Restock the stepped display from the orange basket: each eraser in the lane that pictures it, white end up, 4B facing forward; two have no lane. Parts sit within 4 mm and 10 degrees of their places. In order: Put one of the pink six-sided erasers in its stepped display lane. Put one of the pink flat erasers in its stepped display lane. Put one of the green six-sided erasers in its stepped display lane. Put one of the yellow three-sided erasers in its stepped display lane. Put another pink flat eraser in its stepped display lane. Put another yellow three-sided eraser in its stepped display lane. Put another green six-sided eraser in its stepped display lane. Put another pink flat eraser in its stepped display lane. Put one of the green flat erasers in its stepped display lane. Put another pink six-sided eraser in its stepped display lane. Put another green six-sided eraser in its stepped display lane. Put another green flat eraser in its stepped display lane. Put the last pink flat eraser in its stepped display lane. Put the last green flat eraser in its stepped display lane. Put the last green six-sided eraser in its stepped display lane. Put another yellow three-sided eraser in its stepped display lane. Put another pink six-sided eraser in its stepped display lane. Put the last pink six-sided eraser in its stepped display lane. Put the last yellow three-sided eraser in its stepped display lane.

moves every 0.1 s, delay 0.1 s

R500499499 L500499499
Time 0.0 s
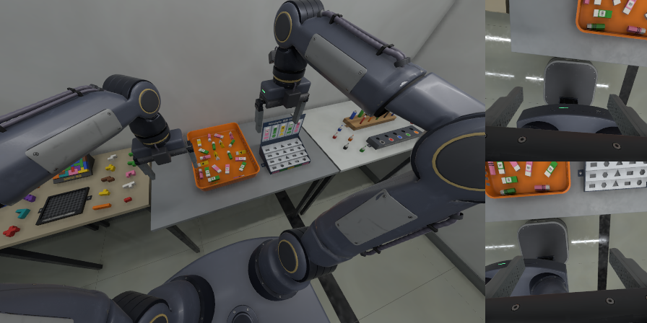C551 R524578346500600500594500534110e565535281 L449598320500600500594500534110e419534247

B503499495
B510496483
B520492467
B529488452
R501501502 B535486441
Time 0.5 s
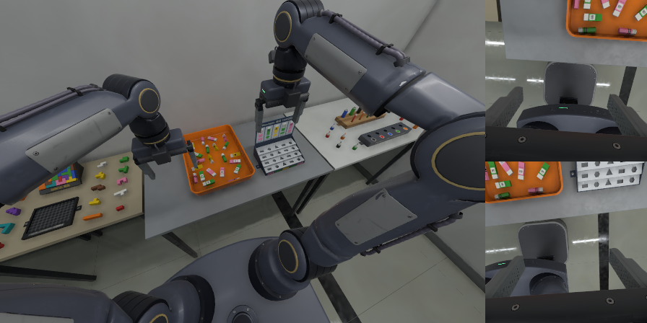C551 R524577346500600500594500534110e565535282 L449598320500600500594500534110e420534248

B539484433
B542482428
B540482431
B537484437
B532486445
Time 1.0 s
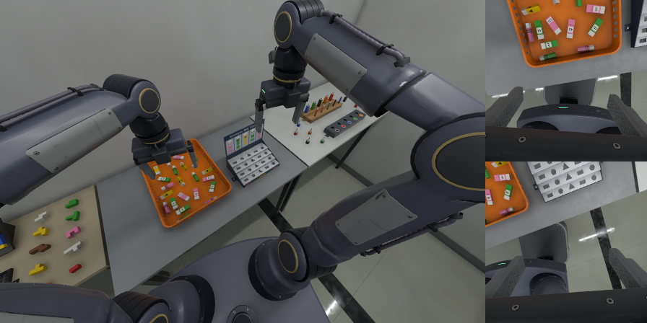C551 R524578346500600500594500534110e565535280 L449598320500600500594500534110e420534247

B524490459
B515494473
hold
hold
hold
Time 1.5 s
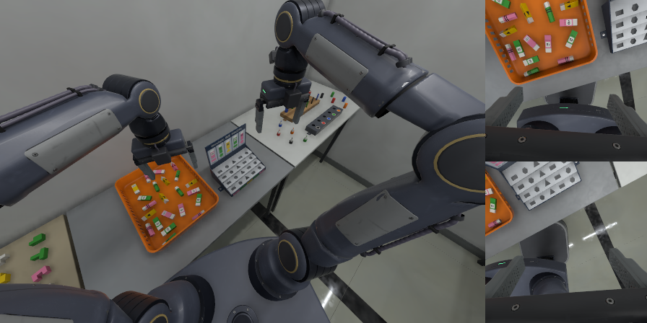C551 R524577345500600500594500534110e565535280 L449598319500600500594500534110e419534247

hold
hold
hold
hold
R499504499 L493505503500500500460
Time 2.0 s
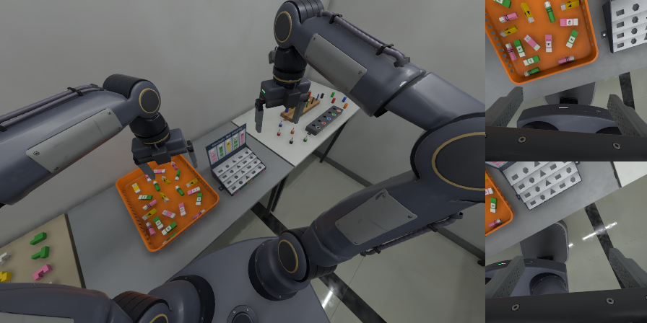C551 R524578346500600500594500534110e565535281 L449598320500600500594500534110e420534247

R498510501501499500500 L485513509500499500460
R496520503501497501500 L472524518500497500460
R495529504501496502500 L462532524500497500500
R493538505502494502500 L455538529501496500460
R491543506503493502500 L453539530501495500460
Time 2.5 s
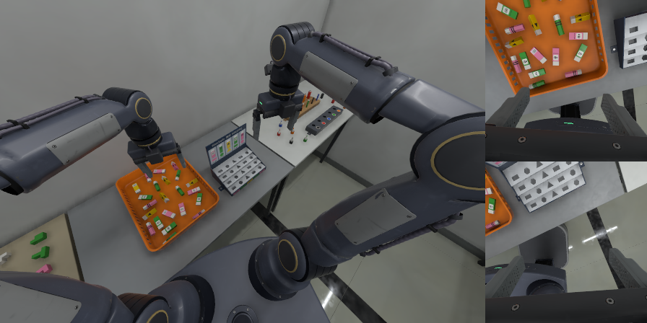C551 R522590348498600502592501539110e565535281 L433612330500600499592500538079e417537256

R491545506504492503500 L451540530501495500460
R491547507505491503500 L451541530501495500461
R491546507505491503500 L453540530501494501500
R491546507505491503500 L453540531500494501500
R492546507505491503500 L452541531500494500500
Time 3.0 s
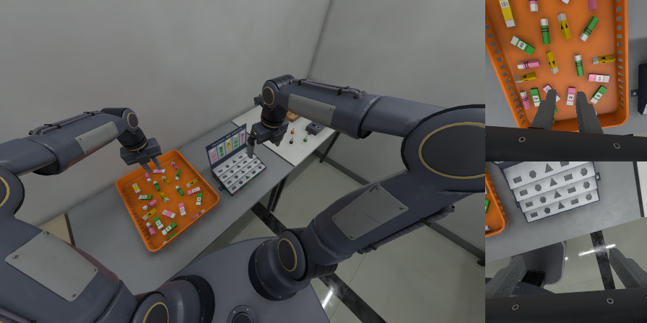C551 R517613352493599508585502552110e564535283 L410631345500600500589500546025e412544270

R492546507504491502500 L452541531501494500500
R491545506504492502500 L453540531501495500500
R491545506504492502500 L452540531501495501500
R493540506504494502500 L454538530501495501500
R494534505503495501500 L458535528501496500500
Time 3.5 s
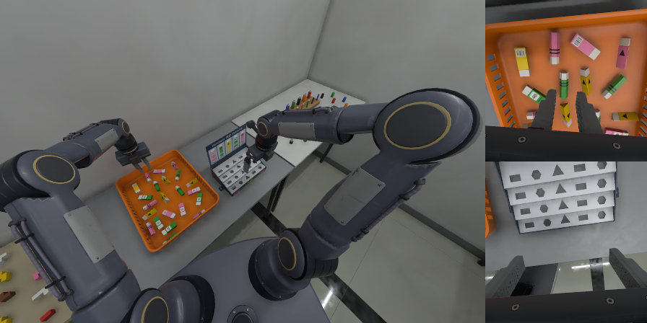C551 R513640356487598514576501565110e562538297 L383655363500600499583500556025e402569293

R496522503502497501500 L469526521501498500500
R497513501 L479517514
R500506499 L491507507501499501500
hold
hold
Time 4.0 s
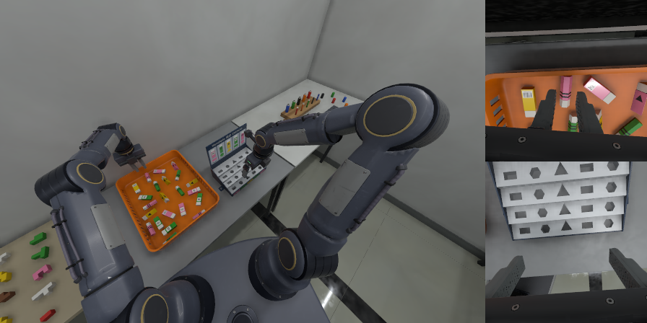C551 R511647357486598515574500567110e561540302 L373664370500600500582500558025e400583299

hold
R500499500 L500499499
hold
L500498499
hold
L501498498
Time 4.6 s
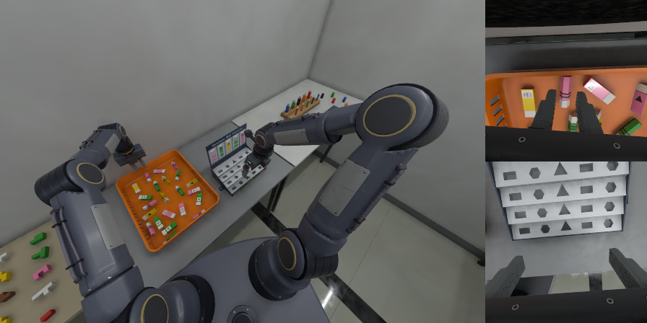C551 R511647357486598515574500567110e561540303 L373664370500600500582500558025e400582299

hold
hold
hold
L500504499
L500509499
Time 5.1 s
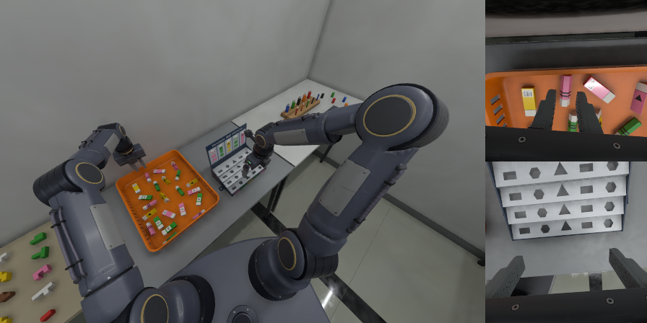C551 R511647357486598515574500567110e561540303 L373664370500600500582500558025e400582299

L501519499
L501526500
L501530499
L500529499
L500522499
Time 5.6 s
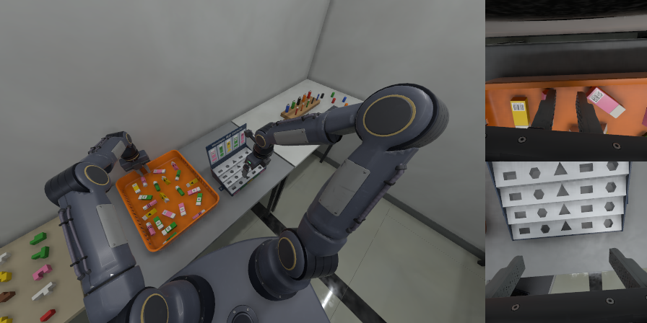C551 R511647357486598515574500567110e561540303 L373678370500600500582500558025e399589302

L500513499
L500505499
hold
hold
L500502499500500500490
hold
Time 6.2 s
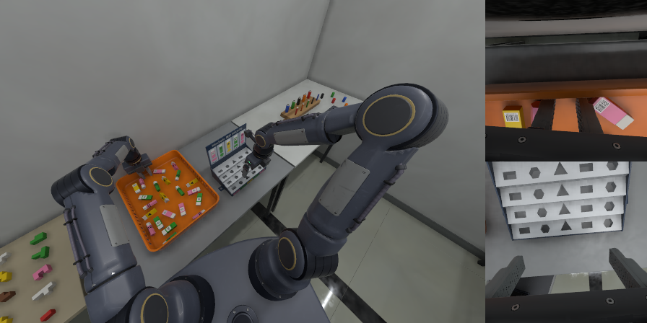C551 R511647357486598515574500567110e560540303 L373681370500600500582500558025e398591302

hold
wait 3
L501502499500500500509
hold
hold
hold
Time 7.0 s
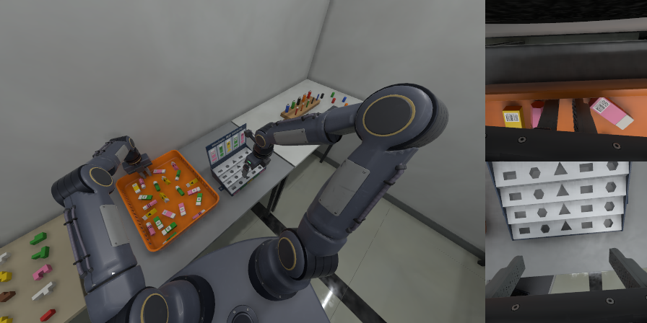C551 R511647357486598515574500567110e560540303 L373680370500600500582500558018e398591302

hold
hold
L500498498
L500491498
L500477499
R500499498501499500500 L501462499
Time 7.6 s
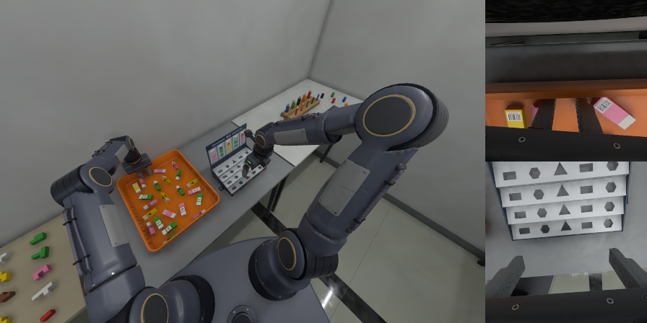C551 R511647357486598515574500567110e561540302 L373678370500600500582500558025e399588301

L501461499
R500499499500500500500 L500469499
L500482499
hold
hold
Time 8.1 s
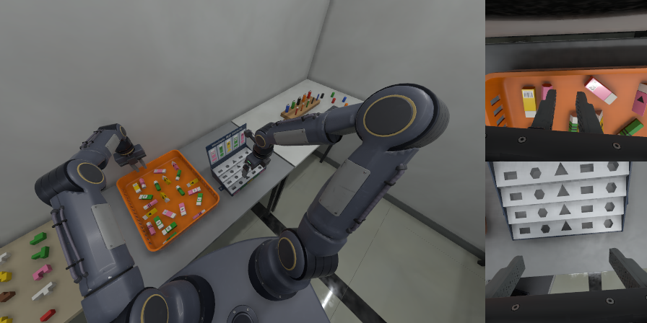C551 R511647357486598515574500568110e561540302 L373664370500600500582500558025e400582299

R501500499
hold
hold
L504499490500500500505
L507499481500499500500
L508498476
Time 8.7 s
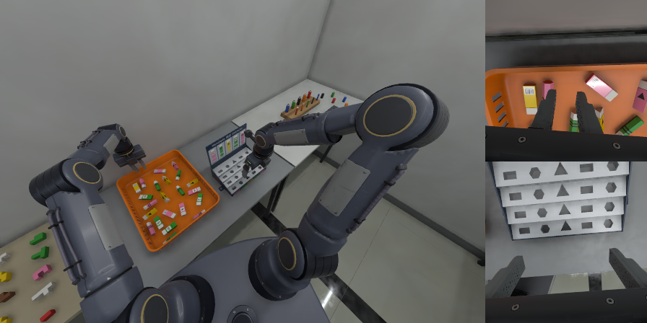C551 R511647357486598515574500568110e561540302 L374664366500600500581500558025e399578297

L508499477
L505502486
L502506494
L500513499
L500520499e494512503
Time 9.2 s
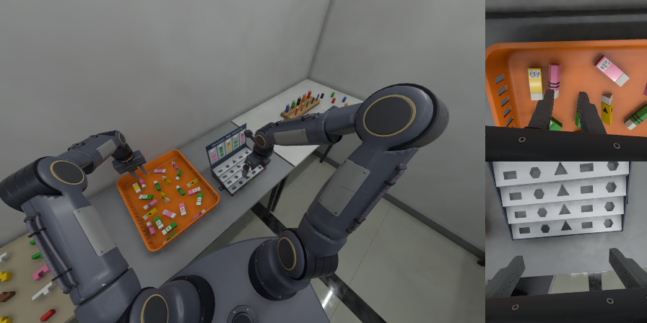C551 R511647357486598515574500568110e561540303 L376666360500600500581500559030e399573293

L501523499
L501521499
L501516499
L500510500
L501504501
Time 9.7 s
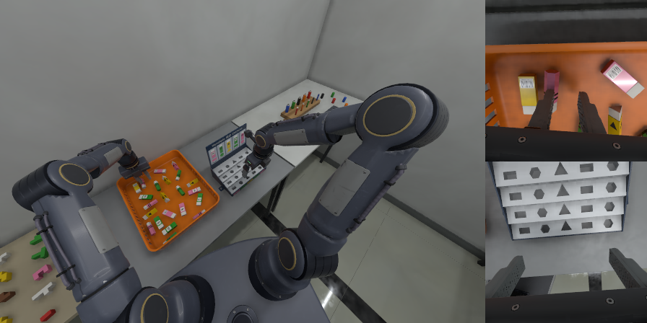C551 R511647357486598515574500568110e561540303 L376676360500600500581500559030e397579295

L502501503
L502501505
L502499504
L502493502
L500484500
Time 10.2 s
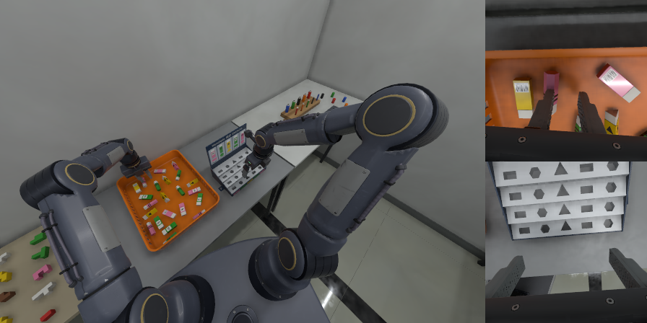C551 R511647357486598515574500568110e561540303 L377676362500600500581500559030e398579296

L494472500
L488467500
L484474501
L484487501
L490496500
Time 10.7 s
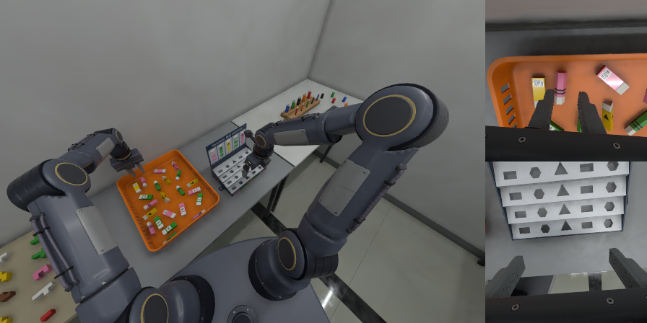C551 R511647357486598515574500568110e561540303 L371664363500600500581500559030e397577294

hold
L500499499501500500500
hold
hold
L501503500
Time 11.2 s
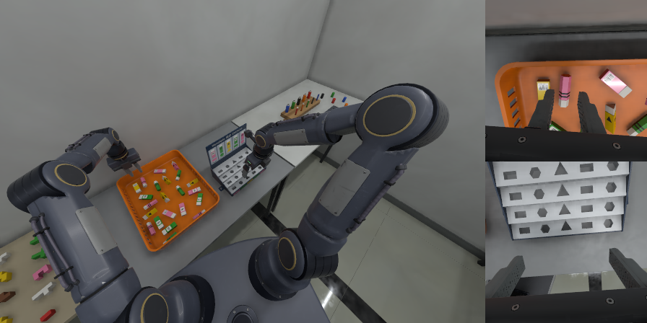C551 R511647357486598515574500568110e561540303 L370664363500600501581499559030e396577294

L501508499
L501517498
L501524498499500500500
L501528499
L500527499
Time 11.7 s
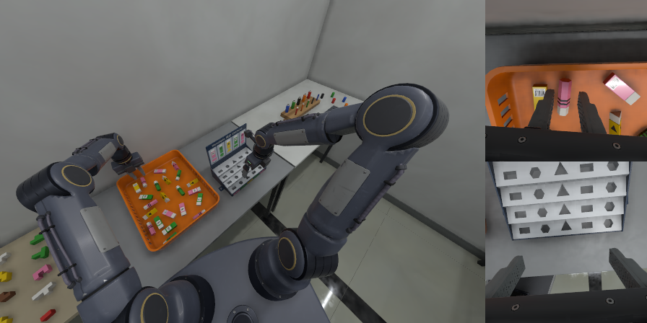C551 R511647357486598515574500568110e561540303 L370673363500600500581500559030e396582296

L500521498
L500513498
L501505499
hold
hold
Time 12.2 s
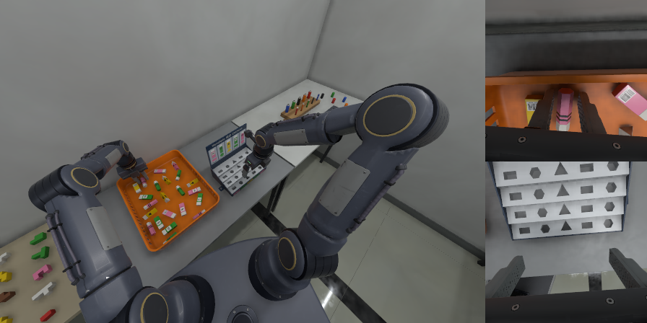C551 R511647357486598515574500568110e561540303 L370680363500600500581500559030e395585297

L500499499500500500485
hold
hold
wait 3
L501499500501500500495
hold
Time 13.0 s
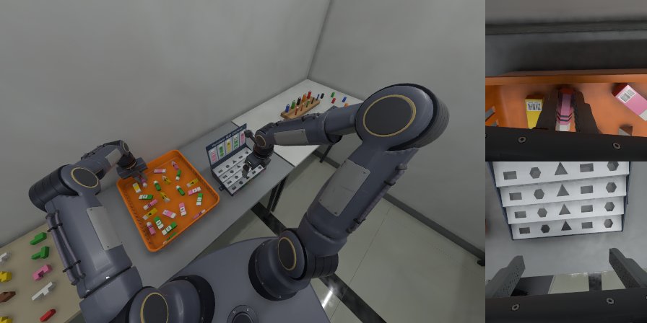C551 R511647357486598515574500568110e561540303 L370680363500600500581500559019e395585298

L500499499
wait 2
R496498498500501501460 L501489499
R490497497500502503460 L501476499500499500500
R480496494499504507460 L505456498501494497500
R472495492497506510500 L513446496502487493500
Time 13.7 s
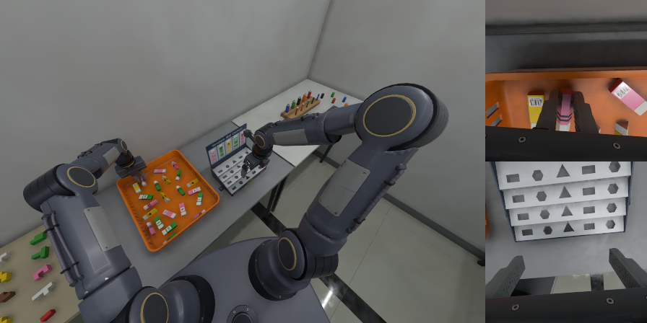C551 R508646357483597515575502566110e560540303 L370673363501600500580499560019e396580295

R464493490495508514500 L531449492503480488500
R458492490494510518460 L549461487503475484500
R458492490493512520460 L560479484501472482500
R456492489492512521461 L565490484500470480500
R456492489490511521500 L566497483498470478500
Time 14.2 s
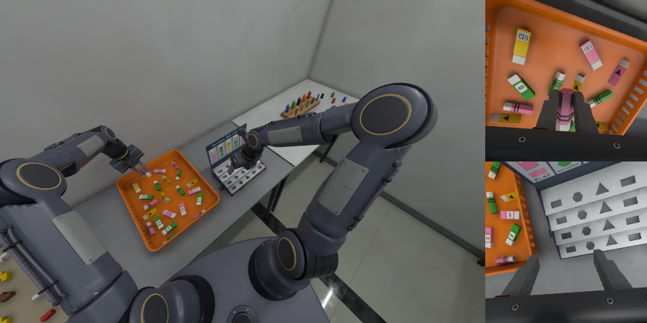C551 R488643352458590511580532550069e560542307 L392654357523597510546480586019e398562283

R457492489490510520500 L565498483496470476500
R461492490491509517500 L565499483494470475500
R467493492493506512500 L564499483492471475500
R477495494496503508500 L565499483490474475500
R485497495498502505500 L567499483489476475500
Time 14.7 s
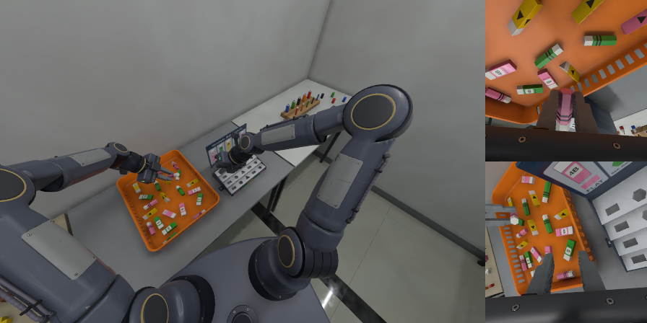C551 R468639347435576506573560531031e560547315 L426653349554581521486484598019e398556275

R494499497 L565498484490480478500e493503497
L562498483490483481500
L547499487492488486500
L531499491495493491500
L515499495
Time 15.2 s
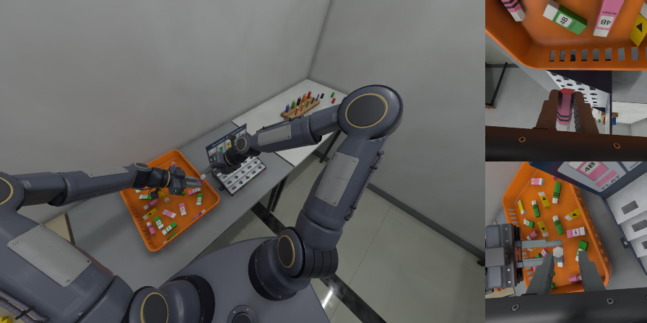C551 R465639347433574506572563530031e560547316 L455653342571565528456510589019e396557275

R500499499
L501500499
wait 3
R501499499
hold
R501499498
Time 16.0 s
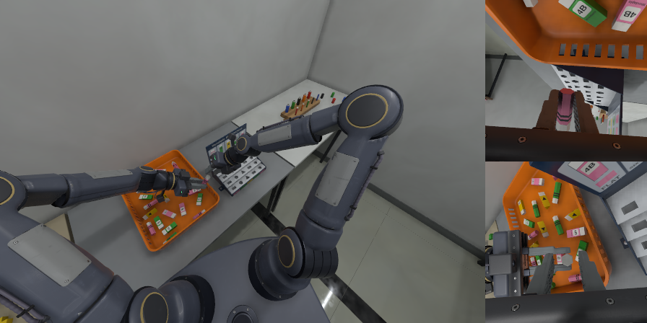C551 R465639347433574506572563530031e560547316 L458653341572564528455511589019e396557275

hold
R500499499
hold
R498503498499500501500
R494508496
R491513494499500501500
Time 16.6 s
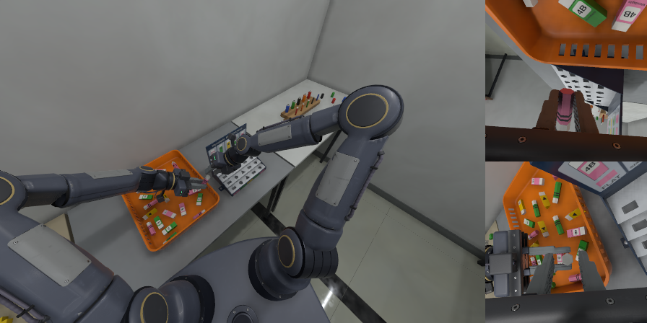C551 R464640346432574506572564529031e559548318 L458653341572564528455511589019e396557275

R489515493499500502500
R490513493499500502500
R493508496499500501500
R496504497500500500479 L500499499
R499501499500500500500
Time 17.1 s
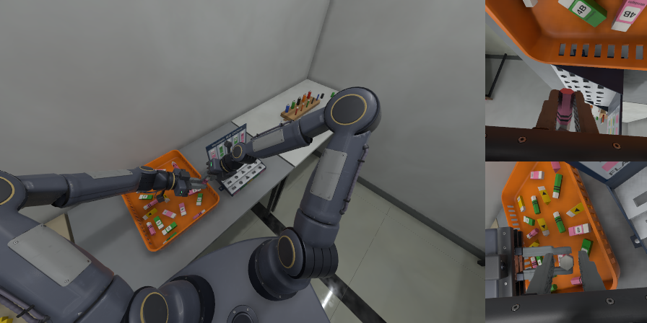C551 R460646344431572504570565528031e557552323 L458653341572564528455511589019e396557275

hold
hold
hold
hold
L500500499500499500510
R500499499500500501490
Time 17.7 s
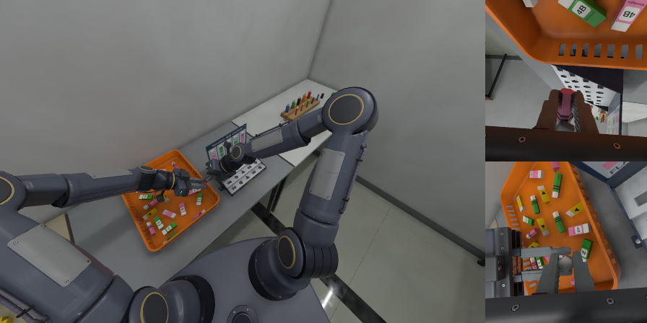C551 R460646344431572504570565528016e556552324 L458653341572564528455511589019e396557275

hold
hold
hold
hold
R503497501 L497499498
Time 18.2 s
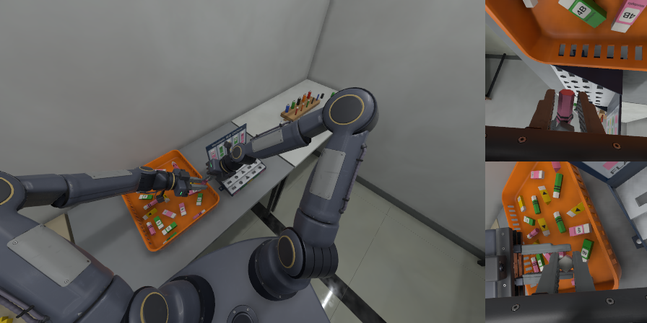C551 R460646344431572504570566528016e557553324 L458653341571564529454511588029e396557275

R508493505 L490500496
R517489515503498499500 L477502499501501503505
R527488528508493498500 L462505507501503508500
R535490540515488497500e528508495 L451506517500506514500
R538494545519484496500 L448507524499507518500
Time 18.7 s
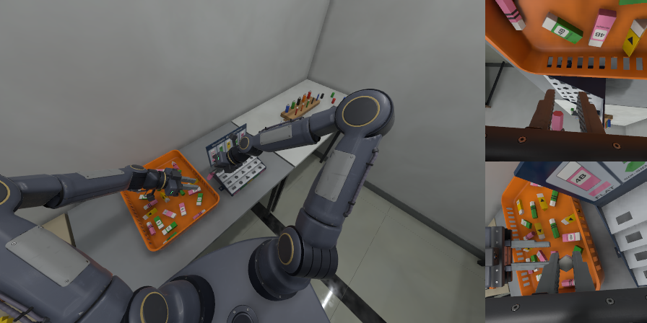C551 R470642355432573506568560542016e566553321 L443655344565571526457506590034e397556275

R539496546522482495500 L448508528499508521500
R539496546524480494500 L446508530498510524500
R538497545525479494500 L447508529497511524500
R539497546525478493500 L447507529497512524500
R539500545523480493500 L448508529496512524500
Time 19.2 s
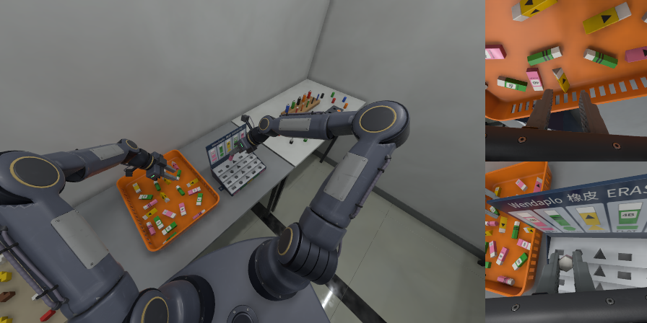C551 R490640380436576513549527583016e577561321 L415659359536592514474496597034e405560287

R540503546521481493500 L446508530495512523500
R534514541517485494500 L447508529495511521500
R523530530510491496500 L449508527495510518500
R511537516505496498500 L459506522496507513500
R503530506 L472505515498504508500
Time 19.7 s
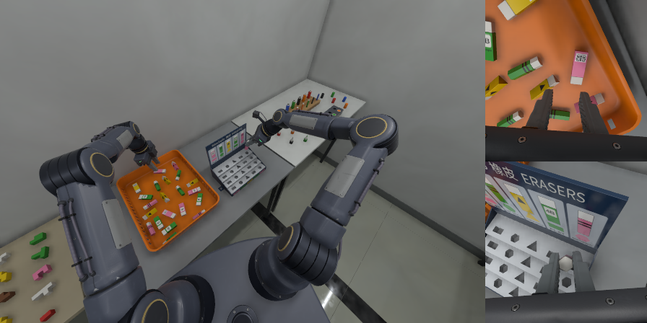C551 R505651398439577518530501595016e583574328 L388663373504600501494499600034e410577302

R500517500 L484502507499502504500
hold
L499500500
R500499499 L500500499
hold
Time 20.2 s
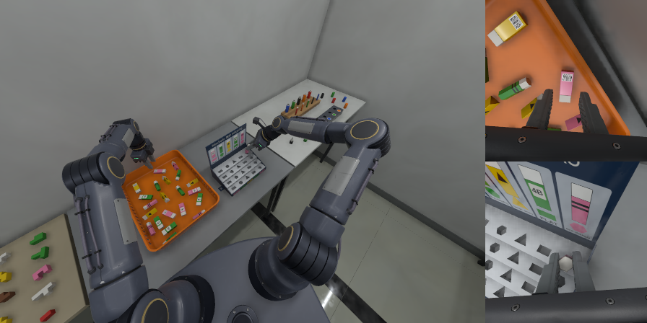C551 R505655398440577519530500595016e583577330 L384663376501600500495500600034e410582305

hold
hold
R499498498
L500499499
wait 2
R500502500 L500503499
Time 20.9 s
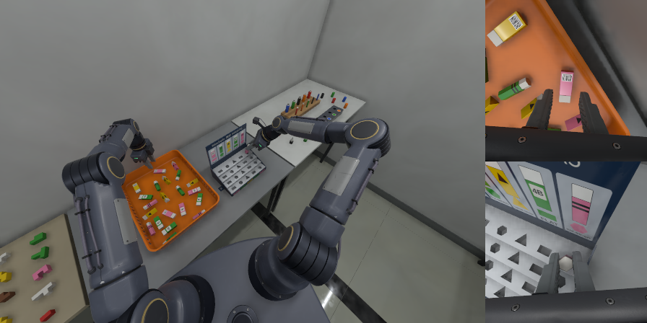C551 R505655398440577519530500595016e583577329 L384663376501600500495500600034e410582305

R500504500500500499500 L500509499
R502504499 L500518499500501501500
R503502498500500499500 L500525499
R500502499499500494500 L501528499
R496502500497500488500 L500527499501500500500
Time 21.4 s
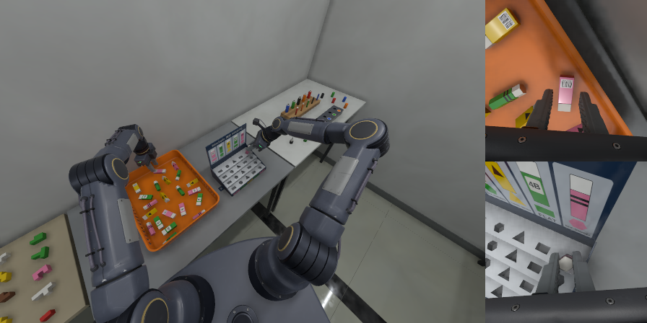C551 R505657398442580518530500595016e581576330 L384673376500600500496500600034e410587307

R494504501495500484500 L499521499
R493504501495500484500 L500513498500500500484
R495505500497500489500 L501505499
R498505499
R500504499
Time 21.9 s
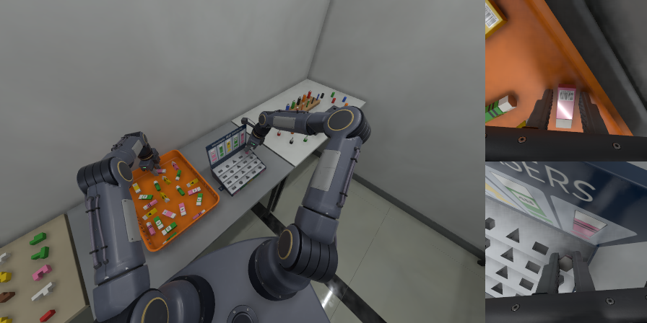C551 R503660399461591512530500595016e568571335 L385680376500600500496500600030e410590308

hold
hold
hold
L500499499500500500495
hold
hold
R500500499500500500510
R500500499500500500507
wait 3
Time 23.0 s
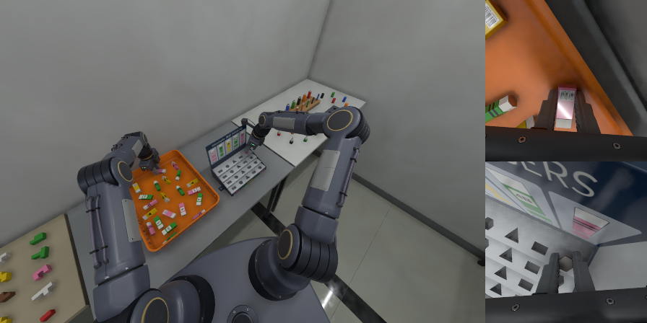C551 R503661399460591512530500595020e568572335 L385680376500600500496500600021e410590308

hold
R500496499 L500494498
R500491499 L500487498
R499481497500499501500 L501473498501500499500
R497470495500498502500 L503457497501499496500
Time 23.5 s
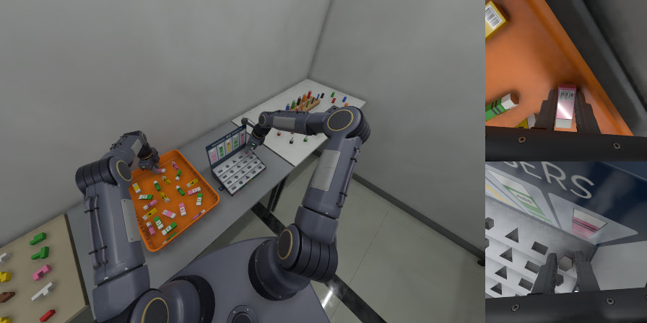C551 R503659399460591512530500595023e569570334 L385677376500600500496500600021e410586307

R492466487499496504514 L513448493501498491500
R483470474498493506500 L528451486501497487500
R475479462497490509500 L542464479501496484500
R472487457497489511500e513502494 L551479474501495481500
R470491456497489512500e515507497 L558490471501495479500
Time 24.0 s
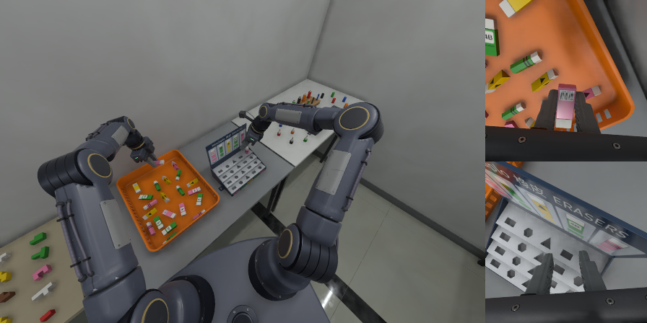C551 R495645387450586504518506598037e573565328 L398655370520598503491499600021e408568296

R470493457497488513500e514510500 L558496471500495479500
R471494456497488514500 L558497472500496478500
R471494456498489514500 L558498472500496478500
R470493455498489513500 L559498470500495478500
R471493456499489513500 L559498470499496479500e486497485
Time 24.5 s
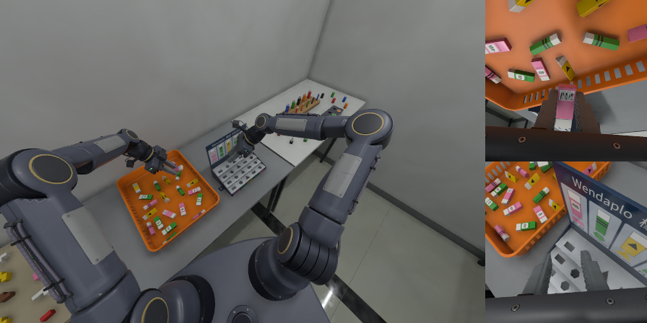C551 R480642364431572488495512599037e579571329 L428653355554584507483503598021e403560285

R472494458499491512500 L557498471499497481500
R475495462499493510500 L554499473499497484500
R480495470499495507500 L545498478499498488500
R487496480500497504500 L531499484500499492500
R493497489500498502500 L517499491500499496500
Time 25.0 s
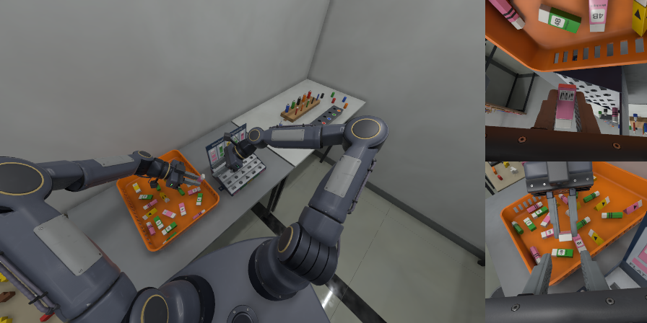C551 R468639347423560478481511598037e580576331 L454652343574566509480510597021e400559281

hold
R500500498
hold
hold
hold
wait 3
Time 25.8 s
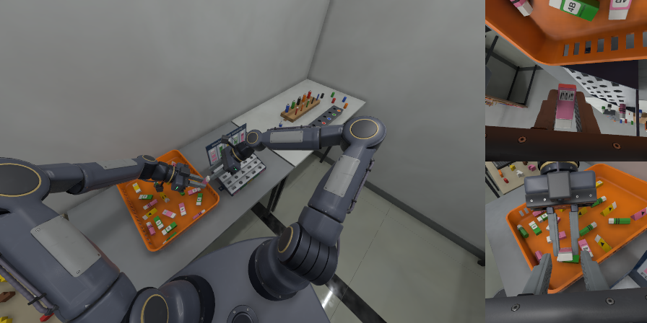C551 R466639344422558477479511597037e580577332 L458652341577564509479511597021e399559281

R496506497500500501500
R491512495
R487516493500501501500
R487515493500501501500
R491511495
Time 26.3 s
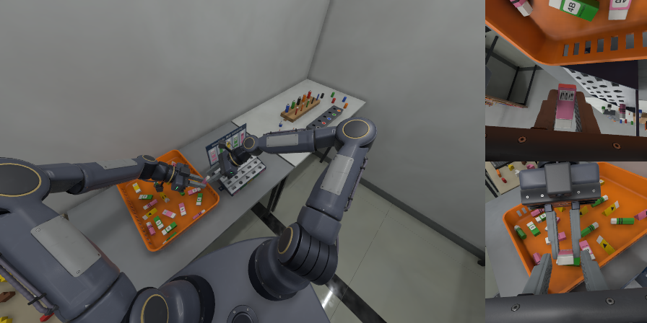C551 R461645342421557477480511597037e577581336 L458652341577564509479511597021e399559281

R495507496500500501478
R498503498
hold
hold
hold
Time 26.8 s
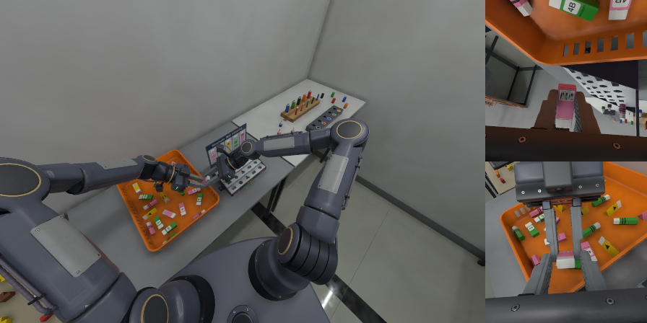C551 R460647342420556477479511597029e576583337 L458652341577564509479511597021e399559281

hold
L500500499500500500510
hold
R500499499500500500490
hold
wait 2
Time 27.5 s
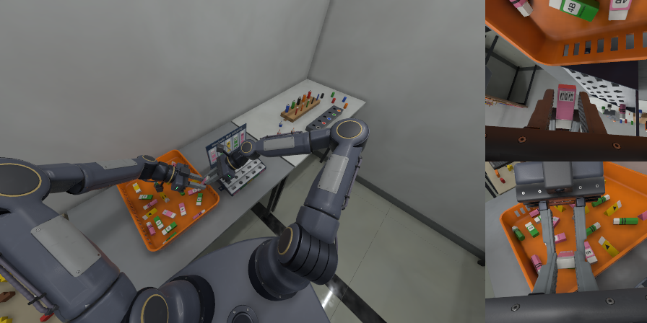C551 R460647342421556477480511597021e576583337 L458652341577564509479511597031e399559281

R501499499 L499499498
R504495502 L492500497
R508491505500501499500 L481502497501502501500
R512489513498508493500 L465504500507508508500
R514489521495516486500 L453507503513514516500
R513491523494524481500 L448508506516520522500
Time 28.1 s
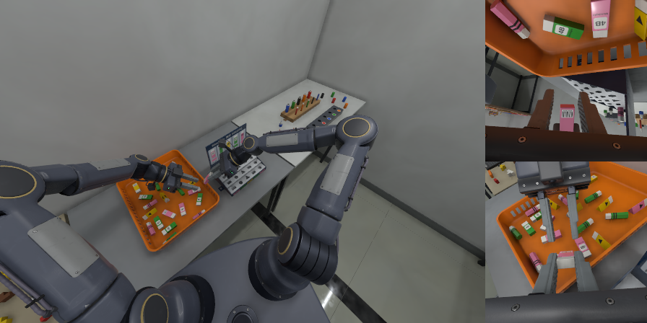C551 R465643347424563484492516598021e575572332 L444654341570571508489500599031e398559279

R511494524494530479500 L447510508517525526500
R509496523495533480500 L449509509516528527500
R509497523497534482500 L452509508513529526500
R510501524499535484500 L452509508510530526500
R510506526500535486500 L451509509508531525500
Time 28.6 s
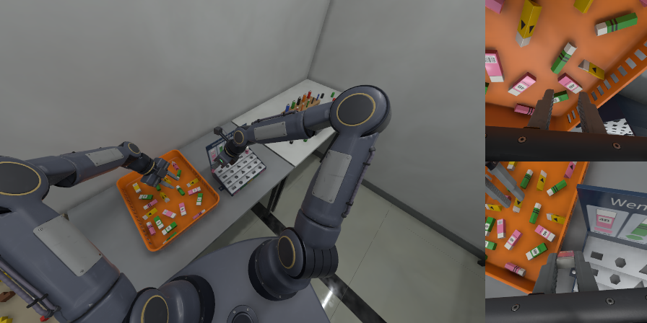C551 R470642360450585515553516583021e553546316 L418659346534594503543481588031e402557281

R508520522500526491500 L450509510505531524500
R505533515501513495500 L450509509502529522500
R503534507 L460507507501521517500
R501523501 L473505505500513510500
R501511499 L486502501500506505500
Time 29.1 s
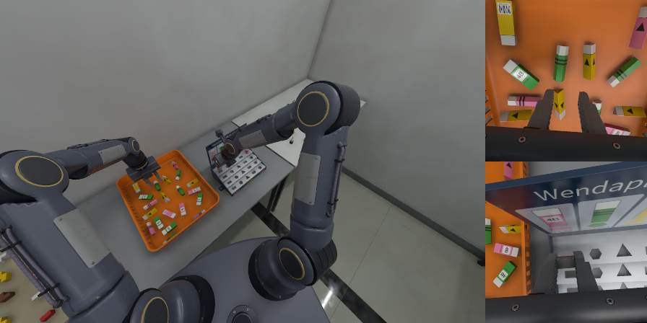C551 R472654367463589527573510568021e538546318 L395663350502600500580498560031e404560286

R500504499 L496501499500502502500
L500499499
hold
hold
R500502499 L501502500
R500505498 L501507500
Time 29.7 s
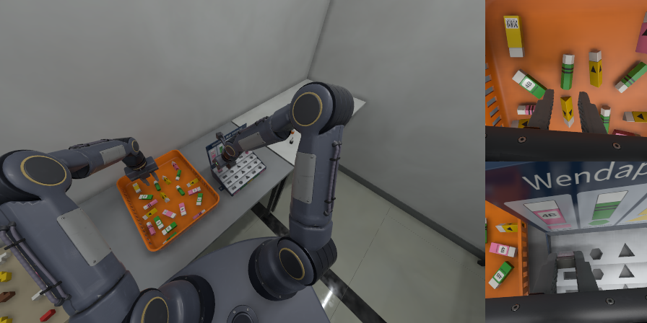C551 R472656367463589527573510568021e537546319 L394664350500600500581500558031e404560286

R502505498 L501515499
R505503498 L501523499
R503502500499500496500 L501527499500499500500
R498502500497500491500 L501528499
R495504501495500486500 L500522499
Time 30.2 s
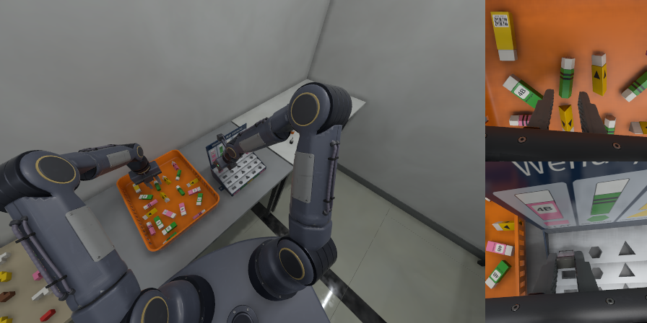C551 R472658367466591526573508568021e533547320 L394674350500600500581500559031e403566291

R494506501494500486500 L500514499500500500484
R496506500496500490500 L501506499
R499506499 L501501499
hold
R501502499
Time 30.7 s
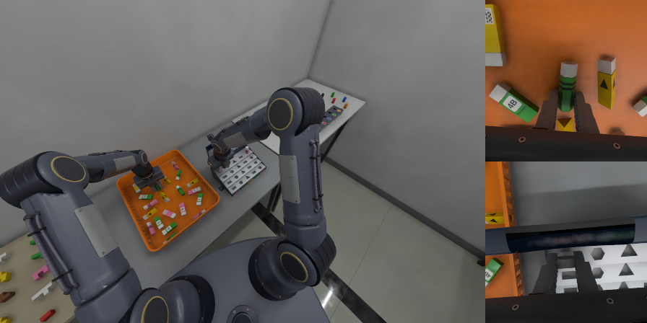C551 R471661368482596519574500568021e525549321 L394680350500600500581500559019e403568293

hold
L500499500500500500495
hold
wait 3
R500502500500500500510
R500502499500500500507
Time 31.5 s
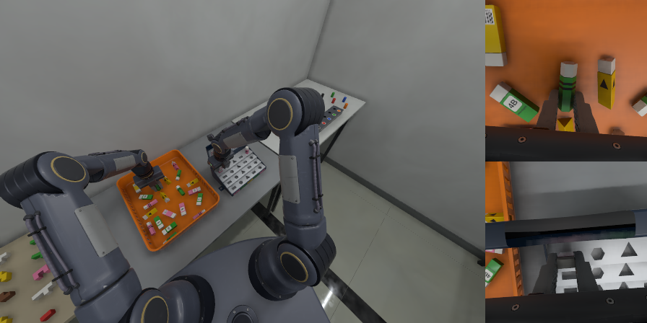C551 R471661368482596519574500568021e525549321 L394680350500600500581500559019e403568293

hold
hold
R501499500 L501498499
R501496499 L501491499
R501492499 L501480499501501500500
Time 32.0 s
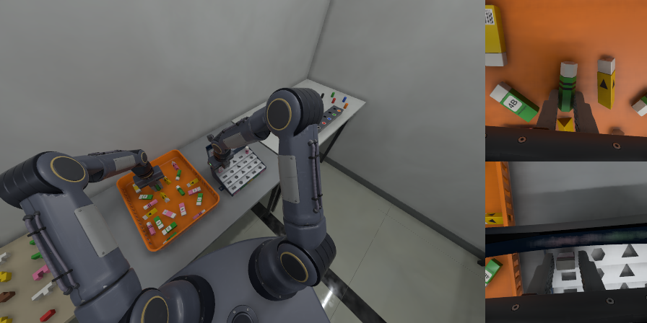C551 R471661368482596519574500568031e525549321 L394679350500600500581500559019e403568292

R500484499 L504463499502508497500
R500476499500501502510 L509448498504517492500e487480470
R499471493497505508500 L522448495508526488500
R498470487494509516504 L538459493511534485500
R496474481491512521500 L549475492515538484500
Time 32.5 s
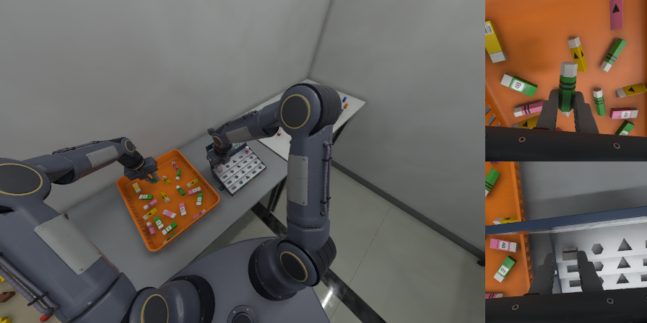C551 R470649365472594517577512562036e535545317 L403657349517598508595481526019e398558277

R495480477488513522500 L553488492518539484500
R493484474487513522500 L554495492522538485500
R493486473486512522500 L555497491525538486500
R494488475487510519500 L555498491527535488500
R495490477489508515500 L556499491529534489500
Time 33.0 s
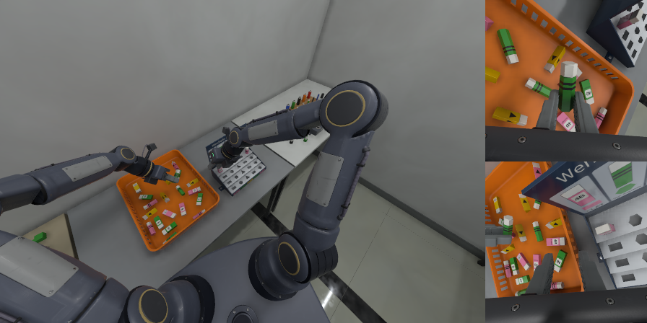C551 R466641353441580507576553537032e553545315 L431653345551584521579465450019e386562268

R496493483493505510500 L557499491530531490500
R498495488495502506500 L556498491529526491500
R499498494 L546498492522518494500
R500499497499500501500 L533498494515511496500
L518499497508505498500
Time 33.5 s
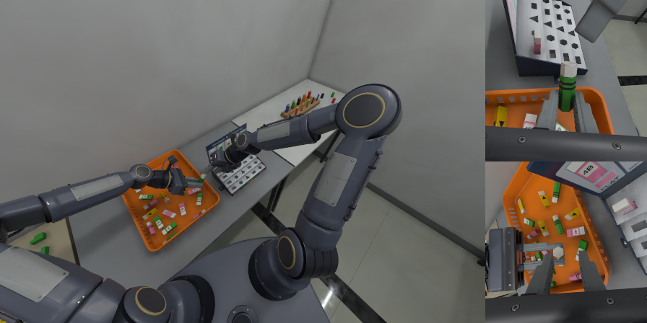C551 R465639348433574504572564529032e559547315 L456652341571564529547487413019e375577267

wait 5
L501500499
hold
L501500499
hold
hold
R496505496
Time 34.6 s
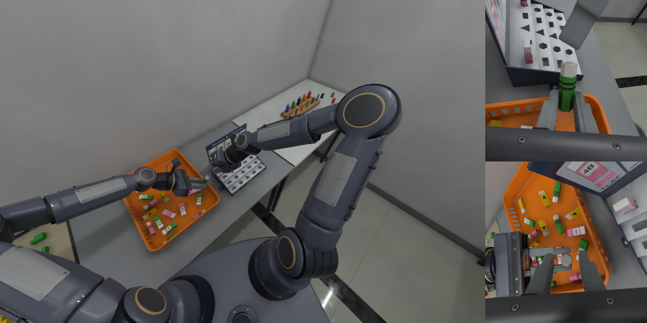C551 R465639347433574503572564529032e559547315 L458652341572563529546489412019e375578268

R492512493501500499500
R490516491
R490515492
R493511494501499500500
R496506496501499500478
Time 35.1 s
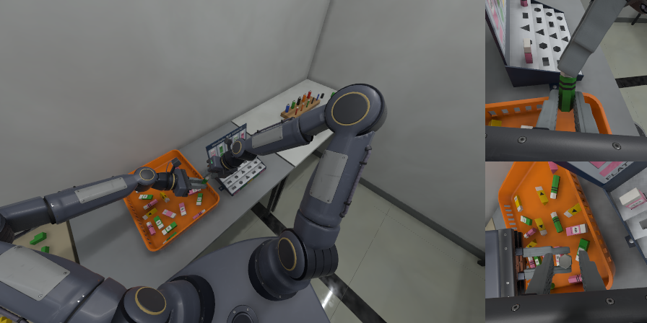C551 R461645344434575504572563529032e554549321 L458652341572563529546489412019e375578268

R499502497
hold
hold
hold
hold
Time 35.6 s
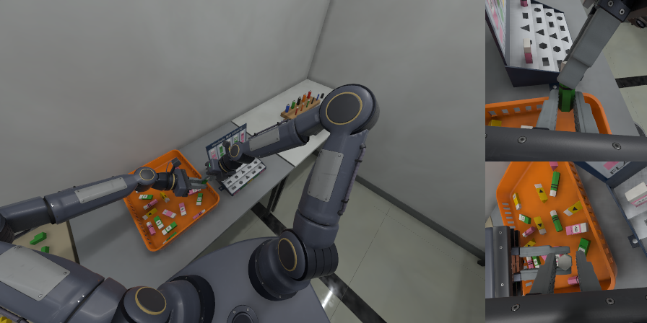C551 R460646344434575504572562530017e553549321 L458652341572563529546489412019e375578268

L500499499500501500510
hold
hold
L501499499500500500500
R501499500 L500499499
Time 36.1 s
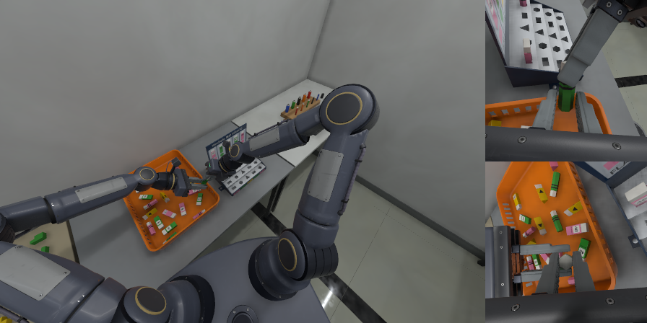C551 R460646344434575504572563530016e553549321 L458652341572563529545489411029e375578268

R505494504 L493501496
R511489511502499500500 L484502493499500501540
R518487523511491498500 L469505492495498508540
R523487533522481496500 L456508494490496515529
R525490537530474495500 L447511497485493522500e525462501
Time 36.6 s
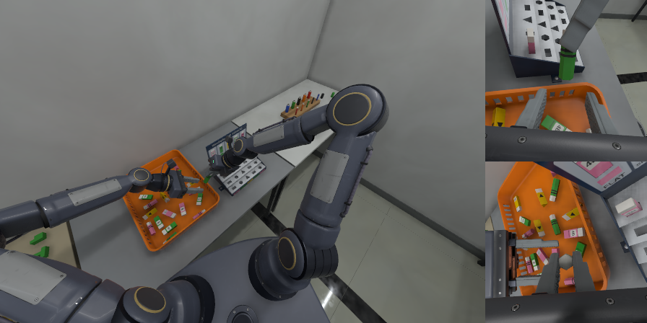C551 R465642351435575506570557543016e559549318 L449654339567569527548488413064e377572264

R524494536533471493500 L444512500482491526500
R524498536534470492500 L443512501482490529500
R523503535532471491500 L443511501483489530500
R520520531524478493500 L445510501485489529500
R514535524515487495500 L449509501488491525500
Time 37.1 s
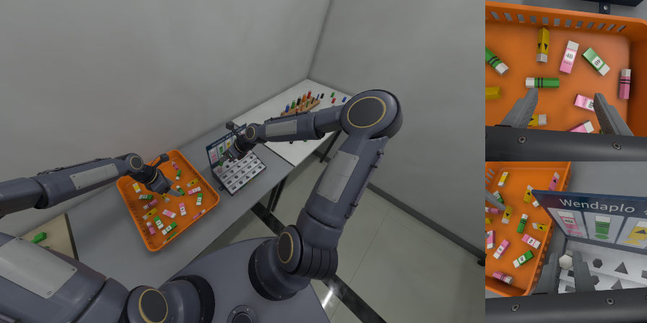C551 R477642370439577517538509592016e566555322 L419660339523597509567491426072e393558272

R507535514507494498500 L461508500492494518500
R502524504 L475505499496496511500
R500512499 L488502498
hold
hold
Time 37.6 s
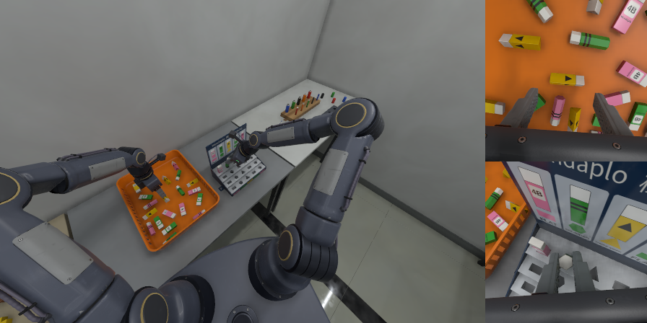C551 R480655375439577519530500595016e567562328 L404663339500600500574500433072e397558276

L500500500
R500500499
R500503499500499499500 L500503499
R501506499 L501508498
R502505499 L502516498
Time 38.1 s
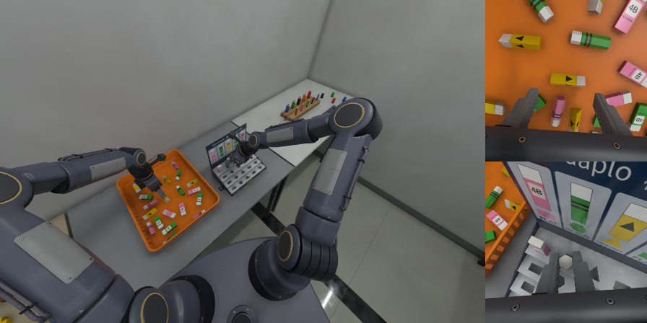C551 R480656375440578519529500596016e566562329 L404665339500600500574500433072e396558277

R503502498500500499500 L502522498500501501500
R501502498499500494500 L501525499
R496502500497500488500 L501524499
R494504501495500484500e460487503 L499519499
R493505501495500484500e461492504 L500512499500500499484
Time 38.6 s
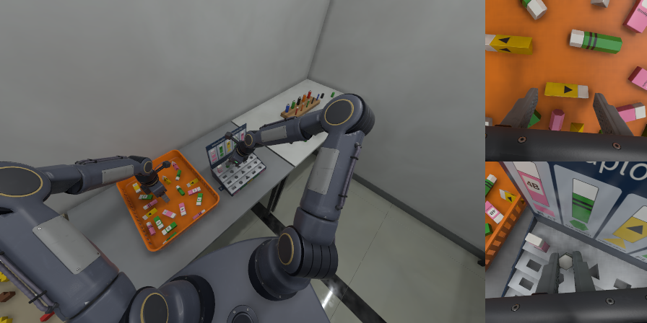C551 R479658375452586515529500596016e556558329 L405677338500600500574500432072e396564283

R496506500497500489500e474498504
R498506500 L501501499500500500500
hold
hold
hold
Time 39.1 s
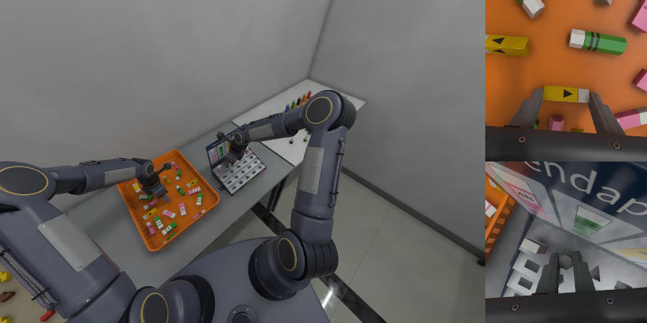C551 R478660376461591513529499596016e549557331 L405678339500600500574500432059e395565283

hold
L500499499500500500495
hold
hold
R500502499500500500510
R500502499500500500507
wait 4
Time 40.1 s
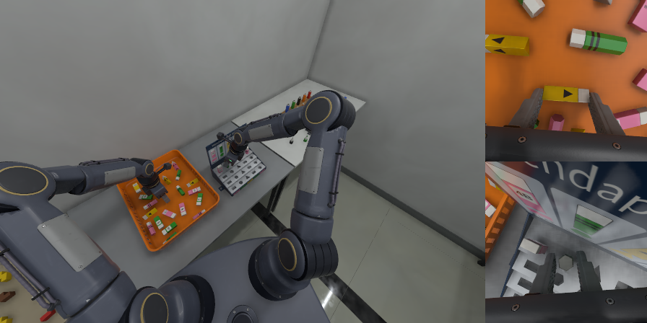C551 R478661376461591512529500596023e549558331 L405678338500600500574500432059e395565283

R501498499 L501498499
R501494499 L500490499
R500489499 L501479500500499499500
R500480498500499501500 L505462500501494495500
R499472496500497503514 L512449500501488489500
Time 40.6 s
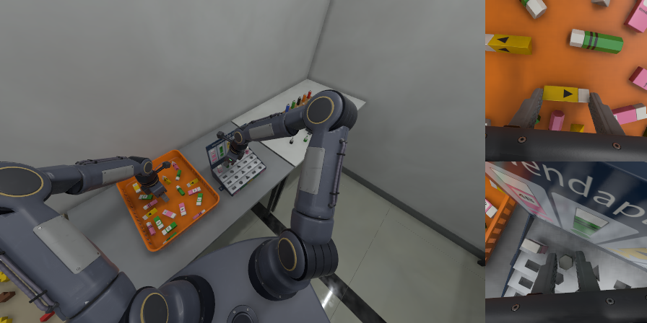C551 R478658375461591512529500596023e550556329 L405673339501600500575499433059e396561279

R496469486498492508500 L527450500499480482500
R492471475496487513500 L541461501497474477500
R490479467495483516500 L552474503495471473500e491503492
R488485463496482518500 L556485503493471471500
R487490460496482520500 L558491503490472471500
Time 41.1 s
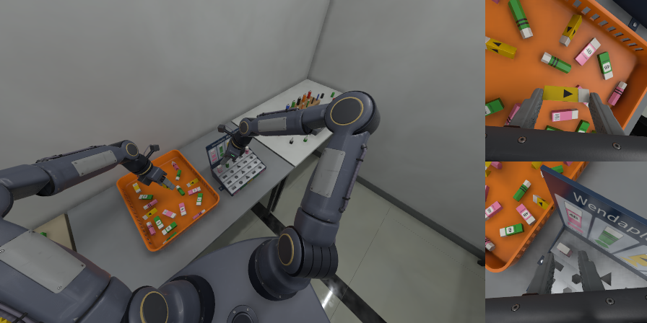C551 R475645365443582498508508599037e565559327 L424652340537593504589466470059e392558271

R487491461497484520500 L559493503488474471500
R489492465497487517500 L559494503486477473500
R490493469498490513500 L556495502486481476500
R493495478499493509500 L544496501490487482500
R495497485500496505500 L529497500494492489500
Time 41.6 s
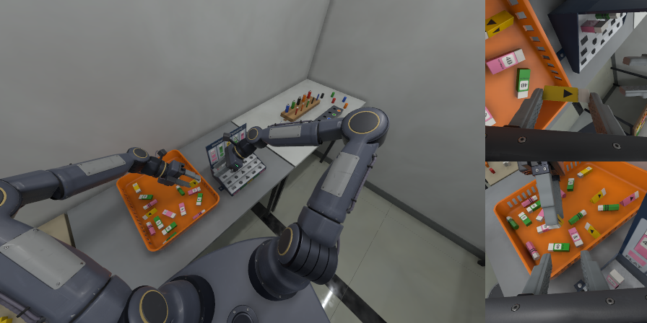C551 R469641348425563479483511598037e576569329 L451649341571570508569429513059e389563275

L513498500497497495500
L505499499
L501500499
hold
R499500498
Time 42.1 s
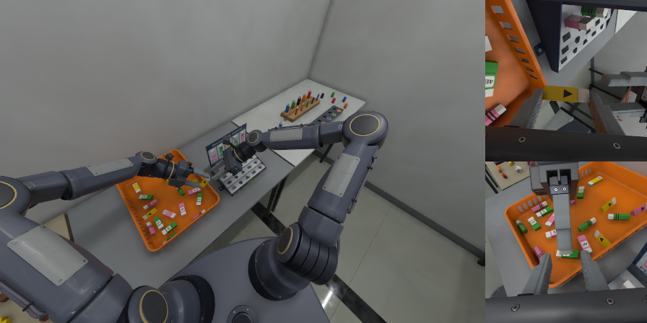C551 R468640345423560477479511597037e578572330 L459648342577563509561423522059e389566277

R495505496
R491511495500499500500
R488515494501499500500
R487516494501499500500
R490511495
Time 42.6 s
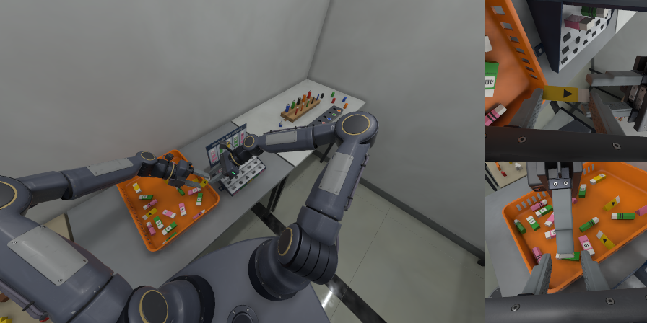C551 R463646342423560476477510597037e574575335 L459648342577563509561423522059e389566277

R494507498501500500479
hold
hold
hold
hold
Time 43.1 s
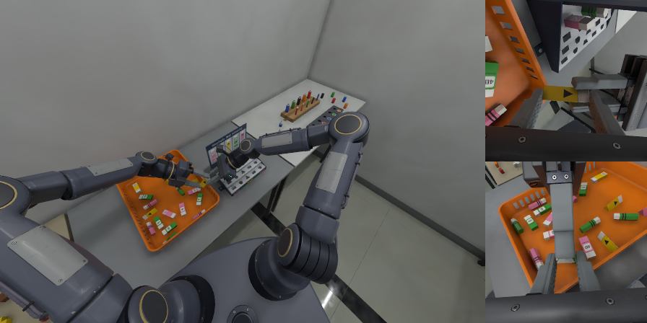C551 R461648342423560476477509597022e573576336 L459648342577563509561423522059e389566277

hold
L500500499500500500516
R500499498500500500492
hold
hold
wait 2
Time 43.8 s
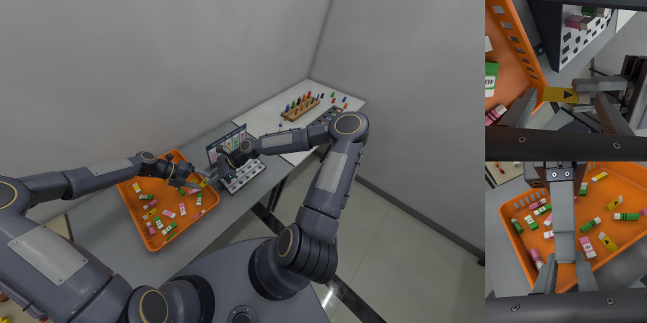C551 R461648342423560476477509597022e573576336 L459648342577563508561423522075e389566277

R502500500 L499498499
R507503502 L495494499
R513505507499501499500 L488491497499499501500
R522503519496508493500 L476491492494495506500
R529498530493515486500 L464494487488489513460
R530492536492523480500 L460504481484484518460
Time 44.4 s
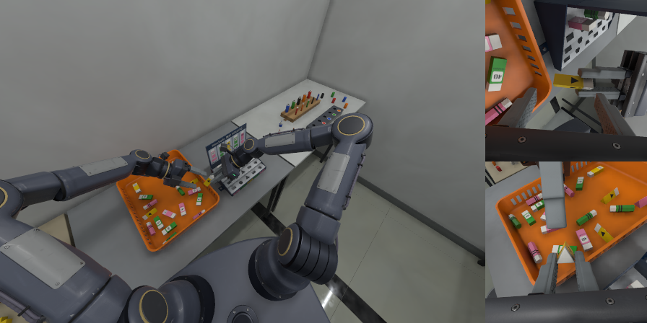C551 R468650348426564480486514598022e574571332 L451645340573568508564429529075e391559271

R527488538491529477500 L461514478482480522460
R524486538492532477500 L463519478482478524500
R525487539493534478500 L463520479483476525469
R526490541495535481500 L463520478486474525500
R526495542497534483500 L463520477488473525500
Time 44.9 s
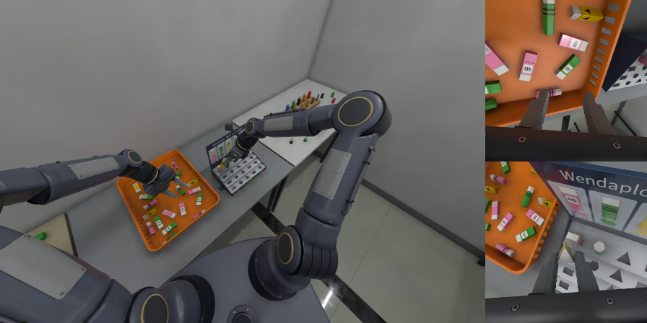C551 R482644369451587502546523586022e558550320 L431654329536593505564472571035e405546267

R521514533499524489500 L465520478492475523500
R514531524500513494500 L466519480494478521500
R506533512500505498500 L475514485497485514500
R501524504 L483509489498491509500
R500511499 L492504493499496504500
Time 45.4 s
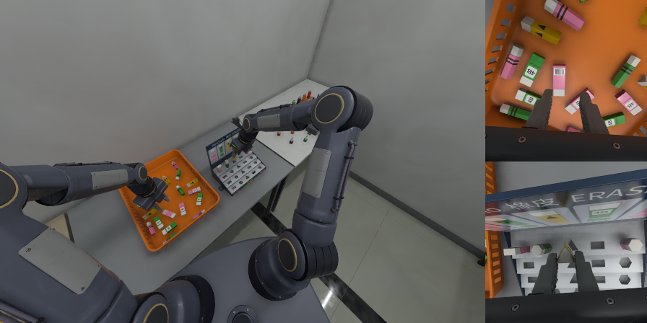C551 R490654382466593513572517567022e550553326 L414663320502600501538499593035e415543270

R500504498
hold
hold
R500502499500500499500 L501503500
R500504500500499498500 L501509500
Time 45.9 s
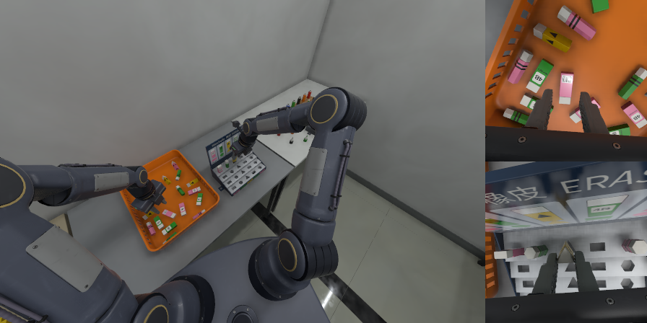C551 R490656382466593513572516567022e550554326 L413664319500600500535500594035e415543270

R502504501 L501517500
R504502500501500498500 L501524500
R503501500502500495500 L501528499e494515521
R498501498502500491500 L500527499
R496503498502500488500 L500520499
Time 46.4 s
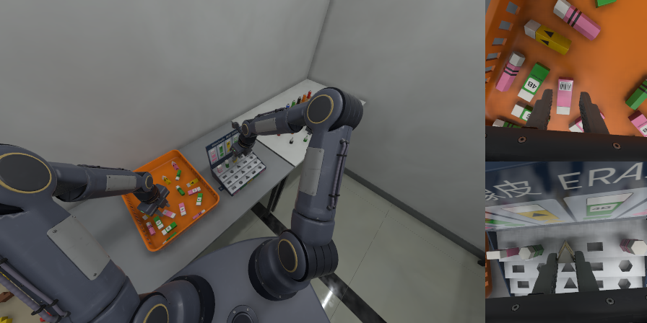C551 R490658382472595514572511568022e545553327 L413675319500600500536500593035e414550280

R495505498502500489500 L500512499501500500483
R496506498502500493500 L500505499
R499506499 L500501499500500500500
hold
hold
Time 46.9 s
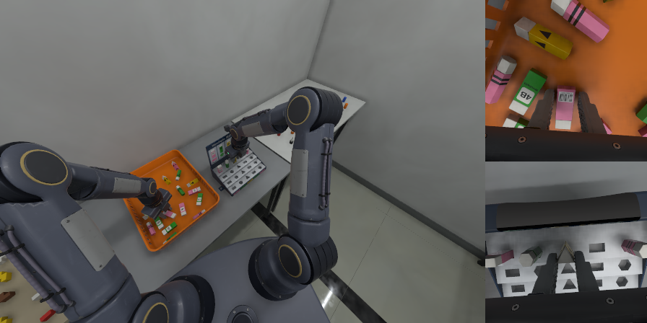C551 R489661382485597517573499568022e537553327 L413680319500600500536500593022e414552283

R500500499
hold
L501499499500500500495
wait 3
R500500499500500500510
R500500499500500500508
hold
hold
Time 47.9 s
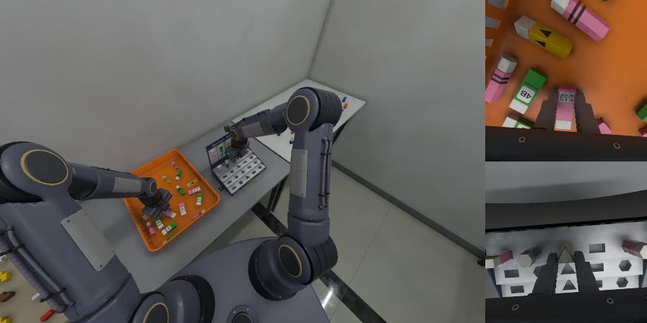C551 R489661382485597517573499568025e537553327 L414680319500600500536500593021e414552283

hold
hold
R500495499 L500495499
R500489499 L500487499
R499478496500497501500 L501473500501499497500
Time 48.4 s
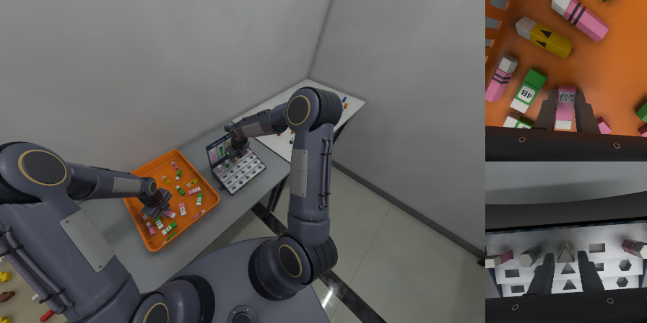C551 R489659382485597517573500568030e538552326 L413678319500600500536500593021e414550281

R497466492499492504500 L503458500501496493500
R491463482498484509507 L511451504500491487500
R483470471497476514500 L525452511500486480500
R478481463497470518500 L538464518499482474500
R477489461499469520500 L546478522497481472500
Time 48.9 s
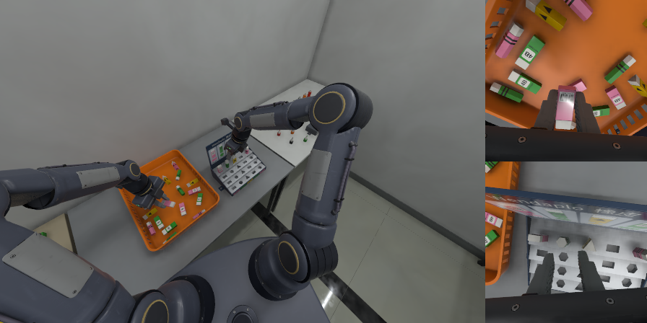C551 R482645371463593505545513588037e552549321 L423656324527596503516492598021e408544266

R477492461501470522500 L551489525496482470500
R477492460503470524500 L553495526494482470500
R477491460504473524500 L552497525493484471500
R478491461505477522500 L551497524492486474500
R481493466504483517500 L543498520494490480500
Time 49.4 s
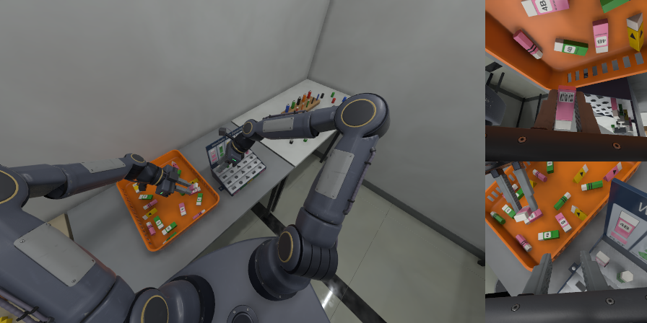C551 R471641353435574485496516599037e565556324 L447652335566575507487502599021e402552274

R486495476503489512500 L531499514496493487500
R492497486502495506500 L517500507498497493500
R497498494501498503500 L507500502499499497500
hold
hold
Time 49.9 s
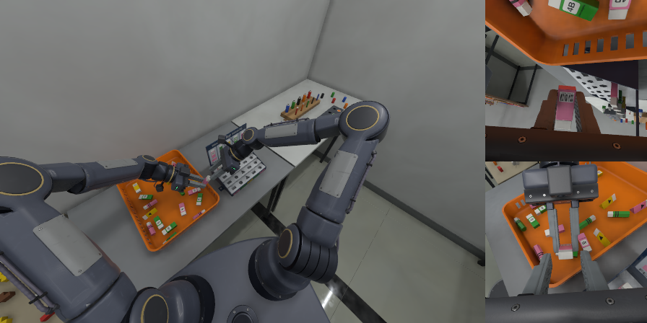C551 R466639344427565478479510597037e571563327 L458652341577563509480511597021e400559282

hold
hold
hold
L500499498
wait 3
R495505496
R491511494
R487515493
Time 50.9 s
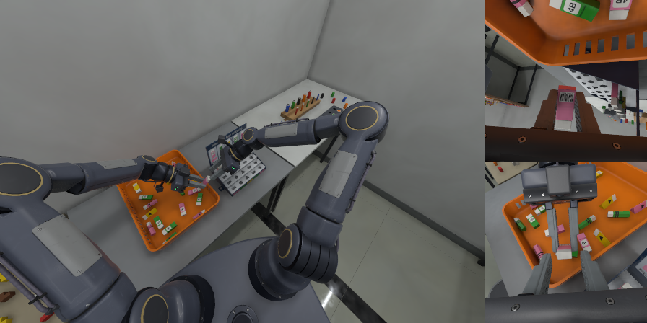C551 R466640344427565478480510597037e571564328 L458652341577563509480511597021e400559281

R488515494499501500500
R491512495
R495506497500501500478
R497502498
hold
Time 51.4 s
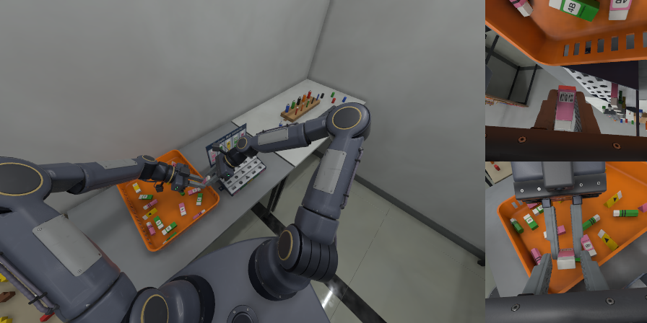C551 R460646341427564478480511597037e567568333 L458652341577563509480511597021e400559281

hold
hold
hold
L500500499500500500510
hold
R501499499500500500490
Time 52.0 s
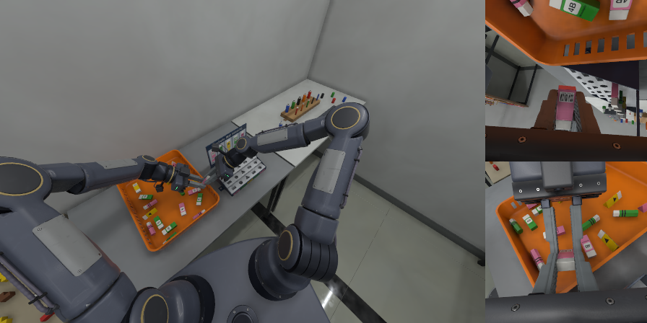C551 R460647342427564478481511598021e566568333 L458652341577563509480511597027e400559281

hold
R501499499 L499499499
R506495502 L491500498
R512490507500502499500 L479502499499499502540
R518490514497512491500 L463506506494495510500
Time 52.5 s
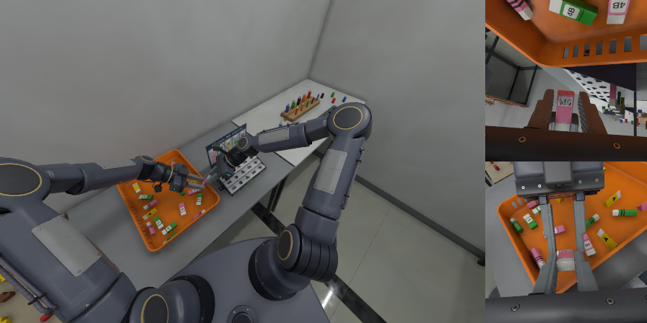C551 R463645343427565479482511598021e568566331 L454652340576564509479511597045e399559281

R522492519493523481500 L449509515489491518500
R521495521492533476500 L442511521486487524500
R518497521494538476500 L441512523485484528500
R517501520496540479500 L444511524487482530500
R518506520498541482500 L445510525489481531500
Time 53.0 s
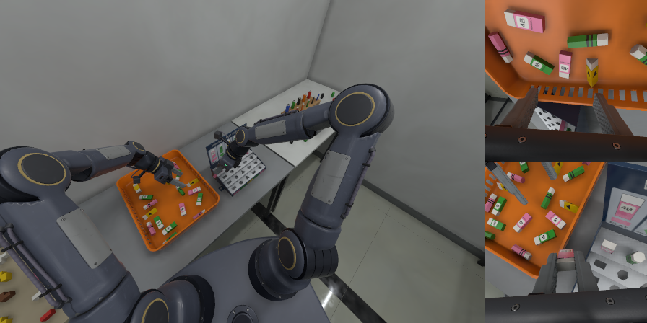C551 R473643354451587506543518588021e552544314 L425658351541591505450518585071e411556287

R516520519500532487500 L445510525491481530500
R512535516501521492500 L446510524493483527500
R507537510501511496500 L457509520496487520500
R502527503 L472506513499492512500
R500513498 L486502505500497506500
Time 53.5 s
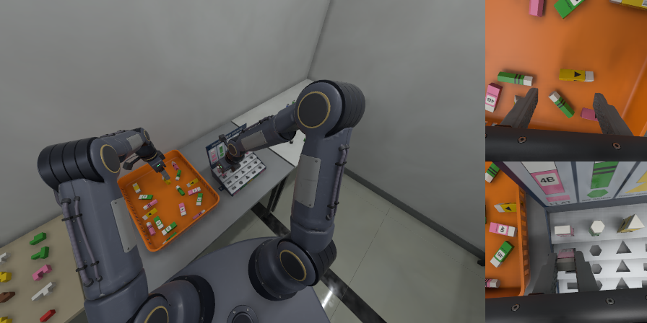C551 R478657361468592520573510568021e536544315 L401663362502600500426502567071e423563298

hold
L500500499500500501500
L500500499
R500500500
R500503500 L500503499
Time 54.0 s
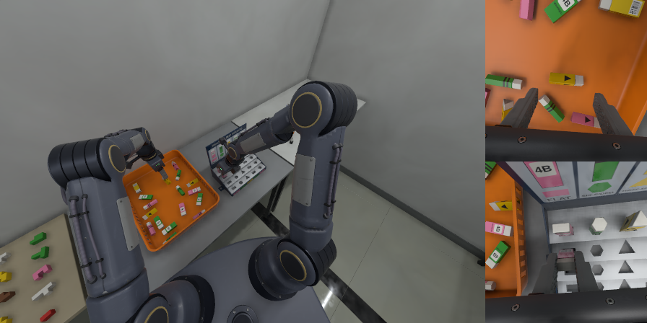C551 R478658361468592521573510568021e535544316 L400663363500600500425500567071e424564299

R501506500500499500500 L500507499
R503506500 L500515499
R504503499500500499500 L500522499
R502501499499500495500 L501526499
R499502500497500490500 L501525499
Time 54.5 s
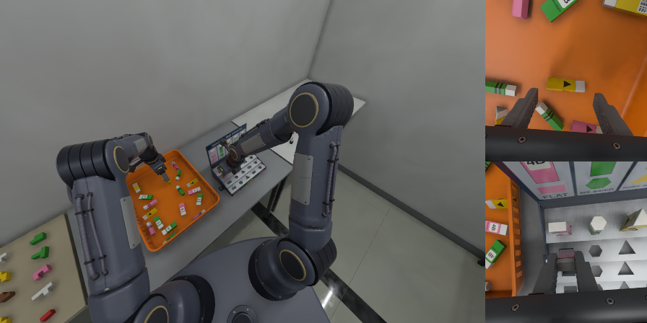C551 R478661361470593520572509569021e534545317 L400672362500600500425500567071e423568302

R496504501495500486500 L500519499
R495506501494500485500 L501512499500500500485
R497506500496500490500 L501505500
R499506499499500496500
R500504499
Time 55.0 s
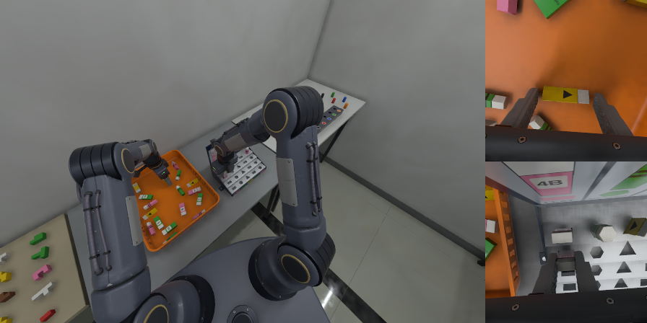C551 R477664362488598513573500568021e523547318 L400679362500600500425500567066e423572304

R500501499
L500499499501500500495
hold
L501499499500500500500
hold
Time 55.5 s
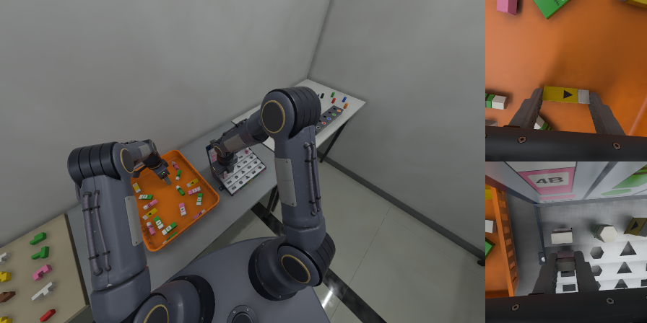C551 R477664362488598513573500568021e522548318 L400678362500600500425500567059e422571304

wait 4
L500498500
hold
hold
hold
R500501499500500500510
R500501499500500500507
hold
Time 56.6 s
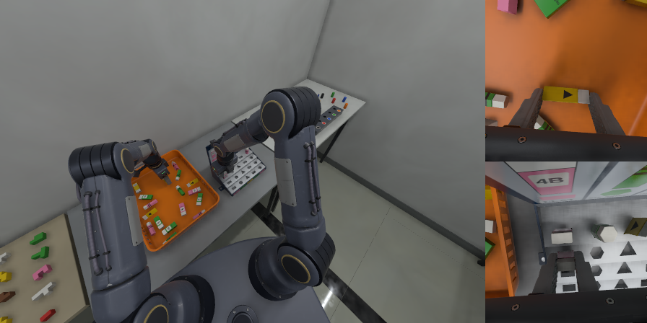C551 R477664362489598513573499568021e522548318 L400678363500600500425500567059e423572304

hold
hold
hold
R500497499 L501495499
R500492499 L501486499
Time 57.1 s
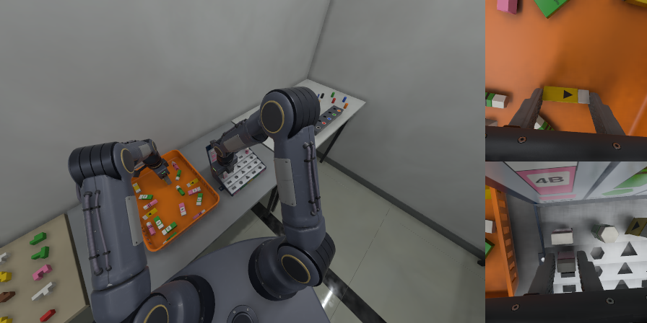C551 R477664362489599513573500568028e522548318 L400678363500600500425500567059e423571304

R500485499500499501500 L502472498501505498500
R500477499499497503500 L506456497501514495500
R499473497498491506509 L514451494503525490500
R497474492497482512500 L524458491505534486500e477480474
R495477489497476517500 L533468487508540484500e474484474
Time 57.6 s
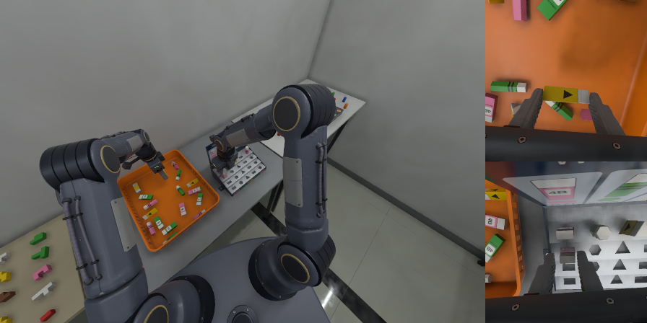C551 R476655361481598510566505575028e534545317 L404660361510599502445504584059e417560294

R495481487499474520500 L539479486511542484500e476490477
R494484486500473522500 L542487485514543484500e476495480
R493487484501474522500 L541493485516541484500
R492488483503475523500 L541495485519541484500
R491489482505477524500e543529517 L541496485522539484500
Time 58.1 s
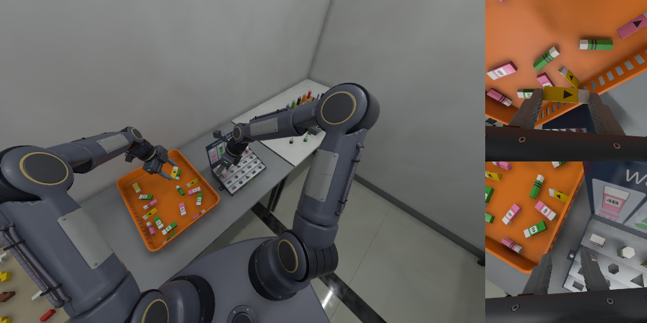C551 R472646354447584492520522595037e557551322 L425652354541591505517487598059e405557283

R491489482506479524500 L542496484526539484500
R492489483506482521500 L544495484528537485500
R493491485505487516500 L544495484528533486500
R495493489503492512500 L546495482529530487500
R497496493502496507500 L541495484525524489500
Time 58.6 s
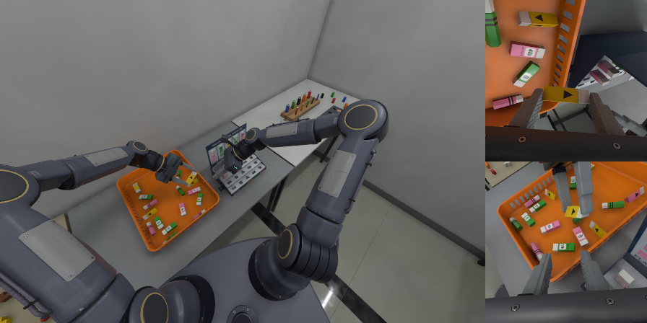C551 R468641346425562478482513598037e573565328 L447649346568573509560438551059e392563277

L530496488518516493500
L519498492511509496500
L509499496504504498500
hold
R500499499
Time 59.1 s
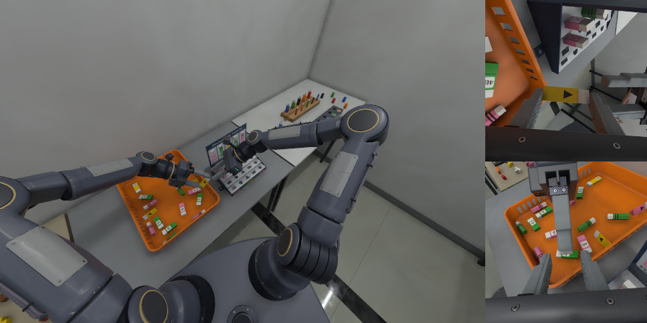C551 R468640345423559477480511597037e574566328 L459648342577564509561424522059e388566277

hold
hold
hold
L499500499
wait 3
R496506497500499500500
R491512495
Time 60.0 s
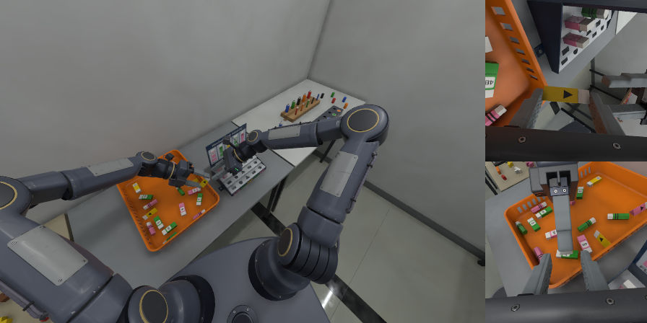C551 R467640345423559477480511597037e573567329 L459648342577564509561424522059e388566277

R488515494
R488515494
R491512495
R495507497500500500479
hold
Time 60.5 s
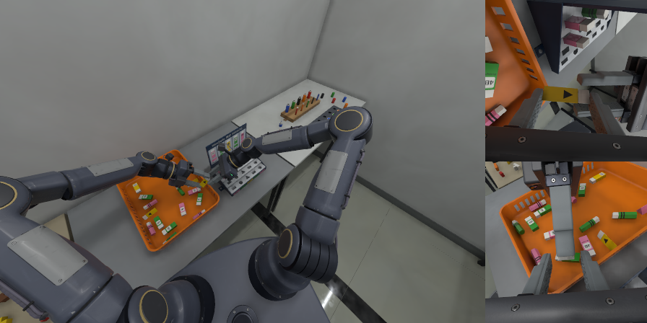C551 R462648342423559476479511597037e570571334 L459648342577564509561424522059e388566277

R499500499
hold
hold
hold
hold
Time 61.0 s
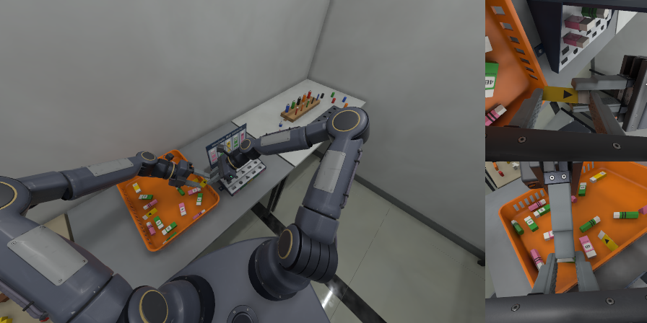C551 R462648342423559477479511597022e570572335 L459648342577564509561424522059e388566277

hold
R501499499500500500492 L500499499501500500516
hold
hold
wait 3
R501500500 L499499499
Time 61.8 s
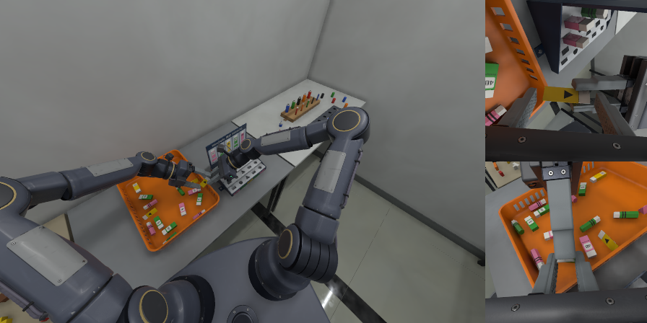C551 R462648342423559476479511597022e570571335 L459648342577564509561424521075e388566277

R508504503 L493494498
R518506508500502498500 L485489499500500502500
R530502520496511490500 L471492508501502510500
R539497532491522480500 L458500519501504518460
R539491538489531474500 L453511530502506526460
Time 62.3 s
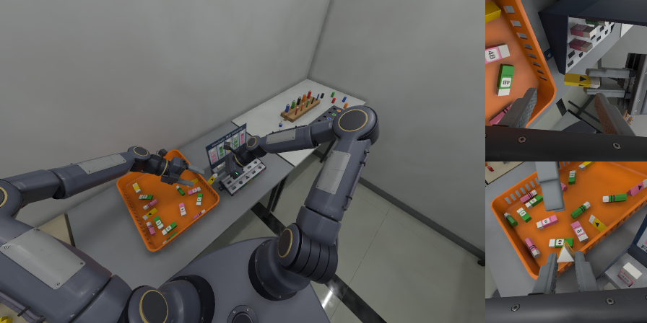C551 R473650351429568484496519598022e570563329 L447646346568573508571432519075e391562276

R537489538490536473500 L453520536502507531460
R537488539493539474500 L455524538501508533460
R536493539495539478500 L457524538500509533500
R532510536498531484500 L458524537499509531500
R525528530499521489500 L461523534499507527500
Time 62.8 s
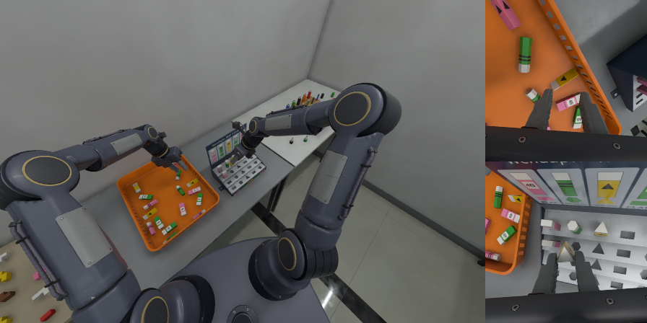C551 R490646369458590509560521577022e556546316 L426656363525597503597475507031e404564290

R515533518500511494500 L469519527499505519500
R504526506 L481511517499503511500
R500515499 L490505507
R500505498
hold
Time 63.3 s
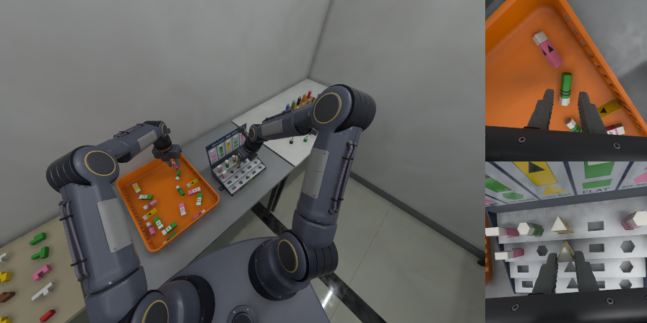C551 R496659376466593514571516568022e550550322 L414663374501600500600499501031e413573301

hold
hold
hold
R499499499
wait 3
R501502499499501499500 L501503499
R501505499 L501509500500501501500
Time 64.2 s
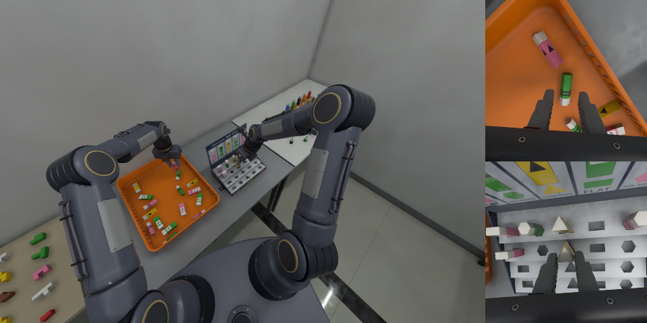C551 R496659376467593513572516568022e550550322 L414664374501600500600499500031e413573302

R503505499 L501518500
R505503500500500499500 L501524500
R502501499501500495500 L500528499
R497502498502500491500 L500527499
R495504498503500488500 L499521499
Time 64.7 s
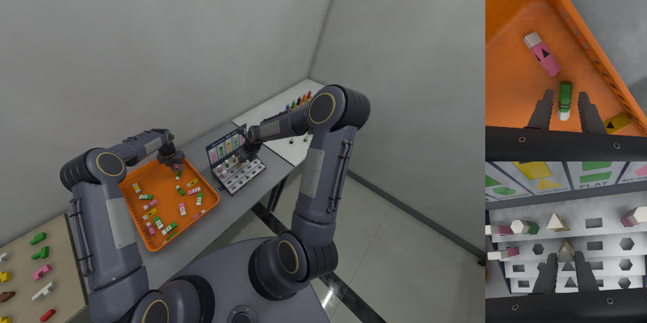C551 R496661376474595514573510568022e545550323 L414676374500600500600500500031e413579305

R495505498503500488500 L500513499501500500484
R497505498502500492500 L500505499
R499505498
R500503499
hold
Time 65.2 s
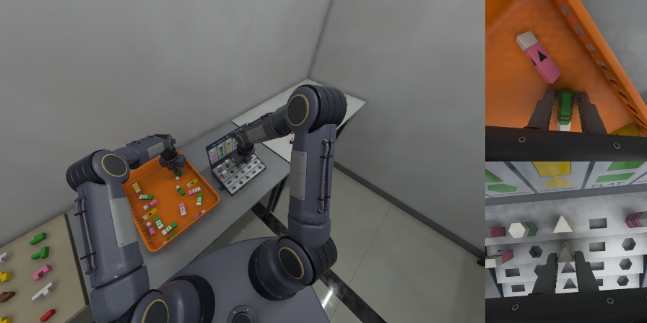C551 R495664375485597516574500568022e536549322 L414680374500600501600500500019e413581306

hold
R500500499
L500499500500500500495
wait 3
R500500499500500500510
R500500499500500500508
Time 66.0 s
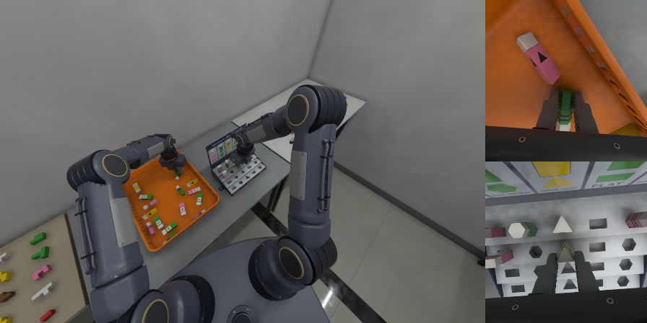C551 R495664375485597517574500568022e536549322 L414680374500600501600500500019e413581306

hold
hold
R500497500 L500494498
R500492499 L500485498
R500484499 L502472498501495498500
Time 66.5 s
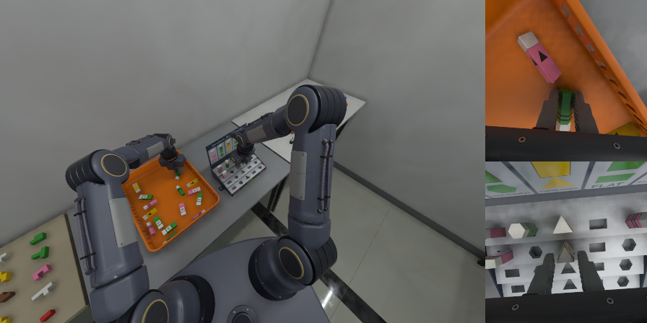C551 R495663375485597517574500568030e536549322 L414678374500600501600500500019e413580305

R500476498499501501500 L503457497502486494500e493479486
R495471494497503504503 L508453493502475490500e489475480
R486468486493505509500 L516457486501466485500
R478472478489506513500 L524469480500461482500
R473478473487508515500 L529478477498458479500
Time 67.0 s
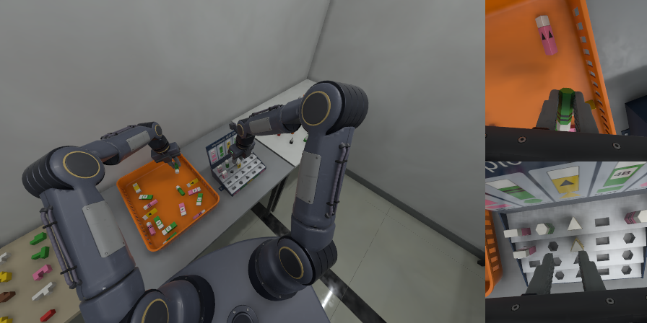C551 R490649370474596509577515562033e543544316 L421657369518598508587480545019e408565294

R471484471485508515500 L531488476495459478500
R469487470484508515500 L531494475493459477500
R470489469483508515500 L531497475490460476500
R470489469483508514500 L531498475488462476500
R472489472485506512500 L532498474486464475500
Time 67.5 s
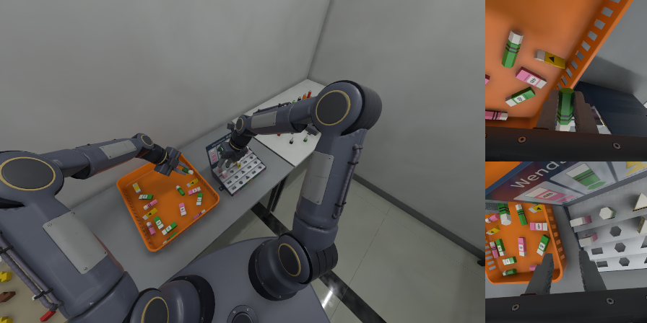C551 R474642355450586488576550541033e548545317 L437654357547586519522468592019e403557282

R475491475487505509500 L533498473484465474500
R481493481491503506500 L533498473483468474500
R488495487495502504500 L535498472482471475500
R494497492498501502500 L531498475484478479500
L524499481489486485500
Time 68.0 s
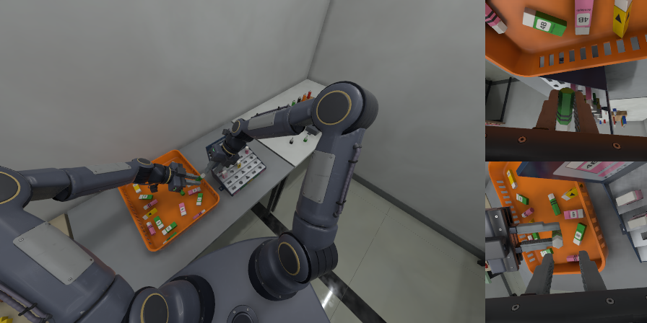C551 R465639347440578480572563528033e548546318 L454653343569567528461502592019e397557275

L514499489494493492500
L506499495498497497500
hold
hold
L500499499500501500500
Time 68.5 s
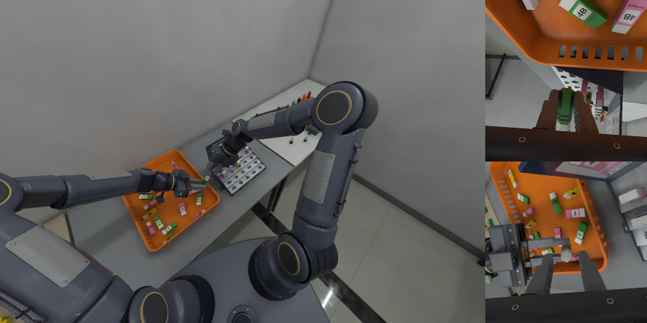C551 R465639347440578479572563528033e548546318 L458653340572563529454511588019e395558274

hold
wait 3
L501500500
hold
L501499499
hold
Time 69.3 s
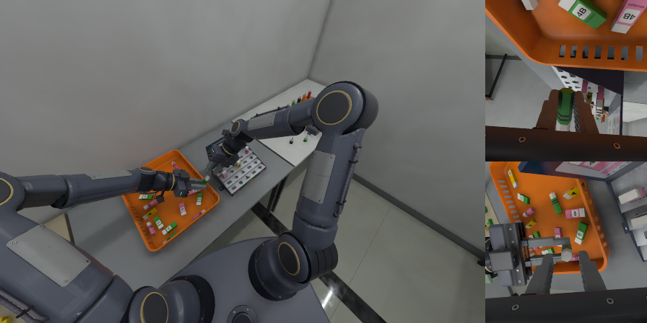C551 R465639347440578479572563528033e548546318 L458653340572563529455511589019e395558275

L501499499
R500500499
R497506496
R493512492501499499500
R490515490501499498500
R489515490501499498500
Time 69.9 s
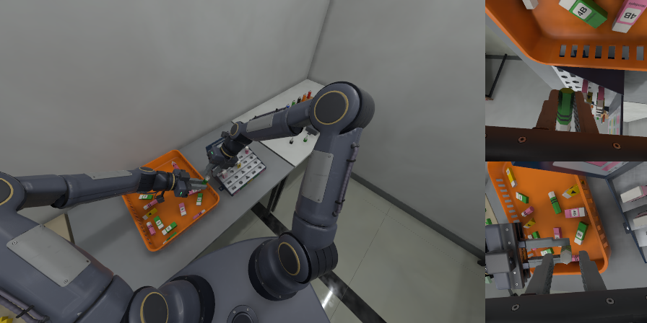C551 R463642345441578479573562529033e545547320 L458653340572563529455511589019e395558275

R492512492
R496507495501500499477
R498502497
hold
hold
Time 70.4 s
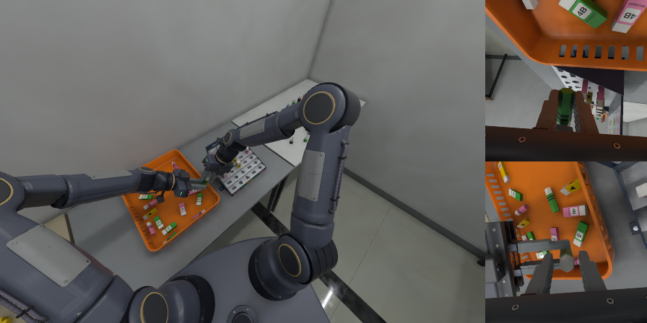C551 R459647342443580480574560531033e543548322 L458653340572563529455511589019e395558275

hold
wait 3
L500500499500500500510
hold
hold
hold
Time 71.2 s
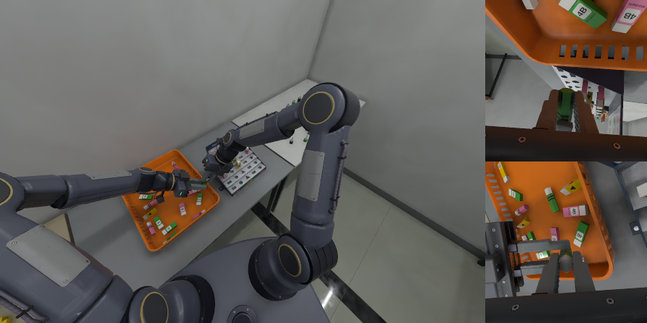C551 R459647342443580480574560530016e543548322 L458653340572563529455511589022e395558275

hold
R501500499 L501499499
R502499500 L500499499
R506494504 L496500497
R513489510502498500500 L491501496500500502505
R523489519511491499500 L484504496498500507500
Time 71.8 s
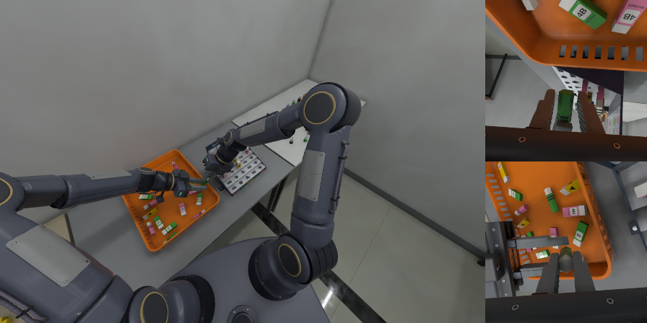C551 R461646344443580480574560531016e545548321 L456653340572564529455511589029e395557274

R531491527522482498500 L478508498495501514500
R533494530530475497500 L477510502491501523500
R532498530533471495500 L478511505489501530500
R533502530534469492500 L478511508488501533500
R532507529531471490500 L478511508488502533500
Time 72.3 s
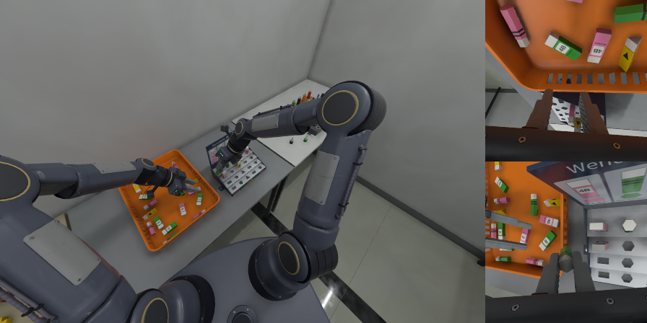C551 R477643358452588498554531579016e551545315 L445658341544588517454506588034e416548279

R525522525522478492500 L480510509489502530500
R518536520514486494500 L482509508491501526500
R509536511506494497500 L486507506493500518500
R502525503 L490504503496500511500
R499513498 L495502501
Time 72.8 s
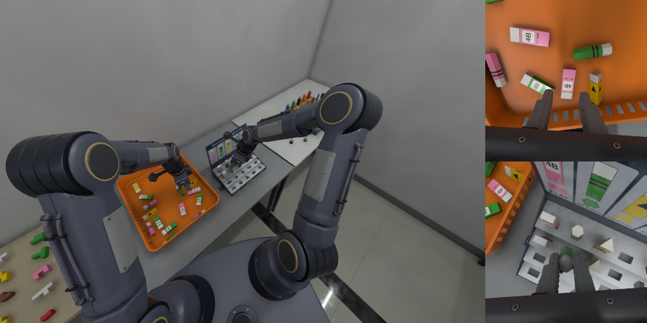C551 R487656368461591512529501596016e550550322 L436663345503600501454501589034e438549288

R499504498 L498501499
hold
hold
R500502499501500500500 L501503499500501500500
R501505499501500499500 L501508498
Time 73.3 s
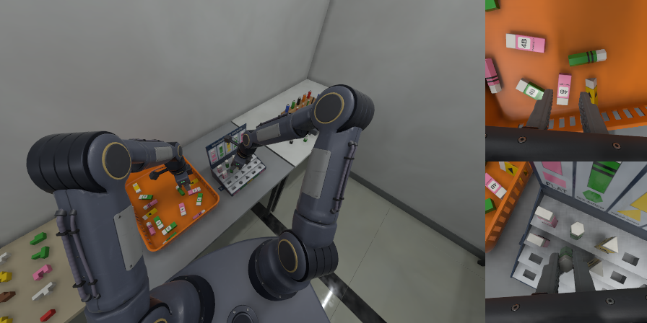C551 R486659369461591512530500595016e550550323 L435664345500600500454500589034e438550289

R502505499 L501517497500501501500
R503502499500500499500 L501525497
R500501499498500494500 L501528498500501500500
R497502500496500488500 L500527499
R494504501495500484500 L499521499
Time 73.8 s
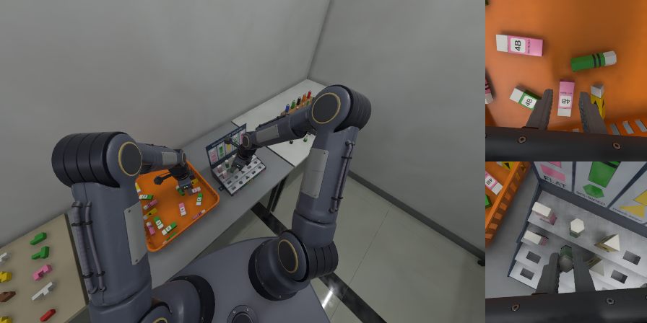C551 R487661369467594511530500596016e544550324 L436675344500600500456500590034e439556296

R494505501496500484500 L500513499500500500484
R496505500498500489500 L500505499
R498506499
R500504499
hold
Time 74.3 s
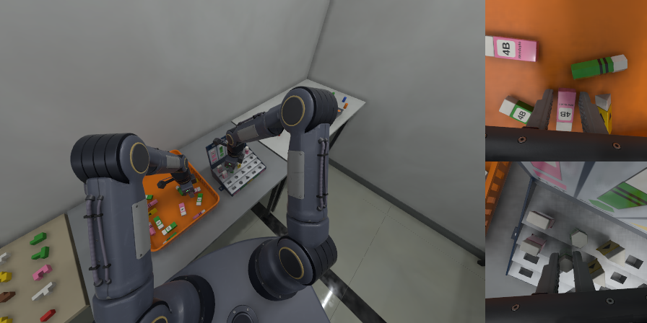C551 R485664369485599506529499596016e533551325 L436680344500600500456500590022e439558298

hold
hold
L500499499500500500495
hold
hold
R500500499500500500510
R500500499500500500507
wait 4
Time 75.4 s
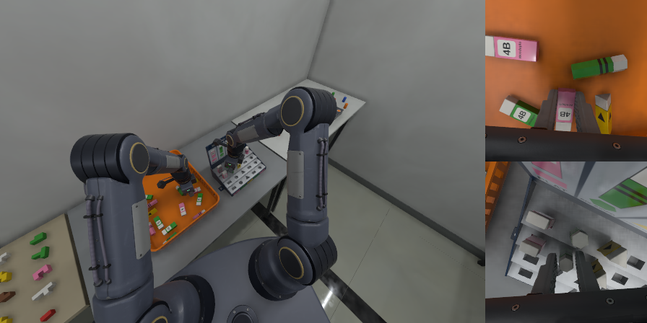C551 R485664369485599506529499596023e533552325 L436680344500600500456500590021e439558298

R500494499 L500497499
R501486498 L500493499
R500476493498506501500 L500485499e496493493
R497465487493517503500 L500475499
R489465481489528503513 L500470499504497494500
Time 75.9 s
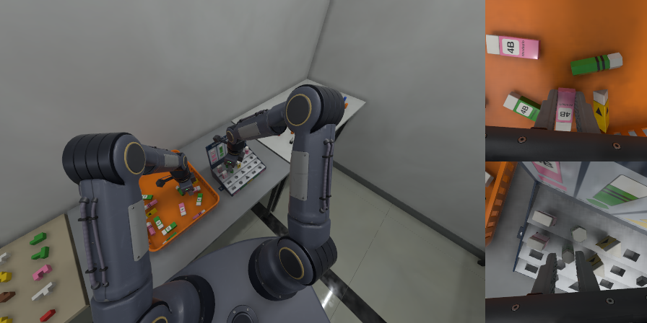C551 R485655367483599503539504592023e536547320 L436674344500600500456500590021e438555294

R480475475485537503500 L500470498510494484500
R473486473483541502500 L499473497514492475500
R471492475482542501500 L498475497515491472500
R471494478481542499500 L497477496515491472500
R471494482481542498500 L497478494514491471500
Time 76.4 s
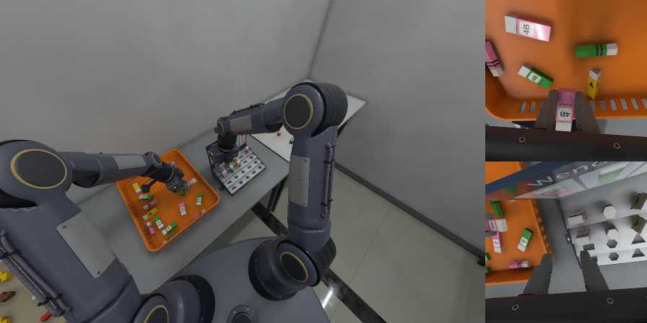C551 R472647355478597488589525539036e530545316 L435660344536590524444501583021e411549277

R469493485480542497500 L495479492513492472500
R468492487480541495500 L494482490510494476500
R467492489479541494500 L495487490507496482500
R466491491479540493500 L496493492505498488500
R465490493479538492500 L498497494503499494500
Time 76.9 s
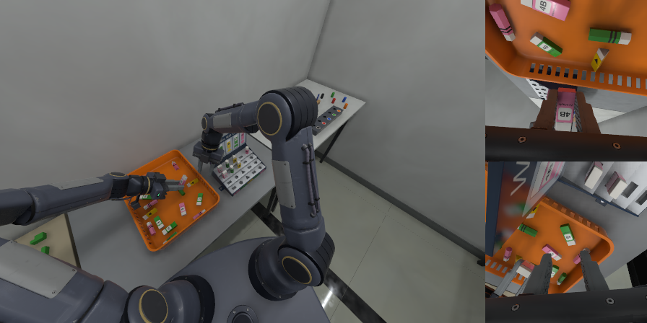C551 R455643349471592472590515459036e517548317 L432653339563565542438510578021e390556263

R463490493480535491500
R468491494484528492500
R477493496489519494500
R487496497494510497500 L501499499500500500500
R495498499497504499500
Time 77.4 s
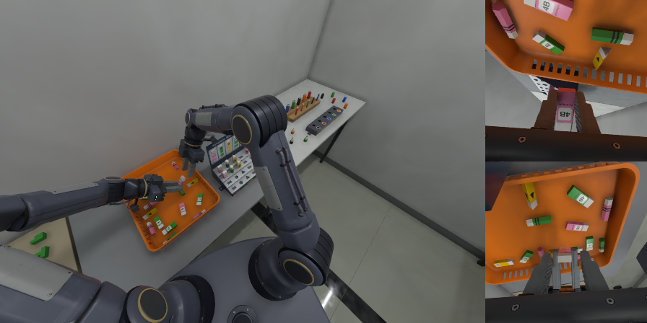C551 R440639346468587462564490424036e506553317 L432653339564564543438511577021e389556262

R500499499
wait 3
L501499500
R502499500
hold
hold
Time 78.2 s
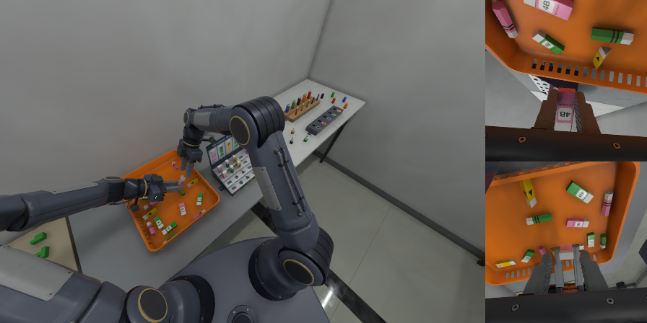C551 R439639346468586461563489423036e506553318 L432652339564564543438511577021e389556262

hold
R498506496
R494512492501501500500
R491515488
R491514489
R494511492
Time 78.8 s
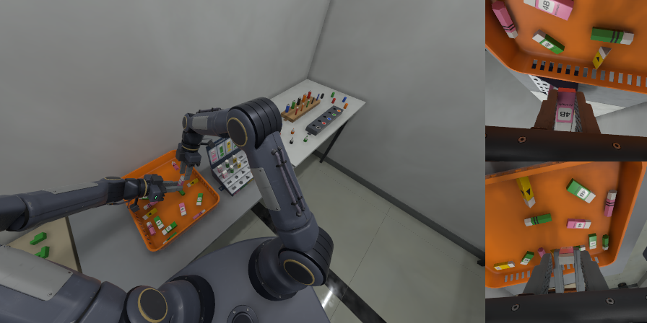C551 R436644343468587462562489422036e504554317 L432652339564564543438511577021e389556262

R497507495500500500478
R499502497
hold
R501499499
hold
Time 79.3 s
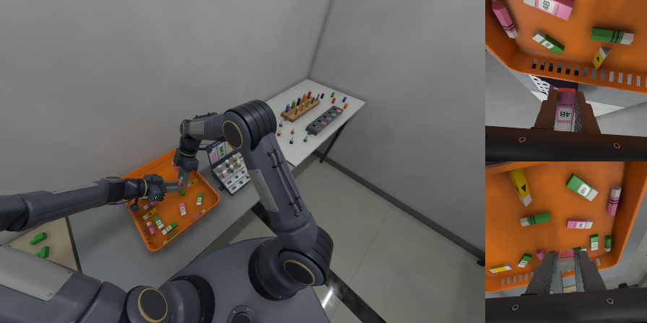C551 R435647342468587462562489422022e502555317 L432652339564564543438511577021e389556262

hold
L501500499500500500510
hold
R501499499500500500490
hold
R502498500 L501499499
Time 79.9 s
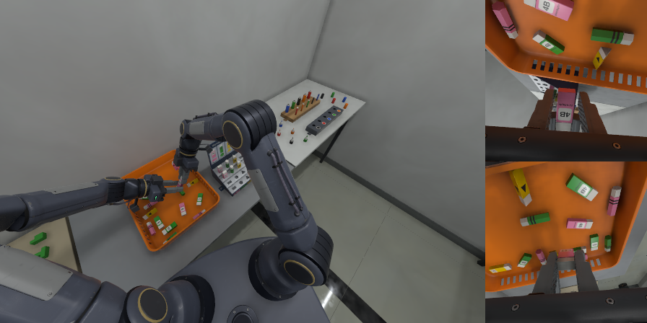C551 R435647341468587462562489422021e502555317 L432653339564564543438511577031e389556262

R508494504 L498499497
R516490508502498501500 L493500494
R529491512510488506500 L484502492500502504500
R540494513520476510500 L475504492500504509503
R544497512526468511500 L469506495499509517500
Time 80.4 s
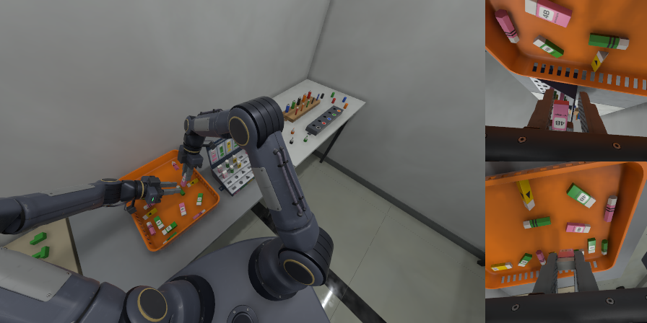C551 R443644345467588467571500430021e512550316 L427653336563566542439509579031e389555260

R541499509529464510500 L466508498498512523500
R538501508530462508500 L466509501497515525500
R536501507530461505500 L466508502496517526500
R535501506530462502500 L467508503495518526500
R537501506530461500500 L467508503494519526500
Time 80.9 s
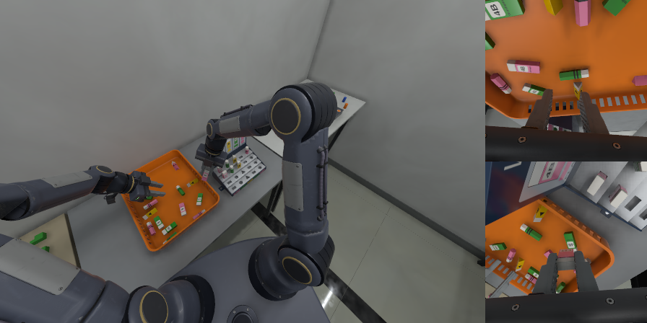C551 R463644350467594494594533498021e530541310 L409658336539589525461491592034e398551267

R539503505530461498500 L467508502492519524500
R539509506528464496500 L467508502491518521500
R534524506522472495500 L468508502492516518500
R526537506514482495500 L472507502493513515500
R514536504507491497500 L480505501495508510500e502508512
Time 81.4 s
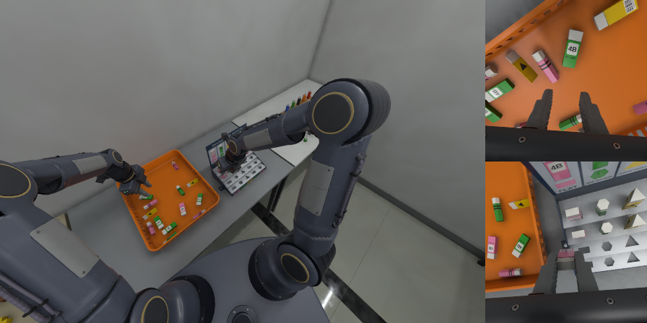C551 R481652354468593518576514564021e539540309 L391662338507600505494496600034e404553278

R505527502 L487503501497505505500
R501514500 L493501499499502502500
R500504499
hold
hold
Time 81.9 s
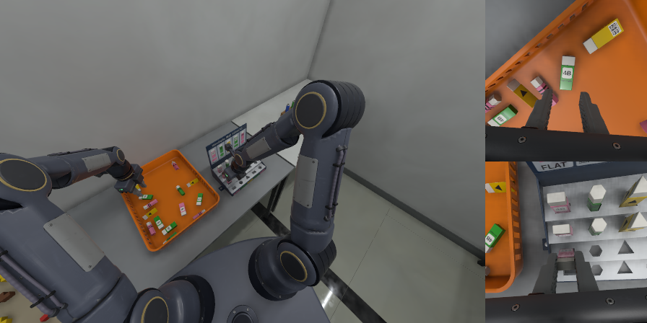C551 R484661355468593521573510568021e537542313 L386663338500600500501500600034e404555280

hold
hold
R500499499
R499499499
hold
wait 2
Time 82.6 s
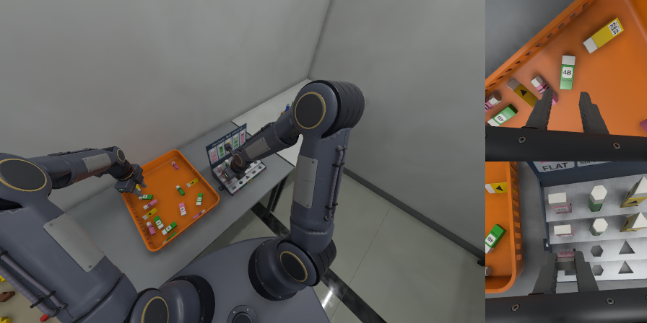C551 R483661355468593520573510568021e536542313 L387663338500600500501500600034e404555280

R501503500501500501500 L501503499
R502507500 L502508500
R504506499 L502517500
R504503499 L502524500499501501500
R501502499498500495500 L501529499
R498502500496500489500 L501527500
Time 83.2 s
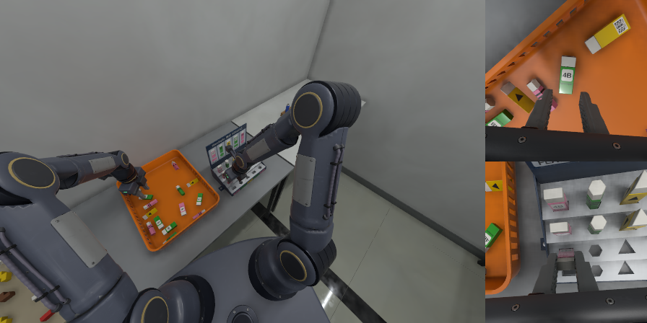C551 R484664355468592521573510568021e534543315 L387672339500600499502501600034e403560285

R496504501495500486500 L500520499
R495506501495500486500 L500513499501500500484
R497506501497500491500
R499506500 L501501499
hold
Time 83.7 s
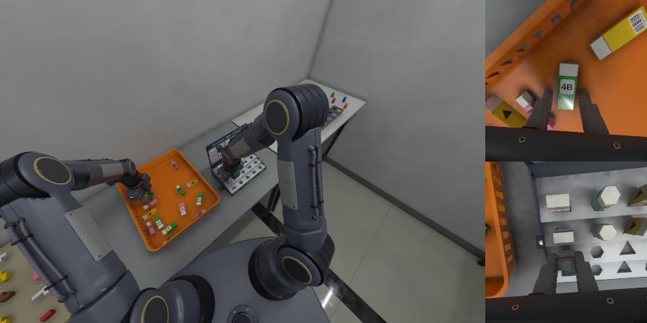C551 R482666355488598514574500568021e522545315 L387680338500600500502500600029e403563288

hold
L500499500500500500495
hold
L501499499
hold
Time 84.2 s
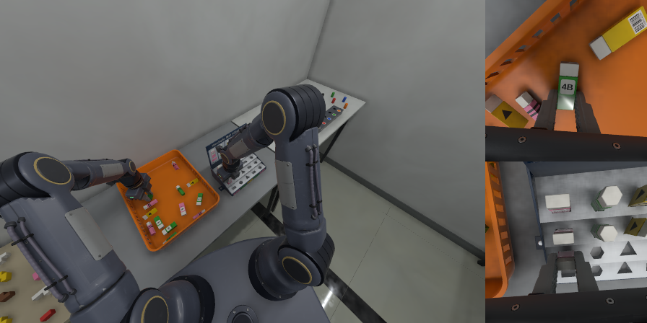C551 R482667356487598514574500568021e522545315 L387680339500600500502500600021e402563288

hold
hold
R500502499500500500510
R500502499500500500507
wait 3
R501499499
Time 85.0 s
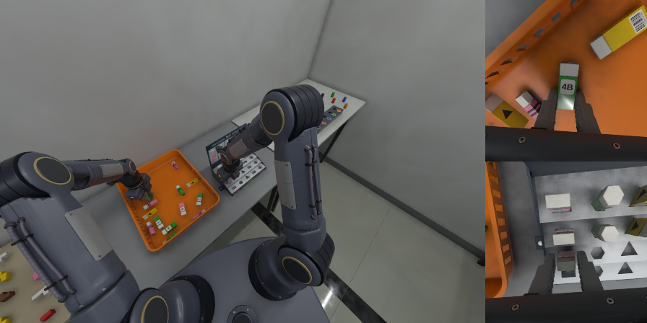C551 R482667355488598513574500568028e521546315 L387680338500600500502500600021e402563288

R501495499 L501493499
R501490499 L500484499
R499480499499503501500 L501471500501507498500
R496469498496508502500 L504459499504519494500
R489466497493516503509 L509455499508531492500
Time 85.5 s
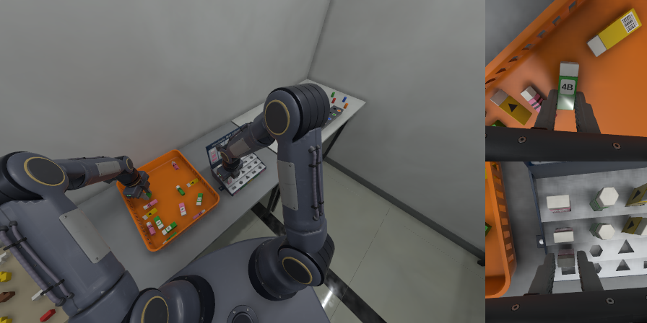C551 R482662355487598513576501565028e525542311 L388671338502600501509499600021e401558281

R480471494489525504500 L516461499512540490500
R473477494485532505500 L523470500516545490500
R470484493484534504500e483503500 L527480500518546491500
R470488493484534503500e479505502 L531486500521546493500
R470489492483535502500 L533491499524546495500
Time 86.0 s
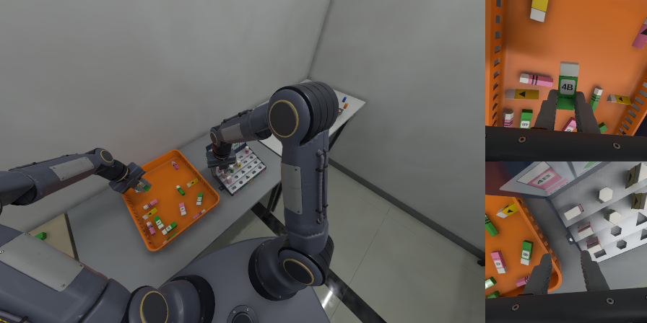C551 R470649353483599497597517518037e520542309 L398655339525595517572470563021e392554264

R471490493483534500500 L533495499526544497500
R470490493482534499500 L533497500528543498500e473519480
R470490493482534497500 L533498500530541499500
R469490492482533496500 L535498499532539500500
R470490492483530495500 L536497499533536502500
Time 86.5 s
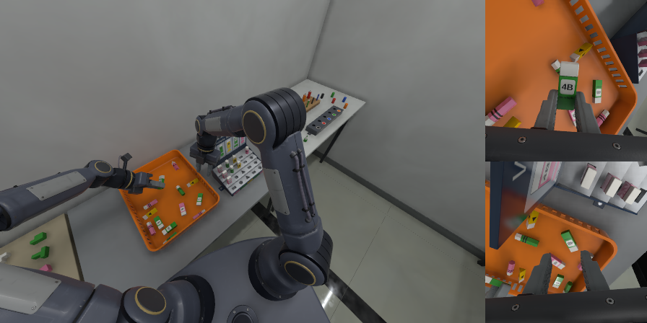C551 R453644349478595478588510453037e509547311 L415653339549581533587457477021e379564253

R470490493484528495500 L539497499535534504500
R474491493487521496500 L536498500531527503500
R482494495492513497500 L527498500522518502500
R490496497496507499500 L517498500512510502500
L509498499505504501500
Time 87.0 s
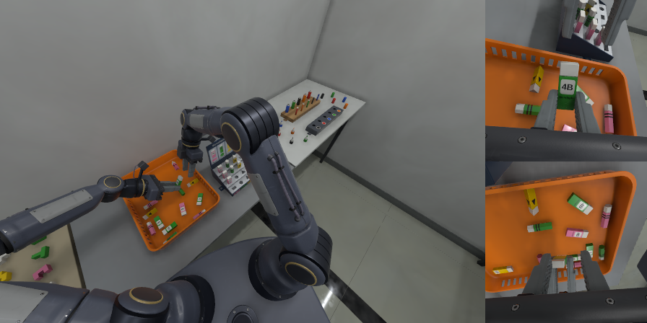C551 R440640346475591466564490424037e502552313 L431653339564564543564487424021e369578249

R501499500500501500500
hold
hold
R498505496
R495511492500500501500
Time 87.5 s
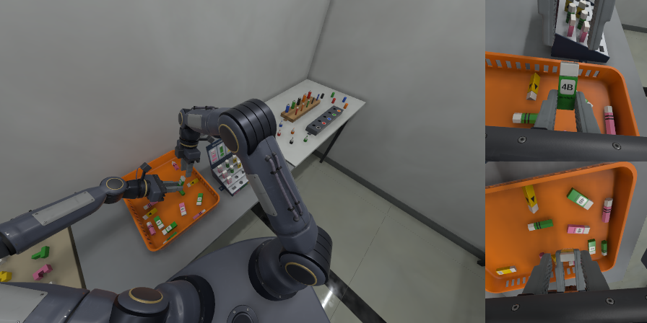C551 R439640346474591466562489423037e501552313 L433652339564563543563489423021e369579249

R493515489499500501500
R493515489
R495512491
R497507495500500501478
hold
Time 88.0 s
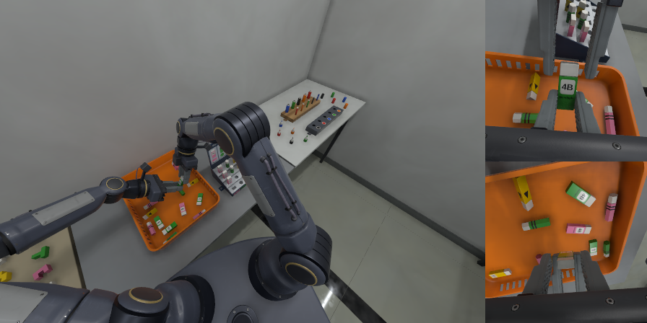C551 R436647342473590465563489423037e498554313 L433652339564563543563488423021e369579249

R501500499
hold
hold
hold
L501500500500500500510
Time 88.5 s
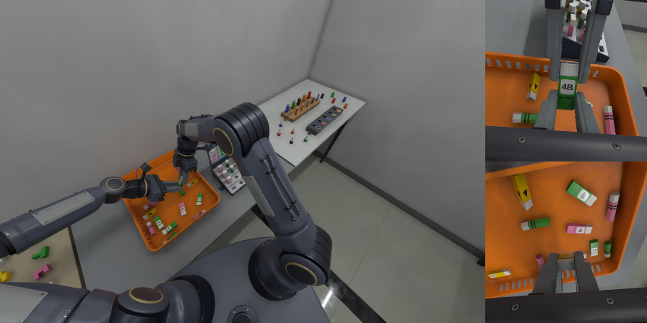C551 R435647342473590465563489423021e498554313 L433652339564563543563488423021e369579249

hold
R502499499500500500490
hold
R502498500 L501499499
R507494505 L498499497
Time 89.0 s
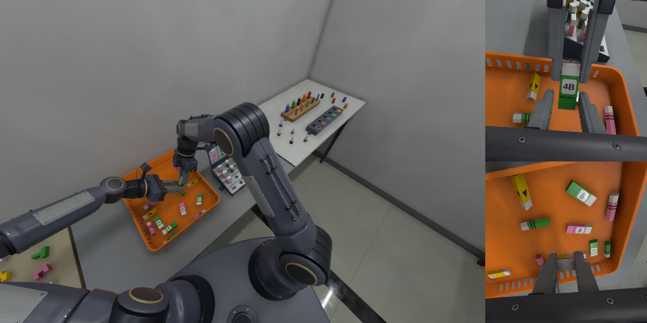C551 R436647342473590465563489423021e498554313 L432653339564563543563488423031e369579249

R515488511501498501500 L493500494500500501500
R530484520507491504500 L486503491498501504500
R542484527514482508500 L479505490495501508500
R550485531519475510500 L472508492491501515500
R551487531522471510500 L469510495487501521500
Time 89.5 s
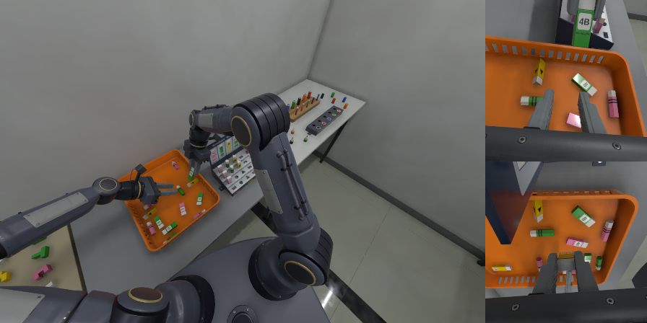C551 R452640353471592475579508439021e512548314 L423655335557573537563490423031e372573248

R551489532525468510500 L467510497485501525500
R548491531526467508500 L469509498484500525500
R545492531527466506500 L468510498484500525500
R542494532528466504500 L469510498484501525500e521491532
R542496536529465501500 L470509498486501522500
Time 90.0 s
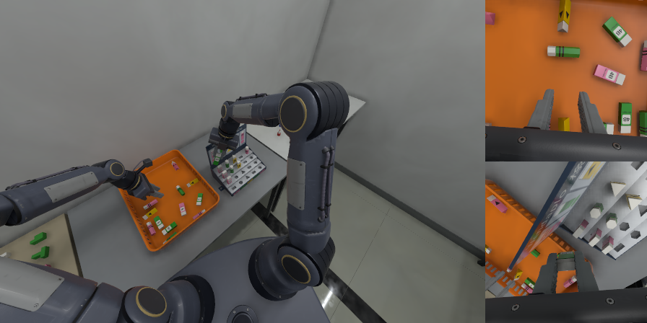C551 R474636368466594498594534497021e529542312 L407660334523596515565496424031e384560259

R542498538529466499500 L475508499489501517500
R542503539527468497500 L482506499493500511500
R541511538526471496500 L489504499496500507500
R530530528519478496500 L494501498498500504500
R515545516512487497500
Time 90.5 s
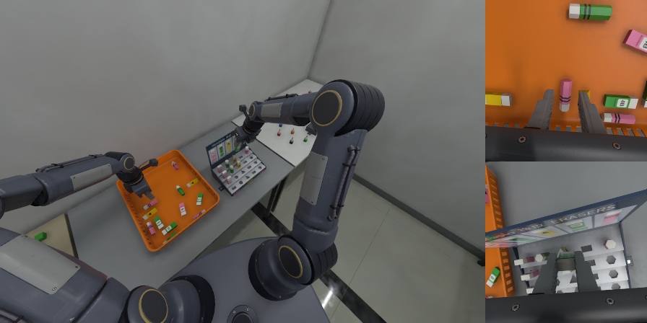C551 R495639388463590523577516561021e545543314 L397664334500600500565500424031e389560269

R505542507506494499500
R501528501
R500514499
hold
hold
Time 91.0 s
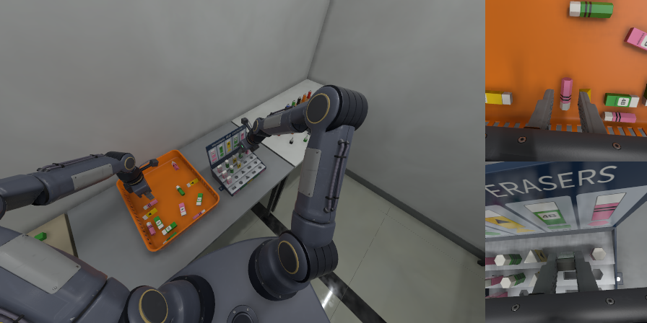C551 R497656391462589527572510568021e547551324 L397664333499600500564500424031e389560269

hold
R500501498499500499500 L501504499
R500504498 L501509499500500499500
R502504499 L501517499
R504502499500500499500 L501524499
R501501499498500495500 L502527499
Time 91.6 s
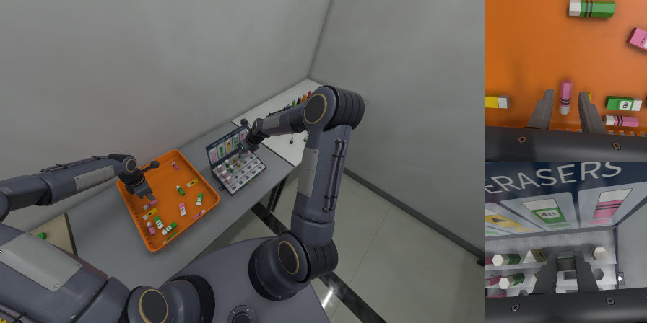C551 R498657391463589526572510568021e547551325 L397668333500600500564500424031e388562271

R497502500496500489500 L501528498
R495504500494500486500e457501502 L500520499
R494506500495500486500e458504503 L500513499500500500484
R497506500497500491500e474506503
R499506500e490505504
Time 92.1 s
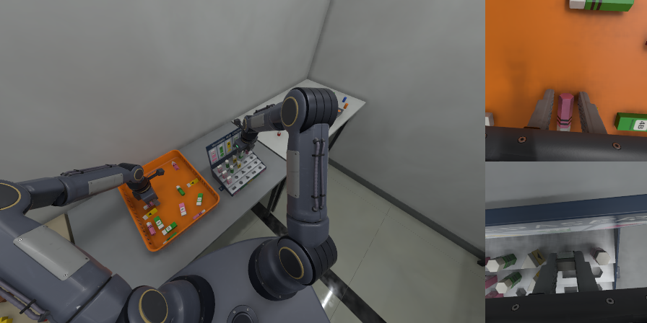C551 R496659391482597519573501568021e530552325 L397680333500600500564499424031e387568276

Re498503503
hold
hold
L501500499500500500495
hold
hold
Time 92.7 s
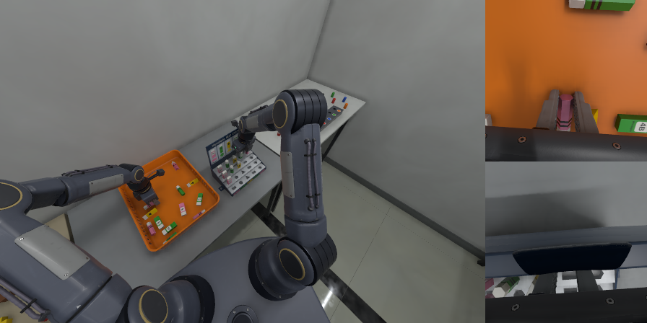C551 R496661391483597518573500568021e529553326 L397680333500600500564499424019e387568277

L500499500
hold
hold
R501500499500500500510
R501500499500500500507
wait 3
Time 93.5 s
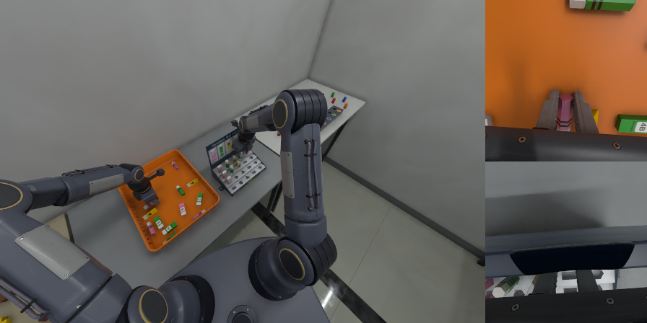C551 R496661391483597518573500568028e529553326 L397680333500600500564499424019e387568277

R500499499
R500496499 L501494499
R500491499 L501485499
R500481498500501500500 L501472499501494498500
R499470496499502502500 L503459499502483495500
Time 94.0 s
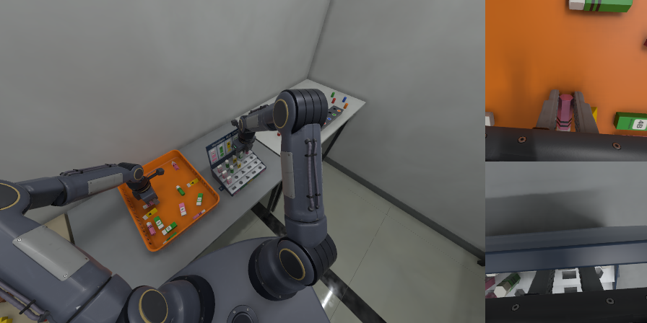C551 R496658391483597518573500568028e530551324 L397676333501600500565499424019e388565274

R492466487496503505504 L508455500502471492500
R483470474492504509500 L517459501501461488500
R475479463488506512500 L524470502499456485500
R473486459486508514500 L529479502497455484500
R472490457485508515500 L532487503495455484500
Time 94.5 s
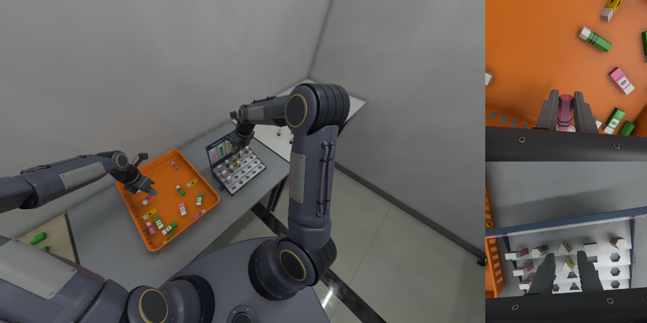C551 R487644380470595507577520560032e536545317 L405657334518598507596484476019e391555265

R472492457484508514500 L532492503493456483500
R472493457483507513500 L532496503492457482500e500500500
R472493457483507513500 L532498503490457481500e499502501
R474493460485506511500 L532499502487459480500
R476493463487504509500 L532499503485459479500
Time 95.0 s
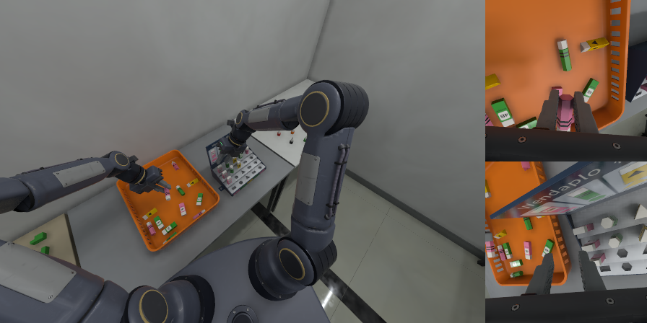C551 R472641357448584486575553539032e541544315 L422654336540590516573458554019e393554265

R481494472491502506500 L532499503484461479500
R488496481495502504500 L533499503482462478500
R493498489497501502500 L534499502480463478500
R498499495 L535499502478464477500
L537499503478467477500
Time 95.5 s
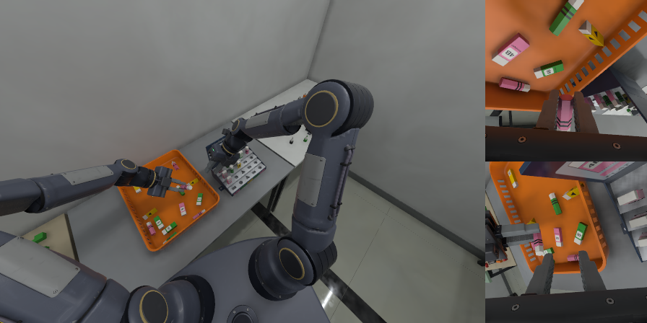C551 R465639347441578479572563528032e541543315 L439654338560577523501470595019e393556268

L539499504477470477500
L535499503481476481500
L527499502486483486500
L515499501492491492500
L507499500
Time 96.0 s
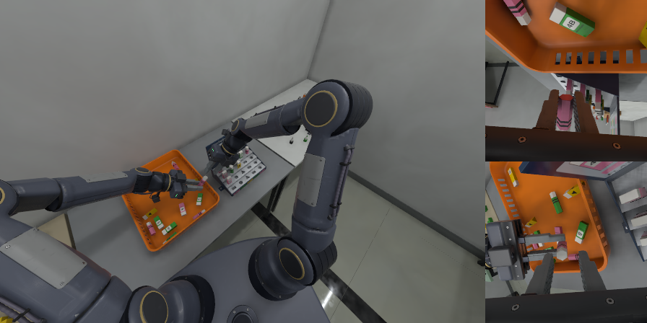C551 R465639347441577478572563529032e541543315 L456654340572563529456510589019e392560274

hold
hold
hold
R496505496
R492511493
R489515491
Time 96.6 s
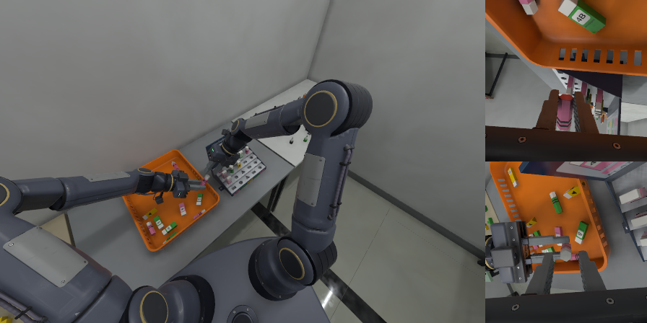C551 R464640346441577478572563529032e540544316 L456654340572563528455512589019e392560274

R490515492
R492511494
R496507496500500500478
R498503497
hold
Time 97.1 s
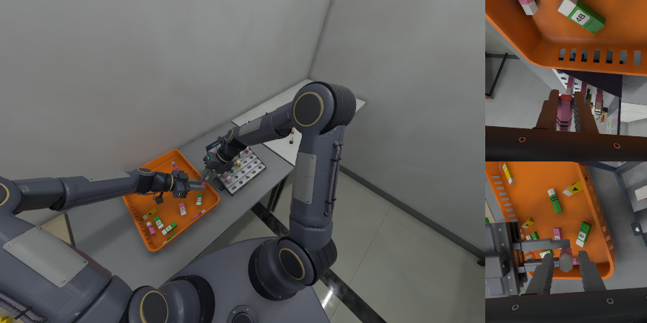C551 R460646343441577478572563528032e537546319 L456654340572563528455512589019e393560274

hold
hold
hold
L501500499500500500510
hold
hold
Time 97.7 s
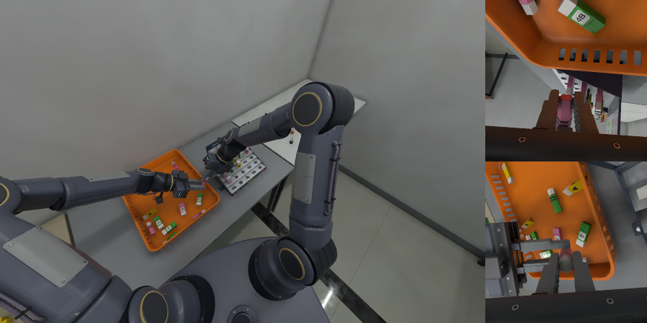C551 R459646343441578478572563528016e537546319 L457654340572563528455512589021e393560274

hold
R502498500 L499499498
R506494504 L495500497
R512490509501499500500 L489501495501501502503
R524489521506496500500 L482503495504505508500
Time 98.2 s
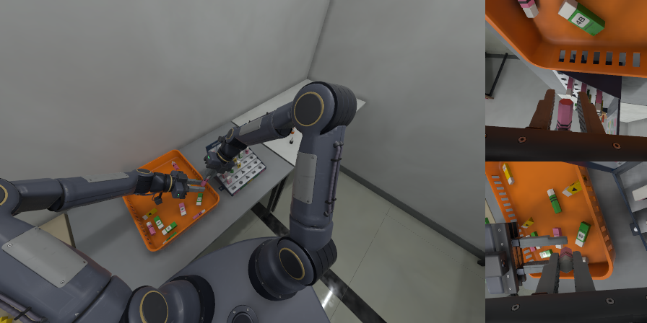C551 R462644345441578478572563529016e538545318 L454654339572563528455511589032e392559273

R536491532512491500500 L477504497508511515500
R544495538518487499500 L477506500510518522500
R546497541522484497500 L478506502511523526500
R545499540524481496500 L480506503510525527500
R545499540525479494500 L480506504509527527500
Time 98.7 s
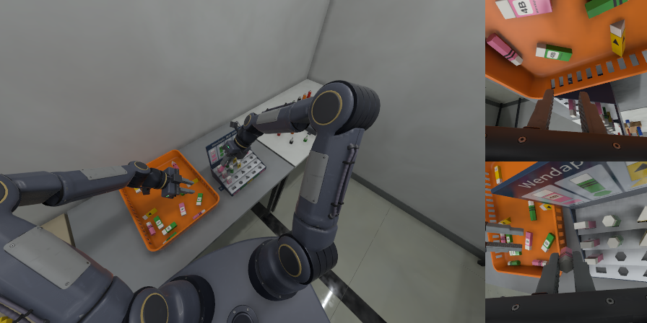C551 R483642364447584491562546564016e547545317 L442658339552583520488483598032e401553273

R545500540525479493500 L481506504507529526500
R545500540524479493500 L481505504504530525500
R546503541522480492500 L481506504502531524500e520499515
R543509539518483492500 L481506505500530523500e517502516
R532524531513488494500 L479507504498528521500e516504517
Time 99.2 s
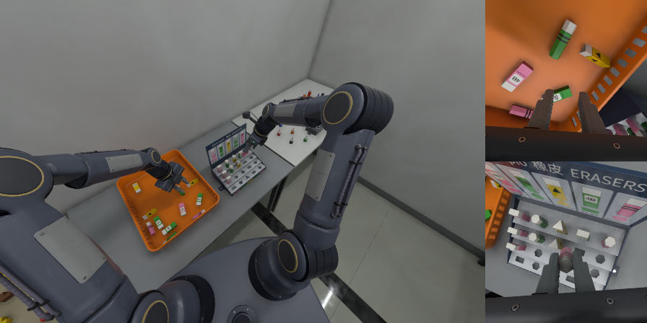C551 R507644386459591509535507593016e554548319 L432661342518598507549484586032e412551280

R519537521507493497500 L481505504497525517500e515504516
R508535510 L485504503497518512500e510505512
R502525503 L489503502498512508500
R499511499
hold
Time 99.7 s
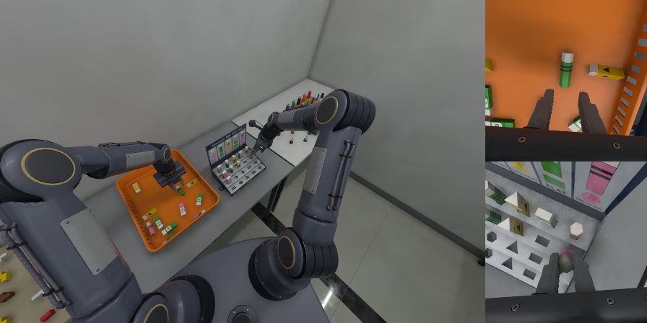C551 R512658392461591512530500596016e555555327 L425663343500600500574500568032e416552285

L500499499500500500500
hold
R500499499
hold
R500501499 L500502499
R500505499 L500506499
R501506499 L499513499
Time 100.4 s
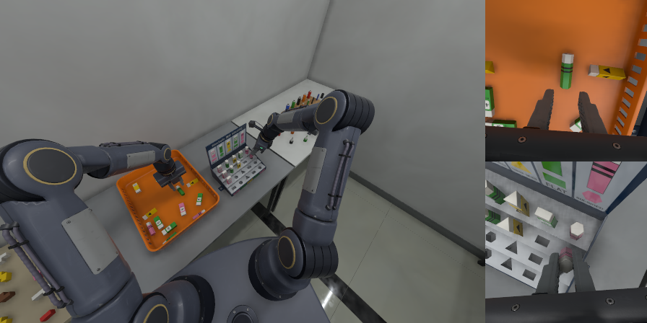C551 R512659392461591512530500595016e555556327 L425664344500600500574500568032e416553286

R503504498 L500521499
R502502498500500496500 L500527499500499499500
R498501499498500491500 L500529499
R496503500495500485500 L499524499
R494505501495500483500 L500516499
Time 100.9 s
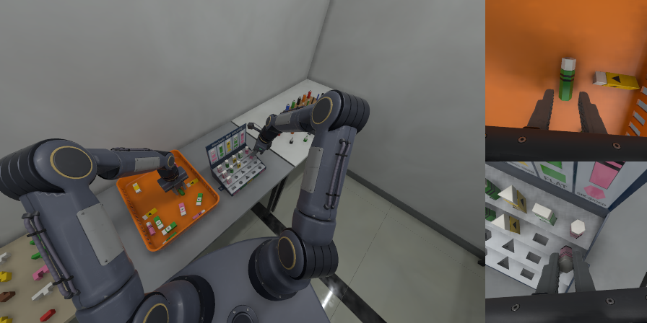C551 R512661392469594510530500595016e548556329 L425676344500600500573500568032e416559293

R494506501496500486500 L500509499500500500484
R497505500
R500504499
R500502499
hold
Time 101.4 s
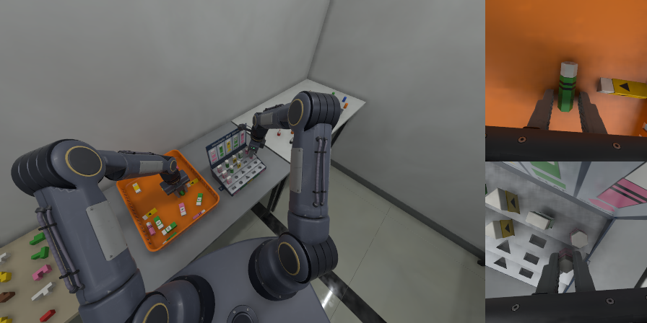C551 R510664392484598505530500595016e540557331 L425680344500600500573500568029e416561294

hold
L500500499500500500495
hold
hold
R500500499500500500510
R500500499500500500507
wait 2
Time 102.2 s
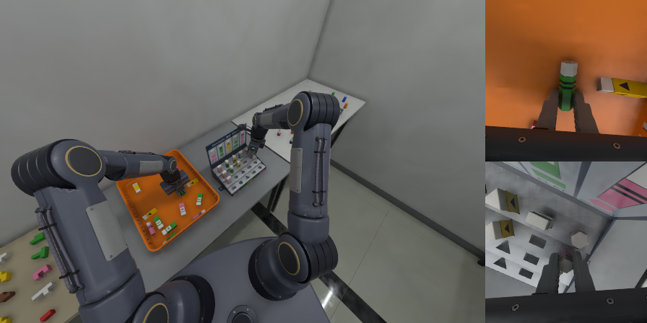C551 R510664393484599505530500595026e540557331 L425680344500600500573500568019e416561294

hold
hold
R500495499e496498498 L500495499
R500488498 L500486499
R498477494500502501500 L501474499502506498500
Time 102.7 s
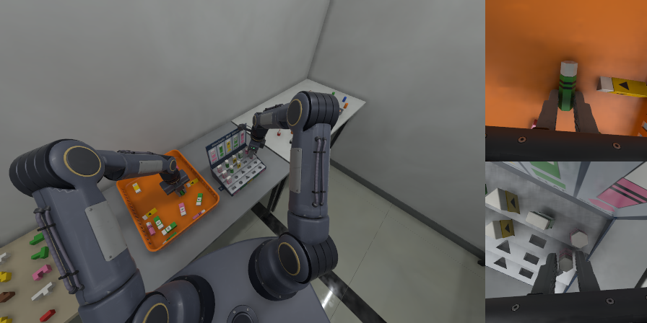C551 R510662392484599505530500595023e539556330 L425677343500600500573500568019e416559292

R496466488498505503500 L502461499504515494500
R488465478495510506508 L505458498507526489500
R476473465491516509500 L511462498511535486500
R467484457488519511500 L516472498514539485500
R464490456486520512500 L521478497517540485500
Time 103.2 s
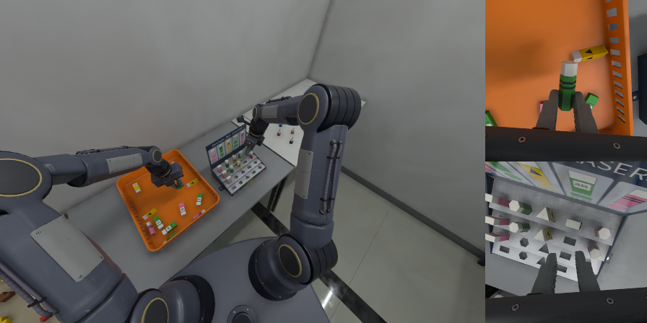C551 R501648379472596499549515586029e542547320 L430659343522597510594476524019e402554277

R463492458484521512500 L525484497521541486500
R462491460483522512500 L527488497524540487500
R460490461482521511500 L529492496526538488500
R459488462481520510500 L531495496529536489500e460536488
R458487465482517509500 L533496496531533490500e461543491
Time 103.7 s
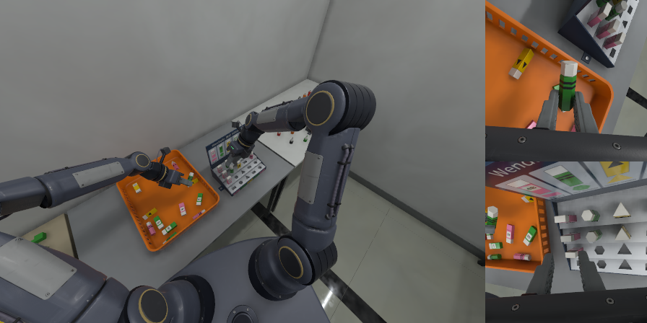C551 R480643358450586486570549552031e542544315 L444653342554581522576464446019e384565268

R459487468484514507500 L534497496532530492500
R467490474488510505500 L530497497527523494500
R478493481492507503500 L524498497521516496500
R489496490496503502500 L514498498512509498500
hold
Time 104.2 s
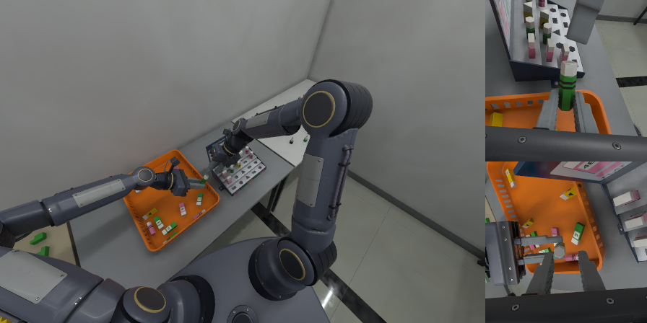C551 R465639347441578479572563529031e540543314 L457652340571563529546489412019e372583267

R500499499
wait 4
R501500499
hold
hold
hold
R497505496
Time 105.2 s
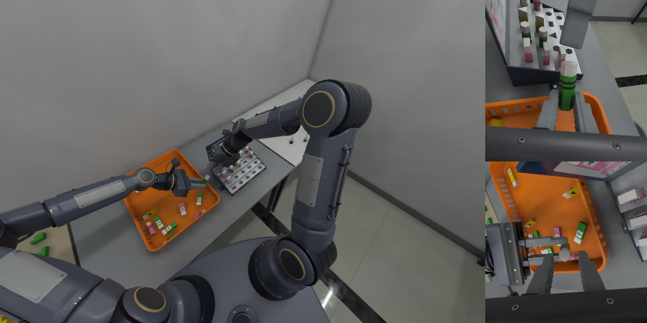C551 R465639347440577479572563529031e540543314 L458652340572563529545489412019e372583267

R493511493501500500500
R490515491
R490514492
R492510494
R495506496500500500479
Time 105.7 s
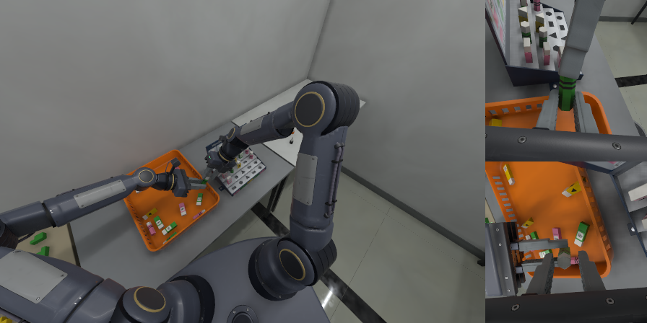C551 R461646343441578479572563529031e537545317 L458652340572563529545489412019e372583267

hold
hold
R501499499
hold
hold
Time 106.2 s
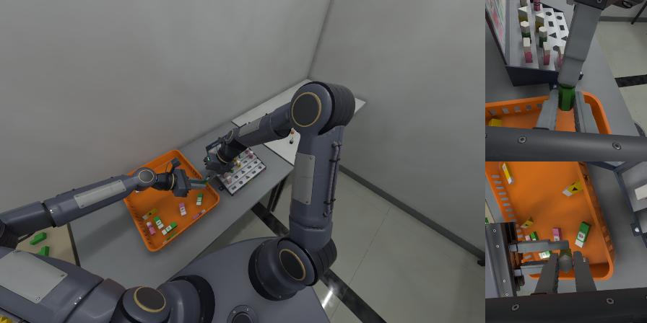C551 R460646343440578479572563529016e536545318 L458652340572563529545489412019e372583267

L501499499500500500510
hold
hold
R501500499501500500490 L500499499
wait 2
R501498500 L500500499
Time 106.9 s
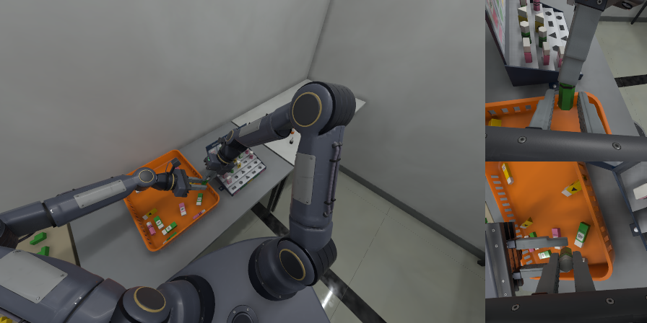C551 R460647343441578480572563530016e536545318 L458652340572563529545489412029e372583267

R507494504 L494502496
R515491509502498500500 L488505494498499501505
R527491516512491499500 L487508494488491506500
R537494520523483497500 L489510497477483512500
R542498522531476495500 L493510499471476517500
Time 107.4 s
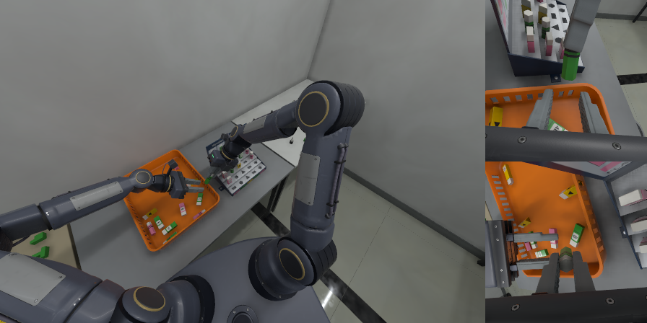C551 R468644348443581484569558543016e543543314 L453655339566570527554482418034e378573268

R540502521534472493500 L494509500471472520500
R539506520534470491500 L494508501473469522500
R538511520531471489500 L494508501476468522500
R531526517522478491500 L495509501481468522500e559482527
R521538514514486493500 L495509501485470522500
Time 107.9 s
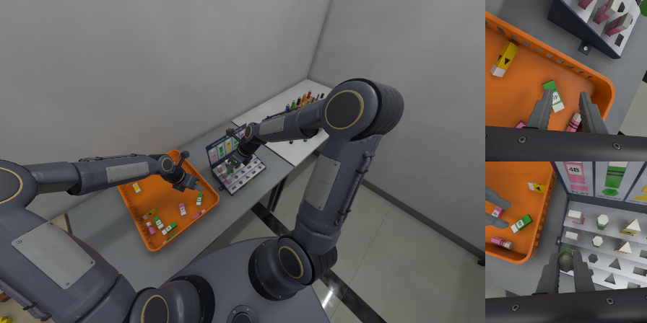C551 R488647359458590509538509592016e548541311 L449660339524597510593480469034e410552282

R511537508 L496508501490477517500
R503526502502498499500 L498505500494485511500
R500513499 L499503498497493506500
hold
hold
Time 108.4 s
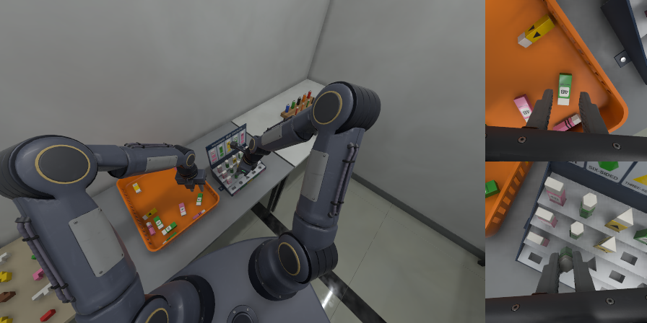C551 R493662362461591512530500595016e547546318 L448664340500600500600500500034e423552287

L499499499
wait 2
R499499499
hold
R499499499
hold
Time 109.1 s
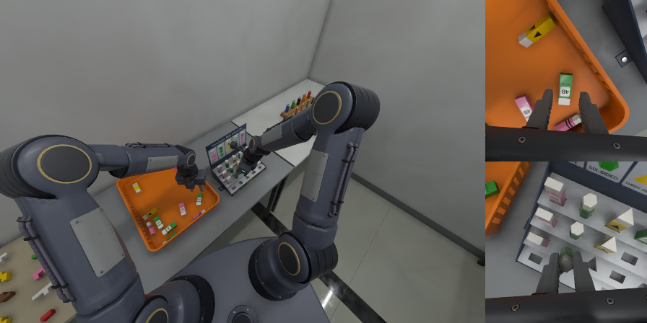C551 R492661362461591512530500595016e547546318 L448664340500600500600500500034e423552287

hold
R499503499 L500503499
R499506499501500499500 L500509499
R501505498 L499518499
R502503498500500499500 L499524499
R500502499498500494500e480498498 L500527498
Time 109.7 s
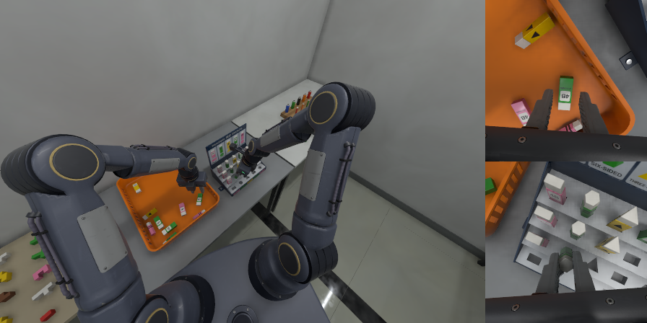C551 R492664362462591513530499595016e546547319 L447670340500600500600500500034e424555291

R497502500496500488500 L501527498
R494503500495500484500 L500520499
R494505501496500484500 L500512500501500500484
R496506501498500490500 L500505500
R498506500499500496500 L500501499500500500500
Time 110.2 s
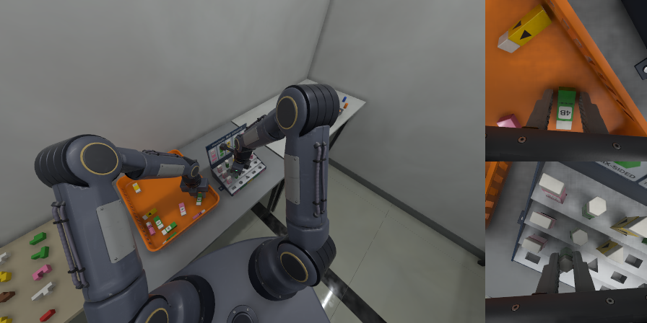C551 R490666363484599506530499596016e527547318 L448680340500600500600500500034e425559296

R500504499
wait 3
L500500499500500500495
hold
hold
R500501499500500500510
R500501499500500500507
hold
hold
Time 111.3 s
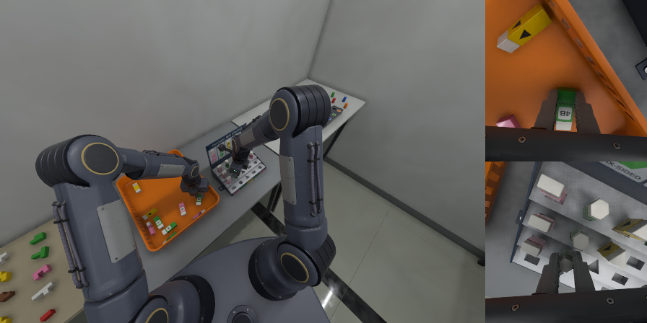C551 R490666363485599505530499595016e526547319 L447680340500600500600500500021e425559296

hold
hold
R500494499 L500495499
R501486498 L500486499
R500475494498506501500 L501475499502493498500
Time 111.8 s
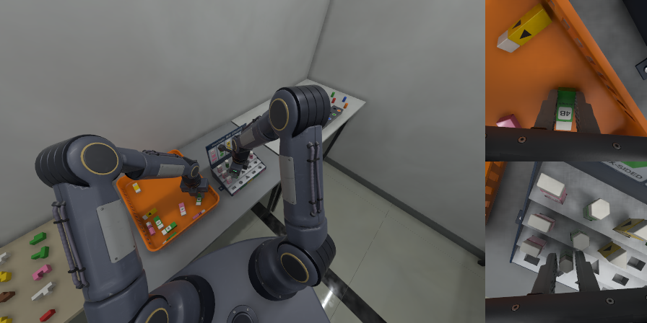C551 R490666363485599505530499596023e527546317 L447678339500600500600500500021e425558295

R495465488494517502500 L500468499504482494500
R486465483489528503514 L498469499504470489500
R475474478485536503500e488492484 L497475499504461485500
R469485478483540502500 L496481499503457482500
R466490479482542501500 L494483499501455480500
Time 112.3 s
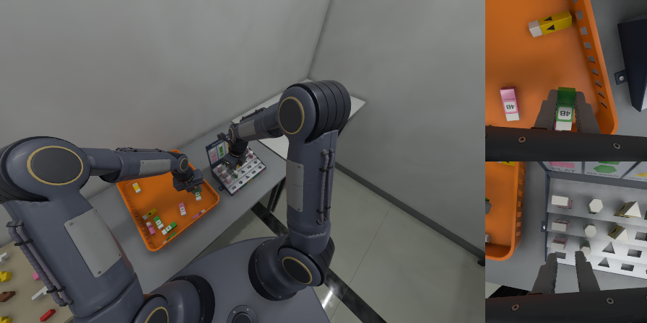C551 R485652357481598498562514578023e527541309 L447665340513599508591485538021e419550285

R466492483482542500500 L493484499499456478500
R466492487481542498500 L492485499497458477500
R466491489480541496500 L491487498494459475500
R465491491479542495500 L489488498492459473500
R464490494479541494500 L488490498490462473500
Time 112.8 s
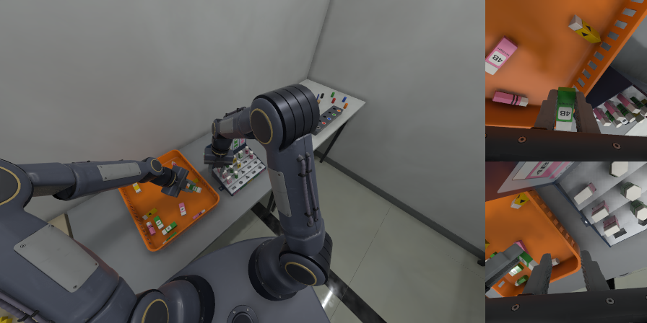C551 R467647349475595481596526506037e514543307 L443657339538589525525464590021e407548272

R463490496478541492500 L486490499488463471500e468513482
R462489497479538491500 L486492498487466470500
R461489497480535491500 L484494498486468470500
R465490497484528492500e475516502 L485495498487475475500
R475493499489519494500 L489496499490483482500
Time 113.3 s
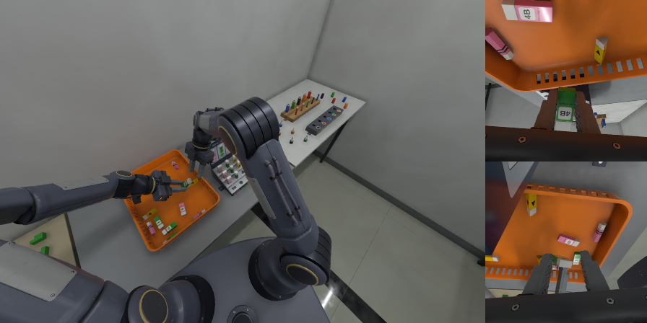C551 R445641347469588464573497432037e498552309 L435653339560568541446498584021e390555262

R486495499494510497500 L494498499495491490500
R496497499498504499500
hold
R501499500 L501499500500500500500
L501499500
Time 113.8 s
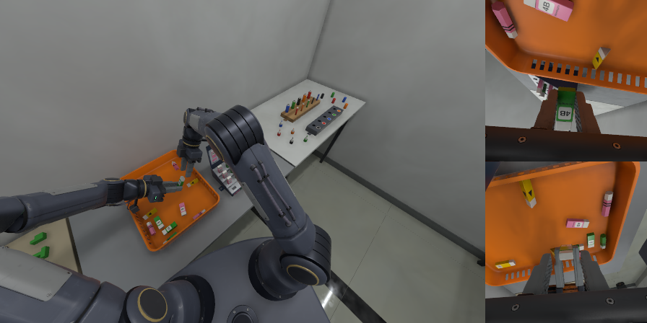C551 R439640346469587461563488423037e495554309 L432653338564563544437511577021e388557261

hold
hold
hold
R503500499 L503499499
hold
hold
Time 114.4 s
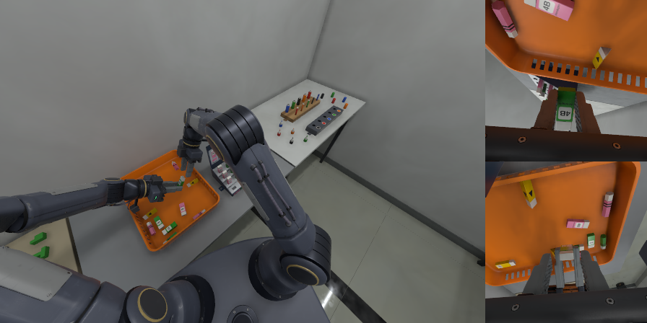C551 R439640346468587461563489423037e495554309 L432653338564563544437511577021e388557261

hold
R498505496
R494511492
R491515489500500499500
R492515489501500499500
R494511491
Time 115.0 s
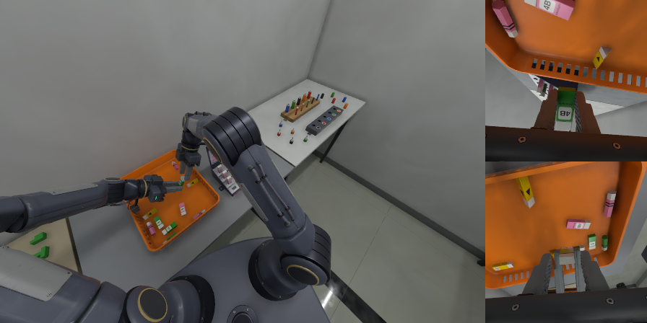C551 R436645343469587461563488423037e492556308 L432653339564563544437511577021e388557261

R497507494500500500478
hold
hold
R501499500
hold
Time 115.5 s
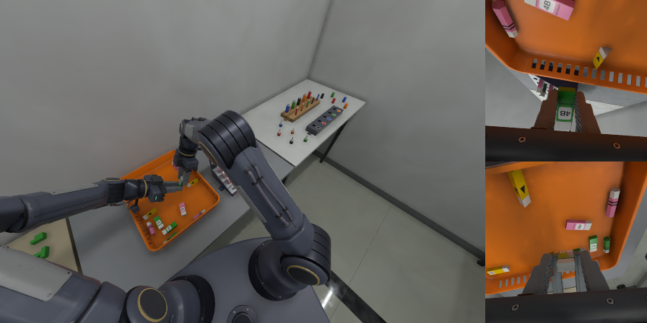C551 R435648341470587462563488423025e491556308 L432653339564563544437511577021e388557261

hold
L501499499500500500510
hold
R501499499501500500490
hold
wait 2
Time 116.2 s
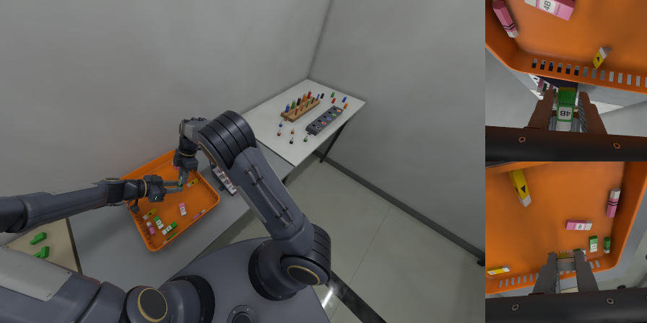C551 R435648341470587462563489423021e491556308 L432652338564563544437511577031e388557261

R502498501
R507494504 L497500496
R516488510501498501500 L493501492500501502500
R532485517507491504500 L487503486502506508500
R547485523514483507500 L484505483505511514500
R555487526519475510500e536478499 L483506481507517521500
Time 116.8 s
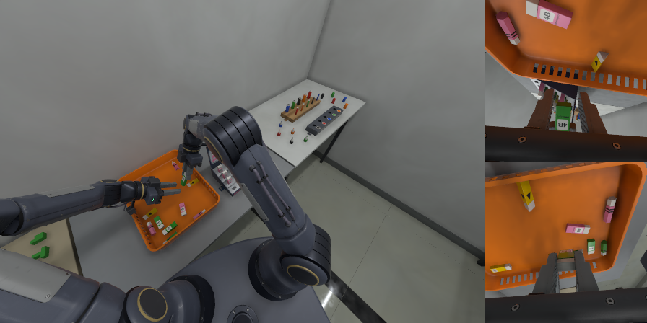C551 R444643347469589466570496428021e500551309 L428654335562567541441505580031e390554258

R556489526523471510500 L484506482508522525500
R555491526525468509500 L485506483507526527500
R552492525526467507500 L486506484505527526500
R550495526526466505500 L487506485504528525500
R549496528527465503500 L487506485503529524500
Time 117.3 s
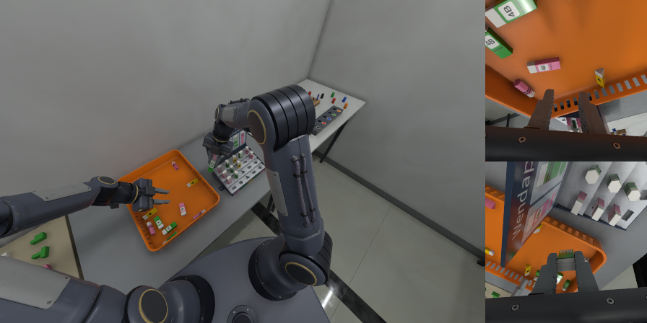C551 R472638361467594488593530481021e521541307 L419657326543586528485476596031e397548257

R547499531527465501500 L487505485501529523500
R547501533527465499500 L486506485499531522500
R548506535525467497500 L486506484497532521500
R547514534524470496500 L485507483495532520500
R533532526518478496500e512511520 L485506483494529517500
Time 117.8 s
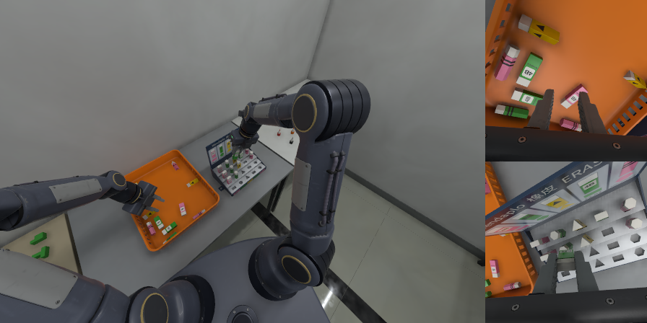C551 R497640378468594513583522552021e538541310 L412661318516598511547483586031e404544260

R517545515511486497500e501517527 L486506485494525513500
R505543506505493498500 L489505488495518509500
R501529501 L493503491497511505500
R500513498 L497501495
R500504498 L499500497500501501500
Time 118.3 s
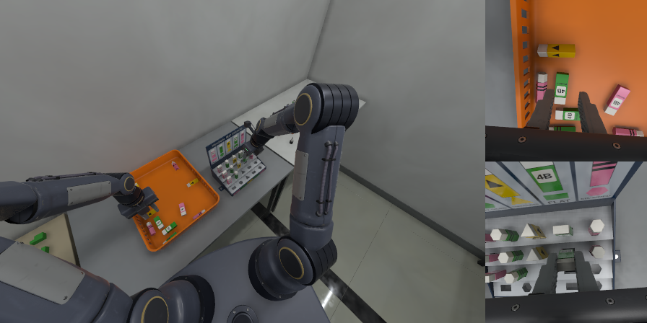C551 R503658384468593520572510568021e538547320 L406663312500600500576500566031e406544262

L500499499
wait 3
R500499499 L500500499
R499499499 L499500499
hold
hold
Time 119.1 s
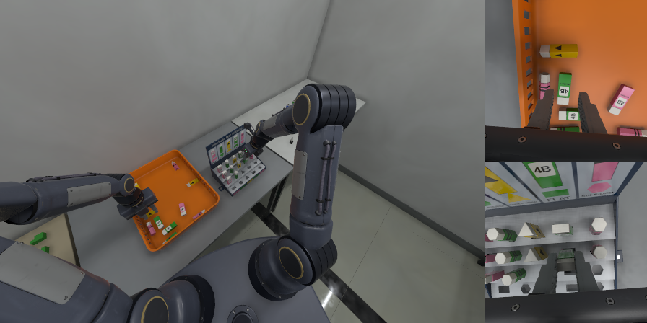C551 R503658384468593520573510568021e538547321 L405663312500600500575500566031e406544262

hold
R501502500 L501502499
R501505500501500501500 L501506499
R503504500 L501512499
R504502499501500500500 L501517499
R501501500498500495500 L500521499
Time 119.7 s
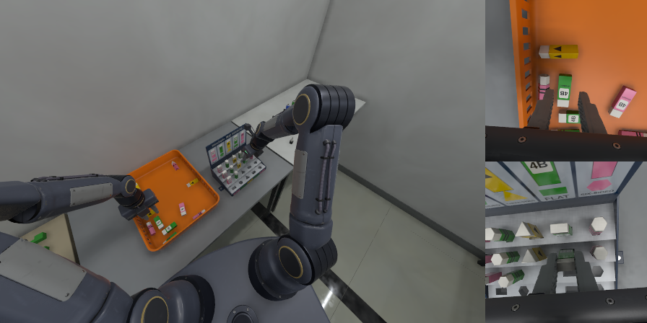C551 R503660384467592521572510568021e539548322 L405666312500600500575500566031e405545264

R498503500496500489500 L500523499
R495505500495500485500 L500522499
R495506500495500486500 L500519499e494512515
R497506500497500491500 L501514499500500500500
R499506500499500496500 L501508500
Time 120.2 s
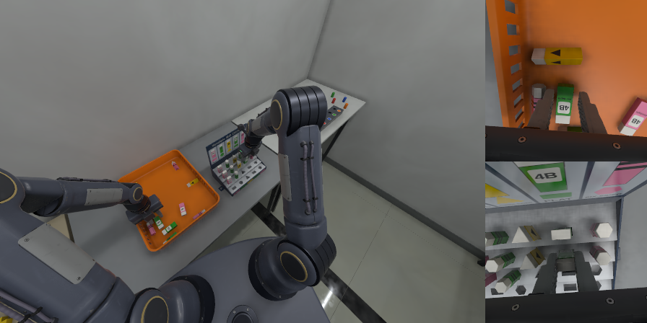C551 R502663385486598514573501568021e523551322 L406678312500600500575500566031e403552274

L501503500
hold
hold
L500499499500500500487
hold
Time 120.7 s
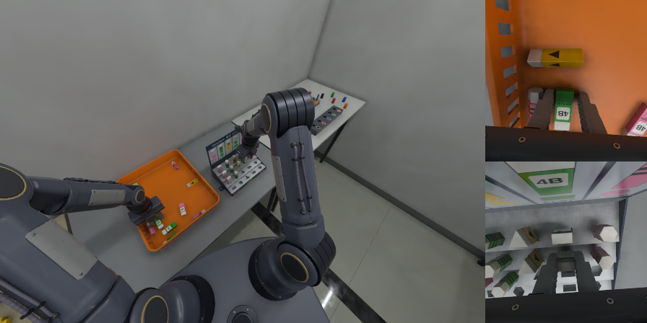C551 R502664385488598513573500568021e522551323 L406680312500600500575500566031e403552275

hold
hold
L501499499500500500495
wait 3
R500500499500500500510
R500500499500500500507
hold
hold
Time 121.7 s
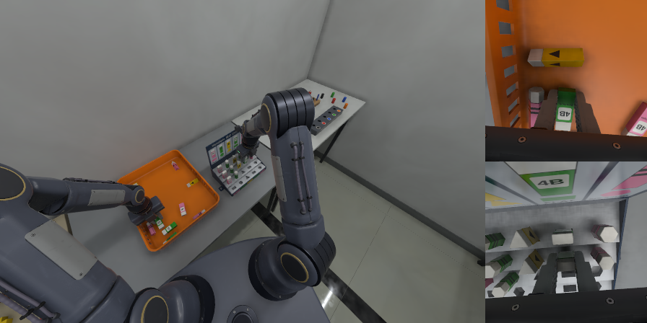C551 R502664385488598513573500568021e522551323 L406680312500600500575500566021e403552275

hold
R501499499
R502495498 L500496500
R503487497 L500490500
R502476490499504501500 L501479499501498499500
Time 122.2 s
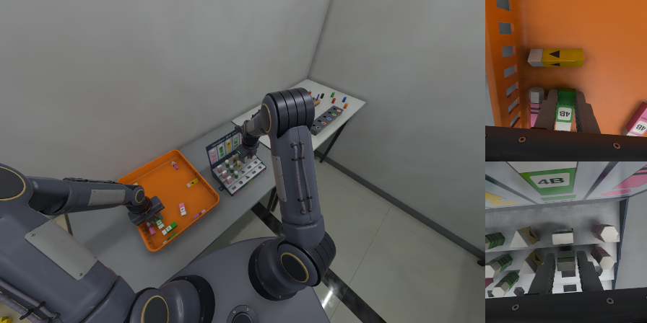C551 R502664385488598513573500568028e522551322 L406680312500600500575500566021e403552274

R499464480495511503500 L502467499502493497500
R491465469491519505509 L503461501504485493500
R478476460488525506500 L506461505506476487500
R468487455484530505500 L510466510506469483500
R464493457483532504500e481496484 L514475514505467481500
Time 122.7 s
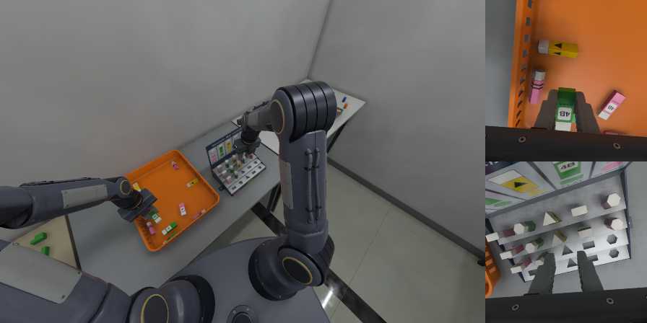C551 R498649373484598506588512547028e524542311 L407663313510599506559489580021e402545259

R462494462482534504500e478500488 L518482518503467479500
R459494467481534502500 L520486519501468478500
R455493473480534501500 L521490521499469476500
R452492478479534499500 L522494521498469475500
R450491483479533498500 L523497522496470474500
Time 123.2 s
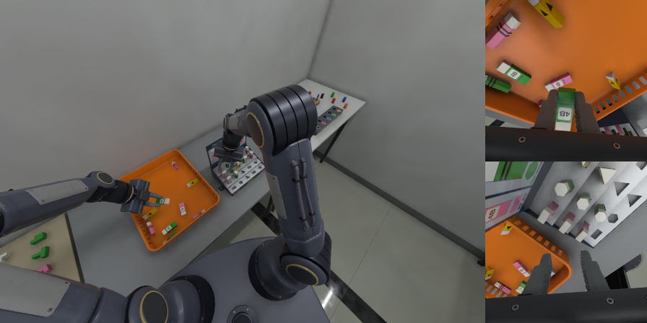C551 R476646354476596485596521482037e513542305 L416654323537590524497475597021e399545254

R447491487479532497500 L524497522495472474500
R447491490480529496500 L524497523494475474500
R447490490481526495500 L524498523493478475500
R455491492485520496500e474518503 L520498520494484480500
R469494494491513497500 L515498513496490487500
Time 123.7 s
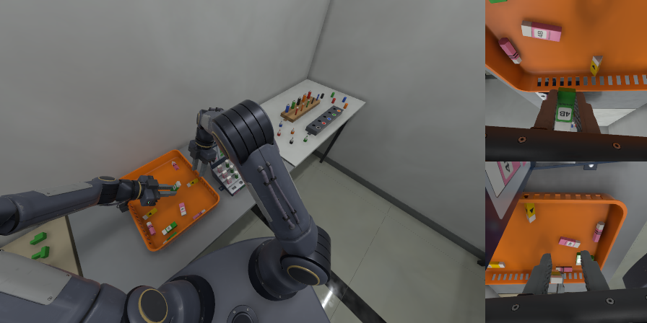C551 R446641347469588464569495428037e495552307 L429653336561568540442504582021e391554261

R484496497496507499500 L509498507498494493500
R495498498
L502499500
R502499500500500500500
R501499500
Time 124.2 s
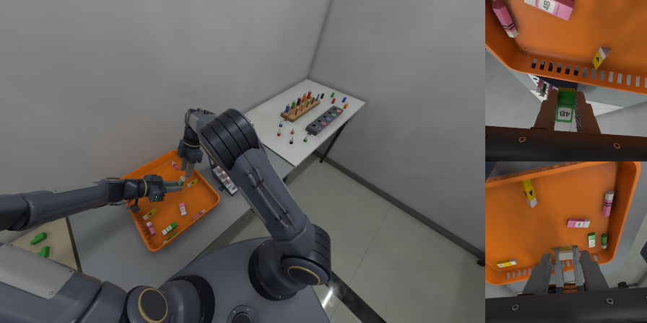C551 R439640346467587462562490422037e492554306 L432653339564563543437511577021e389556262

hold
R499503497
R496509494
R493514491500499499500
R491516489
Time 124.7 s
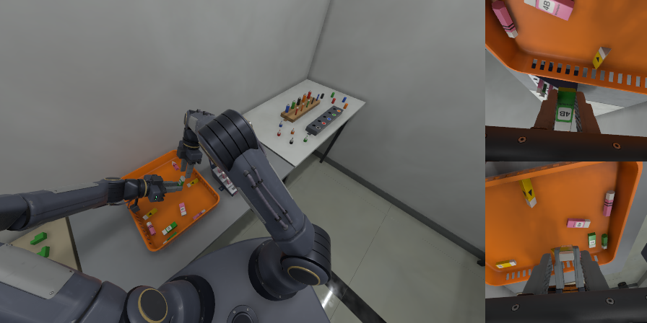C551 R438642345468587462562489423037e491555306 L432653339564563543437511577021e389556262

R492514490
R495509493
R498504496500500500478
hold
R501500500
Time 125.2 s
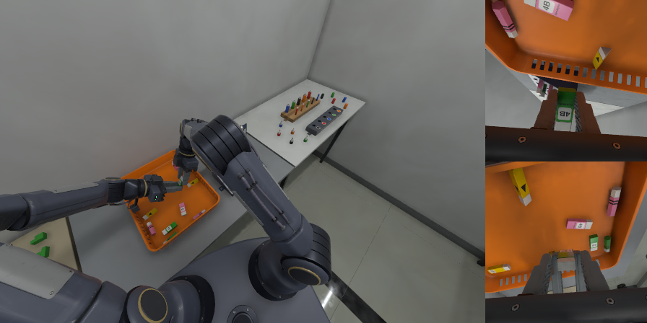C551 R434648341469587462563489423037e488557306 L432653339564563543437511577021e390556262

hold
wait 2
L502499499500500500510
hold
R501499500501500500490
hold
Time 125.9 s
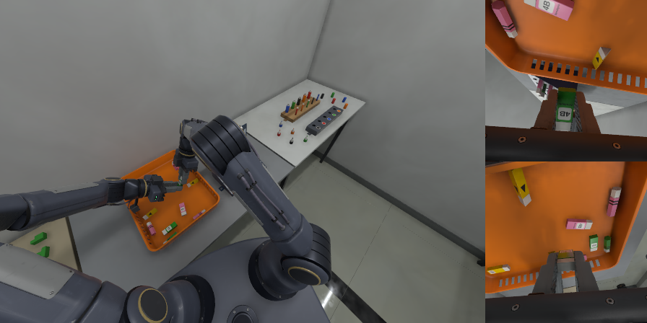C551 R434648342469587462563488423021e488557306 L432653339564563543437511577027e390556262

hold
R502499499
R505496501 L499500497
R511491506 L494502493
R525487513504495502500 L492504490502504505503
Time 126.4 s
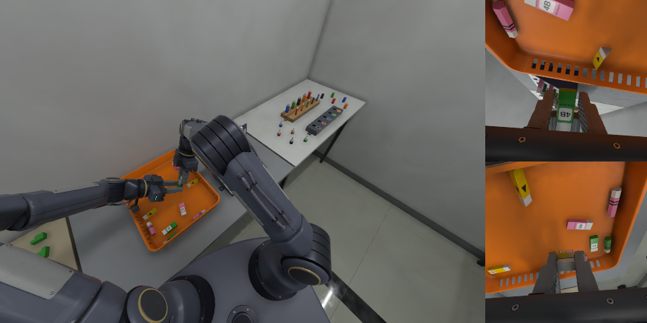C551 R435647342469587462563489423021e489556306 L432653338564563543437511577031e389556262

R542486519510487506500 L494506489506512514500
R555488521517479509500e533477499 L498506490509519522500
R560490521521473510500 L500506492511524526500
R560492520525469509500 L500506493510528528500
R557494520526467508500 L499505494509530527500
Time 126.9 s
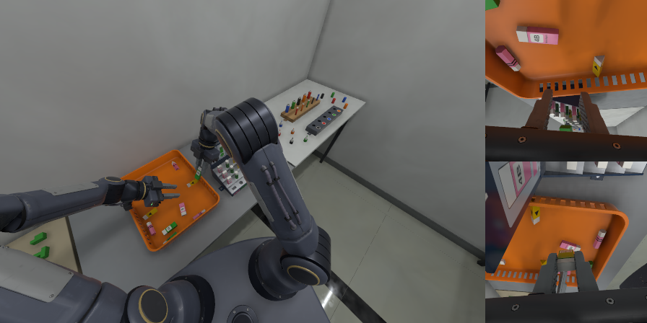C551 R460641352467591475584516449021e508544305 L429656333553577535464483592034e395551262

R555496521526466506500 L500504495507532526500
R554497523527465504500 L500505495506533525500
R552500526527465502500 L501505495504533524500
R550502527527465500500e533495501 L501505494502534522500
R552506529526466497500 L501505495500536522500e518497515
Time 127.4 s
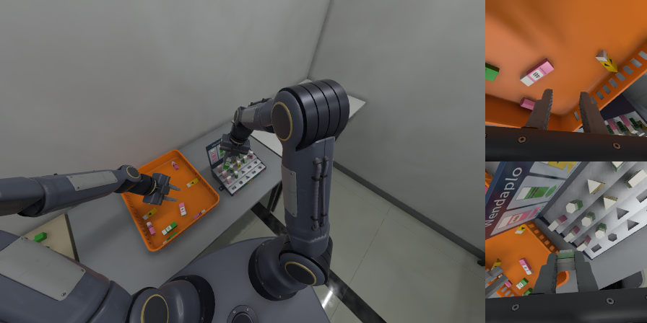C551 R488640365467594500593533519021e530538305 L428659331530593520532470590034e406546267

R553510530525468496500 L501506494498536520500
R543523526520474496500 L501506494496534518500
R528542518514482496500 L501506494495532516500
R513548510509490497500 L500506495495527512500
R503538503504496499500 L500504496496518508500
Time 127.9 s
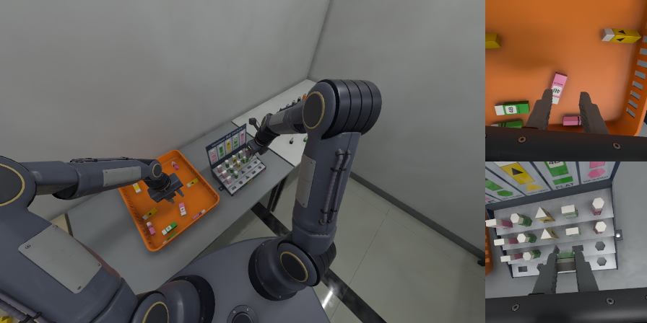C551 R509654378468593519573512567021e539543315 L429663328505600504585494552034e414546275

R499520499 L500502496497510504500
R499508498
R500501498
hold
hold
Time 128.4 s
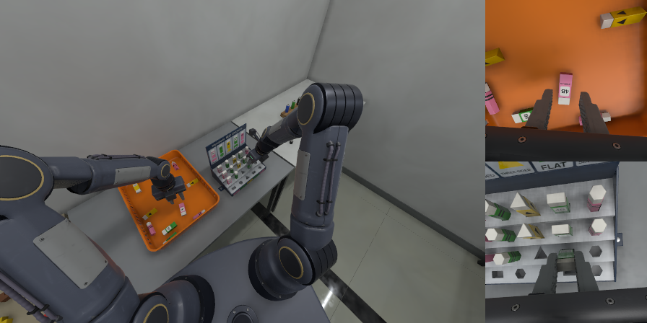C551 R509662378468593520572510568021e540546319 L429664327500600500591500541034e415547276

R499502499 L500503500
R500505499501501501500 L500509499
R502505499 L500518499501500500500
R504502498500500500500 L500524499
R501501499498500495500 L500528499
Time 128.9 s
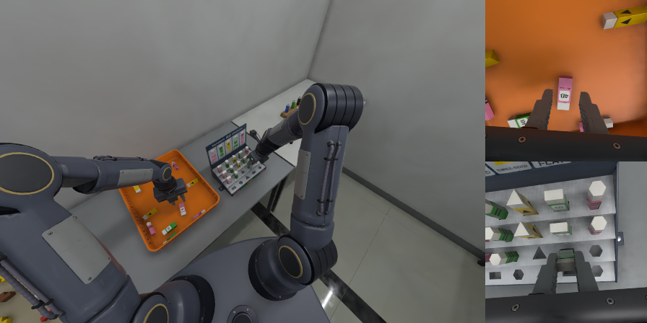C551 R509664378467592521573510568021e541547320 L429669327500600500591500541034e415548279

R498502500496500489500 L500527498
R495504500495500485500 L500520499
R494506500495500485500 L500513499500500500484
R497506500497500491500 L500505499
R499506500
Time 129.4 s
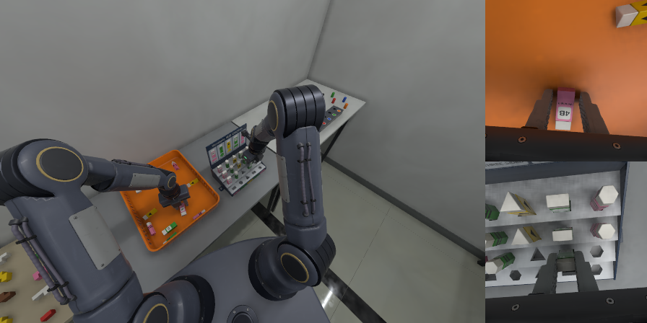C551 R508666379487598514574500568021e525548320 L429680327500600500591500541034e416554287

R501503499500500500500
R500501499
L500499499500500500495
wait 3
R500499499500500500510
R500499499500500500507
hold
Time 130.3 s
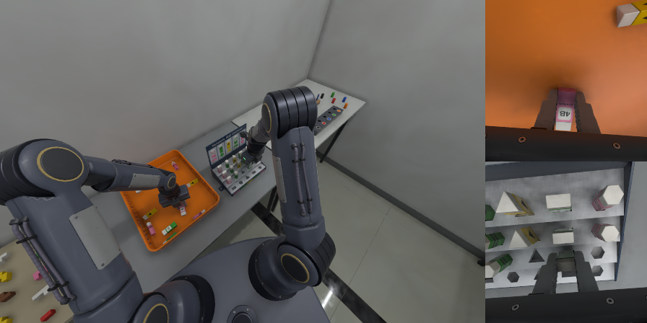C551 R507667379488598513574500568021e522549320 L429680327500600500591500541021e416555288

hold
hold
hold
R501495499 L501496499
R503487497 L501489499
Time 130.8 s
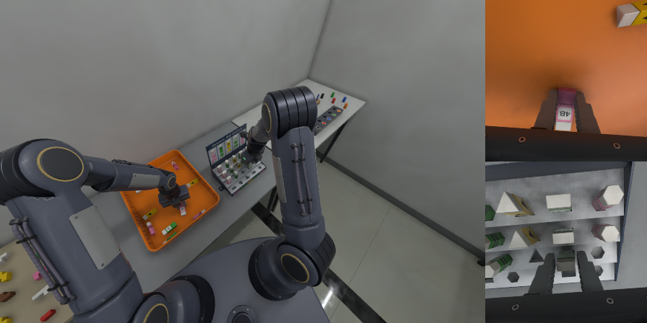C551 R508667379488598514574500568028e522549320 L429679327500600500591500541021e416554287

R502475490498504501500 L501479499501496499500
R497463480495510503500e501482472 L500470499503489496500
R486464470491518504509e495482469 L500470499505479491500
R471473462488526505500e489487472 L500474500505469486500
R462486460485530505500e483493479 L500481502504464482500
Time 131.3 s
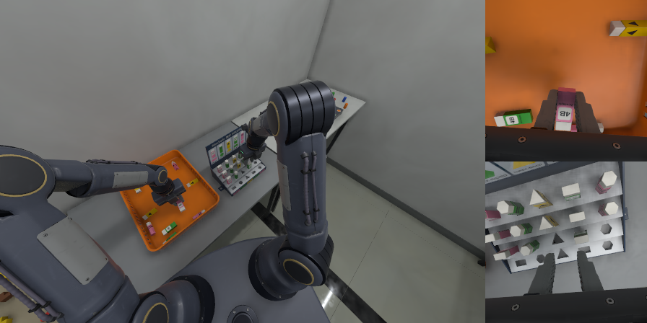C551 R502652367484599506588511547028e521541307 L429666327511599508575487565021e411547275

R458491461483533505500e479498484 L500484503503462480500
R456492466481534504500e475502489 L501484503502463479500
R452491470480535502500 L502485504500463477500
R450490478480534500500 L502486505498465476500
R448489484479533499500 L503487507496466475500
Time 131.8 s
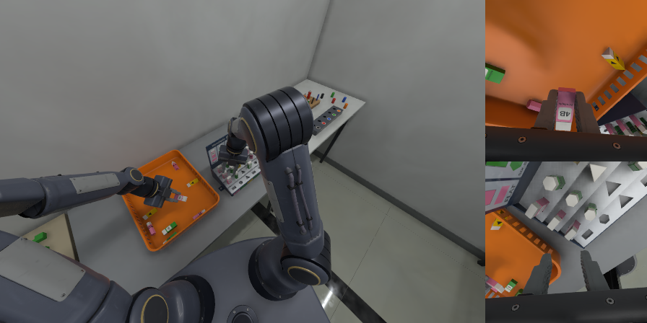C551 R478647351477596485596521482037e508542301 L429659330538589525508469595021e401547263

R447489489479533498500 L504488509493467474500
R446489492479532497500 L504489511492469472500
R445489494480529496500 L504490512491471472500
R445489496482526495500e470524507 L505491513490474473500
R453490496486520495500 L505493512491480477500
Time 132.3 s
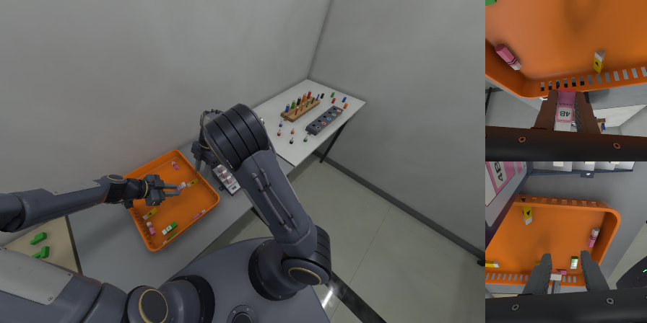C551 R452642347470589467575501434037e496549303 L431654335557572539451492587021e393552260

R466493496490513497500 L504496510494487484500
R483496498495507499500 L503498506497493492500
hold
hold
L501499499500500500500
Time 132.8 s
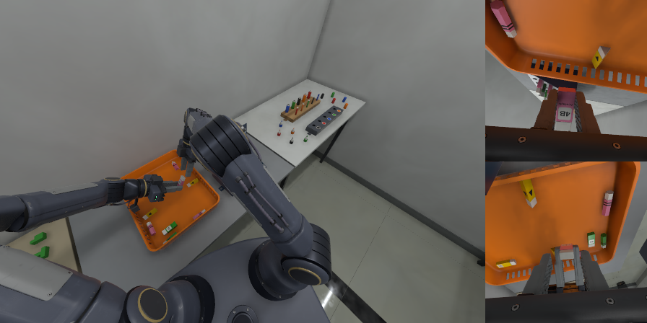C551 R439639346468586461562489423037e489556304 L432652339564563544437510577021e389556262

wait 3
R502499500
hold
R502499500
hold
hold
R498505495
R494511491
R491515488
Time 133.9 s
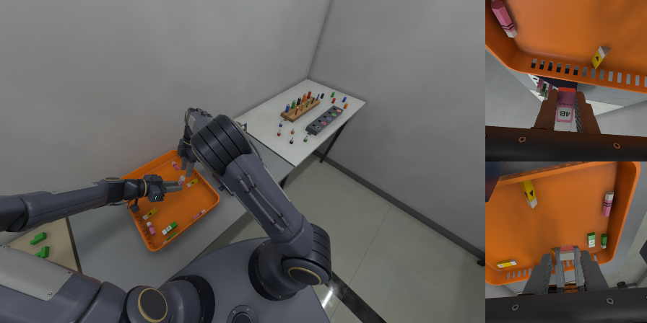C551 R439641346468586461563489423037e488556304 L432652339564563544437511577021e389556262

R491515489
R493512492
R497507495500500500478
hold
R501500498
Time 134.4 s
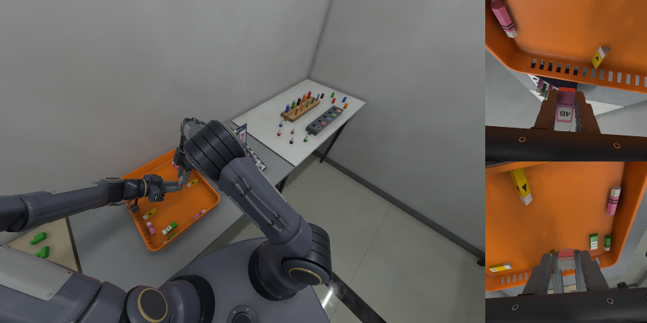C551 R435647342468586461563489423037e485558303 L432652339564563544437511577021e389556262

hold
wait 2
L502499500500500500510
R501499499500499500490
hold
hold
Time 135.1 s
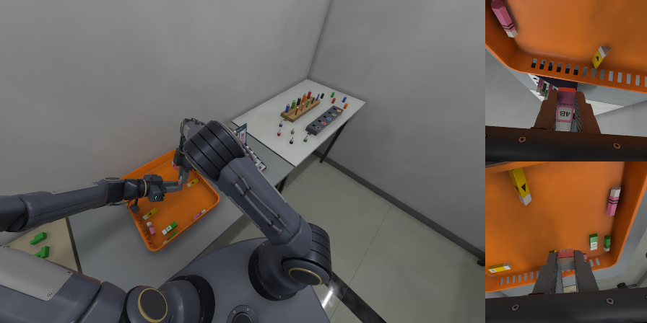C551 R435647341468587461563489423021e485558303 L432652339564563544437511577031e389556262

R503499500 L500500499
R509495504 L498500496
R517490508502498502500 L495501492
R532491510511488506500e516484496 L492503485498501504500
R543496509520477510500 L490505478495501508500
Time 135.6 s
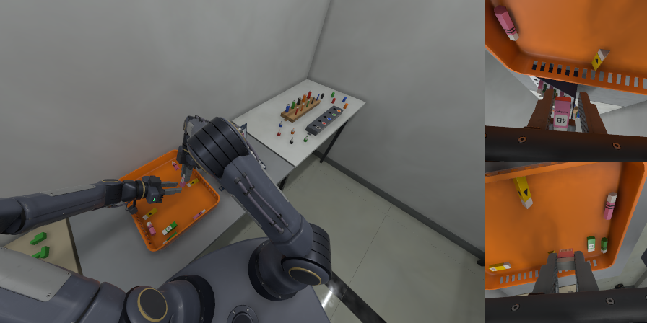C551 R442645344468588464568496427021e490555303 L430653336563565543437510577031e389555260

R548499506526469511500 L492507471491502516500
R547502504529465510500 L494510468488502522500
R544503503530462508500 L497510468486503525500
R541503502530461505500 L497510469484503526500
R540503502530461503500 L497510469484503526500
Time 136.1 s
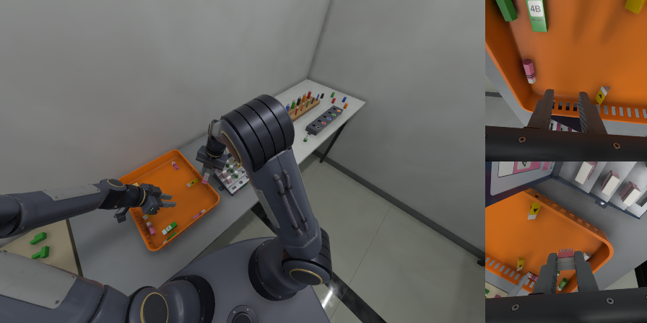C551 R464646347467594491594532490021e509540297 L426658320535590524438504578031e406543259

R541504501530461501500e539483491 L497510470484504525500
R544506501530462498500e540487493 L498509472486503522500
R544512501529464495500 L498508475489502518500
R538526502522472495500 L498506481493502512500e520497508
R528538502514482496500 L498503488495501507500
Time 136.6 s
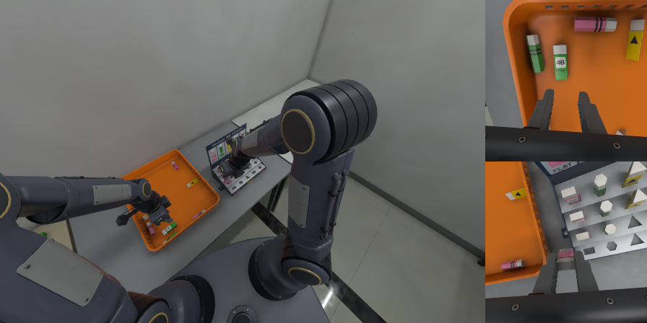C551 R485652348467593517578516561021e528535297 L424663307503600502441500581031e423538265

R515537502507491497500 L499502494
R505527501503497499500
R500513499
hold
L500499499
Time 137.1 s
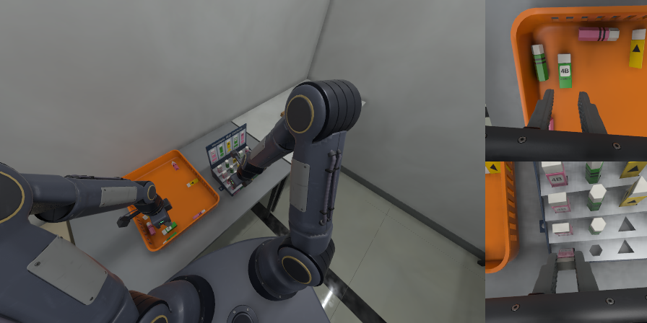C551 R489664348468593520573510568021e531540309 L424663305500600500441500581031e425538265

hold
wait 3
R499500500
hold
hold
hold
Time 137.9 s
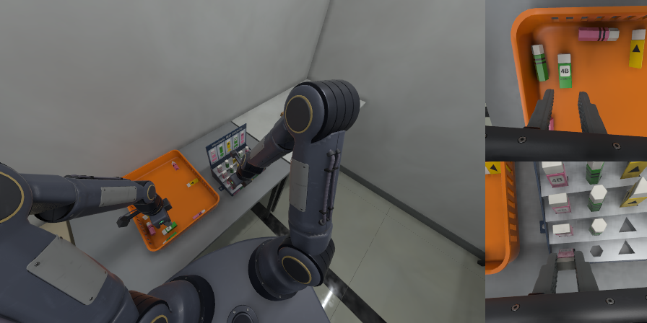C551 R489665349468593520573510568021e531540310 L424663306500600500441500581031e425538265

R500502499500499500500 L501503499500499500500
R501505499 L501509499500497500500
R503505499 L501518498500492500500
R504503499500500499500 L500524498501489500500
R501503499498500494500 L500528499501491500500
R497503500496500489500 L500527499
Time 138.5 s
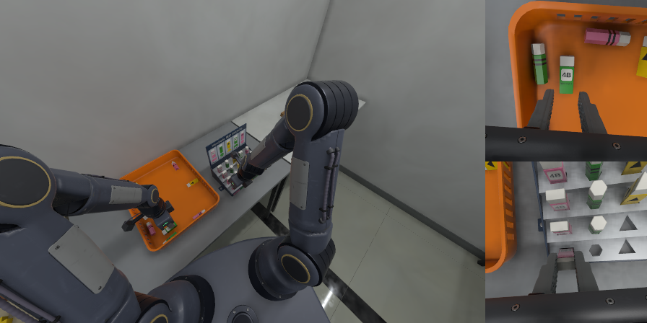C551 R490667349469593520572510568021e528541310 L424672305500600500432500573031e426542275

R495504500495500486500 L500520499500499500500
R495504500495500486500 L501512499500500500487
R497505501498500491500 L501505500
R499506500
R500504500
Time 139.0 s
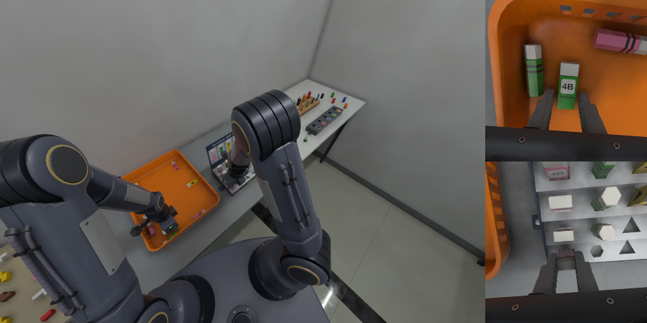C551 R488669349489599513573499568021e506544304 L425680305500600500431500572031e427546282

hold
L500500499500500500495
hold
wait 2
R500501499500500500510
R500501499500500500507
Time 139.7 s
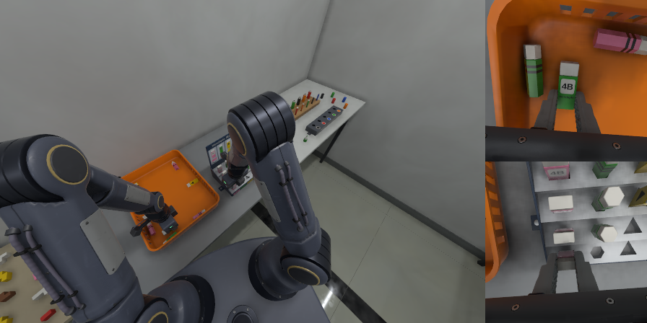C551 R488670349489599513573499568021e506544304 L424680305500600500431500572021e426546282

hold
hold
hold
hold
R501496499 L501494499
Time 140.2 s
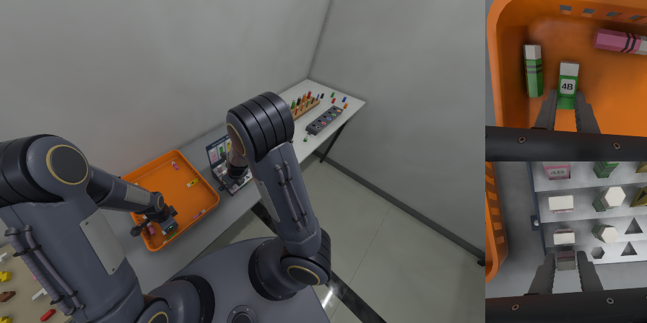C551 R488670349489599513573500568028e506544304 L424680305500600500431500572021e426546282

R501491499 L501485499
R500483499499502501500 L501474500501507499500
R498473499498505502500 L500465501504520496500
R491468499495512503509 L501465502507533494500
R481468498490521504500e493496481 L501470505510542492500
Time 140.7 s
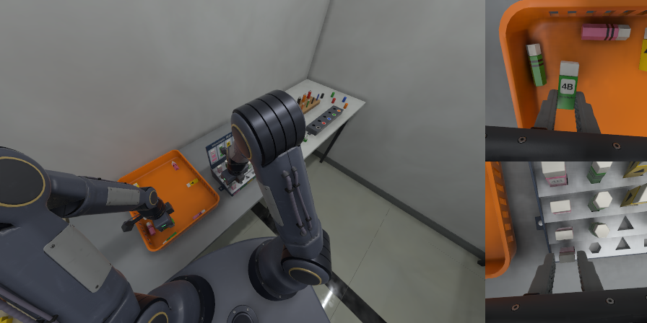C551 R486660349487599510579504561028e508540297 L424666306506600505452498588021e420539265

R473475498487527505500e485503488 L502477508512546493500
R469481498485530505500e483506495 L502480512514548494500
R470486497485530504500e482509500 L504483514516547495500
R471488497484530503500e482510503 L505487515518547496500
R471489497483531502500e482512505 L505490516520546498500
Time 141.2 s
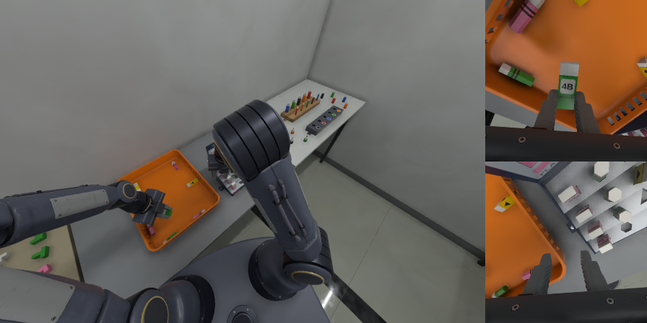C551 R471650348481598493597520510037e500543294 L426657312526595517532475591021e405541252

R470490498483531501500e482513507 L505491517523546499500
R470490497483530500500e483513508 L505493518525545500500
R470489497482530499500e483514509 L505495518527544502500
R470489497481530498500 L506496519528542503500
R468489497481529496500 L506497519530542504500
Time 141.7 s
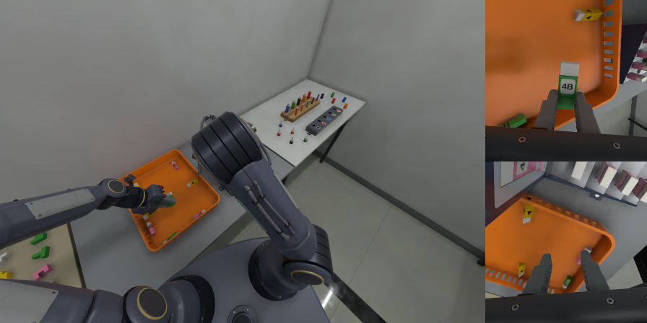C551 R456645347473593476589514456037e493549296 L428654321543586529581449531021e394547249

R469489497483525496500 L506498520531539505500e462536496
R469489497484522496500 L506498521533539506500
R476491498488517496500 L506498522534536507500
R484494498493511497500 L507498523534533508500
R491496498496505499500 L507498521530527507500
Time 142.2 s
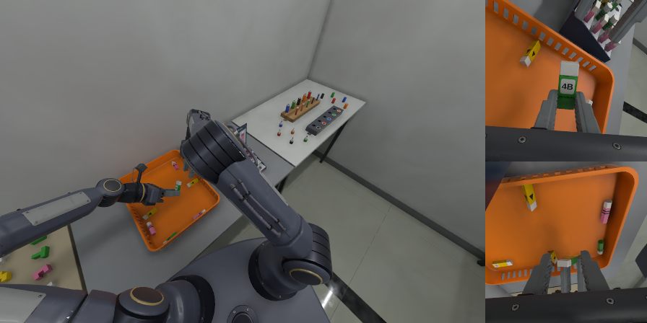C551 R441640346468587463564490424037e486557301 L431653334560569540574471440021e373571248

L505498517522518505500
R501499500 L503498510512509503500
L503499503505504502500
hold
hold
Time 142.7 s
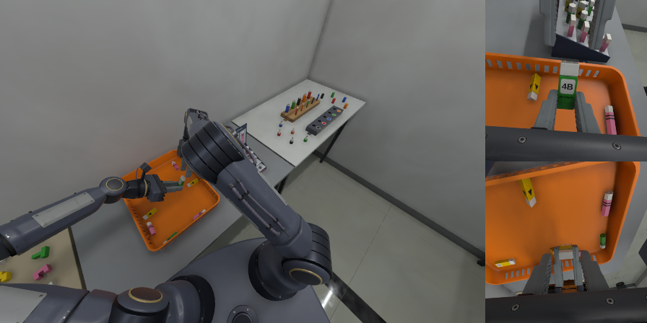C551 R439639346468587461563489423037e485557302 L433653339564563543562489423021e368580249

hold
hold
R502499499500501500500
L502499500
R502499500
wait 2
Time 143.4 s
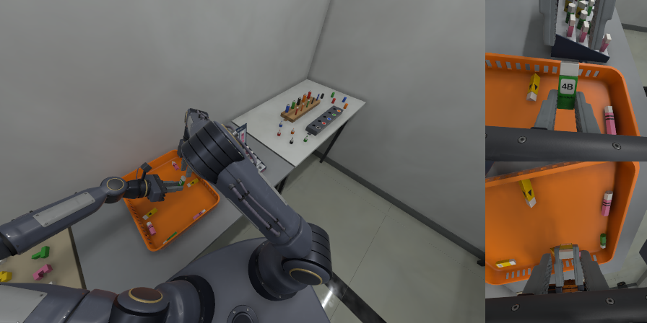C551 R440639346468587462562489423037e486557302 L433653339564563543562489423021e368580249

hold
R498505495
R495512492500500501500
R492516490
R493515490500500501500e491507496
R495511491
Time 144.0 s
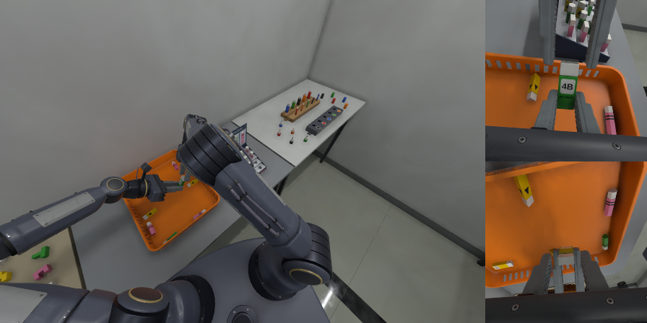C551 R437645343467586462563490423037e483559300 L433653339564563543562489423021e368580249

R497507494500500501478
hold
hold
R501499500
hold
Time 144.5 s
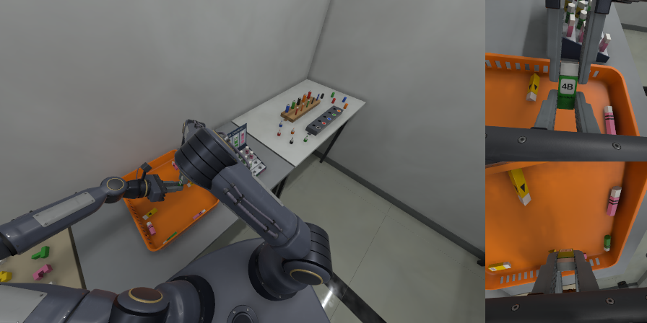C551 R435647341466586462563490423021e482560300 L433652339564563543562489422021e368580249

hold
L501499499500500500510
R502499499500500500490
hold
L501499500
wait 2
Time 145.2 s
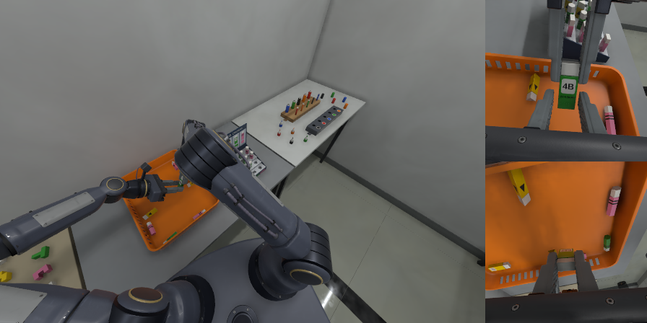C551 R436647341466586462563490423021e482560300 L433652339564563543562489422031e368580249

R502498500 L501500499
R508493504 L498500496
R517489509502498501500 L494501491
R536488514508491504500 L490502482497499504500
R552489516515483507500 L488505473494499508500
R562491517520476509500e531474497 L490508465489499514500
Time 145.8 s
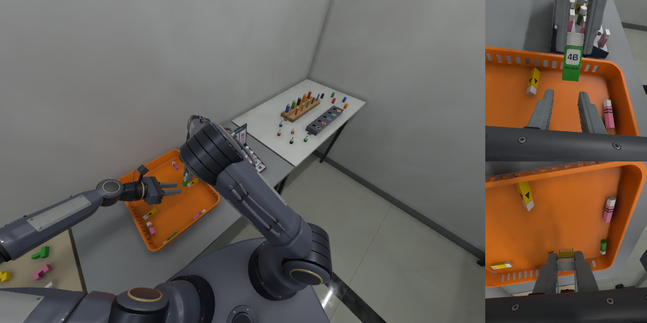C551 R446643346466587465569498428021e490553301 L429653334562567542563489423031e370575244

R564493517524472509500e534474495 L492510460485499519500
R561495516526469507500 L494510460483498523500
R559497516527467506500 L494510460482498524500
R558499518527465504500 L494509459482497525500
R556501520527465502500e541485501 L494509460483497524500
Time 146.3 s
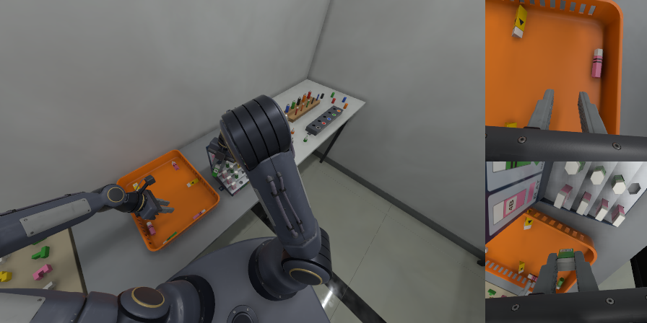C551 R477641355465593488593532481021e511540299 L424659313531593520569493428031e391550247

R556504522528465500500e540489502 L494509463486498521500
R555506523527466499500e541493505 L495508468489498516500
R555510525526467496500e539497510 L497505476492499511500
R554517526524470495500e536502517 L498503484495499506500
R540535520518477495500e524510528 L499502492498500503500
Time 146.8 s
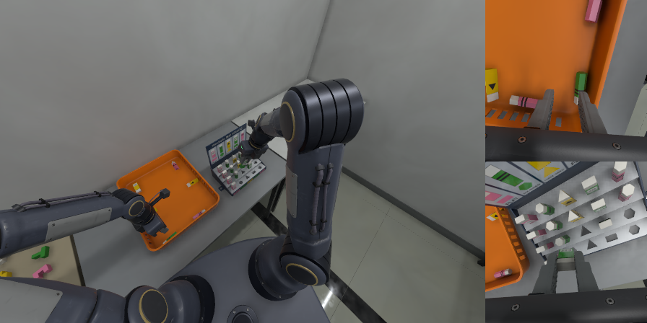C551 R506645367467594513583522552021e532537303 L422663297501600501573500431031e399544251

R522548512511486497500e513518536
R508544504506493498500e506519533
R502529501
R500514499
hold
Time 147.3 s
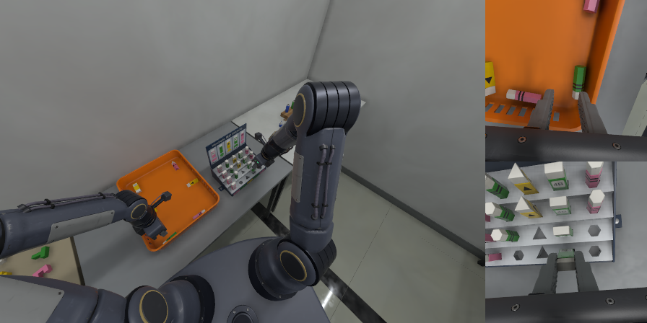C551 R515664372468592521572510569021e536545317 L421663296500600500573500431031e400544251

hold
hold
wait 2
R499499499
R498499499
R499499499
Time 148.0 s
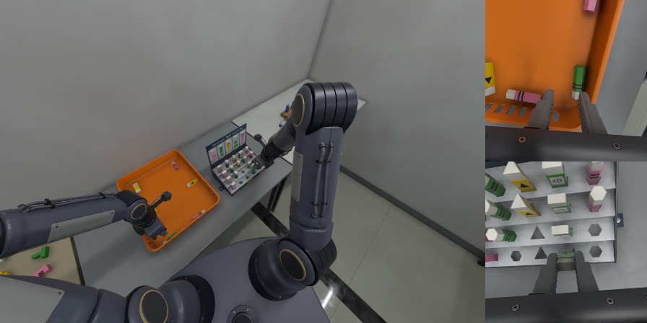C551 R514664372468592521572510569021e536545317 L421663296500600500573500431031e400544251

hold
hold
R501503499 L500503498500499500500
R503506498499500500500 L500507497
R504506498 L501514497500499500500
R505503499500500499500 L501519498
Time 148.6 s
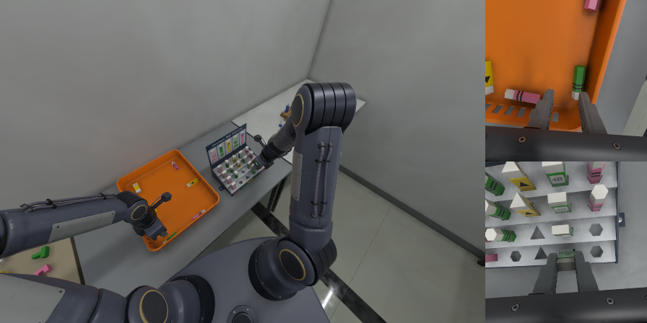C551 R515666372468593520572510568021e536546318 L421666296500600500573500432031e399545254

R502502500498500494500 L501522499500499500500
R498502500496501489500 L500522499e491514521
R496504500495501485500 L500516499
R495505501495500485500 L500510499
R497506500497500491500 L499504502
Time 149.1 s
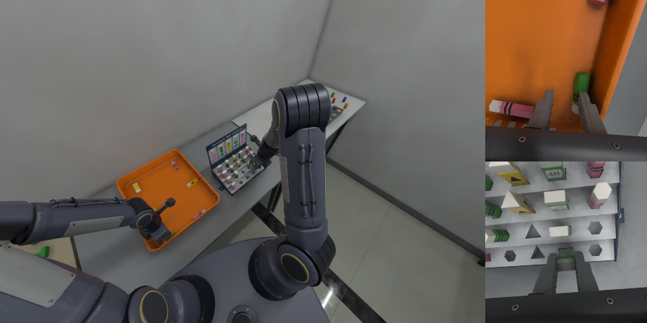C551 R514668372484598514574503568021e518548317 L422676295500600500574500433031e396551263

R499506500 L498501506
R500504499 L497501508500500500500
L497500508
R500500499 L498493504
L500485502500500500500
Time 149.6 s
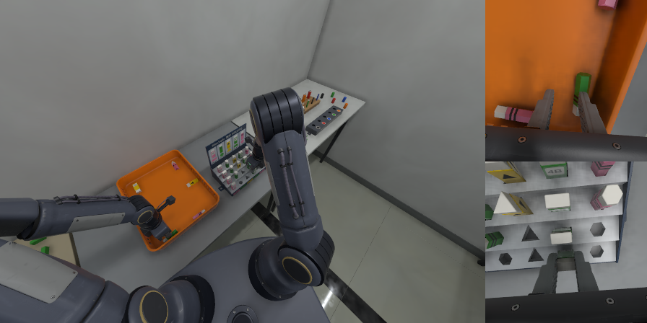C551 R514670373489599513574500568021e515549318 L420676299501600499574499433031e395552263

L506473500498500498500
L512467499496500496500
L516475498495500494500
L516488498495500494500
L511496498496500495500
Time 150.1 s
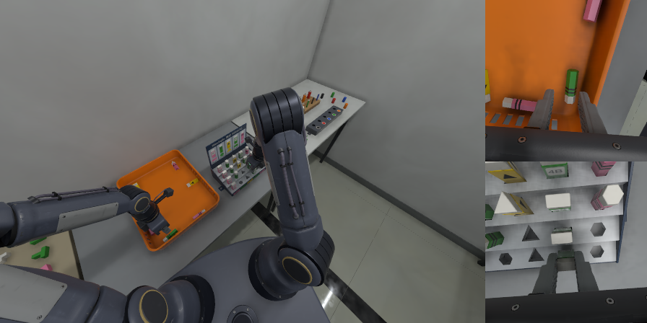C551 R513670373489599513574500568021e515549318 L425664299507600494574491433031e396548256

hold
L501499499500500500500
L500499500
R500500500500500500510
R500500500500500500507
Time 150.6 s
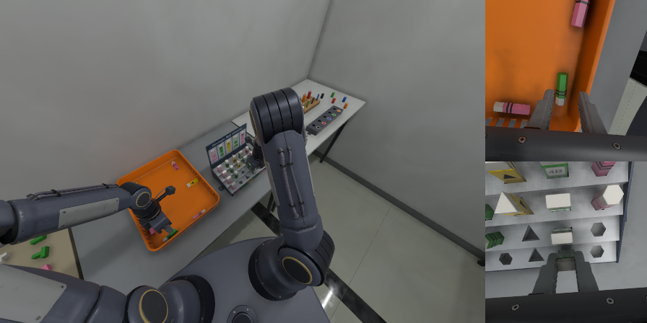C551 R513670373489599512574500568021e515549318 L427663298509599492573488433031e396548256

hold
hold
hold
hold
R501498499 L501500499
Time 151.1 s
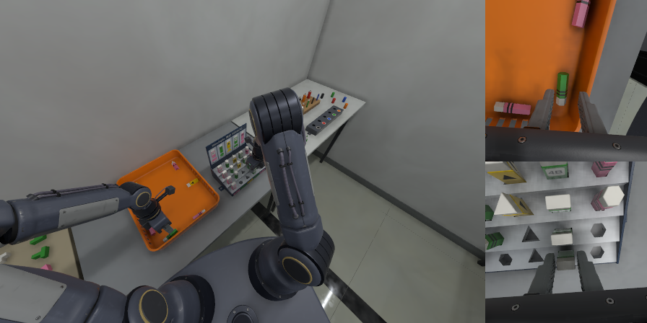C551 R513670373489599512574500568028e515550318 L427663298509599492573488433031e396548256

R501489499 L501504499
R499478498499500501500 L501508499
R489463494497502505500 L500516499
R478454488493506510504e508481474 L501524500501500501500
R464455480489509515500e510484477 L501528500
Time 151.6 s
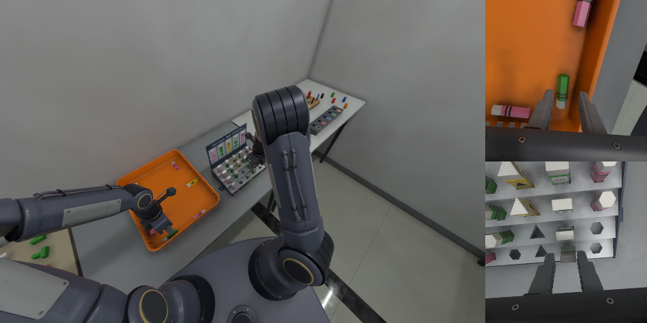C551 R510659371484598510575506566028e518543310 L427669298509599492573488433031e394551262

R453462474485510519500e510489485 L500526500
R446467471482511521500 L500520500
R445470471481511520500 L500512499500500500484
R446471471481510518500
R451473472483508515500e500498496
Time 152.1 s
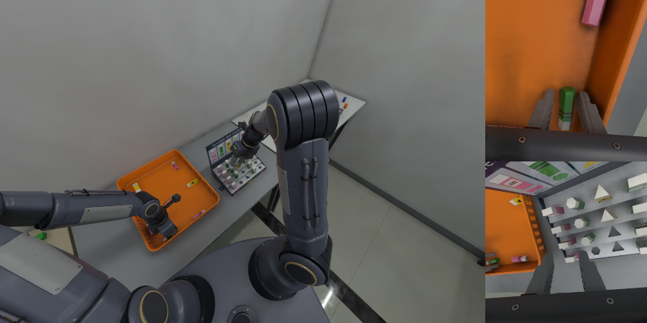C551 R485640358453587488577547543032e523539304 L427679298509599492573488433031e393556270

R462479478488506511500
R475486486493503507500
R488493493497501503500 L501500500
hold
L501500499500500500495
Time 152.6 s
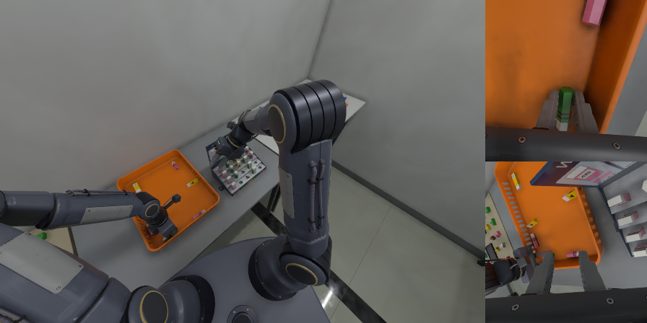C551 R470632350440578479572563529032e522538303 L427679299509599492573488433019e393556270

hold
R501499499
hold
R500500499 L500494499
R499502498499501500500 L500485499
R497505496498502500500 L501471501501493499500
R495509495498504499500 L503459502501480496500
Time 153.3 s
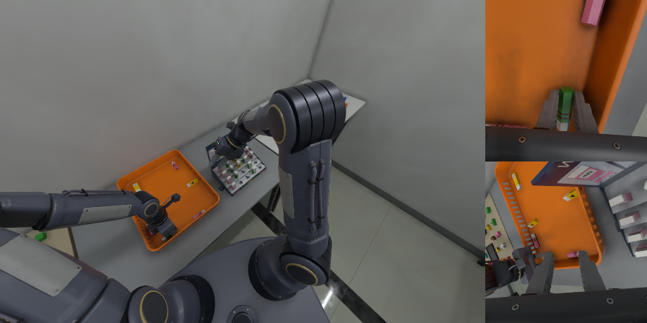C551 R469633350440577479572563528032e522539303 L427675299509599492574488434019e394552264

R494511494497505498500 L507456506500467493500
R493512493497505498500 L511462512498458490500
R494511494497504498500 L514472519496453488500
R496507496498503499500 L517481522494453487500
R498503497 L519487524493453486500e497503503
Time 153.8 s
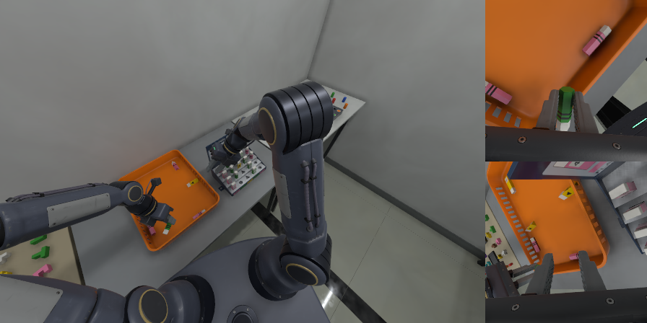C551 R466638347441578480576562519032e518540304 L431658304524597500596476487019e398545252

L519492524491454484500
L519495525488454483500
L519497525486455482500
L519498525484456481500
L519498525483457480500
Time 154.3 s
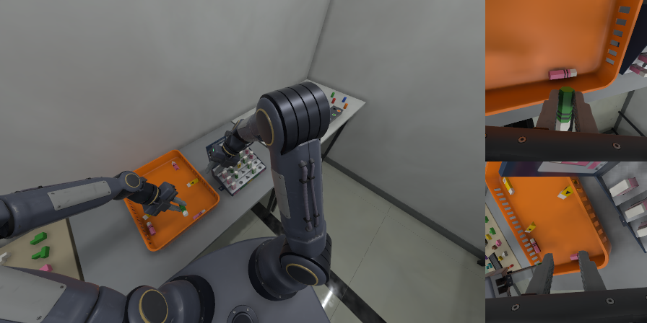C551 R466640347441578480576562518032e518540304 L441653318548587513555459573019e396549258

L520498526481459479500
L521498527479460478500
L521498528478463477500
L522498530477466477500
L520498526481473481500
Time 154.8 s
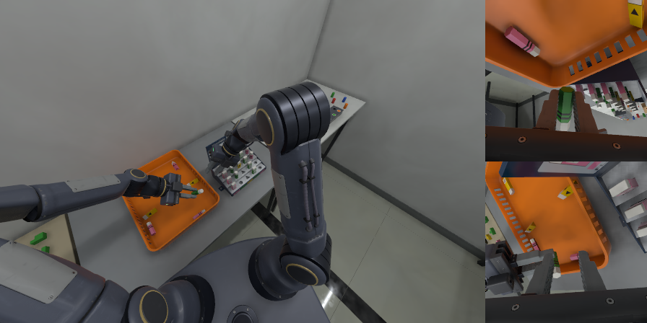C551 R466639347441578480576562518032e518540304 L452653333566571525477488597019e393556269

L516499519487482487500
L510499512492490492500
L504499505497496497500
L501499500
hold
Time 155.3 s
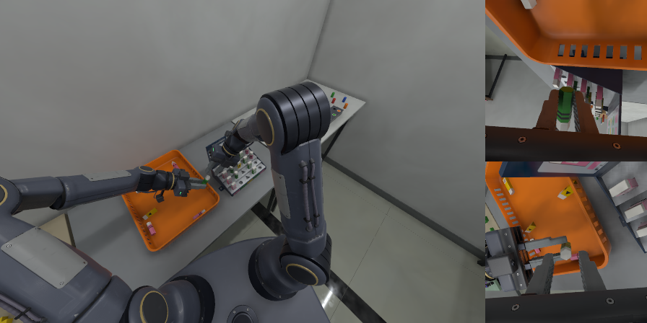C551 R466639346441578480576562518032e518540303 L458653341572564529455511588019e393559274

hold
hold
hold
R501500499 L501499499
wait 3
R496505496501500499500
R492512494501499498500
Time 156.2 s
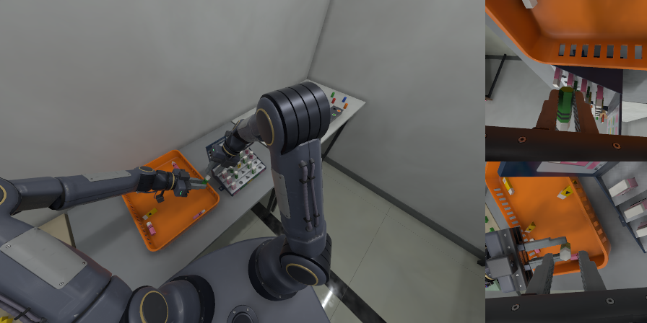C551 R465640346441579480577562518032e517540304 L458653341571564529455511589019e393559274

R489515492501499498500
R489515492502499498500
R492511493e488504499
R495506495501500499478
R498503498
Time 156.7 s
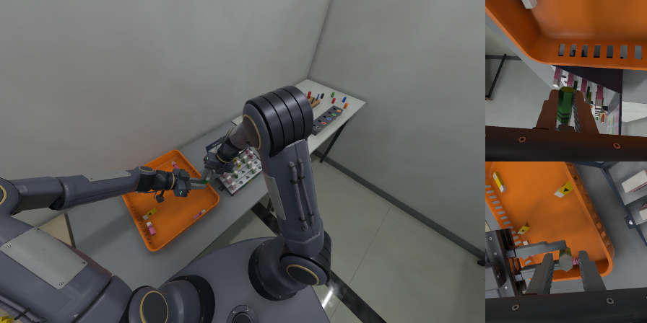C551 R460647343444581481578559520032e512542304 L458652341571564529455511589019e393559274

R500500499
hold
hold
hold
L500500499500500500510
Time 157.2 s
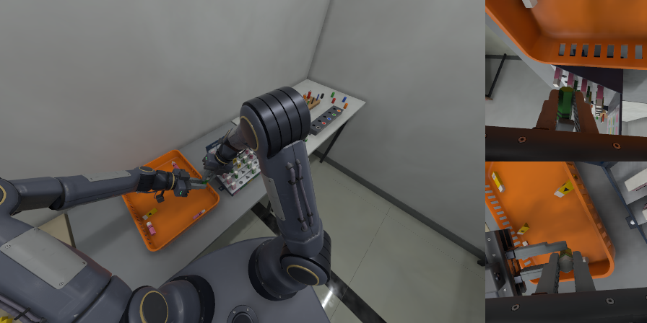C551 R460647343444581481578559520016e511542304 L458652341572564529455511589019e393559274

hold
hold
L500499499
hold
hold
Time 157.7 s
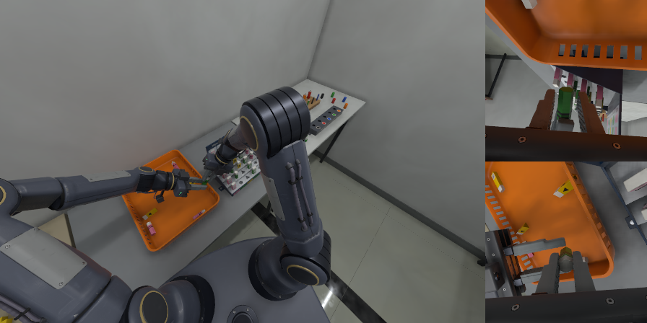C551 R460647343444581481578559520016e511542304 L458652341572563529455511589029e393559273

R501498500 L500500499
R506495502 L493500495
R513492505501499500500 L482502491501502502500
R524492509508493500500 L467505485505508510500
R535495513517485500500 L455507482509515520492
R540499513524478498500 L450508481511522527500
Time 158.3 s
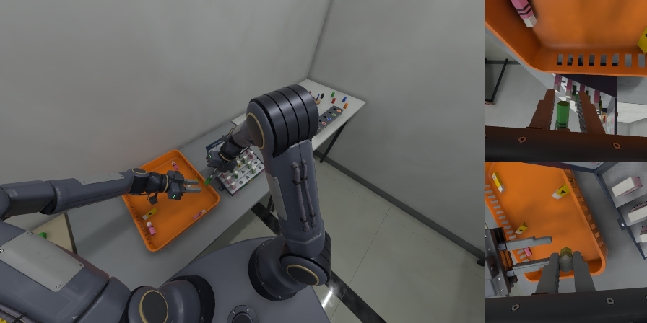C551 R467645346445582484577557530016e518540303 L447654336567569527461502592029e393556268

R541503512528474497500e523492493 L448509482511527530500e512484488
R539505510530472495500e522492492 L449509482509531531500e511487492
R539506510529470493500e523493493 L449509482507533531500
R540510510528470491500e522496498 L450508483504534529500
R539518511525473491500e519500505 L450509483501535528500
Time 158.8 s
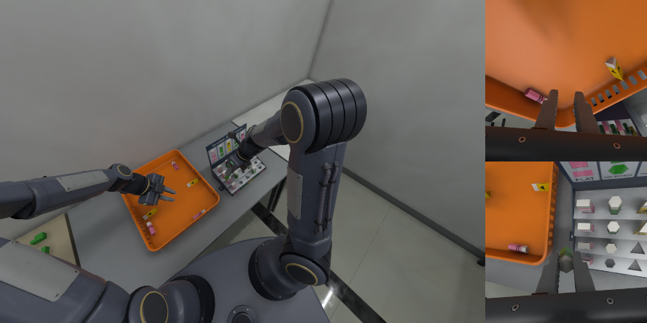C551 R486646352454589501554527579016e528536300 L423658328539591515511479597021e397550264

R528530509516482494500e510508520 L449509483498533525500
R517538507508491497500e503515532 L451508484497529521500
R508535503503496498500 L460507487497522515500
R502522501 L474504490497514510500
R500510499 L488501494
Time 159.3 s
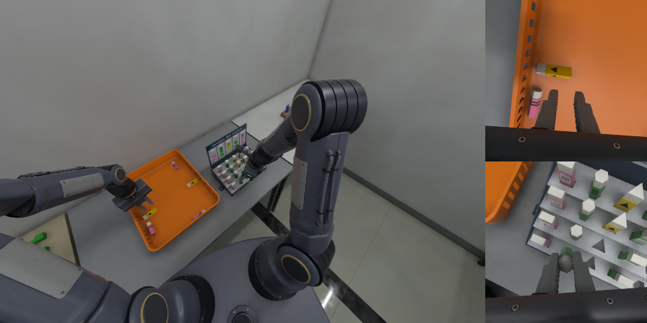C551 R498663356461591512530500595016e533542312 L397663319503600501567497575021e400548264

L497500498
hold
hold
R500503500 L501502500
R500506500 L501506500
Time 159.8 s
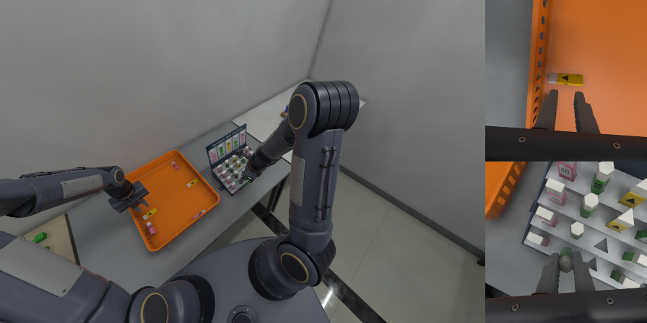C551 R498665356461591512530500595016e533543314 L395664319500600500569500573021e400549265

R501506500 L500513500
R502503499 L500518499
R501502499499500495500 L500521499
R497502500497500489500 L501520499
R494504501495500484500 L500515499
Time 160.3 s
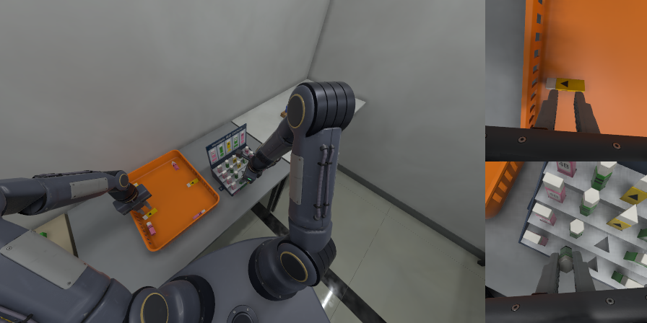C551 R498667356465593511530500595016e526543314 L394672319500600500569500573021e398553271

R494505501495500484500 L501509499
R497505501497500489500 L502504501
R499506500 L505501503
L506501505
L506499505
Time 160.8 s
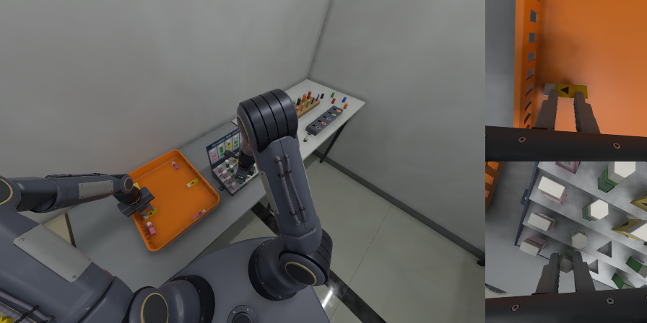C551 R496670357484599505530500595016e510547311 L396676320500600500569500573021e398554273

L504488503
R500500499 L502476501500500500540
L500469498501500501540
L499471498500500501540
L500483498500500500540
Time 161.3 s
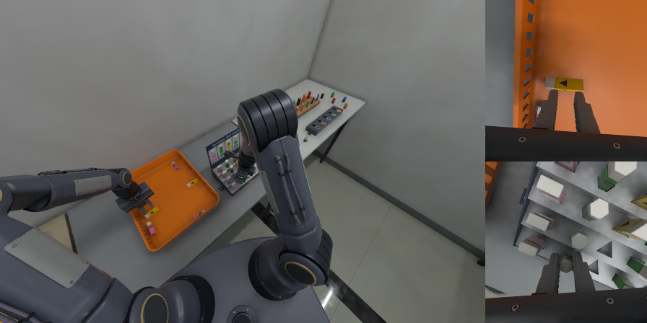C551 R496670357484599505530500595016e510547311 L396666321499600501569500573021e401549267

L500493499500500499540
L500499499500500500539
hold
hold
hold
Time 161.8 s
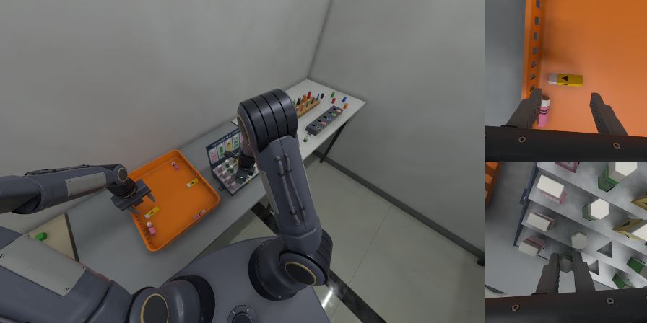C551 R496670357484599505530500595016e510547311 L396663321500600500569500573071e401548266

hold
R500500499500500500510
R500500499500500500507
hold
hold
R501500500
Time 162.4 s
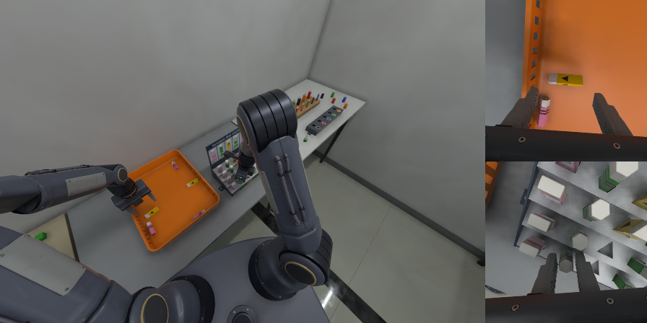C551 R496670357484599505530500595023e510547311 L396664321500600500569500573071e401548266

hold
R501494499 L501501499
R501485499 L501505499
R497470498499497506500 L501511499
R490455495497491515500e539481488 L501519499500501499500
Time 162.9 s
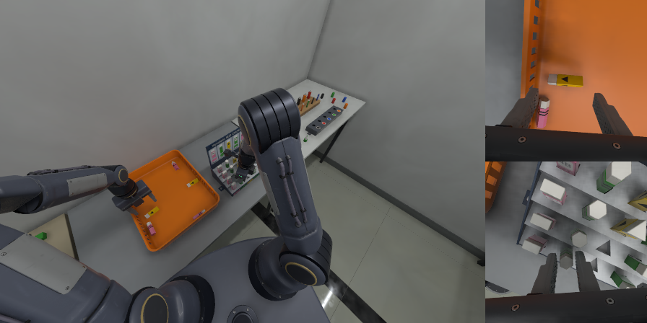C551 R496664357481598504528501596023e513544308 L396666320500600500569500573071e401549267

R480450490495484525514e553484494 L501524499
R471453486494480532500e553493505 L501526499
R466458484495480535500e543501512 L501522500
R462459483498481537500e531505515 L501515500
R466466484499485531500 L500508499500500501485
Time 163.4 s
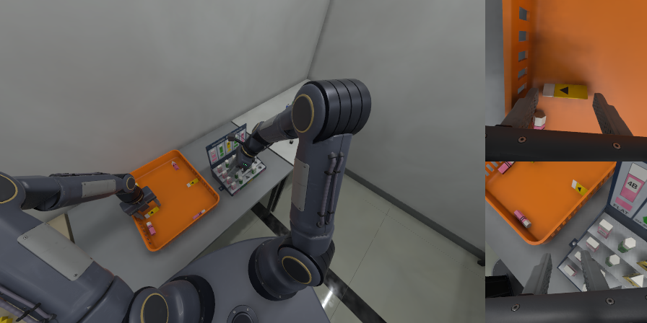C551 R480641350435574484491514599037e536540309 L396678321501600500569499572071e398555274

R475474487500490522500
R486485492500495511500
R494493496500498505500
hold
hold
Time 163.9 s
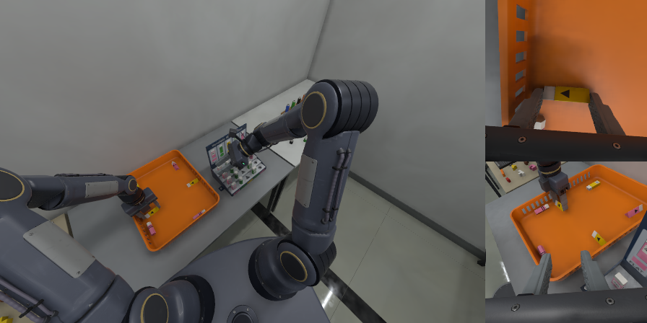C551 R473633347422559477479510597037e539541311 L396679320500600500569500572059e398556275

L501499500500500500495
hold
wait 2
R499502498 L500490499
R498504498 L501478499500498499500
R495507497 L504462500500489496500
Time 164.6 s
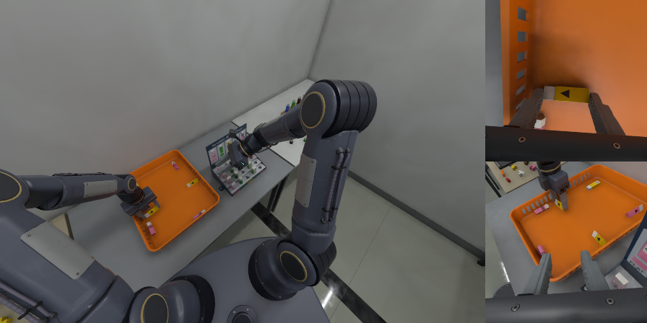C551 R473634346422559477479511597037e539541311 L396676320500600500569500572059e399555274

R492510496499500499500 L509453502500478492500
R491512495 L519455506499467488500
R491511495 L528465509497459486500
R494509497 L534476511494456484500
R497505498 L538484512492455483500
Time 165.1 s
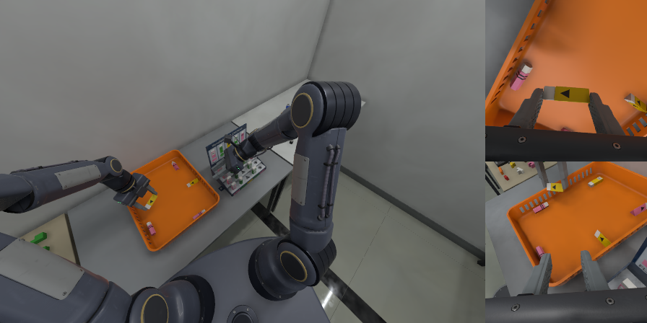C551 R468640345423559476479512597037e535544315 L407655324521598502513495599059e403546264

R499502498 L538491511489457483500e501504508
L538494512487457483500e500505510
L537496512484457482500
L537496512482459482500
L538496512480460482500
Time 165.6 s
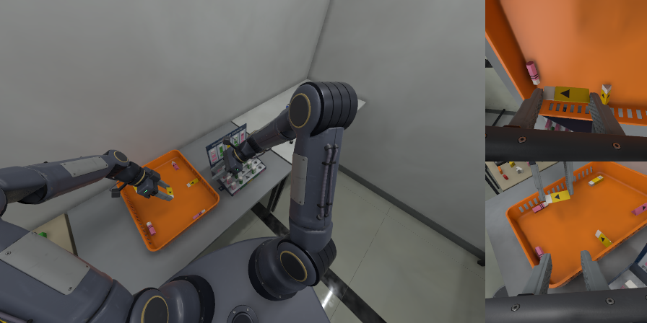C551 R468641344423559476479512597037e535544315 L425651330545589505448523582059e404547268

L538495512478461483500
L540495512475462482500
L541495513474465482500
L542496513474468482500
L542496513475472483500
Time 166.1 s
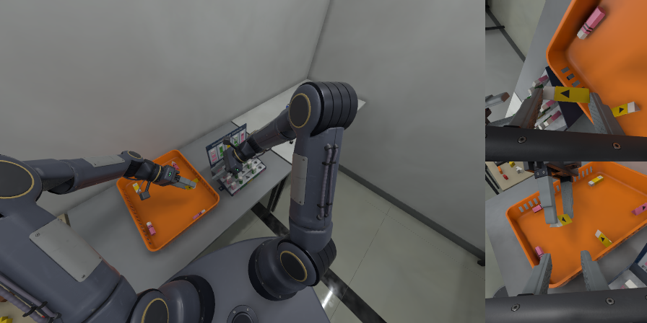C551 R468641344423559476479512597037e535544315 L448649338570571508428569508059e408551278

L534496510480480487500
L522496507488488493500
L511498503494495497500
L504499500
hold
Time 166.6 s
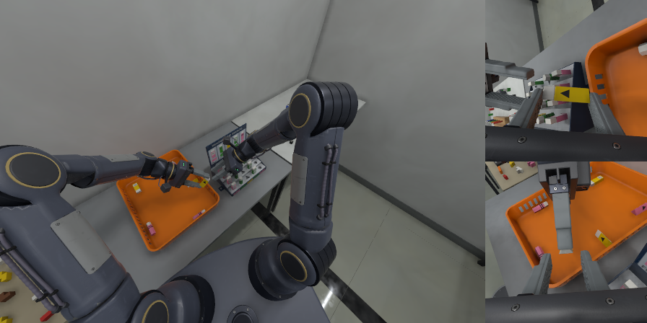C551 R468641344423559476479512597037e535544315 L459648342577563509439577478059e410554283

L500499499501500500500
hold
hold
R495505497
R491511495
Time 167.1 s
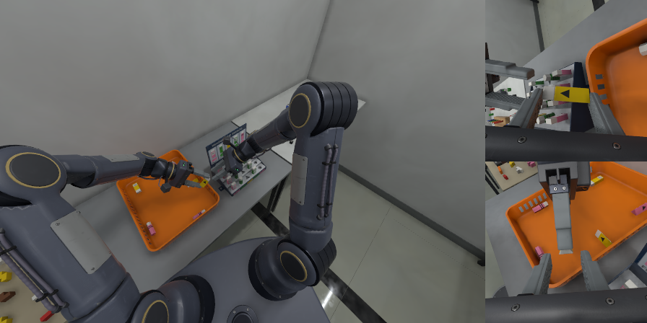C551 R467641344423559476479512597037e534544316 L459648342577563509440577478059e410553283

R488515494
R488515494500500501500
R491511495
R495506497500500500479
hold
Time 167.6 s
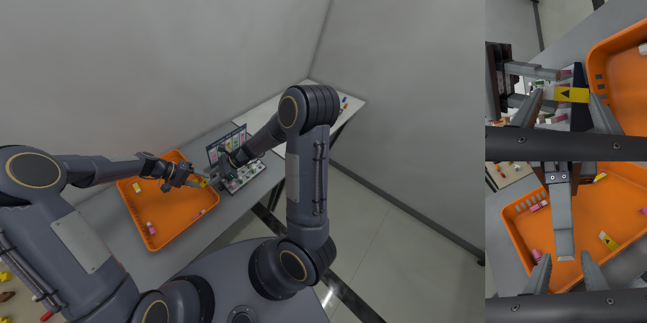C551 R462648342423559476479512597037e530548320 L459648341577563509440577479059e410553283

hold
hold
hold
hold
L500500499500500500516
R500500499500500500492
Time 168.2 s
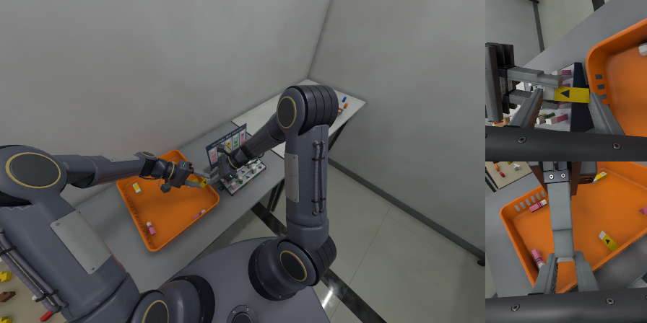C551 R462648342423559476479512597022e530548320 L459648341577563509440577479059e410553283

hold
L500499499
hold
hold
R502499499 L500499499
R507503501 L494494498
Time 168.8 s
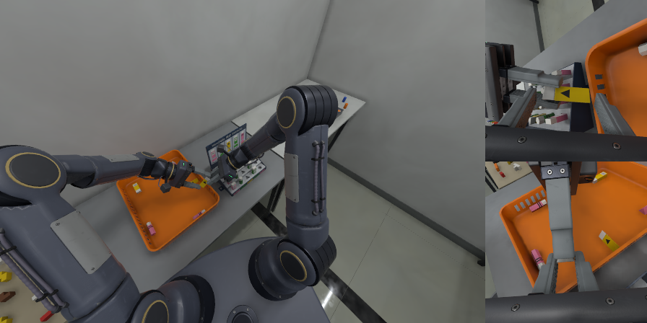C551 R462648342423559476479512597022e530548320 L459648341577563509440577478075e410553283

R515506504500501499500 L486490496499499501500
R527505512497507493500e502497497 L473491489497497506500
R537502520494515486500e502490487 L461495480494495513460
R540497524492522480500e500485478 L455505471491493519460
R540494527491528477500e496483472 L454514467490491523460
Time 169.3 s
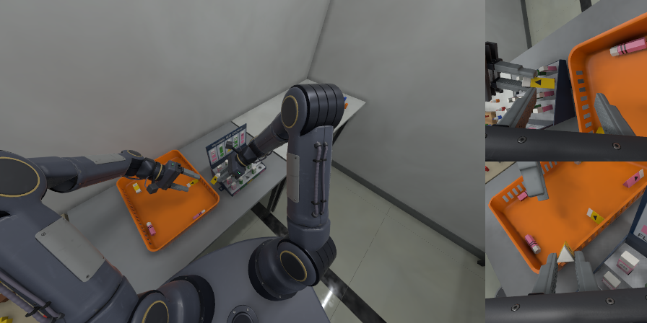C551 R476650350430570485501521598022e532544316 L443646334565576508430564468075e412546274

R538493527492532476500 L455520465489489525500e522483485
R538494527493535477500 L455522464489488527460e533484493
R538497528496534481500 L457521465491488526472e544487502
R537501529498532483500 L458520466493488526500e551492509
R530517524499523488500 L458519466494489524500e547498513
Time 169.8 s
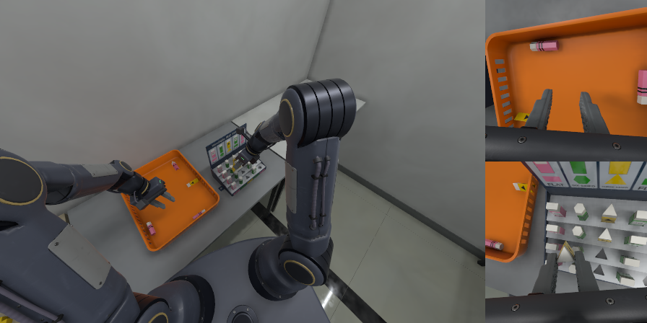C551 R496648365460591510563520575022e524539304 L420657316524597503420521444030e429539271

R519533516500513494500 L460518469496491521500e537503516
R510535509 L469514476497493515500e526506516
R504525503500502499500 L479509483498496510500e518506514
R500512499 L490505490499498505500e511505509
L496502495e505503505
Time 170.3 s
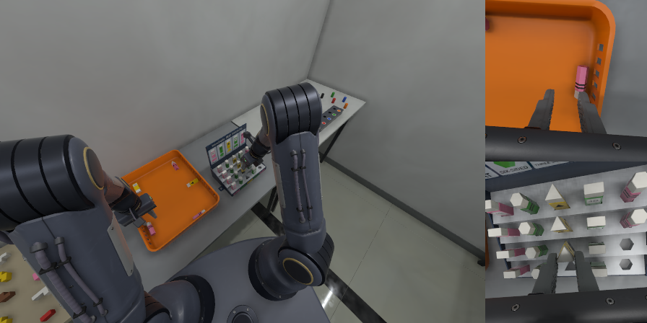C551 R502662370467593514573516567022e520545313 L406663305500600500424500435030e441541276

hold
R500499499
R500500499
R500503499501499500500 L500502500
R500505499 L500506500e501505509
R503505500500499499500 L500513500e502509516
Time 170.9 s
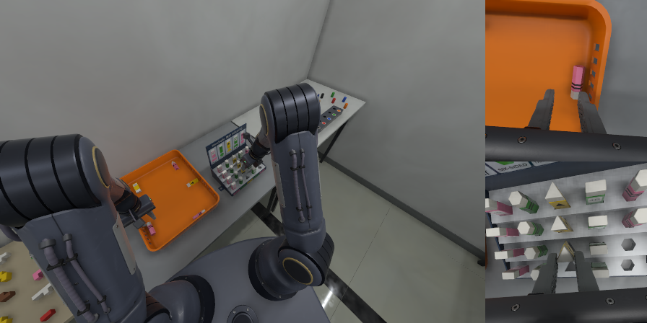C551 R501662370467593514572516567022e520545314 L405664305500600500424500435030e441541277

R505503500 L500519499e501513520
R502501500501500496500 L500522499e499515521
R498501499502500492500 L501522499e498516521
R496503498503500488500 L500516499e499512516
R495505498503500488500 L500511499e500509511
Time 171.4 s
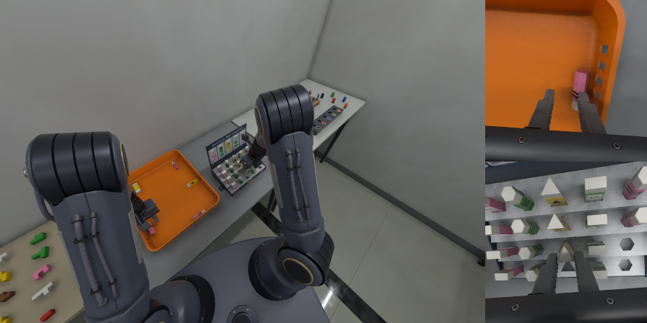C551 R502664370472595515573511568022e516546313 L405673305500600499424500435030e442548287

R496506498502500492500 L502505501e502505506
R498506499 L504501502e504502503
R500504500 L505501503e503502502
L505500503e503501501
L504494502e506498497
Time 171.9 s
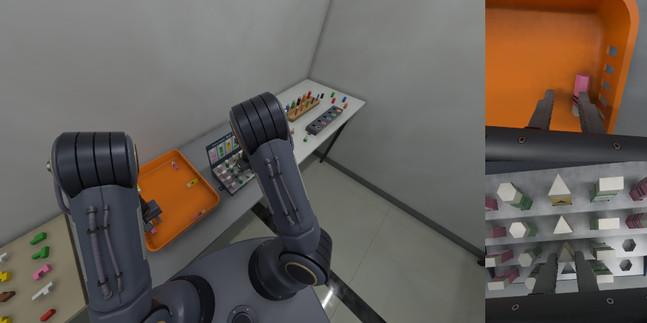C551 R500667370484597517573500568022e506548311 L407676307500600500424499435030e444550290

L502485500e510493492
L500474493499500502500e526491488
L499467486496500505500e543494488
L499474482495500506500e545502494
L498485483495500506500
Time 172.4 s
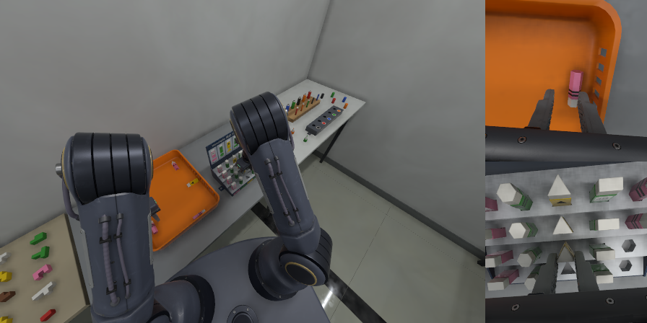C551 R500667370484597517573500568022e506548311 L407665303495600496424494435030e458548285

L499495488496500504500
hold
L500500499
hold
R500500499500500500510
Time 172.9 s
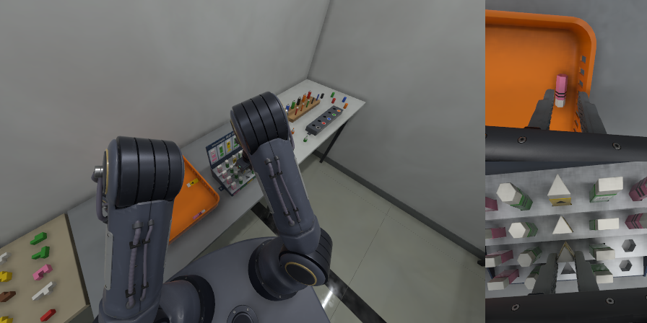C551 R500667370484597517573500568022e506548311 L406664300491599492425488436030e463549285

R500500499500500500508
hold
hold
hold
hold
hold
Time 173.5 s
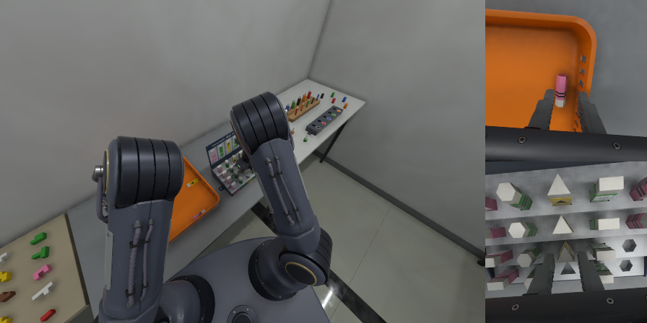C551 R500667369484597517573500568030e506548311 L406664300491599492424488436030e463549285

R500493499 L500502500501500499500
R500484498 L500505501502500498500
R496470496498502503500 L500510501505500495500
R490458492494504508503 L500514501507500492500
R478456485488507514500 L500519499505500494500
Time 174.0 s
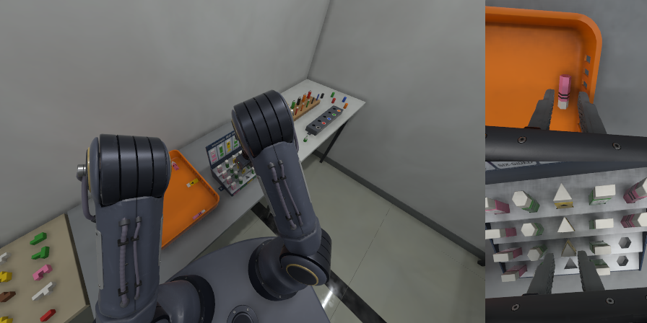C551 R498656368479597514575506566030e509543305 L406668300498600498424497435030e453547285

R467461478483510518500e515490489 L501523499
R461467474479511519500e511495495 L501524499
R458469472477511519500e510497500 L500522500
R459472473479509517500e508498502 L500516499
R463475474481507515500e505499501 L501509499501500500485
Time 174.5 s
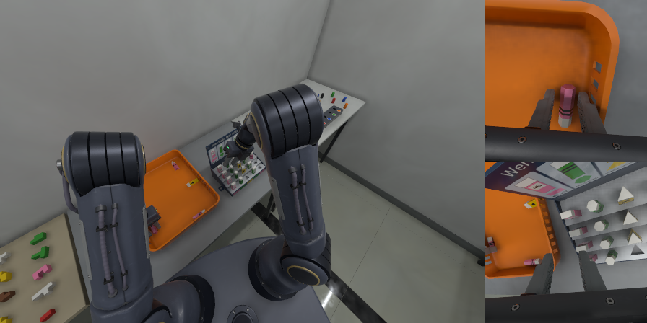C551 R481640357452587490577547544033e515540301 L406678301500600499424499435030e445551291

R472480480486505511500e502499500 L501504499
R481487486491503506500e501499500
R490494493
R497498497
hold
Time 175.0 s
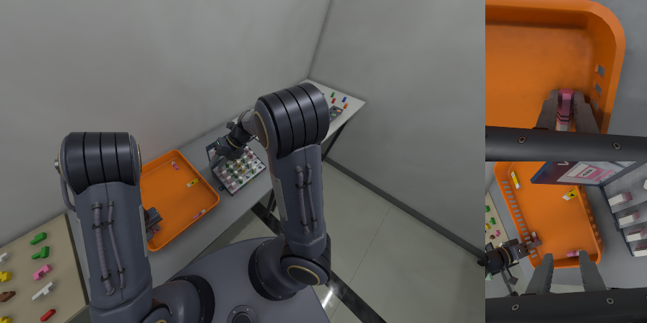C551 R470633350441578479572563530033e516539301 L407680300500600500424500435019e442552292

hold
L500499499500500500495
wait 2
R499501498 L500491500
R497503497 L501480500500501500500
R495506496 L503464501501507497500
R493508495499500500500 L505453503503514494500
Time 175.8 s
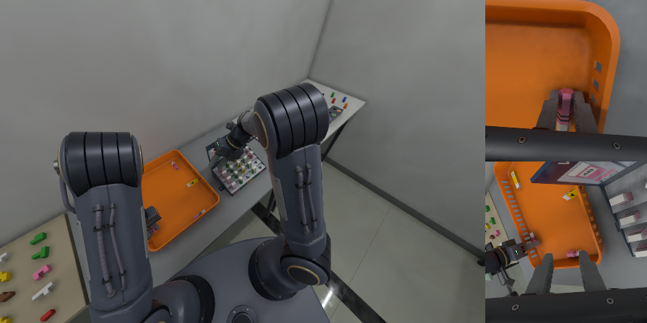C551 R469634349441578479572563530033e516539301 L407675301500600500423500436019e447548287

R491510494 L514453510506523490500
R491510494499500500500 L524461517509530487500
R494507495 L532472525512535486500
R497504497 L536484528515536486500
L538492530518536486500
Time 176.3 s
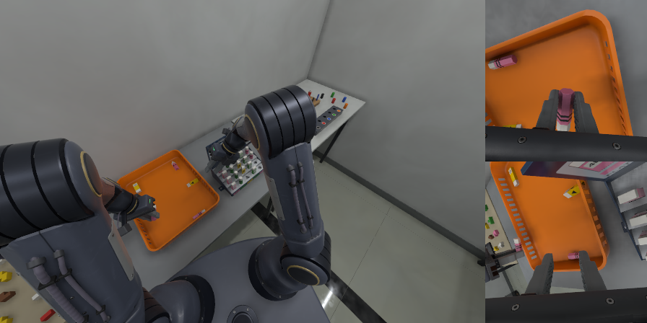C551 R465638347441577478572563529033e513541303 L418655310523597510405524482019e439537269

R500500499 L539496530521536487500
R500499499 L539498530523534488500
L539498530525533489500
L539498530527531490500
L540498531528529491500e481516520
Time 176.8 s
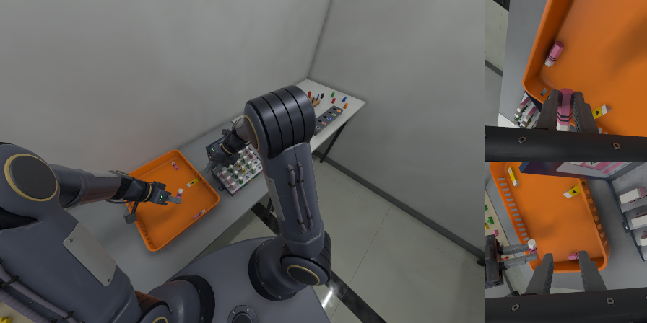C551 R465639347441577478572563529033e513541303 L438653325553582521423536553019e424541273

L540499531527525492500e486517523
L539499530525521493500e489518523
L530499523519514495500
L520499515512508497500
L510500507
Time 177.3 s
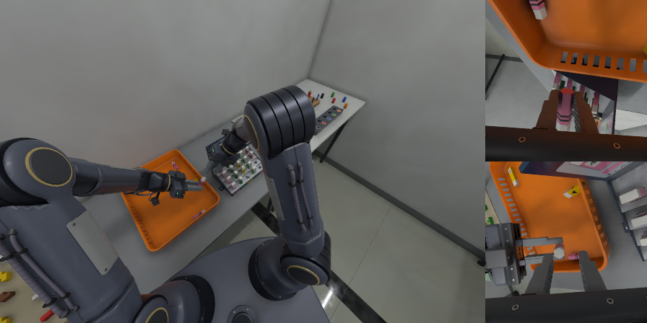C551 R465639347441577478572563529033e513541302 L456652340571565528453513587019e420548282

hold
hold
hold
R496506497500500501500
R492512494499500501500
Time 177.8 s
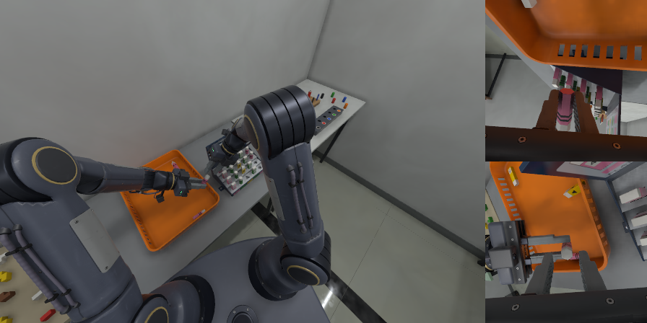C551 R465639347441577478572563529033e512541303 L458653341572563529454511588019e420549283

R489515492499500501500
R489514492499500501500e488508506
R492511494499500501500e489507505
R495507496499500501477
R498503498500500501500
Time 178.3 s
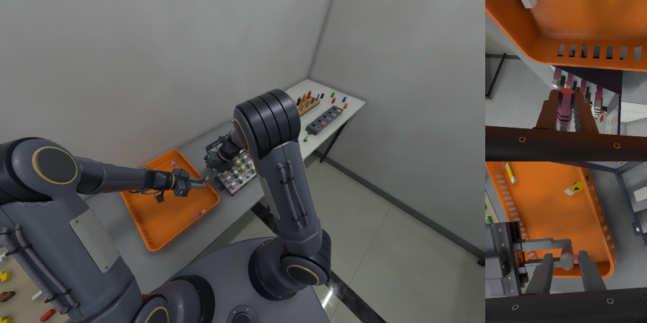C551 R460646343439576476571565528033e508544305 L458653341572564529454511588019e420549283

hold
hold
hold
hold
hold
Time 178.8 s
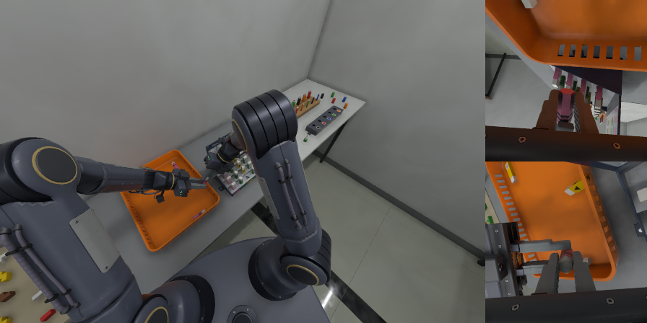C551 R459647343439576476570566528016e508545306 L457653341572564529454512588019e420549283

hold
L501499499501500500510
hold
hold
hold
R502499500 L500500499
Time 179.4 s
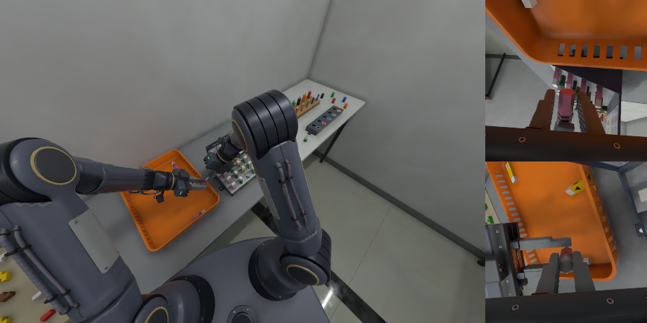C551 R459646343439575476570566528016e508544306 L458653341572563529454511588029e420549282

R507495503 L497500498
R514491509501499500500 L494500495499500501500
R527490519506496500500 L490502490498500503500
R540493527513492499500e515497506 L487505485496499508503
R548497533519487498500e517498506 L488508481491497515500
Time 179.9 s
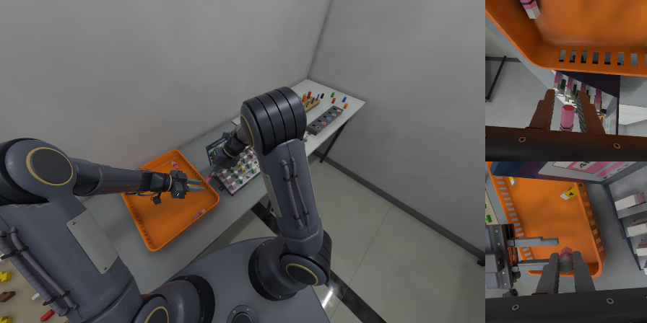C551 R470643351440578480568562538016e513543307 L453654337568568528453511588029e420547280

R550500534523484497500e517499507 L492509479487496521500
R551501535525482496500e518499507 L494510480486496525500
R551502535526480494500e518498507 L494510481486495527500
R550503534525479493500e516500508 L495510482487495527500
R550504534524480492500e516501509 L495510482488495526500
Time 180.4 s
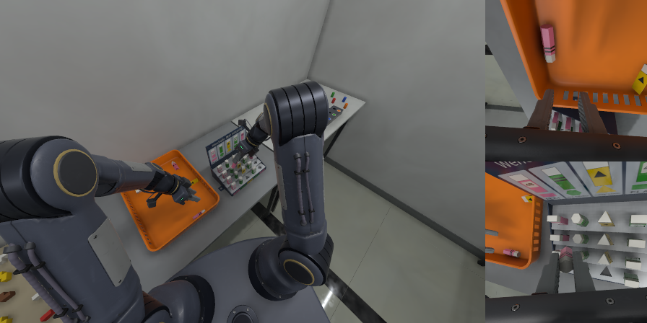C551 R496644370451587498551531580016e523542311 L449659327530595512442509581032e444540276

R549506534522481492500e515504512 L495509483490495523500
R547511533519483492500e514509517 L496508484492496519500
R536525526513488494500e509516524 L497506488495497513500
R523538518507493496500 L497503492497498508500
R509536509503497498500 L498501495
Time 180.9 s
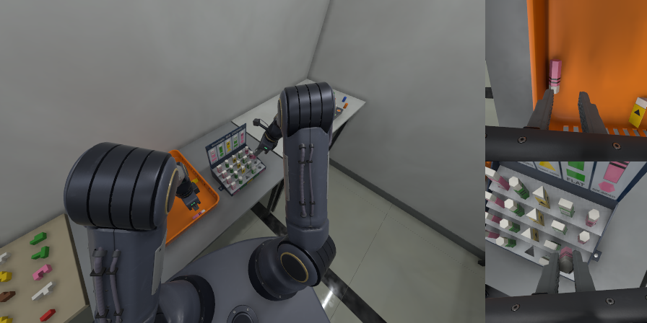C551 R517654385460591511530501595016e528548321 L447663321501600501435500576032e466544275

R502525503
R499511499
hold
hold
hold
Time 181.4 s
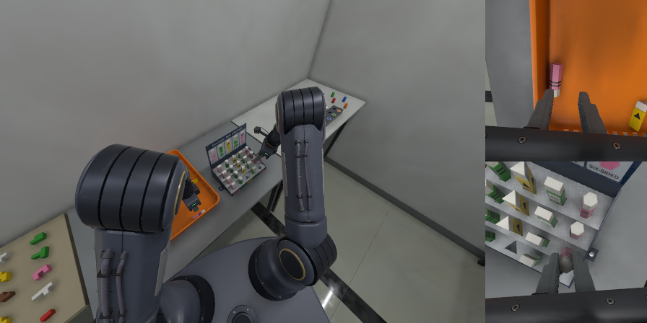C551 R518662386461591512530500595016e529552325 L447663320500600500435500576032e467544274

hold
hold
R498498499
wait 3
R500502498500500499500 L499503500500501500500
R501505498 L499507500
R502505498 L499514500500501500500
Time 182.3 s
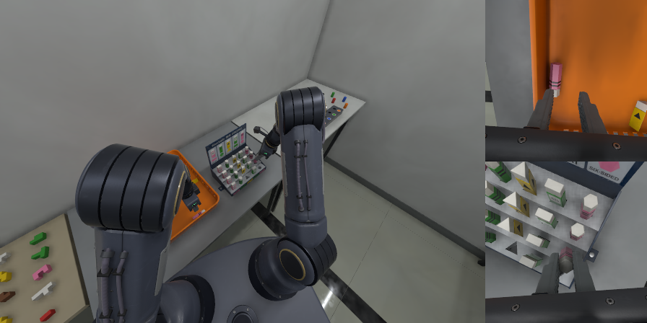C551 R517662386461591512530500595016e528552326 L447664320500600500436500576032e467544276

R503502498500500499500 L500519499
R500501499498500494500 L499523499499501500500
R497502500496500488500 L499522499
R494504500495500483500 L499517499
R493505500496500484500 L500510499501500500500
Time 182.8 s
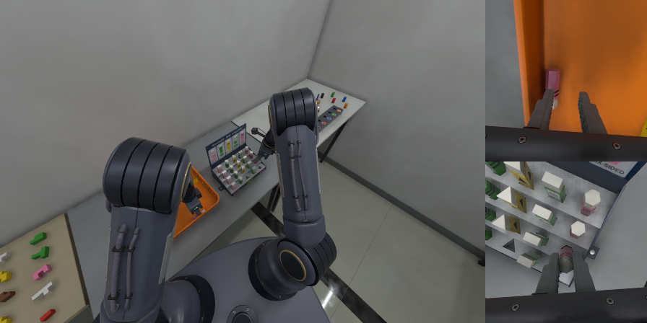C551 R517664386469595509530501596016e523553325 L447674320500600499437501577032e466549283

R496505500498500490500e471511500 L499504500
R498506500e485508503 L498501502
Re496504503 L496501504
L496500504
L497493502
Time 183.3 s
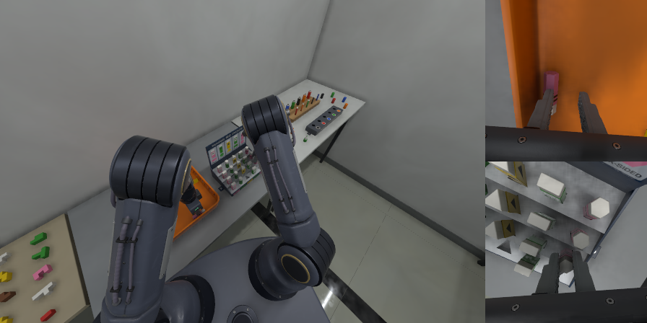C551 R516667386484599505530500595016e511558326 L446677322500600500437500577032e465551286

L499485499
L500473492498500498500
L500467486495500496500
L500474483494500495500
L500488484494500495500
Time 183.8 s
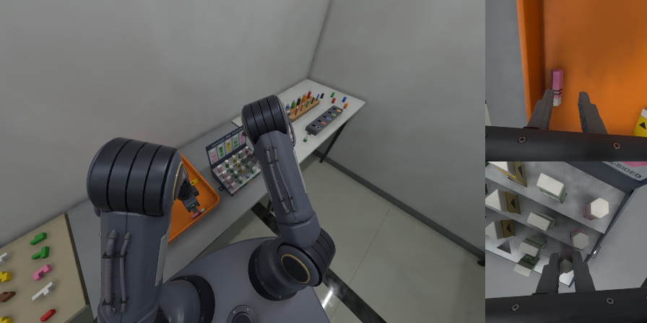C551 R516667386484599505530500595016e511557326 L445665319504600496437506577032e463544278

L500495489495500497500
hold
hold
hold
R500500499500500500510 L500500499
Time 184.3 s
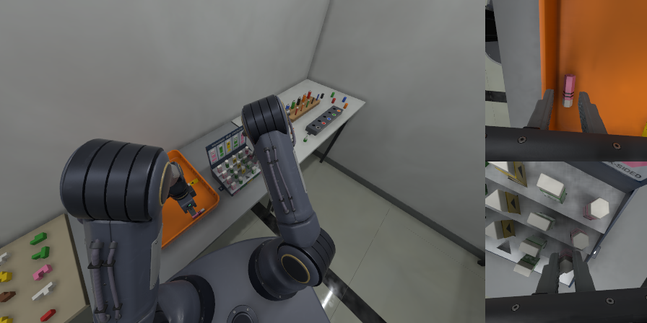C551 R516667386484599505530500595016e511557325 L446664315507599490437512577032e462544277

R500500499500500500507
hold
hold
R500496499 L500501499
R500489499 L500505499
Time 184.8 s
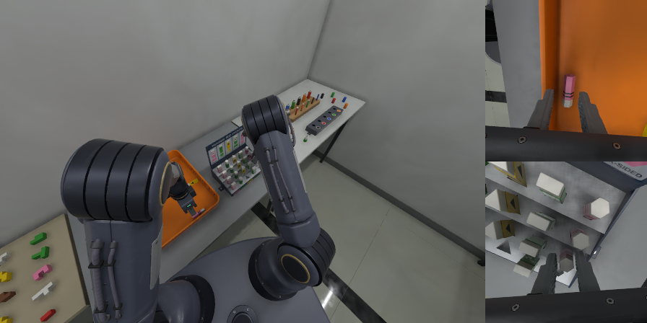C551 R516667386484599505530500595023e511557325 L446664315507599490437512577032e462544277

R500477500 L500513499
R502464501 L501521499501500499500
R506456504500500500513 L501526499
R511454509 L500528499
R512462511e506495496 L500524500
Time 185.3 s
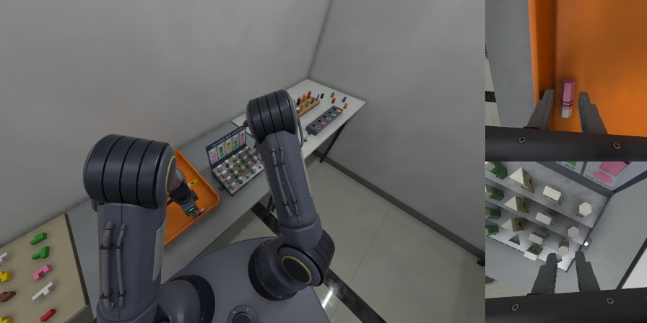C551 R518649389484599505530500595023e515550319 L446675315508599491437512577032e460549286

R510476509 L500516500
R506487505 L500509499
R503494501
hold
hold
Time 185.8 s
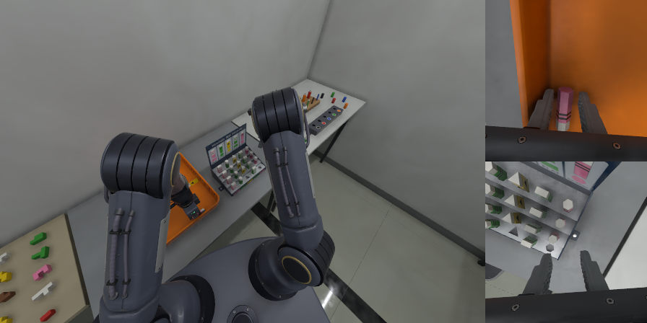C551 R521642391484599505530500595036e516550319 L446680316508599491437512577031e460552289

L500499499500500500484
hold
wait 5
L499500499500500500495
hold
hold
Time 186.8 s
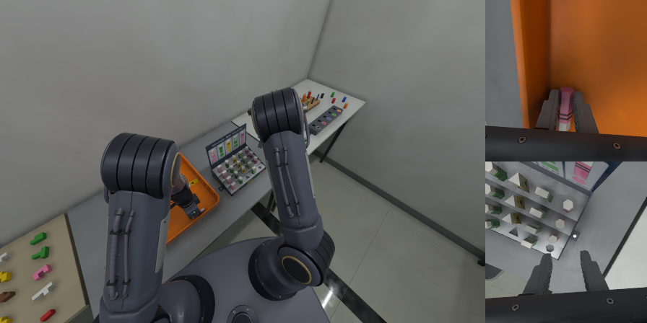C551 R521642391484599505530500595036e516550319 L446680316508599491437512577018e460552289

R493499494499502501495 L500494499
R485499487498504503500 L500488499
R472498476496508506500 L500477499501500499500
R462497468493513509500 L501468500502501496500
R454496462489517512500e492492484 L502461504507502489500
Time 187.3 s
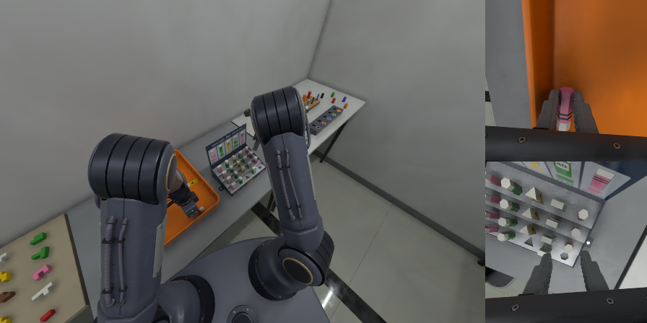C551 R510642383477597502541508591031e515546314 L446671316510599492438513577018e459546282

R452497460486518513500 L504460510511503481500e453476472
R450497460484519513500 L508465518514503475500e442485479
R451497461483519513500 L512473525516503473500e444496490
R452497461482519513500 L515481531518503473500
R452497460482518512500 L516487533518503475500
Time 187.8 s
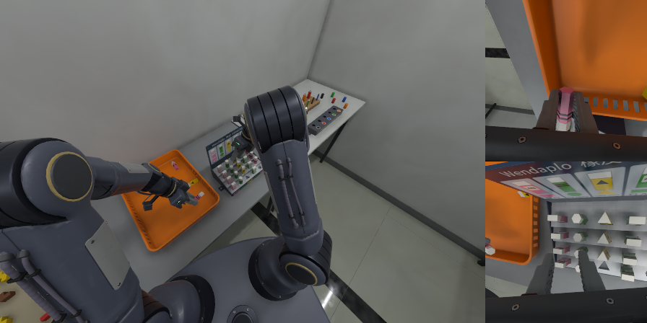C551 R485640363453587487562543565031e512543307 L451655326550585514449516584018e433540274

R453497461483515510500 L515492533517502478500
R458497465485512508500e493498491 L514495530514501482500
R469497474490508506500e492499493 L511498521509501488500
R481498483494505504500 L508499513505500494500
R491499491 L505499506503500497500
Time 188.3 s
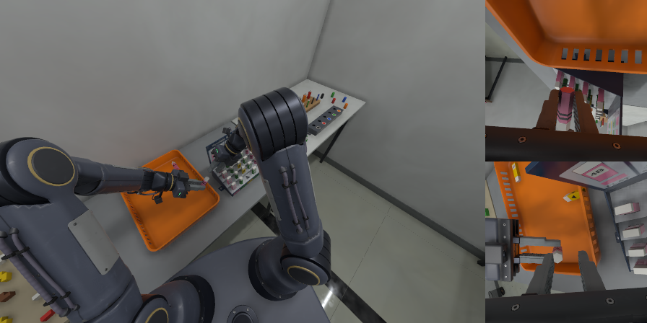C551 R467639348439577480566563541031e511542302 L457653339571565528455512588018e421548281

L502500502501500499500
hold
hold
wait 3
R502500500
hold
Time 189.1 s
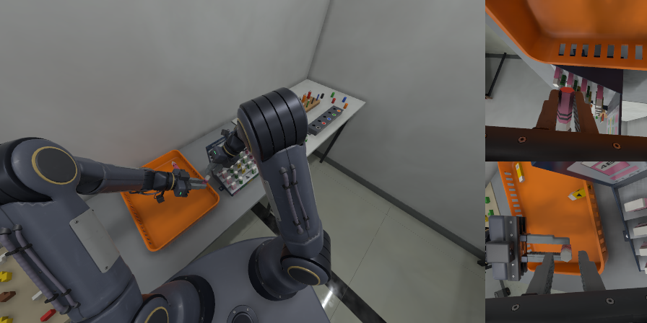C551 R465640347438576479566564539031e510542302 L458653341572563529455511588018e420549283

hold
hold
R496505496
R491510493500499500500
R489514491
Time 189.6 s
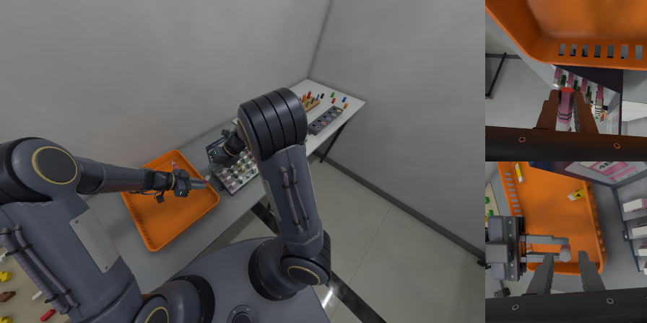C551 R464641346438576479566564539031e509543303 L458653341572563529455511588018e420549283

R489513491
R492510492500500501500
R495506495500499501479
hold
R499500499500500500500
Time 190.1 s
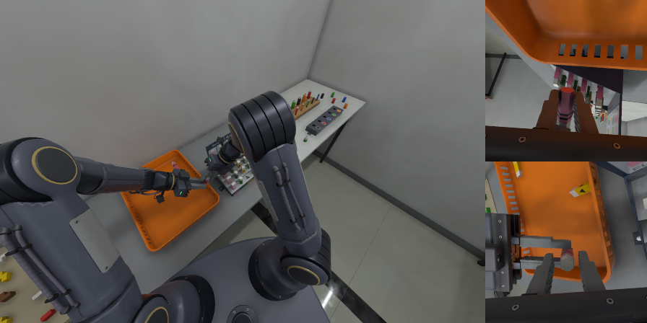C551 R460647343438575478565565540030e506544304 L458653341572563529455511588018e420549283

hold
hold
hold
L502500499500500500510
hold
hold
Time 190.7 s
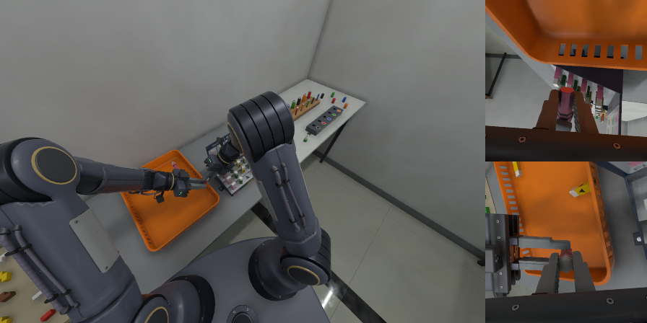C551 R460647343438576478565565540016e506544304 L458653340572563529455511588018e420549282

hold
R502499500 L500500499
R507495503 L495500497
R515491508501500500500 L488501496501501502500
R529491516506497499500e511497503 L482504501504506508500
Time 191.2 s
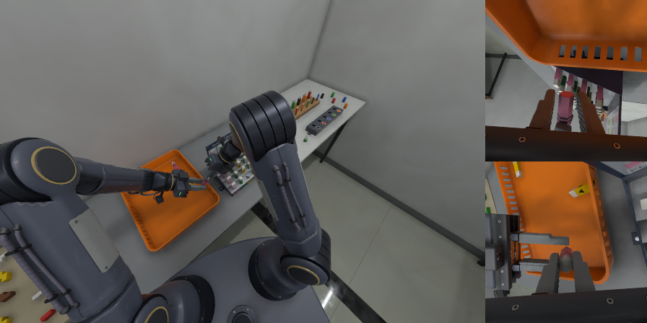C551 R462645345438575478565565540016e508544304 L455653340572564529455510589028e419549282

R543494524511493499500e514498506 L480507506508512516500
R552499529517489497500e518498508 L481508511511519522500
R555503529520486496500e519498508 L484507513512524525492
R555504529523484495500e518498507 L486507514510526527500
R555504529523483493500 L488507514509528527500
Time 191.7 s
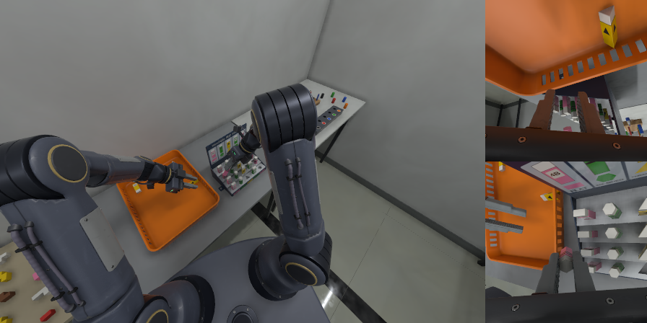C551 R488645359445583491556544570016e517542307 L446657345552583520490482598028e427548284

R556505530523483492500 L488506514507530526500
R555506530522483491500 L488506514505530524500
R555509529520484491500e515504513 L488507515503531523500
R551513528517485492500e512509518 L488507515501531522500
R540527523512489494500e509516527 L487507515498530521500
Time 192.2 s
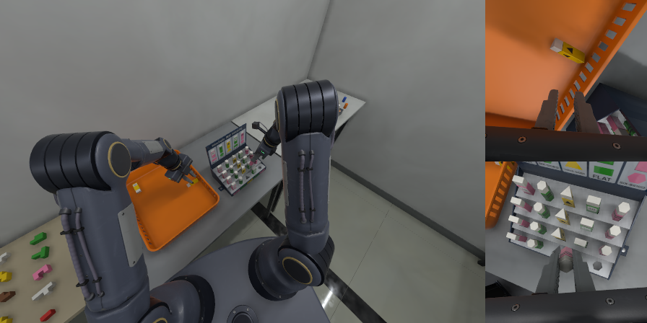C551 R514648373457590508537509592016e526542311 L440660353522597508547482586020e438550290

R524539515506494496500 L488506514497526518500
R510536508 L490505511497519512500
R502524502 L493504507498512507500
R499511499 L496501502
R499503498 L498499499500501501500
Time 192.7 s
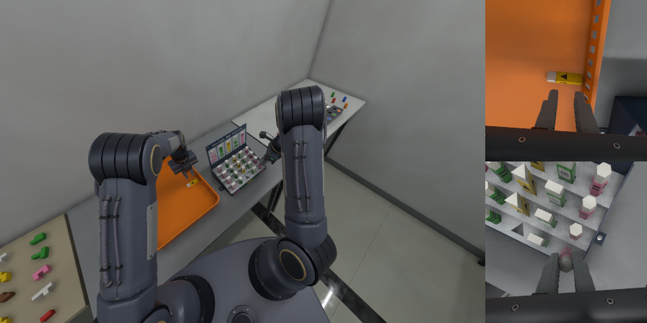C551 R523664379461591512529500596016e529551324 L435663359500600500577500564020e447558297

hold
L500500499
hold
hold
hold
R498498498
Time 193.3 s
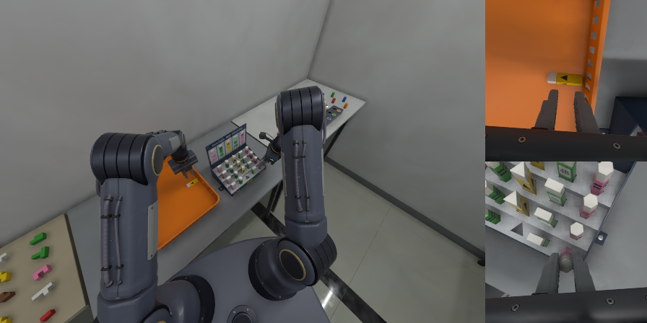C551 R523664379461591512530500596016e529551324 L435663359500600500577500564020e447558297

hold
R499499499
hold
hold
R500503499501500500500 L499502498
R501506499 L498506498500501500500
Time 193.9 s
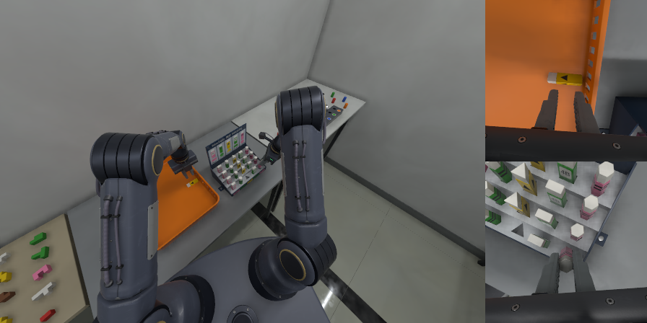C551 R523664379461591512529500596016e529551324 L435663359500600500577500564020e447558297

R503505498 L498513499
R503503498500501499500 L499518499501501500500
R500502499498501494500 L500521499
R497502500496500488500 L500520499
R495503501495500484500e456510498 L499516499
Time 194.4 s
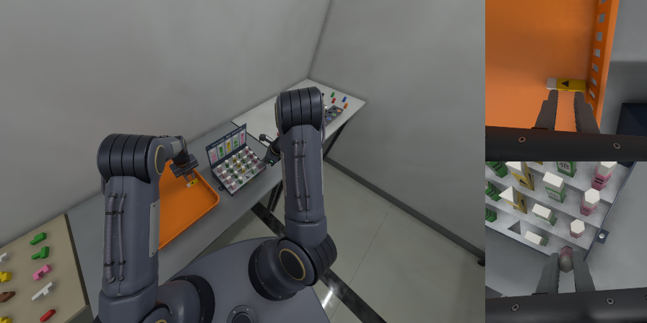C551 R523667379466593511530500595016e524553325 L434672359500600500578500563020e447562301

R494505501495500484500 L499509499
R495505501498500490500 L498503498
R498506500 L497501496
R500504499500500499500 L494501494
L493501492e499500500
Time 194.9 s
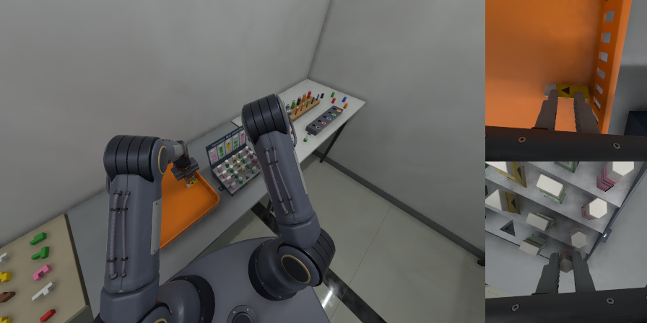C551 R522670380484599506530500595016e512557325 L434676359500600501578500563020e446563302

R500501499500500500500 L493501493
R500501499500500500490 L495499495
L497489497
L499477498500500500540
L501469499500500500540
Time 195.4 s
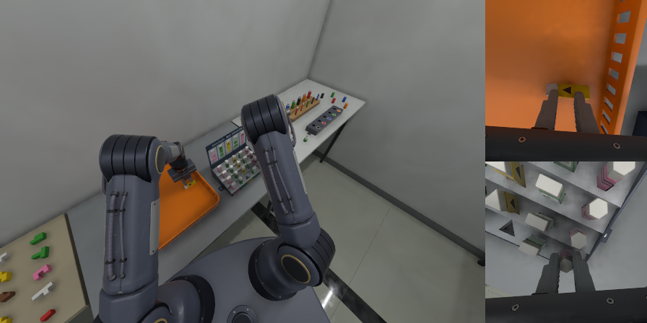C551 R522670380484599505530500595016e511557325 L431673356500600501578500563020e446560299

L502471500500500500540
L501482500500500500540
L500493500500500500535
hold
hold
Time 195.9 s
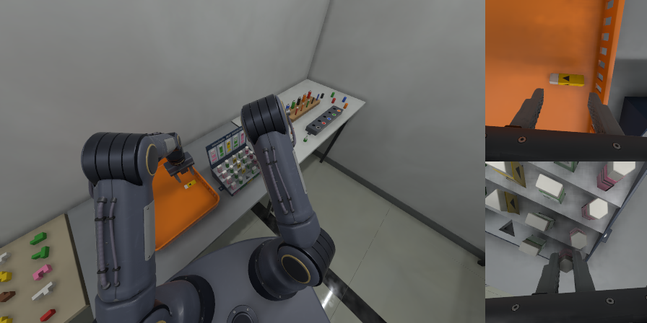C551 R522670380484599505530500595016e511557325 L431663357500600501578500563070e446556296

hold
hold
R500501499500500501510
R500501499500500501507
hold
hold
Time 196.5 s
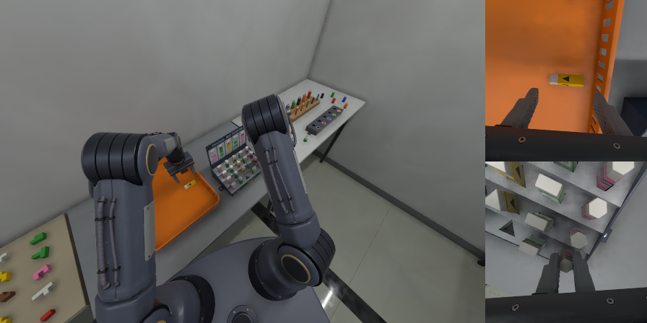C551 R522670380484599505530500595016e511557325 L431663357500600500578500563071e446556296

hold
hold
R500494498 L500501498
R500486498 L500505499
R497473493500498502500 L501512499
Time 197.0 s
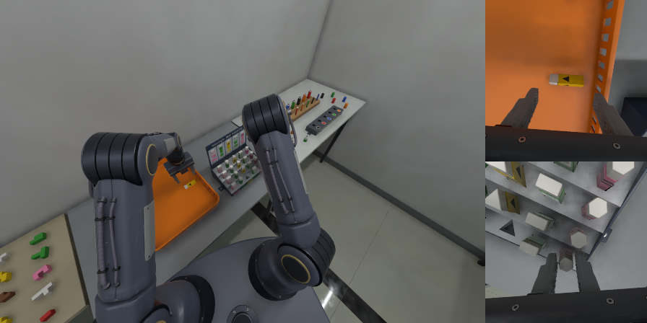C551 R522668380484599505530500595023e512555324 L431664356500600500578500563071e446557296

R490460486499495506500 L501519499
R479458476497492512514e518475476 L500524498499500500500
R465466466496489518500e521478479 L500526498
R455474461495486522500e525483483 L500523499
R451477461496485524500e526488489 L500515500
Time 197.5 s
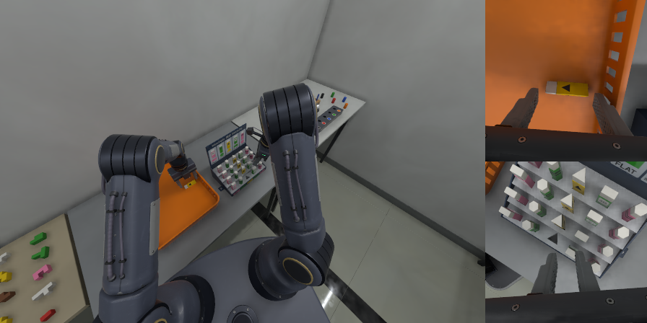C551 R508650367460592496513510599030e522543312 L432676356500600499578501563071e446563302

R451477464497486525500e522492494 L500507499501500500485
R448476466498486525500e518495498 L500502499
R447475469499487524500e512498500
R449476473500490522500e506500500
R458479479500493517500e502500500
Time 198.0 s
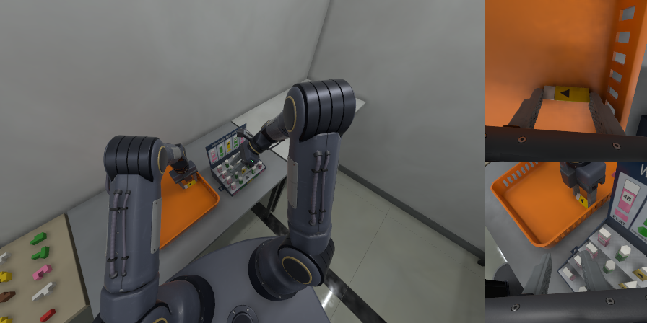C551 R481638350428567480485512598037e530540309 L432678356500600500578500563059e445564302

R471485485500496511500
R482491491500498506500 L500500499500500500495
L500500499
R499499498
hold
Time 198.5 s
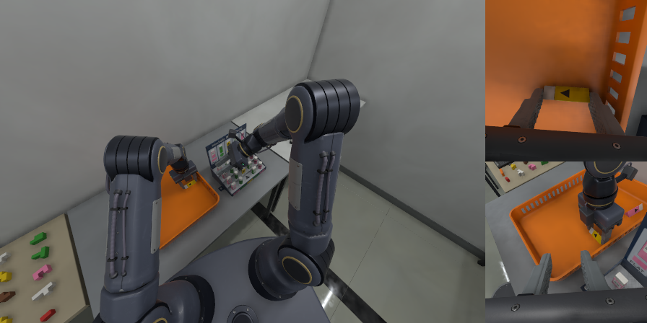C551 R473634346423559477480510597037e531540309 L432678357500600500578500563059e446564303

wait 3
R500500500
hold
R500500499
hold
hold
R499501498 L500490499
R497503498 L500479499500498499500
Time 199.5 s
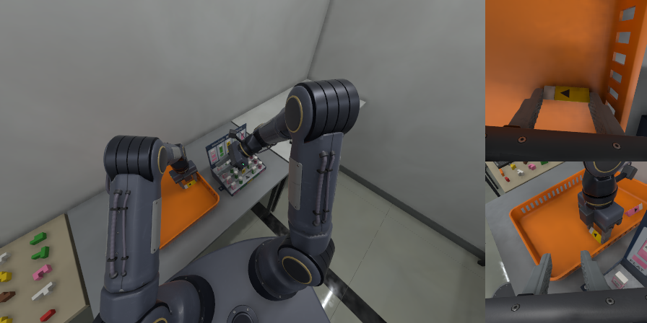C551 R473634346423559477480510597037e530540309 L432677356500600500578500563059e446563302

R494506497499499500500 L501468498500487496500
R491509496 L503464497500474492500
R490511495 L506466496498463488500
R491511495 L507473495496457485500
R493508497499500500500 L510478493494455484500
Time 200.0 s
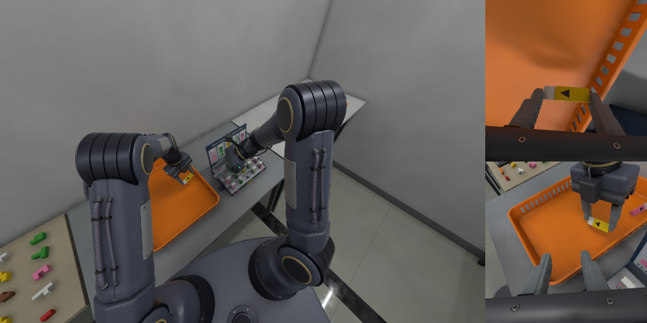C551 R469639345423559476479511597037e527543312 L434661355516599501537493593059e442555295

R496504497 L512482492492455484500
R498501498 L514484491489455484500e498495495
L516486491486455483500
L516489491484457483500
L516491490481457482500
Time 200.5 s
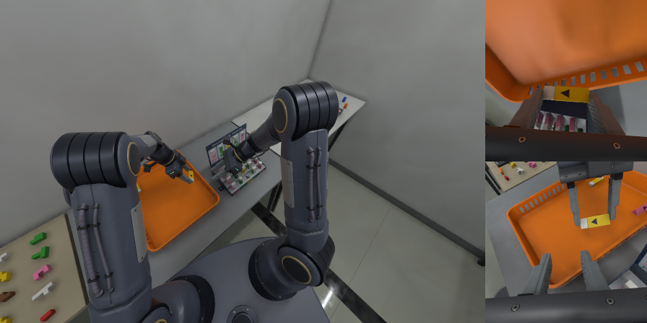C551 R468640344423559475479512597037e526543313 L440654352540592504465511593059e441552292

L517492489479459482500
L518493489477460482500
L519494488475462482500
L520494488473464482500e500503503
L521494487471466482500e502503503
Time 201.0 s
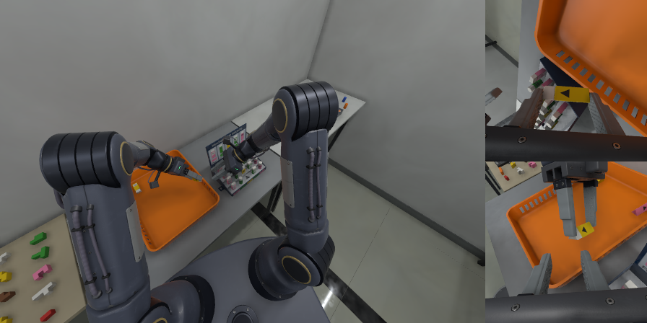C551 R468640344423559475479512597037e526543313 L451650346566575507426562526059e439552291

L521495487473471483500
L518496489479479487500
L513497492486486492500
L507497496493493496500
L502498498
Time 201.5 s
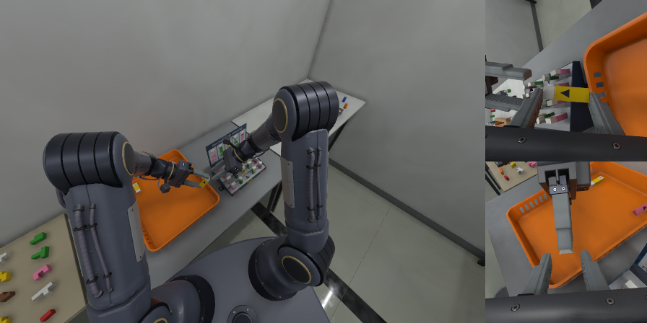C551 R468640344423559475479512597037e526543313 L459648341577563509439577479059e439552291

hold
L500500499500501500500
hold
hold
R496505497
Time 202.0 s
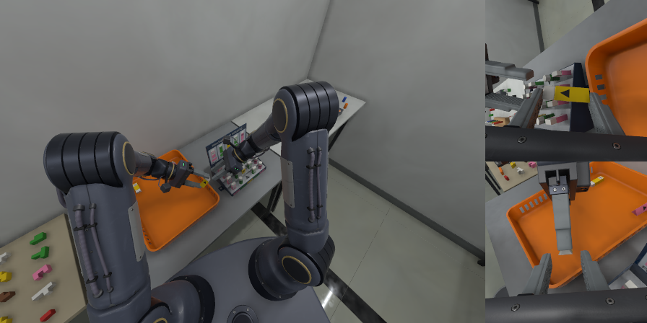C551 R468640344423559475479512597037e526543313 L459648341577563509440577478059e439552291

R491512495501500500500
R488516493501499500500
R488515494e486508508
R491511495e488506505
R495506496500500500479
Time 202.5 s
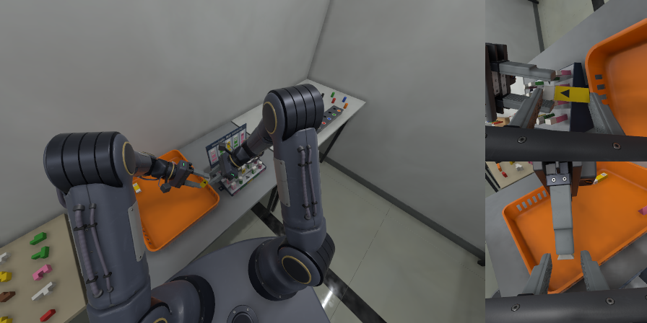C551 R463647342423559475478512597037e522546316 L459648341577563509440577479059e439552291

R498502498 L500499499
hold
hold
hold
hold
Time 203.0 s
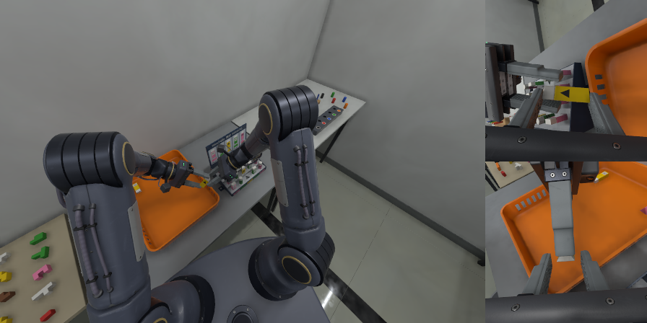C551 R462648342423559475478512597037e520547317 L459648341577563509440577478059e439552291

hold
hold
L500500499500500500516
R500499499501500500492
hold
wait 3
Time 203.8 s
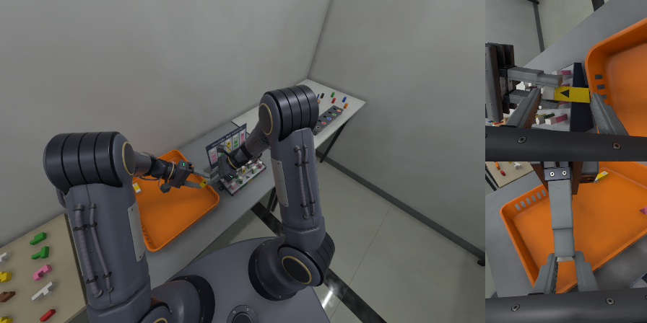C551 R462648342423559476478511597022e520547317 L459648341577563509440577479075e439552291

R502500499 L500498499
R507503500 L497496499
R515506503499501499500 L493494498
R529507510496508493500 L487489497
R541504516494516486500 L481483497
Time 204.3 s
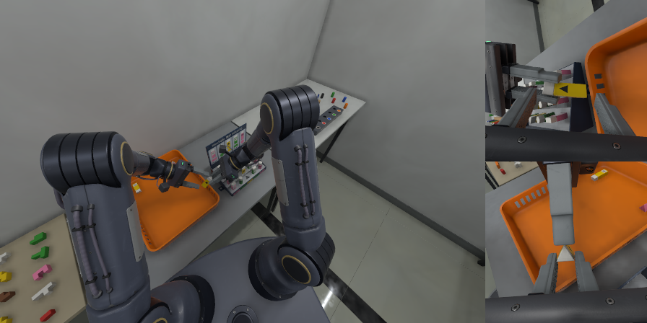C551 R466650343424560476479513597022e522547318 L457647341577563508440577478075e438551290

R546500519492523480500e504485479 L475477496
R545497520491528477500e497483472 L470475495
R544496520492532476500e493485471 L472477495
R544497521494534477500e489488472 L477481496
R546500522496535480500e484494478 L484486498
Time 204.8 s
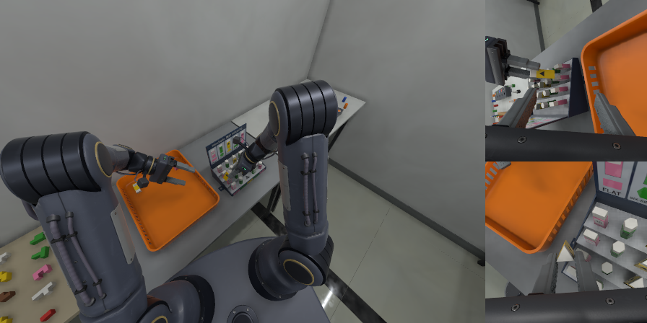C551 R490650354444583498533525591022e522539304 L443635339577563509440577478075e432547285

R544506522498533483500e479501489 L490492498
R535521519499523488500e481509510 L496496499
R523535514500513494500e487517527
R512535508
R503524502 L501499499
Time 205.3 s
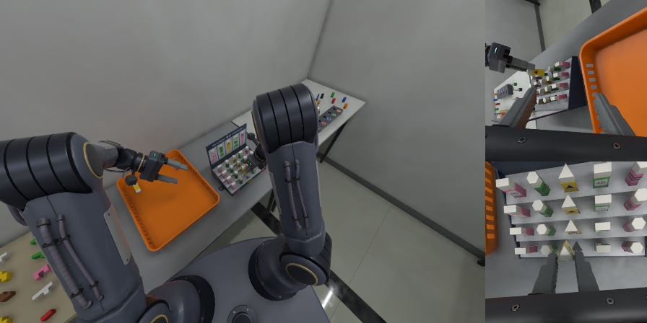C551 R507658363466593514571516569022e515542307 L439632339577563509440577478075e431547285

R500511499
R500503498500500499500
hold
hold
R500503499
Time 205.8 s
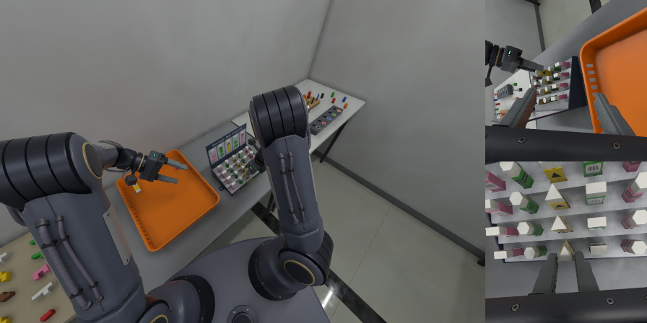C551 R507664363467593514572515568022e515545312 L439632339577563508440577478075e431547284

R501507498499500500500
R503506499
R504502500500500499500
R502501499502500495500
R498501499503500491500
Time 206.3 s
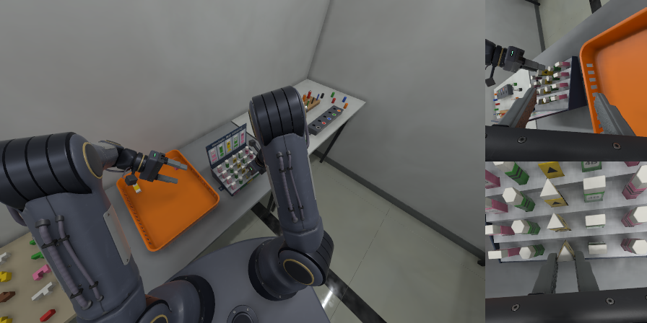C551 R508667363468594513572515568022e513547313 L439632339577563508440577478075e431547284

R496503498503500488500
R495505498502500488500
R496506499502500493500
R498506499501500497500
R501504499
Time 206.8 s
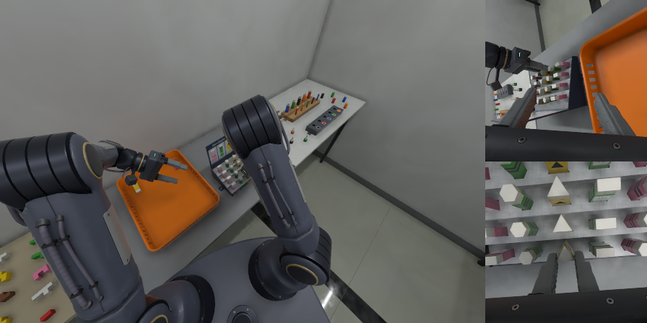C551 R506669363484597518573500568022e503549309 L439632339577563508440577478075e431547284

R501501499
hold
hold
R500500499500500500510
R500500499500500500508
hold
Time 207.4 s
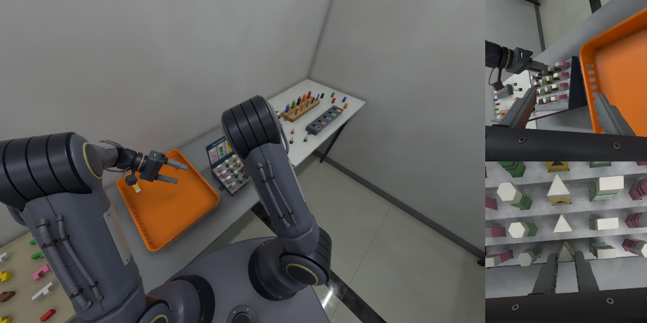C551 R506670363484597517573500568022e503549309 L439632339577563508440577478075e431547284

hold
hold
hold
R501496499
R501489499
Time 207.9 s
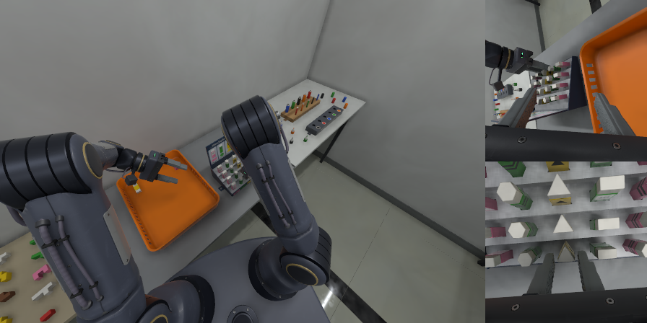C551 R506670363484597517573500568030e503549309 L439632339577563508440577478075e431547284

R502476501e496492484
R505461504e497488476
R512453511500500500506e504488479
R523452520e510490489
R529457525e513494501
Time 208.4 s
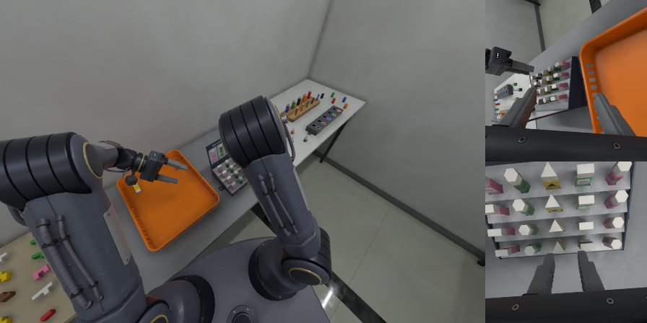C551 R511651368484597517573500568030e504543300 L439632339577563508440577478075e431547284

R531461527e514496507
R526469523e512499509
R518480515e508501508
R510489508
R504495503
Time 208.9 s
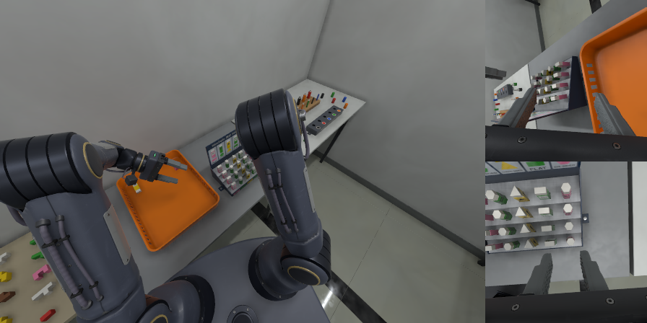C551 R523637378484597517573500568036e510542302 L439632339577563508440577478075e431547284

hold
hold
hold
hold
hold
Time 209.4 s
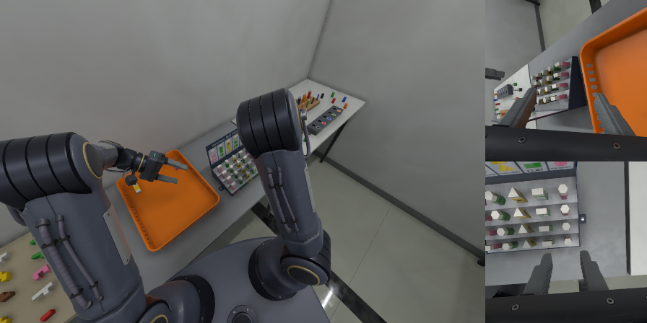C551 R523636378484597517573500568036e510542303 L439632339577563508440577478075e431547284

hold
hold
hold
hold
hold
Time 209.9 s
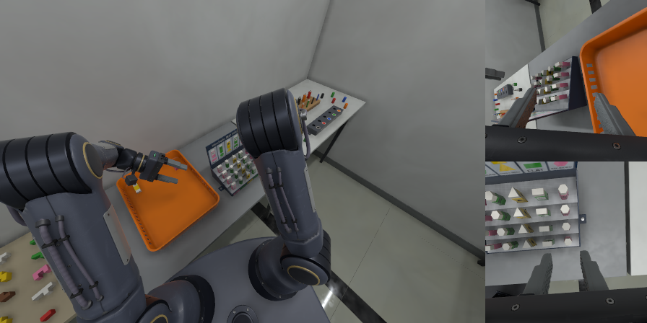C551 R523636378484597517573500568036e510542303 L439632339577563508440577478075e431547284

done
